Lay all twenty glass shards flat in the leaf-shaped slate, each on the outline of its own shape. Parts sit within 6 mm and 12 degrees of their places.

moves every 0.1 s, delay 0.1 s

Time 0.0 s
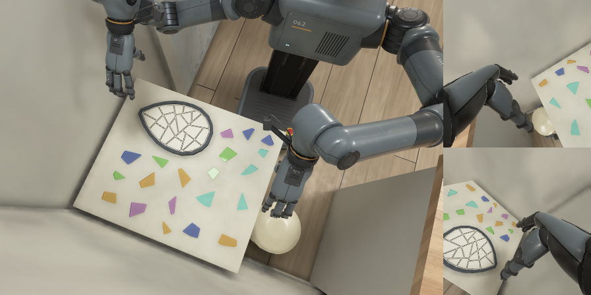C576 R437681345500600499472499404096t517487622i529606624m506607625r482607621e454708412 L531677266500600499527501596096t517513622i529394623m506393625r482393621e624648305

hold
R500498500 L500498500
R500493500e500494500 L500493500e500494500
R501487500e500487500 L500487500e500487500
R501481501e500482500 L501481500e500481500
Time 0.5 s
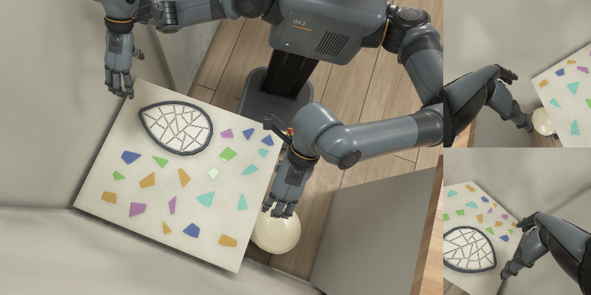C576 R437679345500600499472499404096t517487622i529606624m506607625r482607621e453707411 L531675266500600499527501596096t517513622i529394623m506393625r482393621e624647305

R500477501e499478499 L501477501e500479500
R500475500e499476499 L500475501e500478500
R500476500e499476500 L500476500e499477500
R500477500e499477500 L500477499e500477500
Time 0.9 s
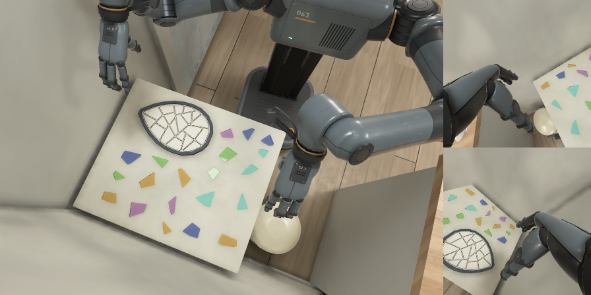C576 R437669345500600500472499404096t517487622i529606624m506607625r482607621e453697411 L531665266500600499527501596096t517513622i529394623m506393625r482393621e624639306

R500478500e500479500 L500478500e500479500
R500479500e500479500 L500479500e500479500
R500479500e500479500 L500480500e500479500
R500479500e500479500 L501479500e500479500
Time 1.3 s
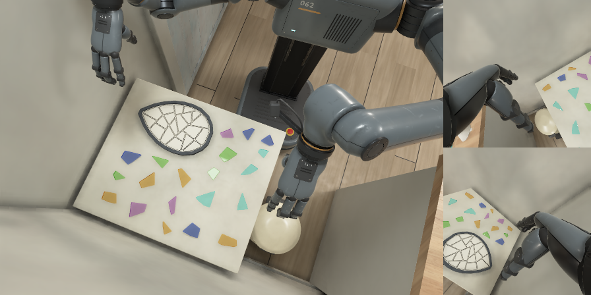C576 R437660345500600500472499404096t517487622i529606624m506607625r482607621e453688411 L531656266500600499527501596096t517513622i529394623m506393625r482393621e624629306

R501480500e500480500 L500479500e500479500
R501481500e501481500 L500481500e500480500
R500479500e500480500 L500479501e500479500
R500479500e500479500 L500479501e501480500
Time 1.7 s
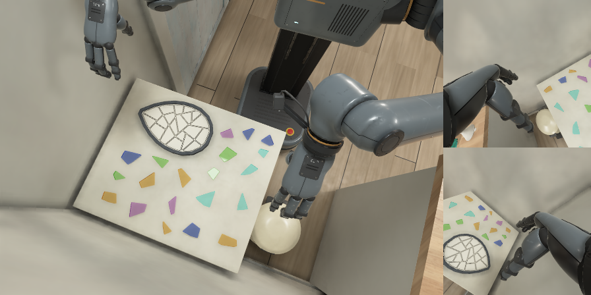C576 R437651345500600500472499404096t517487622i529606624m506607625r482607621e453679411 L531647266500600499527501596096t517513622i529394623m506393625r482393621e624620306

R500480500e500480500 L501480500e500480500
R500482500e501481501 L501482500e500481500
R500486500e502485502 L500486500e501482499
R500492500e502491502 L500492500e501489499
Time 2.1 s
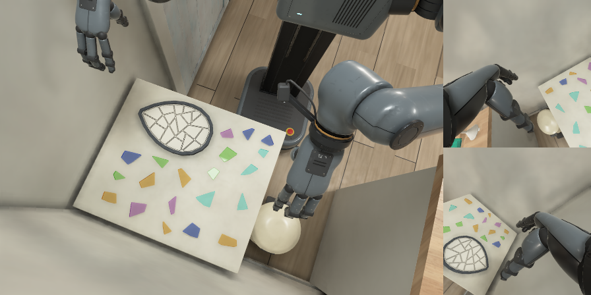C576 R437642345500600499472499404096t517487622i529606624m506607625r482607621e453670411 L531638266500600499527501596096t517513622i529394623m506393625r482393621e624611306

hold
hold
hold
R501499500
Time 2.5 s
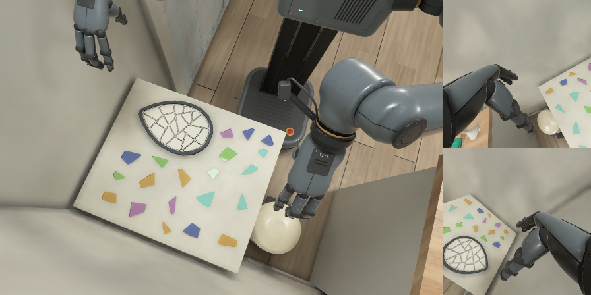C576 R437641345500600499472499404096t517487622i529606624m506607625r482607621e454668412 L531637266500600499527501596096t517513622i529394623m506393625r482393621e624608305

hold
B504500500
B516500500
B530500500
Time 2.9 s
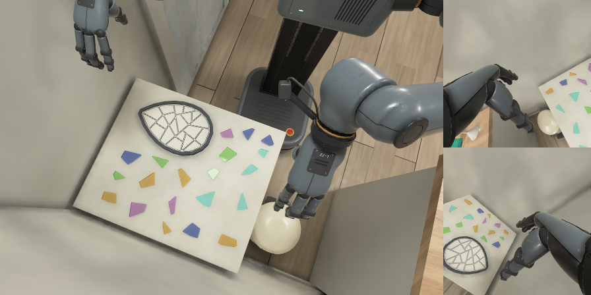C576 R437641344500600499472499404096t517487622i529606624m506607625r482607621e453668411 L531637266500600499527501596096t517513622i529394623m506393625r482393621e624608305

B537500500
B534500500
B521500500
B507500504
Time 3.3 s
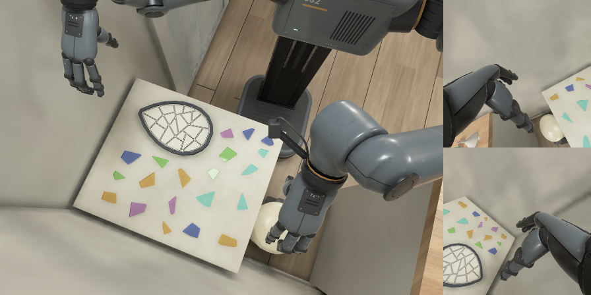C576 R432642328500600500472500404096t517487622i529606623m506607625r482607621e450668398 L527639249500600500527500596096t517513622i529394623m506393625r482393621e620608292

B500500515
B499500532
R504497507 L505496508 B499500549
B500500561
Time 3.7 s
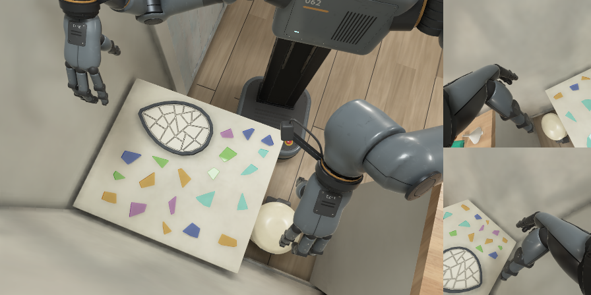C576 R437641323500600499478499402096t517487622i529606623m506607625r482607621e449668391 L536636250500600498521502598096t517513622i529394623m506393625r482393621e625608292

R501503486 L501508486 B500500569
R500503490 B501500570
L501499501 B500500568
B500500560
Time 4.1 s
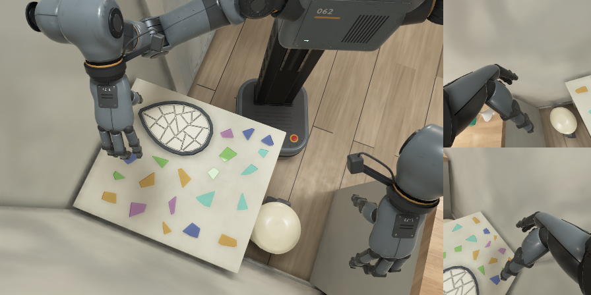C576 R455642292500600500498500400096t517487622i529606623m506607625r482607621e452668366 L566639241501600500501500600096t517513622i529394623m506393625r482393621e644609304

B499500549
B500500534
R497502497 L497502497 B500500518
R497502498 L496501497
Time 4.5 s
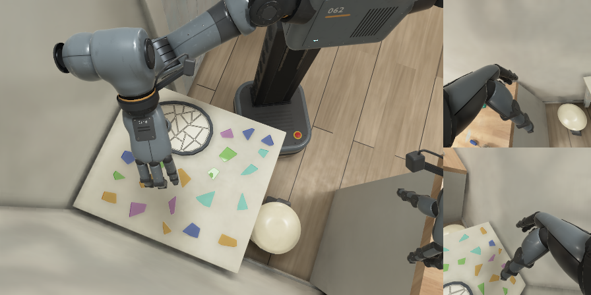C576 R470641280499600499511499401096t517487622i529606623m506607625r482607621e458668348 L588637244500600499488501599096t517513622i529394623m506393625r482393621e657608316

R497500502
L498498503
hold
hold
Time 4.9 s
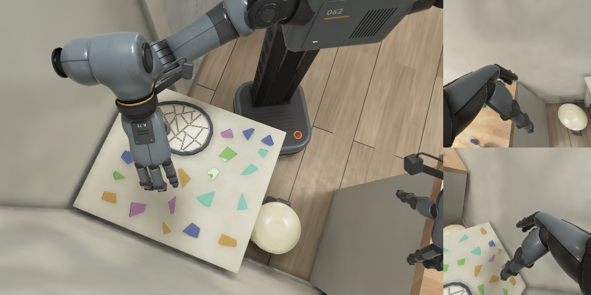C576 R469641280500600499512499401096t517487622i529606623m506607625r482607621e458668347 L586637244500600499488501599096t517513622i529394623m506393625r482393621e657608316

R501501498
hold
hold
hold
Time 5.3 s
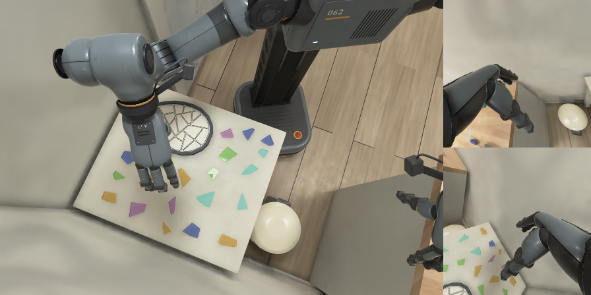C576 R469641279500600499512499401096t517487622i529606623m506607625r482607621e458668348 L587637243500600499488501599096t517513622i529394623m506393625r482393621e657608316

hold
Rm500498500
Rm500481499r501490501
Rm500456486r504458495
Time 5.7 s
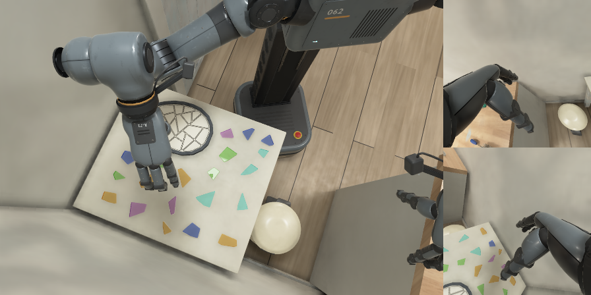C576 R469641280500600499512499401096t517487622i529606623m506606625r482607621e458668348 L587637243500600499488501599096t517513622i529394623m506393625r482393621e657608316

Ri500499500m500445464r505437468
Rm500458457r504448448
Rm500481469r501476454
Rr500496476
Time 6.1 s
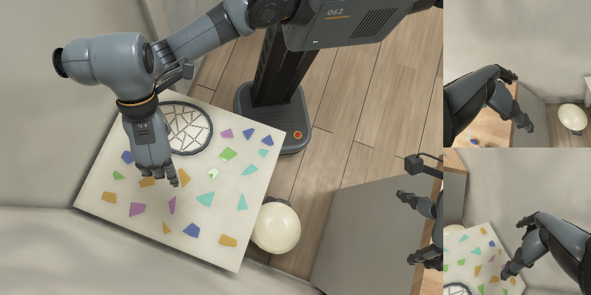C576 R469641280500600499512499401072t517487622i529605624m506546586r487541581e458668348 L587637243500600499488501599096t517513622i529394623m506393625r482393621e657608316

Rm500498494r500500492
Ri500499501m500500495
R498502503t500506502i499489502
R495505507500501500500t500511502i498483502e498503511
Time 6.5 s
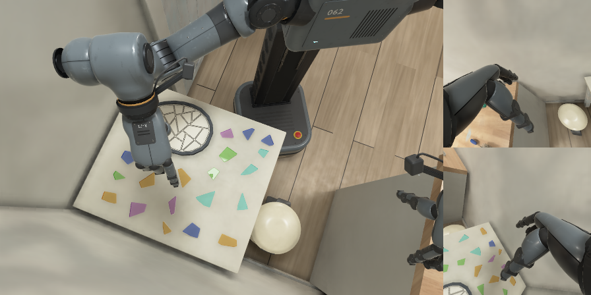C576 R469641279500600499512499401070t517487622i529604624m506544576r487540567e458668348 L587637243500600499488501599096t517513622i529394623m506393625r482393621e657608316

R491510514t500512501i499486500e494503524
R486516521500502500500t500512500i499491499e493506536
R482521526500502500500t500510500i499491500e494508545
R480525529500502500500t500512500i499489500e497508553
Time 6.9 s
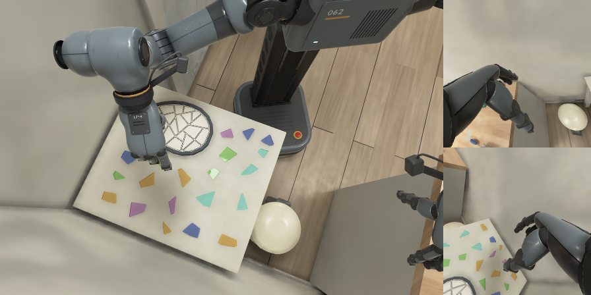C576 R465647286500600499509499400047t517502624i527587625m506544575r487540567e457670357 L587637243500600499488501599096t517513622i529394623m506393625r482393621e657608316

R480528530500503500500t500512500i500495500e500505559
R480528530500503500500t500509500i500495500e507510552
R480529529500503500500t500502500i500495500e514517539
R481531528t501510499i499484498m500500497r500500498
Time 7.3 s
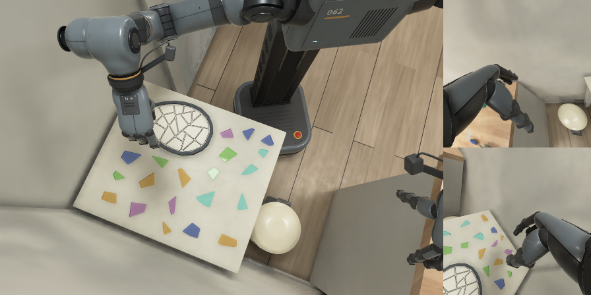C576 R456659299499600499506499400030t517514624i526578625m506544575r487540567e458674380 L587637244500600499488501599096t517513622i529394623m506393625r482393621e657608316

R481533527501502500500t500501500i500499500m500499500r500501500
R481532527501503500500t500506499i500497499r500501500
R482533527501503500500t499497500i501508501m500500502r500500501
R482534526501502500500
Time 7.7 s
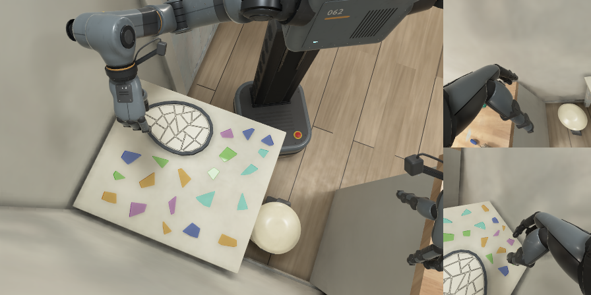C576 R448673311500600499502499400022t517519623i526571624m506543575r487541566e467683394 L587637243500600499488501599096t517513622i529394623m506393625r482393621e657608316

R483534526500502500500
R483535525500502500500
R484532523501502500500
R487528519501502500500
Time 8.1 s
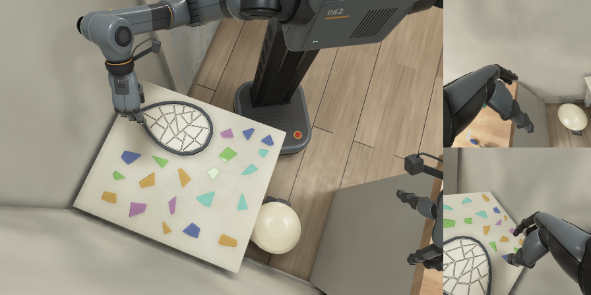C576 R440688322500600500499500400027t517516623i526576625m506544575r487540567e478688404 L587637243500600499488501599096t517513622i529394623m506393625r482393621e657608316

R491521513
R494514509500501500500
R497507505
R499503502
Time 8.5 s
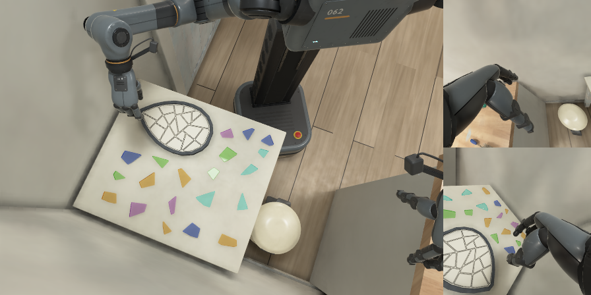C576 R437696328500600500497500400027t517516623i526576625m506544575r487540567e484691408 L587637243500600499488501599096t517513622i529394623m506393625r482393621e657608316

hold
R500500500
hold
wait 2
R506502498500499500500t500504500i500496500
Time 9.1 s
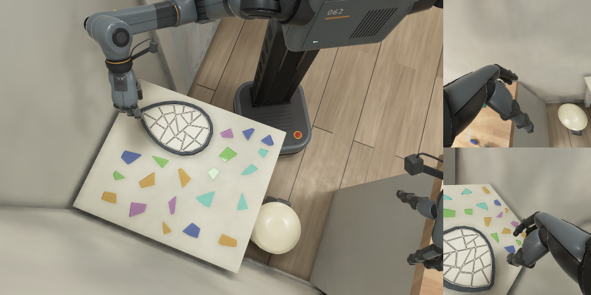C576 R437697328500600500497500400027t517516623i526576625m506544575r487540567e485691409 L587637243500600499488501599096t517513622i529394623m506393625r482393621e657608316

R512505494500498500500t500505500m500500499
R521510490500497500500t501514498i499487497m500500497r500500498
R528513487500495500500t500501500i500497500m500500499r500501500
R535517485500494500500i500502500m500500501r500500501e517512498
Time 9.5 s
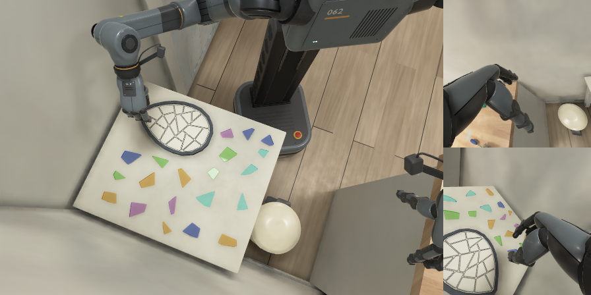C576 R443700325500600500501500400015t517525623i525568624m506544573r487540566e487692409 L587637243500600499488501599096t517513622i529394623m506393625r482393621e657608316

R539520483500494500500t500495501r500500501
R540521482499494500500
R540521482499494500500
R540521483500494500500e512503504
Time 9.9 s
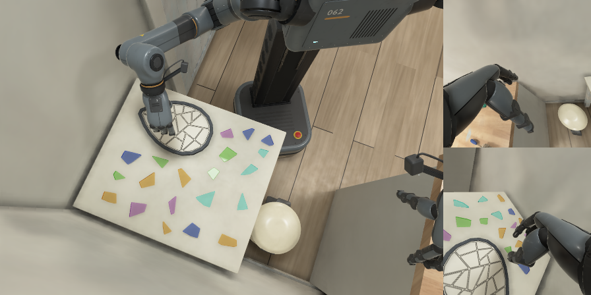C576 R460709317499600500510500400021t517521624i526572625m506544575r487540567e494697408 L587637243500600499488501599096t517513622i529394623m506393625r482393621e657608316

R540522483500494499500e506498507
R540523484500494499500e506499506
R540523484499494500500e501497506
R540523484499495500500e501498503
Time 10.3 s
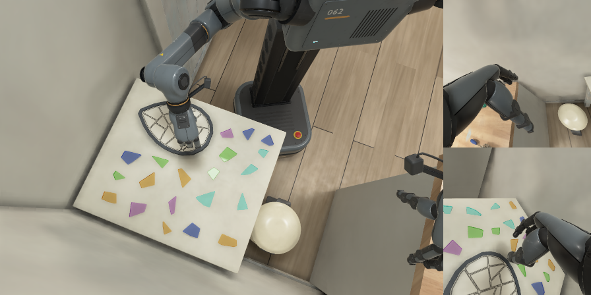C576 R477718309499600500519500402021t517520624i526572625m506544575r487540567e498697410 L587637243500600499488501599096t517513622i529394623m506393625r482393621e657608316

R539524484500495499500
R539524484500495499500
R539524484499495500500e505505494
R540524484499495500500e496502494
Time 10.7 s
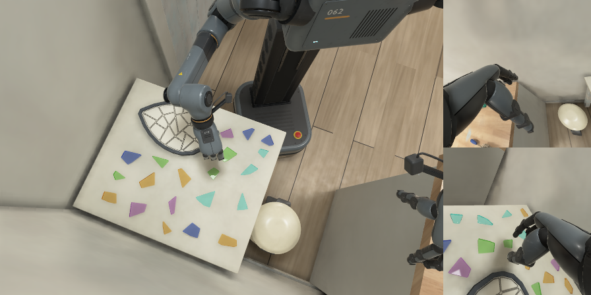C576 R494729302500600500526500403021t517520624i526572625m506544575r487540567e500699409 L587637243500600499488501599096t517513622i529394623m506393625r482393621e657608316

R539524485500495500500e497504491
R538525485500495500500
R538524485499495499500
R534522487499496499500
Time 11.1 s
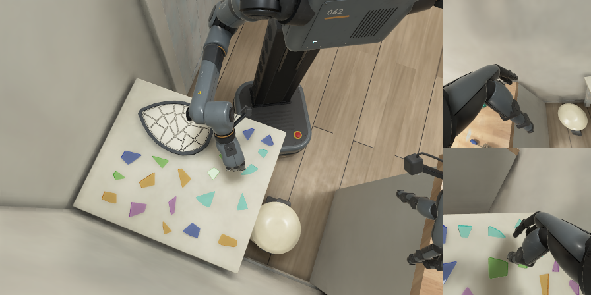C576 R511740295499600500533500406021t517520624i526572625m506544575r487540567e501701404 L587637243500600499488501599096t517513622i529394623m506393625r482393621e657608316

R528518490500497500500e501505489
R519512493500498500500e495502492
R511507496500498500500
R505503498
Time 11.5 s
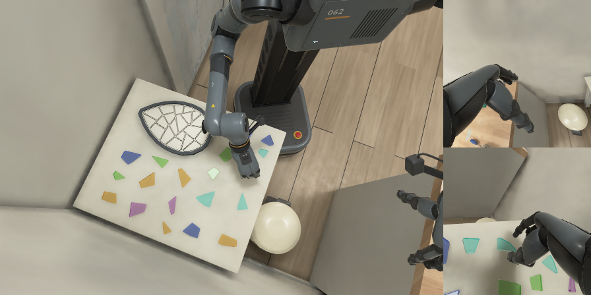C576 R521747290500600500537500407021t517520624i526572625m506544575r487540567e502704400 L587637243500600499488501599096t517513622i529394623m506393625r482393621e657608316

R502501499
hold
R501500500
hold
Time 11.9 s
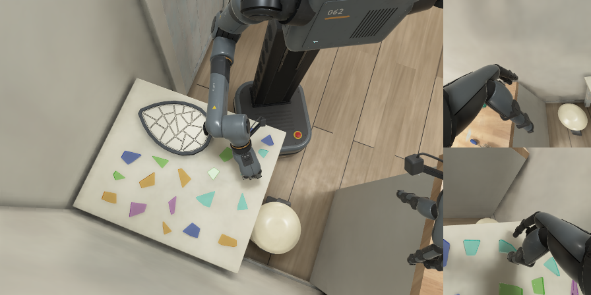C576 R522747290500600500538500407021t517520624i526572625m506544575r487540567e502704399 L587637243500600499488501599096t517513622i529394623m506393625r482393621e657608316

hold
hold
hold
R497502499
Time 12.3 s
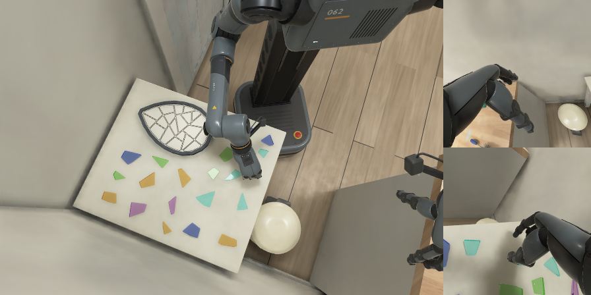C576 R522747290500600500538500407021t517520624i526572625m506544575r487540567e502704399 L587637243500600499488501599096t517513622i529394623m506393625r482393621e657608316

R494504498
R493505497499500500500
R493506497
R493506497500501500500
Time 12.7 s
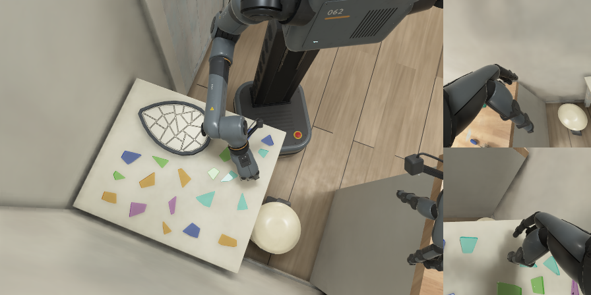C576 R520749289500600499538499407021t517520624i526572625m506544575r487540567e502704398 L587637243500600499488501599096t517513622i529394623m506393625r482393621e657608316

R494505497
R496510498
R498514499
R499512500
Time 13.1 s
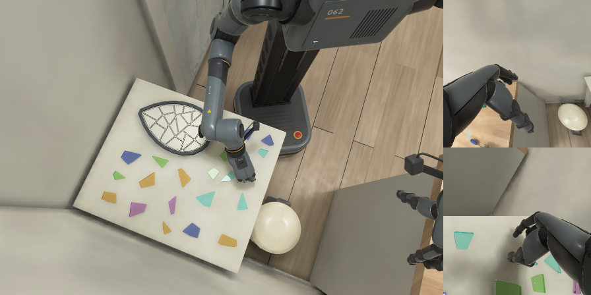C576 R518753288500600499537499407021t517520624i526572625m506544575r487540567e501704397 L587637243500600499488501599096t517513622i529394623m506393625r482393621e657608316

R500507501
R500504501
hold
hold
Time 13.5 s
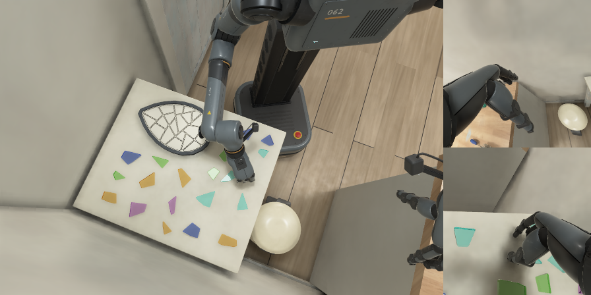C576 R518756288500600499537499407021t517520624i526572625m506544575r487540567e502704397 L587637243500600499488501599096t517513622i529394623m506393625r482393621e657608316

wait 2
R500495500
R500491500
R500487500
R500486500
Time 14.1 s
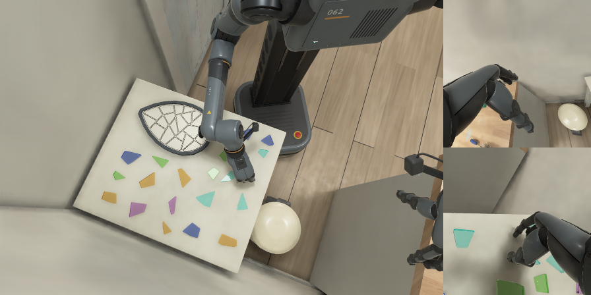C576 R517754288500600499537499407021t517520624i526572625m506544575r487540567e502704397 L587637243500600499488501599096t517513622i529394623m506393625r482393621e657608316

R500488500
R500491500
R500495500
R500498500
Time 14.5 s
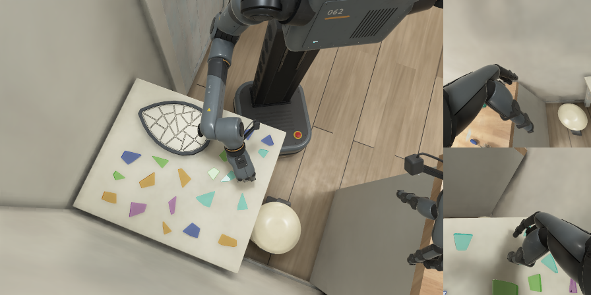C576 R517749288500600499537499407021t517520624i526572625m506544575r487540567e501704397 L587637243500600499488501599096t517513622i529394623m506393625r482393621e657608316

hold
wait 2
R500499500
R501498500
R501498500
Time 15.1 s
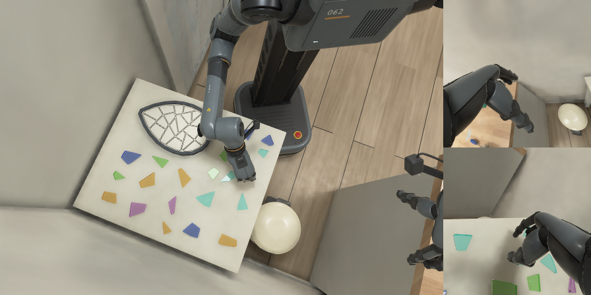C576 R517748288500600499537499407021t517520624i526572625m506544575r487540567e501704397 L587637243500600499488501599096t517513622i529394623m506393625r482393621e657608316

hold
hold
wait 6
R498495498
R495488496
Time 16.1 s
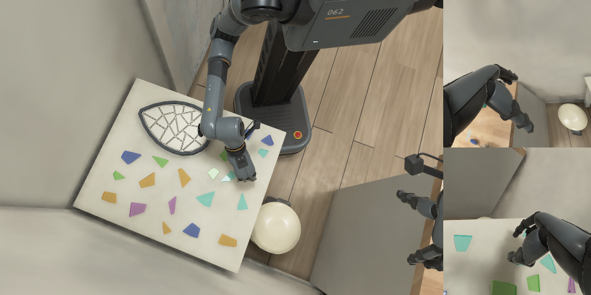C576 R518748288500600499537499407021t517520624i526572625m506544575r487540567e501704397 L587637243500600499488501599096t517513622i529394623m506393625r482393621e657608316

R491480493
R488474490e487500487
R485469488
R483466486
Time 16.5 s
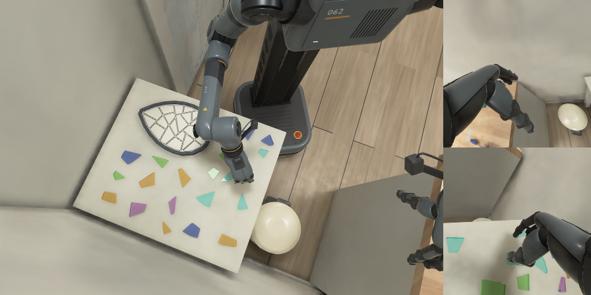C576 R514740285500600499537499407021t517520624i526572625m506544575r487540567e498704394 L587637243500600499488501599096t517513622i529394623m506393625r482393621e657608316

R483470486501500500500
R485475488
R490483492
R494490495
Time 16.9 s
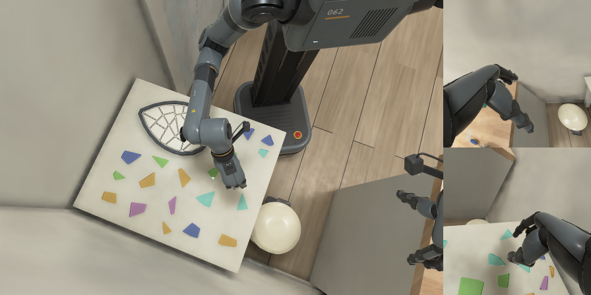C576 R507727279500600500537500407021t517520624i526572625m506544575r487540567e492704385 L587637243500600499488501599096t517513622i529394623m506393625r482393621e657608316

R497495497
R499498499
hold
hold
hold
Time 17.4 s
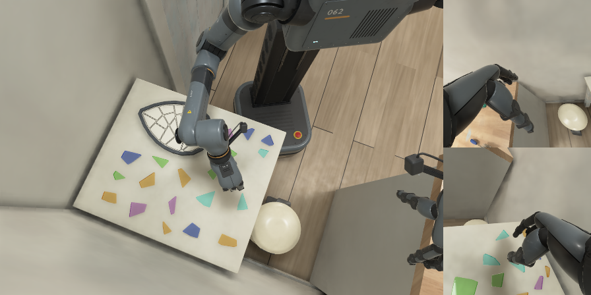C576 R505724278500600500537500407021t517520624i526572625m506544575r487540567e491704382 L587637243500600499488501599096t517513622i529394623m506393625r482393621e657608316

hold
R500499500
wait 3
R500504502500502500500t499497500i500503500
R500510504500505500500
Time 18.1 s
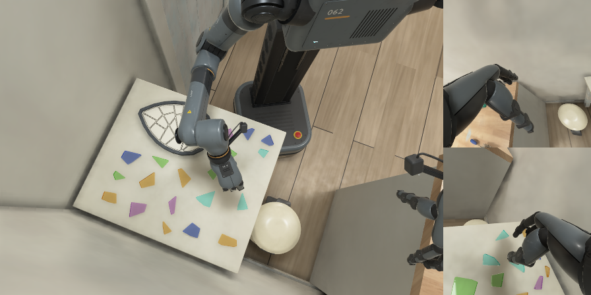C576 R505724278500600500537500407021t517520624i526572625m506544575r487540567e491704382 L587637243500600499488501599096t517513622i529394623m506393625r482393621e657608316

R501517506500508500500t500498500
R501523508499511500500t500499500
R501530510499514500500
R501533511500516500500
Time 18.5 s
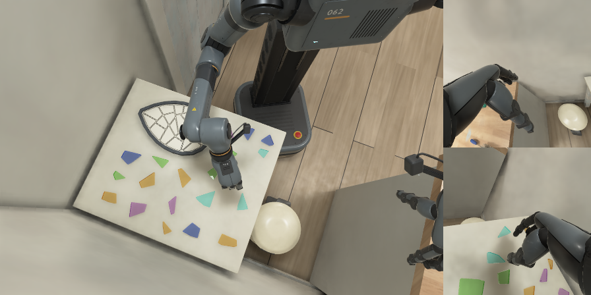C576 R505731280500600499526499403025t517518624i526575625m506544575r487540567e495705388 L587637243500600499488501599096t517513622i529394623m506393625r482393621e657608316

R502531510500515500500
R502527508500512500500
R501519506500508500500e512499511
R500512504499505501500e505499507
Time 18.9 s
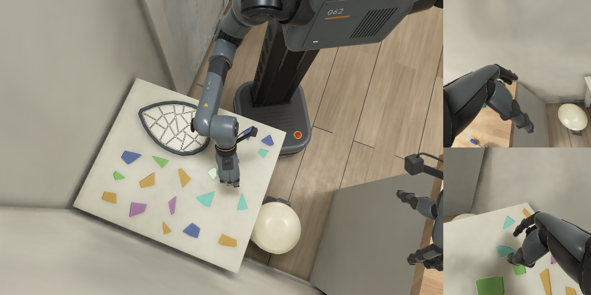C576 R506744284500600499505499400025t517518624i526575625m506544575r487540567e506706396 L587637243500600499488501599096t517513622i529394623m506393625r482393621e657608316

R500506502e503500503
R500502501500501500500e502500501
R500500500
hold
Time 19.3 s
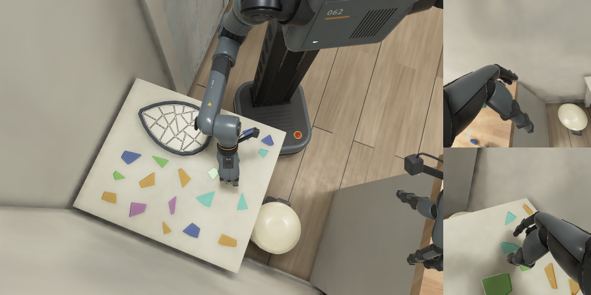C576 R506748285500600499500499400025t517518624i526575625m506544575r487540567e507705398 L587637243500600499488501599096t517513622i529394623m506393625r482393621e657608316

hold
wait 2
R500506500
R500512500
R501515501
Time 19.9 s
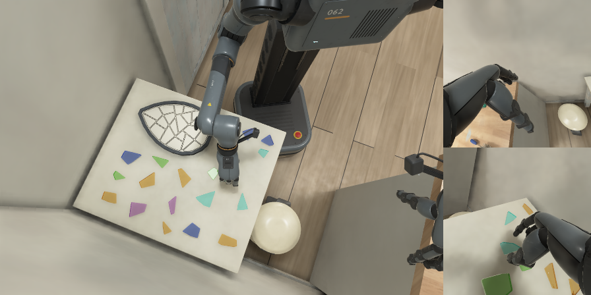C576 R506749285500600499500499400025t517518624i526575625m506544575r487540567e508705398 L587637243500600499488501599096t517513622i529394623m506393625r482393621e657608316

R500516501
R500512501
R500507500
R500503500
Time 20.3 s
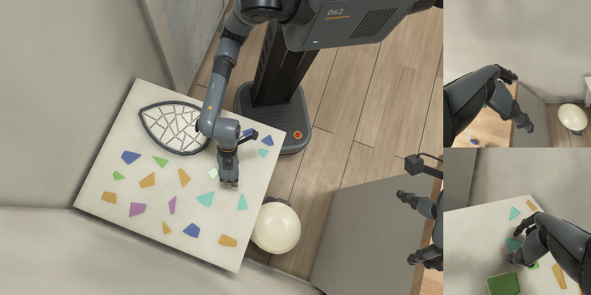C576 R506755285500600499500499400025t517518624i526575625m506544575r487540567e509706399 L587637243500600499488501599096t517513622i529394623m506393625r482393621e657608316

hold
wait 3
R500501500
hold
hold
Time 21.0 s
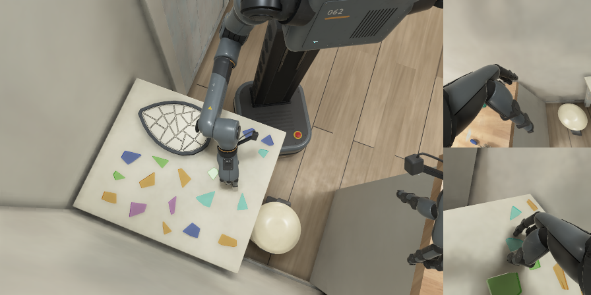C576 R506756285500600499500499400025t517518624i526575625m506544575r487540567e509706399 L587637243500600499488501599096t517513622i529394623m506393625r482393621e657608316

Rt500503500i500498500
Rt500505500i499496500
hold
Rt500505500i499496500
Rt500504500i499496500
Rt500504500i499496500
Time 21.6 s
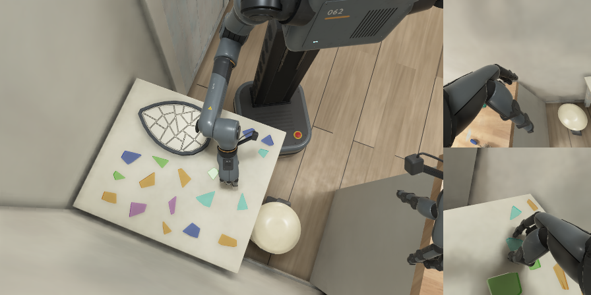C576 R506756285500600499500499400019t517522624i526571625m506544575r487540567e509706399 L587637243500600499488501599096t517513622i529394623m506393625r482393621e657608316

Rt500504500i499496500
Rt500501500i500499500
Rt501505499i500496499m500500498r500500498
Rt501507498i500495498m500500497r500500497
Rt501508498i500493498r500500497
Rm500500497r500500497
Rm500500497r500500497
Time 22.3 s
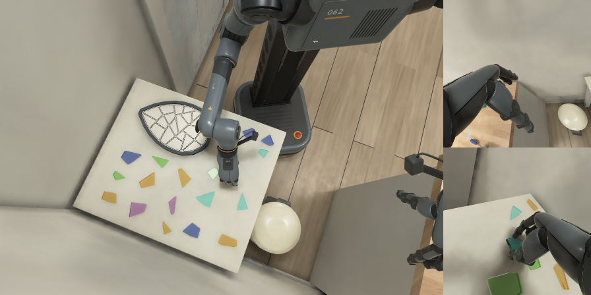C576 R506756285500600499500499400014t516525623i525568624m506544572r487540564e509706399 L587637243500600499488501599096t517513622i529394623m506393625r482393621e657608316

Rt501504500i500495500m500500497r500500497
Ri500496500m500500497r500501498
R500499500
R500495500m500500499
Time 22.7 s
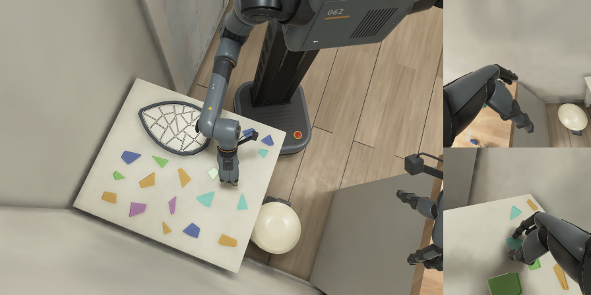C576 R506756285500600499500499400015t516525624i525568625m506544568r487541561e509706399 L587637243500600499488501599096t517513622i529394623m506393625r482393621e657608316

R499489501
R495485505
R489484509e492495509
R481483516499501500500e489490516
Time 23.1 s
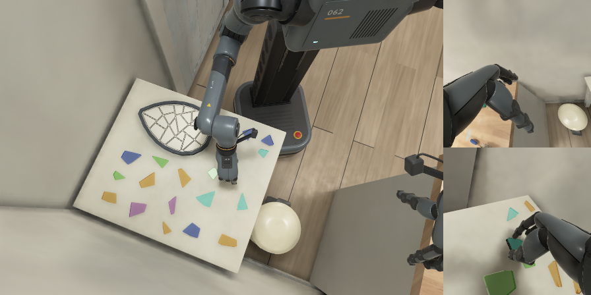C576 R505751287500600499500499400015t517525624i525568625m506544568r487541560e508705399 L587637243500600499488501599096t517513622i529394623m506393625r482393621e657608316

R473484522498501499500e489486523
R466486528497501499500e489482529
R461489532496501499500e490479532
R460496533496502499500e492477531
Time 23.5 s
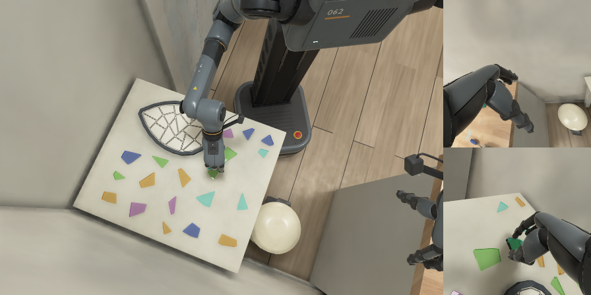C576 R492745297500600495499495400015t517525624i525568625m506544568r487541560e504699409 L587637243500600499488501599096t517513622i529394623m506393625r482393621e657608316

R460504533497502499500i500495499
R465508529497501500500t501507498i500493498
R471509523498501500500m500500499r500500499
R480508516499501500500t501508498i500492498m500500498
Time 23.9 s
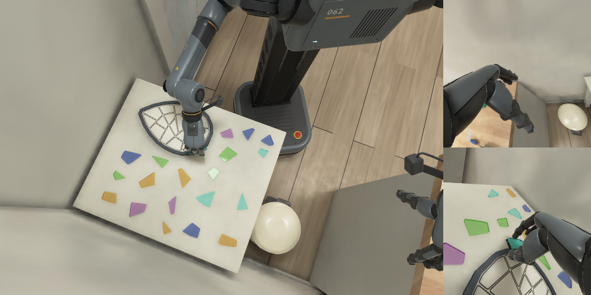C576 R477746310501600490497490401014t516525624i525568625m506544568r487541560e502690421 L587637244500600499488501599096t517513622i529394623m506393625r482393621e657608316

R489506509499501500500t501506499i500495499m500500499
R495503505t501505499
Rm500500501r500500501
Rm500500502
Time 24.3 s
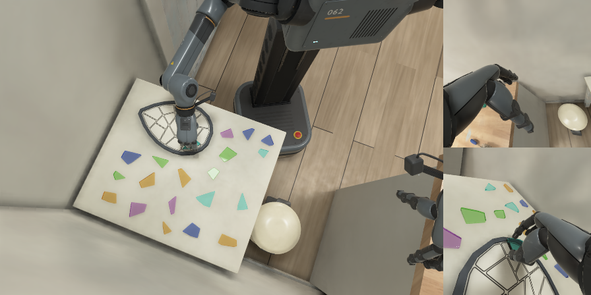C576 R472748314501599489496489401015t516525623i525568625m506544567r487541559e502688423 L587637243500600499488501599096t517513622i529394623m506393625r482393621e657608316

R500501500
hold
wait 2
R501501500
R501503500
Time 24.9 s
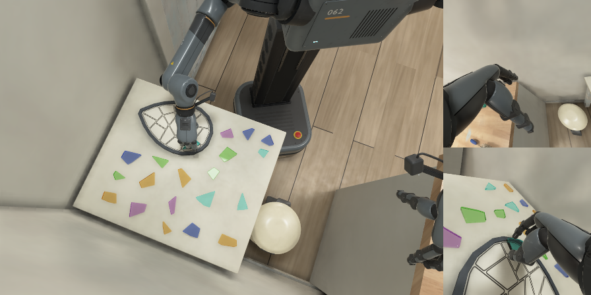C576 R472748314501599489496489401015t516525623i525568625m506544568r487541560e502688423 L587637243500600499488501599096t517513622i529394623m506393625r482393621e657608316

R500506500
R500507500
R500507500
R500506500
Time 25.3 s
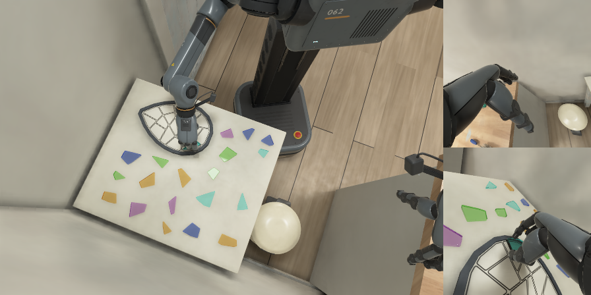C576 R473750314501599489496489401015t516525623i525568625m506544568r487541560e502689423 L587637243500600499488501599096t517513622i529394623m506393625r482393621e657608316

R500504500
hold
hold
hold
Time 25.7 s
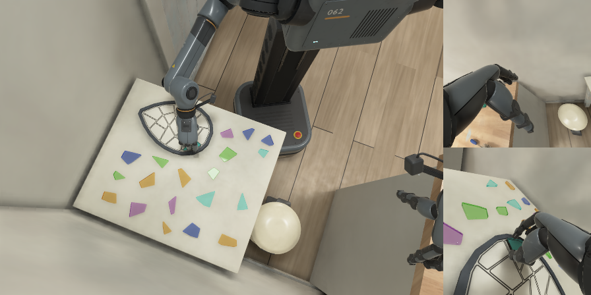C576 R473752314501599489496489401015t516525623i525568625m506544568r487541560e503689422 L587637243500600499488501599096t517513622i529394623m506393625r482393621e657608316

R500500500500499500500
hold
hold
Rt501504500i500496500
Rt500501500i500499500
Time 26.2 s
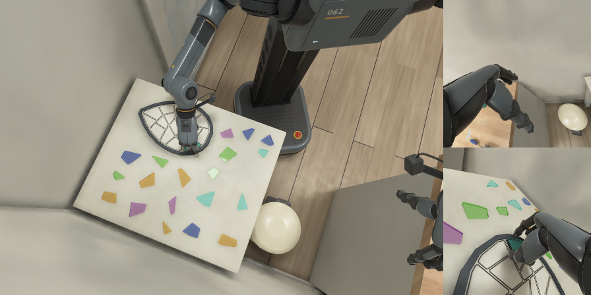C576 R472752314501599489497489401015t516525623i525568625m506544568r487541560e502689422 L587637243500600499488501599096t517513622i529394623m506393625r482393621e657608316

Rt500499500i500501500
Rt500499500
Rt500498500i500502500
Rt500497500i500502500
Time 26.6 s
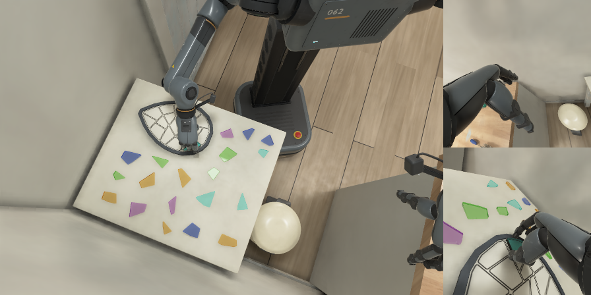C576 R472752314501599489497489401017t516523624i526569625m506544568r487541560e502689422 L587637243500600499488501599096t517513622i529394623m506393625r482393621e657608316

Ri500503500m500500502r500500502
Rm500500504r500499504
Rt501499500m500500505r500499505
Rm500500504
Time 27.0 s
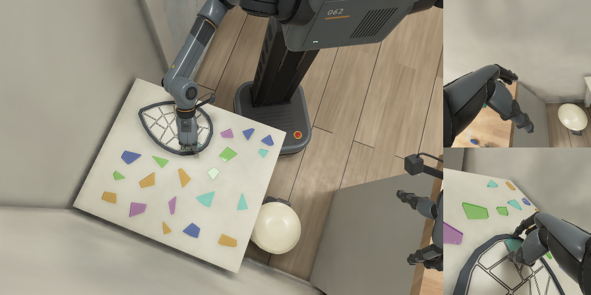C576 R472752314501599489497489401021t516521624i526572625m506544570r487541562e502689422 L587637243500600499488501599096t517513622i529394623m506393625r482393621e657608316

Rr500500502
Rr500500501
Rm500500501r500500501
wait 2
R500494500
R499489500500501500500
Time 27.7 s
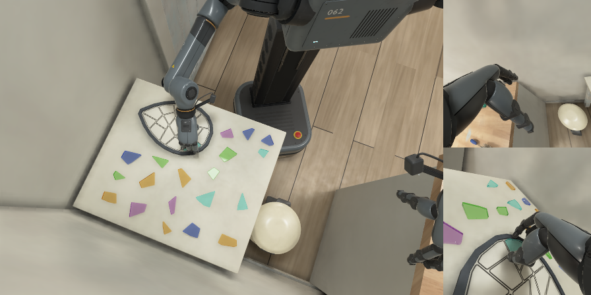C576 R472752314501599489497489401021t517521624i526573625m506544575r487540567e502689422 L587637243500600499488501599096t517513622i529394623m506393625r482393621e657608316

R495487498500504500500
R490488495501507500500
R483490491502512500500
R476492487502516500500
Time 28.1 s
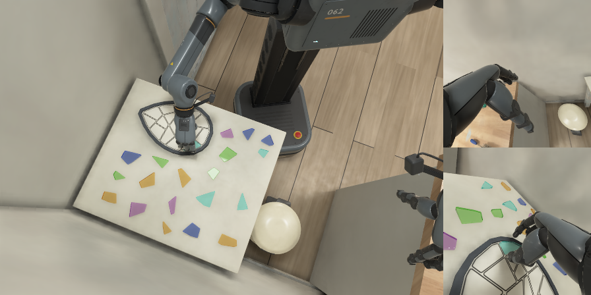C576 R470747313501599490491490401021t517521624i526573625m506544575r487540567e502689422 L587637244500600499488501599096t517513622i529394623m506393625r482393621e657608316

R470494484503521500500e498516480
R465496482504524500500
R463499481503525501500e509527462
R463502481503525501500e528535448
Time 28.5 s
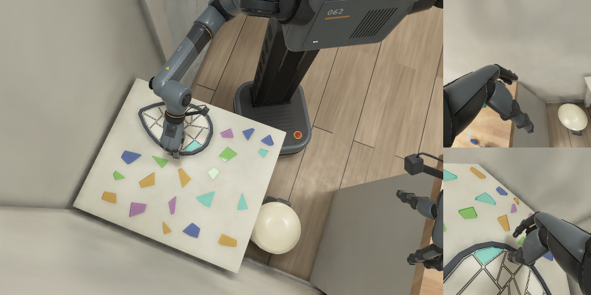C576 R458745307499600494462494408021t517521624i526573625m506544575r487540567e501696413 L587637243500600499488501599096t517513622i529394623m506393625r482393621e657608316

R468505484503522500500e534533442
R476507488503518499500e529523447
R484506492502512500500e519513463
R490505495501507500500e510506478
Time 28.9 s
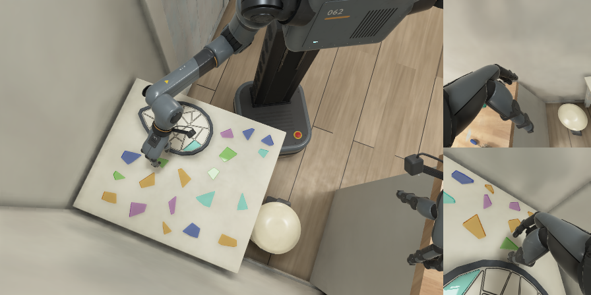C576 R443747301500600498434498425021t517521624i526573625m506544575r487540567e512709391 L587637243500600499488501599096t517513622i529394623m506393625r482393621e657608316

R494503499e504502490
R497501500
hold
hold
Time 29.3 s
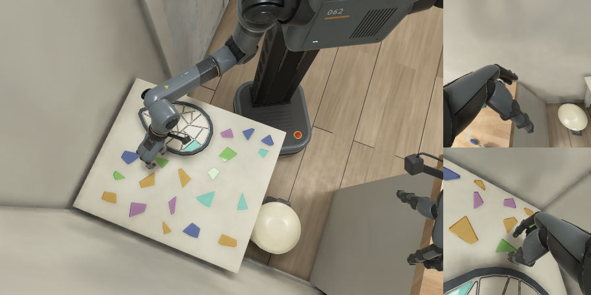C576 R440748300500600499429499429021t517521624i526573625m506544575r487540567e514710385 L587637244500600499488501599096t517513622i529394623m506393625r482393621e657608316

hold
hold
hold
hold
R500506500
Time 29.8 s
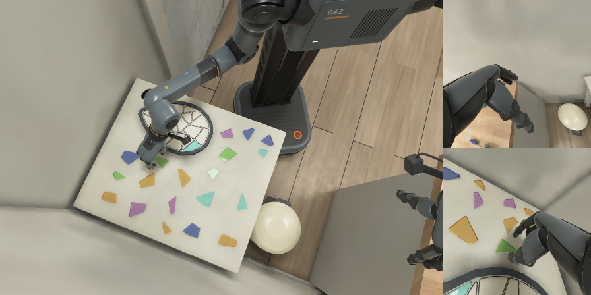C576 R440748299500600499430499429021t517521624i526573625m506544575r487540567e514710385 L587637243500600499488501599096t517513622i529394623m506393625r482393621e657608316

R500512500
R500515500e500500501
R500514500e499500502
R500511500e499500502
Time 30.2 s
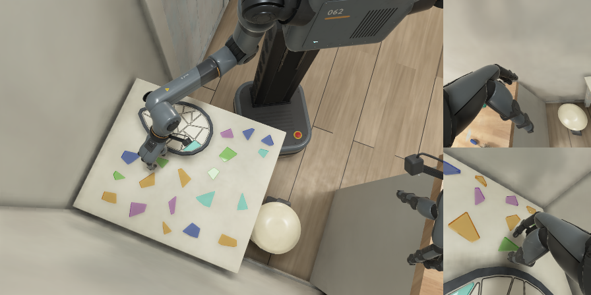C576 R440753299500600499430499429021t517521624i526573625m506544575r487540567e515710385 L587637243500600499488501599096t517513622i529394623m506393625r482393621e657608316

R500507500e500500501
hold
hold
R500500500
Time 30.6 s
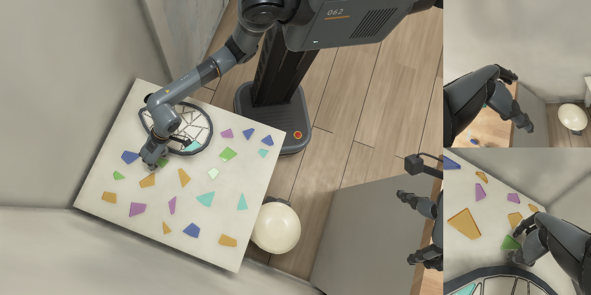C576 R440756299500600499430499429021t517521624i526573625m506544575r487540567e514710386 L587637243500600499488501599096t517513622i529394623m506393625r482393621e657608316

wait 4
Rt500503500i500496500
Rt500505500i500494500
Rt500505500i500494500
R500501500t500504500i500494500
Rt500504500i500494500
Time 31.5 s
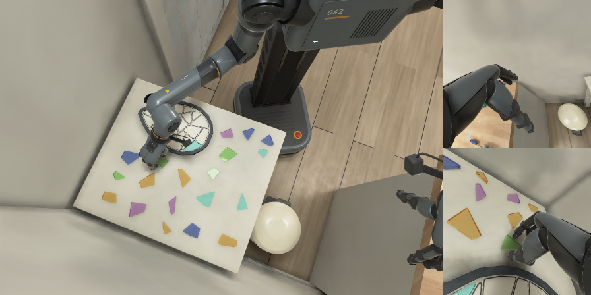C576 R440756299500600499430499429015t517525624i525567625m506544575r487540567e514710386 L587637243500600499488501599096t517513622i529394623m506393625r482393621e657608316

Rt500504500i500494500
Rt500501500i500497499
Rt500504499i499494498m500500499r500500499
Rt501506498i500492497m500500497r500500497
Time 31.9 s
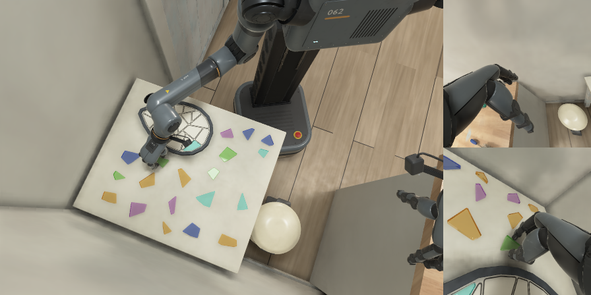C576 R440756299500600499430499429011t517526624i525564626m506544575r487540567e514710385 L587637243500600499488501599096t517513622i529394623m506393625r482393621e657608316

hold
Rt501508498m500500497r500500497
Rt501507499m500500497r500500497
Rm500500497r500500497
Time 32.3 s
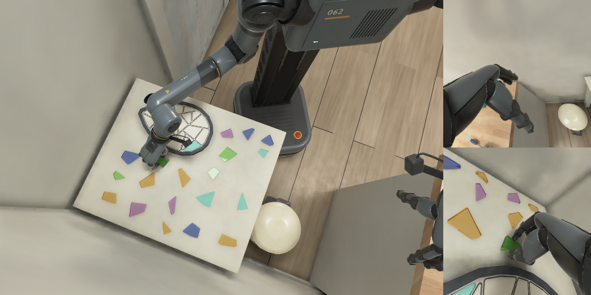C576 R440756299500600499430499429010t517526623i525562625m506544572r487540564e514710385 L587637243500600499488501599096t517513622i529394623m506393625r482393621e657608316

hold
R500500500m500500497r500501497
R500497500
R500492500
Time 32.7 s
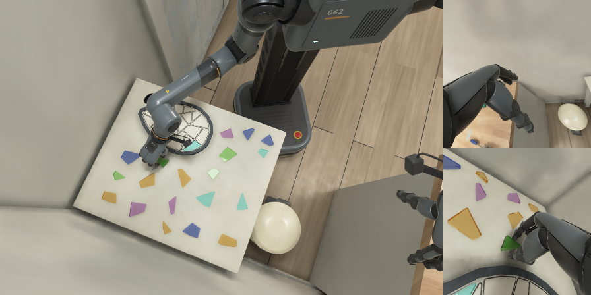C576 R440756299500600499430499429010t517527624i525562625m506544569r487541560e514710385 L587637243500600499488501599096t517513622i529394623m506393625r482393621e657608316

R502487500500499501500t501506499i500495499m500500498
R505484501500496501500t501505499i500496499m500501500r500500501
R508483503500490501500m500500501
R510484506498483501500m500500502r500500502
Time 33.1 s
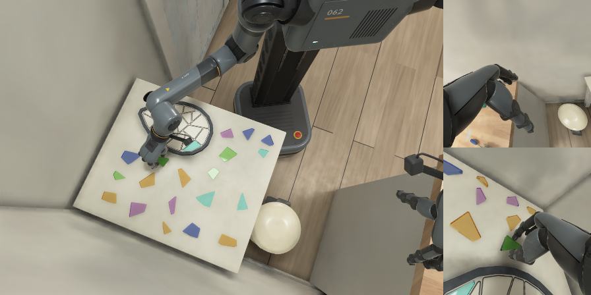C576 R441751299499600499431498427011t516527624i525563625m506544566r487541559e514710386 L587637243500600499488501599096t517513622i529394623m506393625r482393621e657608316

R512488510497477501500
R513492512496473500500e484488529
R514495512496471500500i499494499e472481535
R514497512495470500500t501506499e463474538
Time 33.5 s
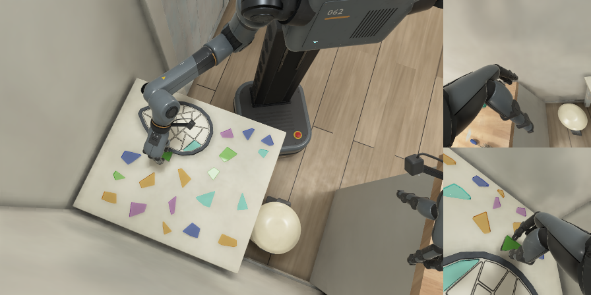C576 R447746303498600495458494409011t516527624i525563625m506544568r487541561e510707397 L587637243500600499488501599096t517513622i529394623m506393625r482393621e657608316

R515499513495470499500t501507499i499493498m500500499r500500499e461472533
R515500513496471498500e472479520
R514501512496471497500m500500498r500501498e483489506
R514501511496470497500t502508498e488495498
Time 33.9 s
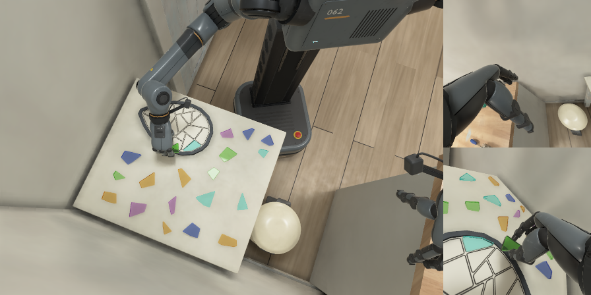C576 R453745307501599489501489401010t516527624i525562625m506544567r487541560e496696410 L587637244500600499488501599096t517513622i529394623m506393625r482393621e657608316

R515502510496470497500
R515504510497470497500
R513504510497472497500
R511504509498476497500
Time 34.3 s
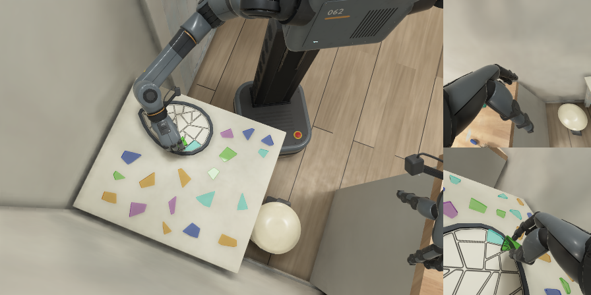C576 R460746312511598486543483412010t516527623i525563625m506544566r487542559e491694409 L587637243500600499488501599096t517513622i529394623m506393625r482393621e657608316

R509504506499482497500
R506502504499488498500t502506499m500500499
R503501502500494499500t502505499i500494498
R501501501500497499500t501504500i499495499m500500501r500499501
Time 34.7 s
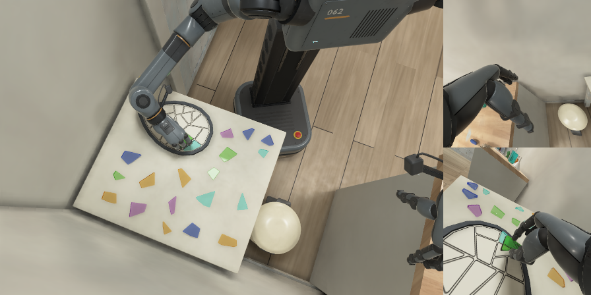C576 R464747315518598487566478428010t516527623i525563625m506544566r487542559e486694405 L587637243500600499488501599096t517513622i529394623m506393625r482393621e657608316

Rt501504499m500500502
Rt501505499m500500503r500499502
hold
hold
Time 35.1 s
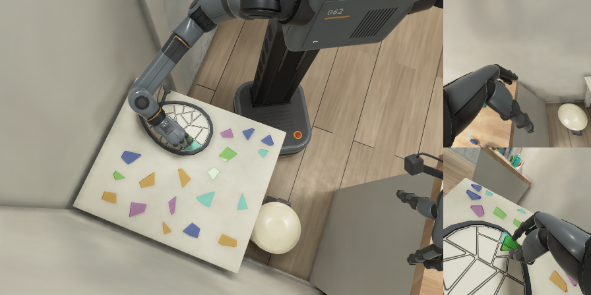C576 R465747315519597487567478430011t517526624i525563625m506544567r487541560e485694405 L587637243500600499488501599096t517513622i529394623m506393625r482393621e657608316

hold
hold
R500501501501499501500
R500503501
R500506501500499500500
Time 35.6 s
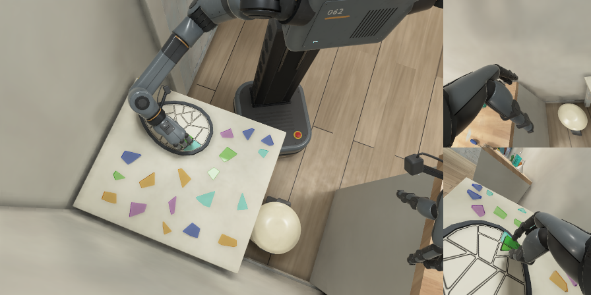C576 R465748315518598488568479430011t517526624i525563625m506544568r487541561e485693405 L587637243500600499488501599096t517513622i529394623m506393625r482393621e657608316

R500508501
R500507501
R500506500
hold
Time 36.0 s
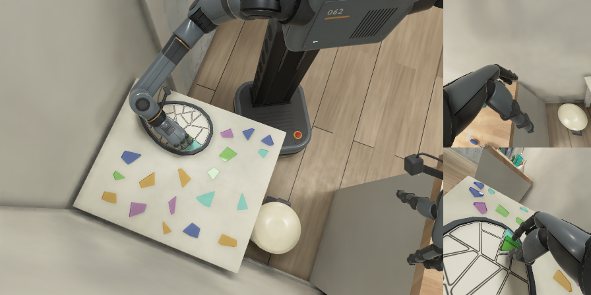C576 R465751315519598488568478430011t517526624i525563625m506544568r487541561e485694404 L587637243500600499488501599096t517513622i529394623m506393625r482393621e657608316

R500501500
hold
R500500500
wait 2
Rt501503499i500498499
Rt500499500i500499500
Ri500501500
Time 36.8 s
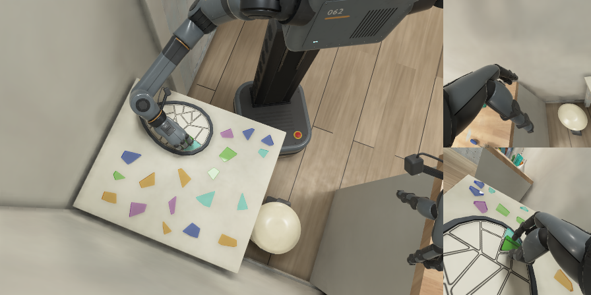C576 R464752315519598488568478430011t517526624i525563625m506544568r487541561e485694404 L587637243500600499488501599096t517513622i529394623m506393625r482393621e657608316

Rt500498500i500502500
Rt500498500i500503500
Rt500497500i500504500m500500501r500500501
Rt500499500m500500503r500499503
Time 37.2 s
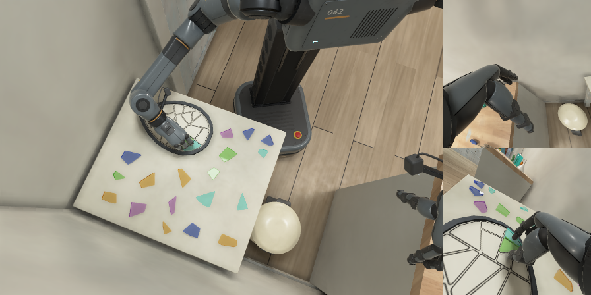C576 R464751315519598488568478430015t517524624i525566626m506544568r487541561e485694404 L587637243500600499488501599096t517513622i529394623m506393625r482393621e657608316

Rt500501500m500500505r500499504
Rt500502500r500499504
Ri500500499m500500503r500500503
Rm500500502
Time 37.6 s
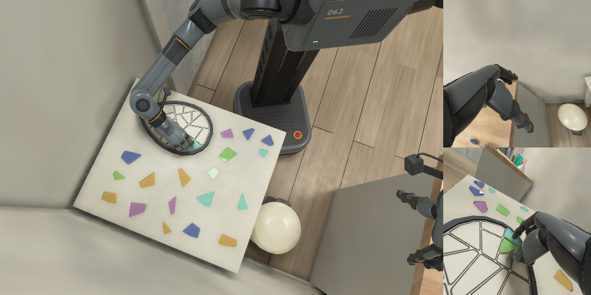C576 R464751315519598488568478430015t517524624i525568625m506544573r487540565e485694404 L587637243500600499488501599096t517513622i529394623m506393625r482393621e657608316

hold
hold
R500495500t500494500i500506500
R501491500t500493500i501507500
R506490499e503500503
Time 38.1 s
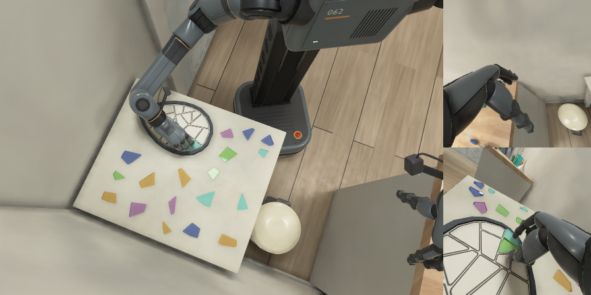C576 R464750315519598488568478430019t517522624i526571625m506544575r487540566e485694404 L587637243500600499488501599096t517513622i529394623m506393625r482393621e657608316

R513490498501500501500e506501506
R523491497501500502500
R533492497501501502500
R540492495502501503500
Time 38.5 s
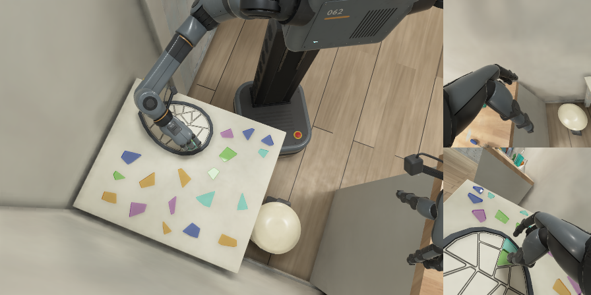C576 R472746314516598489569481430025t517518624i526575625m506544575r487540566e487694406 L587637243500600499488501599096t517513622i529394623m506393625r482393621e657608316

R545493495502501503500
R547494494502501503500e516502510
R548496494502501503500
R548497494502501503500
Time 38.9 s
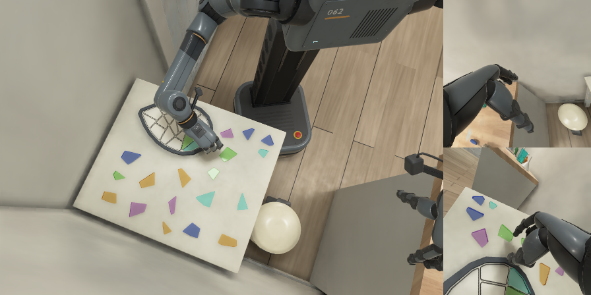C576 R491744311511599492568487428025t517518624i526575625m506544575r487540566e493694411 L587637243500600499488501599096t517513622i529394623m506393625r482393621e657608316

R548499494502501503500
R548501494502501503500
R547503494502501503500
R547505494502501503500e516509496
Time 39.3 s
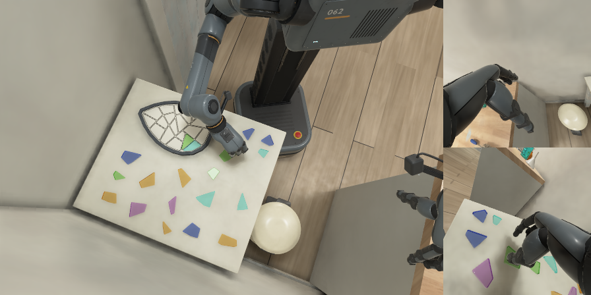C576 R512744309506600496567493426025t517518624i526575625m506544575r487540566e498695413 L587637243500600499488501599096t517513622i529394623m506393625r482393621e657608316

R546507494502501504500e509507494
R541507495501501503500e498504492
R533507497501501502500e499505493
R522505498e505505495
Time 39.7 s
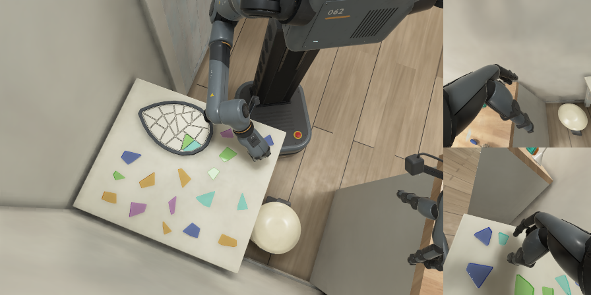C576 R530747306500600498566499425025t517518624i526575625m506544575r487540566e501698410 L587637243500600499488501599096t517513622i529394623m506393625r482393621e657608316

R514502498501500500500
R507501500
R503501500500500500500
R501501500
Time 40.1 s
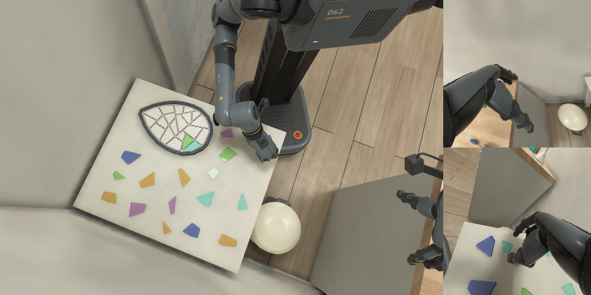C576 R535748305500600500566500425025t517518624i526575625m506544575r487540566e502700408 L587637243500600499488501599096t517513622i529394623m506393625r482393621e657608316

hold
hold
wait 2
R499506500
R499512501500500501500
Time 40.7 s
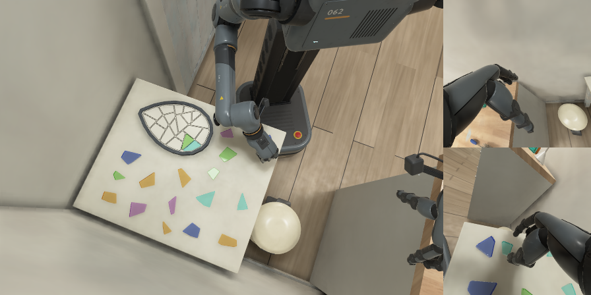C576 R535749305500600499566500425025t517518624i526575625m506544575r487540566e503700408 L587637243500600499488501599096t517513622i529394623m506393625r482393621e657608316

R499515501
R499515501
R500511500
R500507500
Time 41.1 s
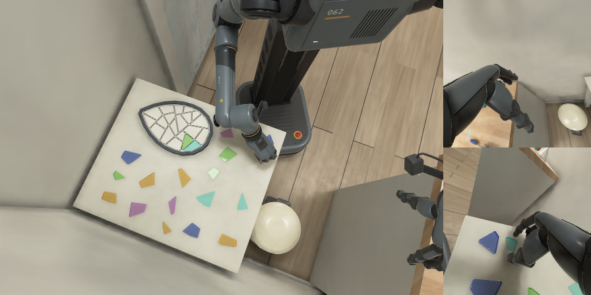C576 R535755306499600499566500425025t517518624i526575625m506544575r487540566e503700408 L587637243500600499488501599096t517513622i529394623m506393625r482393621e657608316

R500503500
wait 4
R500501500
hold
hold
Rt500506500i499496500
hold
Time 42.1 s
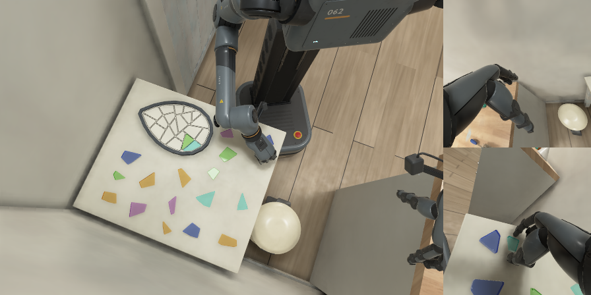C576 R535756305499600499566500425025t517518624i526575625m506544575r487540566e503700408 L587637244500600499488501599096t517513622i529394623m506393625r482393621e657608316

hold
Rt500505500i499496500
Rt501505500
Ri500496501
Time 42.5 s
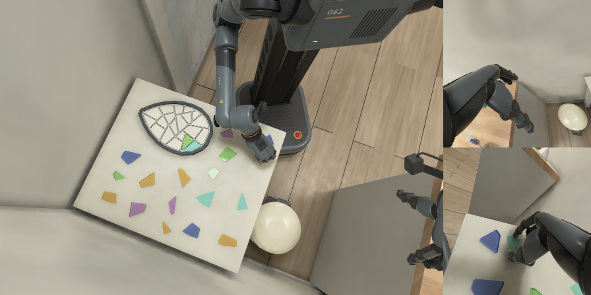C576 R535756306499600499566500425019t516522624i526570625m506544575r487540566e503700408 L587637244500600499488501599096t517513622i529394623m506393625r482393621e657608316

Rt501506499i500496500
Rt500503499i500499499
Rt501506499i500496499m500500499r500500499
Rt501507498i500494498m500500497r500500497
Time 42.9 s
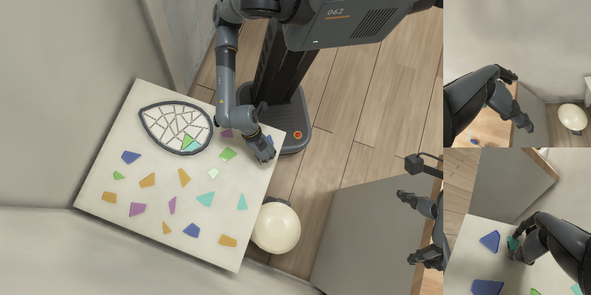C576 R535756305499600499566500425016t517524624i525568625m506544575r487540566e503700408 L587637244500600499488501599096t517513622i529394623m506393625r482393621e657608316

hold
Rm500500497r500500497
Rm500500497r500500497
hold
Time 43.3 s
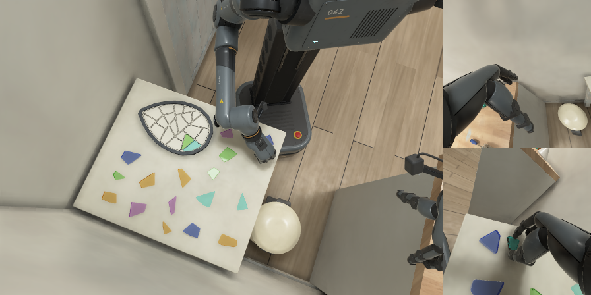C576 R535756305499600499566500425015t517525623i525568624m506544571r487540563e503700408 L587637243500600499488501599096t517513622i529394623m506393625r482393621e657608316

Rm500500497r500500497
Rt500503500i500497500m500500499r500500499
Rt500499500i500499500m500500501r500500501
Ri500501500m500500502r500500502
Rt500499500i500502500
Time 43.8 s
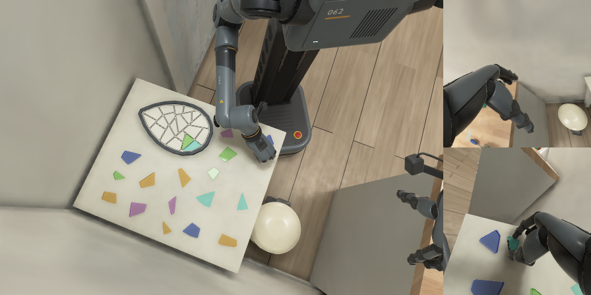C576 R535756305499600499566500425016t516524623i525568625m506544569r487540561e503700408 L587637244500600499488501599096t517513622i529394623m506393625r482393621e657608316

Rt500498500i500503500
Rt500497500i500504500
Rt500495500i500506500
hold
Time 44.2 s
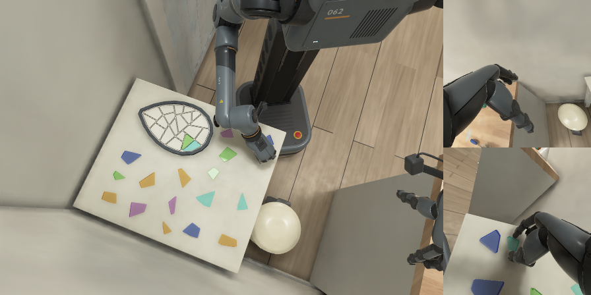C576 R535756306499600499566500425019t516522623i526570624m506544570r487540562e503700408 L587637243500600499488501599096t517513622i529394623m506393625r482393621e657608316

Rt501496500i501505500
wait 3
Ri500501501
Ri500500501
hold
R500499500t500501500
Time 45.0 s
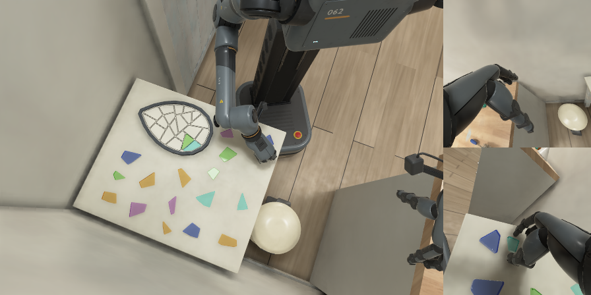C576 R535756305499600499566500425025t517518623i526575625m506544570r487540562e503700408 L587637244500600499488501599096t517513622i529394623m506393625r482393621e657608316

R500495500
R500489500i500499500m500500501r500500501
R500485500m500500503r500500503
R500486500t500500501m500500503r500500503
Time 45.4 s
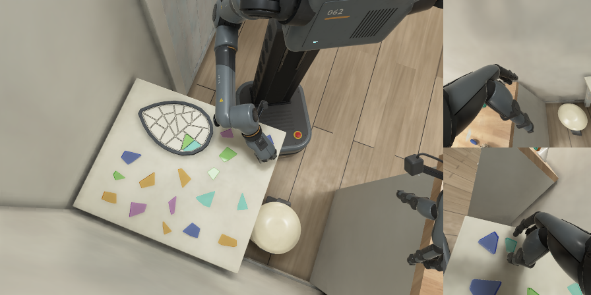C576 R535753305499600499566500425025t517518623i526575625m506544571r487540562e503700408 L587637243500600499488501599096t517513622i529394623m506393625r482393621e657608316

R500489500i500501500m500500503r500500503
R500493500t500499500i500501500r500500502
hold
Rm500500501r500500501
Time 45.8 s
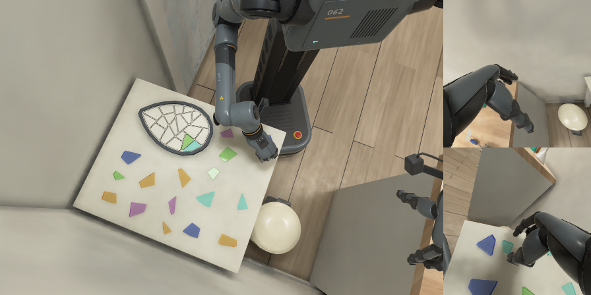C576 R535749306499600499566500425025t517518624i526575625m506544574r487540566e503700408 L587637243500600499488501599096t517513622i529394623m506393625r482393621e657608316

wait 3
R500499500500498500500t500499500i500501500
R500498500500496500500
R500498500500493500500
R500499499500490500500
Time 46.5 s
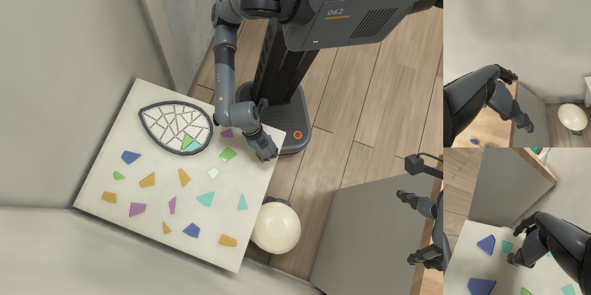C576 R535748305499600499568500427027t517517623i526576625m506544575r487540567e502700408 L587637243500600499488501599096t517513622i529394623m506393625r482393621e657608316

R500500499500488499500
R500500499500487499500
R501500499500488500500
R501500500500490500500
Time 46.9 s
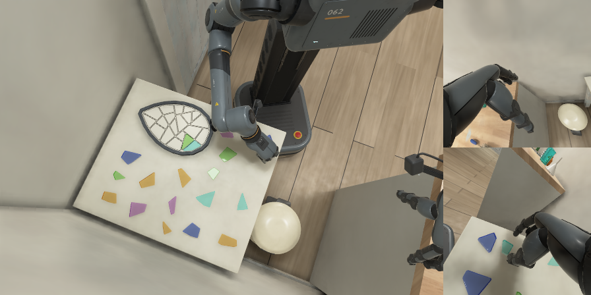C576 R535748305500600499579500439027t517517623i526576625m506544575r487540567e497700403 L587637243500600499488501599096t517513622i529394623m506393625r482393621e657608316

R500500500500493500500
R500500500500495500500
hold
hold
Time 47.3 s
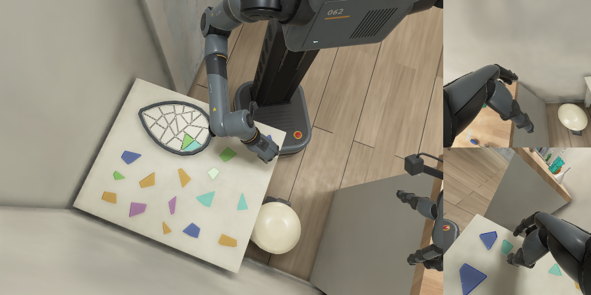C576 R535748305500600499586500449027t517517623i526576625m506544575r487540567e494700400 L587637243500600499488501599096t517513622i529394623m506393625r482393621e657608316

hold
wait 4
R500506500
R500512500501499500500
R500515500
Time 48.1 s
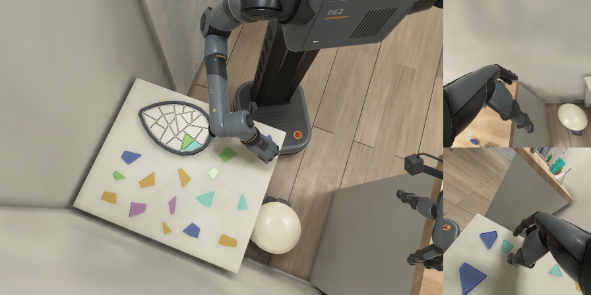C576 R535749305500600499586500449027t517517623i526576625m506544575r487540567e494701400 L587637243500600499488501599096t517513622i529394623m506393625r482393621e657608316

R499515500
R499512501
R500507501
hold
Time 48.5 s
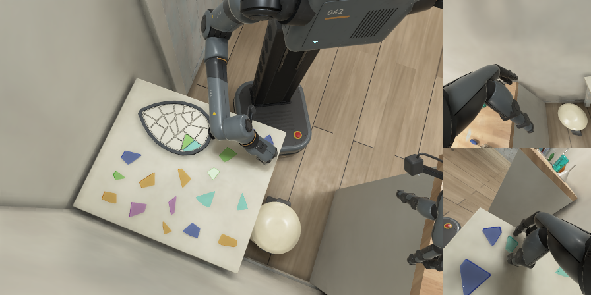C576 R535755305500600500587500450027t517517623i526576625m506544575r487540567e494701399 L587637243500600499488501599096t517513622i529394623m506393625r482393621e657608316

R500501500
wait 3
Rt500505500i500495500
hold
hold
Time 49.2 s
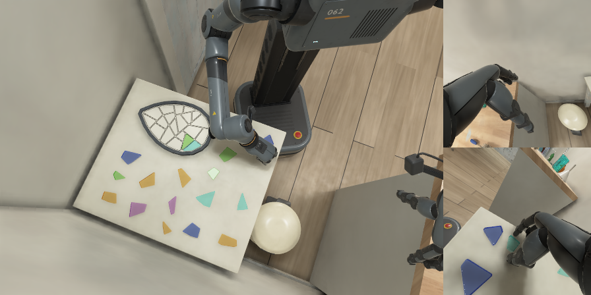C576 R535756305500600500587500450026t517517623i526576625m506544575r487540567e495701399 L587637243500600499488501599096t517513622i529394623m506393625r482393621e657608316

Rt500504500i500494500
Ri500494500
Rt500503500i500494500
Rt500499500i500498499
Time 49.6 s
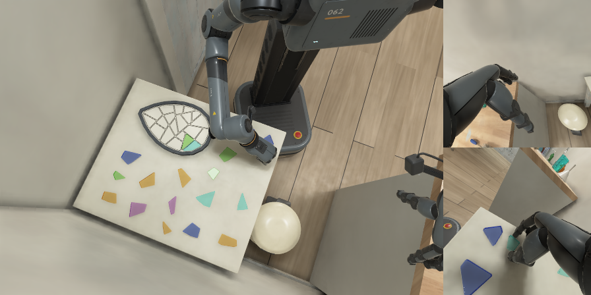C576 R535756305500600500587500450018t517522623i526570625m506544575r487540567e495701399 L587637243500600499488501599096t517513622i529394623m506393625r482393621e657608316

Rt500503499i499495498m500500499r500500499
Rt500506499i499493498m500500497r500500497
Rt501507499
Rm500500497r500500497
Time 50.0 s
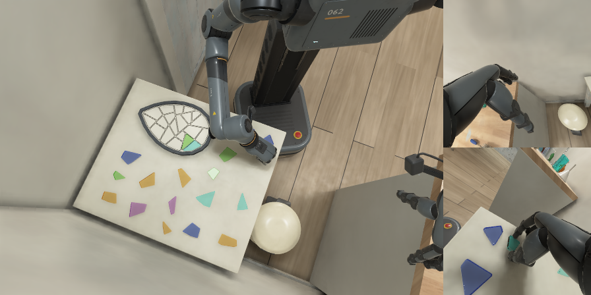C576 R535756305500600500587500450017t517522623i525568624m506544574r487540565e495701399 L587637243500600499488501599096t517513622i529394623m506393625r482393621e657608316

Rm500500497r500500497
Rm500500497r500500497
Rm500500497r500500497
hold
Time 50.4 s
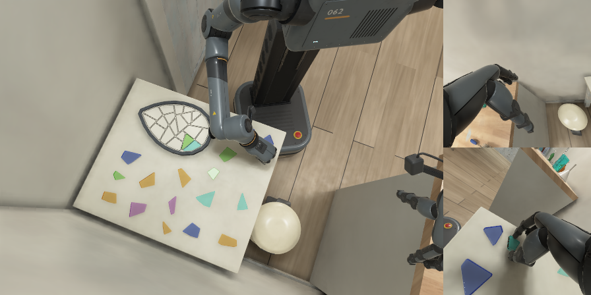C576 R535756305500600500587500450017t516523623i525568625m506544570r487540562e495701399 L587637243500600499488501599096t517513622i529394623m506393625r482393621e657608316

R500497500m500500497r500501498
R500492500
R497487500500502500500
R490484502500506500500
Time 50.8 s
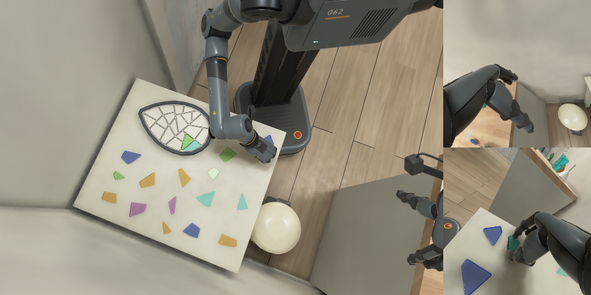C576 R535755305500600500587500450017t516523623i525568625m506544567r487541559e494701399 L587637243500600499488501599096t517513622i529394623m506393625r482393621e657608316

R481483505500512500500
R471483507500518500500
R462486508500523500500
R455489510500527500500
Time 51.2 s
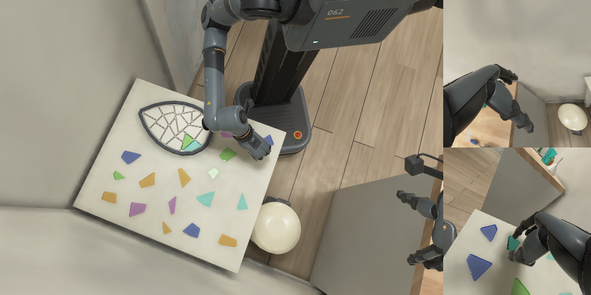C576 R527747307500600500577500436016t516523623i525568625m506544566r487541559e495698406 L587637243500600499488501599096t517513622i529394623m506393625r482393621e657608316

R451492511500530500500
R450495511500531500500e519486528
R450498511500531501500e508484523
R449500511500531501500e506485519
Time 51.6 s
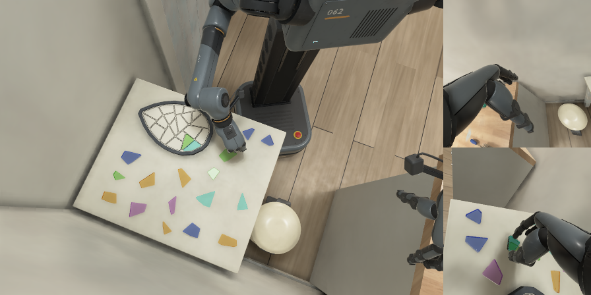C576 R507744312500600500543500410016t516523623i525568625m506544566r487541559e502692419 L587637243500600499488501599096t517513622i529394623m506393625r482393621e657608316

R449502512500531500500e504487516
R450503512500531500500e509493511
R450505511500531501500e516501504
R450506510500530501500e527511495
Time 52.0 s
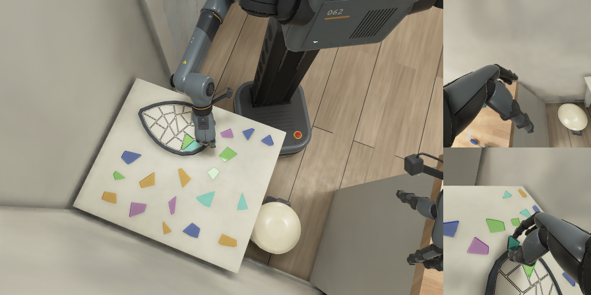C576 R484744317501600500497500400016t516523623i525568625m506544566r487541559e504687426 L587637243500600499488501599096t517513622i529394623m506393625r482393621e657609316

R454508509500528501500e527516490
R462509509500524501500e519514489
R471507506500518501500e512511491
R481505504500512501500e507507492
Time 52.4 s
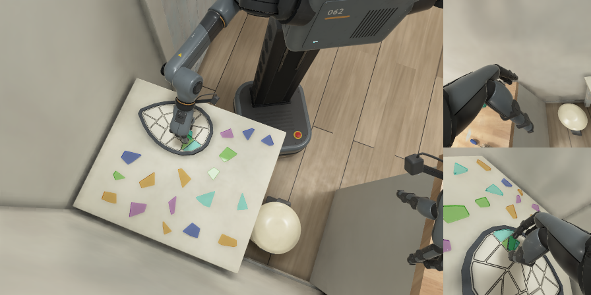C576 R465747322500600499457500410016t516523623i525568625m506544566r487541559e514692423 L587637243500600499488501599096t517513622i529394623m506393625r482393621e657608316

R490503502500507500500
R496501501
R499500500501501501500
hold
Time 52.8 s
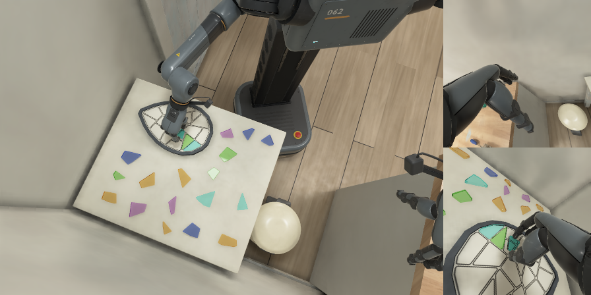C576 R459749323501600499446500416016t516523623i525568625m506544566r487541559e515693421 L587637243500600499488501599096t517513622i529394623m506393625r482393621e657608316

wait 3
R500500500
hold
hold
R500502500
R500504500499500499500
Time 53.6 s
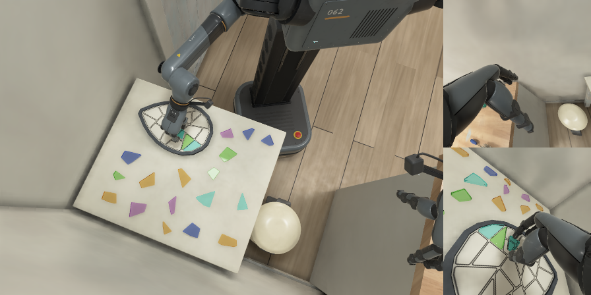C576 R459749323500600500446500416016t516523623i525568625m506544566r487541559e516694421 L587637243500600499488501599096t517513622i529394623m506393625r482393621e657608316

R500507500
R500508500
R500508500
R500507500
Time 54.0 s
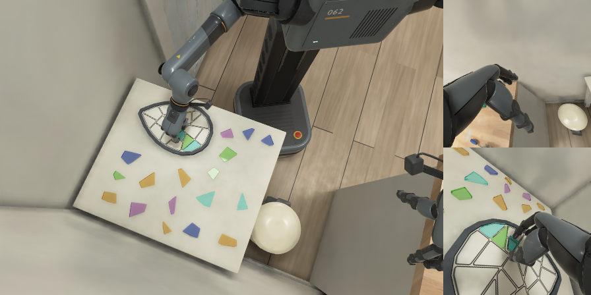C576 R459751323501600499446500416016t516523623i525568625m506544566r487541559e516694420 L587637243500600499488501599096t517513622i529394623m506393625r482393621e657608316

R500505500
hold
hold
hold
hold
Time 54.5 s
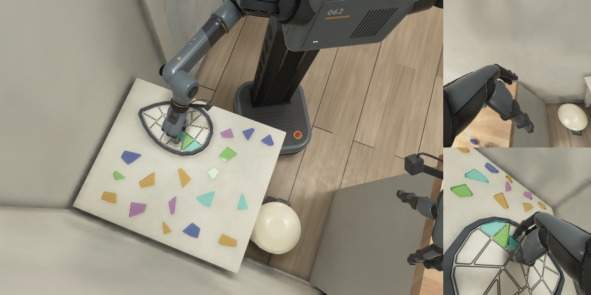C576 R459753323501600499446500416016t516523623i525568625m506544566r487541559e516695420 L587637243500600499488501599096t517513622i529394623m506393625r482393621e657608316

Rt501503500i500497500
Rt500501500i500500501
Rt500499500i500501500
Rt500498500i500502500
Rt500498500i500503500
Rt500497500i500503500
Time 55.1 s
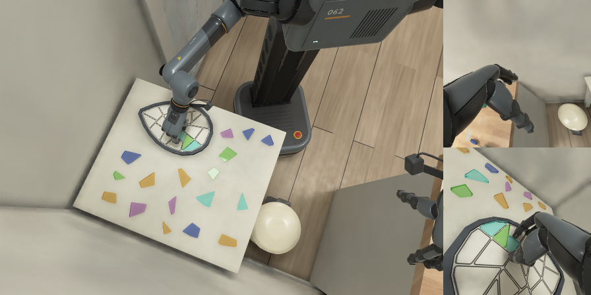C576 R459753323501600499446500416019t516521624i526569625m506544566r487541559e516695420 L587637243500600499488501599096t517513622i529394623m506393625r482393621e657608316

Ri500504500
Rt500499500
Ri500503500
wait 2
Ri500501499
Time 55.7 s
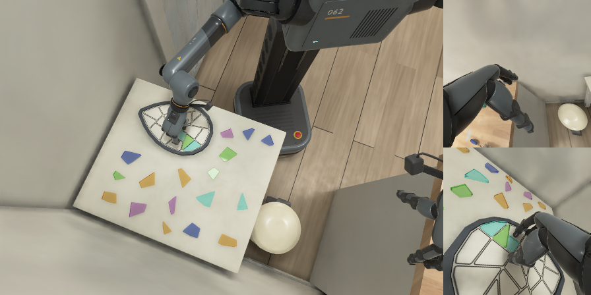C576 R459753323501600499446500416023t516519624i526574625m506544566r487541559e516695420 L587637243500600499488501599096t517513622i529394623m506393625r482393621e657608316

hold
Ri500499500
hold
R500497500t501494500i501505501m500500504r500499503
R500492500t501492500m500500506r500499505
R503488499500498500500t501494500m500500506r500499506
R508486497500494500500t500498500i500502500m500500505r500500505e493494506
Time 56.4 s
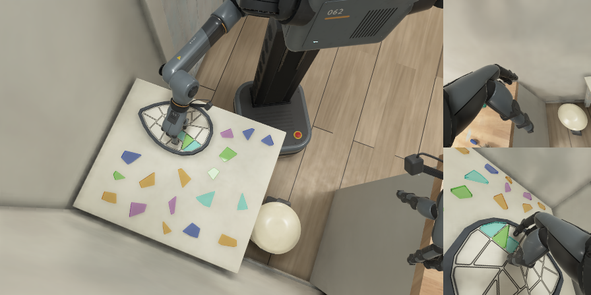C576 R459752323501600499446500416029t517515624i526577625m506544569r487540561e516694420 L587637243500600499488501599096t517513622i529394623m506393625r482393621e657608316

R516486494500489501500e489492507
R524488490500483500500
R531491487500478500500m500500501
R536493484500474500500
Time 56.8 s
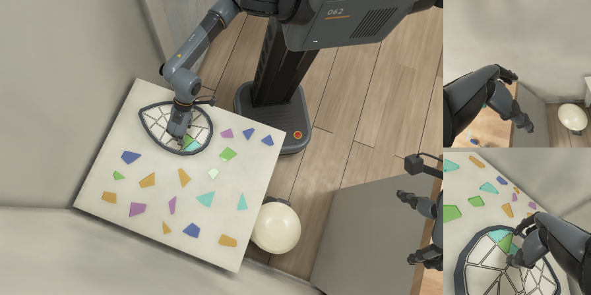C576 R466746320500600499460499408032t517513624i526579625m506544574r487540566e512692422 L587637244500600499488501599096t517513622i529394623m506393625r482393621e657608316

R539495482500471500500
R540497482500471500500e472497493
R540501483500471500500
R540505483500471499500
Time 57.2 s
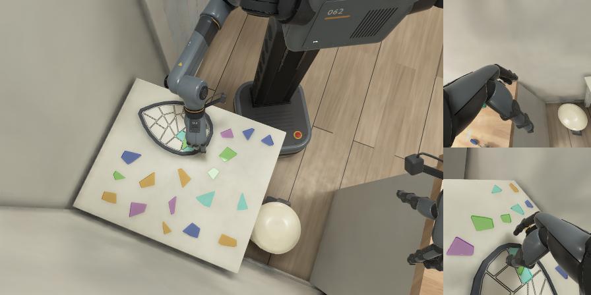C576 R482744313499600499500499400032t517513624i526579625m506544575r487540566e502690422 L587637243500600499488501599096t517513622i529394623m506393625r482393621e657608316

R537508484500473499500
R531508486500477500500
R524507490500483500500
R516505493500489499500
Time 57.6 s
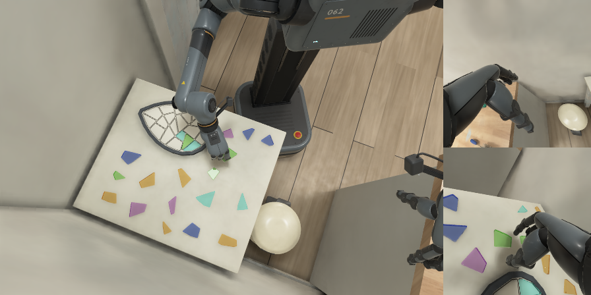C576 R497747306499600500539500408032t517513624i526579625m506544575r487540566e493692414 L587637243500600499488501599096t517513622i529394623m506393625r482393621e657608316

R509503496499494499500
hold
R501501500500499500500
hold
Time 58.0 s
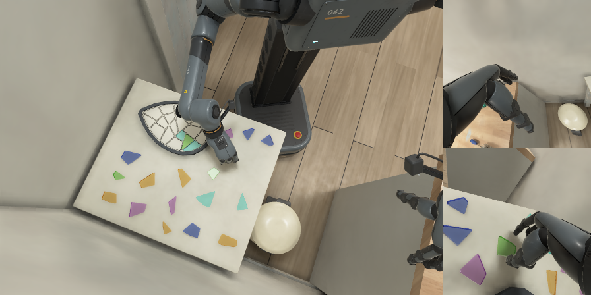C576 R502748303499600499549499413032t517513624i526579625m506544575r487540566e491693411 L587637243500600499488501599096t517513622i529394623m506393625r482393621e657608316

hold
hold
hold
hold
R500505500
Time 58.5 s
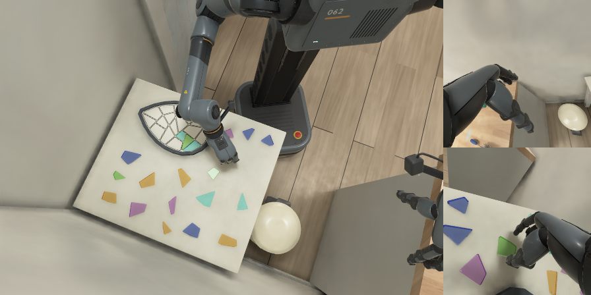C576 R502748303499600499550500413032t517513624i526579625m506544575r487540566e491693410 L587637243500600499488501599096t517513622i529394623m506393625r482393621e657608316

R500512500
R500515500
R500515500
R500511500
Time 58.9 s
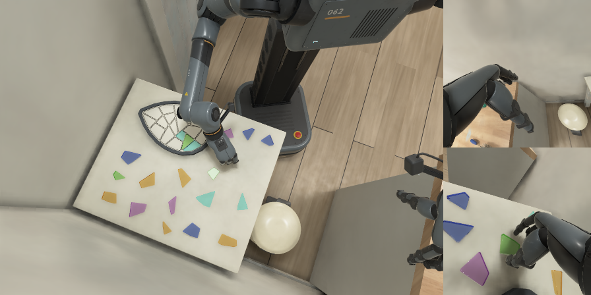C576 R502753303500600499550499413032t517513624i526579625m506544575r487540566e492694410 L587637243500600499488501599096t517513622i529394623m506393625r482393621e657608316

R500506500
R500503501
hold
hold
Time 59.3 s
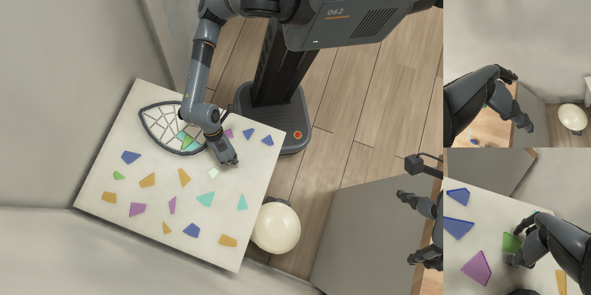C576 R502756303499600499550499413032t517513624i526579625m506544575r487540566e492695409 L587637243500600499488501599096t517513622i529394623m506393625r482393621e657608316

R500500500
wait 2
Rt500505500i500495500
hold
R500501500t500505500i500495500
Rt500504500i500494500
Rt500504500
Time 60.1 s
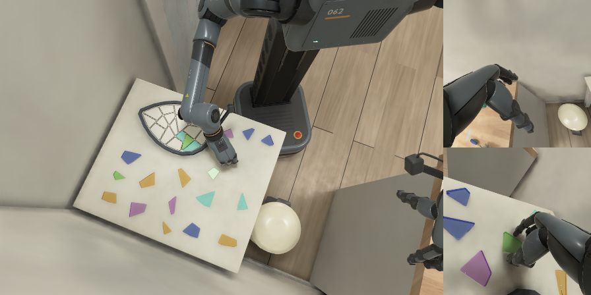C576 R502756303499600499550499413026t517517624i526575625m506544575r487540566e492695409 L587637243500600499488501599096t517513622i529394623m506393625r482393621e657608316

Rt500504500i499494500
Rt500501500i500498500
Rt500504499i499494498m500500499r500500499
Rt500506499i499492498m500500497r500500497
hold
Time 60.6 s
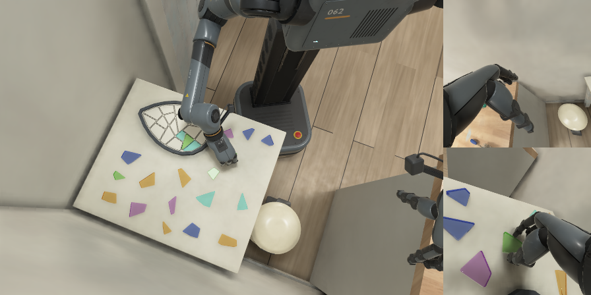C576 R502756303500600499550499413023t517518624i526571625m506544574r487540566e492695409 L587637243500600499488501599096t517513622i529394623m506393625r482393621e657608316

Rt501507499m500500497r500500497
Rm500500497r500500497
Rm500500497
Rm500500497r500500497
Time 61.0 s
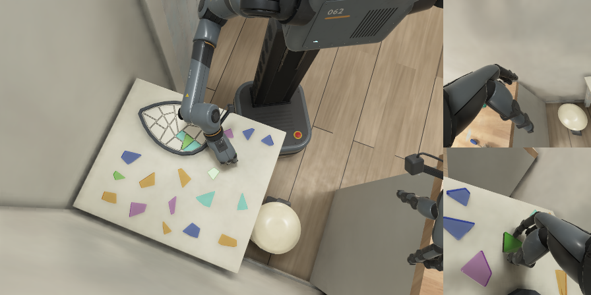C576 R502756303499600499550499413022t516519623i526571625m506544570r487540562e492695409 L587637243500600499488501599096t517513622i529394623m506393625r482393621e657608316

hold
R500498500m500500497r500501498
R500492500
R497486501500502500500
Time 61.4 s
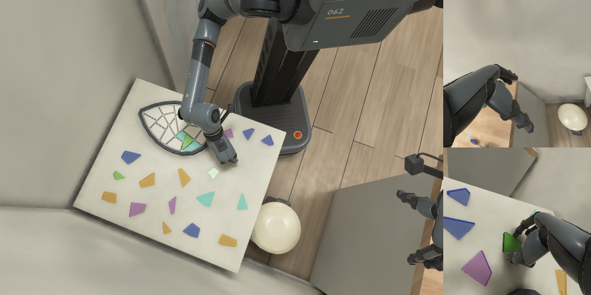C576 R502755304499600499550500413022t516519623i526571625m506544567r487541559e492695409 L587637243500600499488501599096t517513622i529394623m506393625r482393621e657608316

R491484503500505500500t501505499i500495499
R483483506499510499500t501504500m500500501r500500501
R476483509499516499500
R468485512499521499500m500500502r500500502
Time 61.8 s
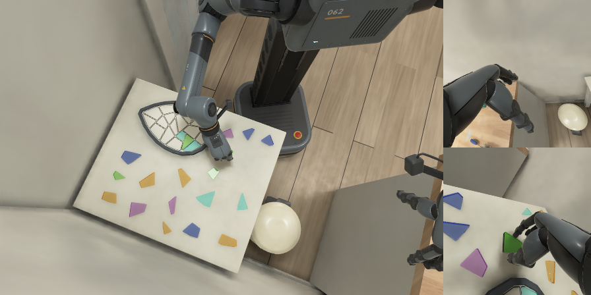C576 R497749306500600499540499408023t516518623i526571625m506544566r487541559e493693413 L587637243500600499488501599096t517513622i529394623m506393625r482393621e657608316

R461488514498524499500i500496499
R457491515498526500500
R457494516498527500500e518495514
R457497516498527500500
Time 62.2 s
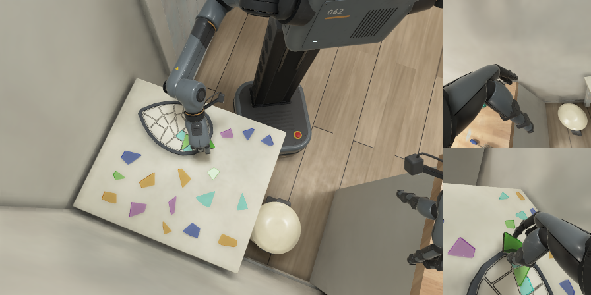C576 R480744312500600496504496400023t517518624i526571625m506544568r487541561e500690421 L587637243500600499488501599096t517513622i529394623m506393625r482393621e657608316

R456499516498527500500t501506499i500495499
R457501516499527501500
R457502516499527501500t501507499i500494499m500500499r500500499
R457504515498527501500t501507499i500493499m500500498r500500498e517510493
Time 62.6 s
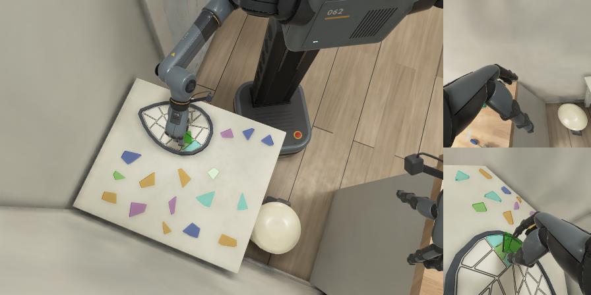C576 R461743319499600494464493407022t517519624i526571625m506544568r487541561e509690423 L587637243500600499488501599096t517513622i529394623m506393625r482393621e657608316

R457506515498527501500e516512489
R460507514498525502500r500501498e521518480
R466507511499522502500m500501499e526523471
R475507508500517501500e524520471
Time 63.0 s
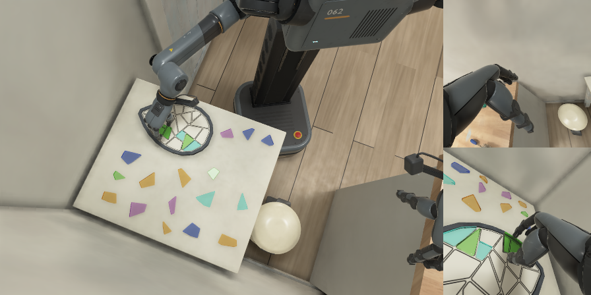C576 R443746326495599491432490428022t517519623i526571625m506544566r487542558e516696418 L587637244500600499488501599096t517513622i529394623m506393625r482393621e657608316

R485505505500510501500e516513478
R492503502500505501500e510508487
R496501501500503501500t501506499i500494499
Rt501504499i500496499m500499501r500499501
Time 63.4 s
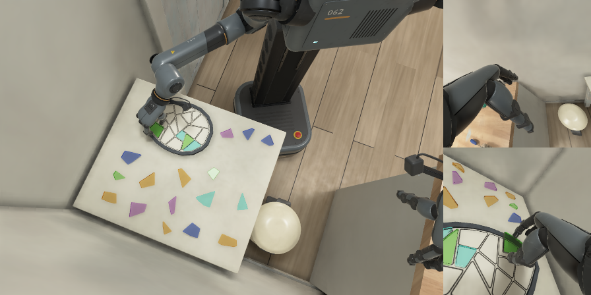C576 R437748328493599492422490438023t517519623i526571625m506545565r487542558e523702409 L587637243500600499488501599096t517513622i529394623m506393625r482393621e657608316

Rm500499502r500499502
hold
Rt501505500m500500502r500500502
hold
R500500500
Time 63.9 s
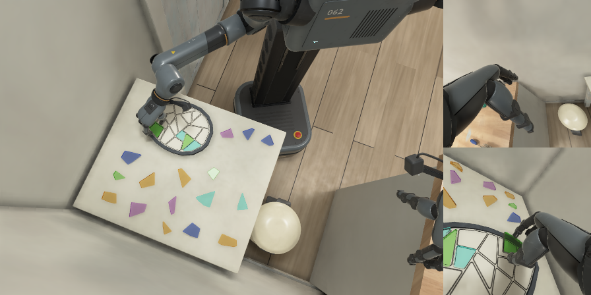C576 R437748328493599492422489439023t517518623i526571625m506544568r487542560e524702408 L587637243500600499488501599096t517513622i529394623m506393625r482393621e657608316

hold
hold
R500502500501500499500
R500504500502500499500
R500506499501500499500
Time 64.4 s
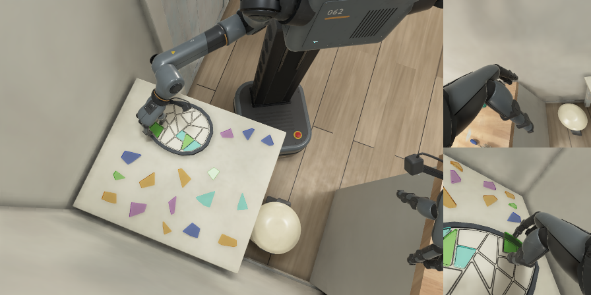C576 R437748328493599493422490439023t517519624i526571625m506544568r487542561e523703408 L587637243500600499488501599096t517513622i529394623m506393625r482393621e657608316

R500508499
R500508500
R500507501
hold
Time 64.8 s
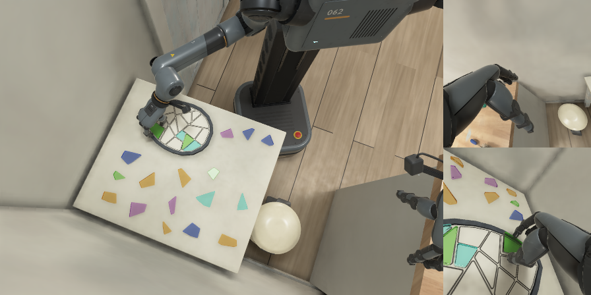C576 R437751328494600494422491438023t517519624i526571625m506544568r487542561e523703407 L587637243500600499488501599096t517513622i529394623m506393625r482393621e657608316

R500502500
hold
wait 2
Rt501502500i500498500
Rt500501500i500500501
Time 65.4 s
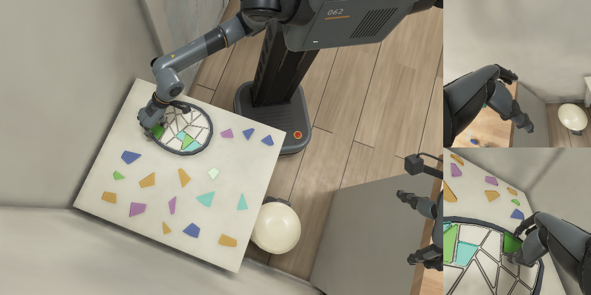C576 R437753328494600493422491438023t517519624i526571625m506544568r487542561e523703407 L587637243500600499488501599096t517513622i529394623m506393625r482393621e657608316

Rt500499500i500501500
Rt500498500i500502500
Rt500497500i500502499
Rt500497500i500503500
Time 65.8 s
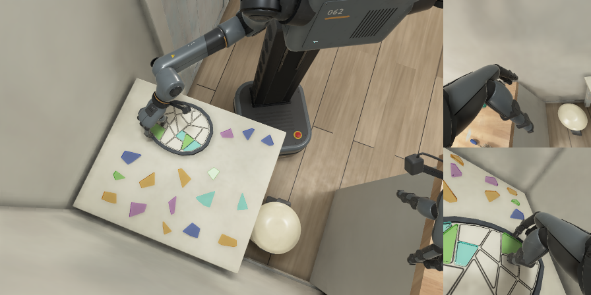C576 R437753328494600493422491438025t517517624i526573625m506544568r487542561e523703407 L587637243500600499488501599096t517513622i529394623m506393625r482393621e657608316

Rt500496500
Rt500496500
hold
Rt500497500
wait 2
R501494500t500493500i500506500m500500502r500499502
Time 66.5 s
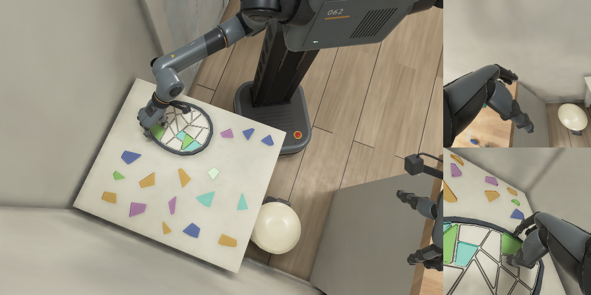C576 R437753328494600493422491438030t517514624i526575625m506544568r487542561e523703407 L587637243500600499488501599096t517513622i529394623m506393625r482393621e657608316

R501489499501499500500t500489500i501510500m500500504r500499504
R502488494501497500500t500494500m500500505r500499504e493499502
R505490487500494500500t500499500m500500504r500500503e487498503
R509492477500490499500r500500502e479497504
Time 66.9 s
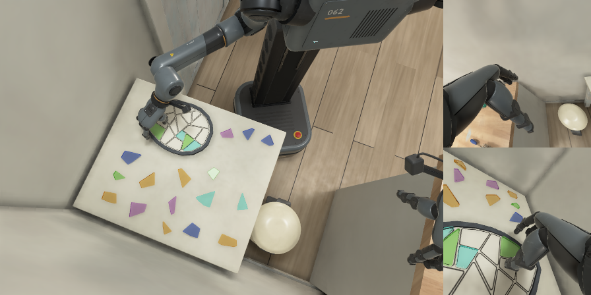C576 R437748326494600494424492436042t516505624i527584625m506544573r487540565e522703407 L587637243500600499488501599096t517513622i529394623m506393625r482393621e657608316

R512493468501486499500e473498500
R516494460501482499500t500501500m500500501e472501492
R519494455501480499500e471503485
R519494453501479499500
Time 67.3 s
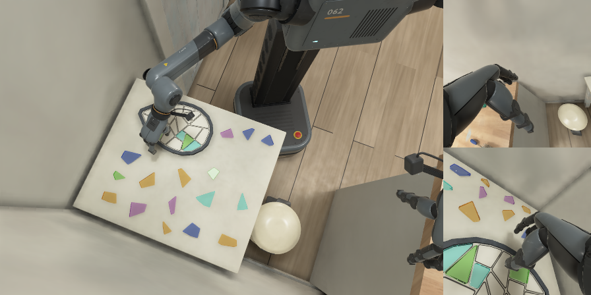C576 R443746311497600494440493420041t517507624i527585625m506544574r487540566e512702407 L587637244500600499488501599096t517513622i529394623m506393625r482393621e657608316

R519494452501478500500
R519496453500478500500
R519497453500479499500e479505465
R519498452501479499500
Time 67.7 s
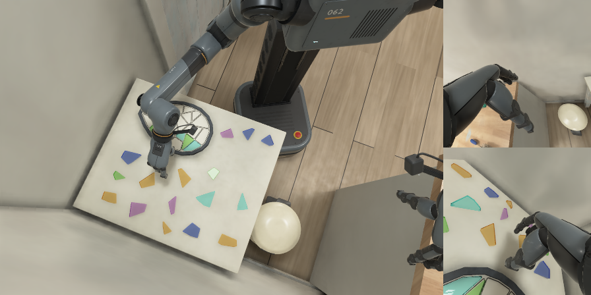C576 R451744291499600495469495405041t517507624i527585625m506544575r487540566e499704396 L587637243500600499488501599096t517513622i529394623m506393625r482393621e657608316

R519499452501479500500
R519501453501479500500
R519502453501479500500e479493457
R519503452501479500500e481490454
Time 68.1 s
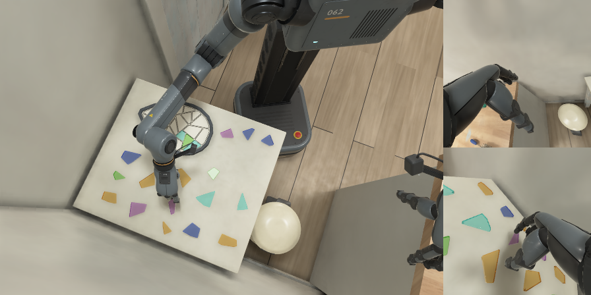C576 R459744270501600497501497400041t517507624i527585625m506544575r487541566e490704378 L587637243500600499488501599096t517513622i529394623m506393625r482393621e657608316

R518504453500479500500e489490451
R519505453500479501500
R519506454500480501500
R516506460500482501500
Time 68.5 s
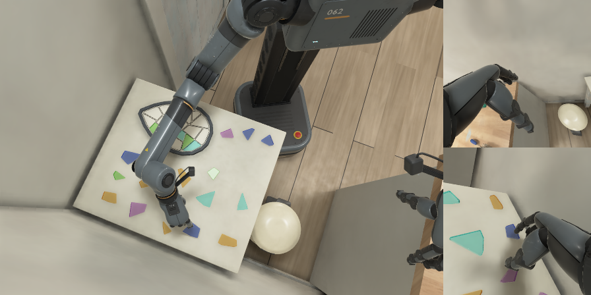C576 R467746249500600499532499405041t517507624i527585625m506544575r487541566e484700357 L587637243500600499488501599096t517513622i529394623m506393625r482393621e657608316

R513505467500485500500
R509504478500490500500
R506502487500494501500
R503501494500497501500
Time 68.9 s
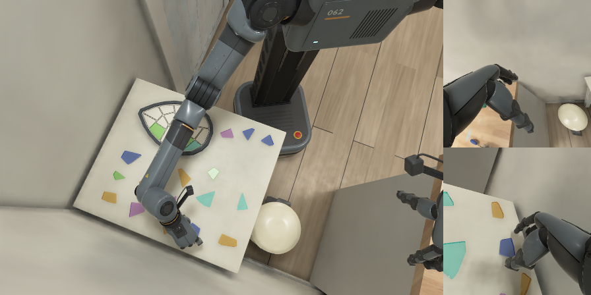C576 R472748236501600500550499414041t517507624i527585625m506544575r487541566e484693338 L587637243500600499488501599096t517513622i529394623m506393625r482393621e657608316

R501500497
hold
hold
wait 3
R500506501
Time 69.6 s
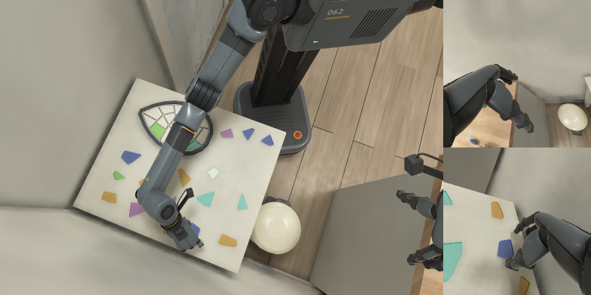C576 R472748235500600500552500414041t517507624i527585625m506544575r487541566e485692336 L587637243500600499488501599096t517513622i529394623m506393625r482393621e657608316

R500512501
R500514501
R500514501
R500511501
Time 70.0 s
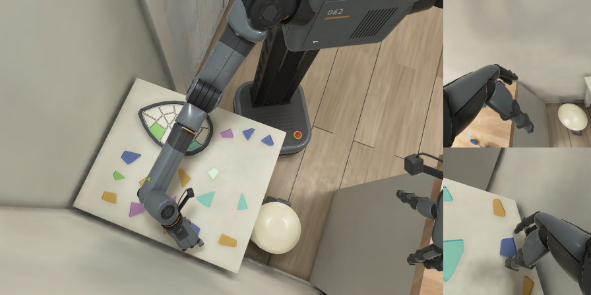C576 R472752235500600500552500414041t517507624i527585625m506544575r487541566e485692335 L587637243500600499488501599096t517513622i529394623m506393625r482393621e657608316

R500507500
hold
hold
hold
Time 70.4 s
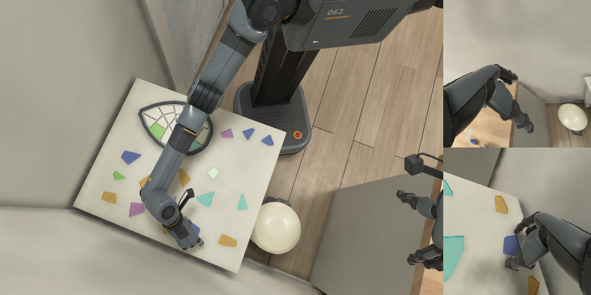C576 R472756235500600499552500414039t517508624i527583625m506544575r487541566e486692334 L587637243500600499488501599096t517513622i529394623m506393625r482393621e657608316

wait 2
Rt500503500i499495500
R500501500
Rt500503500
Rt500503500i499495500
R500501501t500503500
Rt500503500i499495500
Rt500503500i499495500
Rt500503500i500495500
Rt500499500i500499500
Rt500504500i499495499m500500499
Rt500506500i499493499m500500497r500500497
hold
Rt501507499i500493499m500500497r500500497
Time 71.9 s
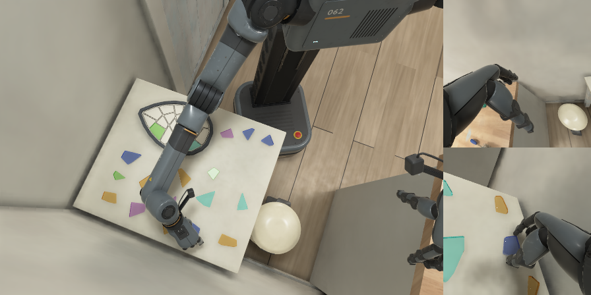C576 R472756235500600499552499414031t517513624i526577625m506544574r487541566e486692334 L587637243500600499488501599096t517513622i529394623m506393625r482393621e657608316

Rm500500497r500500497
Rm500500497
Ri499492499m500500497r500500497
hold
R500498500m500500497r500501498
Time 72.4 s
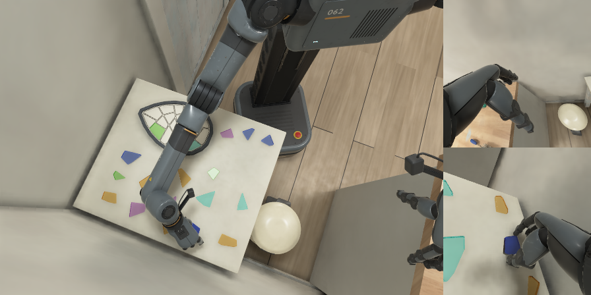C576 R472756235500600499552499414030t516514623i526577625m506544569r487541561e486692334 L587637243500600499488501599096t517513622i529394623m506393625r482393621e657608316

R500492500
R499486503499500500500
R498483510
R496483520e496510523
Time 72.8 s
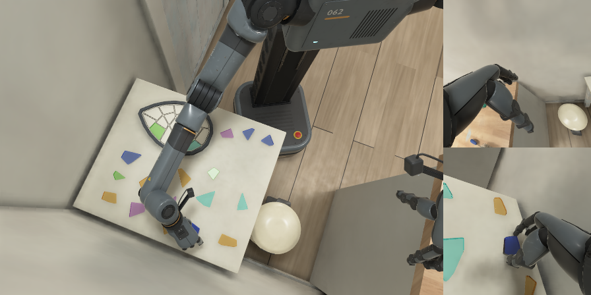C576 R472753236500600499552499414030t516513623i526577625m506544566r487542559e485692336 L587637243500600499488501599096t517513622i529394623m506393625r482393621e657608316

R493482530
R490485539499500499500
R488488546499500498500
R487492550
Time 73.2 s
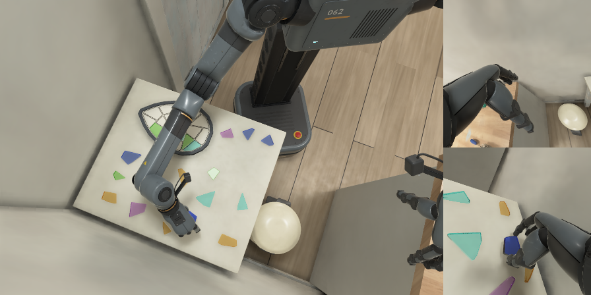C576 R469746248500600498552498414030t516513623i526576625m506544566r487542559e483697350 L587637243500600499488501599096t517513622i529394623m506393625r482393621e657608316

R487494551499500498500e498507546
R487497551e502506544
R487499552500499498500e503503544
R487501551e504500542
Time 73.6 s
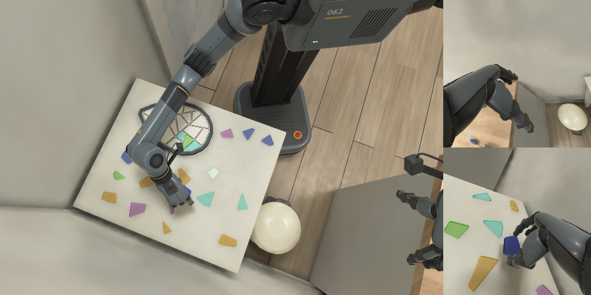C576 R464743270502600496551496414030t516513623i526576625m506544566r487542559e482700370 L587637243500600499488501599096t517513622i529394623m506393625r482393621e657608316

R488503551499500499500
R487505551499500499500
R487506551500500498500
R488507547500500498500
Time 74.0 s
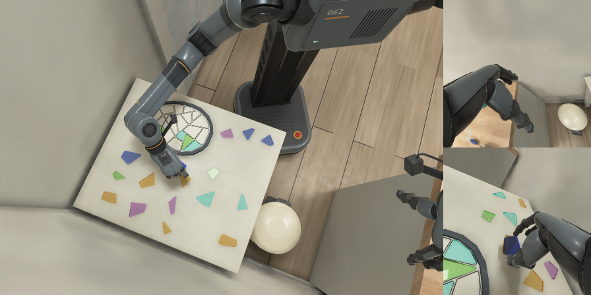C576 R459744292503600494552494415030t516513623i526576625m506544566r487542559e485700389 L587637243500600499488501599096t517513622i529394623m506393625r482393621e657608316

R490508541499499499500
R493507531e509498517
R495504519
R497503510
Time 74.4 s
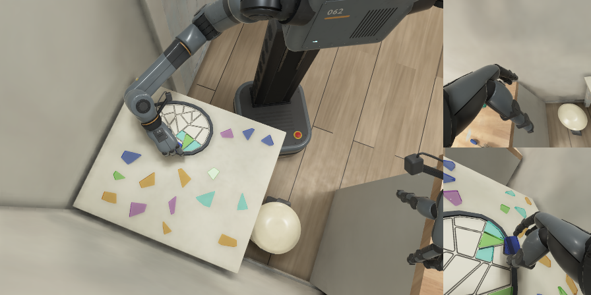C576 R455747310505600493552492415030t516513623i526576625m506544566r487542559e489698400 L587637244500600499488501599096t517513622i529394623m506393625r482393621e657608316

R499502505
hold
hold
hold
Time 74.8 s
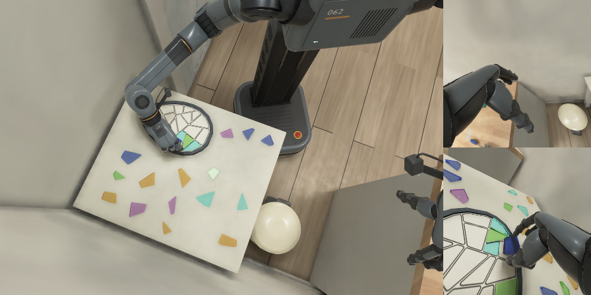C576 R455748313505600493552492415030t516513623i526576625m506544566r487542559e490698402 L587637243500600499488501599096t517513622i529394623m506393625r482393621e657608316

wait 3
R500501500
R499503501
R499506501500500499500
R500508500
R501507500
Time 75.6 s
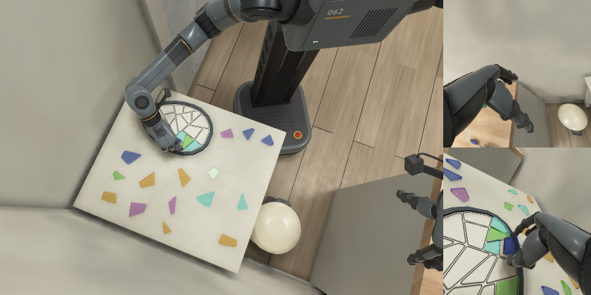C576 R454750313505600494552492415030t516513623i526576625m506544566r487542559e490698401 L587637243500600499488501599096t517513622i529394623m506393625r482393621e657608316

R500506500
R500504500
hold
hold
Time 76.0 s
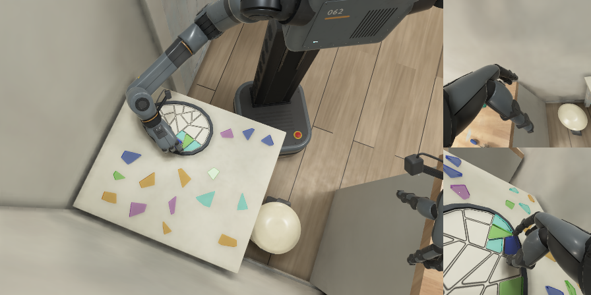C576 R454752313506600493552491415030t516513623i526576625m506544566r487542559e490698401 L587637243500600499488501599096t517513622i529394623m506393625r482393621e657608316

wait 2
Rt501504500i500497500
Rt499500500i500499500
Rt500499500i500501500
Rt500498500i500502500
Rt500498500i500502500
Rt500497500i500503500
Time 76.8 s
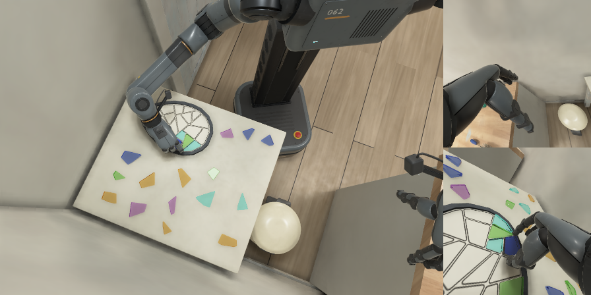C576 R454752313506600493552491415033t516512623i526578625m506544566r487542559e490698401 L587637243500600499488501599096t517513622i529394623m506393625r482393621e657608316

Rt500499500i500503500m500500504r500499503
Rm500500506r500499505
Rm500500506r500499506
Rt501500500m500500505
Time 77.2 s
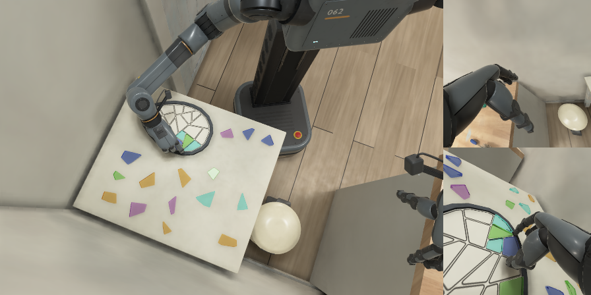C576 R454752313506600493552491415036t516510623i527581625m506544569r487541562e490698401 L587637243500600499488501599096t517513622i529394623m506393625r482393621e657608316

Rr500500503
Rm500500502
hold
R500497500
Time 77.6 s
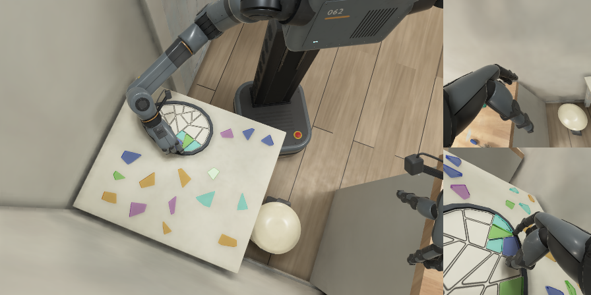C576 R454752313506600493552491415036t517510623i527581625m506544574r487540566e490698401 L587637243500600499488501599096t517513622i529394623m506393625r482393621e657608316

R500492500
R497488499500502500500
R492488496500504500500
R485490492501506501500
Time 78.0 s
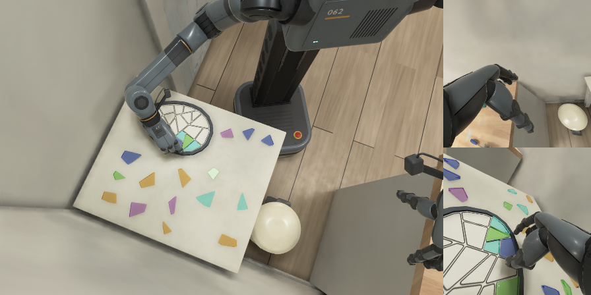C576 R453749312506600493551492414036t517510623i527581625m506544574r487540566e490698401 L587637243500600499488501599096t517513622i529394623m506393625r482393621e657608316

R477491487501509501500
R469491483501512501500
R463492480501514501500e486500479
R460494478501515501500
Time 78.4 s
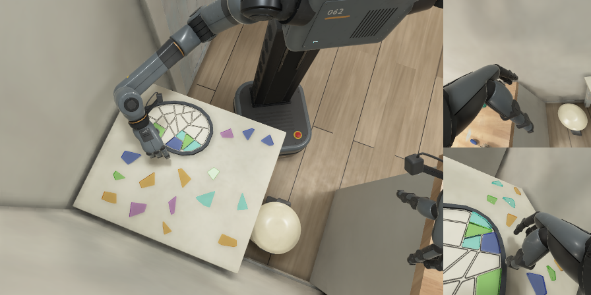C576 R442745307504600494538493408036t517510623i527581625m506544574r487540566e485697397 L587637243500600499488501599096t517513622i529394623m506393625r482393621e657608316

R460496478502516501500
R459497477502517502500
R459500477501517502500
R459504478501516502500
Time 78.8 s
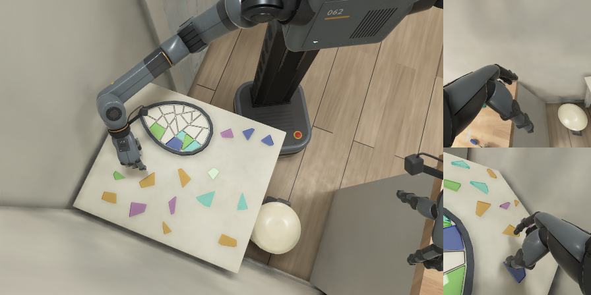C576 R424743297502600496514496401036t517510623i527581625m506544574r487540566e477695386 L587637243500600499488501599096t517513622i529394623m506393625r482393621e657608316

R460506478502516501500
R463508480502515501500
R468508483501513502500e492492471
R476507487501510502500
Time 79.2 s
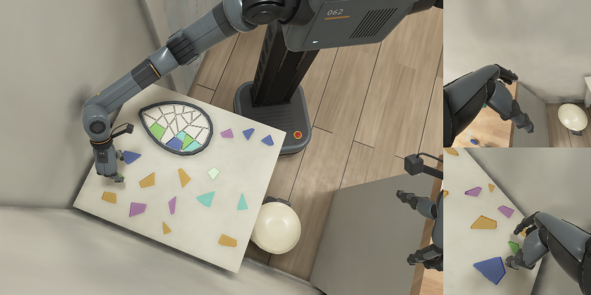C576 R408746288501600498492498400036t517510623i527581625m506544574r487540566e470691373 L587637243500600499488501599096t517513622i529394623m506393625r482393621e657608316

R485505492501506501500
R492503496500503501500
R496501499500502501500
hold
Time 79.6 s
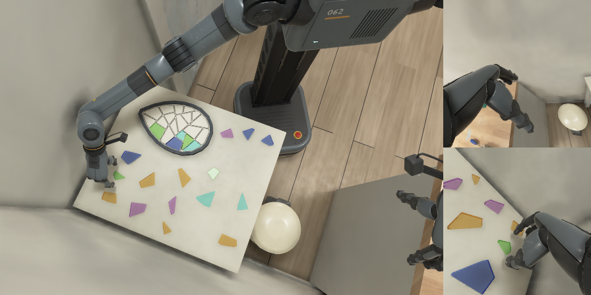C576 R402748285500600499483499401036t517510623i527581625m506544574r487540566e468688366 L587637243500600499488501599096t517513622i529394623m506393625r482393621e657608316

R500500500
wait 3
R500500500
hold
hold
R500506500t500503500i500497500
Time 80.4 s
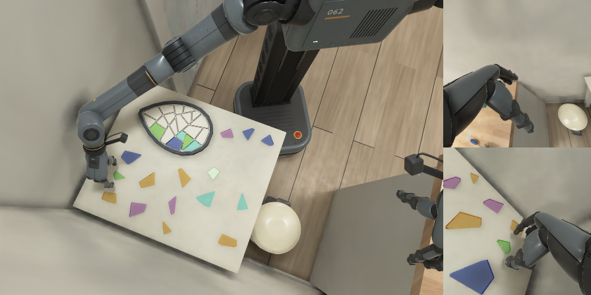C576 R401748285500600499483499402036t517510623i527581625m506544574r487540566e468688365 L587637243500600499488501599096t517513622i529394623m506393625r482393621e657608316

R501512500t500505500i500495500
R501515500
R500515500t500504500i500497500
R500512500500499501500i500497500
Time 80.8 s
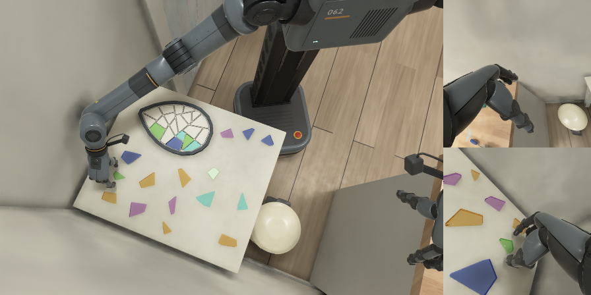C576 R401752285500600499483499402030t517514623i526577625m506544574r487540566e468689364 L587637243500600499488501599096t517513622i529394623m506393625r482393621e657608316

R500507500t500505500i499493499m500500497r500500497
Rt500499500i500499500m500500501r500500501
R500500501t499500500i500502500m500500501r500500501
Rt500499500
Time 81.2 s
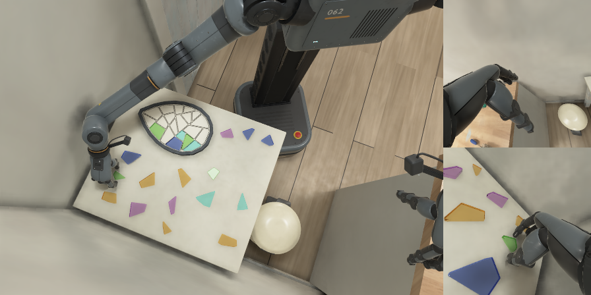C576 R401756285499600499484499401024t517517623i526572625m506544573r487540565e469689362 L587637243500600499488501599096t517513622i529394623m506393625r482393621e657608316

hold
hold
Rt500505500i500495500
R500501500
Rt500505500
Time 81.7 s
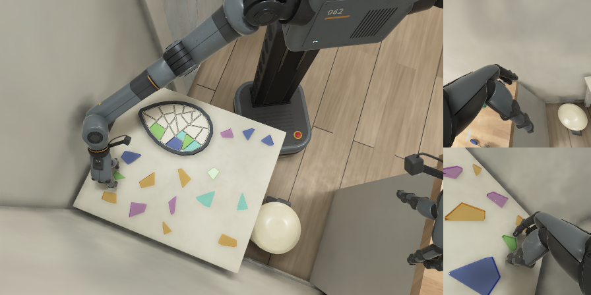C576 R401756285499600499484499401024t517518623i526574625m506544575r487540567e469689362 L587637243500600499488501599096t517513622i529394623m506393625r482393621e657608316

Rt500504500i500495500
Rt500504500i500495500
Rt500504500i500495500
Rt500504500i500497500
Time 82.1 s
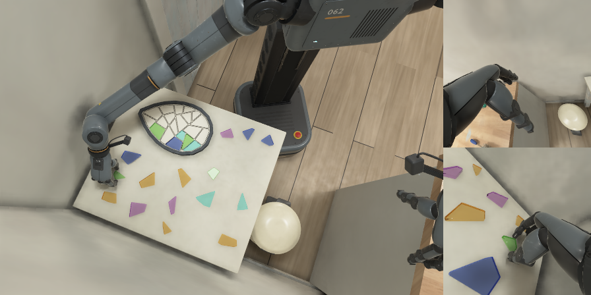C576 R401756285499600499484499401018t517522624i525569625m506544575r487540567e469689362 L587637244500600499488501599096t517513622i529394623m506393625r482393621e657608316

Ri500496499r500500499
Rt501506499i500493498m500500497r500500497
hold
Rt501508498i499492498m500500497r500500497
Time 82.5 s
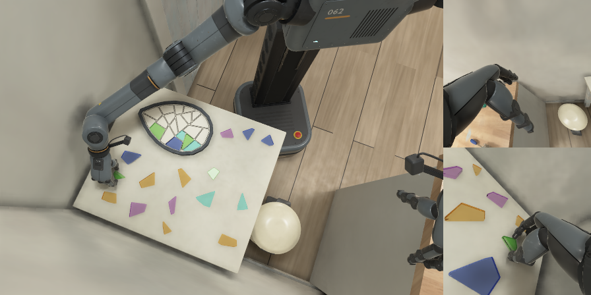C576 R401756285499600499484499401017t516522624i525567625m506544573r487540565e469689362 L587637244500600499488501599096t517513622i529394623m506393625r482393621e657608316

Rm500500497r500500497
Rm500500497r500500497
Rt501507499m500500497r500500497
hold
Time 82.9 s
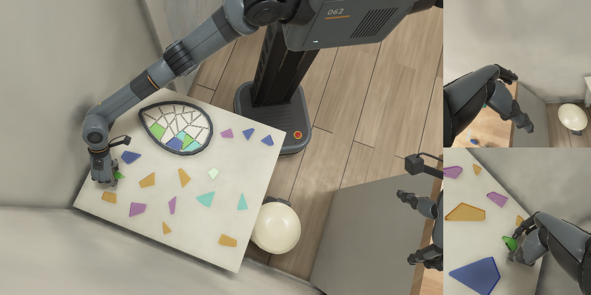C576 R401756285499600499484499401016t516523623i525567625m506544569r487540561e469689362 L587637243500600499488501599096t517513622i529394623m506393625r482393621e657608316

Rm500500497r500501498
Re493494505
Re488489509
Re488487509
Re489487507
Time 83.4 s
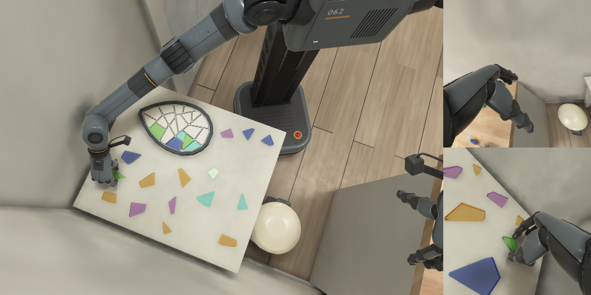C576 R401756285499600499484499401016t516522623i525567625m506544566r487541559e466686364 L587637243500600499488501599096t517513622i529394623m506393625r482393621e657608316

Rm500501499r500501499e490487506
Re490488505
R499501501e491488504
Re491487503
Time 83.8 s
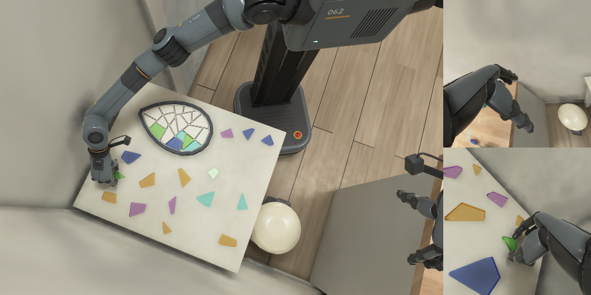C576 R402756285499600499484499401017t516522623i525567625m506545565r487542558e461680367 L587637243500600499488501599096t517513622i529394623m506393625r482393621e657608316

Re492487501
Re492487501
R500501500500500500500e493487500
Re493487499
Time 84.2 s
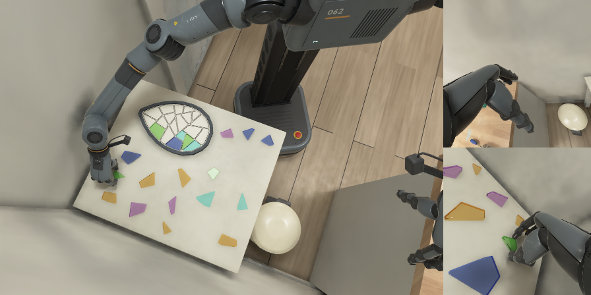C576 R401756285499600499484499401017t516523623i525567625m506545565r487542558e458675368 L587637244500600499488501599096t517513622i529394623m506393625r482393621e657608316

R500501500e494487499
Re494487499
Re495487498
Re495487497
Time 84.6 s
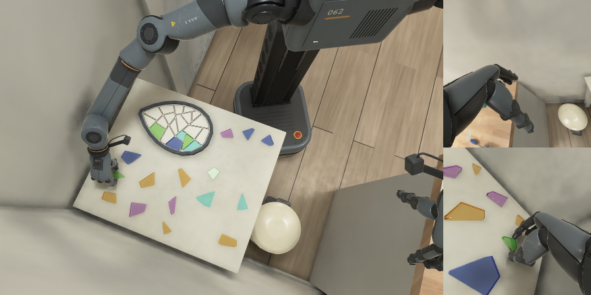C576 R401756285500600499484499401017t516523623i525567625m506545565r487542558e455669367 L587637243500600499488501599096t517513622i529394623m506393625r482393621e657608316

R500501500500500500500e495487495
Re496487495
Re497487495
R500501500t502506499i499495499e496487493
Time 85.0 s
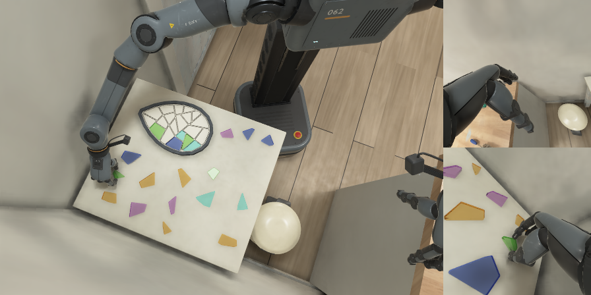C576 R401756285500600499484499401017t516523623i525567625m506545565r487542558e453663366 L587637243500600499488501599096t517513622i529394623m506393625r482393621e657608316

Rt502507499i499494499e497487493
R500498500
R500493500
R502488501500502500500t501505500i499495499
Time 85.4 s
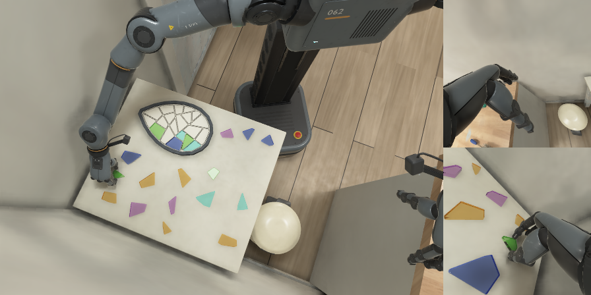C576 R401756285500600499484499401017t517523623i525567625m506545565r487542558e451658364 L587637243500600499488501599096t517513622i529394623m506393625r482393621e657608316

R507484505500505500500m500499502r500499501
R514483512501509500500r500499502
R521483518501514500500m500499502
R527486522501518500500r500500502
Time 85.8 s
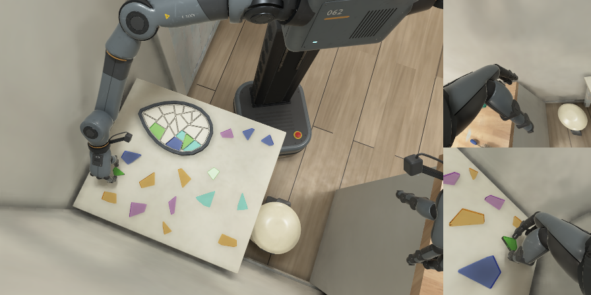C576 R404750288500600500476500403017t517522624i525567625m506544567r487542559e449648369 L587637243500600499488501599096t517513622i529394623m506393625r482393621e657608316

R531490526501521500500t501506499m500500501r500500501
R533493528502524500500i499494498
R535495530502525499500t501507498i499493498m500501499r500500499
R537496531501526499500t502509498i499492498r500500498e505496532
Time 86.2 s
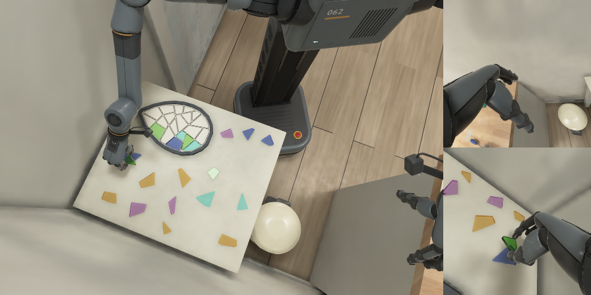C576 R417745298500600502448501415016t517523624i525567625m506544568r487541561e449636382 L587637244500600499488501599096t517513622i529394623m506393625r482393621e657608316

R537497532501526500500m500500498e506511538
R537498533502526499500r500501498e511525543
R537499533502526499500e516537543
R538501532501527499500e523547542
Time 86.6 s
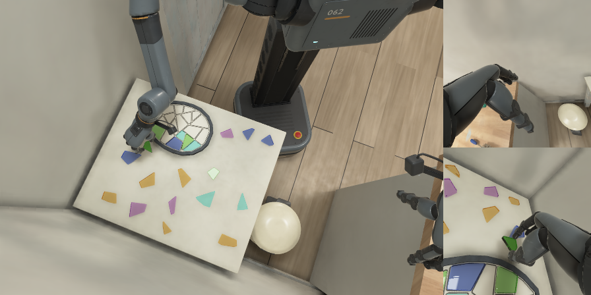C576 R433743312502600503419503441016t517523624i525567625m506544566r487542559e452640398 L587637243500600499488501599096t517513622i529394623m506393625r482393621e657608316

R538503531501527499500e527548536
R539504531501526498500e525538526
R539506531501526498500
R538507531501526498500
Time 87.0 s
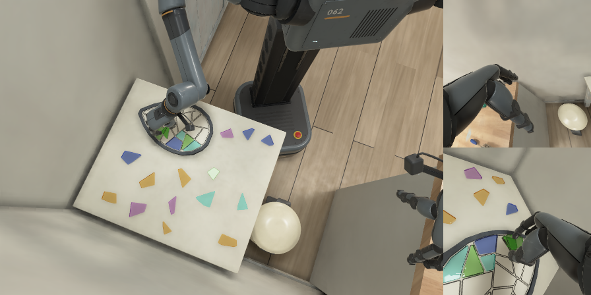C576 R449743326505600502403505477016t517523624i525567625m506544566r487542558e463657414 L587637244500600499488501599096t517513622i529394623m506393625r482393621e657608316

R538508531501526498500e520523512
R537508530501526498500e520522511
R533508526501523499500e520520510
R527508521501518499500e519517508
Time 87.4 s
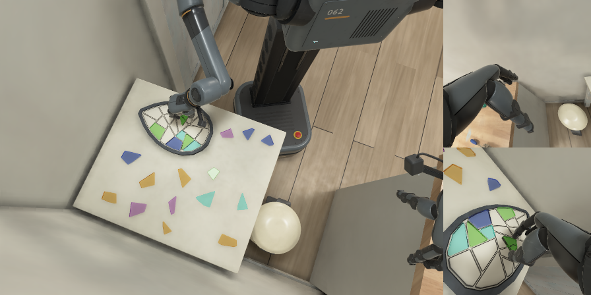C576 R465746339508600500402508516016t517523624i525567625m506544566r487542558e472666420 L587637243500600499488501599096t517513622i529394623m506393625r482393621e657608316

R519507514500512499500e514511506
R512505508500507499500t501507499
R506503504500504499500t501505499i499494499m500500501r500499501
R502501502r500499502
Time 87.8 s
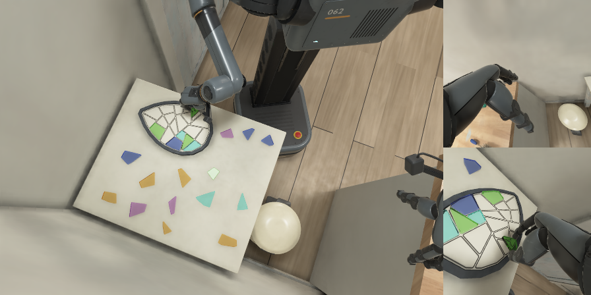C576 R473748346509600499407509535016t517523624i525567625m506544566r487542558e478671423 L587637243500600499488501599096t517513622i529394623m506393625r482393621e657608316

Rm500500502
Rt501506499r500500502
hold
hold
hold
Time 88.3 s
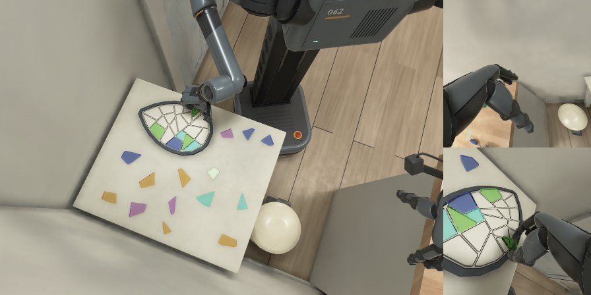C576 R474749346510599499407510536017t517523624i525567625m506544568r487542561e478671423 L587637243500600499488501599096t517513622i529394623m506393625r482393621e657608316

R500501499
R499501497
R499502496
R499502497
R499504498499500500500
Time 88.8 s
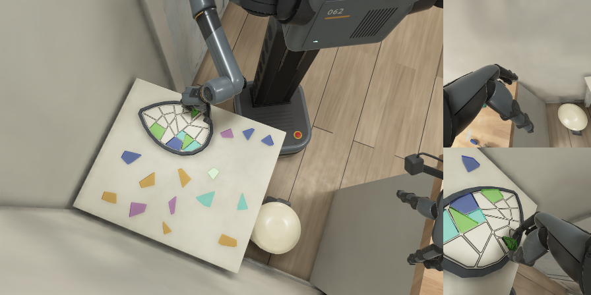C576 R474749345510600499407510536017t517523624i525567625m506544568r487542561e478672422 L587637243500600499488501599096t517513622i529394623m506393625r482393621e657608316

R499506499
R500507499
R500506500
R500503500
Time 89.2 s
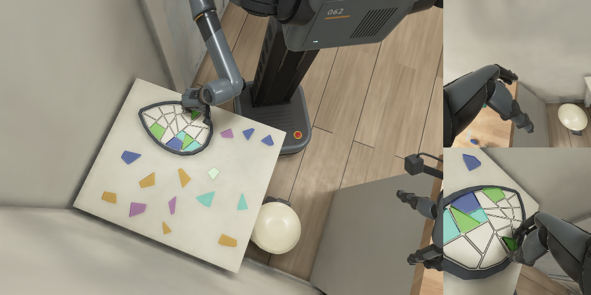C576 R473752344510599498407510536017t517523624i525567625m506544568r487542561e478673421 L587637243500600499488501599096t517513622i529394623m506393625r482393621e657608316

hold
hold
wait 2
Rt501503500i500497500
Rt501500500i500499500
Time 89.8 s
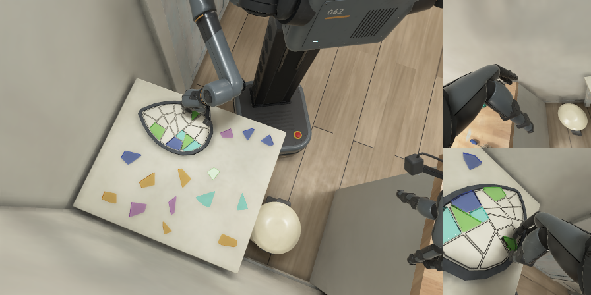C576 R473752344510599498407510536017t517523624i525567625m506544568r487542561e479674421 L587637243500600499488501599096t517513622i529394623m506393625r482393621e657608316

Rt500499500i500501500
Rt500498500i500502500
Rt500498500i500502500
Rt500497500i500503500
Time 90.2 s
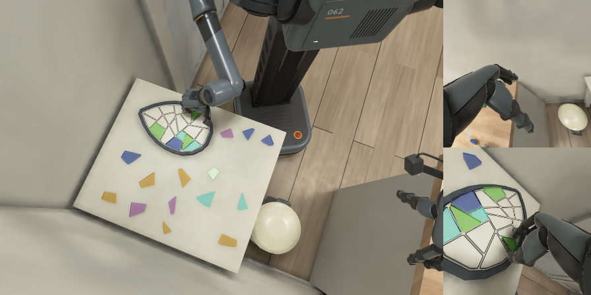C576 R473752344510599498407510536019t517521624i526569626m506544568r487542561e479674421 L587637243500600499488501599096t517513622i529394623m506393625r482393621e657608316

Rt500499500i500503500m500500503r500499503
Rt500501500i500502499m500500505r500499504
Rm500500505r500499504
Rm500500504r500500503
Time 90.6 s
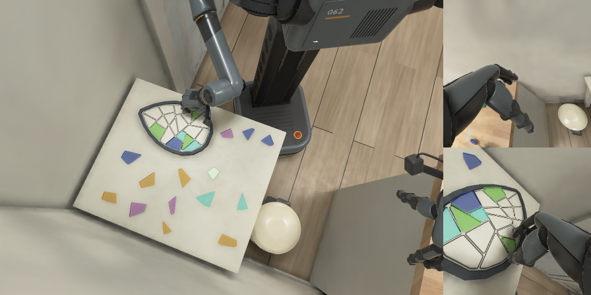C576 R473752344510599498407510536022t517520624i526572625m506544572r487541564e479674421 L587637243500600499488501599096t517513622i529394623m506393625r482393621e657608316

Rr500500502
hold
hold
R500495500t500497500i500503500
R500489499
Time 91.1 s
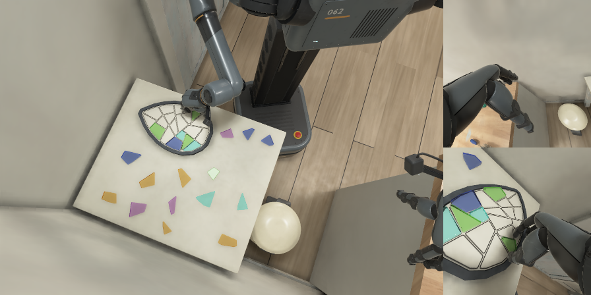C576 R473752344510599498407510536021t517520624i526572625m506544574r487541566e479674421 L587637243500600499488501599096t517513622i529394623m506393625r482393621e657608316

R499488494500499501500t500498500
R498489486500497502500e491502490
R499491475500494502500e487508480
R500492466501492502500e487514473
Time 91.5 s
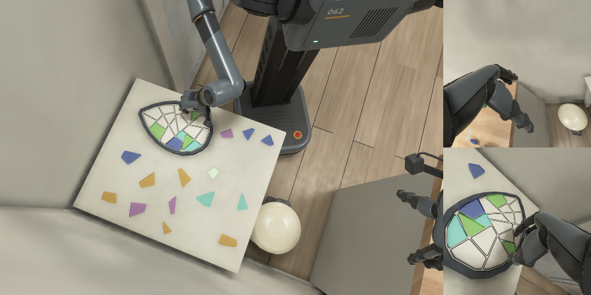C576 R473747340508600498406508533025t517518624i526575625m506544574r487541566e477674420 L587637244500600499488501599096t517513622i529394623m506393625r482393621e657608316

R503493458501492502500e488519465
R507493453500491503500e489521458
R512494451499492503500e492522455
R516496452499493502500e497522454
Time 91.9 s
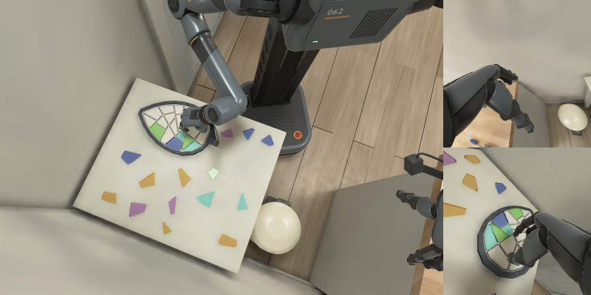C576 R474744322504600499402504521025t517518624i526575625m506544574r487541566e471681405 L587637243500600499488501599096t517513622i529394623m506393625r482393621e657608316

R520498453500494502500e502522453
R523499455500494502500e506520453
R525500456499495501500e509518454
R527502457499496501500e513517455
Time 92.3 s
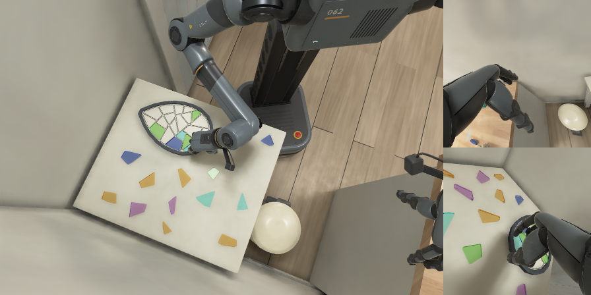C576 R483743302501600500401501512025t517518624i526575625m506544574r487541566e471691384 L587637243500600499488501599096t517513622i529394623m506393625r482393621e657608316

R529503458500497500500e517515455
R530503460500497500500e516510455
R532504461e507498449
R532504462499498501500e505491448
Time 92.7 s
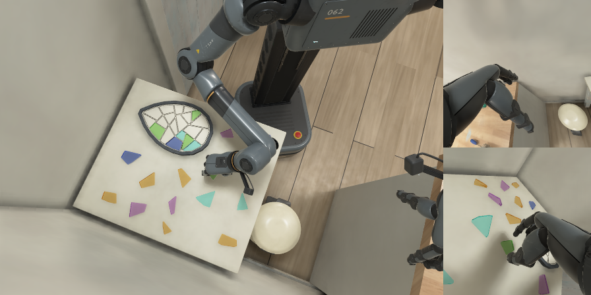C576 R495745283500600500400500508025t517518624i526575625m506544574r487541566e478697364 L587637243500600499488501599096t517513622i529394623m506393625r482393621e657608316

R531504462e513494453
R532505464e523500460
R530505469499499499500
R526504475
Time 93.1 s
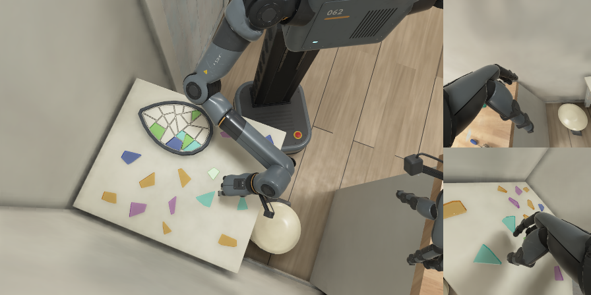C576 R509747267499600499400499506025t517518624i526575625m506544574r487541566e483695343 L587637243501600499488501599096t517513622i529394623m506393625r482393621e657608316

R518503483
R510501490
R505501496500499500500
R502500498
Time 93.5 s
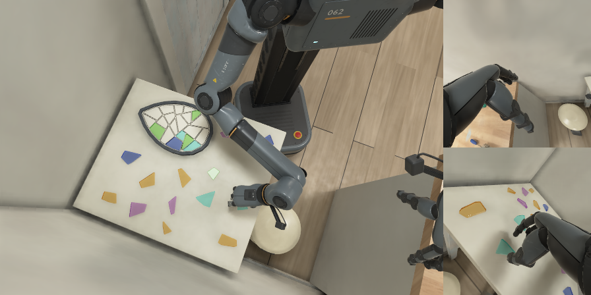C576 R516748260500600499400500506025t517518624i526575625m506544574r487541566e491695335 L587637243500600499488501599096t517513622i529394623m506393625r482393621e657608316

hold
R500500500
hold
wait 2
R500506499
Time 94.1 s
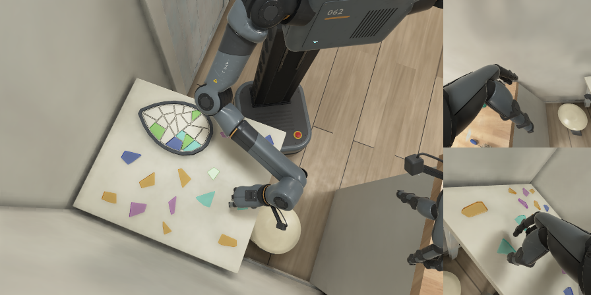C576 R516748260500600499400500505025t517518624i526575625m506544574r487541566e492695334 L587637243500600499488501599096t517513622i529394623m506393625r482393621e657608316

R500512499
R501515499500500499500
R501514499
R500511500
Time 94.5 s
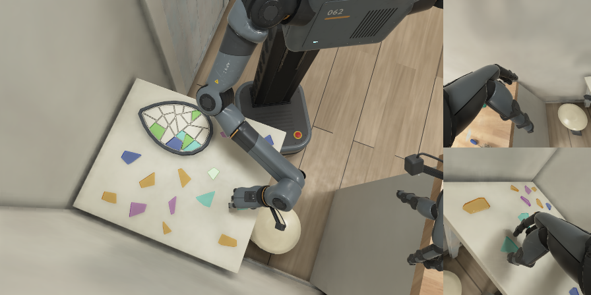C576 R516753259500600499400500505025t517518624i526575625m506544574r487541566e493696334 L587637243500600499488501599096t517513622i529394623m506393625r482393621e657608316

R500507500
hold
R500501500
Rt500499500
hold
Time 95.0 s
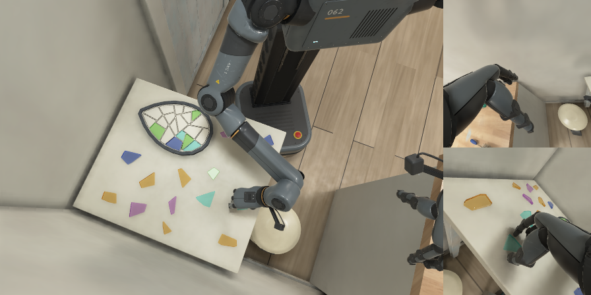C576 R516756259500600499400501505025t517518624i526575625m506544574r487541566e494696335 L587637244500600499488501599096t517513622i529394623m506393625r482393621e657608316

hold
Rt500505500i499496500
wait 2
Rt500505500i499496500
Rt500505500i499496500
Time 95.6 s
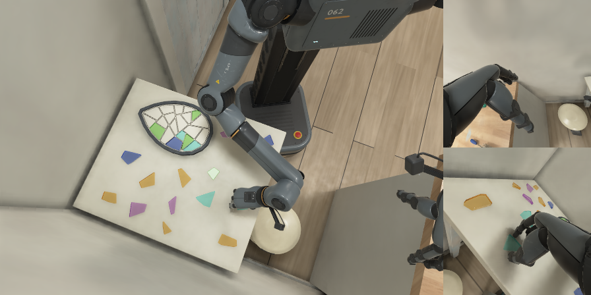C576 R516756259501600499400501505020t517521624i526571625m506544574r487541566e494696335 L587637244500600499488501599096t517513622i529394623m506393625r482393621e657608316

Ri499496500
Rt500505500i499495500
Rt501503499i500498499
Rt501507499i500495499m500500498r500500499
Rt501507498i500494498m500500497r500500497
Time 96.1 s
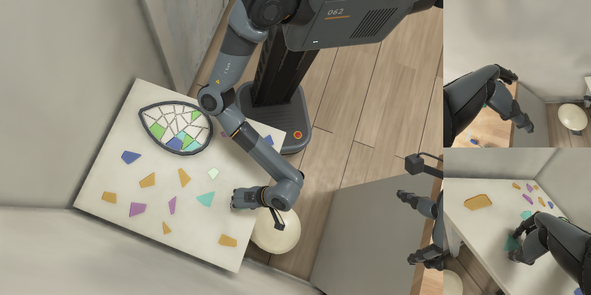C576 R516755259501600499400501505016t516524624i525568625m506544574r487541566e494696335 L587637244500600499488501599096t517513622i529394623m506393625r482393621e657608316

Rt501508499
Rm500500497r500500497
Rm500500497r500500497
Rm500500497
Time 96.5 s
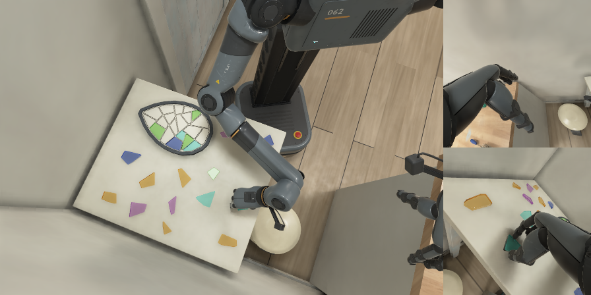C576 R516756259501600499400501505015t516524624i525567624m506544571r487541563e494696335 L587637243500600499488501599096t517513622i529394623m506393625r482393621e657608316

Rm500500497r500500497
R499498500
R499492500m500500497r500501498
R497487502t501506499e492496501
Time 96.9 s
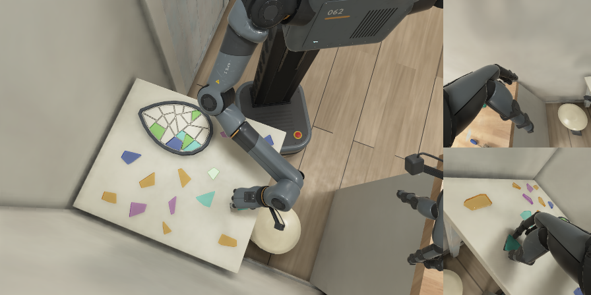C576 R516755259501600499400501505014t516525624i525567625m506544567r487541560e494696335 L587637243500600499488501599096t517513622i529394623m506393625r482393621e657608316

R493484506500498501500t501504499i500496499m500500499r500501500
R486484513500496501500m500500502r500500501
R479484519500495501500
R471487525500494501500m500500502r500500502
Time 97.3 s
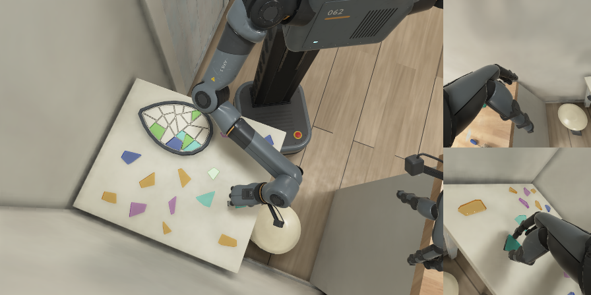C576 R513749262500600499400500502015t516525624i525568625m506544566r487542559e488695337 L587637243500600499488501599096t517513622i529394623m506393625r482393621e657608316

R466491529500492501500
R464494531500491501500e461482535
R464495532500491501500t501505499e462477536
R463496532500491502500t501506499i499495499r500500499e465474538
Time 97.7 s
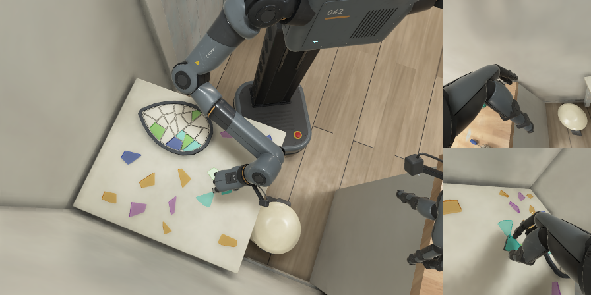C576 R499745274498600498400498490015t516525624i525568625m506544568r487542561e473690351 L587637243500600499488501599096t517513622i529394623m506393625r482393621e657608316

R463497532500492502500t501507499i499494499m500500499e468470538
R463497532500492501500m500500498r500500498
R463498532499491501500
R462498533499491502500r500500498
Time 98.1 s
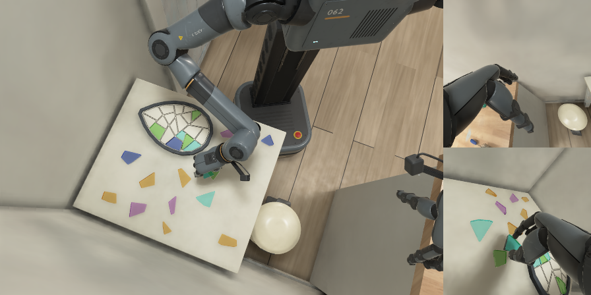C576 R483743288496600497403496477014t516525624i525568625m506544567r487542560e459677368 L587637243500600499488501599096t517513622i529394623m506393625r482393621e657608316

R462499533499492502500t502506499i500493499m500501499
R463500532499492502500e486449526
R463501532500491502500
R464501532500491501500
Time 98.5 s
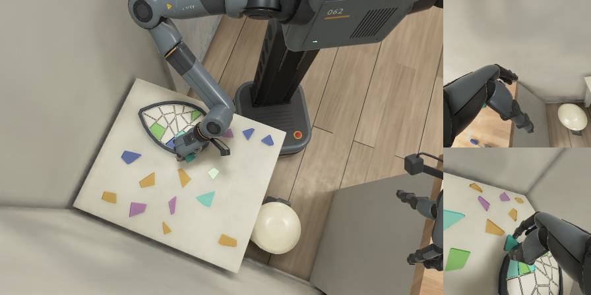C576 R467743302494600495407493465014t516525624i525568625m506545566r487542558e451656383 L587637244500600499488501599096t517513622i529394623m506393625r482393621e657608316

R463502533499491501500
R465503531499492502500e505475532
R470504528499494501500e511496541
R474504524499494501500e524522561
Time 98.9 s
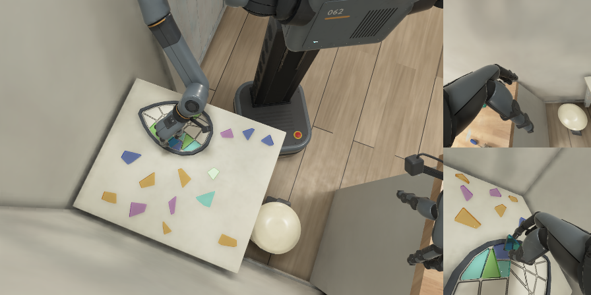C576 R452744316493600493413491452015t517525624i525568625m506545565r487542558e451639394 L587637243500600499488501599096t517513622i529394623m506393625r482393621e657608316

R473504524499494501500e540540573
R471504527499493501500e552545568
R471505528499493501500e551537551
R473506526499493501500e541526533
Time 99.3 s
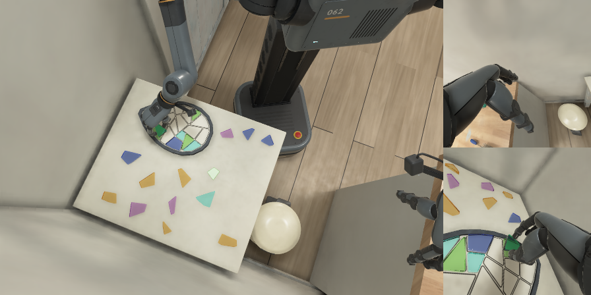C576 R440745326493599492418489444015t517525624i525568625m506545565r487542558e466652421 L587637243500600499488501599096t517513622i529394623m506393625r482393621e657608316

R477506520498494501500e528517519
R484504513e517510510
R491502507499499501500e509505505
R496501503500499501500t501505499i500494498e504503502
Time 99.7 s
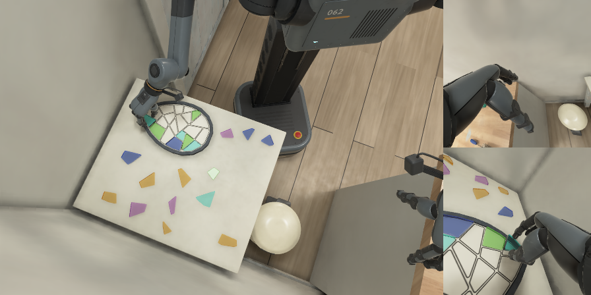C576 R430748336492599489423487438015t517525624i525568625m506545565r487542558e479660430 L587637243500600499488501599096t517513622i529394623m506393625r482393621e657608316

Rt501503499i500496498m500499501r500500501e501501501
Ri500496499m500499502r500500502
Rt501504499
Rm500500502r500500502
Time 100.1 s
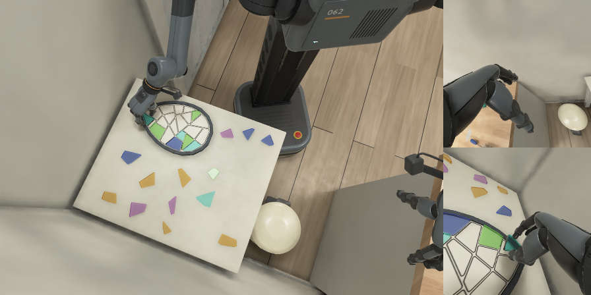C576 R429748337491599489424487437015t516524624i525567625m506544566r487542559e480660431 L587637243500600499488501599096t517513622i529394623m506393625r482393621e657608316

R500500501500500499500
hold
R500499500
hold
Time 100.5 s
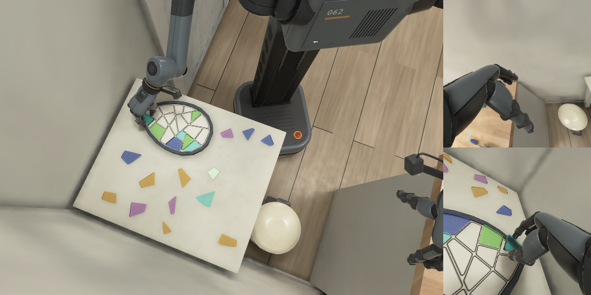C576 R429748337492599489424487437015t517525623i525568625m506544568r487542561e480660431 L587637243500600499488501599096t517513622i529394623m506393625r482393621e657608316

hold
R500502500
R500504500500499500500
R500506500
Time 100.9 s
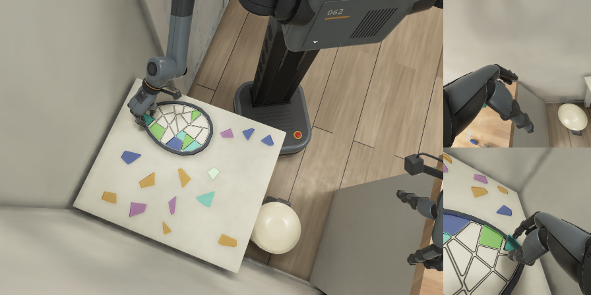C576 R429748337492599489424487437015t517525623i525568625m506544568r487542561e480660431 L587637243500600499488501599096t517513622i529394623m506393625r482393621e657608316

R500507501
R500507500
R500506500
hold
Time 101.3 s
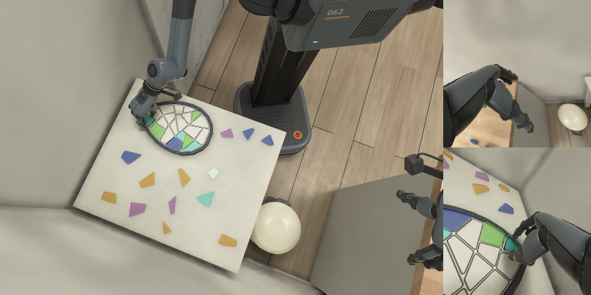C576 R429751337492599489424487436015t517525623i525568625m506544568r487542561e480662430 L587637243500600499488501599096t517513622i529394623m506393625r482393621e657608316

hold
R500500500
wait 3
Rt500502500i500498500
Rt500499500i500499500
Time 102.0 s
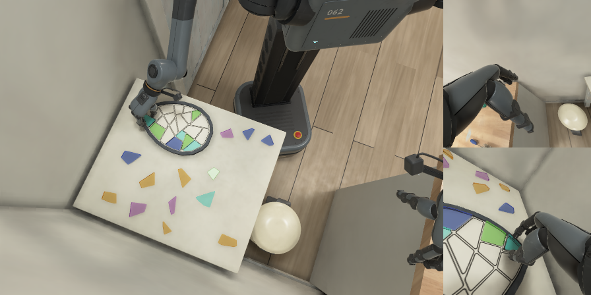C576 R429752337492599489424487436015t517525623i525568625m506544568r487542561e481663430 L587637243500600499488501599096t517513622i529394623m506393625r482393621e657608316

Ri500501500
Rt500498500i500502500
Rt500498500i500503500
Rt500497500i500504500m500500501r500500501
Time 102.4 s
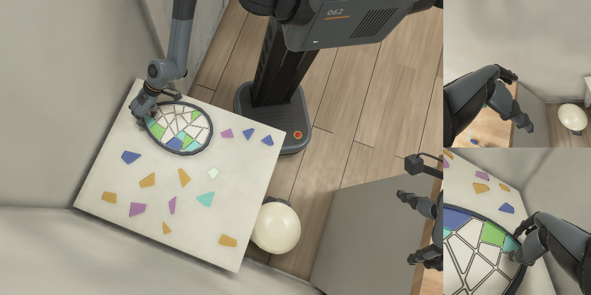C576 R429752337492599489424487436018t516523624i526569625m506544568r487542561e481663430 L587637243500600499488501599096t517513622i529394623m506393625r482393621e657608316

Rm500500504r500499503
Ri500501500m500500505r500499504
Rm500500504r500499504
Rm500500503
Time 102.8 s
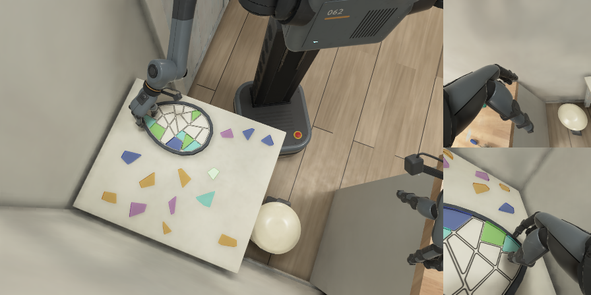C576 R429752337492599489424487436021t516520624i526572625m506544572r487541564e481663430 L587637243500600499488501599096t517513622i529394623m506393625r482393621e657608316

Rr500500502
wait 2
R500495500t501495500i501505500
R501490500t501490500i501511500
R504488495t500485500i501515500
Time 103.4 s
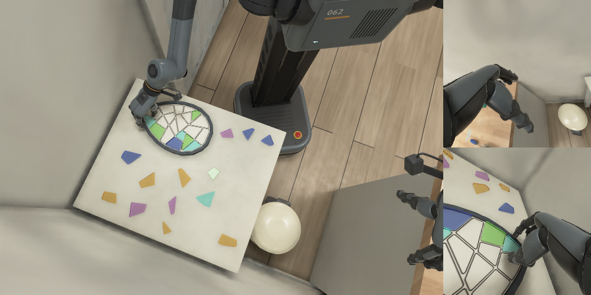C576 R429751337492599489424487436023t516519624i526573625m506544574r487541567e480663430 L587637243500600499488501599096t517513622i529394623m506393625r482393621e657608316

R509490490501500500500t500485500i501514500
R515492482
R520494475501501499500
R524494469501501499500
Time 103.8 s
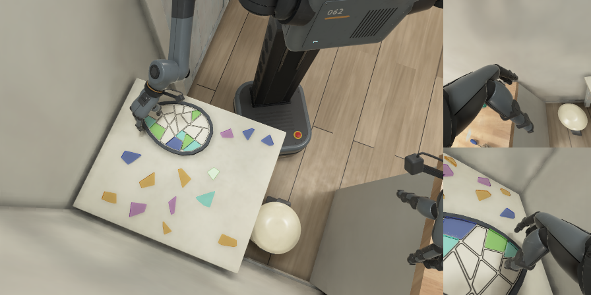C576 R432747332492599490424488436047t517503624i527590625m506544574r487541567e478661429 L587637244500600499488501599096t517513622i529394623m506393625r482393621e657608316

R528493465502501499500
R530494463e485514477
R530495463501500499500e485515474
R529496463501500499500
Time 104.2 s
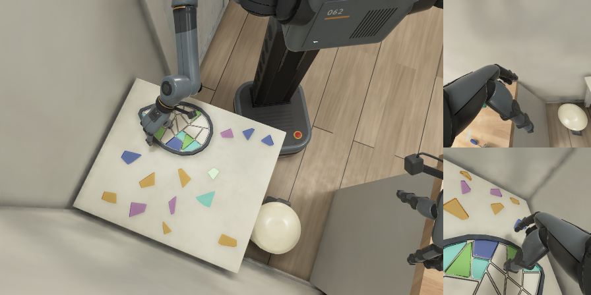C576 R444744318494599492423490437050t517501624i528591625m506544575r487541567e473666422 L587637243500600499488501599096t517513622i529394623m506393625r482393621e657608316

R529497463502501499500
R530499464502501498500
R530500464e494522464
R529501464501501499500e496522461
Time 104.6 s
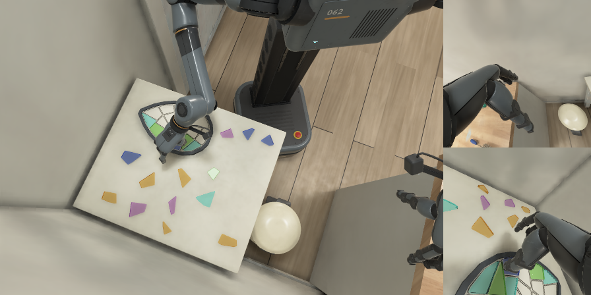C576 R456743302496600494422493438050t517501624i528591625m506544575r487541567e469676408 L587637243500600499488501599096t517513622i529394623m506393625r482393621e657608316

R529502463502501499500e500523459
R530503463e505524459
R530504463501501499500e508522459
R530505464501501498500e510521458
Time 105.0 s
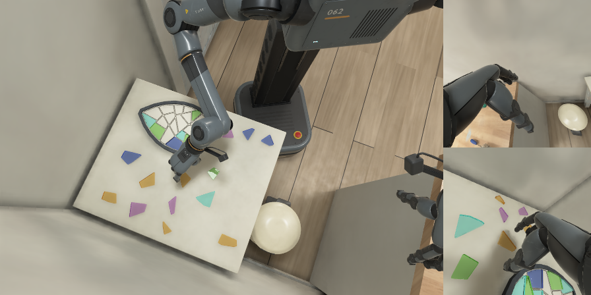C576 R469744286497600496421495439050t517501624i528591625m506544575r487541567e469686391 L587637243500600499488501599096t517513622i529394623m506393625r482393621e657608316

R529506465
R525506469501500499500
R521505474
R514504483
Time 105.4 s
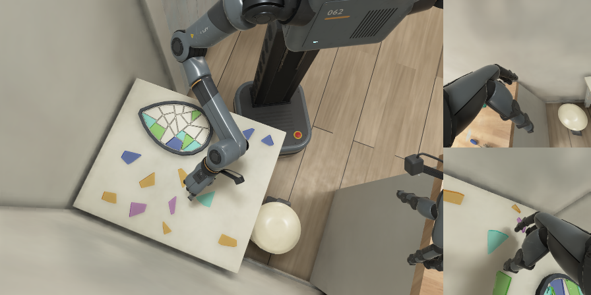C576 R481747271499600498420498440050t517501624i528591625m506544575r487541567e474694374 L587637243500600499488501599096t517513622i529394623m506393625r482393621e657608316

R509502490500501499500
R504501495
R502500498500500500500
hold
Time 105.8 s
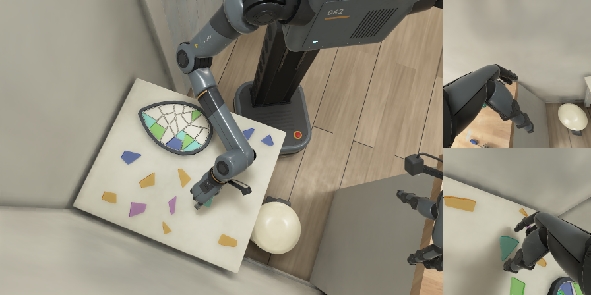C576 R485748265500600498420499441050t517501624i528591625m506544575r487541567e477697367 L587637243500600499488501599096t517513622i529394623m506393625r482393621e657608316

R500500500
hold
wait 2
R500506500
R500512500
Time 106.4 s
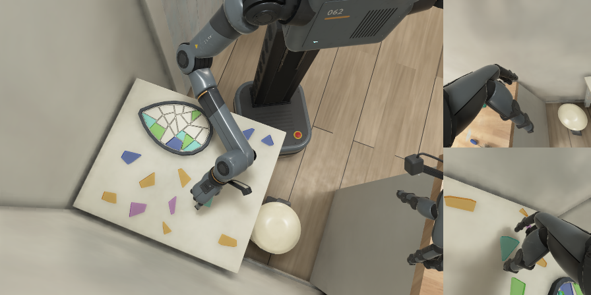C576 R485748265499600498420499440050t517501624i528591625m506544575r487541567e477697367 L587637243500600499488501599096t517513622i529394623m506393625r482393621e657608316

R500515500
R500515500
R500512500
R500507500
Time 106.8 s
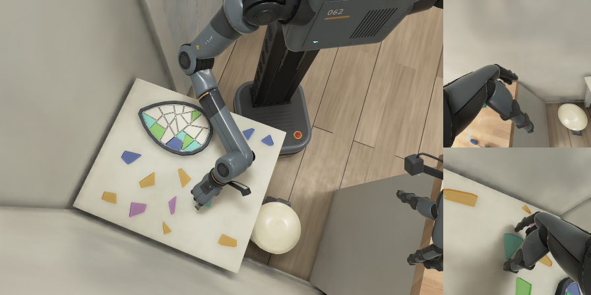C576 R485754265500600499420499440050t517501624i528591625m506544575r487541567e478698367 L587637243500600499488501599096t517513622i529394623m506393625r482393621e657608316

hold
hold
R500501500i500501500
hold
Ri500501499
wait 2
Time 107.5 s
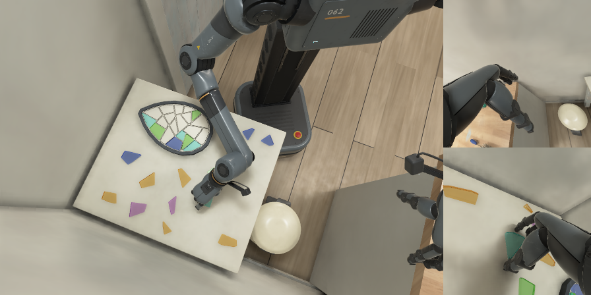C576 R485756265499600498420498440050t517501624i528591625m506544575r487541567e479698367 L587637244500600499488501599096t517513622i529394623m506393625r482393621e657608316

hold
Rt500503500i500495500
Rt500505500i499493501
Ri499492501
Rt500505500i499493500
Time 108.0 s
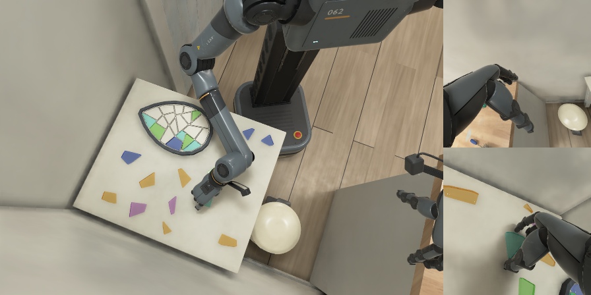C576 R485756265500600498420499440046t517503624i527588625m506544575r487541567e479698367 L587637244500600499488501599096t517513622i529394623m506393625r482393621e657608316

Rt500505500i500495500
Ri500495500
Ri500499500
Rt500502500i499496500
Rt500506501i499492500m500500497r500500497
hold
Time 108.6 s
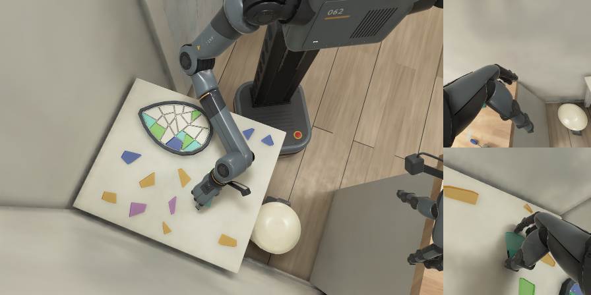C576 R485755265499600498420499440041t517506623i527584625m506544574r487541566e479698367 L587637244500600499488501599096t517513622i529394623m506393625r482393621e657608316

Rm500500497r500500497
Rt501506500m500500497r500500497
hold
Rm500500497r500500497
hold
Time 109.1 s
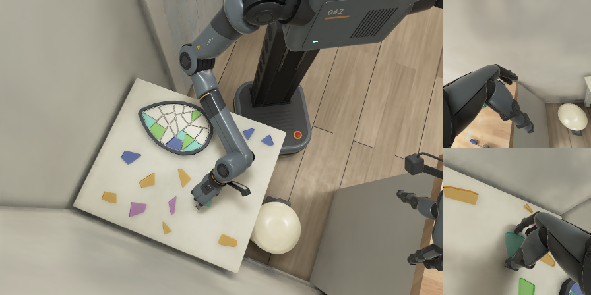C576 R485755265500600498420499440040t517506624i527583625m506544570r487541562e479698367 L587637244500600499488501599096t517513622i529394623m506393625r482393621e657608316

R500501501m500500497r500501497
R500496501e496497500
R500490501500499500500
R499485503500495500500
R498484508500491500500
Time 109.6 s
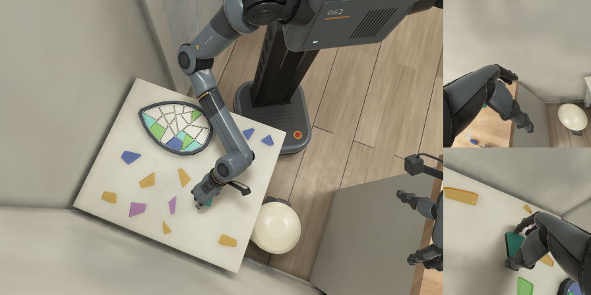C576 R485754265500600498420499440040t517507624i527582625m506544566r487542558e477697367 L587637243500600499488501599096t517513622i529394623m506393625r482393621e657608316

R498484515500485500500
R497484520500479500500
R496489525500473499500
R495492528500470499500e470459535
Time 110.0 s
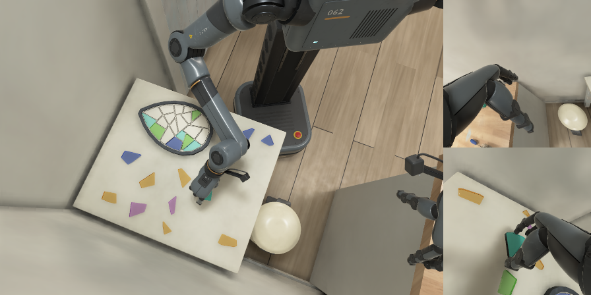C576 R485747271499600498435498424040t517507624i527582625m506544566r487542558e470691376 L587637243500600499488501599096t517513622i529394623m506393625r482393621e657608316

R496494530499469500500e471453532
R496495529499468500500
R496497529500468499500
R496497529500469499500
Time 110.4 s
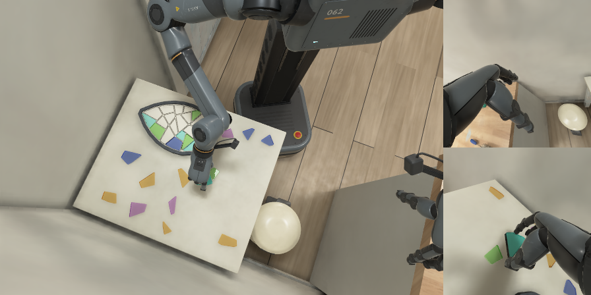C576 R483744283499600497476497403040t517507624i527582625m506544566r487542558e458671390 L587637244500600499488501599096t517513622i529394623m506393625r482393621e657609316

R495498529499469499500
R495498529499469499500
R494499528499469499500
R494500527500469499500
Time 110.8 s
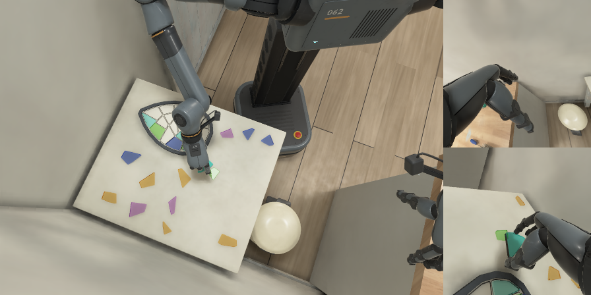C576 R482743296501600496523496403040t517506624i527582625m506544566r487542558e451648392 L587637243500600499488501599096t517513622i529394623m506393625r482393621e657609316

R495500527500470499500
R496501524499472499500e499471478
R496502525499471499500e500487488
R495503528500469500500e501493490
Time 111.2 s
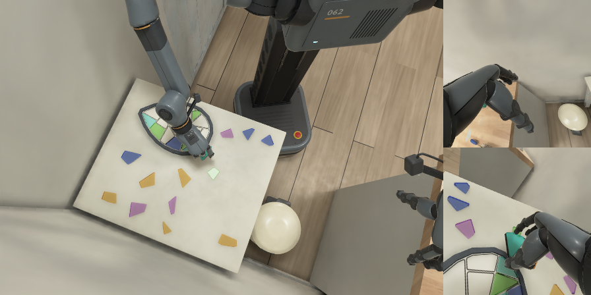C576 R481743307504600496563495423040t517506624i527582625m506544566r487542558e449630382 L587637243500600499488501599096t517513622i529394623m506393625r482393621e657608316

R494505530501468500500e500497490
R494504529501468499500
R494505528501469499500
R494506528500469499500
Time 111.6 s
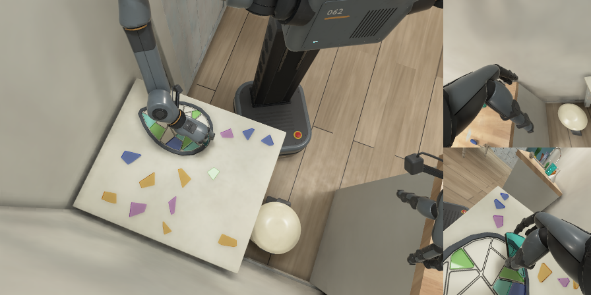C576 R480745320505600497592494460040t517506624i527582625m506544566r487542558e449628378 L587637244500600499488501599096t517513622i529394623m506393625r482393621e657608316

R495506525500471499500
R496505522501475500500
R496504515501482500500
R497502510500489500500
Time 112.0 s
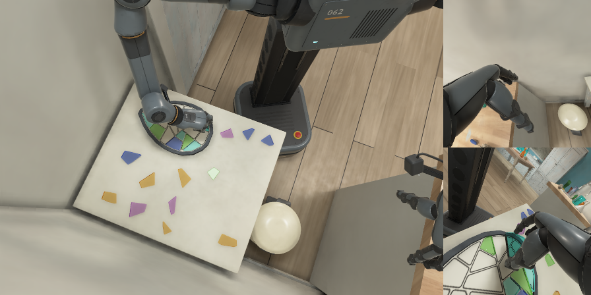C576 R478747331507600500600493502040t517506624i527582625m506544566r487542558e449627372 L587637243500600499488501599096t517513622i529394623m506393625r482393621e657608316

R499501505500494500500
R500501503
hold
hold
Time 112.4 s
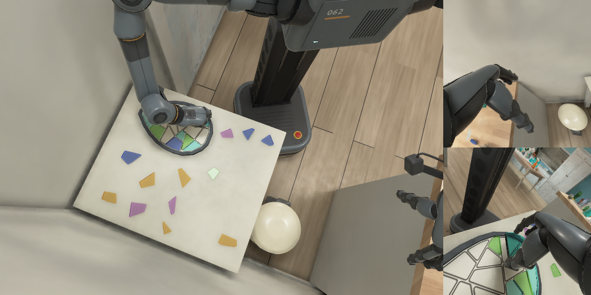C576 R478748334507600501599493513040t517506624i527582625m506544566r487542558e449628371 L587637243500600499488501599096t517513622i529394623m506393625r482393621e657608316

hold
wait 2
R500501500500499500500
R499503500
R499505500
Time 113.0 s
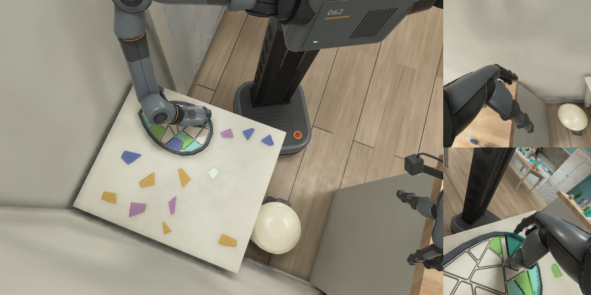C576 R477749334507600501599493514040t517506624i527582625m506544566r487542558e449628371 L587637243500600499488501599096t517513622i529394623m506393625r482393621e657608316

R499507500
R500508500
R500507500
hold
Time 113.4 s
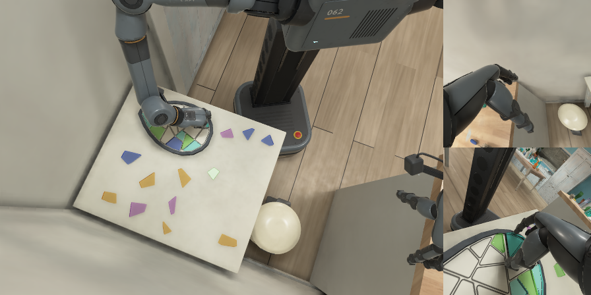C576 R477752334507600501599493514040t517506624i527582625m506544566r487542558e449633373 L587637243500600499488501599096t517513622i529394623m506393625r482393621e657608316

hold
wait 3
Rt500503500i500497500
Rt500501500i500499500
Rt500499500i500501500
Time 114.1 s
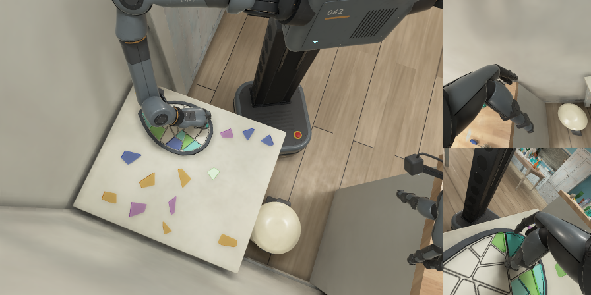C576 R477752334507600501599493514040t517506624i527583625m506544566r487542558e449634373 L587637243500600499488501599096t517513622i529394623m506393625r482393621e657608316

Rt500498500i500502500
Rt500498500i500502500
Rt500497500i500503500
Ri500505500m500500503r500499503
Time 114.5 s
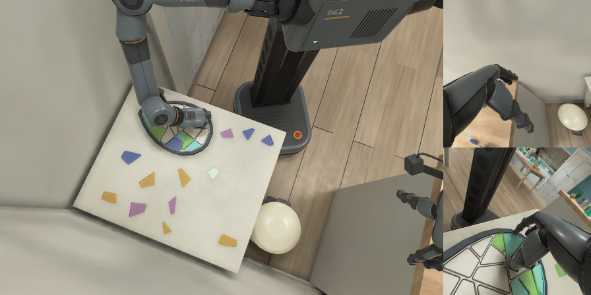C576 R477752334507600501599493514044t516504624i527585625m506544566r487542558e449634373 L587637243500600499488501599096t517513622i529394623m506393625r482393621e657608316

Rt500499500m500500506r500499505
Rm500500506r500499506
Rm500500505r500500505
Rm500500503
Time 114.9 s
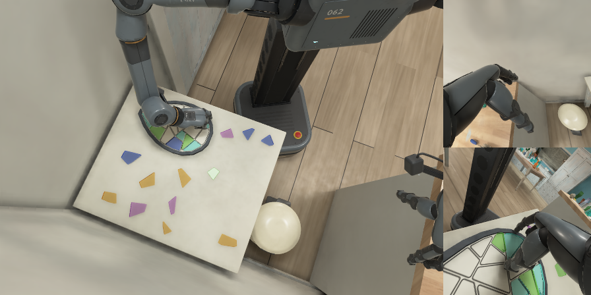C576 R477752334507600501599493514047t516503624i527589625m506544572r487540564e449634373 L587637243500600499488501599096t517513622i529394623m506393625r482393621e657608316

Rr500500502
Rm500500501
R500497500499500500500
R500492500
R504489500500499500500
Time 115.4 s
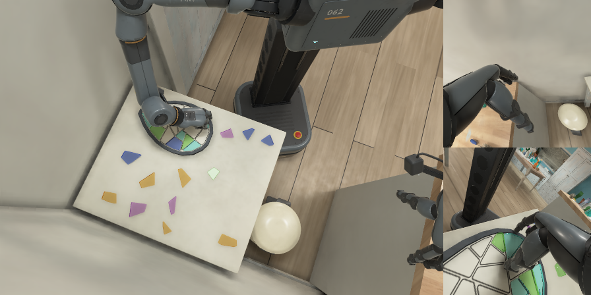C576 R477752334507600501599493514047t516503624i527589625m506544575r487540566e449633373 L587637243500600499488501599096t517513622i529394623m506393625r482393621e657608316

R511489498500496500500
R520490495500493501500
R530491493500489501500
R539491491500486501500
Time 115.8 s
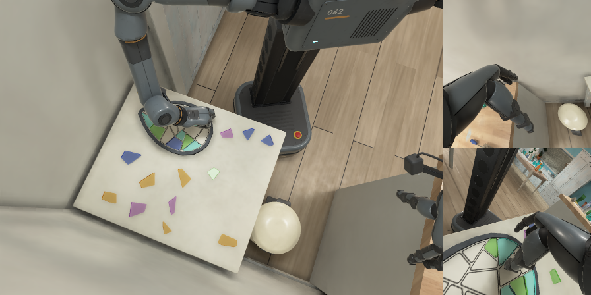C576 R482747333506600501598494519047t516503624i527589625m506544575r487540566e449628369 L587637244500600499488501599096t517513622i529394623m506393625r482393621e657608316

R547491489500483501500
R551493489500482501500
R552495489499482501500
R552498489499481501500
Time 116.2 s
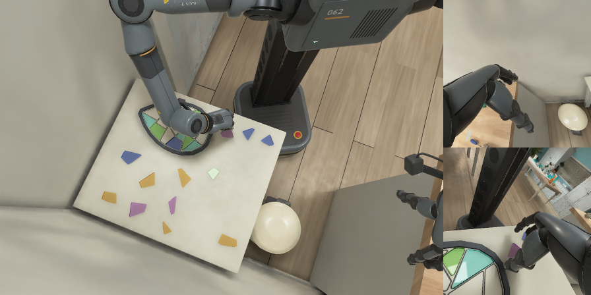C576 R500744329504600501591496542047t516503624i527589625m506544575r487540566e449635366 L587637243500600499488501599096t517513622i529394623m506393625r482393621e657608316

R552501488499481501500
R552503488500481500500
R552505489500481500500
R548507490499483501500
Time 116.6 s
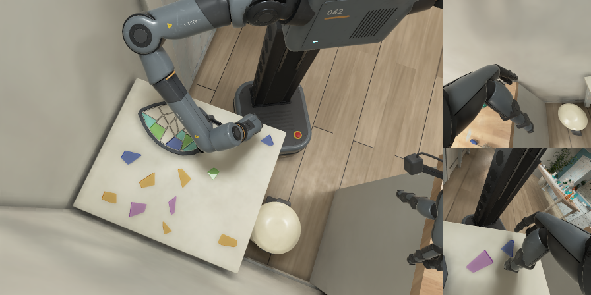C576 R523744323502600501575498566047t516503624i527589625m506544575r487540566e452657357 L587637243501600499488501599096t517513622i529394623m506393625r482393621e657608316

R541507491498486501500
R530506494499489500500
R519504497500493500500
R510503498500497500500
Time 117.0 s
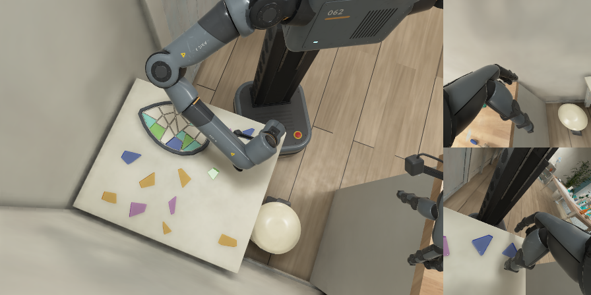C576 R540748319500600499559500581047t516503624i527589625m506544575r487540566e462672344 L587637243500600499488501599096t517513622i529394623m506393625r482393621e657608316

R505502499499499500500
hold
hold
hold
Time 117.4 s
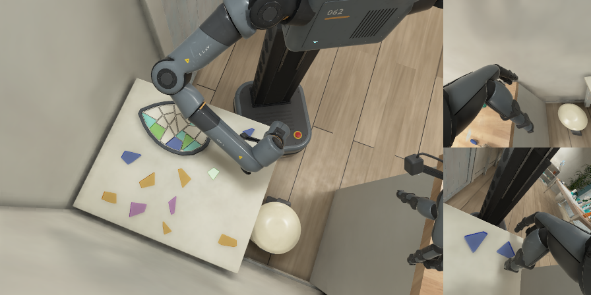C576 R543748318500600499556501583047t516503624i527589625m506544575r487540566e464674341 L587637243500600499488501599096t517513622i529394623m506393625r482393621e657608316

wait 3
R499501500t501504500i500496500
R499503500t500510500i499490500
R499503500t500510500i499490500
R499503500t500503500i500498500
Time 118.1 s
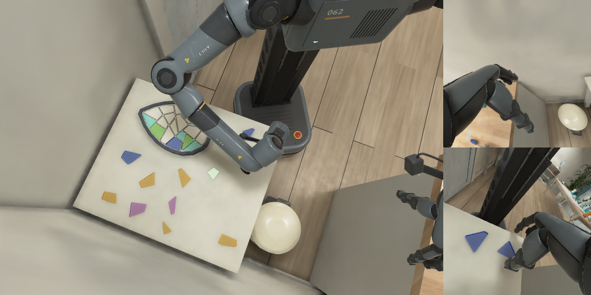C576 R543749318500600499557501582041t517506624i527585625m506544575r487540566e464674342 L587637243500600499488501599096t517513622i529394623m506393625r482393621e657608316

R500505500t500498500i500499500
R501507500t500501500i500499500
R500511500
R499513500t500503500
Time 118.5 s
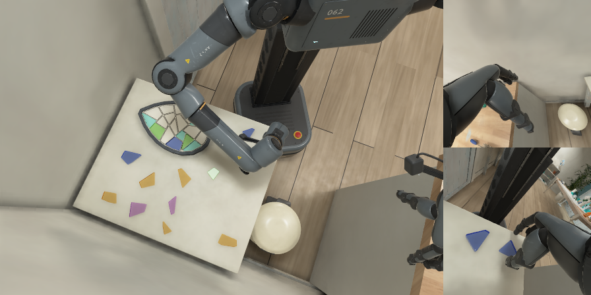C576 R543751318500600499557501582036t517510624i527580625m506544575r487540566e465675342 L587637243500600499488501599096t517513622i529394623m506393625r482393621e657608316

R499511500i499496500
R500507500t500505500i499492499m500500498r500500498
R500503500t500501500i500499500m500500501r500500501
R500501500i500503500m500500501r500500501
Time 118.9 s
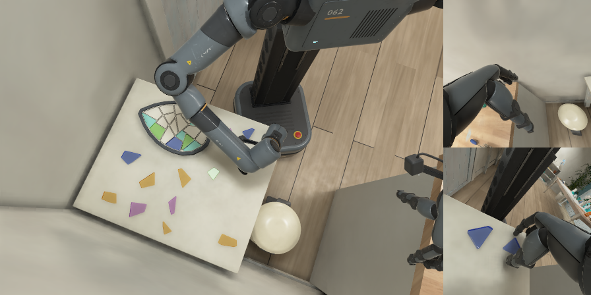C576 R542756318500600499557501582030t517513624i526576625m506544574r487540566e466677342 L587637243500600499488501599096t517513622i529394623m506393625r482393621e657608316

hold
Ri500505500
hold
Ri500505500
hold
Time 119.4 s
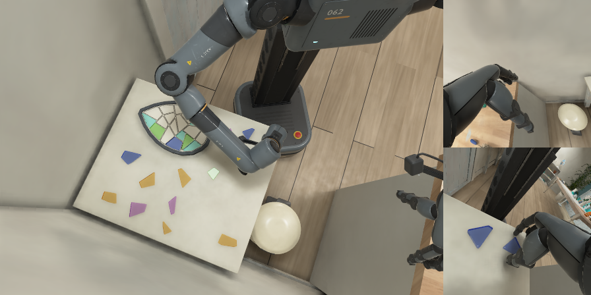C576 R542756318500600499557501582031t517514624i526578625m506544575r487540567e466677342 L587637243500600499488501599096t517513622i529394623m506393625r482393621e657608316

hold
Rt500503500i500499500
Rt500505500i499496500
Rt500505500
Rt500505500i499495500
Rt500504500i499495500
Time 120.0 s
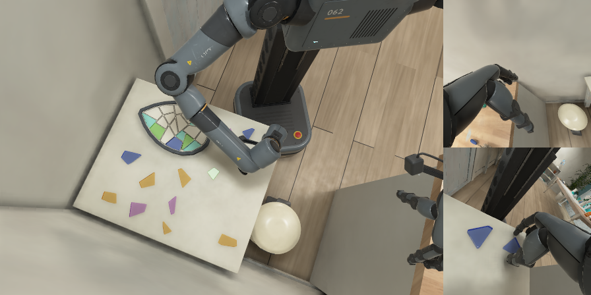C576 R542756318500600499557501582028t516516624i526578625m506544575r487540567e466677342 L587637243500600499488501599096t517513622i529394623m506393625r482393621e657608316

Rt500505500
Ri499495500
Rt500505500i499495500
Rt500505500i499495500
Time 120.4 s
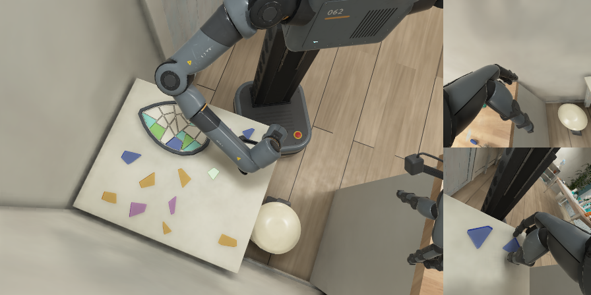C576 R542756318500600499557501582022t516520624i526573625m506544575r487540567e466677342 L587637243500600499488501599096t517513622i529394623m506393625r482393621e657608316

Rt501503499i500498499
Rt501506499i499494499m500500498r500500498
Rt501507498i499493498m500500497r500500497
hold
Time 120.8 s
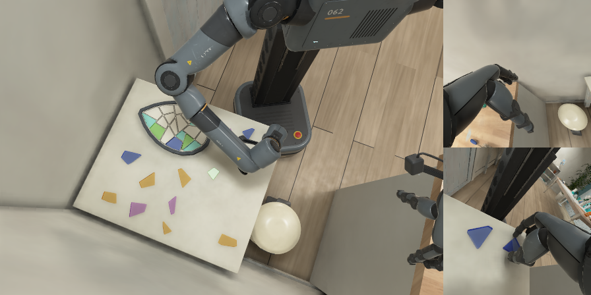C576 R542756318500600499557501582020t516521624i526572625m506544574r487540566e466677342 L587637243500600499488501599096t517513622i529394623m506393625r482393621e657608316

Rt501507499m500500497r500500497
Rm500500497r500500497
hold
Rm500500497r500500497
R500500500
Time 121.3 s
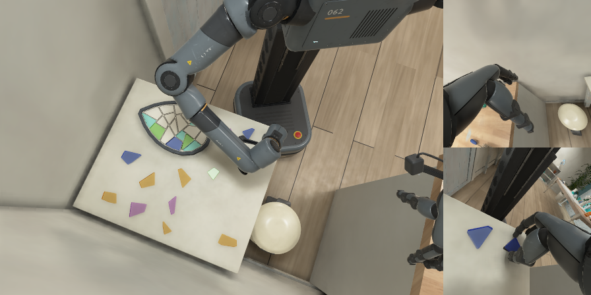C576 R542756318500600499557501582019t516522624i526572625m506544570r487540562e466677342 L587637243500600499488501599096t517513622i529394623m506393625r482393621e657608316

R500495500m500500497r500501498
R499489499
R495485496500504500500t501505499i499495499r500501499
R489484492500509500500t501504500i500496500
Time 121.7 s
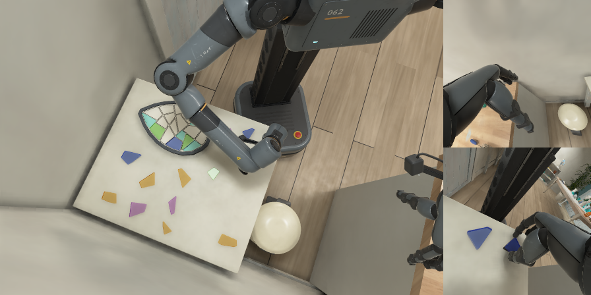C576 R542754318500600499556501583019t516522624i526572625m506544567r487541559e465676342 L587637243500600499488501599096t517513622i529394623m506393625r482393621e657608316

R481486487501516500500m500500501r500500501
R473490482501522500500t501504499m500500502
R467493479500527500500r500500502
R463495478500530500500
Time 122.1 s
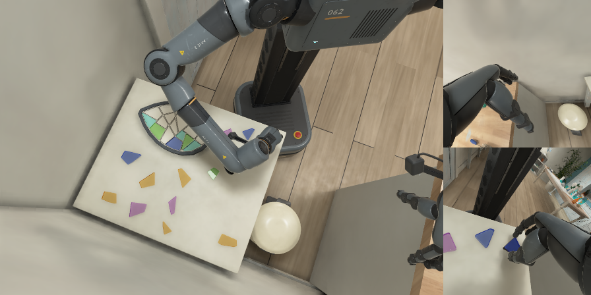C576 R534748313500600500573500568020t516522624i526572625m506544567r487541560e459669347 L587637243500600499488501599096t517513622i529394623m506393625r482393621e657608316

R462496478500531500500
R464497480500531500500t501505500i500495499
R465497482499532501500i499494499
R466498483499532501500t501506499m500500499r500500499e491481523
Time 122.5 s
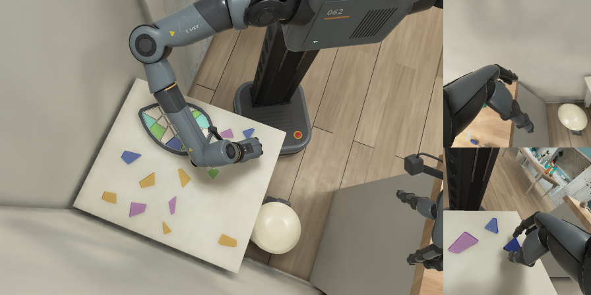C576 R519746304500600500596500528020t516522623i526572625m506544568r487542561e453660357 L587637243500600499488501599096t517513622i529394623m506393625r482393621e657608316

R467498485500532500500t501508499i499492499m500500498r500500498e493483522
R467498487500531500500e495485519
R468498488500531501500i499492498m500501498e495483520
R470498490500531501500r500501499
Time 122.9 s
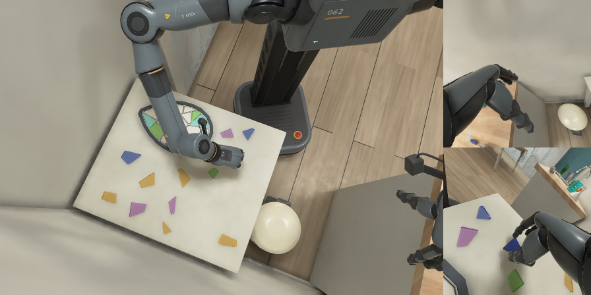C576 R504745297500600500598500481019t516522624i526571625m506544567r487542559e450652366 L587637243500600499488501599096t517513622i529394623m506393625r482393621e657608316

R472498492499531500500
R472499494499532500500
R473499496500532501500
R474499497500531501500
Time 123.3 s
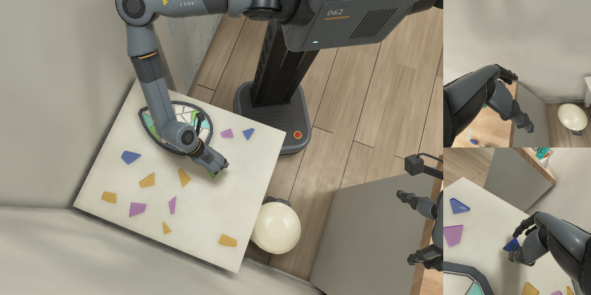C576 R491744294500600500578500438020t516522624i526571625m506545566r487543558e449645373 L587637243500600499488501599096t517513622i529394623m506393625r482393621e657609316

R475499499500531501500
R476500500500532501500
R477500502499531500500
R477499504499531500500
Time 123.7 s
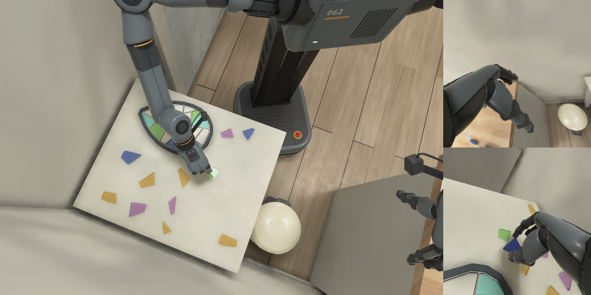C576 R480743293500600501541501409020t516522624i526571625m506545566r487543558e448636375 L587637243500600499488501599096t517513622i529394623m506393625r482393621e657609316

R478500506500532501500
R480500507500532501500e503477484
R481500508500531501500e503481486
R481500510500531501500e502492495
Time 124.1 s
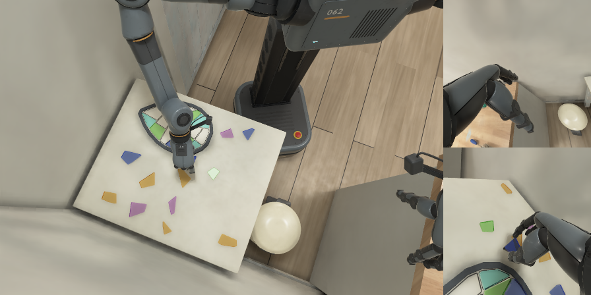C576 R470743295501600500494501400020t516522624i526571625m506545566r487543558e449628372 L587637244500600499488501599096t517513622i529394623m506393625r482393621e657608316

R482501512500532501500e499502507
R483502515500531501500e498507511
R485501517500531501500e499506506
R486501517500532501500e499506504
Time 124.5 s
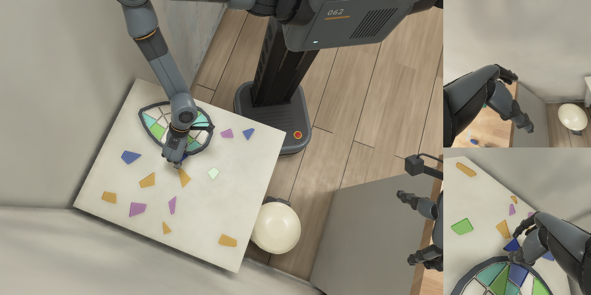C576 R462744300501600500450500414020t516522624i526571625m506545566r487543558e449627374 L587637243500600499488501599096t517513622i529394623m506393625r482393621e657608316

R487502518500531500500e499508505
R488502519500531500500e499510506
R489502521500531501500e499512507
R489502523500532501500e499513508
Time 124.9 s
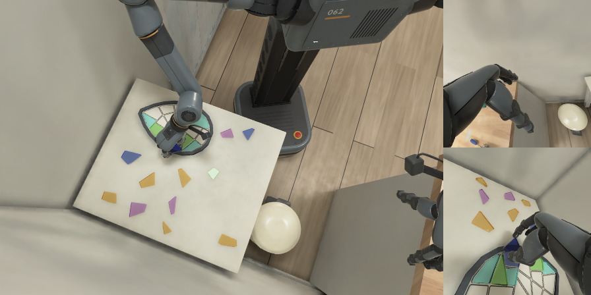C576 R456745308501600499416501447020t516522624i526571625m506545566r487543558e449630376 L587637243500600499488501599096t517513622i529394623m506393625r482393621e657608316

R491502525500532500500e500515511
R492503526500531500500e500515513
R493504528500531500500e501522520
R494503529500532500500e506535536
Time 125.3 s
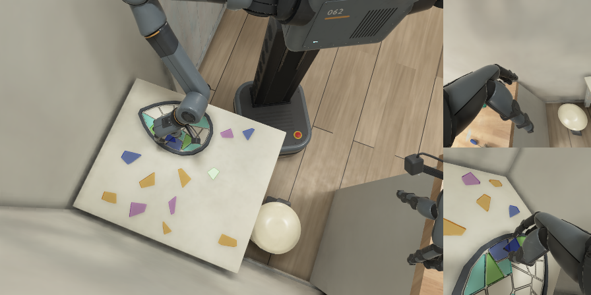C576 R451746318501600498400500491020t516522624i526571625m506545566r487543558e449636381 L587637243500600499488501599096t517513622i529394623m506393625r482393621e657608316

R495503531500532500500e512544543
R496504532501530501500e519548544
R496504530501527501500e521542536
R498504524500522500500e515524522
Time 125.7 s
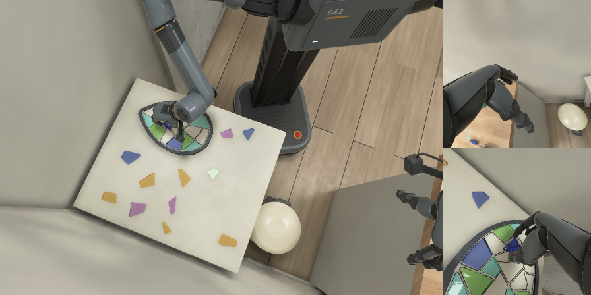C576 R448747332500600498407500538020t516522624i526571625m506545566r487543558e454652398 L587637244500600499488501599096t517513622i529394623m506393625r482393621e657608316

R499503517500515500500e508510511
R499501510500510501500t502507499i499494499
R500501505t502505499i499496499m500499501r500499501
R500500502501502500500m500499502
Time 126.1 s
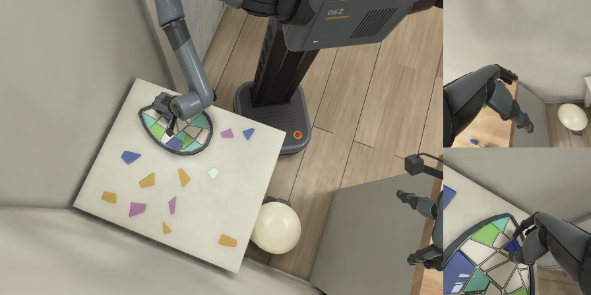C576 R448748340499600498420501560020t516522624i526571625m506545566r487543558e459659405 L587637243500600499488501599096t517513622i529394623m506393625r482393621e657608316

Rr500499502
R500500500500500500500m500500502
R500500500
hold
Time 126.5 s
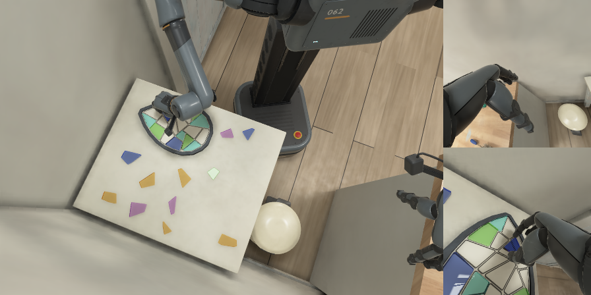C576 R448748340499600499421500561020t517522624i526572625m506544568r487541560e459660405 L587637243500600499488501599096t517513622i529394623m506393625r482393621e657608316

hold
R500502499
R500504499499500499500
R500507499
R501508500
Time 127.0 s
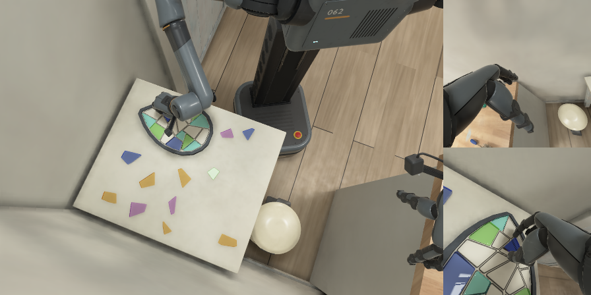C576 R448750340500600498421501561020t517522624i526572625m506544568r487541560e459660405 L587637243500600499488501599096t517513622i529394623m506393625r482393621e657608316

R501508500
R500507500
R500505500
hold
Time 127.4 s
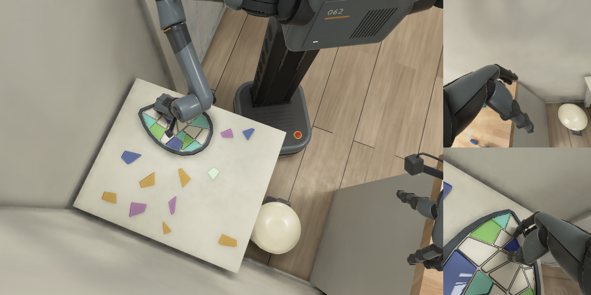C576 R448753340500600498421501561020t517522624i526572625m506544568r487541560e459662404 L587637243500600499488501599096t517513622i529394623m506393625r482393621e657608316

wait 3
Rt500503500i500497500
Rt501500500i500499500
Rt500499500i500501500
Rt500498500i500502500
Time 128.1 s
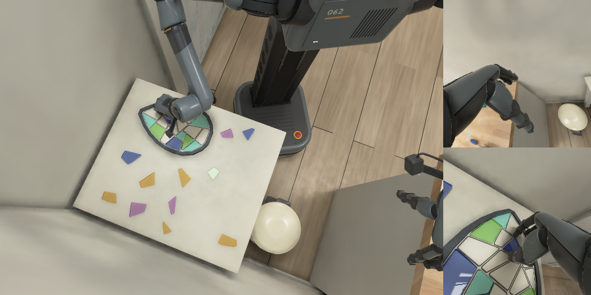C576 R448753340500600498421501561021t517521624i526572625m506544568r487541560e460662404 L587637243500600499488501599096t517513622i529394623m506393625r482393621e657608316

Rt500498500i500503500
Rt500497500i500504500
Rt500498500
hold
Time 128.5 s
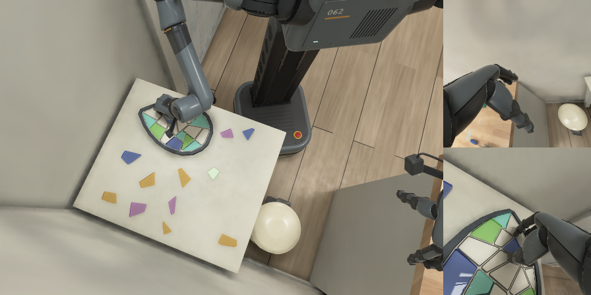C576 R448753340500600498421501561024t517518624i526575625m506544568r487541560e460662404 L587637243500600499488501599096t517513622i529394623m506393625r482393621e657608316

hold
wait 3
R500495500t500494500i500505500m500500502r500500502
R500489499t500492500i501507500m500500504r500499504
R497487495500499500500m500500505r500499505
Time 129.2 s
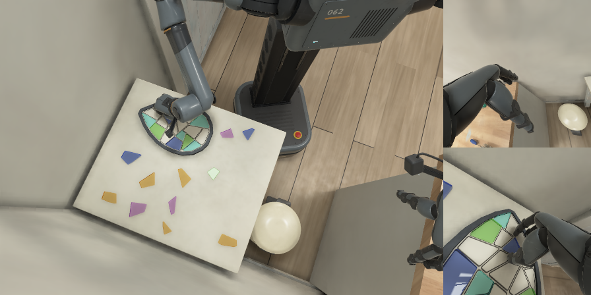C576 R448752340500600498421501561028t517516624i526577625m506544569r487541561e460662405 L587637243500600499488501599096t517513622i529394623m506393625r482393621e657608316

R492487489499498501500m500500504e495493495
R486489480498498501500r500500502
R481492472498497501500r500500501
R477494465497496502500m500500501r500500501
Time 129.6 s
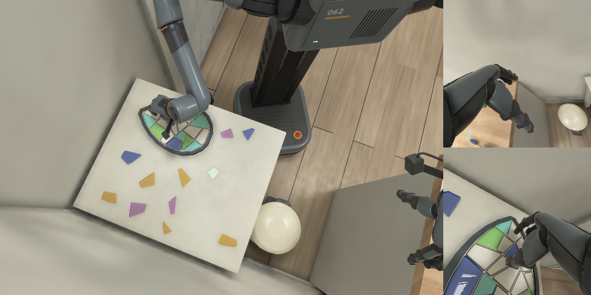C576 R444747335499600496420502559037t517510624i527583625m506544574r487540566e458660403 L587637244500600499488501599096t517513622i529394623m506393625r482393621e657608316

R474494460496495502500e492501475
R473494459496495502500
R472495459496495502500
R473497459496495502500
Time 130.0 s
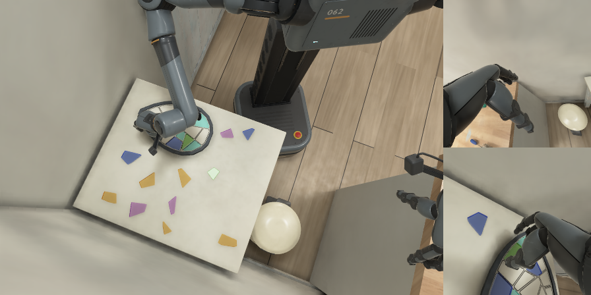C576 R433744318497600492416502554038t517509624i527583625m506544575r487540567e455661393 L587637243500600499488501599096t517513622i529394623m506393625r482393621e657608316

R473498458496495502500
R472500458496495502500e498506470
R472501459496495502500e500506470
R473503459495495502500e502509470
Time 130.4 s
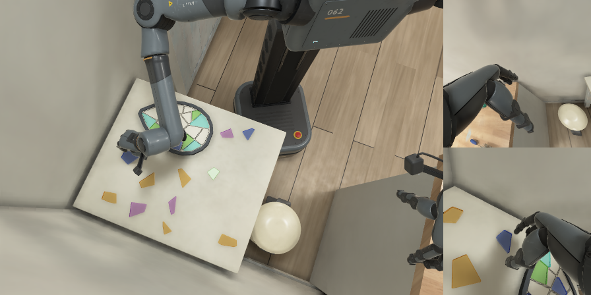C576 R421744300495599486412502547038t517509624i527583625m506544575r487540567e453664380 L587637243500600499488501599096t517513622i529394623m506393625r482393621e657608316

R473505459495495502500e505511469
R473506459495495501500
R474507460496495501500
R477508465496496502500
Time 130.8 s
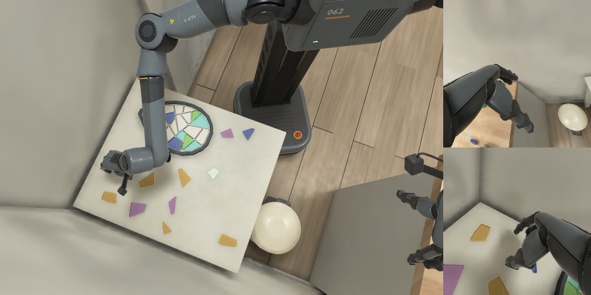C576 R408745282495598480409504541038t517509624i527583625m506544575r487540567e455669366 L587637243500600499488501599096t517513622i529394623m506393625r482393621e657608316

R481507471496497502500
R488505480497497501500
R493503488
R497502495
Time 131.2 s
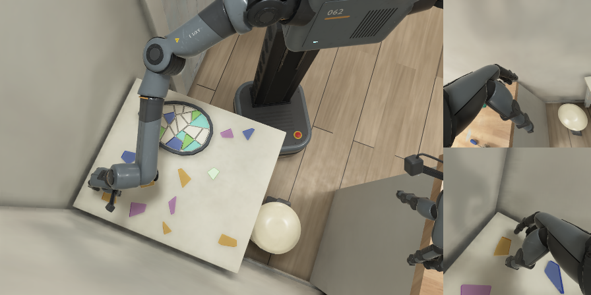C576 R400748269495597476407504536038t517509624i527583625m506544575r487540567e460673353 L587637243500600499488501599096t517513622i529394623m506393625r482393621e657608316

R499501498
R499501500
hold
hold
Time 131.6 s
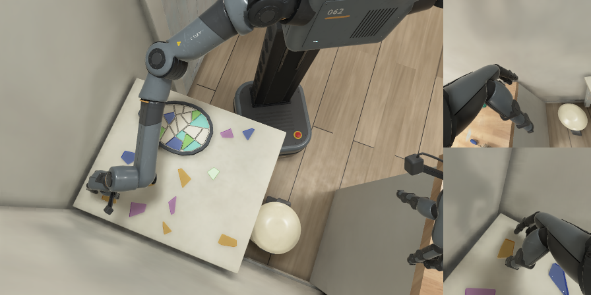C576 R398748268495597475407504535038t517509624i527583625m506544575r487540567e461674351 L587637243500600499488501599096t517513622i529394623m506393625r482393621e657608316

hold
hold
R500506500500499500500
R500512499
R500515499
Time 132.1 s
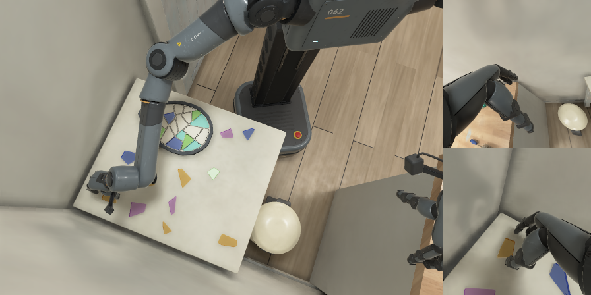C576 R398750268495597475406504534038t517509624i527583625m506544575r487540567e461674351 L587637244500600499488501599096t517513622i529394623m506393625r482393621e657608316

R501514499
R500511500
R500507500
hold
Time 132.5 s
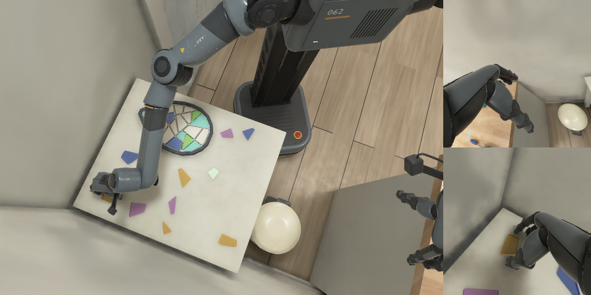C576 R398756268495597475406504535038t517509624i527583625m506544575r487540567e464677348 L587637243500600499488501599096t517513622i529394623m506393625r482393621e657608316

hold
R500501500
hold
hold
Rt500503500i499495500
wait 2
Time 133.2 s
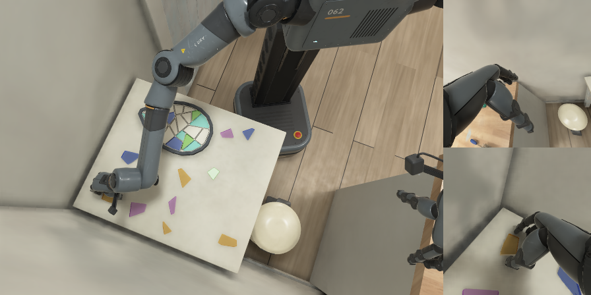C576 R398756268495597475406504535036t517510624i527582625m506544575r487540567e464678347 L587637244500600499488501599096t517513622i529394623m506393625r482393621e657608316

Rt500503500i499495500
Ri499495500
Rt500503500
Rt500504500i500495500
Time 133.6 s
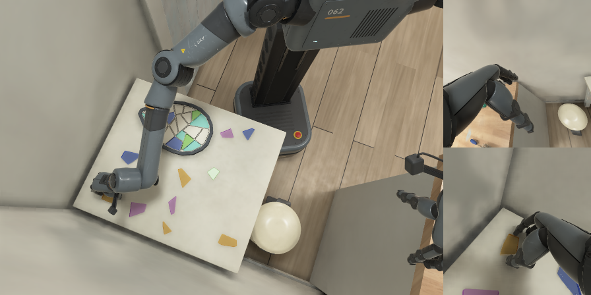C576 R398756267495597475406504535031t517513624i526577625m506544575r487540567e464678347 L587637244500600499488501599096t517513622i529394623m506393625r482393621e657608316

Ri500495500
Rt500504500i500495500
Rt500502500i500498500
Rt500506499i499494499m500500498r500500498
Rm500500497r500500497
Rt500508499i499492498
Rm500500497r500500497
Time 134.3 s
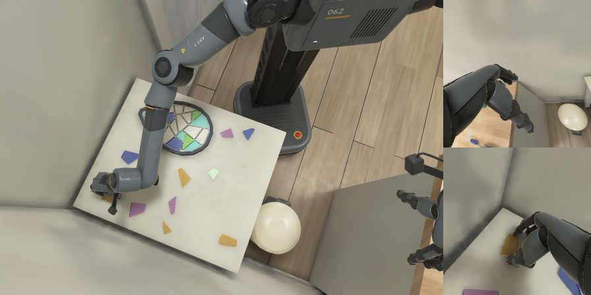C576 R398756268494597475406504535028t516515624i526575625m506544573r487540565e464678347 L587637243500600499488501599096t517513622i529394623m506393625r482393621e657608316

Rt501507500m500500497r500500497
Rm500500497
Rm500500497r500500497
R500498500
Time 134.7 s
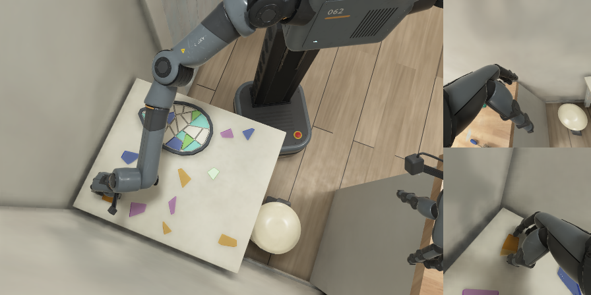C576 R398756268495597475406504535027t516515624i526574625m506544570r487540561e464678347 L587637244500600499488501599096t517513622i529394623m506393625r482393621e657608316

R501492500m500500497r500501498
R501487501500497501500
R503484505500493500500
R507484510500488500500e481482530
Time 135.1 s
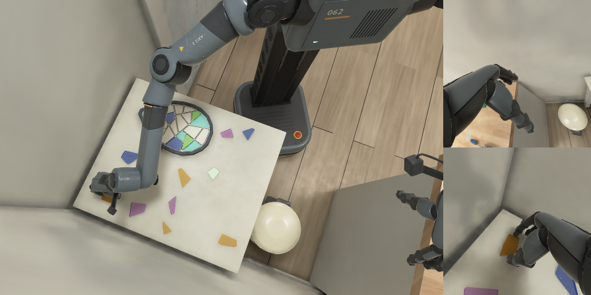C576 R399753267495597475406503533027t516515624i526574624m506544566r487541559e462676350 L587637243500600499488501599096t517513622i529394623m506393625r482393621e657608316

R511485514499482500500
R514489518500476499500
R516492521500471499500
R518494523500469499500
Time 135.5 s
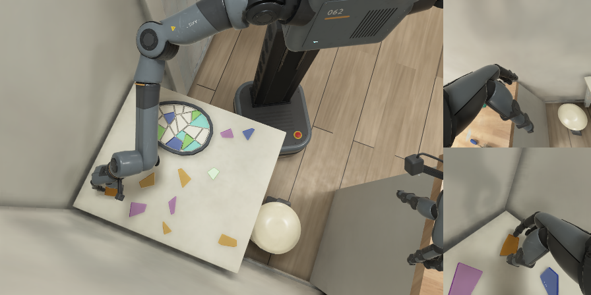C576 R403747273501597474400503508027t516515624i526574624m506544566r487541559e454667365 L587637243500600499488501599096t517513622i529394623m506393625r482393621e657608316

R518495523500468499500
R518496523500467499500e492465525
R518496523500467499500e494465519
R517497523500468499500e497468516
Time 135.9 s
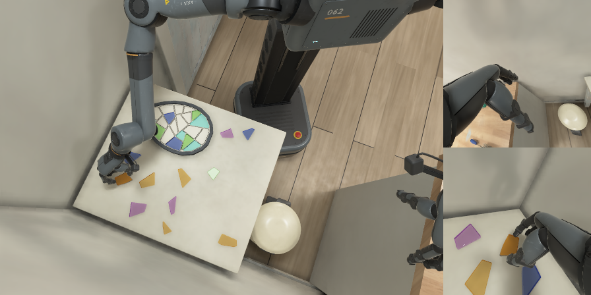C576 R412745283512597478408503462027t516515624i526574624m506544566r487541559e450653379 L587637243500600499488501599096t517513622i529394623m506393625r482393621e657608316

R516497523500468499500
R515497523500468499500
R515498522499468499500
R515498523500468499500
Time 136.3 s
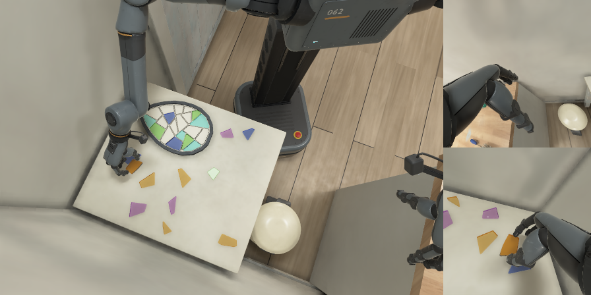C576 R420744293521597487436503424027t516515624i526574624m506544566r487541559e449641384 L587637243500600499488501599096t517513622i529394623m506393625r482393621e657608316

R515498523500468500500t502508499i499493499m500501499r500501499
R514499523500468499500
R514500523500468499500
R514499523500468499500
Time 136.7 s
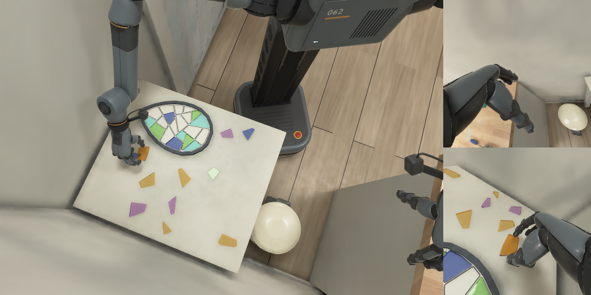C576 R427744303525597498478503403028t517515624i526574625m506545565r487542558e449634382 L587637243500600499488501599096t517513622i529394623m506393625r482393621e657608316

R514500524500468499500
R513500524500468500500
R513501524500468500500
R513501523500468499500
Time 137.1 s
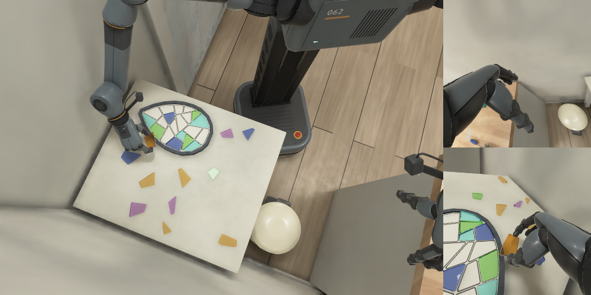C576 R433744313523597509525503403028t517515624i526574625m506545565r487542558e449633379 L587637243500600499488501599096t517513622i529394623m506393625r482393621e657608316

R513501524500468499500
R513502524500468499500
R512502524500467500500
R512502524501468500500
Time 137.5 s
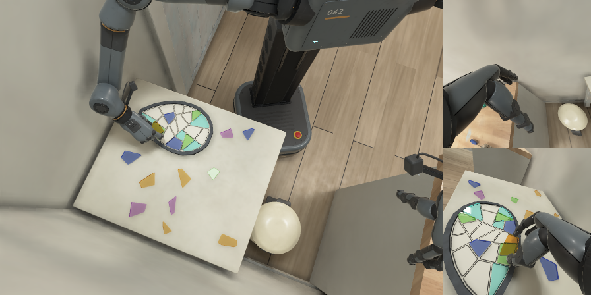C576 R439745324516597518566503425028t517515624i526574625m506545565r487542558e449633376 L587637243500600499488501599096t517513622i529394623m506393625r482393621e657608316

R512503525501468499500
R512504525500468499500
R511504525500468500500
R510504524500470500500
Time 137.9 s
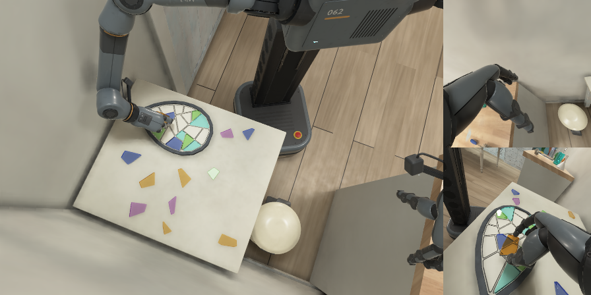C576 R444747335506597523593503464028t517515624i526574625m506545565r487542558e449633373 L587637243500600499488501599096t517513622i529394623m506393625r482393621e657608316

R508503521500474499500
R506502515501481499500
R504502510501487500500
R502501505500493500500
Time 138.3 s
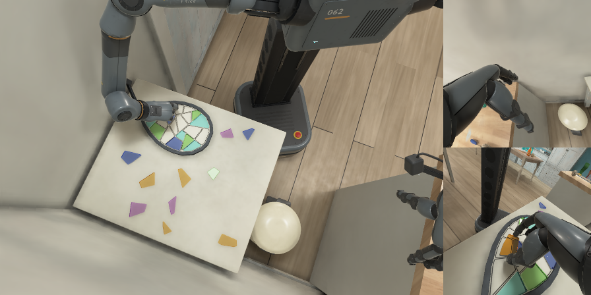C576 R448748344497597524600502501028t517515624i526574625m506545565r487542558e449632371 L587637243500600499488501599096t517513622i529394623m506393625r482393621e657608316

R501500502500497500500
R501500501
hold
hold
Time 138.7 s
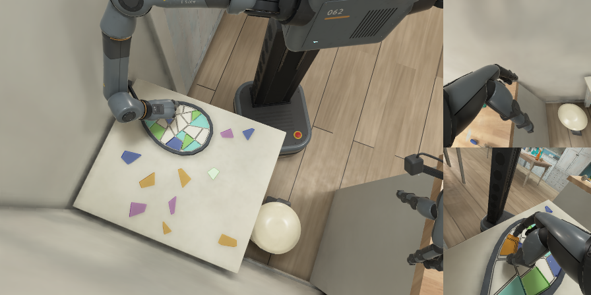C576 R448749345495597524600503508028t517515624i526574625m506545565r487542558e449632371 L587637243500600499488501599096t517513622i529394623m506393625r482393621e657608316

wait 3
R499501501500499500500
R499503501499499500500
R499506501
R499508501
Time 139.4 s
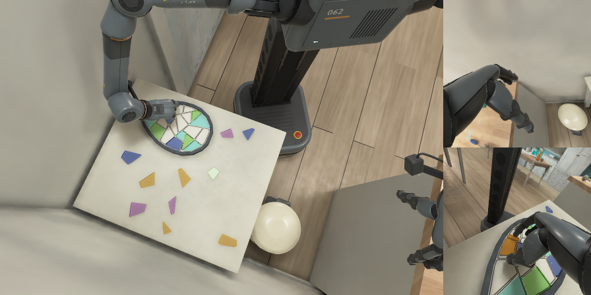C576 R448750345495597523600503509028t517515624i526574625m506545565r487542558e449632371 L587637243500600499488501599096t517513622i529394623m506393625r482393621e657608316

R500508500
R500507499
hold
R500501500
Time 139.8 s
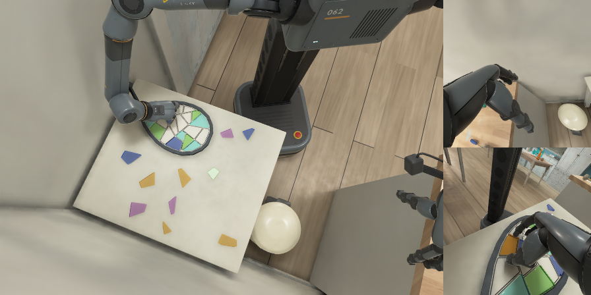C576 R448753345495597523600502509028t517515624i526574625m506545565r487542558e448637373 L587637243500600499488501599096t517513622i529394623m506393625r482393621e657608316

hold
hold
hold
Rt501503500i500496500
Rt500499500i500499500
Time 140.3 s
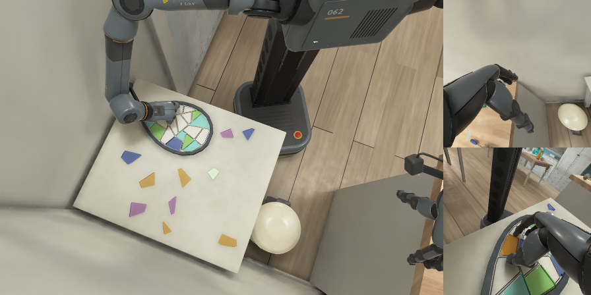C576 R448753345495597523600503509028t517515624i526574625m506545565r487542558e448637373 L587637243500600499488501599096t517513622i529394623m506393625r482393621e657608316

Ri500501500
Rt500499500i500502500
Rt500498500i500502500
Rt500497500i500503500
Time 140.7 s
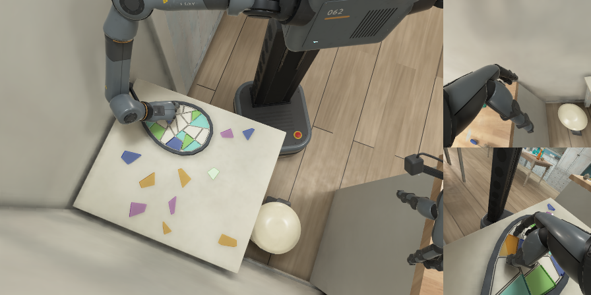C576 R448753345495597523600503509030t517514624i526576625m506545565r487542558e448637373 L587637243500600499488501599096t517513622i529394623m506393625r482393621e657608316

Rm500500501
Rt500499500i500502500m500499505r500499504
Rt500501500i500502500m500500506r500498506
Rm500500506r500498507
Rm500500505
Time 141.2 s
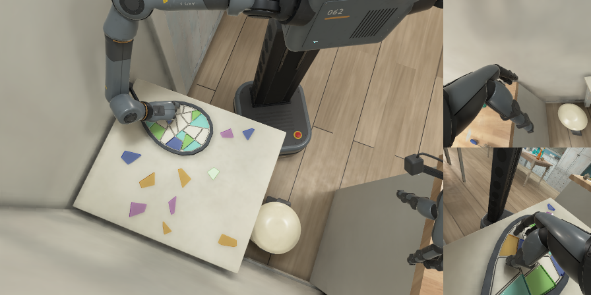C576 R448753345495597523600503509034t517511624i526579625m506544569r487541561e448637373 L587637243500600499488501599096t517513622i529394623m506393625r482393621e657608316

Rm500499504r500500503
hold
R500497501t500499500i500502500m500500501
R500491501
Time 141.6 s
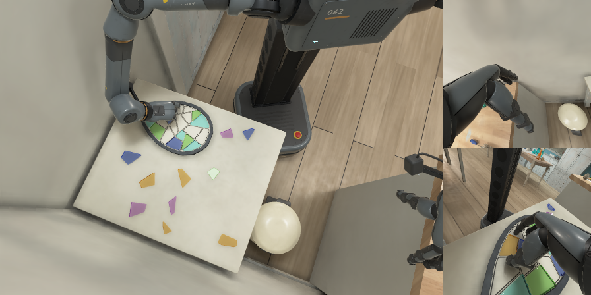C576 R448753345495597523600503509033t517512624i527580625m506544574r487540566e448637373 L587637243500600499488501599096t517513622i529394623m506393625r482393621e657608316

R503488498
R509488494
R517490489500499500500
R525492485
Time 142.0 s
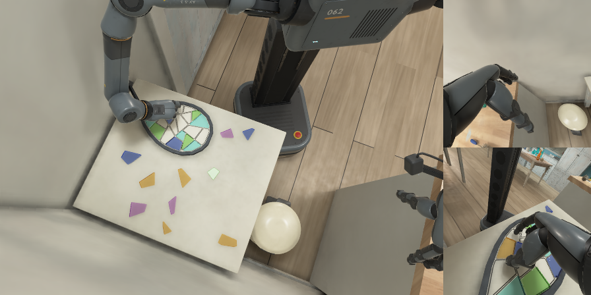C576 R449749345495597523600503509035t517512624i527582625m506544575r487540566e449631371 L587637244500600499488501599096t517513622i529394623m506393625r482393621e657608316

R532494480499499500500
R538494477
R542494477499498499500
R544494478498498499500
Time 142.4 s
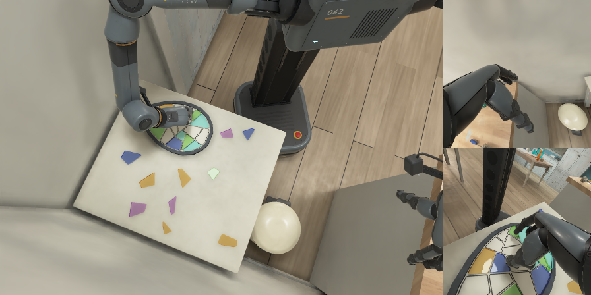C576 R462746336495597522599503511035t517512624i527582625m506544575r487540566e449628367 L587637243500600499488501599096t517513622i529394623m506393625r482393621e657608316

R545495480498497499500
R545496481498497499500
R546497482497496499500
R547498485496495498500
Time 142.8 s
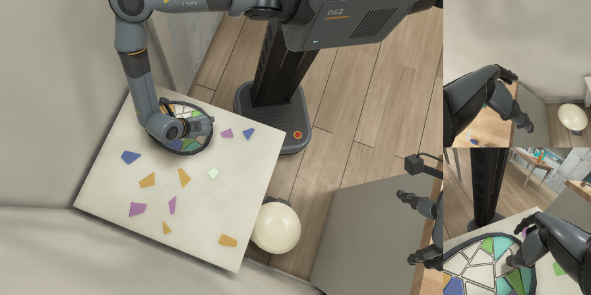C576 R481744327494598520599503515035t517512624i527582625m506544575r487540566e449632366 L587637243500600499488501599096t517513622i529394623m506393625r482393621e657608316

R548500489496494498500
R548501492496493498500
R548503496495491497500
R548505501493489496500
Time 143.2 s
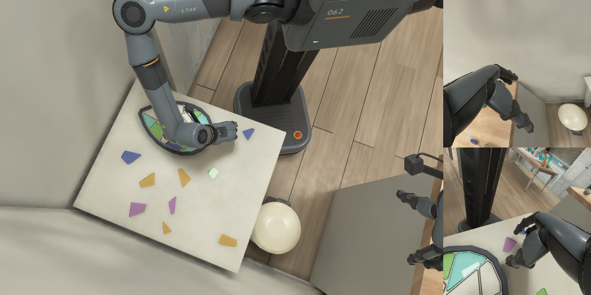C576 R502744321494599513597502524035t517512624i527582625m506544575r487540566e449642363 L587637243500600499488501599096t517513622i529394623m506393625r482393621e657608316

R545506506493489496500
R537507509494490496500
R526507510495491497500
R516505508496494498500
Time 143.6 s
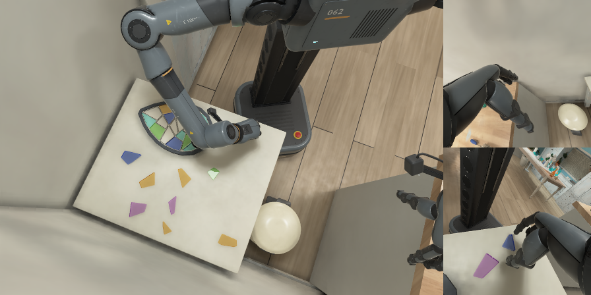C576 R521747322498600503592501539035t517512624i527582625m506544575r487540566e451653361 L587637243500600499488501599096t517513622i529394623m506393625r482393621e657608316

R508502504498497499500
R504501502
R502500501500499499500
hold
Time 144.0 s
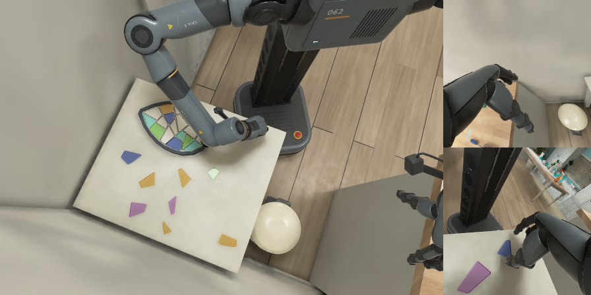C576 R525748324499600499590501544035t517512624i527582625m506544575r487540566e451656360 L587637243500600499488501599096t517513622i529394623m506393625r482393621e657608316

hold
hold
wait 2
R499507500500501500500
R498513500499502500500
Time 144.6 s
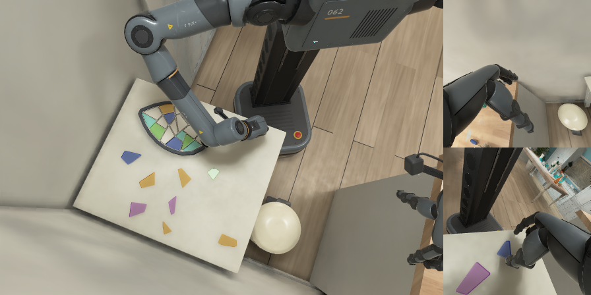C576 R526748324500600499589500545035t517512624i527582625m506544575r487540566e451656360 L587637243500600499488501599096t517513622i529394623m506393625r482393621e657608316

R498515500
R499515500
R500512500
R500507500
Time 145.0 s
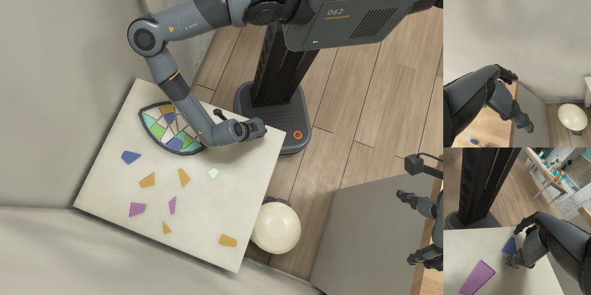C576 R525754324500600499590500543035t517512624i527582625m506544575r487540566e452660361 L587637243500600499488501599096t517513622i529394623m506393625r482393621e657608316

R500503500
hold
R500502500500501500500t500499500
hold
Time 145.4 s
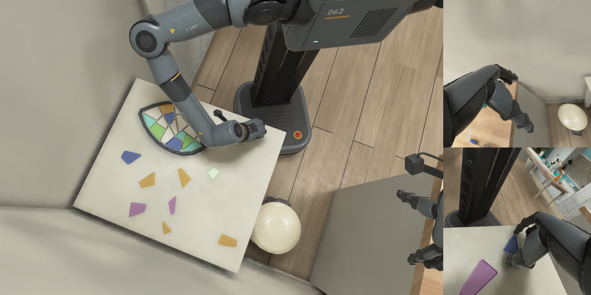C576 R525756324500600499590500543035t517511624i527581625m506544575r487540566e453661361 L587637244500600499488501599096t517513622i529394623m506393625r482393621e657608316

hold
Rt500504500i499495500
R499501500
hold
Rt500504500i499495500
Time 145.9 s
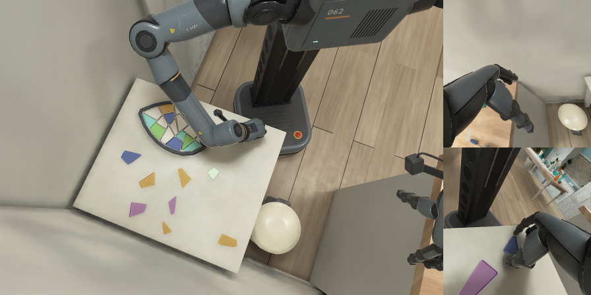C576 R525756324500600499590500543032t516513624i526579625m506544575r487540566e453661361 L587637244500600499488501599096t517513622i529394623m506393625r482393621e657608316

Ri499495500
Rt500504500
Rt500504500i499495500
Rt500504500i499495500
Rt500505500i499495500
Rt501501500i500498500
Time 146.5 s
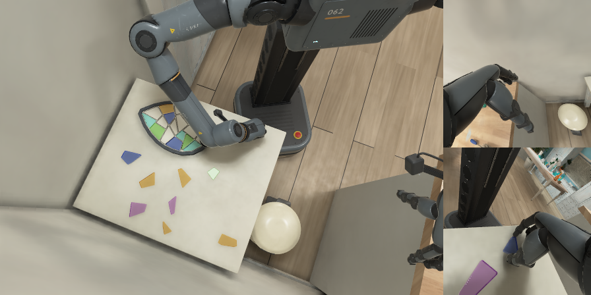C576 R525756324501600499590500543027t516516624i526574625m506544575r487540566e453661361 L587637244500600499488501599096t517513622i529394623m506393625r482393621e657608316

Rt501505499i500494499m500500499r500500499
Rt501506499i499492498m500500497r500500497
Rt501508499
Rm500500497r500500497
Rm500500497r500500497
Rm500500497
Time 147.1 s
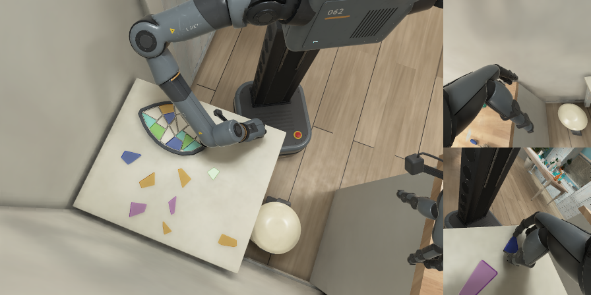C576 R525756324500600499590500543025t516517624i526573625m506544571r487540563e453661361 L587637244500600499488501599096t517513622i529394623m506393625r482393621e657608316

Rm500500497r500500497
R499498500
R499493500i499492499m500500497r500501498
R498487500500502500500
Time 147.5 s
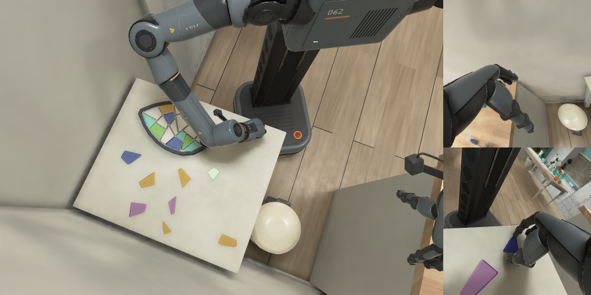C576 R525755324500600499590500543025t516517624i526573625m506544568r487540560e452661361 L587637243500600499488501599096t517513622i529394623m506393625r482393621e657608316

R493484501500506500500
R486483503501512500500r500501499e492474515
R479484505501518499500e492465519
R475487506500522499500
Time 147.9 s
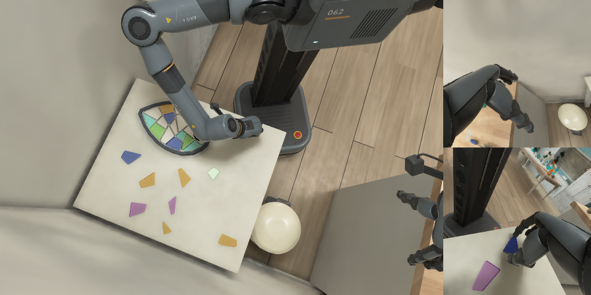C576 R521748325500600499595500530025t516517624i526573625m506544566r487542559e450653364 L587637243500600499488501599096t517513622i529394623m506393625r482393621e657608316

R475491506500522498500
R475494506500522498500e500463514
R475496505500522499500e501471517
R476498506500521499500e501484528
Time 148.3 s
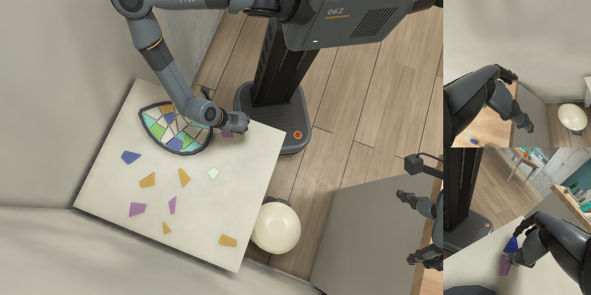C576 R510744328503600500600497498025t516517624i526573625m506544566r487542558e448636372 L587637243500600499488501599096t517513622i529394623m506393625r482393621e657608316

R476498506500521499500e502496540
R476497506499522499500e506510557
R476498505499521499500e514529573
R476499506499521499500e526540579
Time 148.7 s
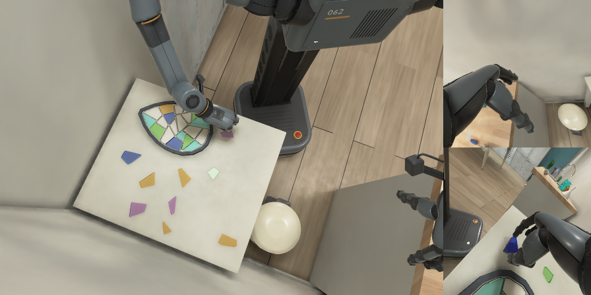C576 R500743330505600498594494466025t516517624i526573625m506544566r487542558e450633389 L587637243500600499488501599096t517513622i529394623m506393625r482393621e657608316

R474500507500523499500e539545575
R472501507500526498500e549544566
R470503507500529498500e553540553
R468504508499530499500e552532540
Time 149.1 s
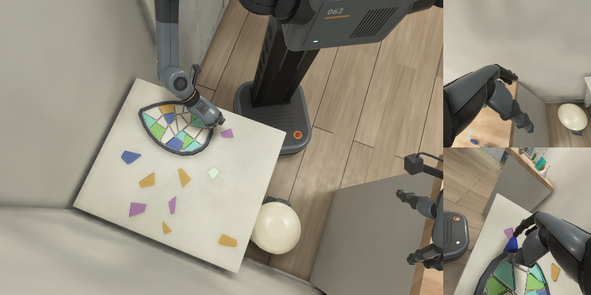C576 R488743333506600495575492435025t516517624i526573625m506544566r487542558e466652420 L587637244500600499488501599096t517513622i529394623m506393625r482393621e657608316

R466505509499531499500e548524530
R466506509499531499500e543520521
R469507507498529499500e535515514
R473507506498525500500e531516509
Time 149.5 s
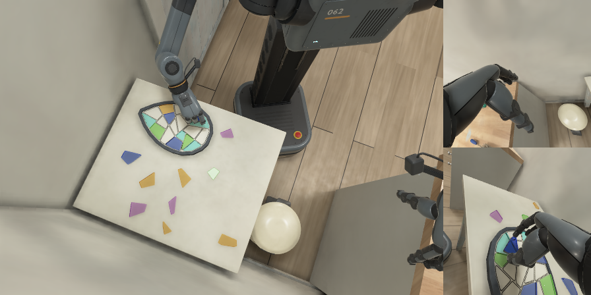C576 R473746337505599491538489408025t516517624i526573625m506544566r487542558e487663434 L587637244500600499488501599096t517513622i529394623m506393625r482393621e657608316

R479505504499518500500e526516505
R487503503499512500500e519512502
R493502501499507500500e513508500
R497501500500503501500e509507499
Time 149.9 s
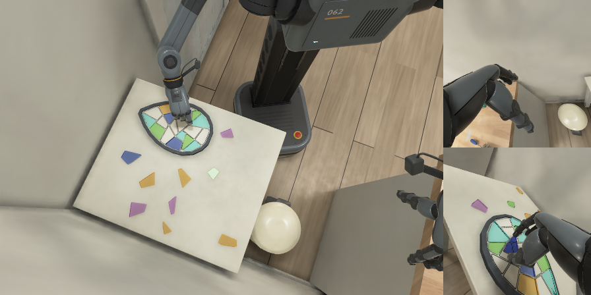C576 R465748339504599488514487402025t516517624i526573625m506544566r487542558e499670436 L587637243500600499488501599096t517513622i529394623m506393625r482393621e657608316

R499500500e507506499
R500500500500500500500e506506499
Re505505499
hold
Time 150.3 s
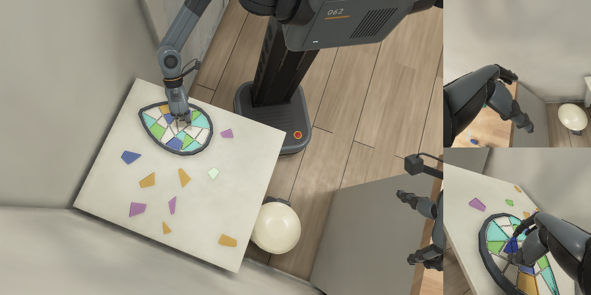C576 R465748339503599488512487402025t516517624i526573625m506544566r487542558e502673436 L587637243500600499488501599096t517513622i529394623m506393625r482393621e657608316

hold
hold
R500501501e503503499
R500503501e506506498
R501506500e505506498
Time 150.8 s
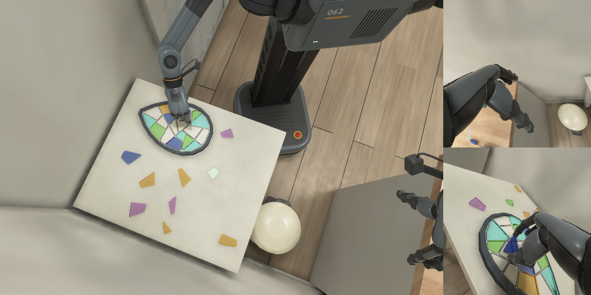C576 R465748339503599488513487402025t516517624i526573625m506544566r487542558e503674435 L587637243500600499488501599096t517513622i529394623m506393625r482393621e657608316

R500507500e503505498
R500507500
R500506500
hold
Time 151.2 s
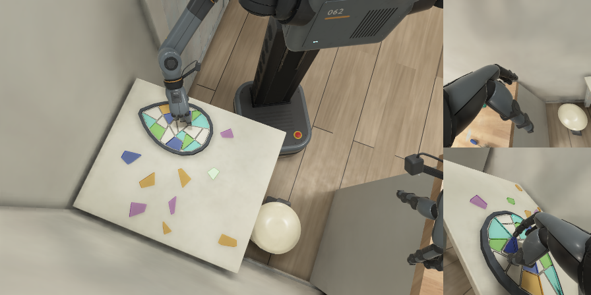C576 R465751339503599488513487402025t516517624i526573625m506544566r487542558e505676434 L587637243500600499488501599096t517513622i529394623m506393625r482393621e657608316

R500501501
hold
hold
R500501500
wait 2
Rt500504500i500496500
Rt500501500i500499500
Rt500499500i500501500
Rt500499500i500502500
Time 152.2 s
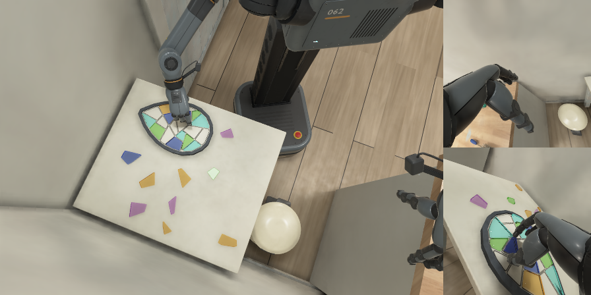C576 R465752339503599487513487402026t516516624i526573625m506544566r487542558e505676434 L587637244500600499488501599096t517513622i529394623m506393625r482393621e657608316

Rt500498500i500503500
Rt500497500i500503500
Ri500504500m500500501r500500501
Rt501500500m500500504r500499504
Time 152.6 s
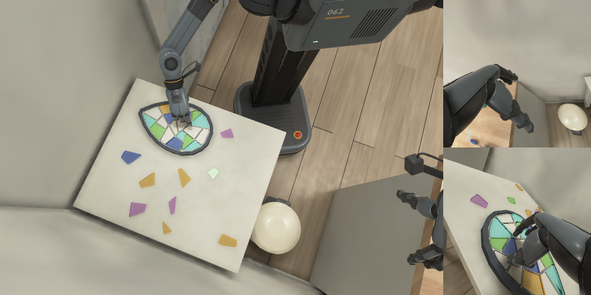C576 R465752339503599488513487402029t516514624i526576625m506544566r487542558e505677434 L587637243500600499488501599096t517513622i529394623m506393625r482393621e657608316

R500500500i500501500m500500506r500499505
Rm500500506r500499506
Rm500500505r500499504
Rr500499503
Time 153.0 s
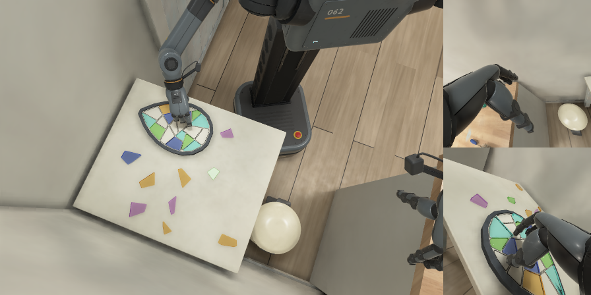C576 R465752339503599488513487402031t517514624i526578625m506544571r487541563e505677434 L587637243500600499488501599096t517513622i529394623m506393625r482393621e657608316

hold
R500497500t500495500i500506500m500500501r500500501
R500493500t500489500i501511500
R500490497t500490500
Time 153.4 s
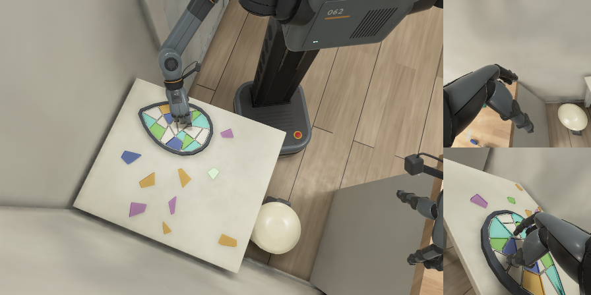C576 R465752339503599488513487402032t517513624i526579625m506544574r487540566e505676434 L587637243500600499488501599096t517513622i529394623m506393625r482393621e657608316

R500489490501499500500e493500498
R500490480501497501500e490509491
R499490469502495501500e481512485
R499491460502494501500e469511478
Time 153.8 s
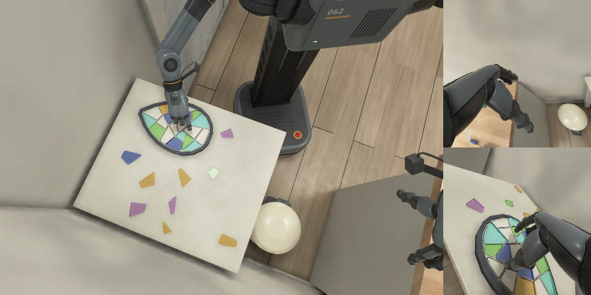C576 R465747335503599489515488402046t516503624i527589625m506544575r487540566e502677433 L587637244500600499488501599096t517513622i529394623m506393625r482393621e657608316

R499492453503493501500e461510470
R499494449503493501500
R499497448503492501500
R500501448503492501500e463508454
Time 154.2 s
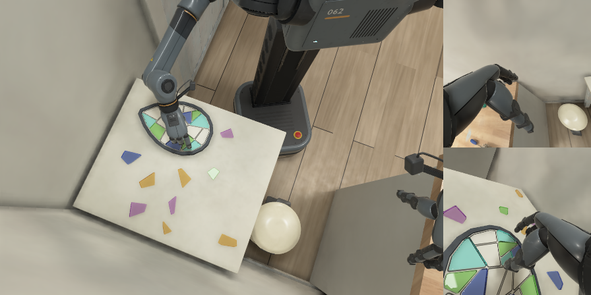C576 R464744316502600493524493403047t516503624i527589625m506544575r487540566e486682421 L587637244500600499488501599096t517513622i529394623m506393625r482393621e657608316

R499505449503492502500e468507451
R499507453502493502500e477508452
R500508459502494502500
R500508470501496501500
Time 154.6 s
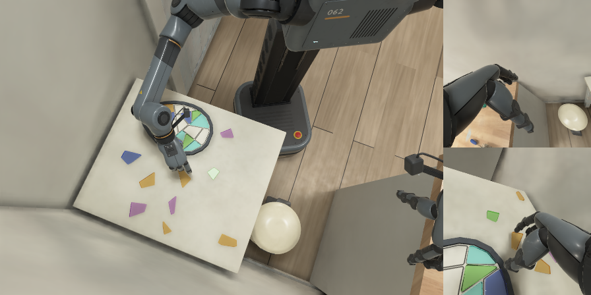C576 R463746294501600498536498407047t516503624i527589625m506544575r487540566e472686400 L587637243500600499488501599096t517513622i529394623m506393625r482393621e657608316

R500505482500497501500
R501503491
R500501496
R500500498500500500500
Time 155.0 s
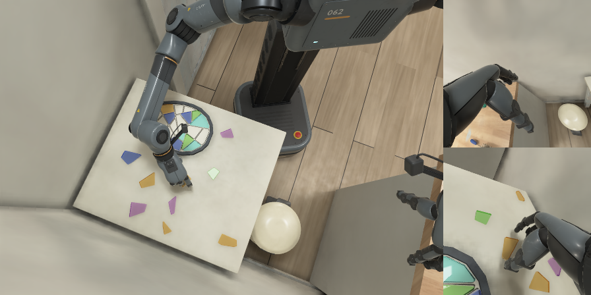C576 R463748284500600499540500408047t516503624i527589625m506544575r487540566e470687389 L587637243500600499488501599096t517513622i529394623m506393625r482393621e657608316

hold
hold
hold
hold
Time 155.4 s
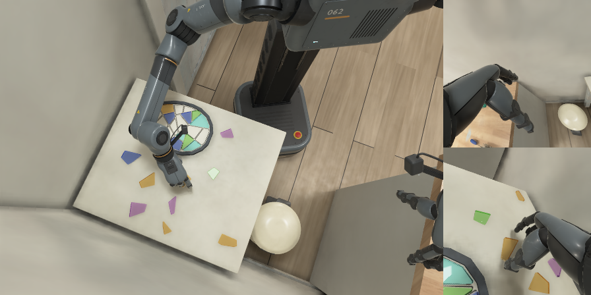C576 R463748284500600500540500408047t516503624i527589625m506544575r487540566e470688389 L587637243500600499488501599096t517513622i529394623m506393625r482393621e657608316

hold
R500506501
R500512501
R500515500
R500515500
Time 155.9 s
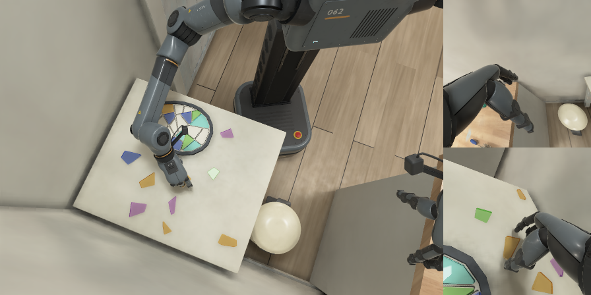C576 R463752284500600500540500408047t516503624i527589625m506544575r487540566e470688388 L587637243500600499488501599096t517513622i529394623m506393625r482393621e657608316

R500511500
R500506500
hold
R501501501
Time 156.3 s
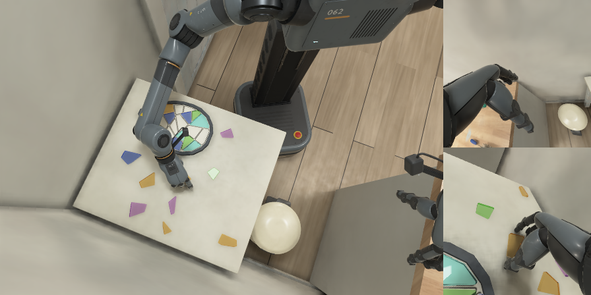C576 R463756284500600499540500408047t516503624i527589625m506544575r487540566e472690387 L587637243500600499488501599096t517513622i529394623m506393625r482393621e657608316

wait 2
R500501500
Rt501502500i500497500
Rt501506500i500493500m500500497r500500497
hold
Rt500506500i499494500m500500497r500500497
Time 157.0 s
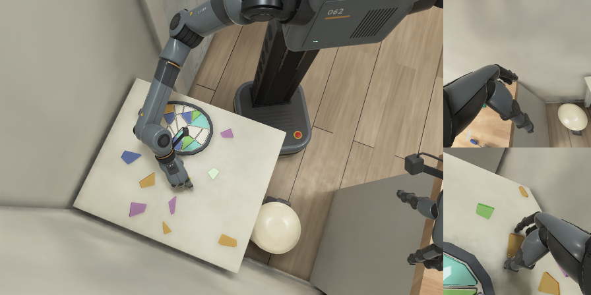C576 R463756284500600499540499408045t517505624i527588625m506544574r487540566e472690387 L587637244500600499488501599096t517513622i529394623m506393625r482393621e657608316

Rt500506500i500494500m500500497r500500497
Rt500506500i500494500m500500497r500500497
Rt500506500i500494500m500500497r500500497
Ri500494500m500500497r500500497
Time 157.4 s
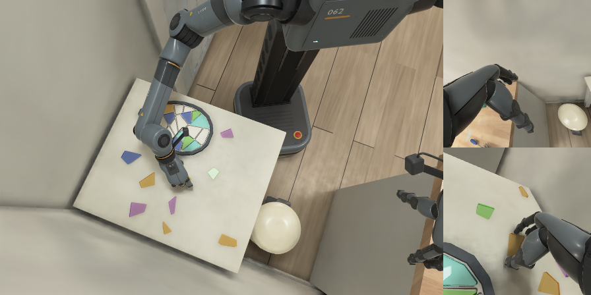C576 R463756284500600499540499408036t517510624i527582625m506544570r487540562e472690387 L587637244500600499488501599096t517513622i529394623m506393625r482393621e657608316

Rt500505500i499494500m500500497r500501498
Rt500506500m500500497
R499501501i499493499m500501498r500501499
R499496501
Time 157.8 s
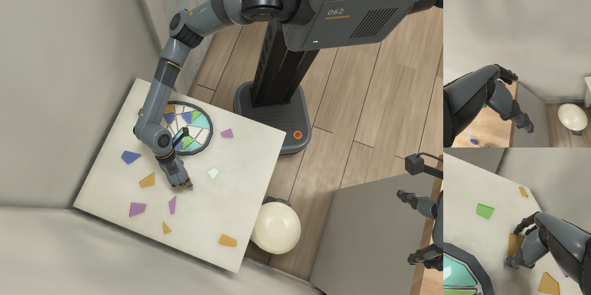C576 R463756284500600499540499408035t517511624i527581625m506544566r487541559e472690387 L587637243500600499488501599096t517513622i529394623m506393625r482393621e657608316

R500490501
R500485505
R499483513
R498482523500501500500
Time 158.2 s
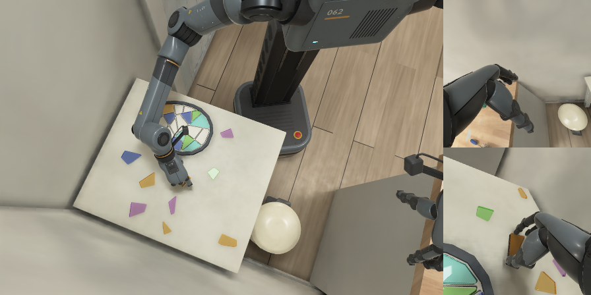C576 R463752285500600500540500408035t516511624i527580625m506545565r487542558e471688389 L587637243500600499488501599096t517513622i529394623m506393625r482393621e657608316

R497482532500502500500
R496485541500502500500e509489539
R496489546500502500500
R496494548500502499500t502506500r500501500
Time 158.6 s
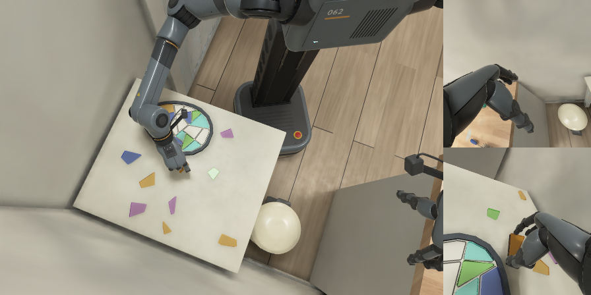C576 R462745298499600499538500408035t516511624i527580625m506545565r487542558e472683403 L587637243500600499488501599096t517513622i529394623m506393625r482393621e657608316

R496499549500502499500
R496504548500503500500
R496507547501503500500
R496509541
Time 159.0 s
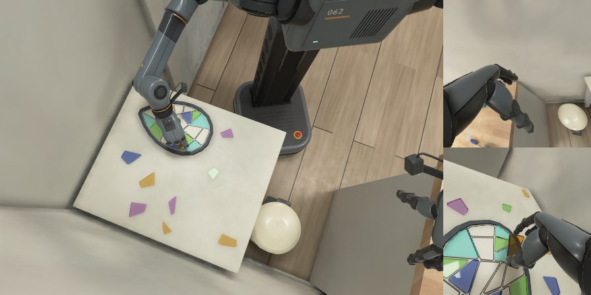C576 R460744319499600499535499406035t517511624i527580625m506545565r487542558e481678420 L587637243500600499488501599096t517513622i529394623m506393625r482393621e657608316

R497509533500501500500
R498508523
R499505514501501500500
R499503507
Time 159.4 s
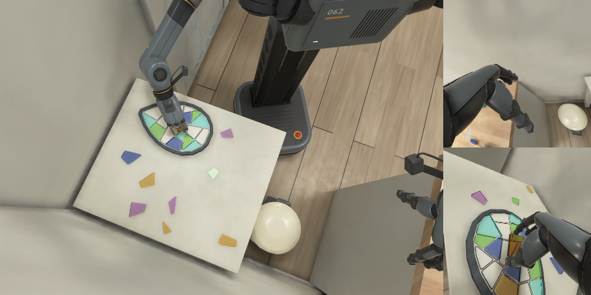C576 R459748334499600499533499406035t517511624i527580625m506545565r487542558e489675429 L587637244500600499488501599096t517513622i529394623m506393625r482393621e657608316

hold
hold
hold
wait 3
R500501501
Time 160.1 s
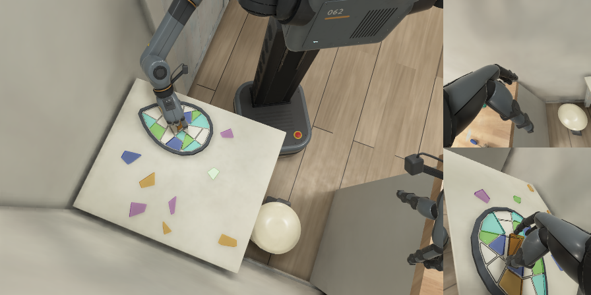C576 R459749336499600500532500405035t517511624i527580625m506545565r487542558e490674429 L587637243500600499488501599096t517513622i529394623m506393625r482393621e657608316

R501504501499499499500
R501507501
R500508500
R500508500t500507499
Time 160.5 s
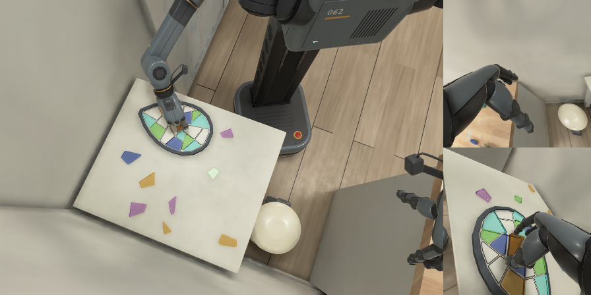C576 R459751336500600499533499406035t517511624i527580625m506545565r487542558e490675429 L587637243500600499488501599096t517513622i529394623m506393625r482393621e657608316

R500507500
hold
R500501500
hold
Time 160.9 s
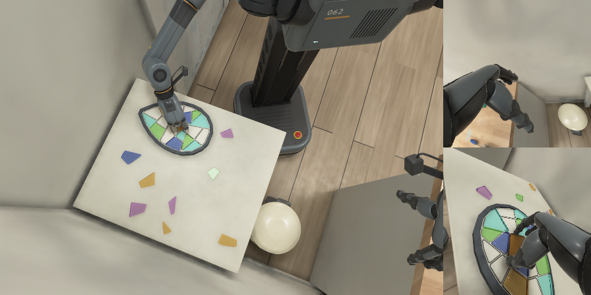C576 R459753336500600499533499406035t516511623i527581625m506545565r487542558e491677428 L587637243500600499488501599096t517513622i529394623m506393625r482393621e657608316

hold
hold
Rt501503500i500497500
Rt501500500i500499500
Rt500499500i500501500
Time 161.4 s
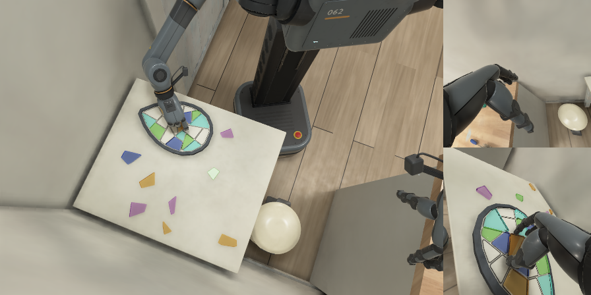C576 R459753336500600499533499406035t516511623i527581625m506545565r487542558e491677428 L587637243500600499488501599096t517513622i529394623m506393625r482393621e657608316

Rt500498500i500502500
Rt499498500i500502500
Rt500497500i500503500
Rt500498500m500500502r500499502
Rm500499505r500499505
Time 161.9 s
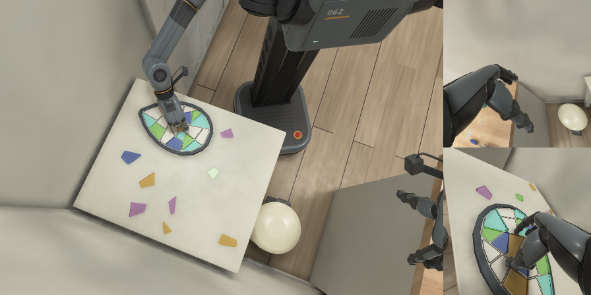C576 R459753336500600499533499406040t516508623i527584625m506545565r487542558e491677428 L587637243500600499488501599096t517513622i529394623m506393625r482393621e657608316

Rm500500506r500499505
Rm500500506r500499505
Rm500500505r500499504
hold
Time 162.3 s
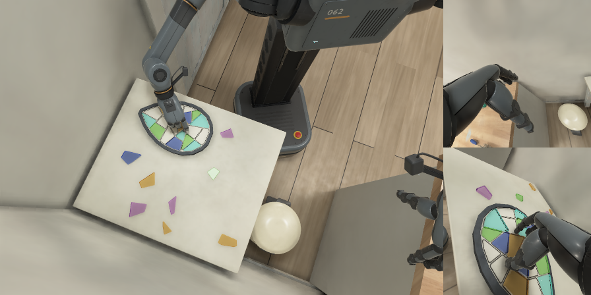C576 R459753336500600499533499406041t516507623i527585625m506544572r487541564e491677428 L587637243500600499488501599096t517513622i529394623m506393625r482393621e657608316

hold
R500497500r500500501 L500498500
R500491500e502493500 L500491500e500491500
R500483500e502484500 L500482500e500482500
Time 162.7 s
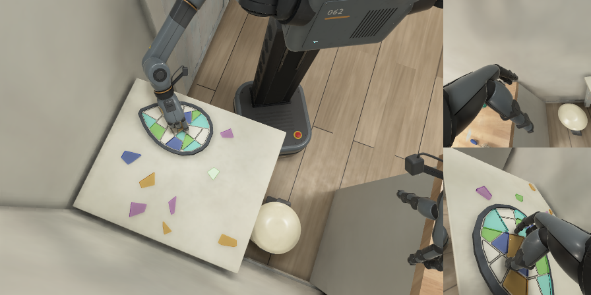C576 R459752336500600499533499406041t516507623i527585625m506544574r487540566e491677428 L587637243500600499488501599096t517513622i529394623m506393625r482393621e657608316

R501479500e501479500 L500478501e500478500
R501481501e501480500 L501481501e501480500
R500486500e501485500 L501486500e501485500
R500494500
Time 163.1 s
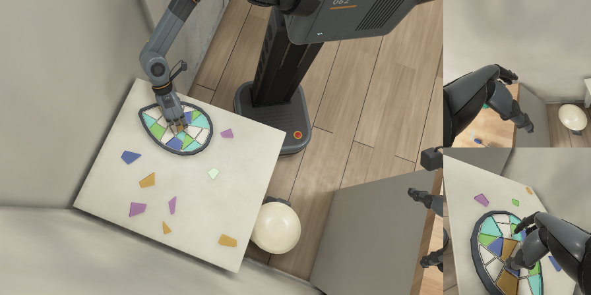C576 R459744336500600499533499406041t516507623i527585625m506544574r487540567e491669428 L587628244500600499488501599096t517513622i529394623m506393625r482393621e657600316

hold
hold
hold
hold
Re496496501
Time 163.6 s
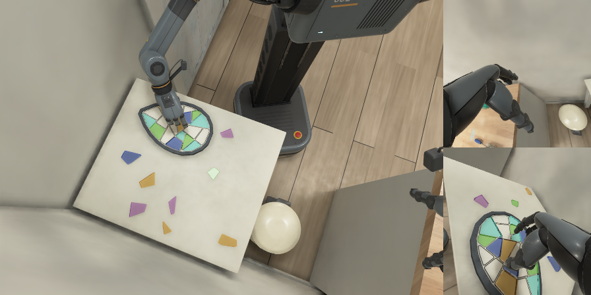C576 R459743336500600499533499406041t516507623i527585625m506544574r487540567e491667428 L587627243500600499488501599096t517513622i529394623m506393625r482393621e657598316

Re486485502
Re477475502
Re474471500
Re475471498
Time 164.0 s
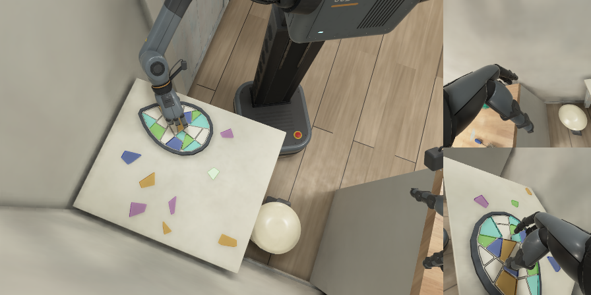C576 R459743336500600499533499406041t516507623i527585625m506544574r487540567e486661429 L587627243500600499488501599096t517513622i529394623m506393625r482393621e657598316

Re476472496 L500500500
R499500500i500501500e479475494
R496501497500502500500e487488494
R492502491500505501500e494502493
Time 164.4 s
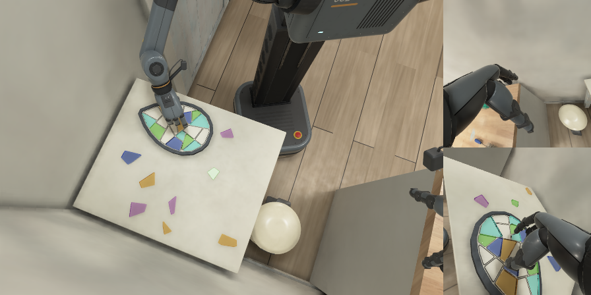C576 R459743336500600499533499406041t516507623i527585625m506544574r487540567e475649427 L587627243500600499488501599096t517513622i529394623m506393625r482393621e657598316

R485502481500509501500e491506488
R479503474500512500500
R475504466500517500500
R472504460500521500500
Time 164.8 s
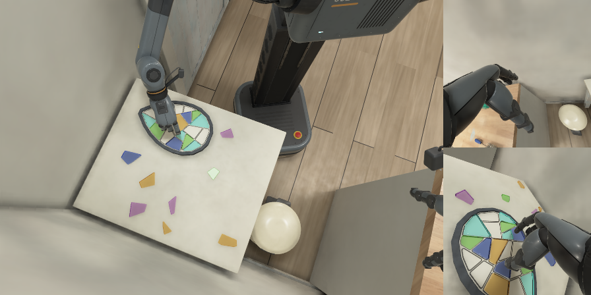C576 R453744329500600499521499402042t516507623i527586625m506544574r487540567e470651422 L587627244500600499488501599096t517513622i529394623m506393625r482393621e657598316

R473503458500523501500
R476502459500525501500e462468445
R481501465500522501500e463455433
R488501473500517500500
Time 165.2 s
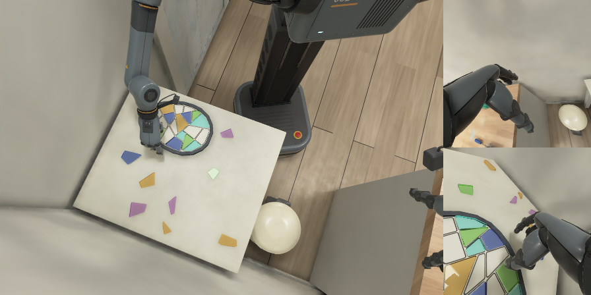C576 R442746311500600500487500401042t516507623i527586625m506544574r487540567e457645403 L587627243500600499488501599096t517513622i529394623m506393625r482393621e657598316

R492501478500515500500
R490499480499514501500
R485496480499514502500
R487499479500517501500
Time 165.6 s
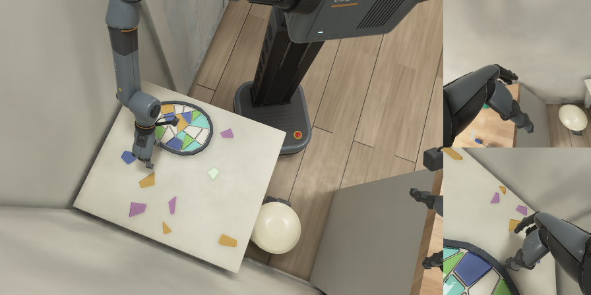C576 R437747300501600499464500407042t516507623i527586625m506544574r487540567e448627374 L587627243500600499488501599096t517513622i529394623m506393625r482393621e657598316

R488500477501519501500
R488502476501521501500
R491503471501524501500
R492504466501528501500
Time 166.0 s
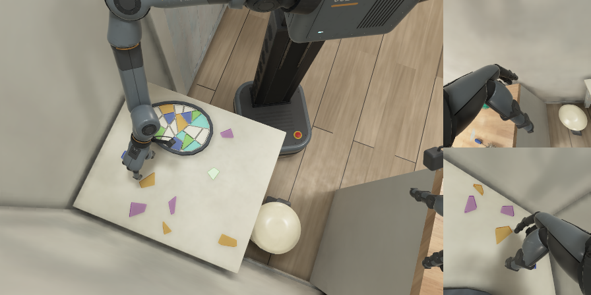C576 R430746290500600499439499420042t516507623i527586625m506544574r487540567e449627363 L587627244500600499488501599096t517513622i529394623m506393625r482393621e657598316

R494505464501530500500
R496506463501531500500
R498505462501531500500
R500505462500532500500
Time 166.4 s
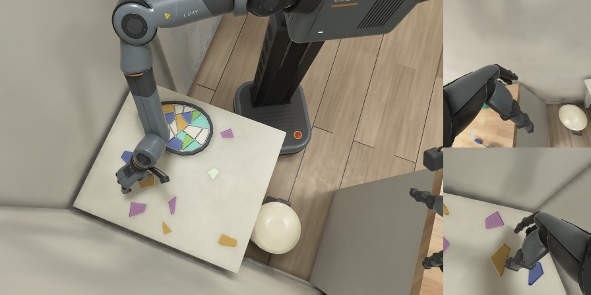C576 R425747275500600500411500455042t516507623i527586625m506544574r487540567e451638353 L587627243500600499488501599096t517513622i529394623m506393625r482393621e657598316

R501505466500529500500
R503505471500525500500
R503503479500517501500
R503503487500511501500
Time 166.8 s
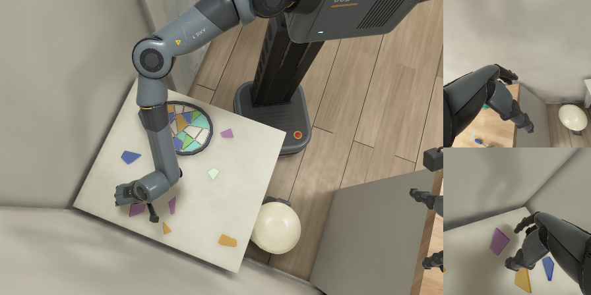C576 R424748261501600500400501497042t516507623i527586625m506544574r487540567e460653339 L587627243500600499488501599096t517513622i529394623m506393625r482393621e657598316

R503502493500506500500
hold
R501501499500501500500
hold
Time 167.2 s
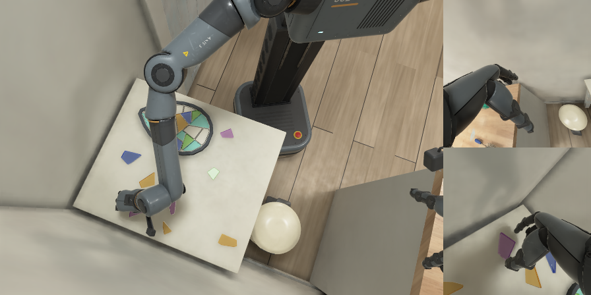C576 R424749257501600500400501508042t516507623i527586625m506544574r487540567e464657334 L587627243500600499488501599096t517513622i529394623m506393625r482393621e657598316

hold
hold
R501500500
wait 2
R500505498500499500500
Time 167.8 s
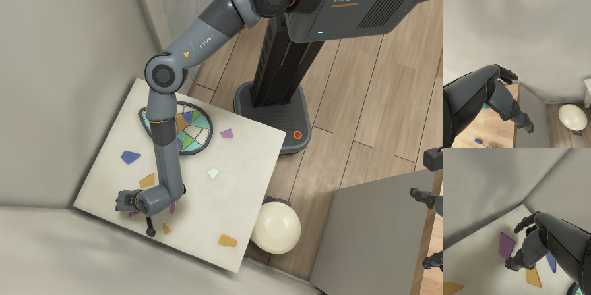C576 R424749257500600500400500508042t516507623i527586625m506544574r487540567e465657334 L587627243500600499488501599096t517513622i529394623m506393625r482393621e657598316

R500511496499499500500
R501513496
R500513497
R500510499
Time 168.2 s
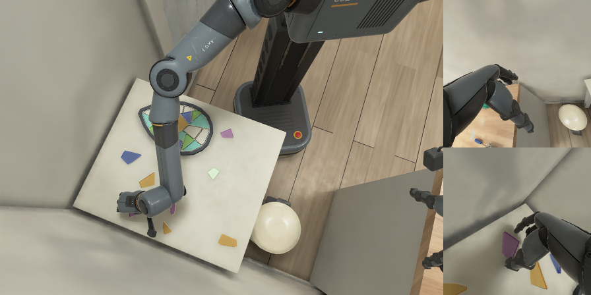C576 R424753255501600499400501508042t516507623i527586625m506544574r487540567e467660332 L587627243500600499488501599096t517513622i529394623m506393625r482393621e657598316

R501506500
R500502500
R500501500
hold
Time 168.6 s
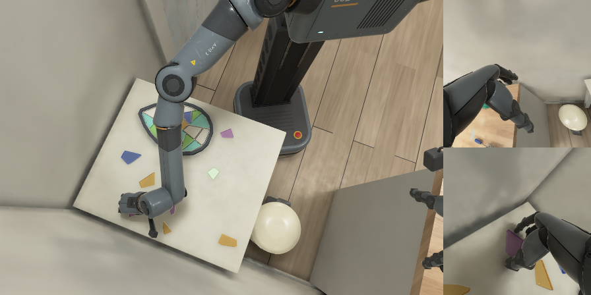C576 R424756255500600499400500508042t516507623i527586625m506544574r487540567e470662331 L587627243500600499488501599096t517513622i529394623m506393625r482393621e657598316

hold
hold
Rt500504500i499495500
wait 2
Rt500503500i499495500
Rt500503500i499495500
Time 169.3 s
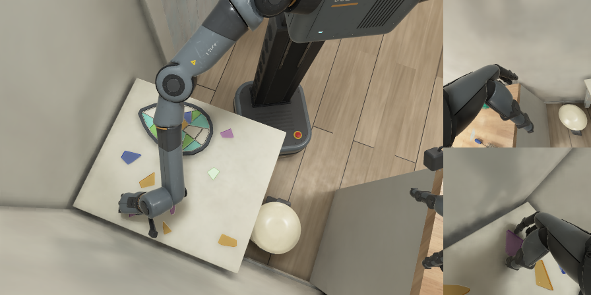C576 R424756255500600499400500508036t516511623i527581625m506544574r487540567e470662331 L587627243500600499488501599096t517513622i529394623m506393625r482393621e657598316

hold
Rt500503500i499495500
Rt500503500
Rt500499500i500499500
Rt501503500i500497500r500500499
Rt501506500i500494499m500500497r500500497
hold
Ri499492499m500500497r500500497
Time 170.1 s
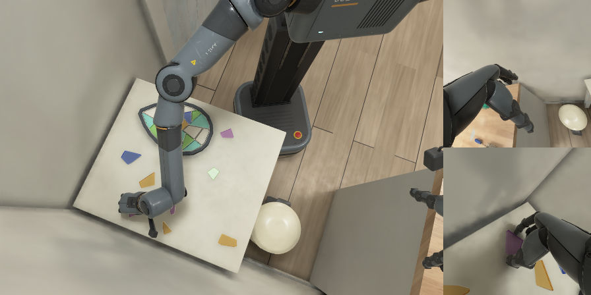C576 R424756255500600499400500508032t517513624i526578625m506544573r487540565e470662331 L587627243500600499488501599096t517513622i529394623m506393625r482393621e657598316

Rt500506500m500500497r500500497
Rm500500497r500500497
Rm500500497r500500497
hold
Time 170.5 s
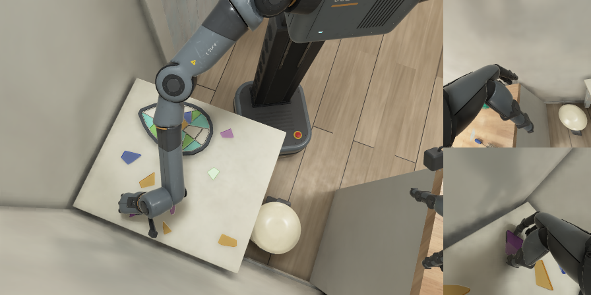C576 R424756255500600499400500508031t516513624i526578625m506544569r487540561e470662331 L587627243500600499488501599096t517513622i529394623m506393625r482393621e657598316

R501498500m500500497r500501498
R501493500
R500487502500497500500
R502484507500493500500
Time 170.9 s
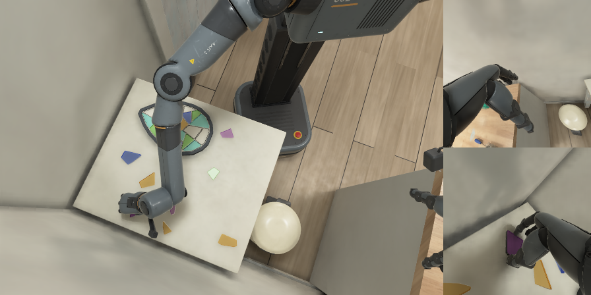C576 R425754255500600499400501507031t516513624i526577625m506544566r487541559e469661331 L587627243500600499488501599096t517513622i529394623m506393625r482393621e657598316

R506483513500488499500
R511483518500482499500e472468527
R514486523501476498500
R517491527501472498500
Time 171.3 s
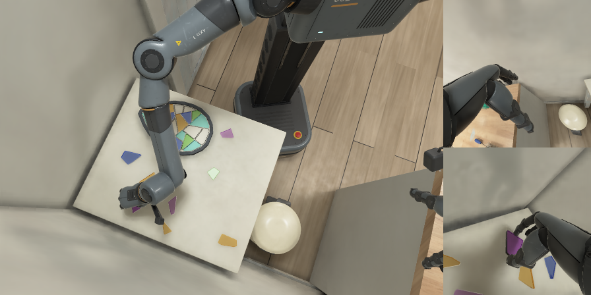C576 R428747261501600499401501485031t516513624i526577625m506544566r487541559e459652341 L587627243500600499488501599096t517513622i529394623m506393625r482393621e657598316

R518494530501470498500
R519495530501469498500
R519495530502468498500
R519496530502468498500t502507499m500500499r500501499
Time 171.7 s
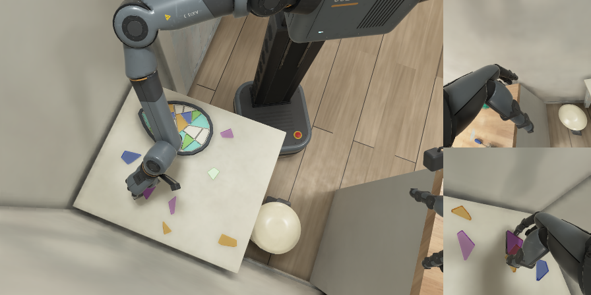C576 R436744273502600502417502444031t516513624i526577625m506544566r487541559e451637353 L587627243500600499488501599096t517513622i529394623m506393625r482393621e657598316

R519497529502469498500
R519497529502469498500
R518498528501470498500
R517499526501472498500
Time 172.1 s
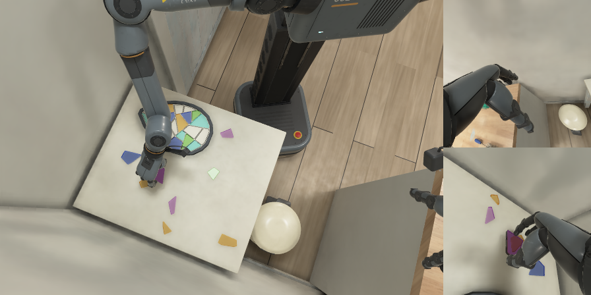C576 R445743286501600505452505413031t516513623i526577625m506544565r487542558e449625360 L587627243500600499488501599096t517513622i529394623m506393625r482393621e657598316

R516501523502475498500
R514502520502479498500
R512503519502482499500
R509502518502483500500
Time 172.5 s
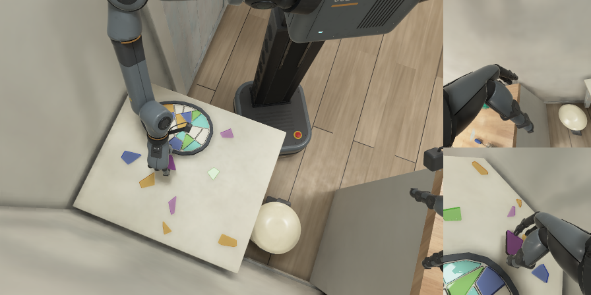C576 R452743295500600507485507401031t516513623i526577625m506544565r487542558e449622366 L587627243500600499488501599096t517513622i529394623m506393625r482393621e657598316

R510501518502481500500
R514501523501476500500
R517502528501472500500
R517503530501470500500e511532547
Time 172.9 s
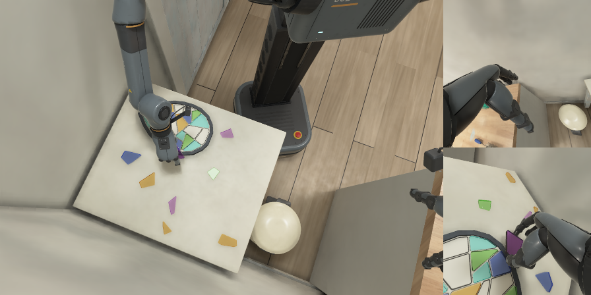C576 R458744304496600509517510402031t516513623i526577625m506544565r487542558e449630382 L587627243500600499488501599096t517513622i529394623m506393625r482393621e657598316

R519504530502469500500
R520505530502469500500
R520505527501470500500
R518506525501474500500
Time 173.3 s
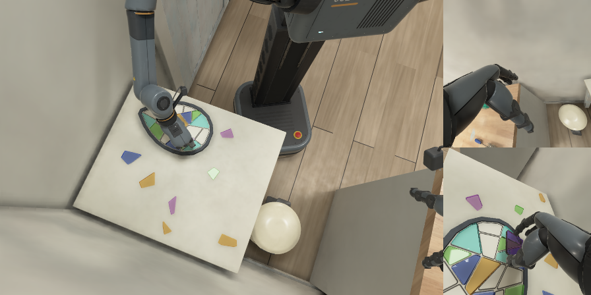C576 R465745317491599508559512420031t516513623i526577625m506544565r487542558e453640398 L587627243500600499488501599096t517513622i529394623m506393625r482393621e657598316

R514505520501479501500
R509503513501486501500
R505502508501492500500
R503501504501496499500 L500500500
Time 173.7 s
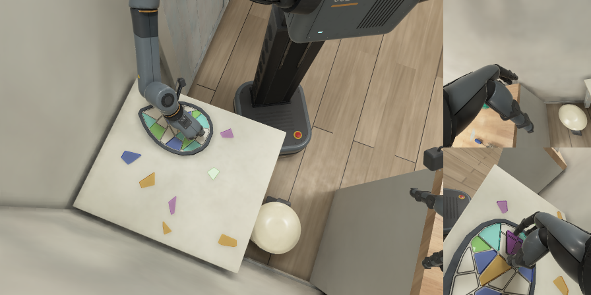C576 R470747325487599506578513439031t516513623i526577625m506544565r487542558e455641401 L587627243500600499488501599096t517513622i529394623m506393625r482393621e657598316

hold
hold
R500500501500500500500
hold
hold
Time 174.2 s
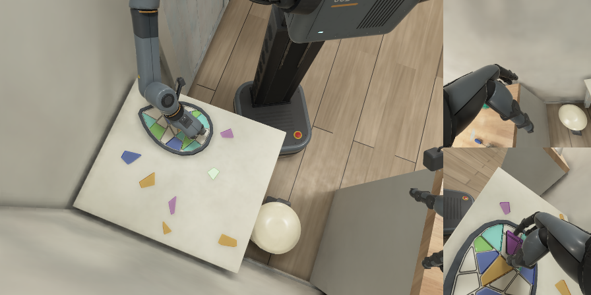C576 R471748326488599506580513441031t516513623i526577625m506544565r487542558e455641401 L587627243500600499488501599096t517513622i529394623m506393625r482393621e657598316

hold
R500501500500500501500
R500503500
R501506500
R500508500
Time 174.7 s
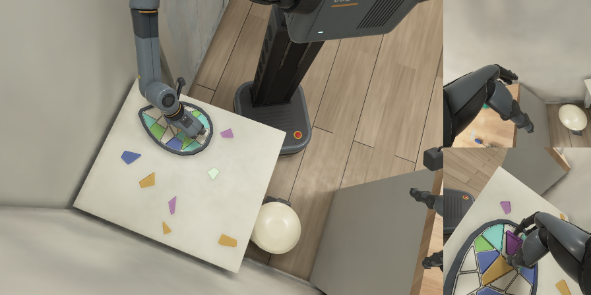C576 R471748326487599506580514441031t516513623i526577625m506544565r487542558e455641400 L587627243500600499488501599096t517513622i529394623m506393625r482393621e657598316

R500507500
R500506501
R500503500
hold
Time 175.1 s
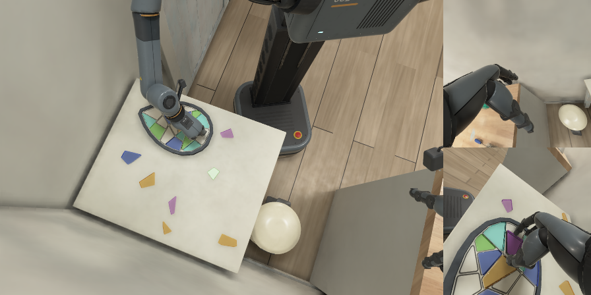C576 R471751326487599506580514441031t516513623i526577625m506544565r487542558e455644400 L587627243500600499488501599096t517513622i529394623m506393625r482393621e657598316

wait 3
Rt501503500i500497500
Rt500501500i500499500
Rt500499500i500501500
Rt500498500i500501500
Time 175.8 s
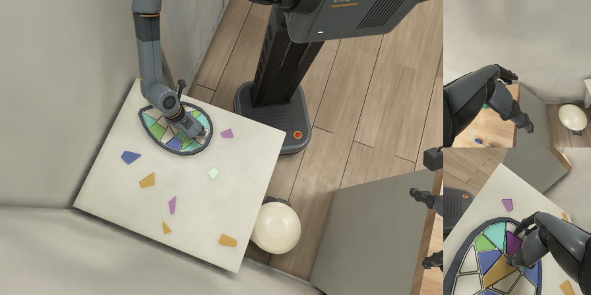C576 R471752326487599506580514441032t516513623i526578625m506544565r487542558e455644400 L587627243500600499488501599096t517513622i529394623m506393625r482393621e657598316

Rt500498500i500502500
Rt500497500i500504500m500500502r500499502
Rm500500506r500499505
Rm500500506r500498506
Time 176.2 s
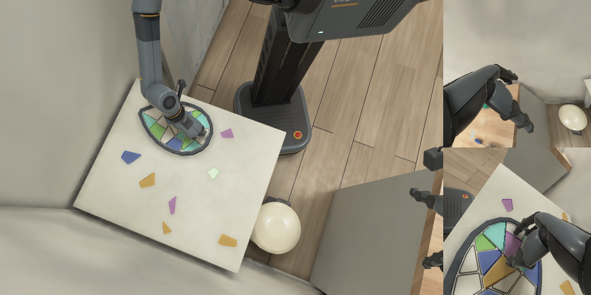C576 R471752326487599506580514441035t516511623i527580625m506544565r487542558e455644400 L587627243500600499488501599096t517513622i529394623m506393625r482393621e657598316

Rt501500500m500500506r500499505
Rm500500504r500499504
Rm500500503
Rm500500502
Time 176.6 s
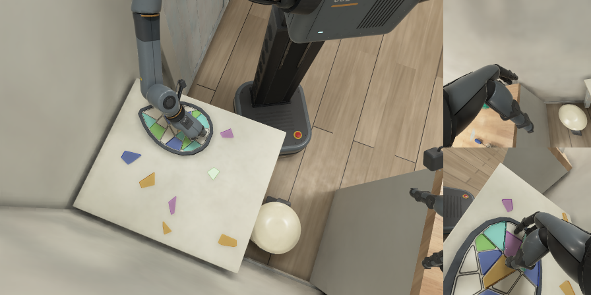C576 R471752326487599506580514441037t517509623i527583625m506544573r487540565e455644400 L587627243500600499488501599096t517513622i529394623m506393625r482393621e657598316

hold
R500498500
R500494500
R499491497500501500500
R498490490499502500500
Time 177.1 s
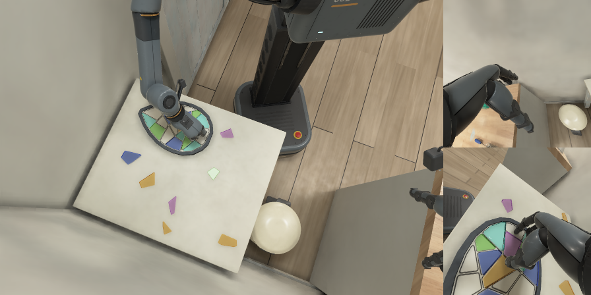C576 R471751326487599506580514441037t517510623i527583625m506544575r487540566e455643400 L587627243500600499488501599096t517513622i529394623m506393625r482393621e657598316

R496491480498504500500
R493492470498507499500
R491493462498508499500
R489493455497509500500
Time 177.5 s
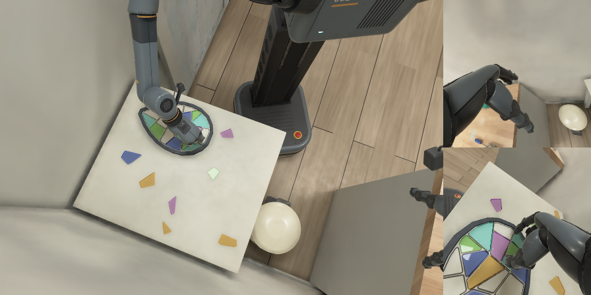C576 R469747318488599505576512436037t517510623i527583625m506544575r487540566e453643397 L587627244500600499488501599096t517513622i529394623m506393625r482393621e657598316

R488493451496510500500e498514476
R488494450496511499500
R488496450496511500500
R488497450496510500500
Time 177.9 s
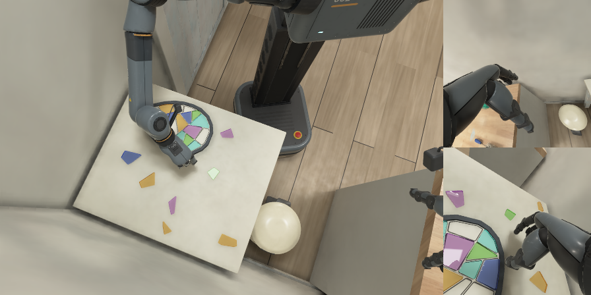C576 R464744297490599502566508425037t517510623i527583625m506544575r487540566e452648386 L587627243500600499488501599096t517513622i529394623m506393625r482393621e657598316

R488498450496510500500
R488500450496511501500
R488502450496511501500
R489503450496511501500
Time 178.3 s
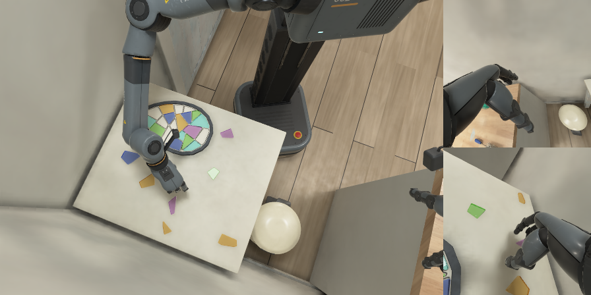C576 R458743275490599499553504415037t517510623i527583625m506544575r487540566e453654372 L587627243500600499488501599096t517513622i529394623m506393625r482393621e657598316

R489504451496510501500
R489505450496510501500
R490507454496510501500
R491507461497509502500
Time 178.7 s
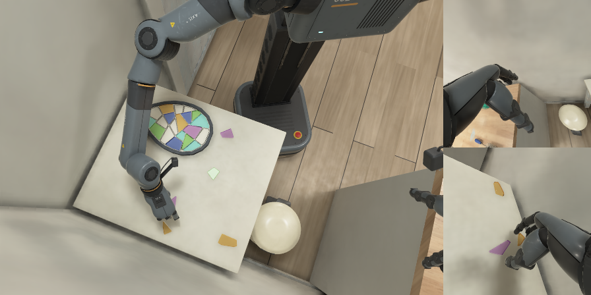C576 R452745253489599495539500408037t517510623i527583625m506544575r487540566e458661355 L587627243500600499488501599096t517513622i529394623m506393625r482393621e657598316

R493506471498506502500
R496503482498504501500
R498502491
R499502496499501501500
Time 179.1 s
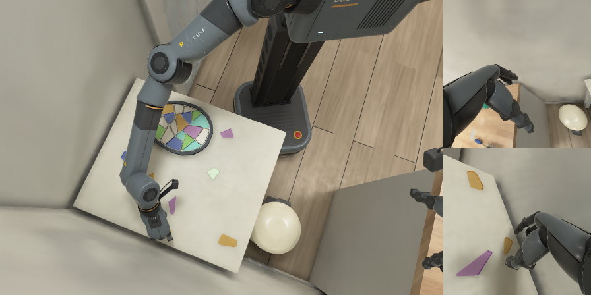C576 R449747240488599493529497404037t517510623i527583625m506544575r487540566e465666343 L587627243500600499488501599096t517513622i529394623m506393625r482393621e657598316

hold
hold
hold
hold
hold
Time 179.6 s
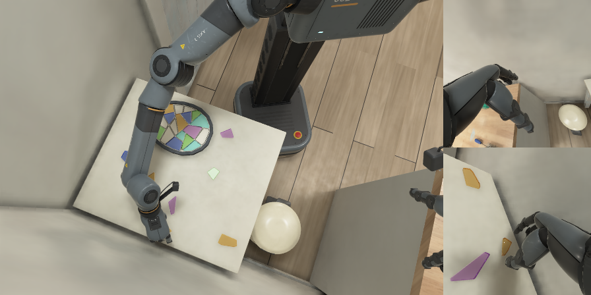C576 R449748239487599493528497404037t517510623i527583625m506544575r487540566e466666342 L587627243500600499488501599096t517513622i529394623m506393625r482393621e657598316

hold
R500505500t500502500i500498500
R500511500t500506500i500494500m500500498r500500499
R500515500t500501500i500498500m500500501r500500501
R500514500i500501500m500500501
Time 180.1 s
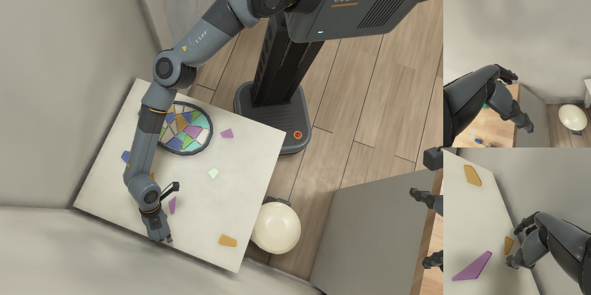C576 R449751239487599493528497404032t517513623i526579625m506544574r487540566e467668341 L587627243500600499488501599096t517513622i529394623m506393625r482393621e657598316

R500510500m500500501r500500501
R500506500
R500503500
hold
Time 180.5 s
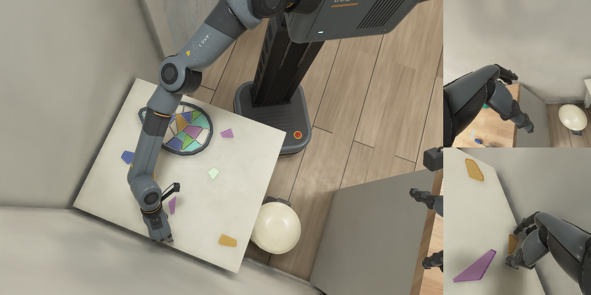C576 R449755239487599493528497404035t517511623i527581625m506544575r487540567e471671339 L587627243500600499488501599096t517513622i529394623m506393625r482393621e657598316

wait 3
Rt500506500i500495500
hold
R500500500i500495500
Rt500504500i500495500
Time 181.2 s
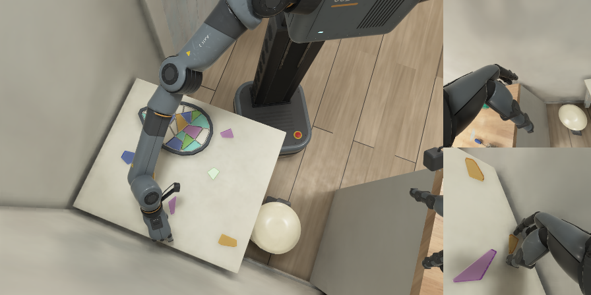C576 R449755239487599493528497404030t517515623i526578625m506544575r487540567e471671339 L587627243500600499488501599096t517513622i529394623m506393625r482393621e657598316

Ri500495500
Rt500503500i500495500
Rt500501500i500498500
Rt501506499i500495499m500500497r500500497
Ri500495499
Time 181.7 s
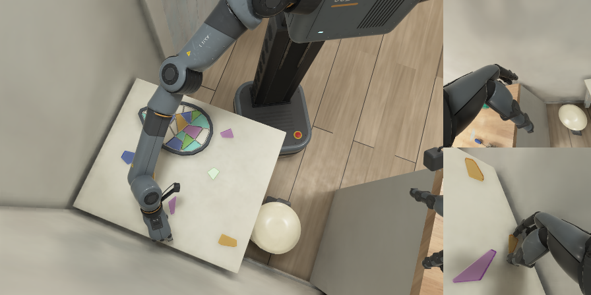C576 R449755239487599493528497404026t517517624i526574625m506544575r487540567e471671339 L587627243500600499488501599096t517513622i529394623m506393625r482393621e657598316

Rt500507499i499493499m500500497r500500497
Rm500500497r500500497
Rm500500497r500500497
Rt501506500m500500497r500500497
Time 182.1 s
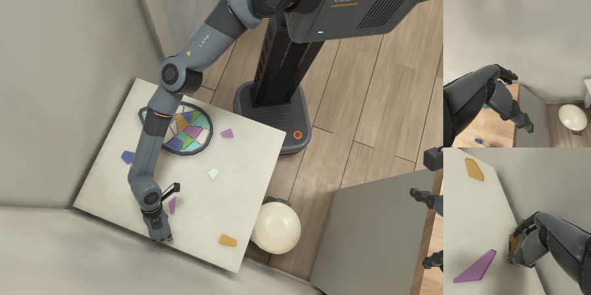C576 R449755239487599493528497404024t516518623i526574625m506544571r487540563e471671339 L587627243500600499488501599096t517513622i529394623m506393625r482393621e657598316

hold
Rm500500497r500501498e497496499
Re494492498
Re493490497
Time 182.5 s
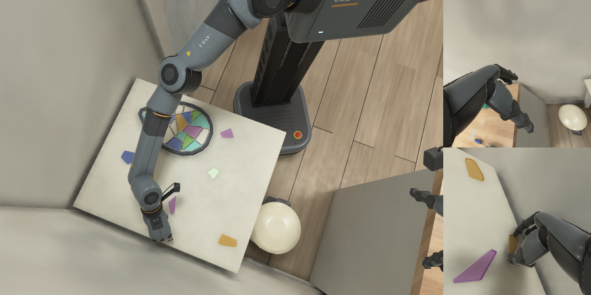C576 R449755239487599493528497404024t516518624i526573625m506544567r487541560e470670339 L587627243500600499488501599096t517513622i529394623m506393625r482393621e657598316

Rt502507499m500501498r500501498e494489497
Re495490497
Re495490497
R499500500e495490496
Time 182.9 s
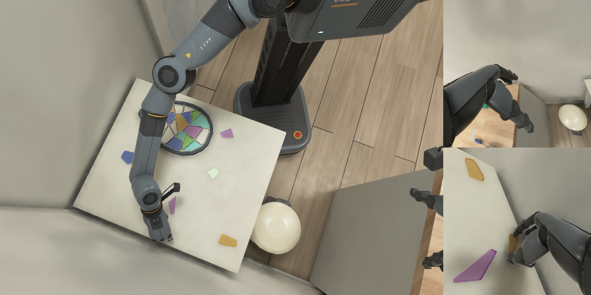C576 R449755239487599493528497404024t516518624i526573625m506545565r487542558e468666337 L587627243500600499488501599096t517513622i529394623m506393625r482393621e657598316

Re496489496
Re497489496
Re497490496
Re497490495
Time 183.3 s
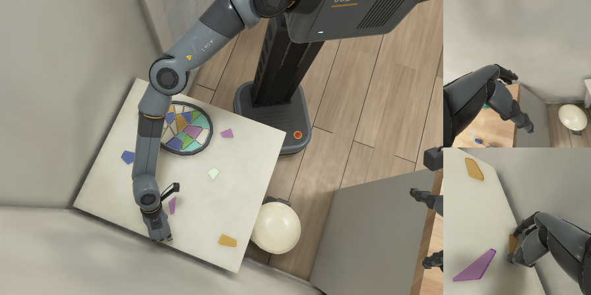C576 R449755239487599493529497404025t517518624i526573625m506545565r487542558e466661336 L587627243500600499488501599096t517513622i529394623m506393625r482393621e657598316

R500500501e497490494
R499500501500500501500e498490496
Re499491495
Re499491494
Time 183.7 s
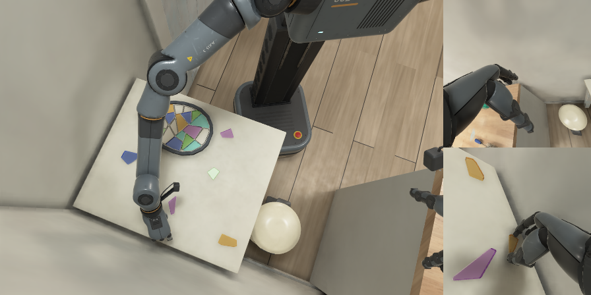C576 R449755239486599492529497404025t517518624i526573625m506545565r487542558e465657334 L587627243500600499488501599096t517513622i529394623m506393625r482393621e657598316

Re499491494
Re499491493
hold
Re501491493
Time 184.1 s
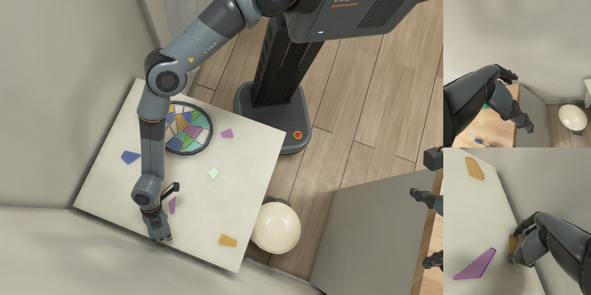C576 R449755239487599492529496404025t517518624i526573625m506545565r487542558e464653331 L587627243500600499488501599096t517513622i529394623m506393625r482393621e657598316

R500499500
R500495500
R500489502501501500500
R501485508501505500500
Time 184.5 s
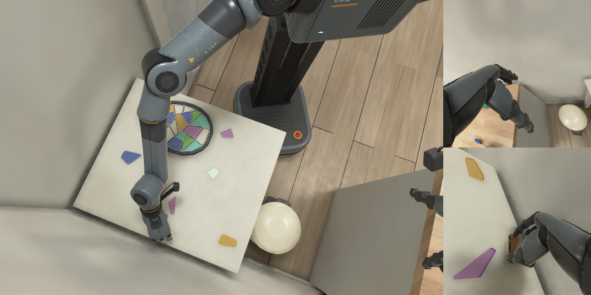C576 R449754239486599492529497404025t517518624i526573625m506545565r487542558e464650330 L587627243500600499488501599096t517513622i529394623m506393625r482393621e657598316

R504485515501508500500
R505487522501511500500
R505488526501514500500
R505490532501518500500
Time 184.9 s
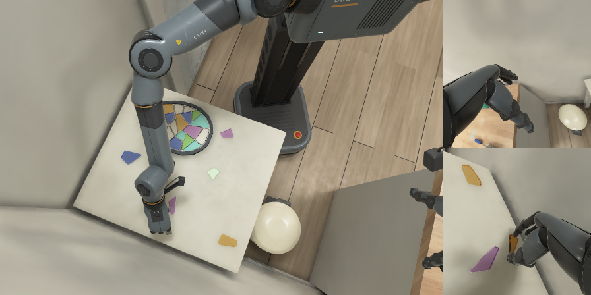C576 R450748246486599496515498401025t517518624i526573625m506545565r487542558e457645339 L587627243500600499488501599096t517513622i529394623m506393625r482393621e657598316

R506492540502523501500
R507493547502526501500
R508494549502527500500
R508495550502528500500e493481520
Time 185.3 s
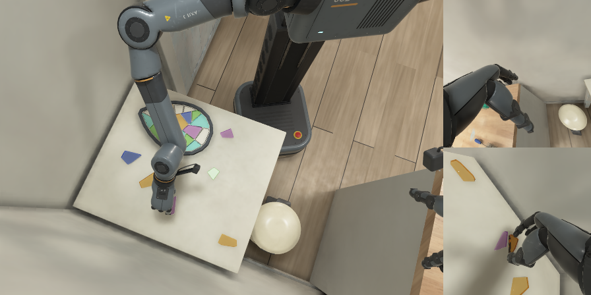C576 R453744264485599503481501402025t517518624i526573625m506545565r487542558e451644356 L587627243500600499488501599096t517513622i529394623m506393625r482393621e657598316

R508497551502529499500e495481514
R508499551503529499500e496482513
R508500552503528499500e497485511
R507500551503528499500e498487508
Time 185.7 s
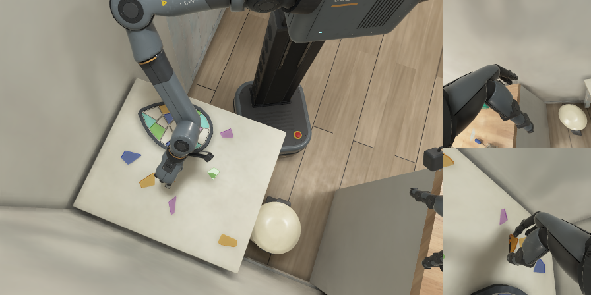C576 R457743286490599512442504418025t517518624i526573625m506545565r487542558e449636364 L587627243500600499488501599096t517513622i529394623m506393625r482393621e657598316

R507501552503529499500
R507502552502529499500
R507504552502529498500
R507504552502529498500
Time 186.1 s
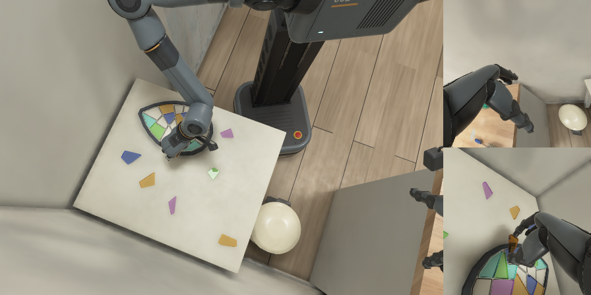C576 R461743308498599516414507449025t517518624i526573625m506545565r487542558e449631368 L587627243500600499488501599096t517513622i529394623m506393625r482393621e657598316

R506505552502528498500
R506506553502528498500
R507506554502529498500
R506506549501527498500
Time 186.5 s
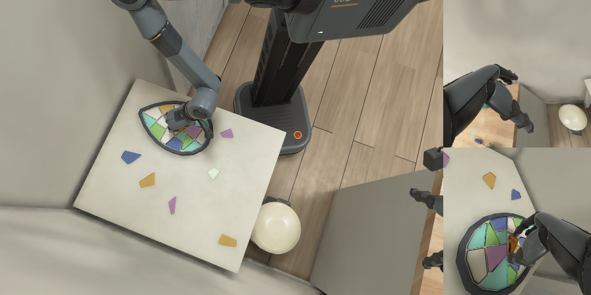C576 R464745330509598517401511489025t517518624i526573625m506545565r487542558e448627371 L587627243500600499488501599096t517513622i529394623m506393625r482393621e657598316

R505506543500523498500
R505506533500518498500
R503504522501512499500
R502502512501507500500
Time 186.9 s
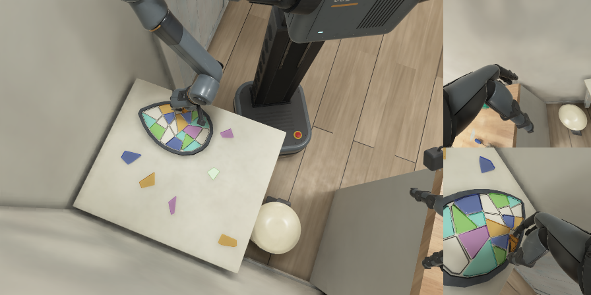C576 R467747346516598512403514519025t517518624i526573625m506545565r487542558e448624374 L587627244500600499488501599096t517513622i529394623m506393625r482393621e657598316

R501501506501503500500
hold
hold
hold
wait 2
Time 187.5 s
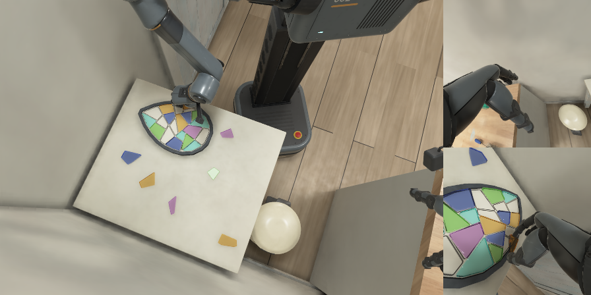C576 R467748348517598513404514524025t517518624i526573625m506545565r487542558e448624375 L587627243500600499488501599096t517513622i529394623m506393625r482393621e657598316

hold
R500502500
R500504500499500499500
R499506500
R499507500
R500507500
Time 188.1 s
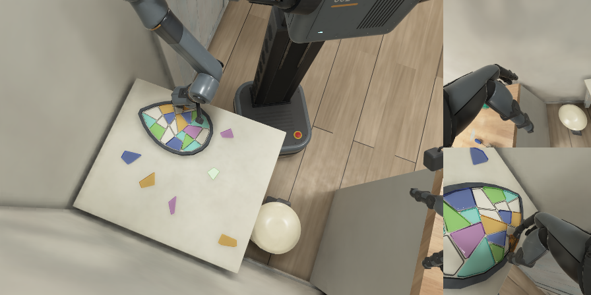C576 R467749348518598512404515523025t517518624i526573625m506545565r487542558e448626376 L587627243500600499488501599096t517513622i529394623m506393625r482393621e657598316

R501506500
hold
R500501500
hold
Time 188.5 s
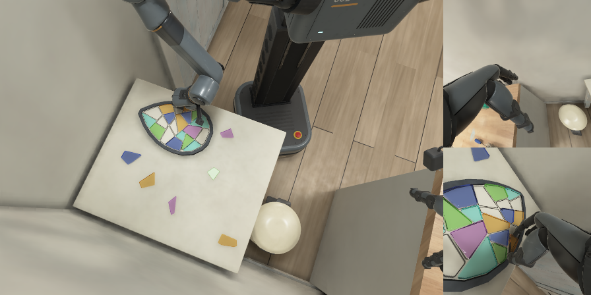C576 R467752348518598512404515523025t517518624i526573625m506545565r487542558e448630378 L587627243500600499488501599096t517513622i529394623m506393625r482393621e657598316

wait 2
Rt501503500i499496500
Rt499500500i500499500
Rt500499500i500501500
Rt500498500i500502500
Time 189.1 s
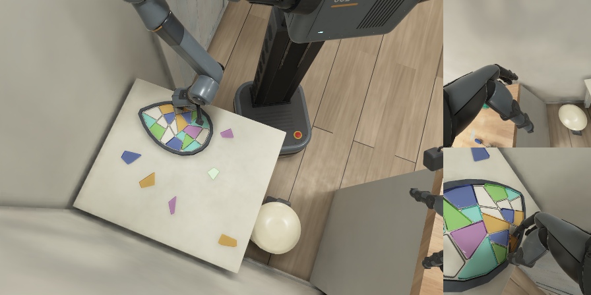C576 R467752348518598512404515523026t516517624i526574625m506545565r487542558e449630378 L587627243500600499488501599096t517513622i529394623m506393625r482393621e657598316

Ri500502500
Rt500497500i500503500
Rt500498500
hold
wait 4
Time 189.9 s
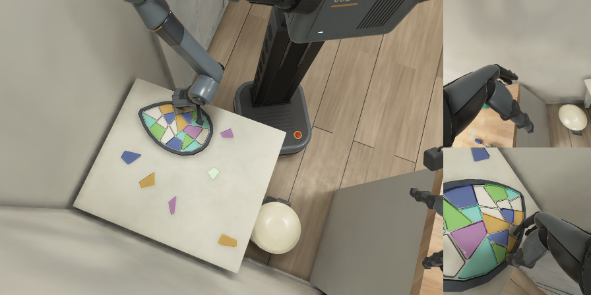C576 R467752348518598512404515523030t516514624i526577625m506545565r487542558e448630378 L587627243500600499488501599096t517513622i529394623m506393625r482393621e657598316

R499496500t500496500i500506499m500499503r500499503
R499492500i501508499m500500505r500499505
R496490496500501500500i500504500m500500506r500499506
R491491490499503501500m500500506r500499505
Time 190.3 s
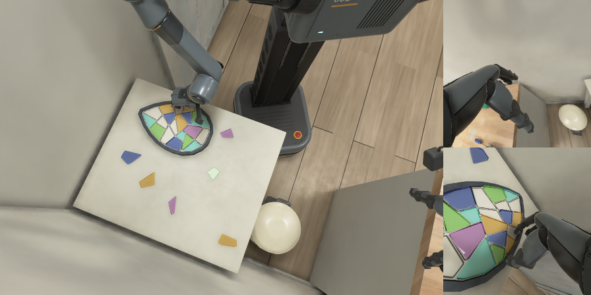C576 R467750348518598512404515524036t516511624i527583625m506544568r487541561e448627377 L587627243500600499488501599096t517513622i529394623m506393625r482393621e657598316

R482491484499504501500m500499505r500500504
R475492479499505501500i500499500
R470492474499507502500t501500500
R466492470499509503500m500500501r500500501
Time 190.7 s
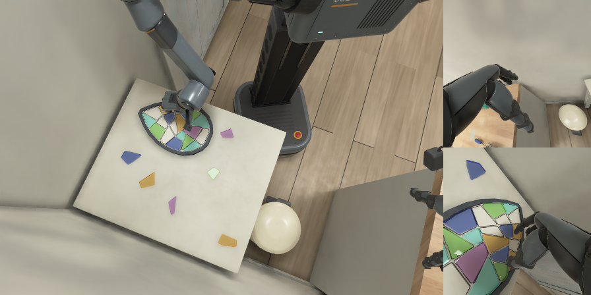C576 R458746341517598509406514530036t516510624i527583625m506544574r487541566e449621371 L587627243500600499488501599096t517513622i529394623m506393625r482393621e657598316

R464494468499510503500
R464496469498511503500
R465498469498512504500
R465500469499513505500
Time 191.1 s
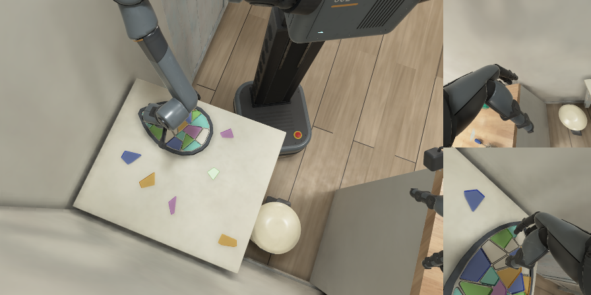C576 R442744327514599505411511544036t517510624i527582625m506544575r487540567e449622369 L587627243500600499488501599096t517513622i529394623m506393625r482393621e657598316

R464502468499514505500
R464504468498514505500
R465505469498514506500
R467507470499515506500
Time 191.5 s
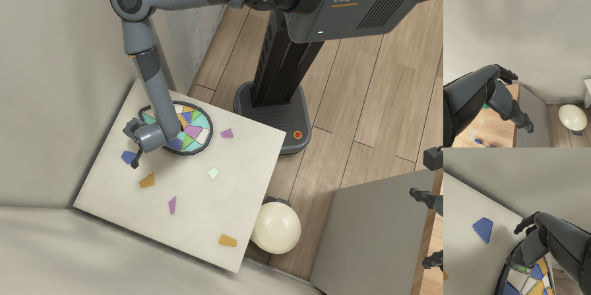C576 R426745313508600500422506562036t517510624i527582625m506544575r487540567e449637369 L587627243500600499488501599096t517513622i529394623m506393625r482393621e657598316

R471507473499514505500
R476507477499512505500
R483505485500508504500
R491503492500504503500
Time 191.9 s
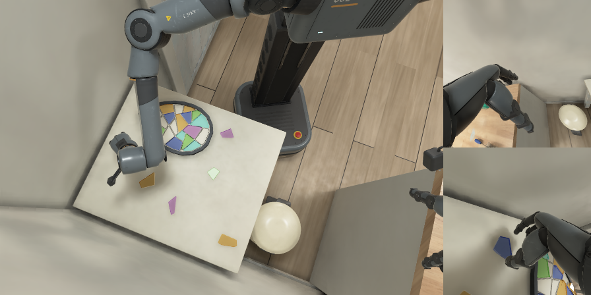C576 R414748302502600499436502576036t517510624i527582625m506544575r487540567e453652360 L587627243500600499488501599096t517513622i529394623m506393625r482393621e657598316

R495501496500502502500
hold
R499500500
hold
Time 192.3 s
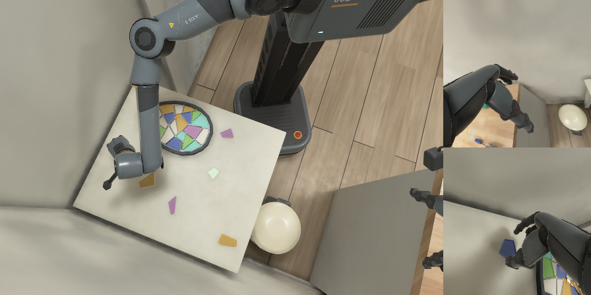C576 R412748301500600499438501578036t517510624i527582625m506544575r487540567e455656356 L587627243500600499488501599096t517513622i529394623m506393625r482393621e657598316

hold
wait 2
R500505500
R499512499499501500500
R499515499
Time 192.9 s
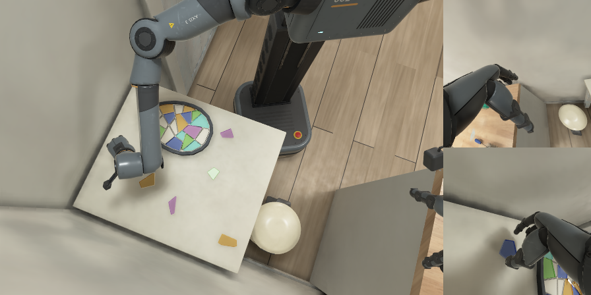C576 R412749301500600499438500578036t517510624i527582625m506544575r487540567e456656356 L587627243500600499488501599096t517513622i529394623m506393625r482393621e657598316

R500515499
R500511499
R500507500
hold
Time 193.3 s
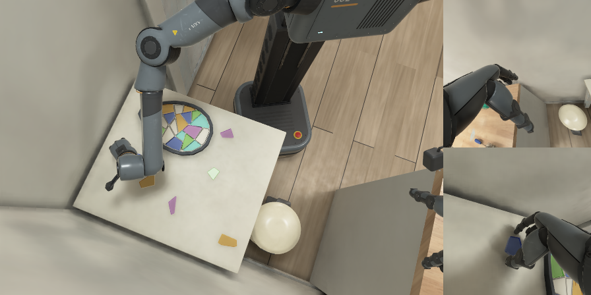C576 R411755300500600499439501579036t517510624i527582625m506544575r487540567e458661353 L587627243500600499488501599096t517513622i529394623m506393625r482393621e657598316

R501501500
hold
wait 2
Rt500504500i500495500
hold
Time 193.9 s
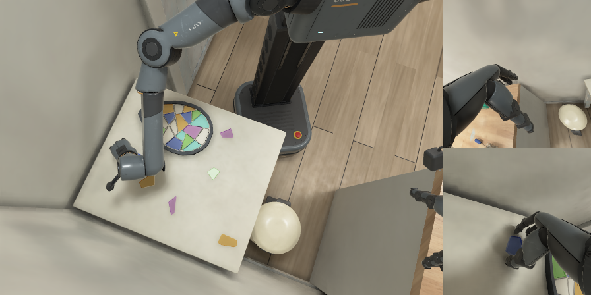C576 R411756300500600499438501579036t517510624i527583625m506544575r487540567e459662353 L587627243500600499488501599096t517513622i529394623m506393625r482393621e657598316

hold
Rt500503500i500495500
Rt500503500i500495500
Rt500503500i500495500
Rt500504500i500495500
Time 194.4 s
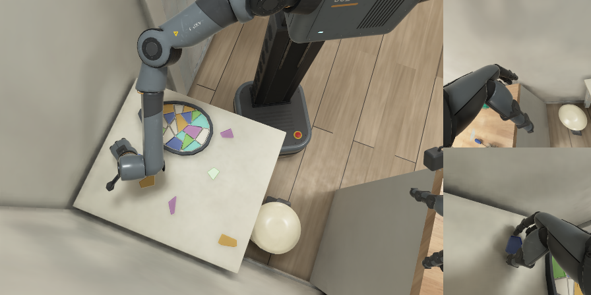C576 R411756300500600499438501579029t517514624i526577625m506544575r487540567e459661353 L587627244500600499488501599096t517513622i529394623m506393625r482393621e657598316

R500501500t500504500i500494500
Rt500500499i500498500
Rt500504499i500495499m500500499r500500499
Rt500506499i499493498m500500497r500500497
hold
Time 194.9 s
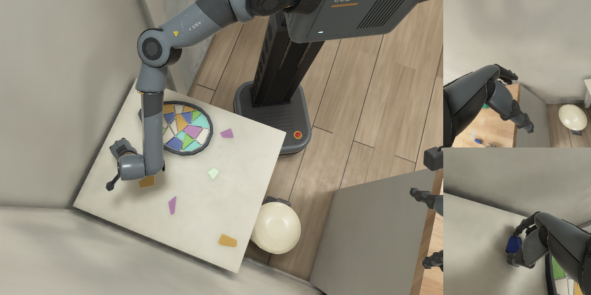C576 R411756301500600499438501579026t517516623i526574625m506544574r487540566e459661353 L587627244500600499488501599096t517513622i529394623m506393625r482393621e657598316

Rt501507500m500500497r500500497
Rm500500497r500500497
Ri499493499m500500497r500500497
Rm500500497r500500497
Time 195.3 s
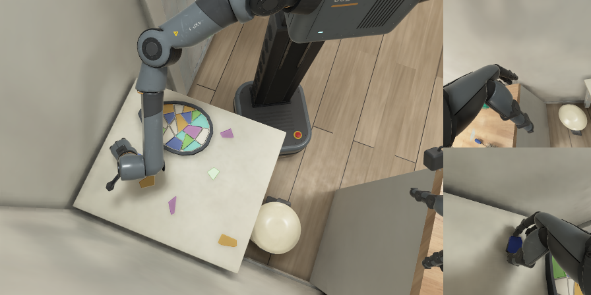C576 R411756300500600498438501579025t517517624i526574625m506544570r487541562e459662353 L587627244500600499488501599096t517513622i529394623m506393625r482393621e657598316

hold
Rm500500497r500501498
Re505512505
R501501499e511521509
Re513524508
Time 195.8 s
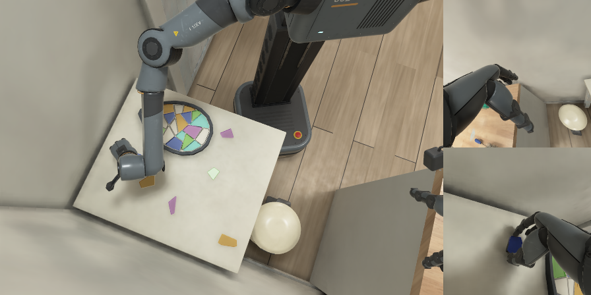C576 R412756300500600498438501579025t517517624i526574625m506544567r487541559e459663354 L587627243500600499488501599096t517513622i529394623m506393625r482393621e657598316

Re515523506
Re516523504
Re518522502
Re519521500
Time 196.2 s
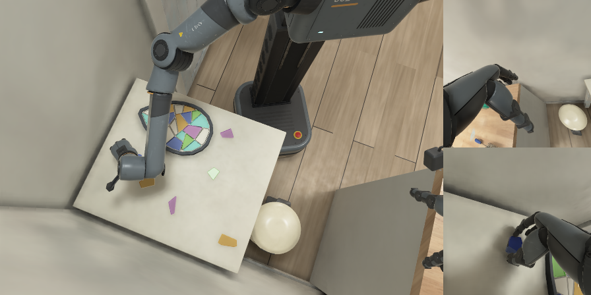C576 R412756300500600498438501579026t517517624i526574625m506544566r487541559e465673356 L587627244500600499488501599096t517513622i529394623m506393625r482393621e657598316

R500501500e520519497
Re521518495
Re521516493
Re521514492
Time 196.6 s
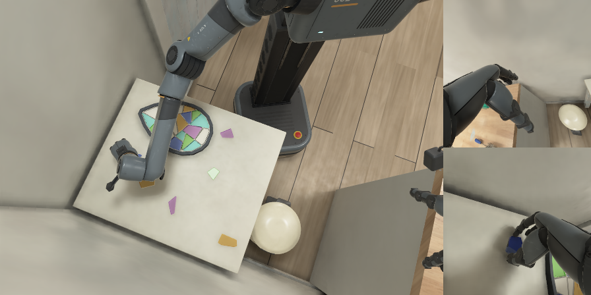C576 R411756300500600498439501579026t517517624i526573625m506544566r487541559e473682355 L587627244500600499488501599096t517513622i529394623m506393625r482393621e657598316

R501501499e521512490
Re521510488
Re521508487
R500501500500499500500e520507486
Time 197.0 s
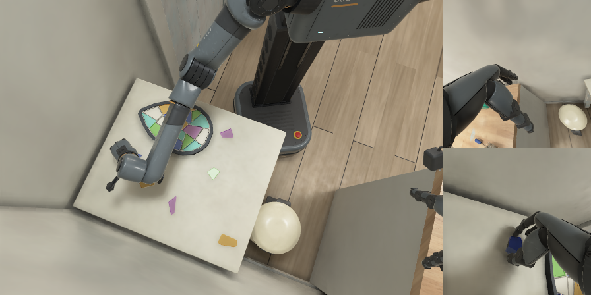C576 R411756300500600498439501579026t517517624i526573625m506544566r487541559e482687351 L587627244500600499488501599096t517513622i529394623m506393625r482393621e657598316

R500501499e519505485
Re518503483
R500500499e517501483
R501496500e512501490
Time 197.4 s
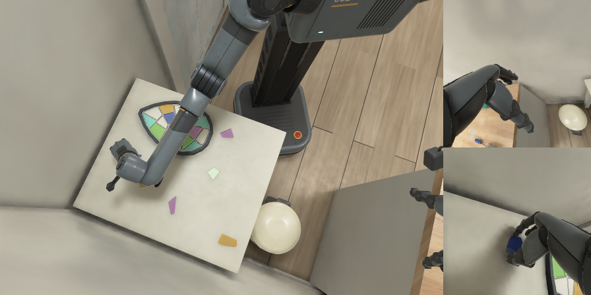C576 R411756301500600498438501579026t517517624i526573625m506544566r487541559e490689344 L587627244500600499488501599096t517513622i529394623m506393625r482393621e657598316

R501491500
R501486502500497501500
R502483504500492500500
R504483508500486499500
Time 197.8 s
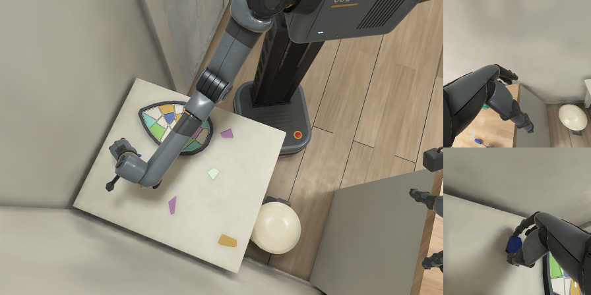C576 R412753301500600498437501577026t517517624i526573625m506544566r487541559e493690343 L587627243500600499488501599096t517513622i529394623m506393625r482393621e657598316

R506486510499480499500
R508490513499474499500
R509492516500470499500
R509494518500469499500e508509551
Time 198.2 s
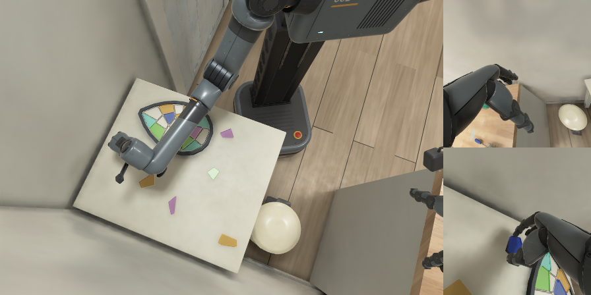C576 R414747305501600498417502556026t517517624i526573625m506544566r487541559e499697356 L587627243500600499488501599096t517513622i529394623m506393625r482393621e657598316

R509496518500469499500e500503556
R509497517500469499500e498498554
R510497517499469498500e504496546
R509498516499469498500e506494541
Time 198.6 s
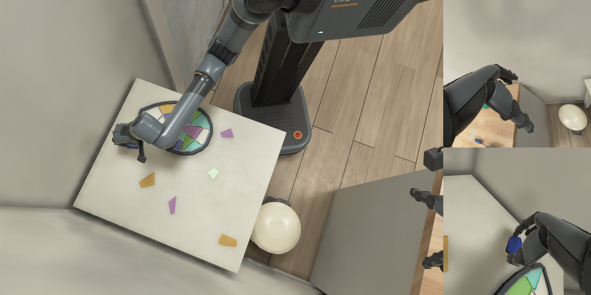C576 R418744312502600500401502512026t517517624i526573625m506544566r487541559e501698379 L587627243500600499488501599096t517513622i529394623m506393625r482393621e657598316

R509498517500469499500
R509499517500469499500
R509499517500468498500
R508500517500468498500
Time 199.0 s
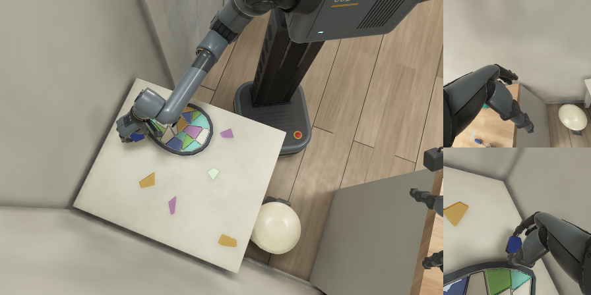C576 R423744319503600501406503466026t517517624i526573625m506544566r487541559e502694397 L587627243500600499488501599096t517513622i529394623m506393625r482393621e657598316

R509501518500468498500
R509502518500469498500
R508502517500469499500
R508502517500469499500
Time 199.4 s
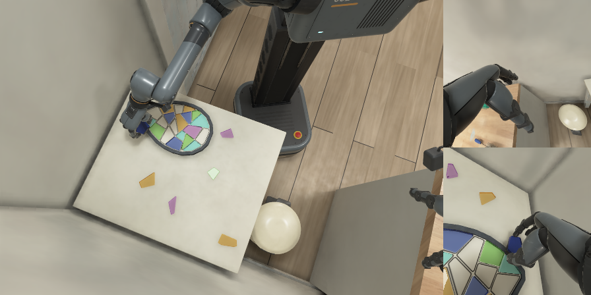C576 R427744327503600504432505426026t517517624i526573625m506544566r487541559e496684414 L587627243500600499488501599096t517513622i529394623m506393625r482393621e657598316

R509503517500469498500
R509503518500469498500
R508504518501469499500e476468509
R508505517501468499500e485482502
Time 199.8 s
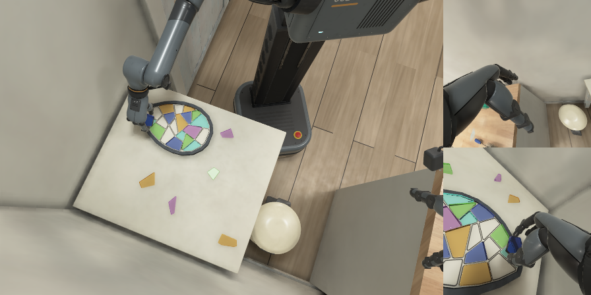C576 R431745334501600506473506404026t517517624i526573625m506544566r487541559e485668424 L587627243500600499488501599096t517513622i529394623m506393625r482393621e657598316

R508505516500469499500e489490498
R507504515500472499500
R506504513501476499500
R504504509501483499500
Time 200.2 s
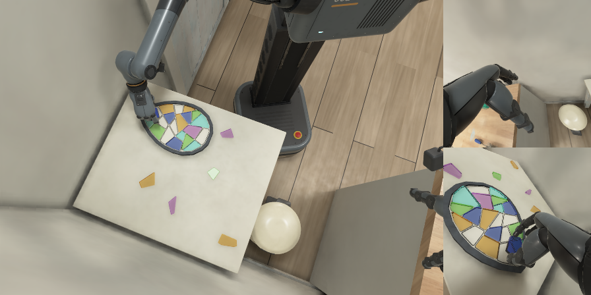C576 R435747341497600506518507402026t517517624i526573625m506544566r487541559e480662424 L587627243500600499488501599096t517513622i529394623m506393625r482393621e657598316

R502502505500489499500
R501501503500494500500
hold
R500500501
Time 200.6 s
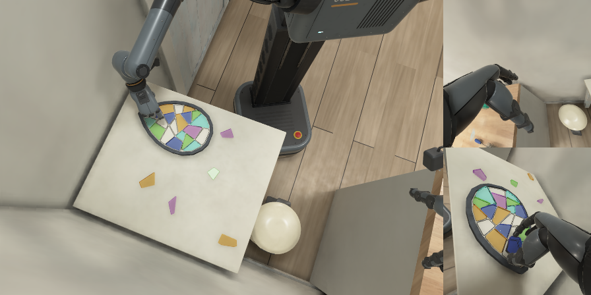C576 R436748343496600506537507407026t517517624i526573625m506544566r487541559e478661423 L587627243500600499488501599096t517513622i529394623m506393625r482393621e657598316

hold
Rt502507499i499494499m500501499r500501499
hold
hold
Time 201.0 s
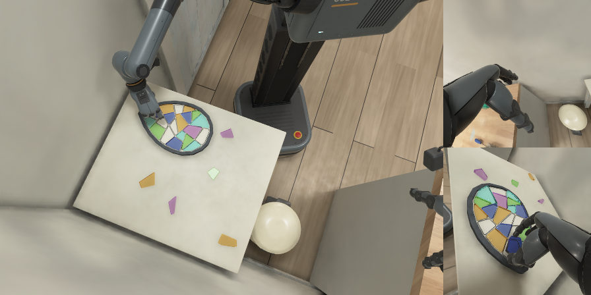C576 R436749344496600506537507407026t517517624i526573625m506544566r487542558e478661423 L587627243500600499488501599096t517513622i529394623m506393625r482393621e657598316

R499501501
R497503501
R497505500500500501500
R499506500
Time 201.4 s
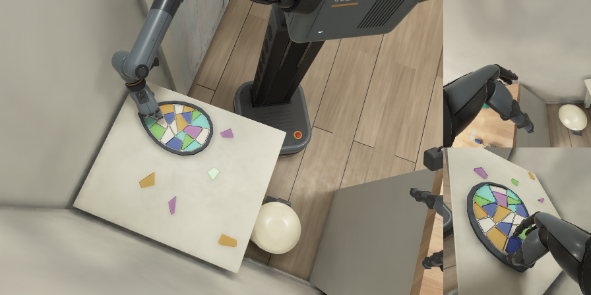C576 R435750344496600507537508407026t517517624i526573625m506545565r487542558e478661423 L587627243500600499488501599096t517513622i529394623m506393625r482393621e657598316

R500507500
R500506500
hold
hold
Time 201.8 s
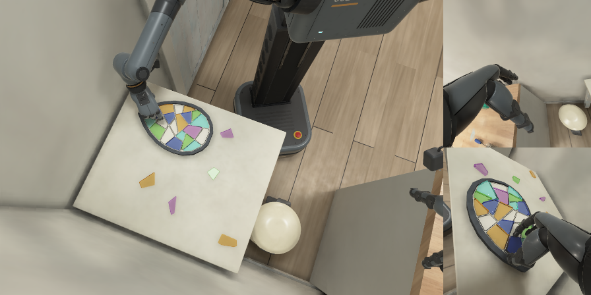C576 R435752344496600507537508407026t517517624i526573625m506545565r487542558e478663422 L587627243500600499488501599096t517513622i529394623m506393625r482393621e657598316

hold
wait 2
R500500500t500504500i500497500
Rt499500500i500499500
Rt500499500i500501500
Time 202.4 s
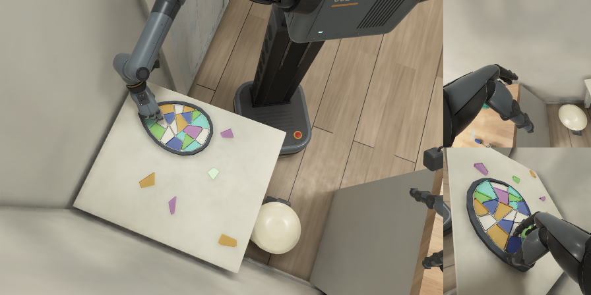C576 R435752344496600507537508407027t517516624i526574625m506545565r487542558e478663421 L587627243500600499488501599096t517513622i529394623m506393625r482393621e657598316

Rt500498500i500501500
Rt501498500i500502500
Rt500497500i500503500
Rt500498500i500503500m500499502r500499502
Rt500499500i500503500m500499505r500499505
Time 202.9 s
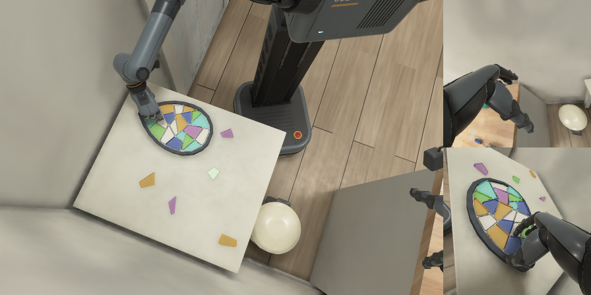C576 R435752344496600507537508407030t517514624i526576625m506545565r487542558e478663421 L587627243500600499488501599096t517513622i529394623m506393625r482393621e657598316

Rm500499507r500498506
Rm500500506r500499505
Rm500500504r500499504
Rm500500503
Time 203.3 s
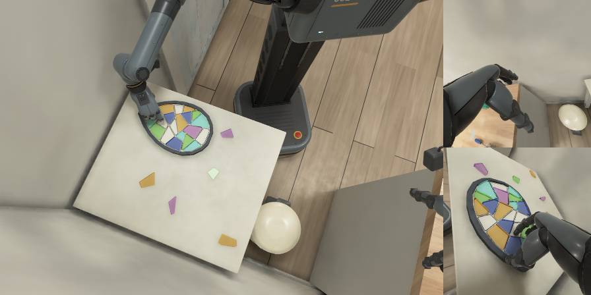C576 R435752344496600507537508407032t517513624i526579625m506543572r487540564e478663421 L587627243500600499488501599096t517513622i529394623m506393625r482393621e657598316

Rt500501500
hold
hold
R500495500
R501489499
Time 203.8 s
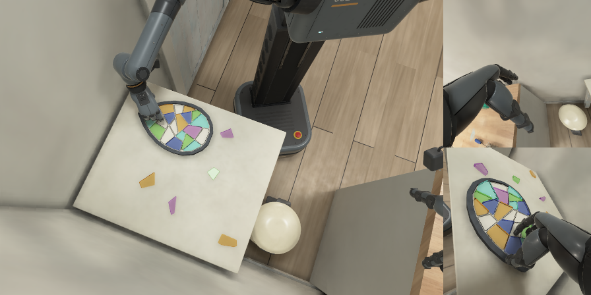C576 R435752344496600507537508407031t517513624i526579625m506543575r487540566e478663421 L587627243500600499488501599096t517513622i529394623m506393625r482393621e657598316

R504489495499501500500
R508491488499503500500
R513493478500505499500
R518495470500506499500
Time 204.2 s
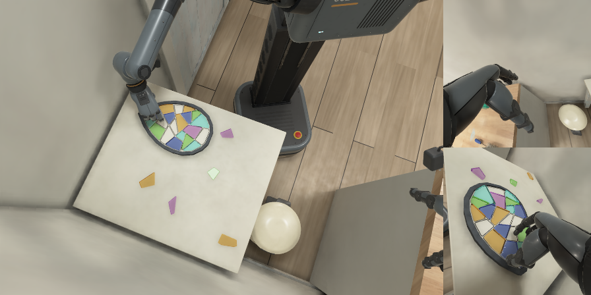C576 R437748341496600506535507407031t517513624i526579625m506543575r487540566e478661423 L587627244500600499488501599096t517513622i529394623m506393625r482393621e657598316

R522495462499507500500
R525495458499509500500
R526495456499510500500
R527495456499509500500
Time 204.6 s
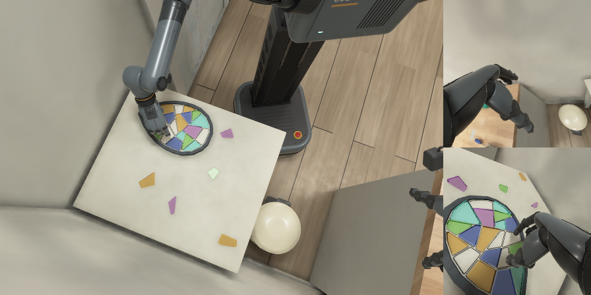C576 R446746326497600506524506403031t517513624i526579625m506543575r487540566e478665419 L587627243500600499488501599096t517513622i529394623m506393625r482393621e657598316

R526496456499509500500
R526497456499510500500
R526497456499510500500
R527497455498509500500
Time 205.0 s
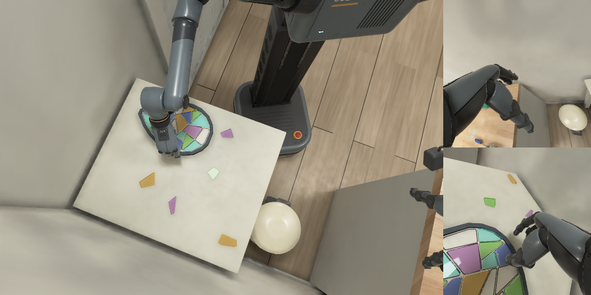C576 R457744307499600505510505401031t517513624i526579625m506543575r487540566e479675411 L587627243500600499488501599096t517513622i529394623m506393625r482393621e657598316

R527499456499509500500e517530469
R527499456499509500500e519530466
R527500456499509500500
R527500456499509501500
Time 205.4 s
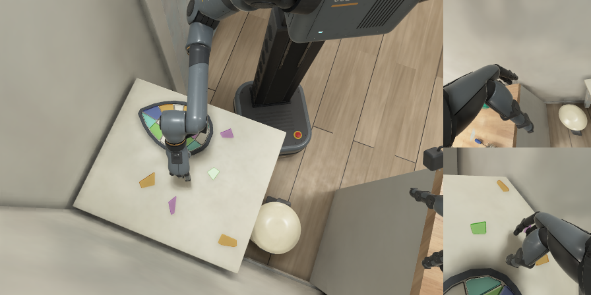C576 R468743287500600503496503400031t517513624i526579625m506543575r487540566e486687397 L587627243500600499488501599096t517513622i529394623m506393625r482393621e657598316

R526501456498509501500
R526502457498510501500
R526502457499510500500
R527503456499509500500
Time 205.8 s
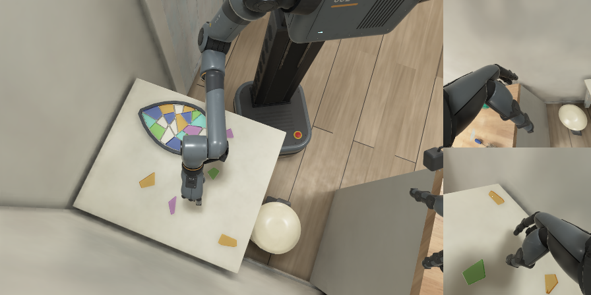C576 R479744268500600501482501402031t517513624i526579625m506543575r487540566e494696380 L587627243500600499488501599096t517513622i529394623m506393625r482393621e657598316

R527504456498509501500
R526504456498509501500
R526505457499509501500
R525505458499509501500
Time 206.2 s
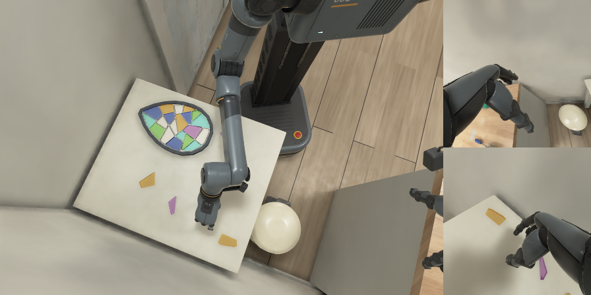C576 R490745248500600500468500405031t517513624i526579625m506543575r487540566e504699361 L587627243500600499488501599096t517513622i529394623m506393625r482393621e657598316

R523505463499508500500e510492463
R519505469498507500500e504490470
R511504480498505501500e504493480
R507502488
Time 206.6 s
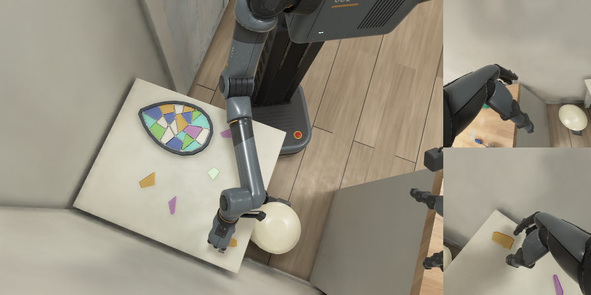C576 R500747231500600499457499410031t517514624i526579625m506543575r487540566e509696344 L587627243500600499488501599096t517513622i529394623m506393625r482393621e657598316

R503501495500501500500
R501500498
R500501500
hold
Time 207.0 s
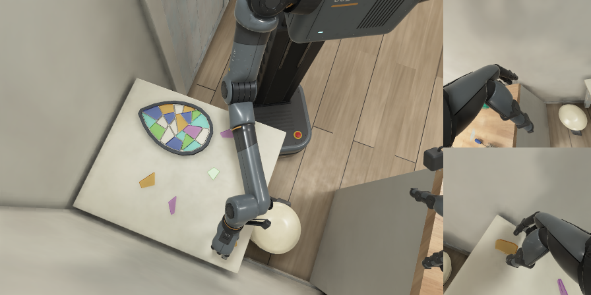C576 R502748228499600499455498411031t517514624i526579625m506543575r487540566e510694341 L587627243500600499488501599096t517513622i529394623m506393625r482393621e657598316

R500500500
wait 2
R500506500i500499500
R500512499t500505500i500495500m500500499r500500499
R500515499t500502500i500498500m500501500r500500501
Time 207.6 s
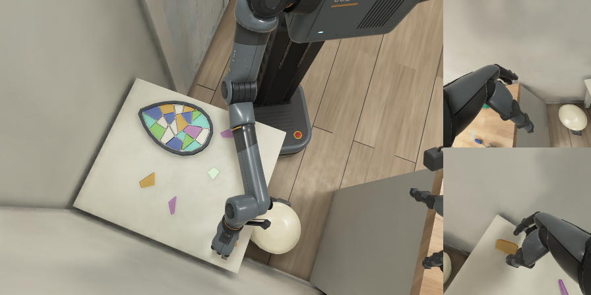C576 R502749228500600498455498411031t517514624i526579625m506543575r487540566e510694340 L587627243500600499488501599096t517513622i529394623m506393625r482393621e657598316

R501514499t500502500i500498500
R501511500t500506499i500494499m500500498r500500499
R500506500t500501500i500498500m500499500r500501500
R500503501i500501500m500500501r500501500
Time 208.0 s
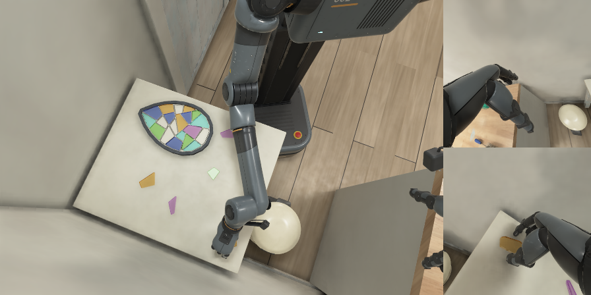C576 R502755227500600499455499411026t517517624i526575625m506544574r487540567e511694339 L587627243500600499488501599096t517513622i529394623m506393625r482393621e657598316

Rr500500501
Rt499498500
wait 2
Rt500505500i500495500
hold
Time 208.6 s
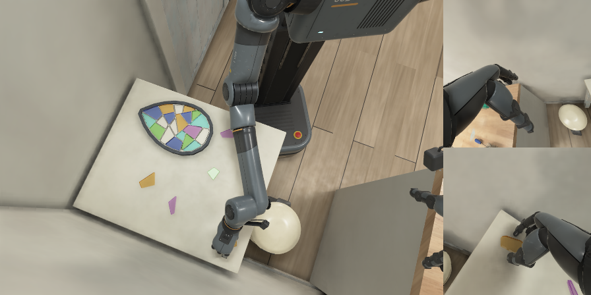C576 R502755227500600498455498411025t517518623i526576625m506544575r487540567e511694339 L587627243500600499488501599096t517513622i529394623m506393625r482393621e657598316

hold
Rt500504500i500495500
Rt500504500i500496500
Rt500504500i500495500
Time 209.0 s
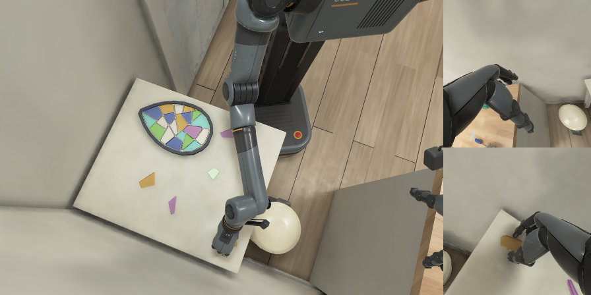C576 R502755228500600499455499411019t517522624i526569625m506544575r487540567e511694339 L587627244500600499488501599096t517513622i529394623m506393625r482393621e657598316

Rt500505500i500495500
Rt500502500i500499500
Rt501506499i500495499m500500498r500500498
Rt501508498i500494498m500500497r500500497
Rt501509498i500492498
Rm500500497r500500497
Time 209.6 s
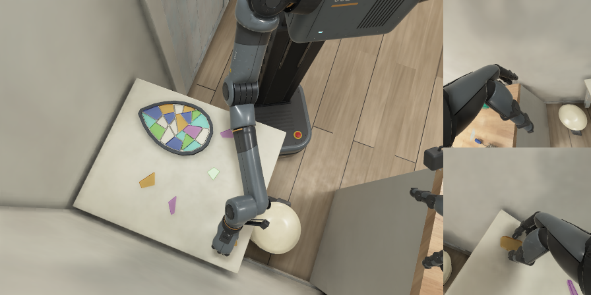C576 R502755227500600499455499411016t517523624i525567625m506544573r487540565e511694339 L587627244500600499488501599096t517513622i529394623m506393625r482393621e657598316

Rm500500497r500500497
Rm500500497r500500497
Rm500500497r500500497
R499498500
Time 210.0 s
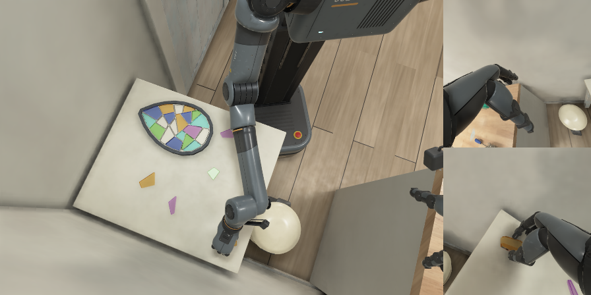C576 R502755227500600498455499411015t517524624i525567625m506544569r487540561e511694339 L587627244500600499488501599096t517513622i529394623m506393625r482393621e657598316

R499493500m500500497r500501498
R499487502499499500500t501507499i500494499m500500497
R499483508500496500500t501505499i500495499m500500499
R496483517501493500500m500500501r500500501
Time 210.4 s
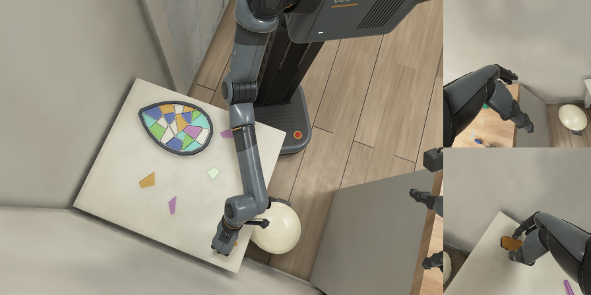C576 R502752228500600498456498410015t516524624i525567625m506544566r487541559e511695341 L587627243500600499488501599096t517513622i529394623m506393625r482393621e657598316

R493484525501490500500m500500502
R491487532501486500500r500500502
R490491538501483499500
R489493542501482499500t501506499i499494498
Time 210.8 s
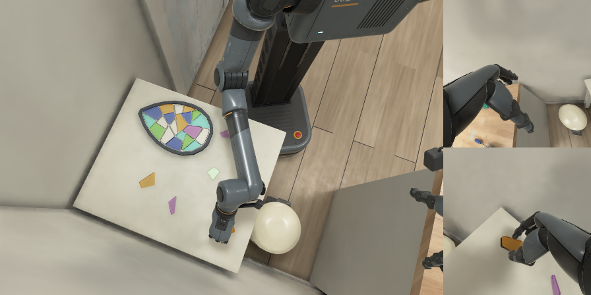C576 R499746240499600499472499404016t516524623i525567625m506544568r487541560e505697352 L587627243500600499488501599096t517513622i529394623m506393625r482393621e657598316

R489495543502482500500t501507499i499493498r500500499
R489496542502482500500m500500499
R489497542502482499500t501508499i499492498m500500498r500501498e468487538
R489497543502482499500t502508499
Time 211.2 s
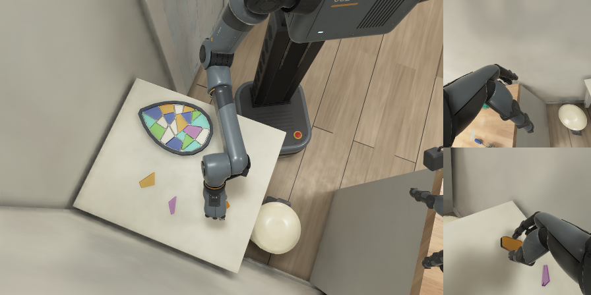C576 R495743258499600501499501400015t516524623i525567625m506544567r487541560e494696370 L587627243500600499488501599096t517513622i529394623m506393625r482393621e657598316

R489498543502482500500
R489500543501482500500m500500499r500500499
R489500543501482500500
R489501543502482500500
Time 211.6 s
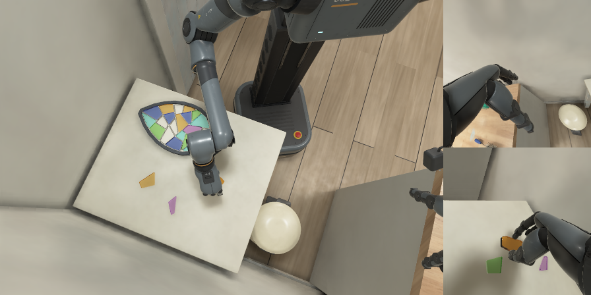C576 R490743277498600502525502403015t516524624i525567625m506544565r487542558e482688386 L587627243500600499488501599096t517513622i529394623m506393625r482393621e657598316

R488502542502482500500
R488503542501482500500
R489504543501482500500
R489505543501482500500
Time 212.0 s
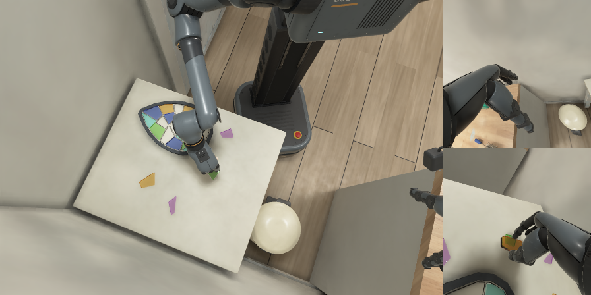C576 R486744295496600502550504414015t517524624i525567625m506544565r487542558e472675399 L587627243500600499488501599096t517513622i529394623m506393625r482393621e657598316

R488506543501482500500
R489506540501484500500
R491506534501486501500e495481513
R493505525501489501500
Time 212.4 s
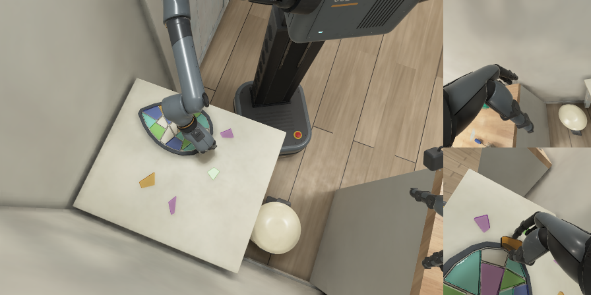C576 R482747313494600502570506429015t517524624i525567625m506544565r487542558e466662408 L587627243500600499488501599096t517513622i529394623m506393625r482393621e657598316

R496503516501493500500t501507499i499494499
R498501509501496500500t501505499i499495499m500500501r500500501
R499501505m500500502r500499502
Rm500500503
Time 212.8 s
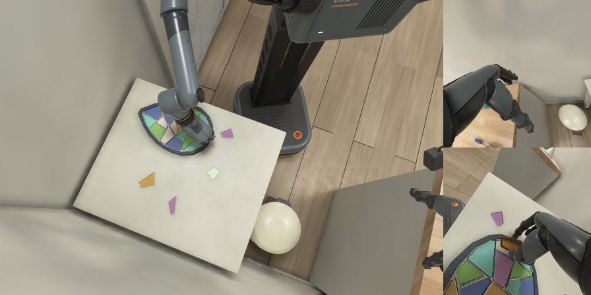C576 R480748319493600502577507437015t516524624i525567625m506544566r487542559e466658411 L587627243500600499488501599096t517513622i529394623m506393625r482393621e657599316

hold
hold
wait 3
R499501500
R499502501499499500500
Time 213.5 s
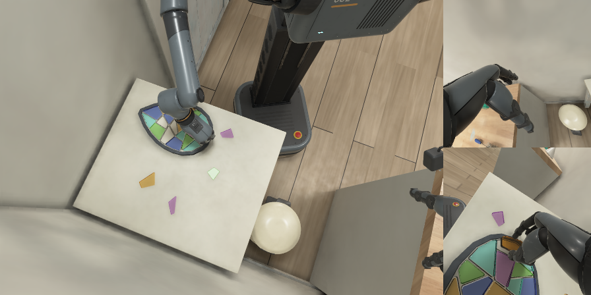C576 R480748320493600502577507436016t516524624i525567625m506544568r487541560e466658411 L587627243500600499488501599096t517513622i529394623m506393625r482393621e657599316

R499504501
R499505501
R500504500
R501504500
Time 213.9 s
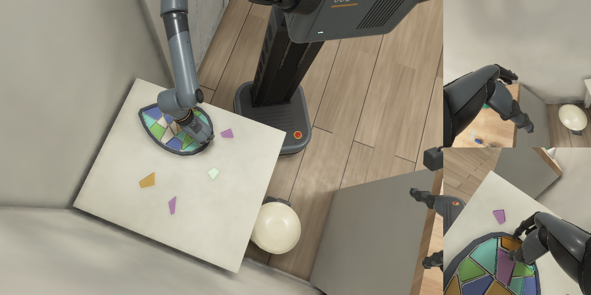C576 R480750320493600501577506437016t516524624i525567625m506544568r487541560e466658411 L587627243500600499488501599096t517513622i529394623m506393625r482393621e657599316

hold
hold
R500500500
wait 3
Rt501502500i500497500
Rt500501500i500499500
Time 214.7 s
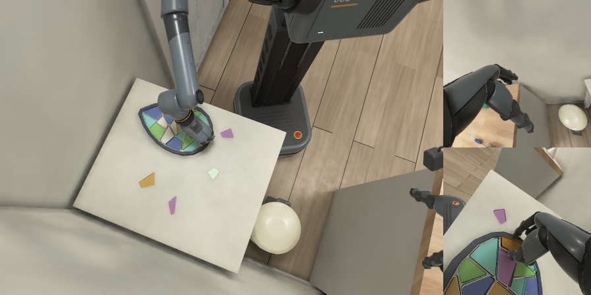C576 R480751320493600501577506437016t516524624i525567625m506544568r487541560e466659410 L587627243500600499488501599096t517513622i529394623m506393625r482393621e657599316

Rt500499500i500501500
Rt500498500i500502500
Rt500497500i500502500
Ri500503500m500500501r500500501
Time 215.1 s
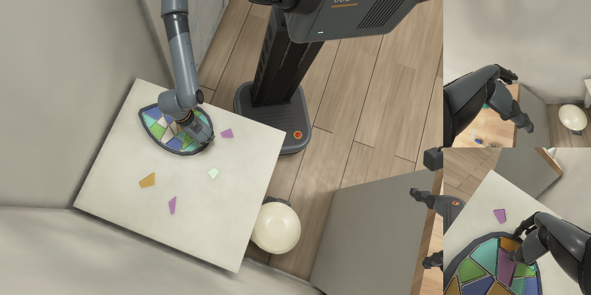C576 R480751320493600501577506437018t516522624i526569625m506544568r487541560e466659410 L587627243500600499488501599096t517513622i529394623m506393625r482393621e657599316

Rt500499500m500500504r500499504
Rm500499505r500499505
Rm500500504
Rm500500503r500500503
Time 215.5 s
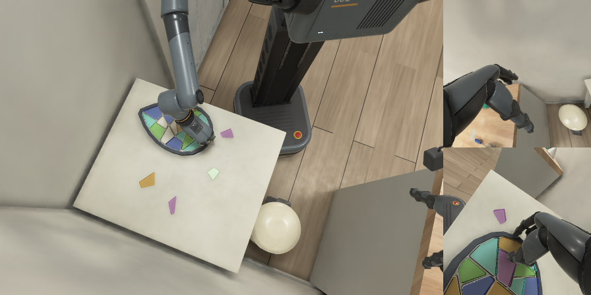C576 R480751320493600501577506437021t516521624i526572625m506544572r487540564e466659410 L587627243500600499488501599096t517513622i529394623m506393625r482393621e657599316

hold
hold
Re495494496
Re485481490
R499500501e479473483
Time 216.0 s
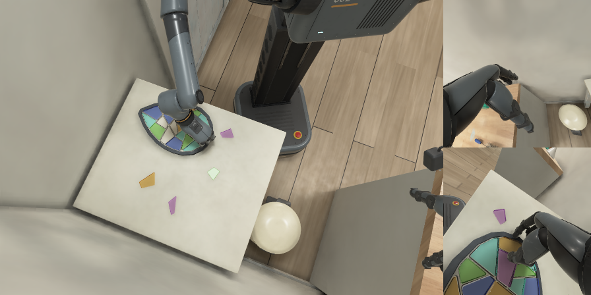C576 R480751320493600501577506437021t516521624i526572625m506544575r487540566e465658410 L587627243500600499488501599096t517513622i529394623m506393625r482393621e657598316

Re479471480
Re480470477
Re483472476
Re485472473
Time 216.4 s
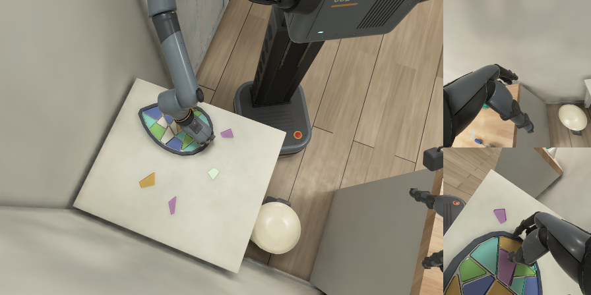C576 R480751320493600501578506437021t516521624i526572625m506544575r487540566e456646402 L587627243500600499488501599096t517513622i529394623m506393625r482393621e657598316

Re487472471
R499500500e490475471
R499499500t500498500i500502500e493477475
R499495500t501492500i501508500e497485486
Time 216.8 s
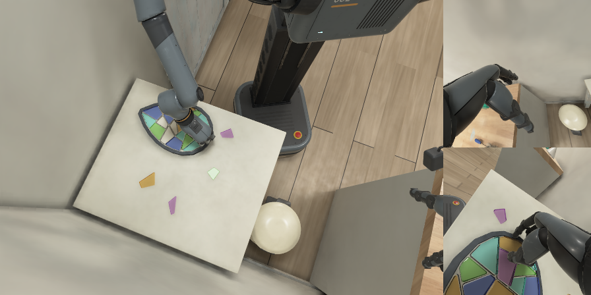C576 R480751320493600501578506437021t516521624i526572625m506544575r487540566e450634389 L587627243500600499488501599096t517513622i529394623m506393625r482393621e657598316

R500493500500502500500t501491500i501508500e498488494
R499493502500505500500e499489498
R500495503500509500500t500497500e501496508
R501497505500515500500e508516538
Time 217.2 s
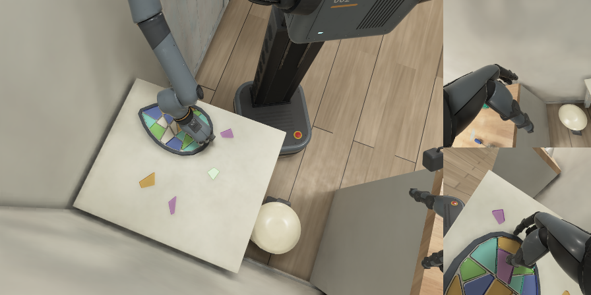C576 R480749320493600502575506435033t517513624i526580625m506544575r487540566e449628385 L587628243501600499488501599096t517513622i529394623m506393625r482393621e657599316

R502499506500520499500e520539565
R502498506499525500500e534549573
R503498506499528500500e547552568
R505499504499530500500
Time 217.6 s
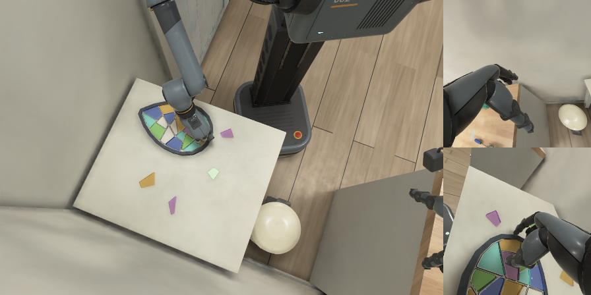C576 R480748322495600504554506416034t517512624i527580625m506544575r487540566e457641407 L587627243500600499488501599096t517513622i529394623m506393625r482393621e657598316

R508500502499530500500
R510500502499530500500
R511500502499530500500
R511500501499530500500
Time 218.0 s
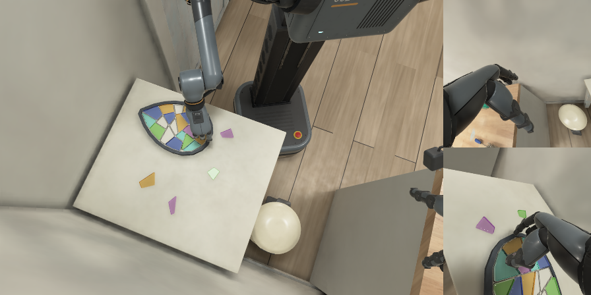C576 R483747324498600504512504401034t517512624i527580625m506544575r487540566e484662427 L587627243500600499488501599096t517513622i529394623m506393625r482393621e657598316

R513500501499530500500e570527506
R514500501499529501500e567520499
R514501500499529501500e560515495
R514501499499530501500e548510492
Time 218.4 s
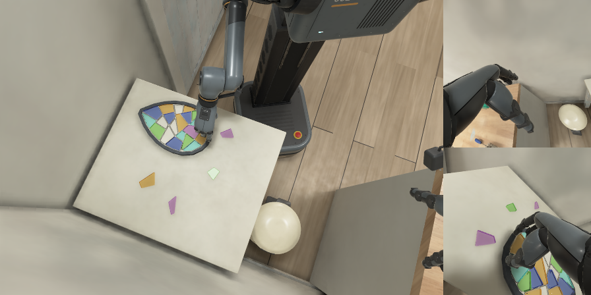C576 R487747325500600503467503406034t517512624i527580625m506544575r487540566e515674430 L587627244500600499488501599096t517513622i529394623m506393625r482393621e657598316

R512501499499524501500e530506494
R506501499499511501500e501501500
Re476497505
R499500501500500500500e465494505
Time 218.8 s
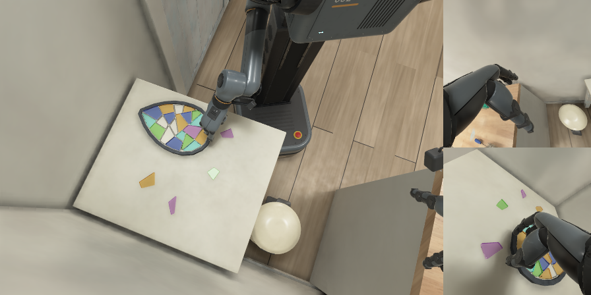C576 R492748325500600501438501421034t517512624i527580625m506544575r487540566e527677428 L587628243500600499488501599096t517513622i529394623m506393625r482393621e657599316

Re464493504
Re463492502
Re464492500
R504500500500508500500e484499497
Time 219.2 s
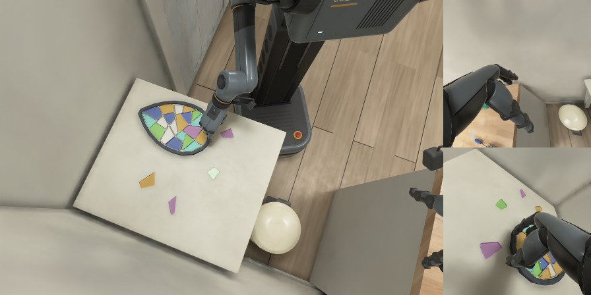C576 R492748325500600501438501422034t517512624i527580625m506544575r487540566e512674430 L587627244500600499488501599096t517513622i529394623m506393625r482393621e657598316

R510501500500520500500e503509493
R514501500499527501500e507515488
R516501500499530501500e503518484
R515501500500528501500e500519481
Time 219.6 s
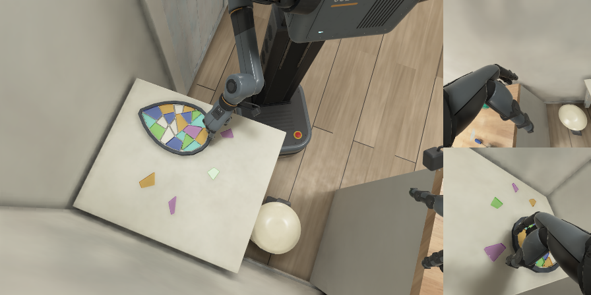C576 R495748325500600500421500439034t517512624i527580625m506544575r487540566e509676427 L587627244500600499488501599096t517513622i529394623m506393625r482393621e657598316

R512501499500523501500e498517481
R509501499500517501500e497513484
R505501500500511501500e497509489
R503500500500506500500e496505493
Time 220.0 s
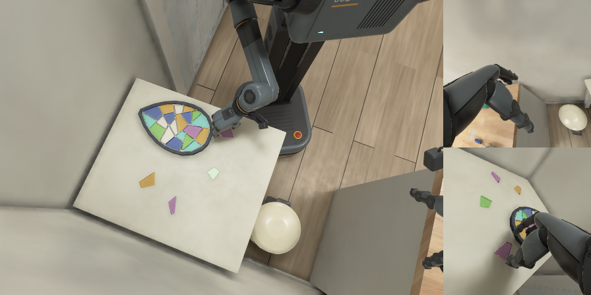C576 R501748325499600499404499470034t517512624i527580625m506544575r487540566e509683420 L587627243500600499488501599096t517513622i529394623m506393625r482393621e657598316

R502500500501503500500e494502495
Re494500497
R500500500
hold
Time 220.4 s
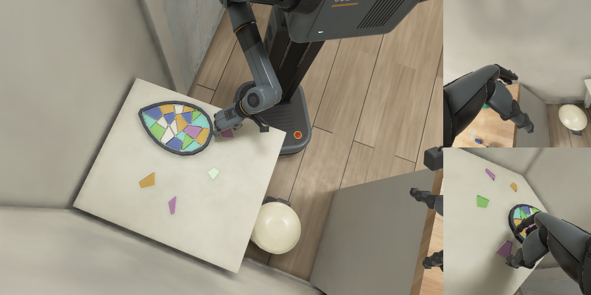C576 R502748325499600499403498476034t517512624i527580625m506544575r487540566e507684418 L587627243500600499488501599096t517513622i529394623m506393625r482393621e657598316

hold
hold
R501506500500502499500
R502512499499504499500
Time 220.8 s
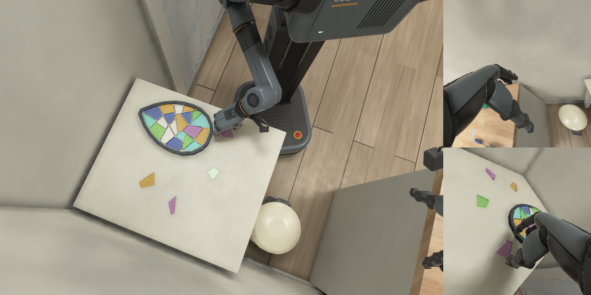C576 R501749325499600500403499477034t517512624i527580625m506544575r487540566e506684418 L587627243500600499488501599096t517513622i529394623m506393625r482393621e657598316

R502515499499504500500
R502514499500502500500
R501511499
R500507500
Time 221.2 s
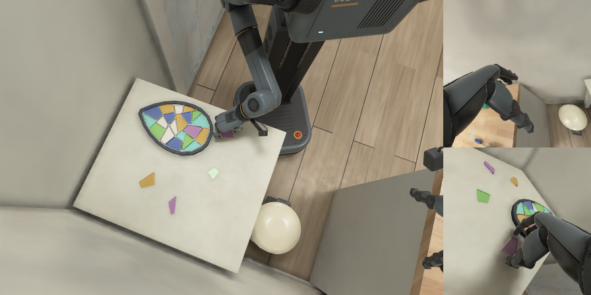C576 R502755324499600499402499481034t517512624i527580625m506544575r487540566e509686416 L587627243500600499488501599096t517513622i529394623m506393625r482393621e657598316

R500503501500501500500
hold
R500501500
hold
Ri500501500
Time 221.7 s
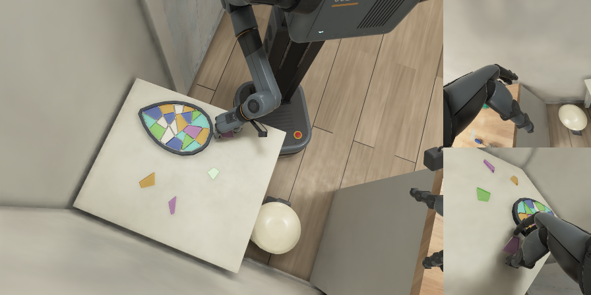C576 R502756324499600499402499482034t517512624i527580625m506544575r487540566e509687415 L587627244500600499488501599096t517513622i529394623m506393625r482393621e657598316

Ri500501499
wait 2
Rt500503500i500497500
Rt500505500i500495501
hold
Ri500495500
Rt500504500i500494500
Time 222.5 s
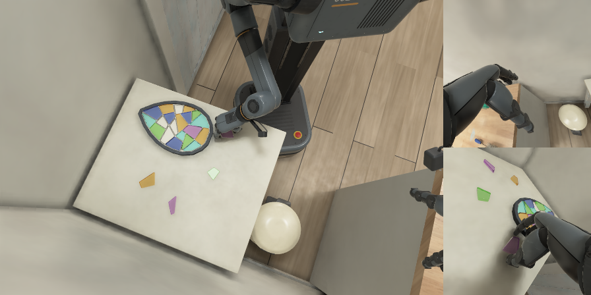C576 R502756324500600499402499482030t517515624i526578625m506544575r487540566e509687415 L587627244500600499488501599096t517513622i529394623m506393625r482393621e657598316

hold
Rt500504500i500495500
Rt500500499i500494500
Rt500502499i500496499
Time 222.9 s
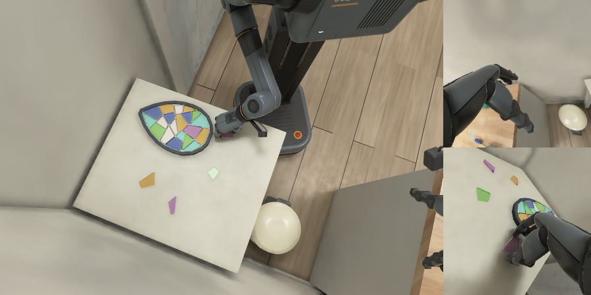C576 R502756324499600499402499482025t517518624i526574625m506544575r487540566e509687415 L587627243500600499488501599096t517513622i529394623m506393625r482393621e657598316

Rt500506499i499493498m500500498r500500498
Rt500508499m500500497r500500497
hold
Rm500500497r500500497
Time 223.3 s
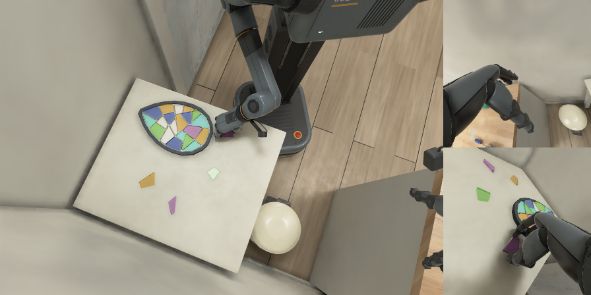C576 R502756324499600499402499482024t516518623i526572625m506544572r487540564e509687415 L587627243500600499488501599096t517513622i529394623m506393625r482393621e657598316

Rm500500497r500500497
Rt502506500i500493499m500500497
R500500500m500500497r500500497
R500495500
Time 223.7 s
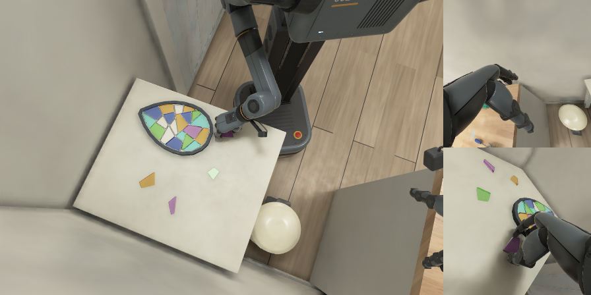C576 R502756324499600499402499482023t516518623i526572625m506544569r487540561e509687415 L587627243500600499488501599096t517513622i529394623m506393625r482393621e657598316

R500489500500499500500m500500497r500501498
R496485501500496499500t501505499i500496499
R491484501500491499500t501504500i500497500m500501500r500501500e482489509
R484484502500484499500m500500502r500500501
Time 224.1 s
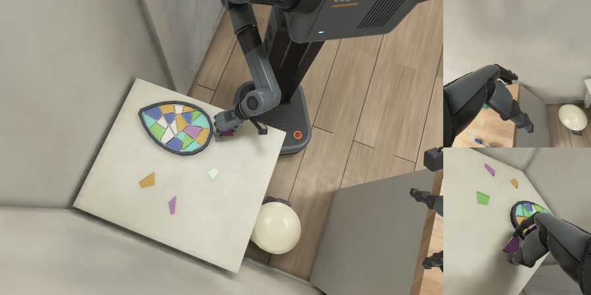C576 R501751324500600499403500478024t517518624i526572625m506544566r487541559e508685417 L587627243500600499488501599096t517513622i529394623m506393625r482393621e657598316

R478485503501478498500r500500502
R473488504501473498500t500504499
R470492504501470498500
R469494504502469498500i499495499e452452507
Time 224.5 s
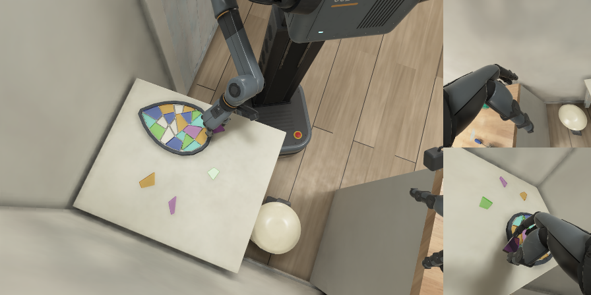C576 R491745326502600501416502445024t517518624i526573625m506544568r487541560e494674423 L587627243500600499488501599096t517513622i529394623m506393625r482393621e657598316

R469494504502469499500t501506500i500493499e452448500
R470495504501468499500t501507499i499492498m500500499r500500499
R470497503502469499500t501508499
R474498503502474499500m500500498r500501498e478465492
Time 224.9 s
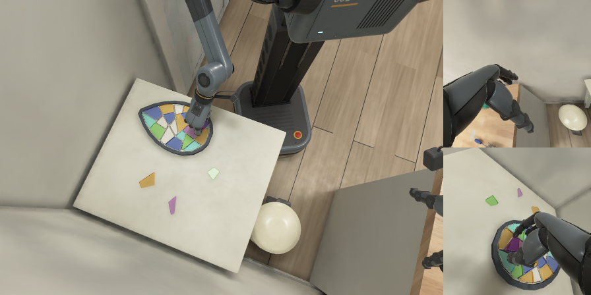C576 R479743328502600505451506413023t517518624i526572625m506544567r487541560e474652424 L587627243500600499488501599096t517513622i529394623m506393625r482393621e657598316

R479499503502478499500e503492506
R482500503501480499500e514507512
R480501504501478500500e509506507
R476501504502474500500e499499500
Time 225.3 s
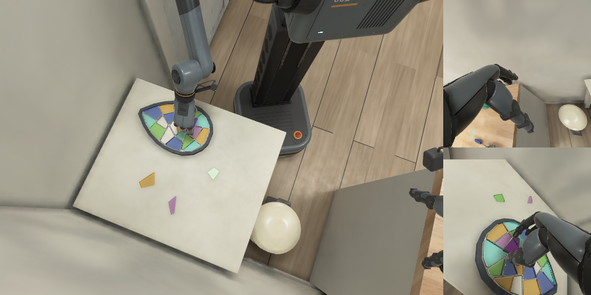C576 R469743329501600508483508402023t516518623i526572625m506544566r487542559e471645425 L587627243500600499488501599096t517513622i529394623m506393625r482393621e657598316

R474502504502472500500e488492490
R473504503502470500500e479485481
R472505504502469501500e476485474
R472504504502468501500e484499478
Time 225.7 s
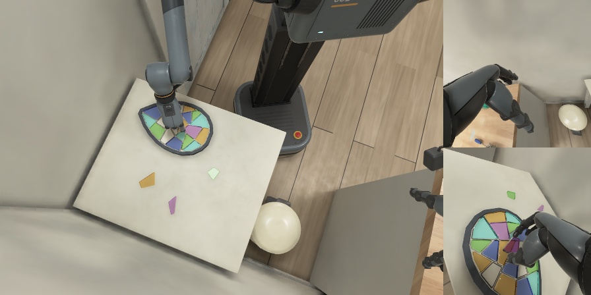C576 R457745331495599510525511404023t516518623i526572625m506544566r487542559e467642421 L587627243500600499488501599096t517513622i529394623m506393625r482393621e657598316

R474504504502470501500e496518487
R479505503501473500500e502526491
R484505503501479500500e500519490
R489504502501486500500
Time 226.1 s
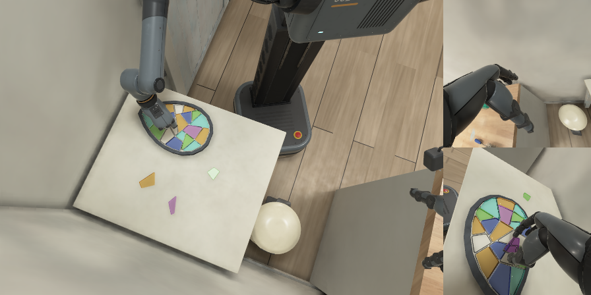C576 R446747333489599508562513423023t516518623i526572625m506544566r487542559e463647415 L587627243500600499488501599096t517513622i529394623m506393625r482393621e657598316

R493502501501492500500t502506499i500494499
Rt502504500i500496500
R499500501m500500501r500499501
Rm500500502r500499502
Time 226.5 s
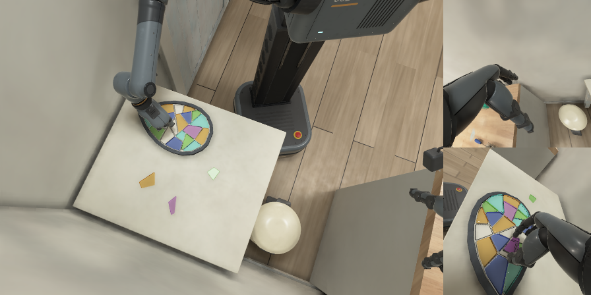C576 R444748333488599508570514430024t517518624i526572625m506544566r487542559e462649412 L587627243500600499488501599096t517513622i529394623m506393625r482393621e657598316

Rt500505499
R500500500
R500500500500499501500
hold
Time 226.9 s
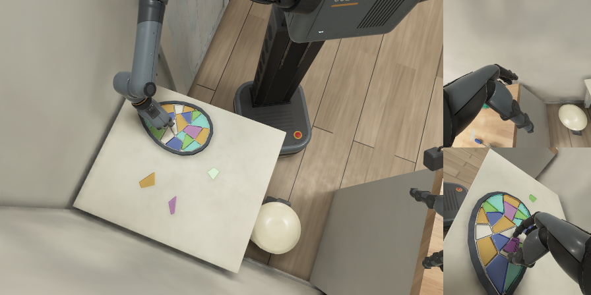C576 R444748333488599508569514430024t517518623i526573625m506544568r487541560e462649412 L587627243500600499488501599096t517513622i529394623m506393625r482393621e657598316

R500500500500500500500
hold
hold
R499501500
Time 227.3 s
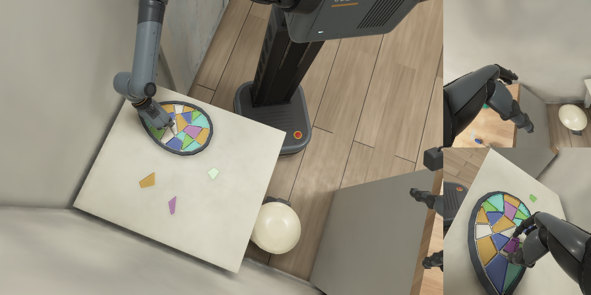C576 R443748333488599508570515430024t517518623i526573625m506544568r487541560e462649411 L587627243500600499488501599096t517513622i529394623m506393625r482393621e657598316

R497503500499500501500
R497505500
R499507500
R500507500
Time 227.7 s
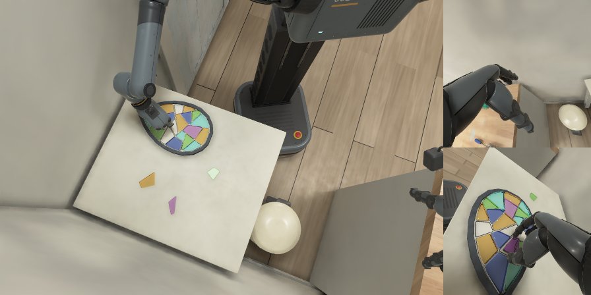C576 R442750333487599507570515430024t517518623i526573625m506544568r487541560e463650411 L587627243500600499488501599096t517513622i529394623m506393625r482393621e657598316

R500506500
hold
R500501500
hold
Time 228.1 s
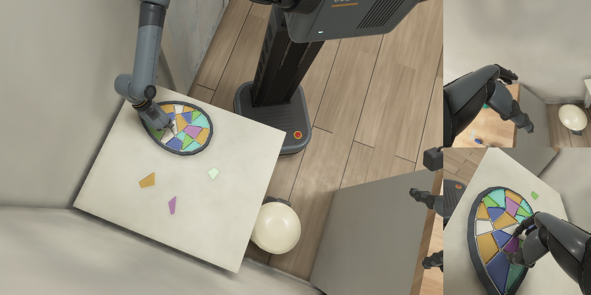C576 R442752333487599507570515430024t517518623i526573625m506544568r487541560e463652410 L587627243500600499488501599096t517513622i529394623m506393625r482393621e657598316

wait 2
Rt501502500i500497499
Rt501500500i500499500
Rt500499500i500501500
Rt500498500i500502500
Ri500503500
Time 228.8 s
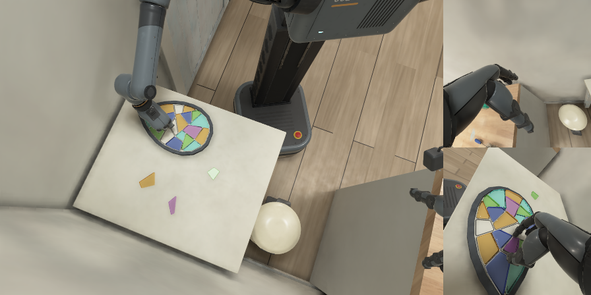C576 R442752333487599507570515430025t517517623i526573625m506544568r487541560e463652410 L587627243500600499488501599096t517513622i529394623m506393625r482393621e657598316

Rt499497500i500503500
Rt499499500i500503500m500500503r500499503
Rm500500505r500499504
Rt500501500m500500505r500499505
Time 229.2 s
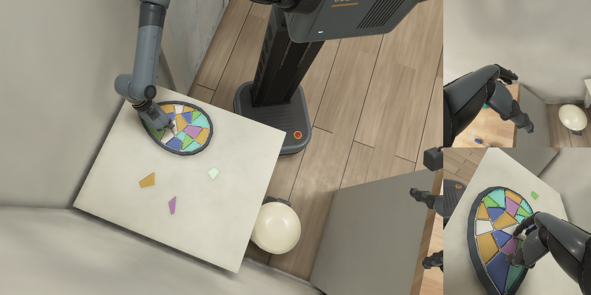C576 R442752333487599507570515430029t517515623i526577625m506544568r487541561e463652410 L587627243500600499488501599096t517513622i529394623m506393625r482393621e657598316

Rm500500504
Rr500500502
Ri500499499
Rm500500501
R500497500
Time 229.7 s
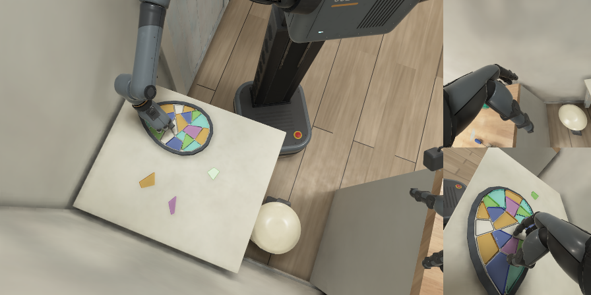C576 R442752333487599507570515430028t516516623i526577625m506544574r487540566e463652410 L587627243500600499488501599096t517513622i529394623m506393625r482393621e657598316

R500493500
R500491498500502500500
R501491494500506500500
R502492488500512500500
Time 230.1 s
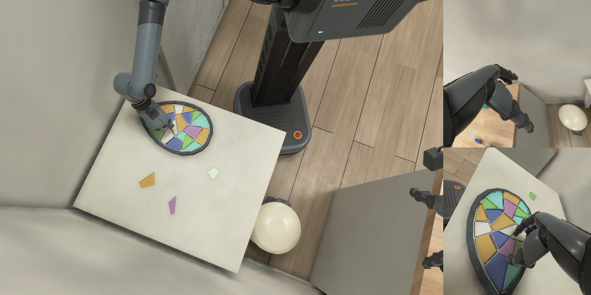C576 R442749332487599508568515428028t516516623i526577624m506544575r487540566e463650411 L587627243500600499488501599096t517513622i529394623m506393625r482393621e657598316

R503494481499518499500
R504495476499524499500
R504495472499528499500
R505494469498530500500
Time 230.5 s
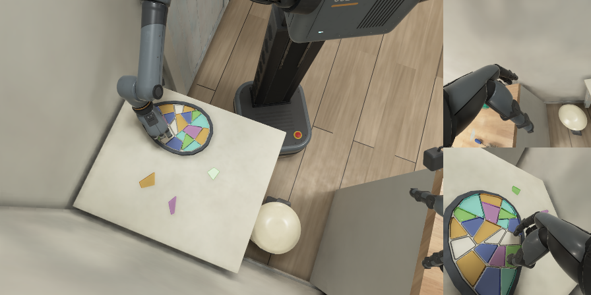C576 R444746324491599510544513411028t516516623i526577624m506544575r487540566e462650411 L587627243500600499488501599096t517513622i529394623m506393625r482393621e657598316

R506495469498531500500
R505496469498531500500
R505497469498531500500
R506497469498531500500
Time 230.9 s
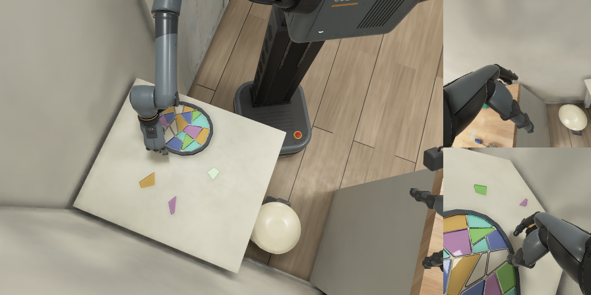C576 R446744310498599511500511401028t516516623i526577624m506544575r487540566e465658410 L587627243500600499488501599096t517513622i529394623m506393625r482393621e657598316

R506498468498531501500
R506499468498530501500
R506500469498530501500
R506501470498531502500
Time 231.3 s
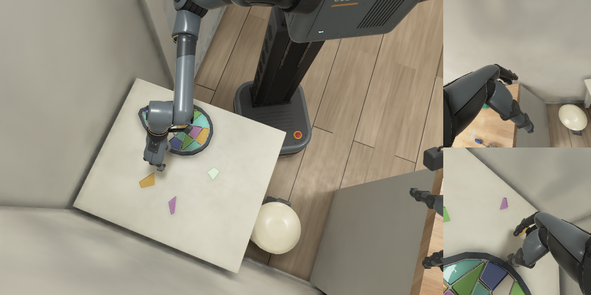C576 R448743297503600507456508410028t516516623i526577624m506544575r487540566e476677403 L587627243500600499488501599096t517513622i529394623m506393625r482393621e657598316

R506502469499531502500
R506503469499531502500
R506503469499531502500
R506504470499531502500
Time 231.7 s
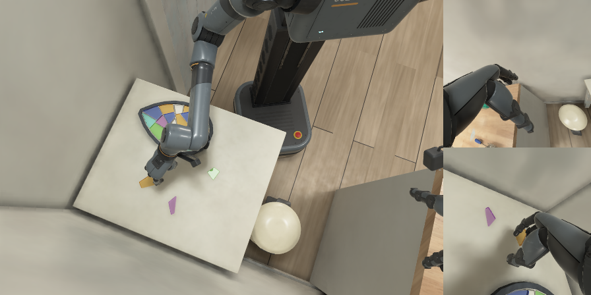C576 R450744283504600503420505440028t516516623i526577624m506544575r487540566e488692387 L587627243500600499488501599096t517513622i529394623m506393625r482393621e657598316

R506504470499531502500
R507505469499530503500
R507506469500530503500
R506506471500529502500
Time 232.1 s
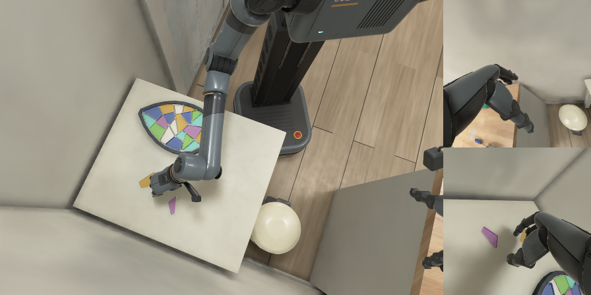C576 R452745270502600499402502481028t516516623i526577624m506544575r487540566e497697366 L587627243500600499488501599096t517513622i529394623m506393625r482393621e657598316

R505506476500525502500
R504505482500518502500
R503503489500512501500
R502501495500507501500
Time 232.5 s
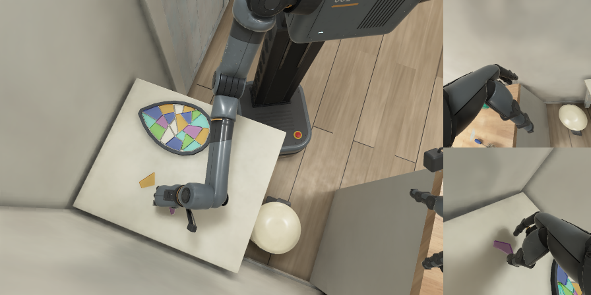C576 R454748260500600499401500514028t516516623i526577624m506544575r487540566e503695346 L587627243500600499488501599096t517513622i529394623m506393625r482393621e657598316

R501500498
R500500499500501500500
hold
R500500500
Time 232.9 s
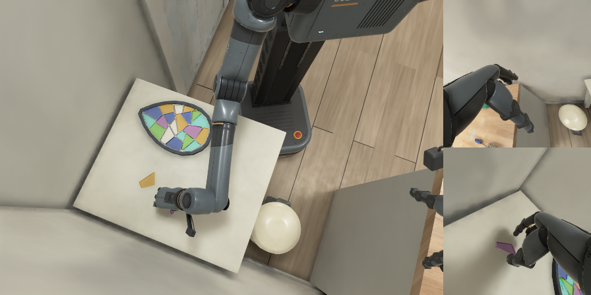C576 R454748259499600499402500519028t516516623i526577624m506544575r487540566e504694342 L587627243500600499488501599096t517513622i529394623m506393625r482393621e657598316

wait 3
R500503500t500505500i499496500
R500506499
R501507499
R501507499500499499500t500499500i500500501
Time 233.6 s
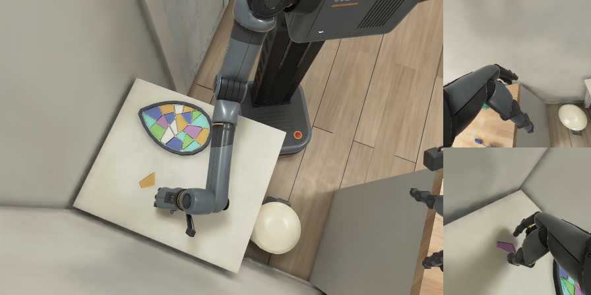C576 R454749259499600499402500519023t517519623i526574624m506544575r487540566e504693342 L587627243500600499488501599096t517513622i529394623m506393625r482393621e657598316

R500511499t501503500i500497500m500500499
R500513499500500500500t500501500i500499500m500500501
R500511500t500502500i500498500m500499500
R500507500t500505499i499494499m500500498r500500498
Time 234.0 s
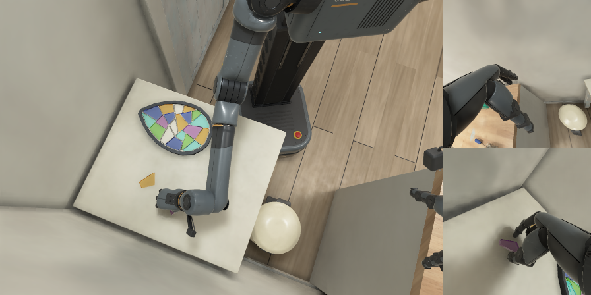C576 R454754258500600499402500518020t517521623i526571625m506544575r487540566e504693340 L587627243500600499488501599096t517513622i529394623m506393625r482393621e657598316

Rt500501500i500499500m500500499r500500501
R500501500t501505499i500495499m500500498r500500499
Rt500498501i500503501m500500501r500500501
hold
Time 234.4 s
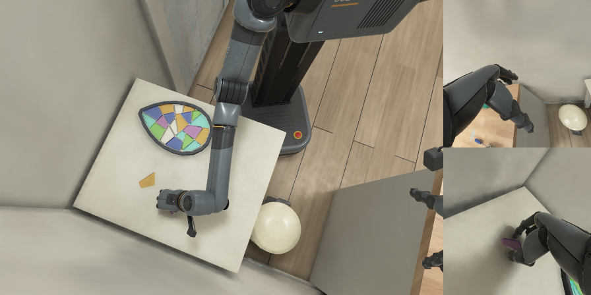C576 R454756258500600499402500518015t517524623i525568624m506544573r487540566e504693340 L587627243500600499488501599096t517513622i529394623m506393625r482393621e657598316

Rr500500501
Rt500498500i501503500m500500501
Rt500498500i500503500
hold
Rt500503500i500499500
Rt500505500i500496500
hold
Rt500505500i500496500
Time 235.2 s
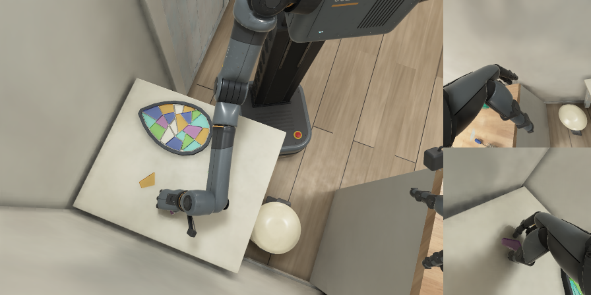C576 R454756258500600499402500518017t517524624i526570625m506544575r487540567e504693340 L587627244500600499488501599096t517513622i529394623m506393625r482393621e657598316

Rt500505500i500496500
Rt500505500i500496500
Rt500506500i500495500
Rt500506500i499495500
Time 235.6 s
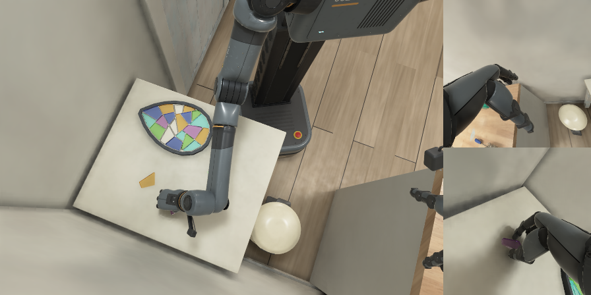C576 R454756258500600499402500518010t517528624i525565625m506544575r487540567e504693340 L587627244500600499488501599096t517513622i529394623m506393625r482393621e657598316

Rt500503499i500499500
Rt501506498i500496498m500500499r500500499
Rt501508497i500494497m500500497r500500497
Rt501509498i499493498
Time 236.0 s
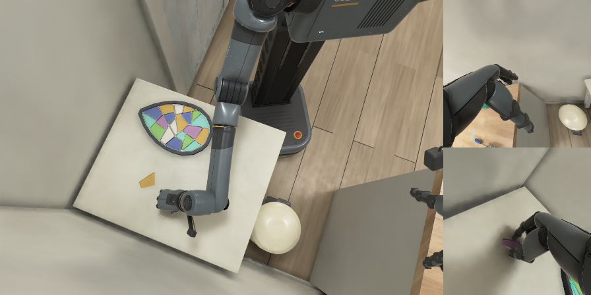C576 R454756258500600499402500518008t516529624i525563625m506544575r487540566e504693340 L587627244500600499488501599096t517513622i529394623m506393625r482393621e657598316

Rm500500497r500500497
Rm500500497r500500497
hold
R500500501t501507498m500500497r500500497
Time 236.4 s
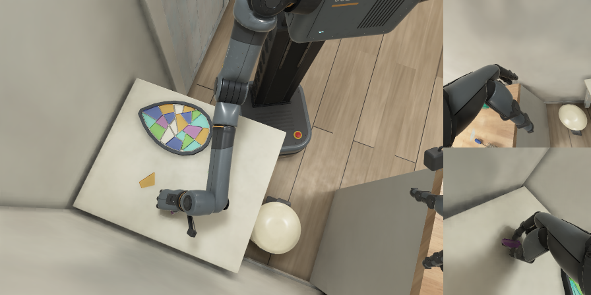C576 R454756258500600499402500518007t516530624i525563625m506544571r487540563e504693340 L587627243500600499488501599096t517513622i529394623m506393625r482393621e657598316

R500495501
R500490501t502506499i500494499m500500497r500501498
R499485506500499499500t502504499i500495499e495504510
R499483513m500501500r500501500
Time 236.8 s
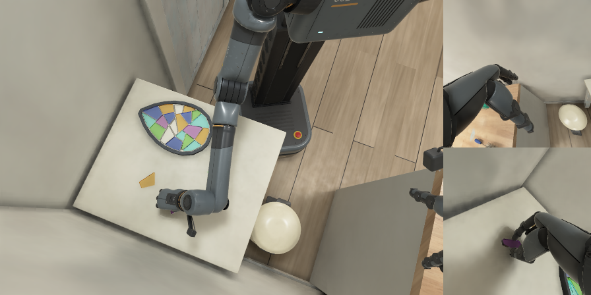C576 R454754258500600499402500518007t516530623i525563625m506544568r487540560e504693341 L587627243500600499488501599096t517513622i529394623m506393625r482393621e657598316

R499482523500497498500m500500501r500500501
R499483532501496497500t501505499
R498487540501496497500
R498490545501496496500
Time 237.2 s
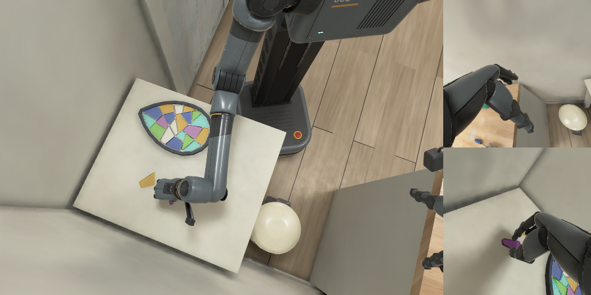C576 R454746268503600499401503514007t517530624i525563625m506544568r487541560e503697352 L587627243500600499488501599096t517513622i529394623m506393625r482393621e657598316

R498494548501495495500m500500501r500500501
R497496548501495496500t501506499i500494498e498502547
R497498548501495496500t501507499i500493498m500500499r500501499e488496550
R497499548502495496500e490493549
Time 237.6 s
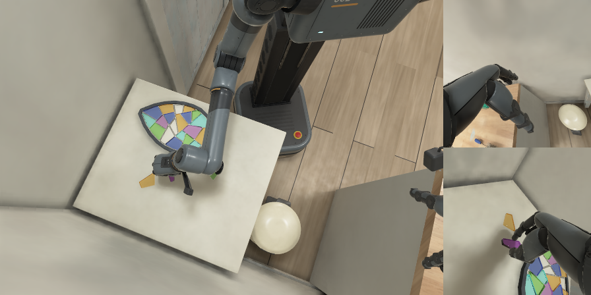C576 R453743288508600500401508507007t517530624i525563625m506544568r487541561e504700372 L587627243500600499488501599096t517513622i529394623m506393625r482393621e657598316

R497501548502495495500t501508498m500501498r500501498e499492546
R497503547501495495500m500501498e499488546
R498506547501495496500r500500499e494483548
R498507547502496496500t502506499e497481545
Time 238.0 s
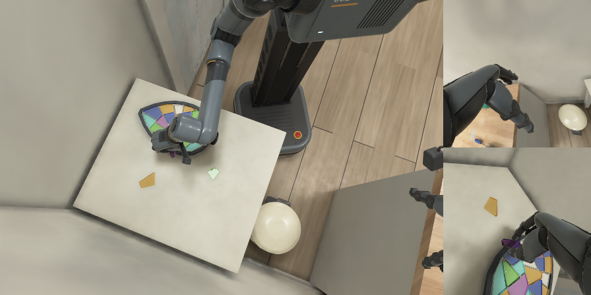C576 R452744309515599503401515500007t516530624i525563625m506545566r487542559e502696393 L587627243500600499488501599096t517513622i529394623m506393625r482393621e657598316

R498507541501496496500t502504499i500495498m500499501e503484537
R498506534501497497500m500499502r500500501e506487528
R499505523501498498500r500499502
R499503513m500500502
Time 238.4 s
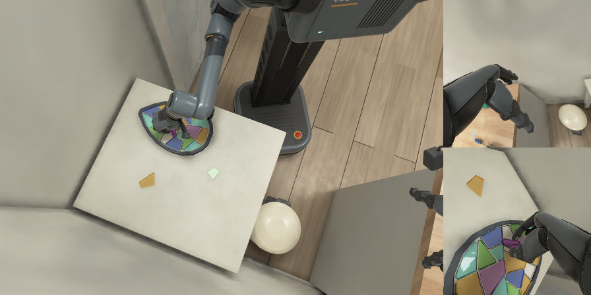C576 R452747327519598505402519494007t517530624i525563625m506544567r487542559e503689410 L587627244500600499488501599096t517513622i529394623m506393625r482393621e657598316

R499502507
R500501503
hold
R500500501500499500500
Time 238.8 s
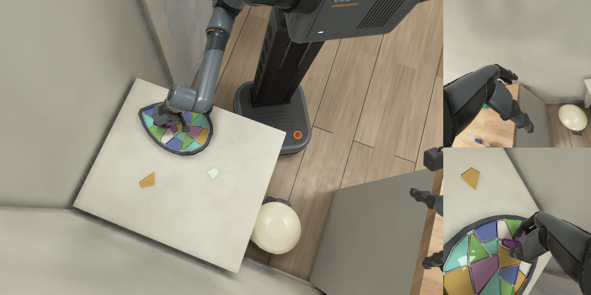C576 R452748331520598506402520493008t517530624i525563625m506544568r487541560e504687413 L587627243500600499488501599096t517513622i529394623m506393625r482393621e657598316

hold
R500500500
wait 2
R500501499
R500503499
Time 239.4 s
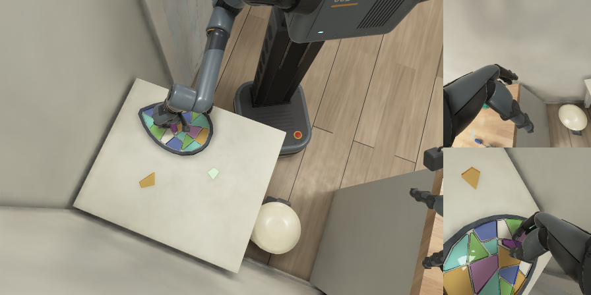C576 R452748331520598506402520492008t517530624i525563625m506544568r487541560e504687413 L587627243500600499488501599096t517513622i529394623m506393625r482393621e657598316

R500506499500500499500
R500507500
R500507500e495498500
R500506500e492497502
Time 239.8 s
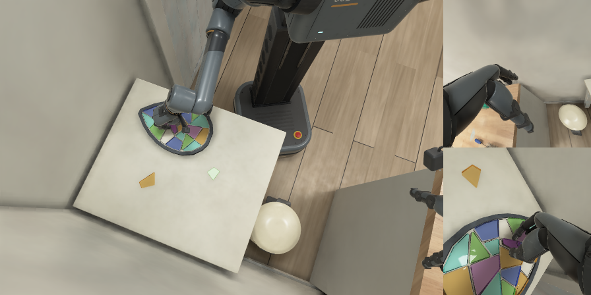C576 R452750331521598506403521492008t517530624i525563625m506544568r487541560e504687412 L587627243500600499488501599096t517513622i529394623m506393625r482393621e657598316

Re494498501
R500501501
R500500500
hold
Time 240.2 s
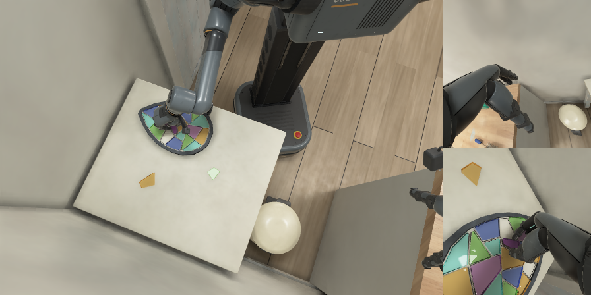C576 R452752331521598506403521492008t517530624i525563625m506544568r487541560e502686413 L587627243500600499488501599096t517513622i529394623m506393625r482393621e657598316

hold
Rt500503500i500498500
Rt500501500i500499500
Rt500499500i500501500
Rt500498500i500501500
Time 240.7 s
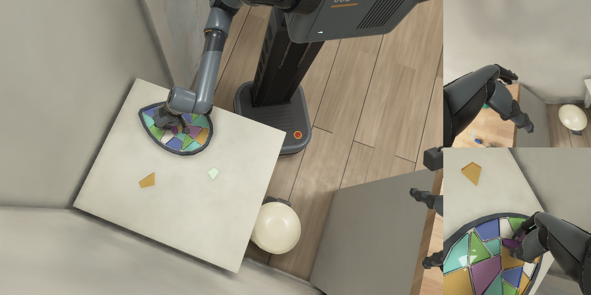C576 R452752330521598506403521492008t516529624i525564625m506544568r487541560e502687413 L587627243500600499488501599096t517513622i529394623m506393625r482393621e657598316

Rt500497500i500502500
Rt500497500i500503500
Rt500497500i500502500m500500503r500499503
Rm500500505r500499504
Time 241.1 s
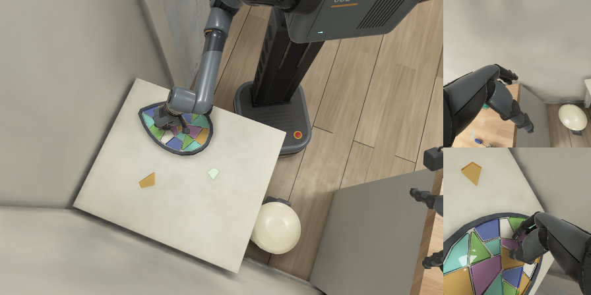C576 R452752330521598506403521492013t516526624i525567625m506544569r487541560e502687413 L587627243500600499488501599096t517513622i529394623m506393625r482393621e657598316

Ri500501500m500500505r500500505
hold
Rm500500502r500500502
hold
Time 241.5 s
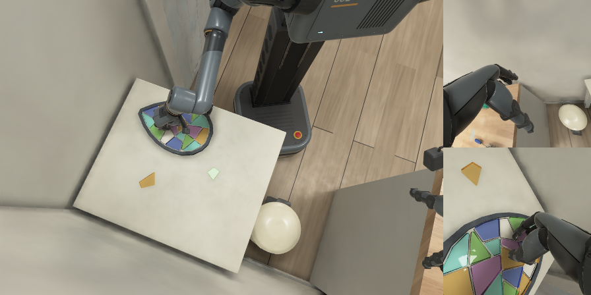C576 R452752330521598506403521492015t516525624i525568625m506544574r487540566e502687413 L587627243500600499488501599096t517513622i529394623m506393625r482393621e657598316

Rr500500501
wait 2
R500495500
R500491499
R497489494500500501500
R495489487500499502500
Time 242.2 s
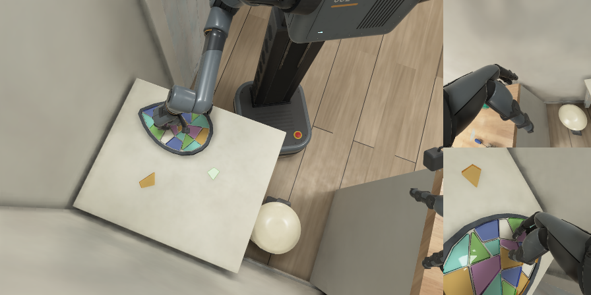C576 R452750330521598506403521492015t516525624i525568625m506544575r487541567e501686413 L587627243500600499488501599096t517513622i529394623m506393625r482393621e657598316

R491490477499499503500
R487491468499499504500
R484492460499499505500
R482493455498498505500e480507464
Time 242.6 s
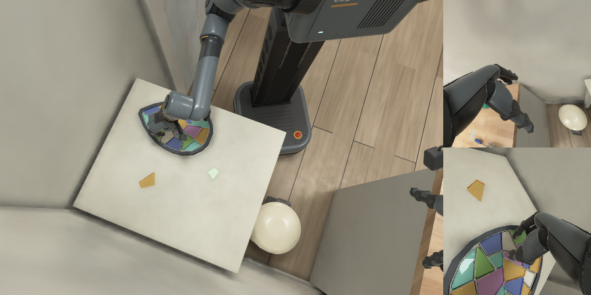C576 R448745321516599505402517491015t516525624i525568625m506544575r487541567e497689406 L587627244500600499488501599096t517513622i529394623m506393625r482393621e657598316

R481496453497498505500e481505462
R481499453497498506500e484504460
R482503453497498506500e487504459
R482506454497498506500e489502459
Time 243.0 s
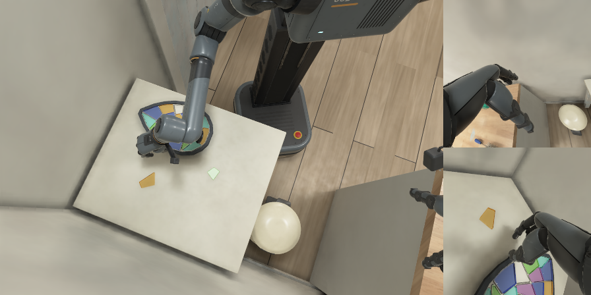C576 R439744301509600503401509488015t516525624i525568625m506544575r487541567e489692389 L587627243500600499488501599096t517513622i529394623m506393625r482393621e657598316

R484508460498499505500e492500464
R487509467498499505500
R491507478
R495504488499499502500
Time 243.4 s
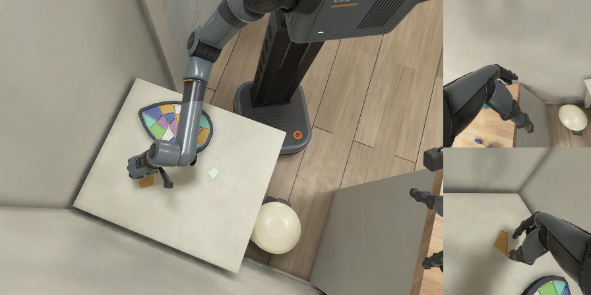C576 R432747283501600500401501486015t516525624i525568625m506544575r487541567e485692373 L587627243500600499488501599096t517513622i529394623m506393625r482393621e657598316

R498503495
R500502498499500501500
R500500499
hold
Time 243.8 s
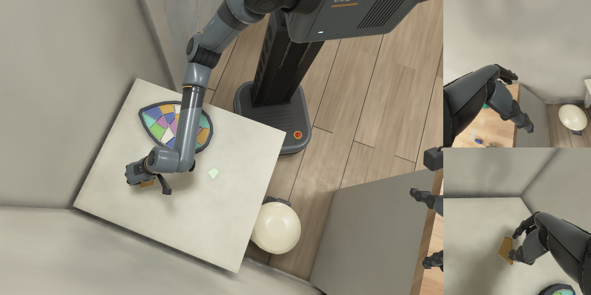C576 R430748280499600500401499485015t516525624i525568625m506544575r487541567e485692370 L587627243500600499488501599096t517513622i529394623m506393625r482393621e657598316

R500500500
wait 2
Rt500495500i500505500
R500501499t501490500i501510500
R500502499t500485500i501515500
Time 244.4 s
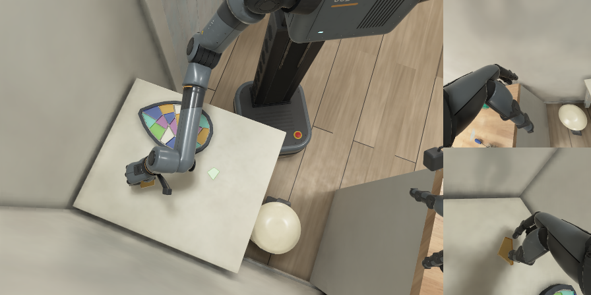C576 R430748280499600499401499485018t516522624i526570625m506544575r487541567e485692370 L587627243500600499488501599096t517513622i529394623m506393625r482393621e657598316

R500502500t500485500i501515500
R500502500
R500502500
hold
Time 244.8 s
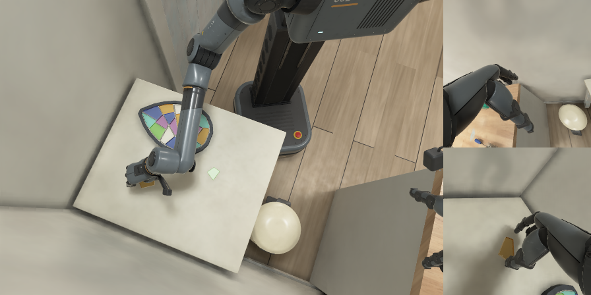C576 R430749279499600499401499485042t516507624i527586625m506544575r487541567e485692369 L587627243500600499488501599096t517513622i529394623m506393625r482393621e657598316

R501502501
R500504501
R500507501
R500511499
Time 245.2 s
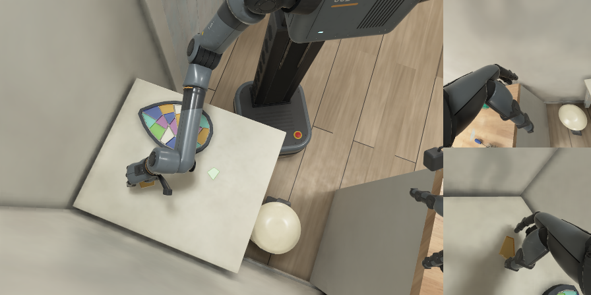C576 R430750280499600499401499485044t516505624i527587625m506544575r487541567e485692369 L587627243500600499488501599096t517513622i529394623m506393625r482393621e657598316

R500514499
R500511500
R500506500499500500500
R500502500
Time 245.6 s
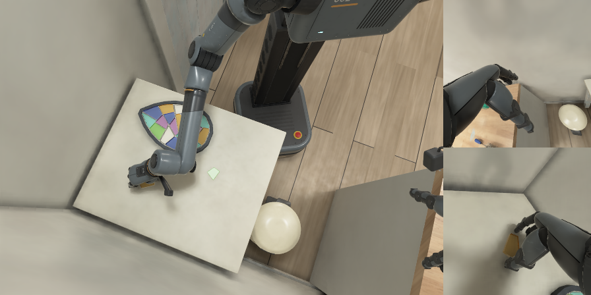C576 R430755279499600499401499485044t516505624i527587625m506544575r487541567e486692368 L587627243500600499488501599096t517513622i529394623m506393625r482393621e657598316

R500501501t501498500i500499500
Rt501502500i500495500m500500499r500500499
Rt500504500i499493500m500500497r500500497
Rt500505500
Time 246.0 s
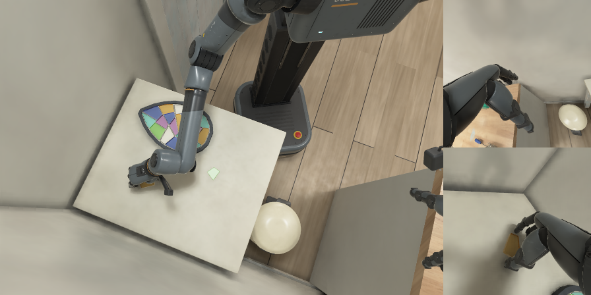C576 R430756279500600498401499485043t517505624i527585625m506544574r487541566e486693368 L587627244500600499488501599096t517513622i529394623m506393625r482393621e657598316

Rt500505500m500500497r500500497
Ri501500500m500500497r500500497
Rt500501500i500502500m500500497r500500497
Rt500503500i500497500r500501498
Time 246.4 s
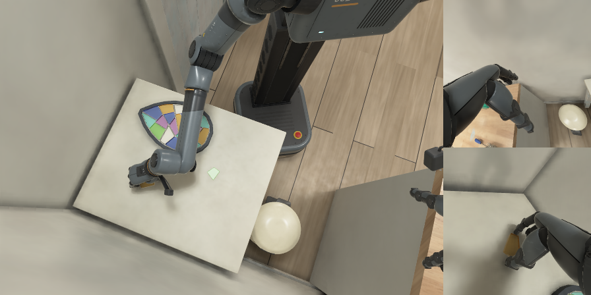C576 R430756279499600498401499485037t517509624i527581625m506544570r487541562e486693368 L587627244500600499488501599096t517513622i529394623m506393625r482393621e657598316

Rt500505500i499494500m500500498
Rm500500498r500501498
Rt500506499i499494499m500500497
Rt501506499i500494499
Rt501507499r500500499
Ri500493500
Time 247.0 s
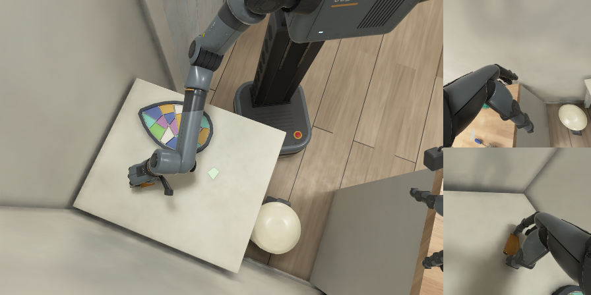C576 R430756279499600498401499485033t517511623i526578625m506544566r487542559e486693368 L587627243500600499488501599096t517513622i529394623m506393625r482393621e657598316

R500500500t501507500m500501499
R500496500
R500490501
R502485506500498499500
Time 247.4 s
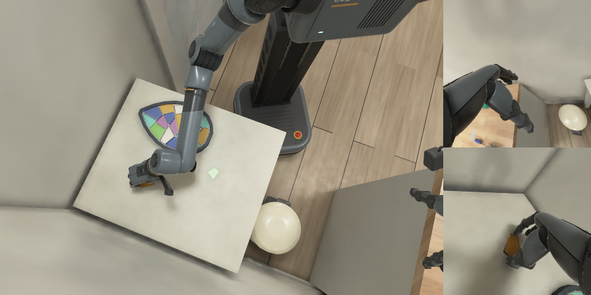C576 R430755279499600499401499485033t517512623i526578625m506545565r487542559e486693368 L587627243500600499488501599096t517513622i529394623m506393625r482393621e657598316

R505483514501495499500
R509482524501492499500
R511483533500490499500e496493544
R514486541500487498500
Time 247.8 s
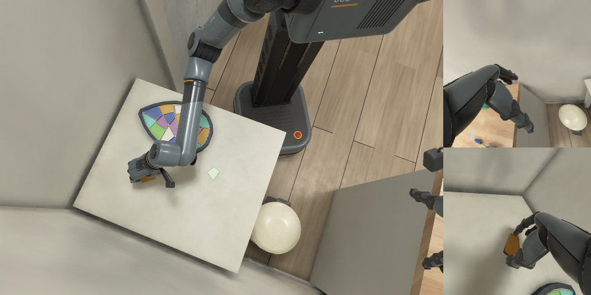C576 R432748285500600499402500478033t517512624i526578625m506545565r487542559e485692377 L587627243500600499488501599096t517513622i529394623m506393625r482393621e657598316

R517489546501484498500
R517496549501484498500
R517503548501484498500
R515507542501486498500e505477545
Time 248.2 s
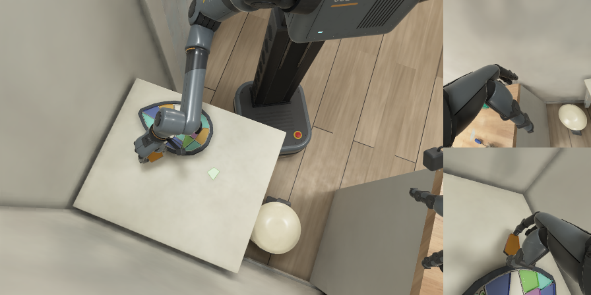C576 R439744304502600500409502458033t517512624i526578625m506545565r487542559e486686401 L587627243500600499488501599096t517513622i529394623m506393625r482393621e657598316

R512508534501489498500e504479534
R508508524501493499500e504485522
R505506514500495499500e503492513
R503503507e501496506
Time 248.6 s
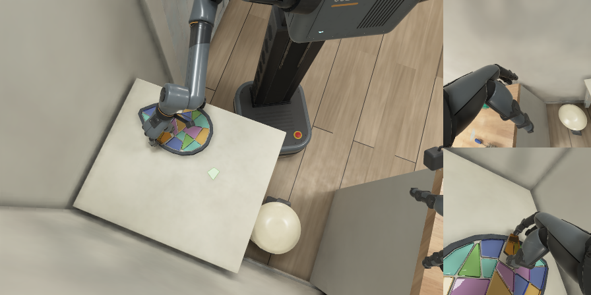C576 R445747319503600502418504443033t517512624i526578625m506545565r487542559e489677417 L587627244500600499488501599096t517513622i529394623m506393625r482393621e657598316

hold
R500500501
hold
hold
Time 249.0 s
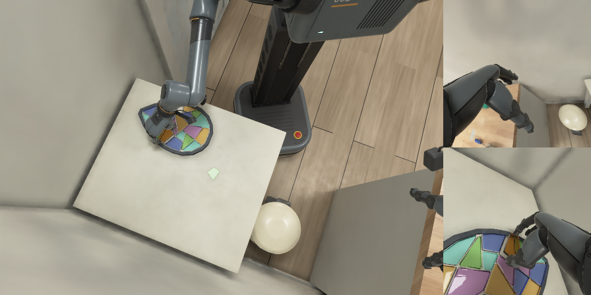C576 R445748321504600502419504441033t517512624i526578625m506545565r487542559e490676419 L587627243500600499488501599096t517513622i529394623m506393625r482393621e657598316

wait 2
R501501500
R501502500501499500500
R500504500
R500505500
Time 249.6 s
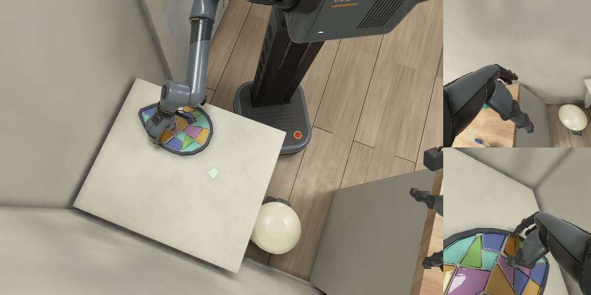C576 R446748321504600503420505441033t517512624i526578625m506545565r487542559e489676418 L587627243500600499488501599096t517513622i529394623m506393625r482393621e657598316

R500506500
R500504500
R500502500
hold
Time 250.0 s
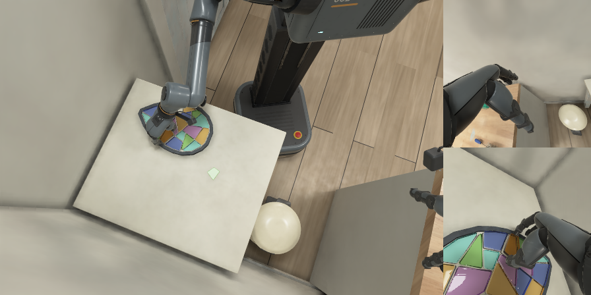C576 R446751321504600503420505441033t517512624i526578625m506545565r487542559e490677418 L587627243500600499488501599096t517513622i529394623m506393625r482393621e657598316

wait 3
Rt500503500i500496500
R500500500t500499500i500499500
Ri500501500
Rt500499500i500502500
Rt500498500i500503500
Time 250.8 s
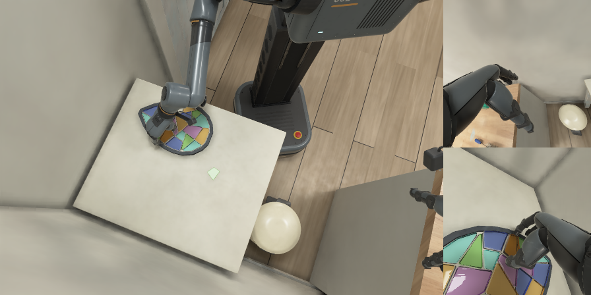C576 R445751321504600503420505441035t516510624i526579626m506545565r487542559e490677418 L587627243500600499488501599096t517513622i529394623m506393625r482393621e657598316

Rt500497500i500503500
Rt500499500
hold
Ri500501500
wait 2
R500496500
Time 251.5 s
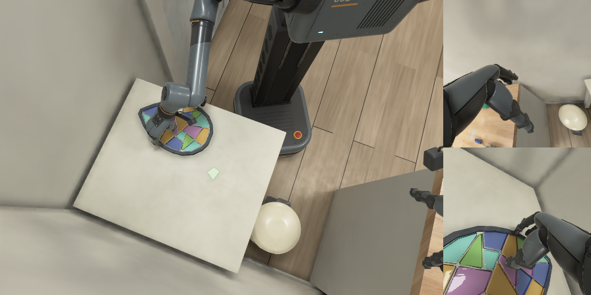C576 R445751321504600503420505441038t516509624i527582625m506545565r487542559e490677418 L587627243500600499488501599096t517513622i529394623m506393625r482393621e657598316

R500493500
R502492498500496501500i500501500m500499504r500499503
R505493496500491501500m500499507r500499505
R509494495500484500500m500499507r500499506
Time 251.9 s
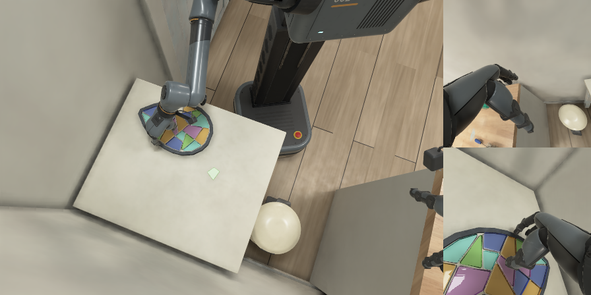C576 R446748320503600503422504437038t516509624i527583625m506544567r487541560e489676418 L587627243500600499488501599096t517513622i529394623m506393625r482393621e657598316

R511495493499478499500m500500505r500499505
R514495490499473499500m500500503
R516495489500470500500m500500502r500500502e465467496
R516495489500469500500
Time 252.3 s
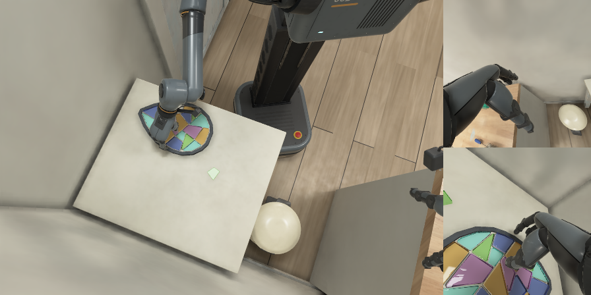C576 R451746316501600503448504415038t516509624i527583625m506544574r487540566e481668420 L587627244500600499488501599096t517513622i529394623m506393625r482393621e657598316

R516496489499468499500m500500501
R516496488499468499500
R516497488500468499500
R516497488500468499500
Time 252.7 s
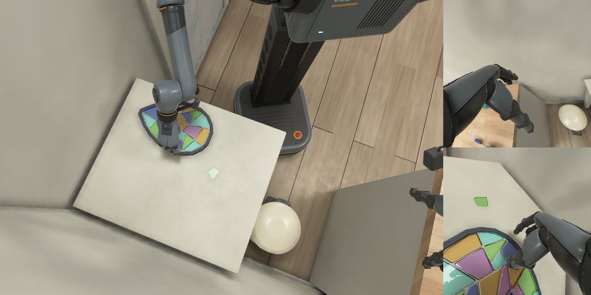C576 R459744311499600503494503400038t516509624i527583625m506544575r487540567e464652413 L587627244500600499488501599096t517513622i529394623m506393625r482393621e657598316

R516497488499468499500
R516498488499468499500
R517499488500469499500
R513499489500474499500
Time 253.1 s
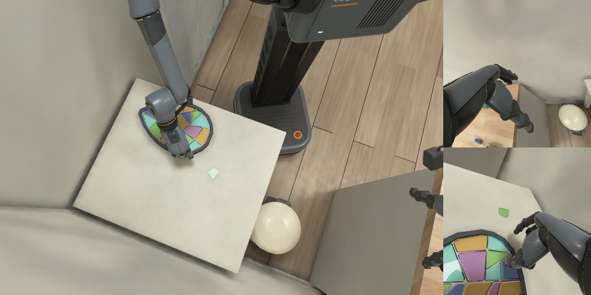C576 R466744306498600502541502409038t516509624i527583625m506544575r487540567e450631389 L587627244500600499488501599096t517513622i529394623m506393625r482393621e657598316

R508498490499478500500e502477448
R506497492499481500500e503491468
R510498492500479499500e501503480
R513499491500475499500e500510485
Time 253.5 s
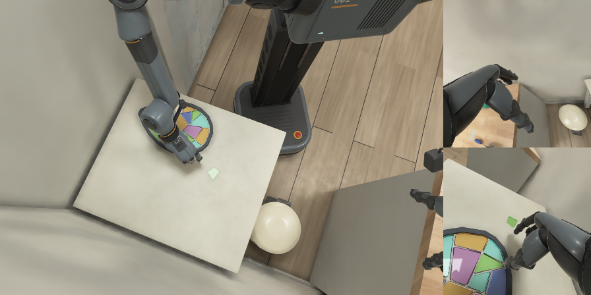C576 R471743302498600500568502427038t516509624i527583625m506544575r487540567e449621366 L587627243500600499488501599096t517513622i529394623m506393625r482393621e657599316

R516502491500471499500
R517503489500469499500
R518503487501468499500
R518504488501468499500
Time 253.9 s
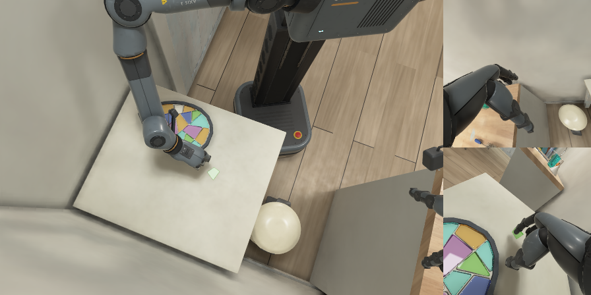C576 R477744298498600499593501463038t516509624i527583625m506544575r487540567e449626360 L587627243500600499488501599096t517513622i529394623m506393625r482393621e657598316

R518504488501468499500
R518504487500468499500
R519504486500468499500
R519505487500468499500
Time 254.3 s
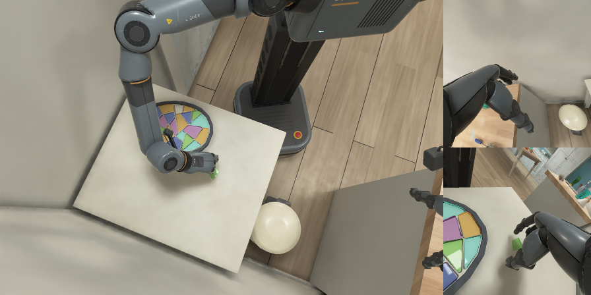C576 R484746292499600499599501510038t516509624i527583625m506544575r487540567e452636350 L587627244500600499488501599096t517513622i529394623m506393625r482393621e657598316

R518505488500470499500
R515505489501474499500
R512504492501480500500
R508502495500487500500
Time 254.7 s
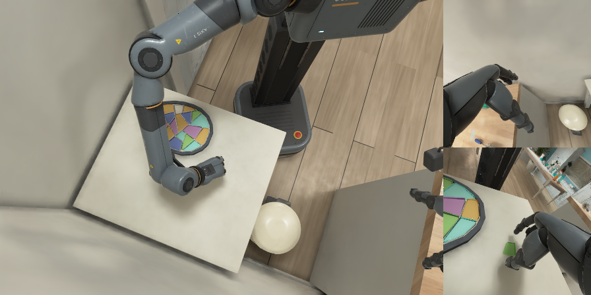C576 R490748288501600500587500550038t516509624i527583625m506544575r487540567e458645339 L587627243500600499488501599096t517513622i529394623m506393625r482393621e657598316

R505501497500493500500
R502500499500497500500
R502500499500498500500
hold
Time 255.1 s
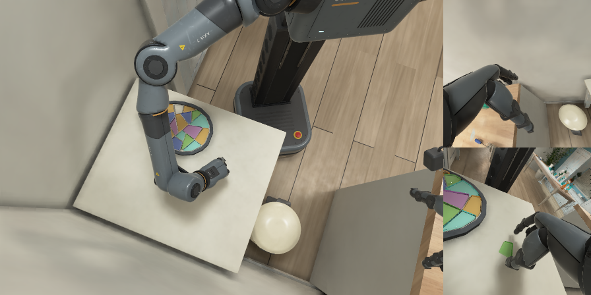C576 R492748287501600500581500558038t516509624i527583625m506544575r487540567e460647335 L587627243500600499488501599096t517513622i529394623m506393625r482393621e657598316

hold
hold
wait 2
R499503501t501504500i500497499
R499506500499500500500
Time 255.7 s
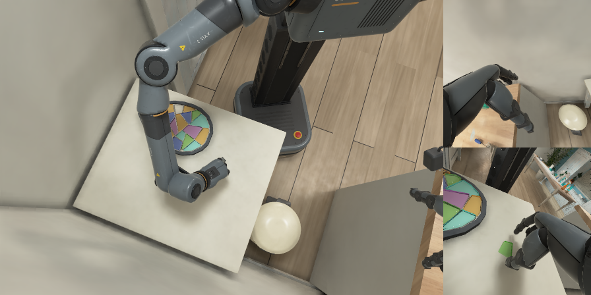C576 R492748286500600500581500559038t516509624i527583625m506544575r487540567e461647335 L587627243500600499488501599096t517513622i529394623m506393625r482393621e657598316

R499507500t500504500i499496500
R499507500t500503500i500497500
R499510500t500499500i500498500
R500513500t500504500i499495500m500500498r500500498
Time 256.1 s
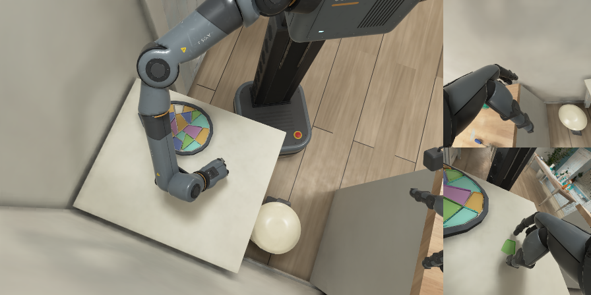C576 R492752286501600499581500559031t517513624i526578625m506544575r487540567e461649335 L587627243500600499488501599096t517513622i529394623m506393625r482393621e657598316

R500511500t500499500i500499500m500501500r500500501
R500507500t500504500i500496500m500500499r500500499
Rt500501500i500502500m500500501r500500501
R500501501
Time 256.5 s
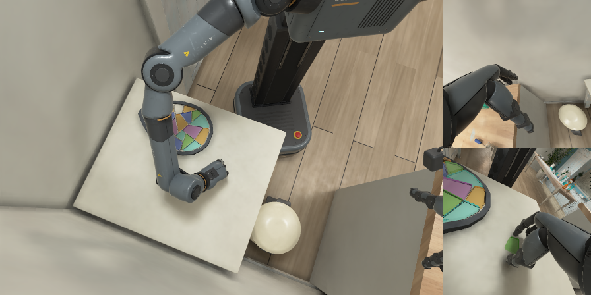C576 R492756286501600499581500558028t517515624i526575625m506544574r487540566e463652334 L587627243500600499488501599096t517513622i529394623m506393625r482393621e657598316

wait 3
Rt500505500i500496500
hold
Rt500505500i500495500
Rt500504500i500495500
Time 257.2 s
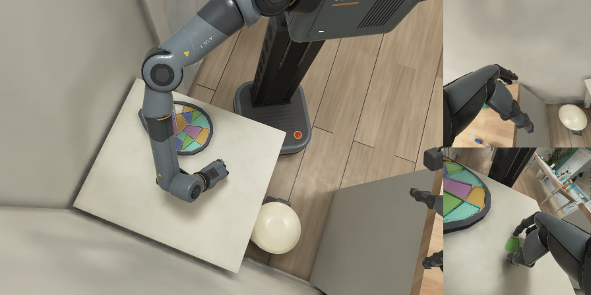C576 R492756286501600499581500559024t517519624i526575625m506544575r487540567e463652334 L587627243500600499488501599096t517513622i529394623m506393625r482393621e657598316

Rt500504500i500495500
Rt500504500i500495500
Rt500501500i500495500
Rt500503499i500497499
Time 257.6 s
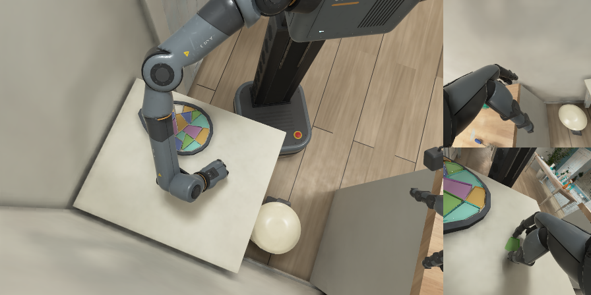C576 R492756287501600499581500559019t517522624i526571625m506544575r487540567e463652334 L587627244500600499488501599096t517513622i529394623m506393625r482393621e657598316

Rt500507498i499493498m500500497r500500497
hold
Rt501507499m500500497r500500497
Rm500500497r500500497
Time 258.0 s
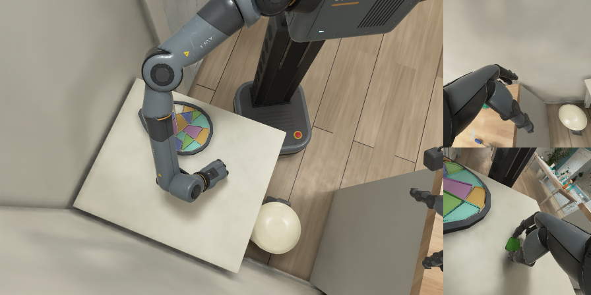C576 R492756286501600499581500559017t516523623i526570625m506544572r487540565e463652334 L587627243500600499488501599096t517513622i529394623m506393625r482393621e657598316

Rt502505500m500500497r500500497
Rt502503500i500496500m500500497r500500497
Rr500501498
R500497500i500496499
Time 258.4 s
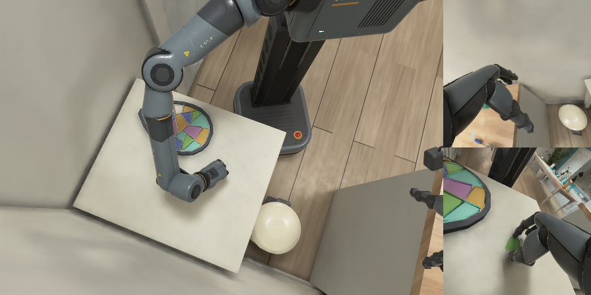C576 R492756286501600499581500559018t517523624i526570625m506544569r487540561e463652334 L587627243500600499488501599096t517513622i529394623m506393625r482393621e657598316

R500492500t500504499r500501500
R499487502500503500500
R497484505500507500500
R494484511500512499500
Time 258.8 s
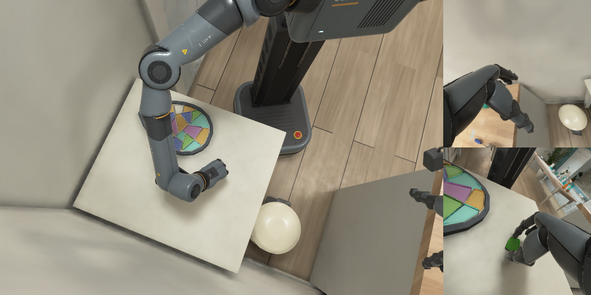C576 R491753287500600499582500557018t517522623i526570625m506544568r487541560e461650335 L587627243500600499488501599096t517513622i529394623m506393625r482393621e657598316

R490485517500518499500
R486487523501524499500
R484490526501528499500
R483493528500530499500t501505499
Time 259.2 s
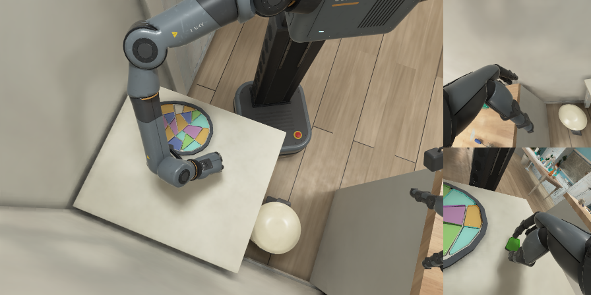C576 R487746294501600499594500534018t516523623i526570625m506544568r487541560e454641345 L587627243500600499488501599096t517513622i529394623m506393625r482393621e657598316

R483495529500531499500i500495499
R483496529500531498500t501506499i499494499m500500499
R483497528499530498500i499493499m500500498r500500499
R483498528499530499500r500500498
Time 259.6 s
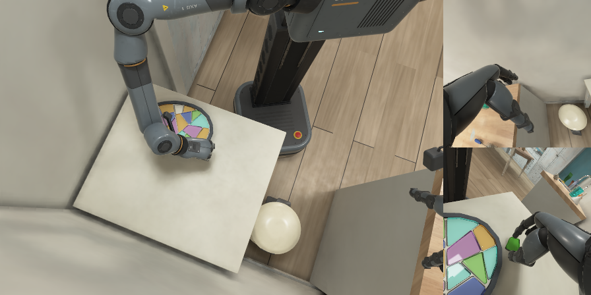C576 R481744306503600499599497489017t516523623i526570625m506544568r487541560e450628358 L587627243500600499488501599096t517513622i529394623m506393625r482393621e657598316

R483499528500529499500t502507499
R483500527500528499500m500501499r500501499
R484501526499527500500
R486501527499527500500
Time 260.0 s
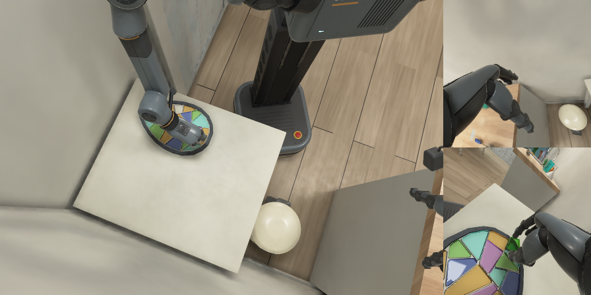C576 R474743317505600498585495448017t517523623i526569625m506544566r487542558e450616364 L587627244500600499488501599096t517513622i529394623m506393625r482393621e657598316

R485502528499529500500
R484503529499530500500
R483504529499530500500
R482505529499531501500
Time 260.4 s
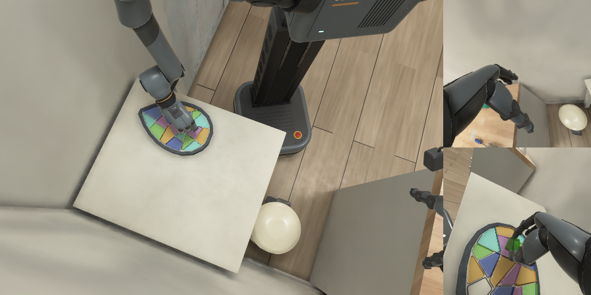C576 R468744329504600495556493417018t517523623i526569625m506545565r487542558e451610363 L587627243500600499488501599096t517513622i529394623m506393625r482393621e657598316

R483505529499531501500
R484506528499530500500
R486506524499527500500
R488505520499522501500
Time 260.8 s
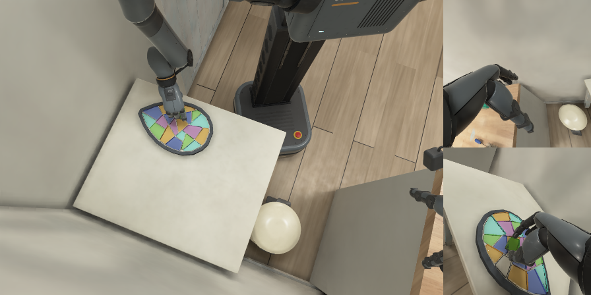C576 R460746341502600492513492401018t517523623i526569625m506545565r487542558e451612365 L587627243500600499488501599096t517513622i529394623m506393625r482393621e657598316

R492504514499515501500
R496503508499509501500t501505500i500495499
R498501504500505500500t501504500i500496499m500499501r500499501
R499500501500502500500m500499502
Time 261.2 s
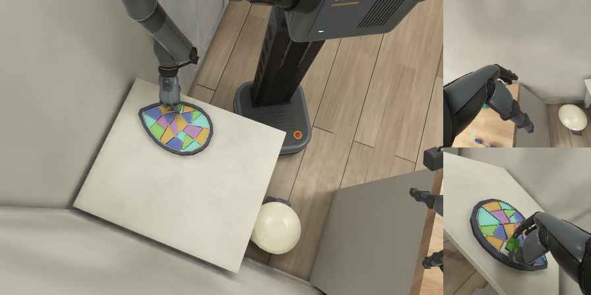C576 R456748348500600491489491401018t517523623i526569625m506545565r487542558e450615368 L587627243500600499488501599096t517513622i529394623m506393625r482393621e657598316

Rr500499502
R500500500m500500502
hold
hold
hold
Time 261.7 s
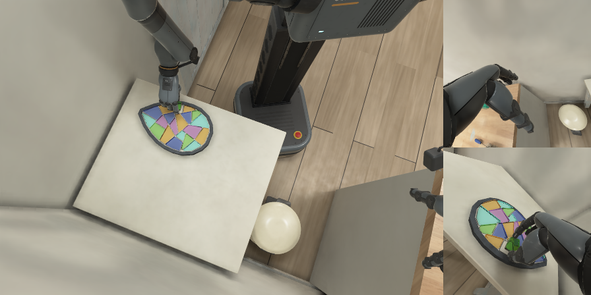C576 R456748348499600491487491401018t517522624i526569625m506544568r487541560e450615368 L587627243500600499488501599096t517513622i529394623m506393625r482393621e657598316

R502501499
R503503498
R502504499
R501505500
R501506500
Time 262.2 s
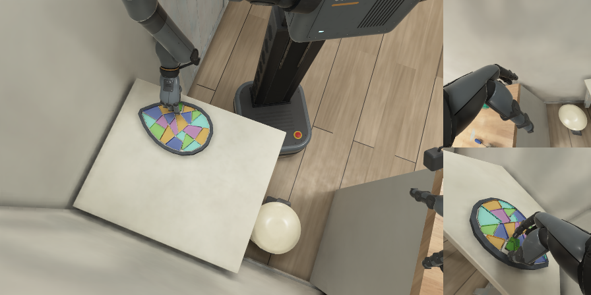C576 R457749348499600491487491401018t517522624i526569625m506544568r487541560e449616369 L587627243500600499488501599096t517513622i529394623m506393625r482393621e657598316

R500505500
R500503500500500499500
hold
hold
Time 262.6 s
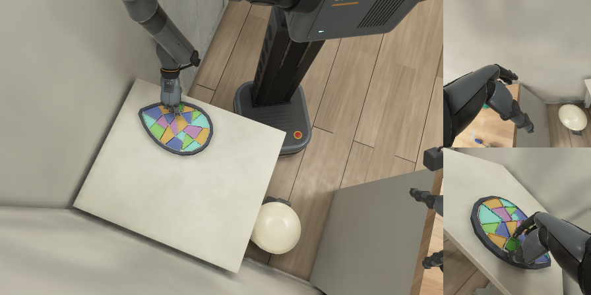C576 R457751347500600490487490401018t517522624i526569625m506544568r487541560e449618370 L587627243500600499488501599096t517513622i529394623m506393625r482393621e657598316

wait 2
Rt500502500i500498500
Rt501500500i500499500
Rt500499500i500501500
Rt500498500i500502500
Rt500498500i500503500
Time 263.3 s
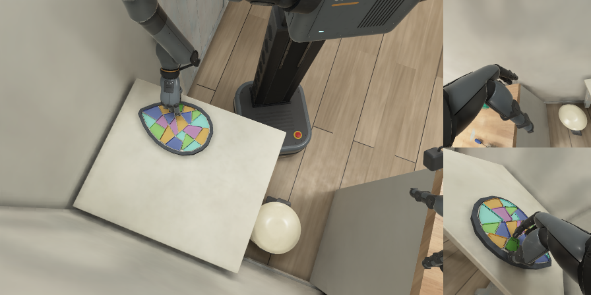C576 R457751348500600491487491401020t517521624i526570625m506544568r487541560e449618370 L587627243500600499488501599096t517513622i529394623m506393625r482393621e657598316

Rt500497500i500503500m500500501r500500501
Rm500500503r500499503
Rt500499500m500500505r500499504
Rr500499504
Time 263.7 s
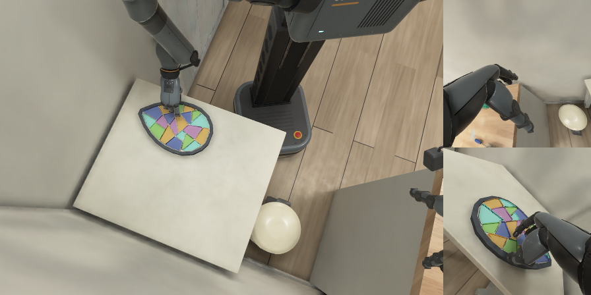C576 R457751348500600491487491401024t517518624i526574625m506544570r487541562e449618370 L587627243500600499488501599096t517513622i529394623m506393625r482393621e657598316

Rm500500503r500500503
Rm500500502r500500502
hold
hold
R500496500t500496500i501505500
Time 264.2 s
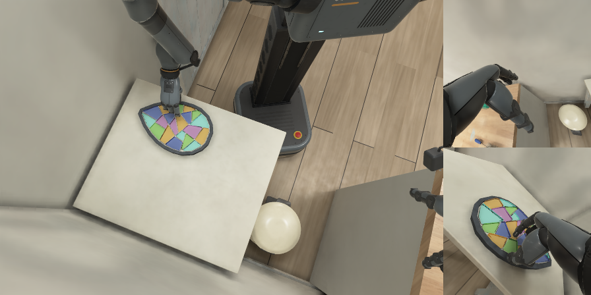C576 R457751348500600491487491401024t517518624i526574625m506544575r487540566e449618370 L587627243500600499488501599096t517513622i529394623m506393625r482393621e657598316

R500492499t500490500i501510500
R498490495
R496489488500499500500
R492487478
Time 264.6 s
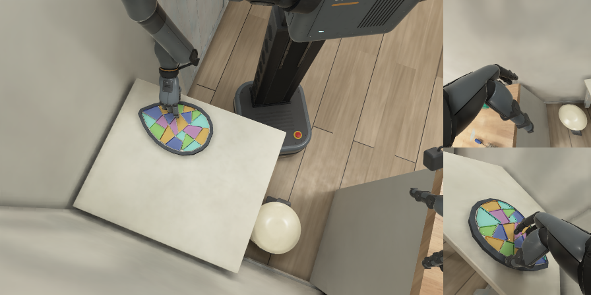C576 R456748346500600491487491401037t517510624i527583625m506544575r487540566e450616368 L587627244500600499488501599096t517513622i529394623m506393625r482393621e657598316

R488484471501499500500i500501500
R485480465501498500500
R484477462501498500500e513475478
R483474461501498501500e515475479
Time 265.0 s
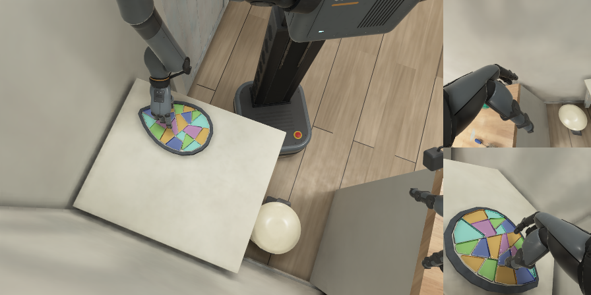C576 R451740333500600492490492401039t517508624i527584625m506544575r487540566e452608362 L587627243501600499488501599096t517513622i529394623m506393625r482393621e657598316

R484472462502498501500
R483468464501498500500
R482466470502497500500
R482461477502496500500
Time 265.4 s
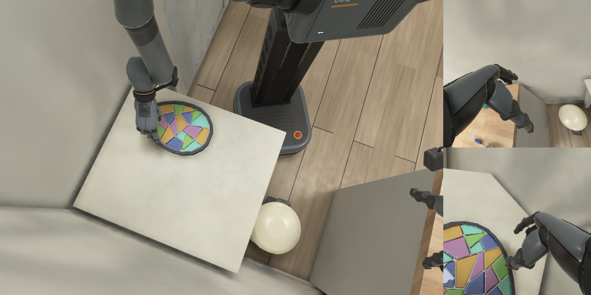C576 R443728318500600494493494400039t517508624i527584625m506544575r487540566e459597353 L587627243500600499488501599096t517513622i529394623m506393625r482393621e657598316

R483457487502496501500
R488457504502496501500
R494460520502496500500e523473502
R498469528502497500500e516478509
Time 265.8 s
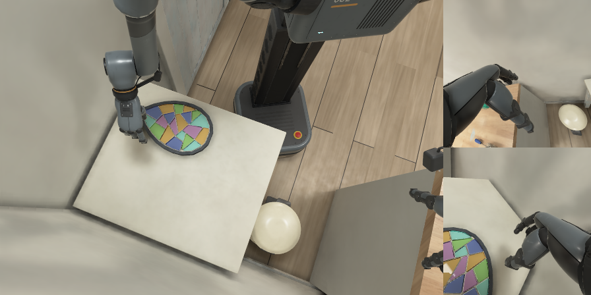C576 R437710316499600499499499400039t517508624i527584625m506544575r487540566e470584347 L587627243500600499488501599096t517513622i529394623m506393625r482393621e657598316

R500479528501498500500
R501488522
R500494513
R500498506501499499500
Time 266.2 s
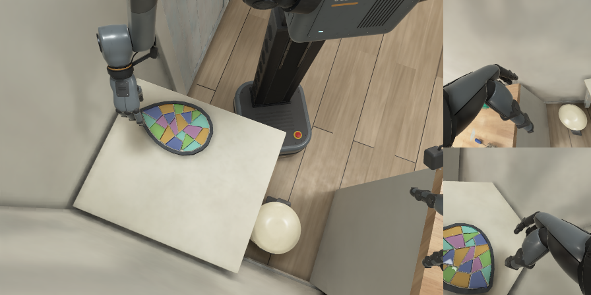C576 R437701326499600499502499400039t517508624i527584625m506544575r487540566e476576349 L587627244500600499488501599096t517513622i529394623m506393625r482393621e657598316

R500499503
hold
hold
hold
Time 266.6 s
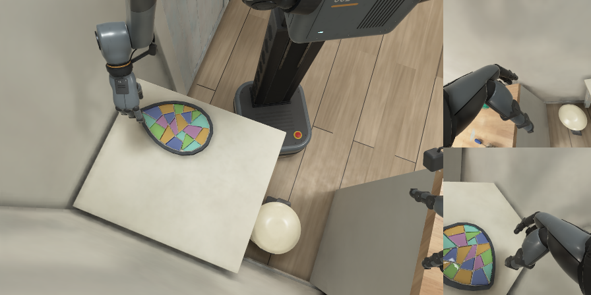C576 R437701327500600500503500400039t517508624i527584625m506544575r487540566e477576349 L587627243500600499488501599096t517513622i529394623m506393625r482393621e657598316

hold
hold
hold
hold
hold
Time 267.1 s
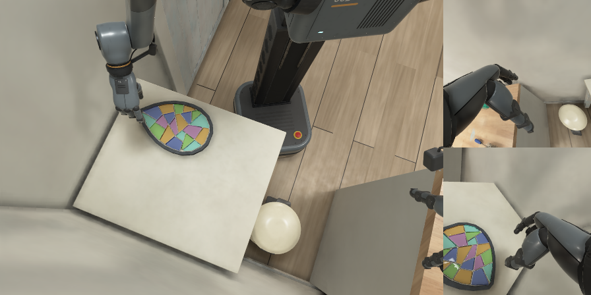C576 R437701327500600500503500400039t517508624i527584625m506544575r487540566e477576349 L587627243500600499488501599096t517513622i529394623m506393625r482393621e657598316

hold
hold
hold
hold
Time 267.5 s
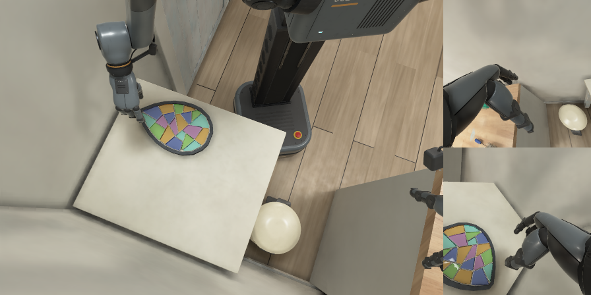C576 R437701327500600500503500400039t517508624i527584625m506544575r487540566e477576349 L587627243500600499488501599096t517513622i529394623m506393625r482393621e657598316

hold
hold
hold
hold
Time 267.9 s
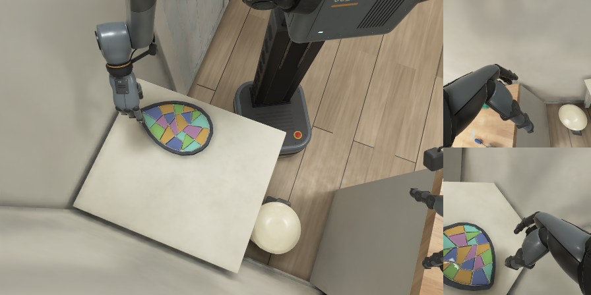C576 R437701327500600500503500400039t517508624i527584625m506544575r487540566e477576349 L587627243500600499488501599096t517513622i529394623m506393625r482393621e657598316

done
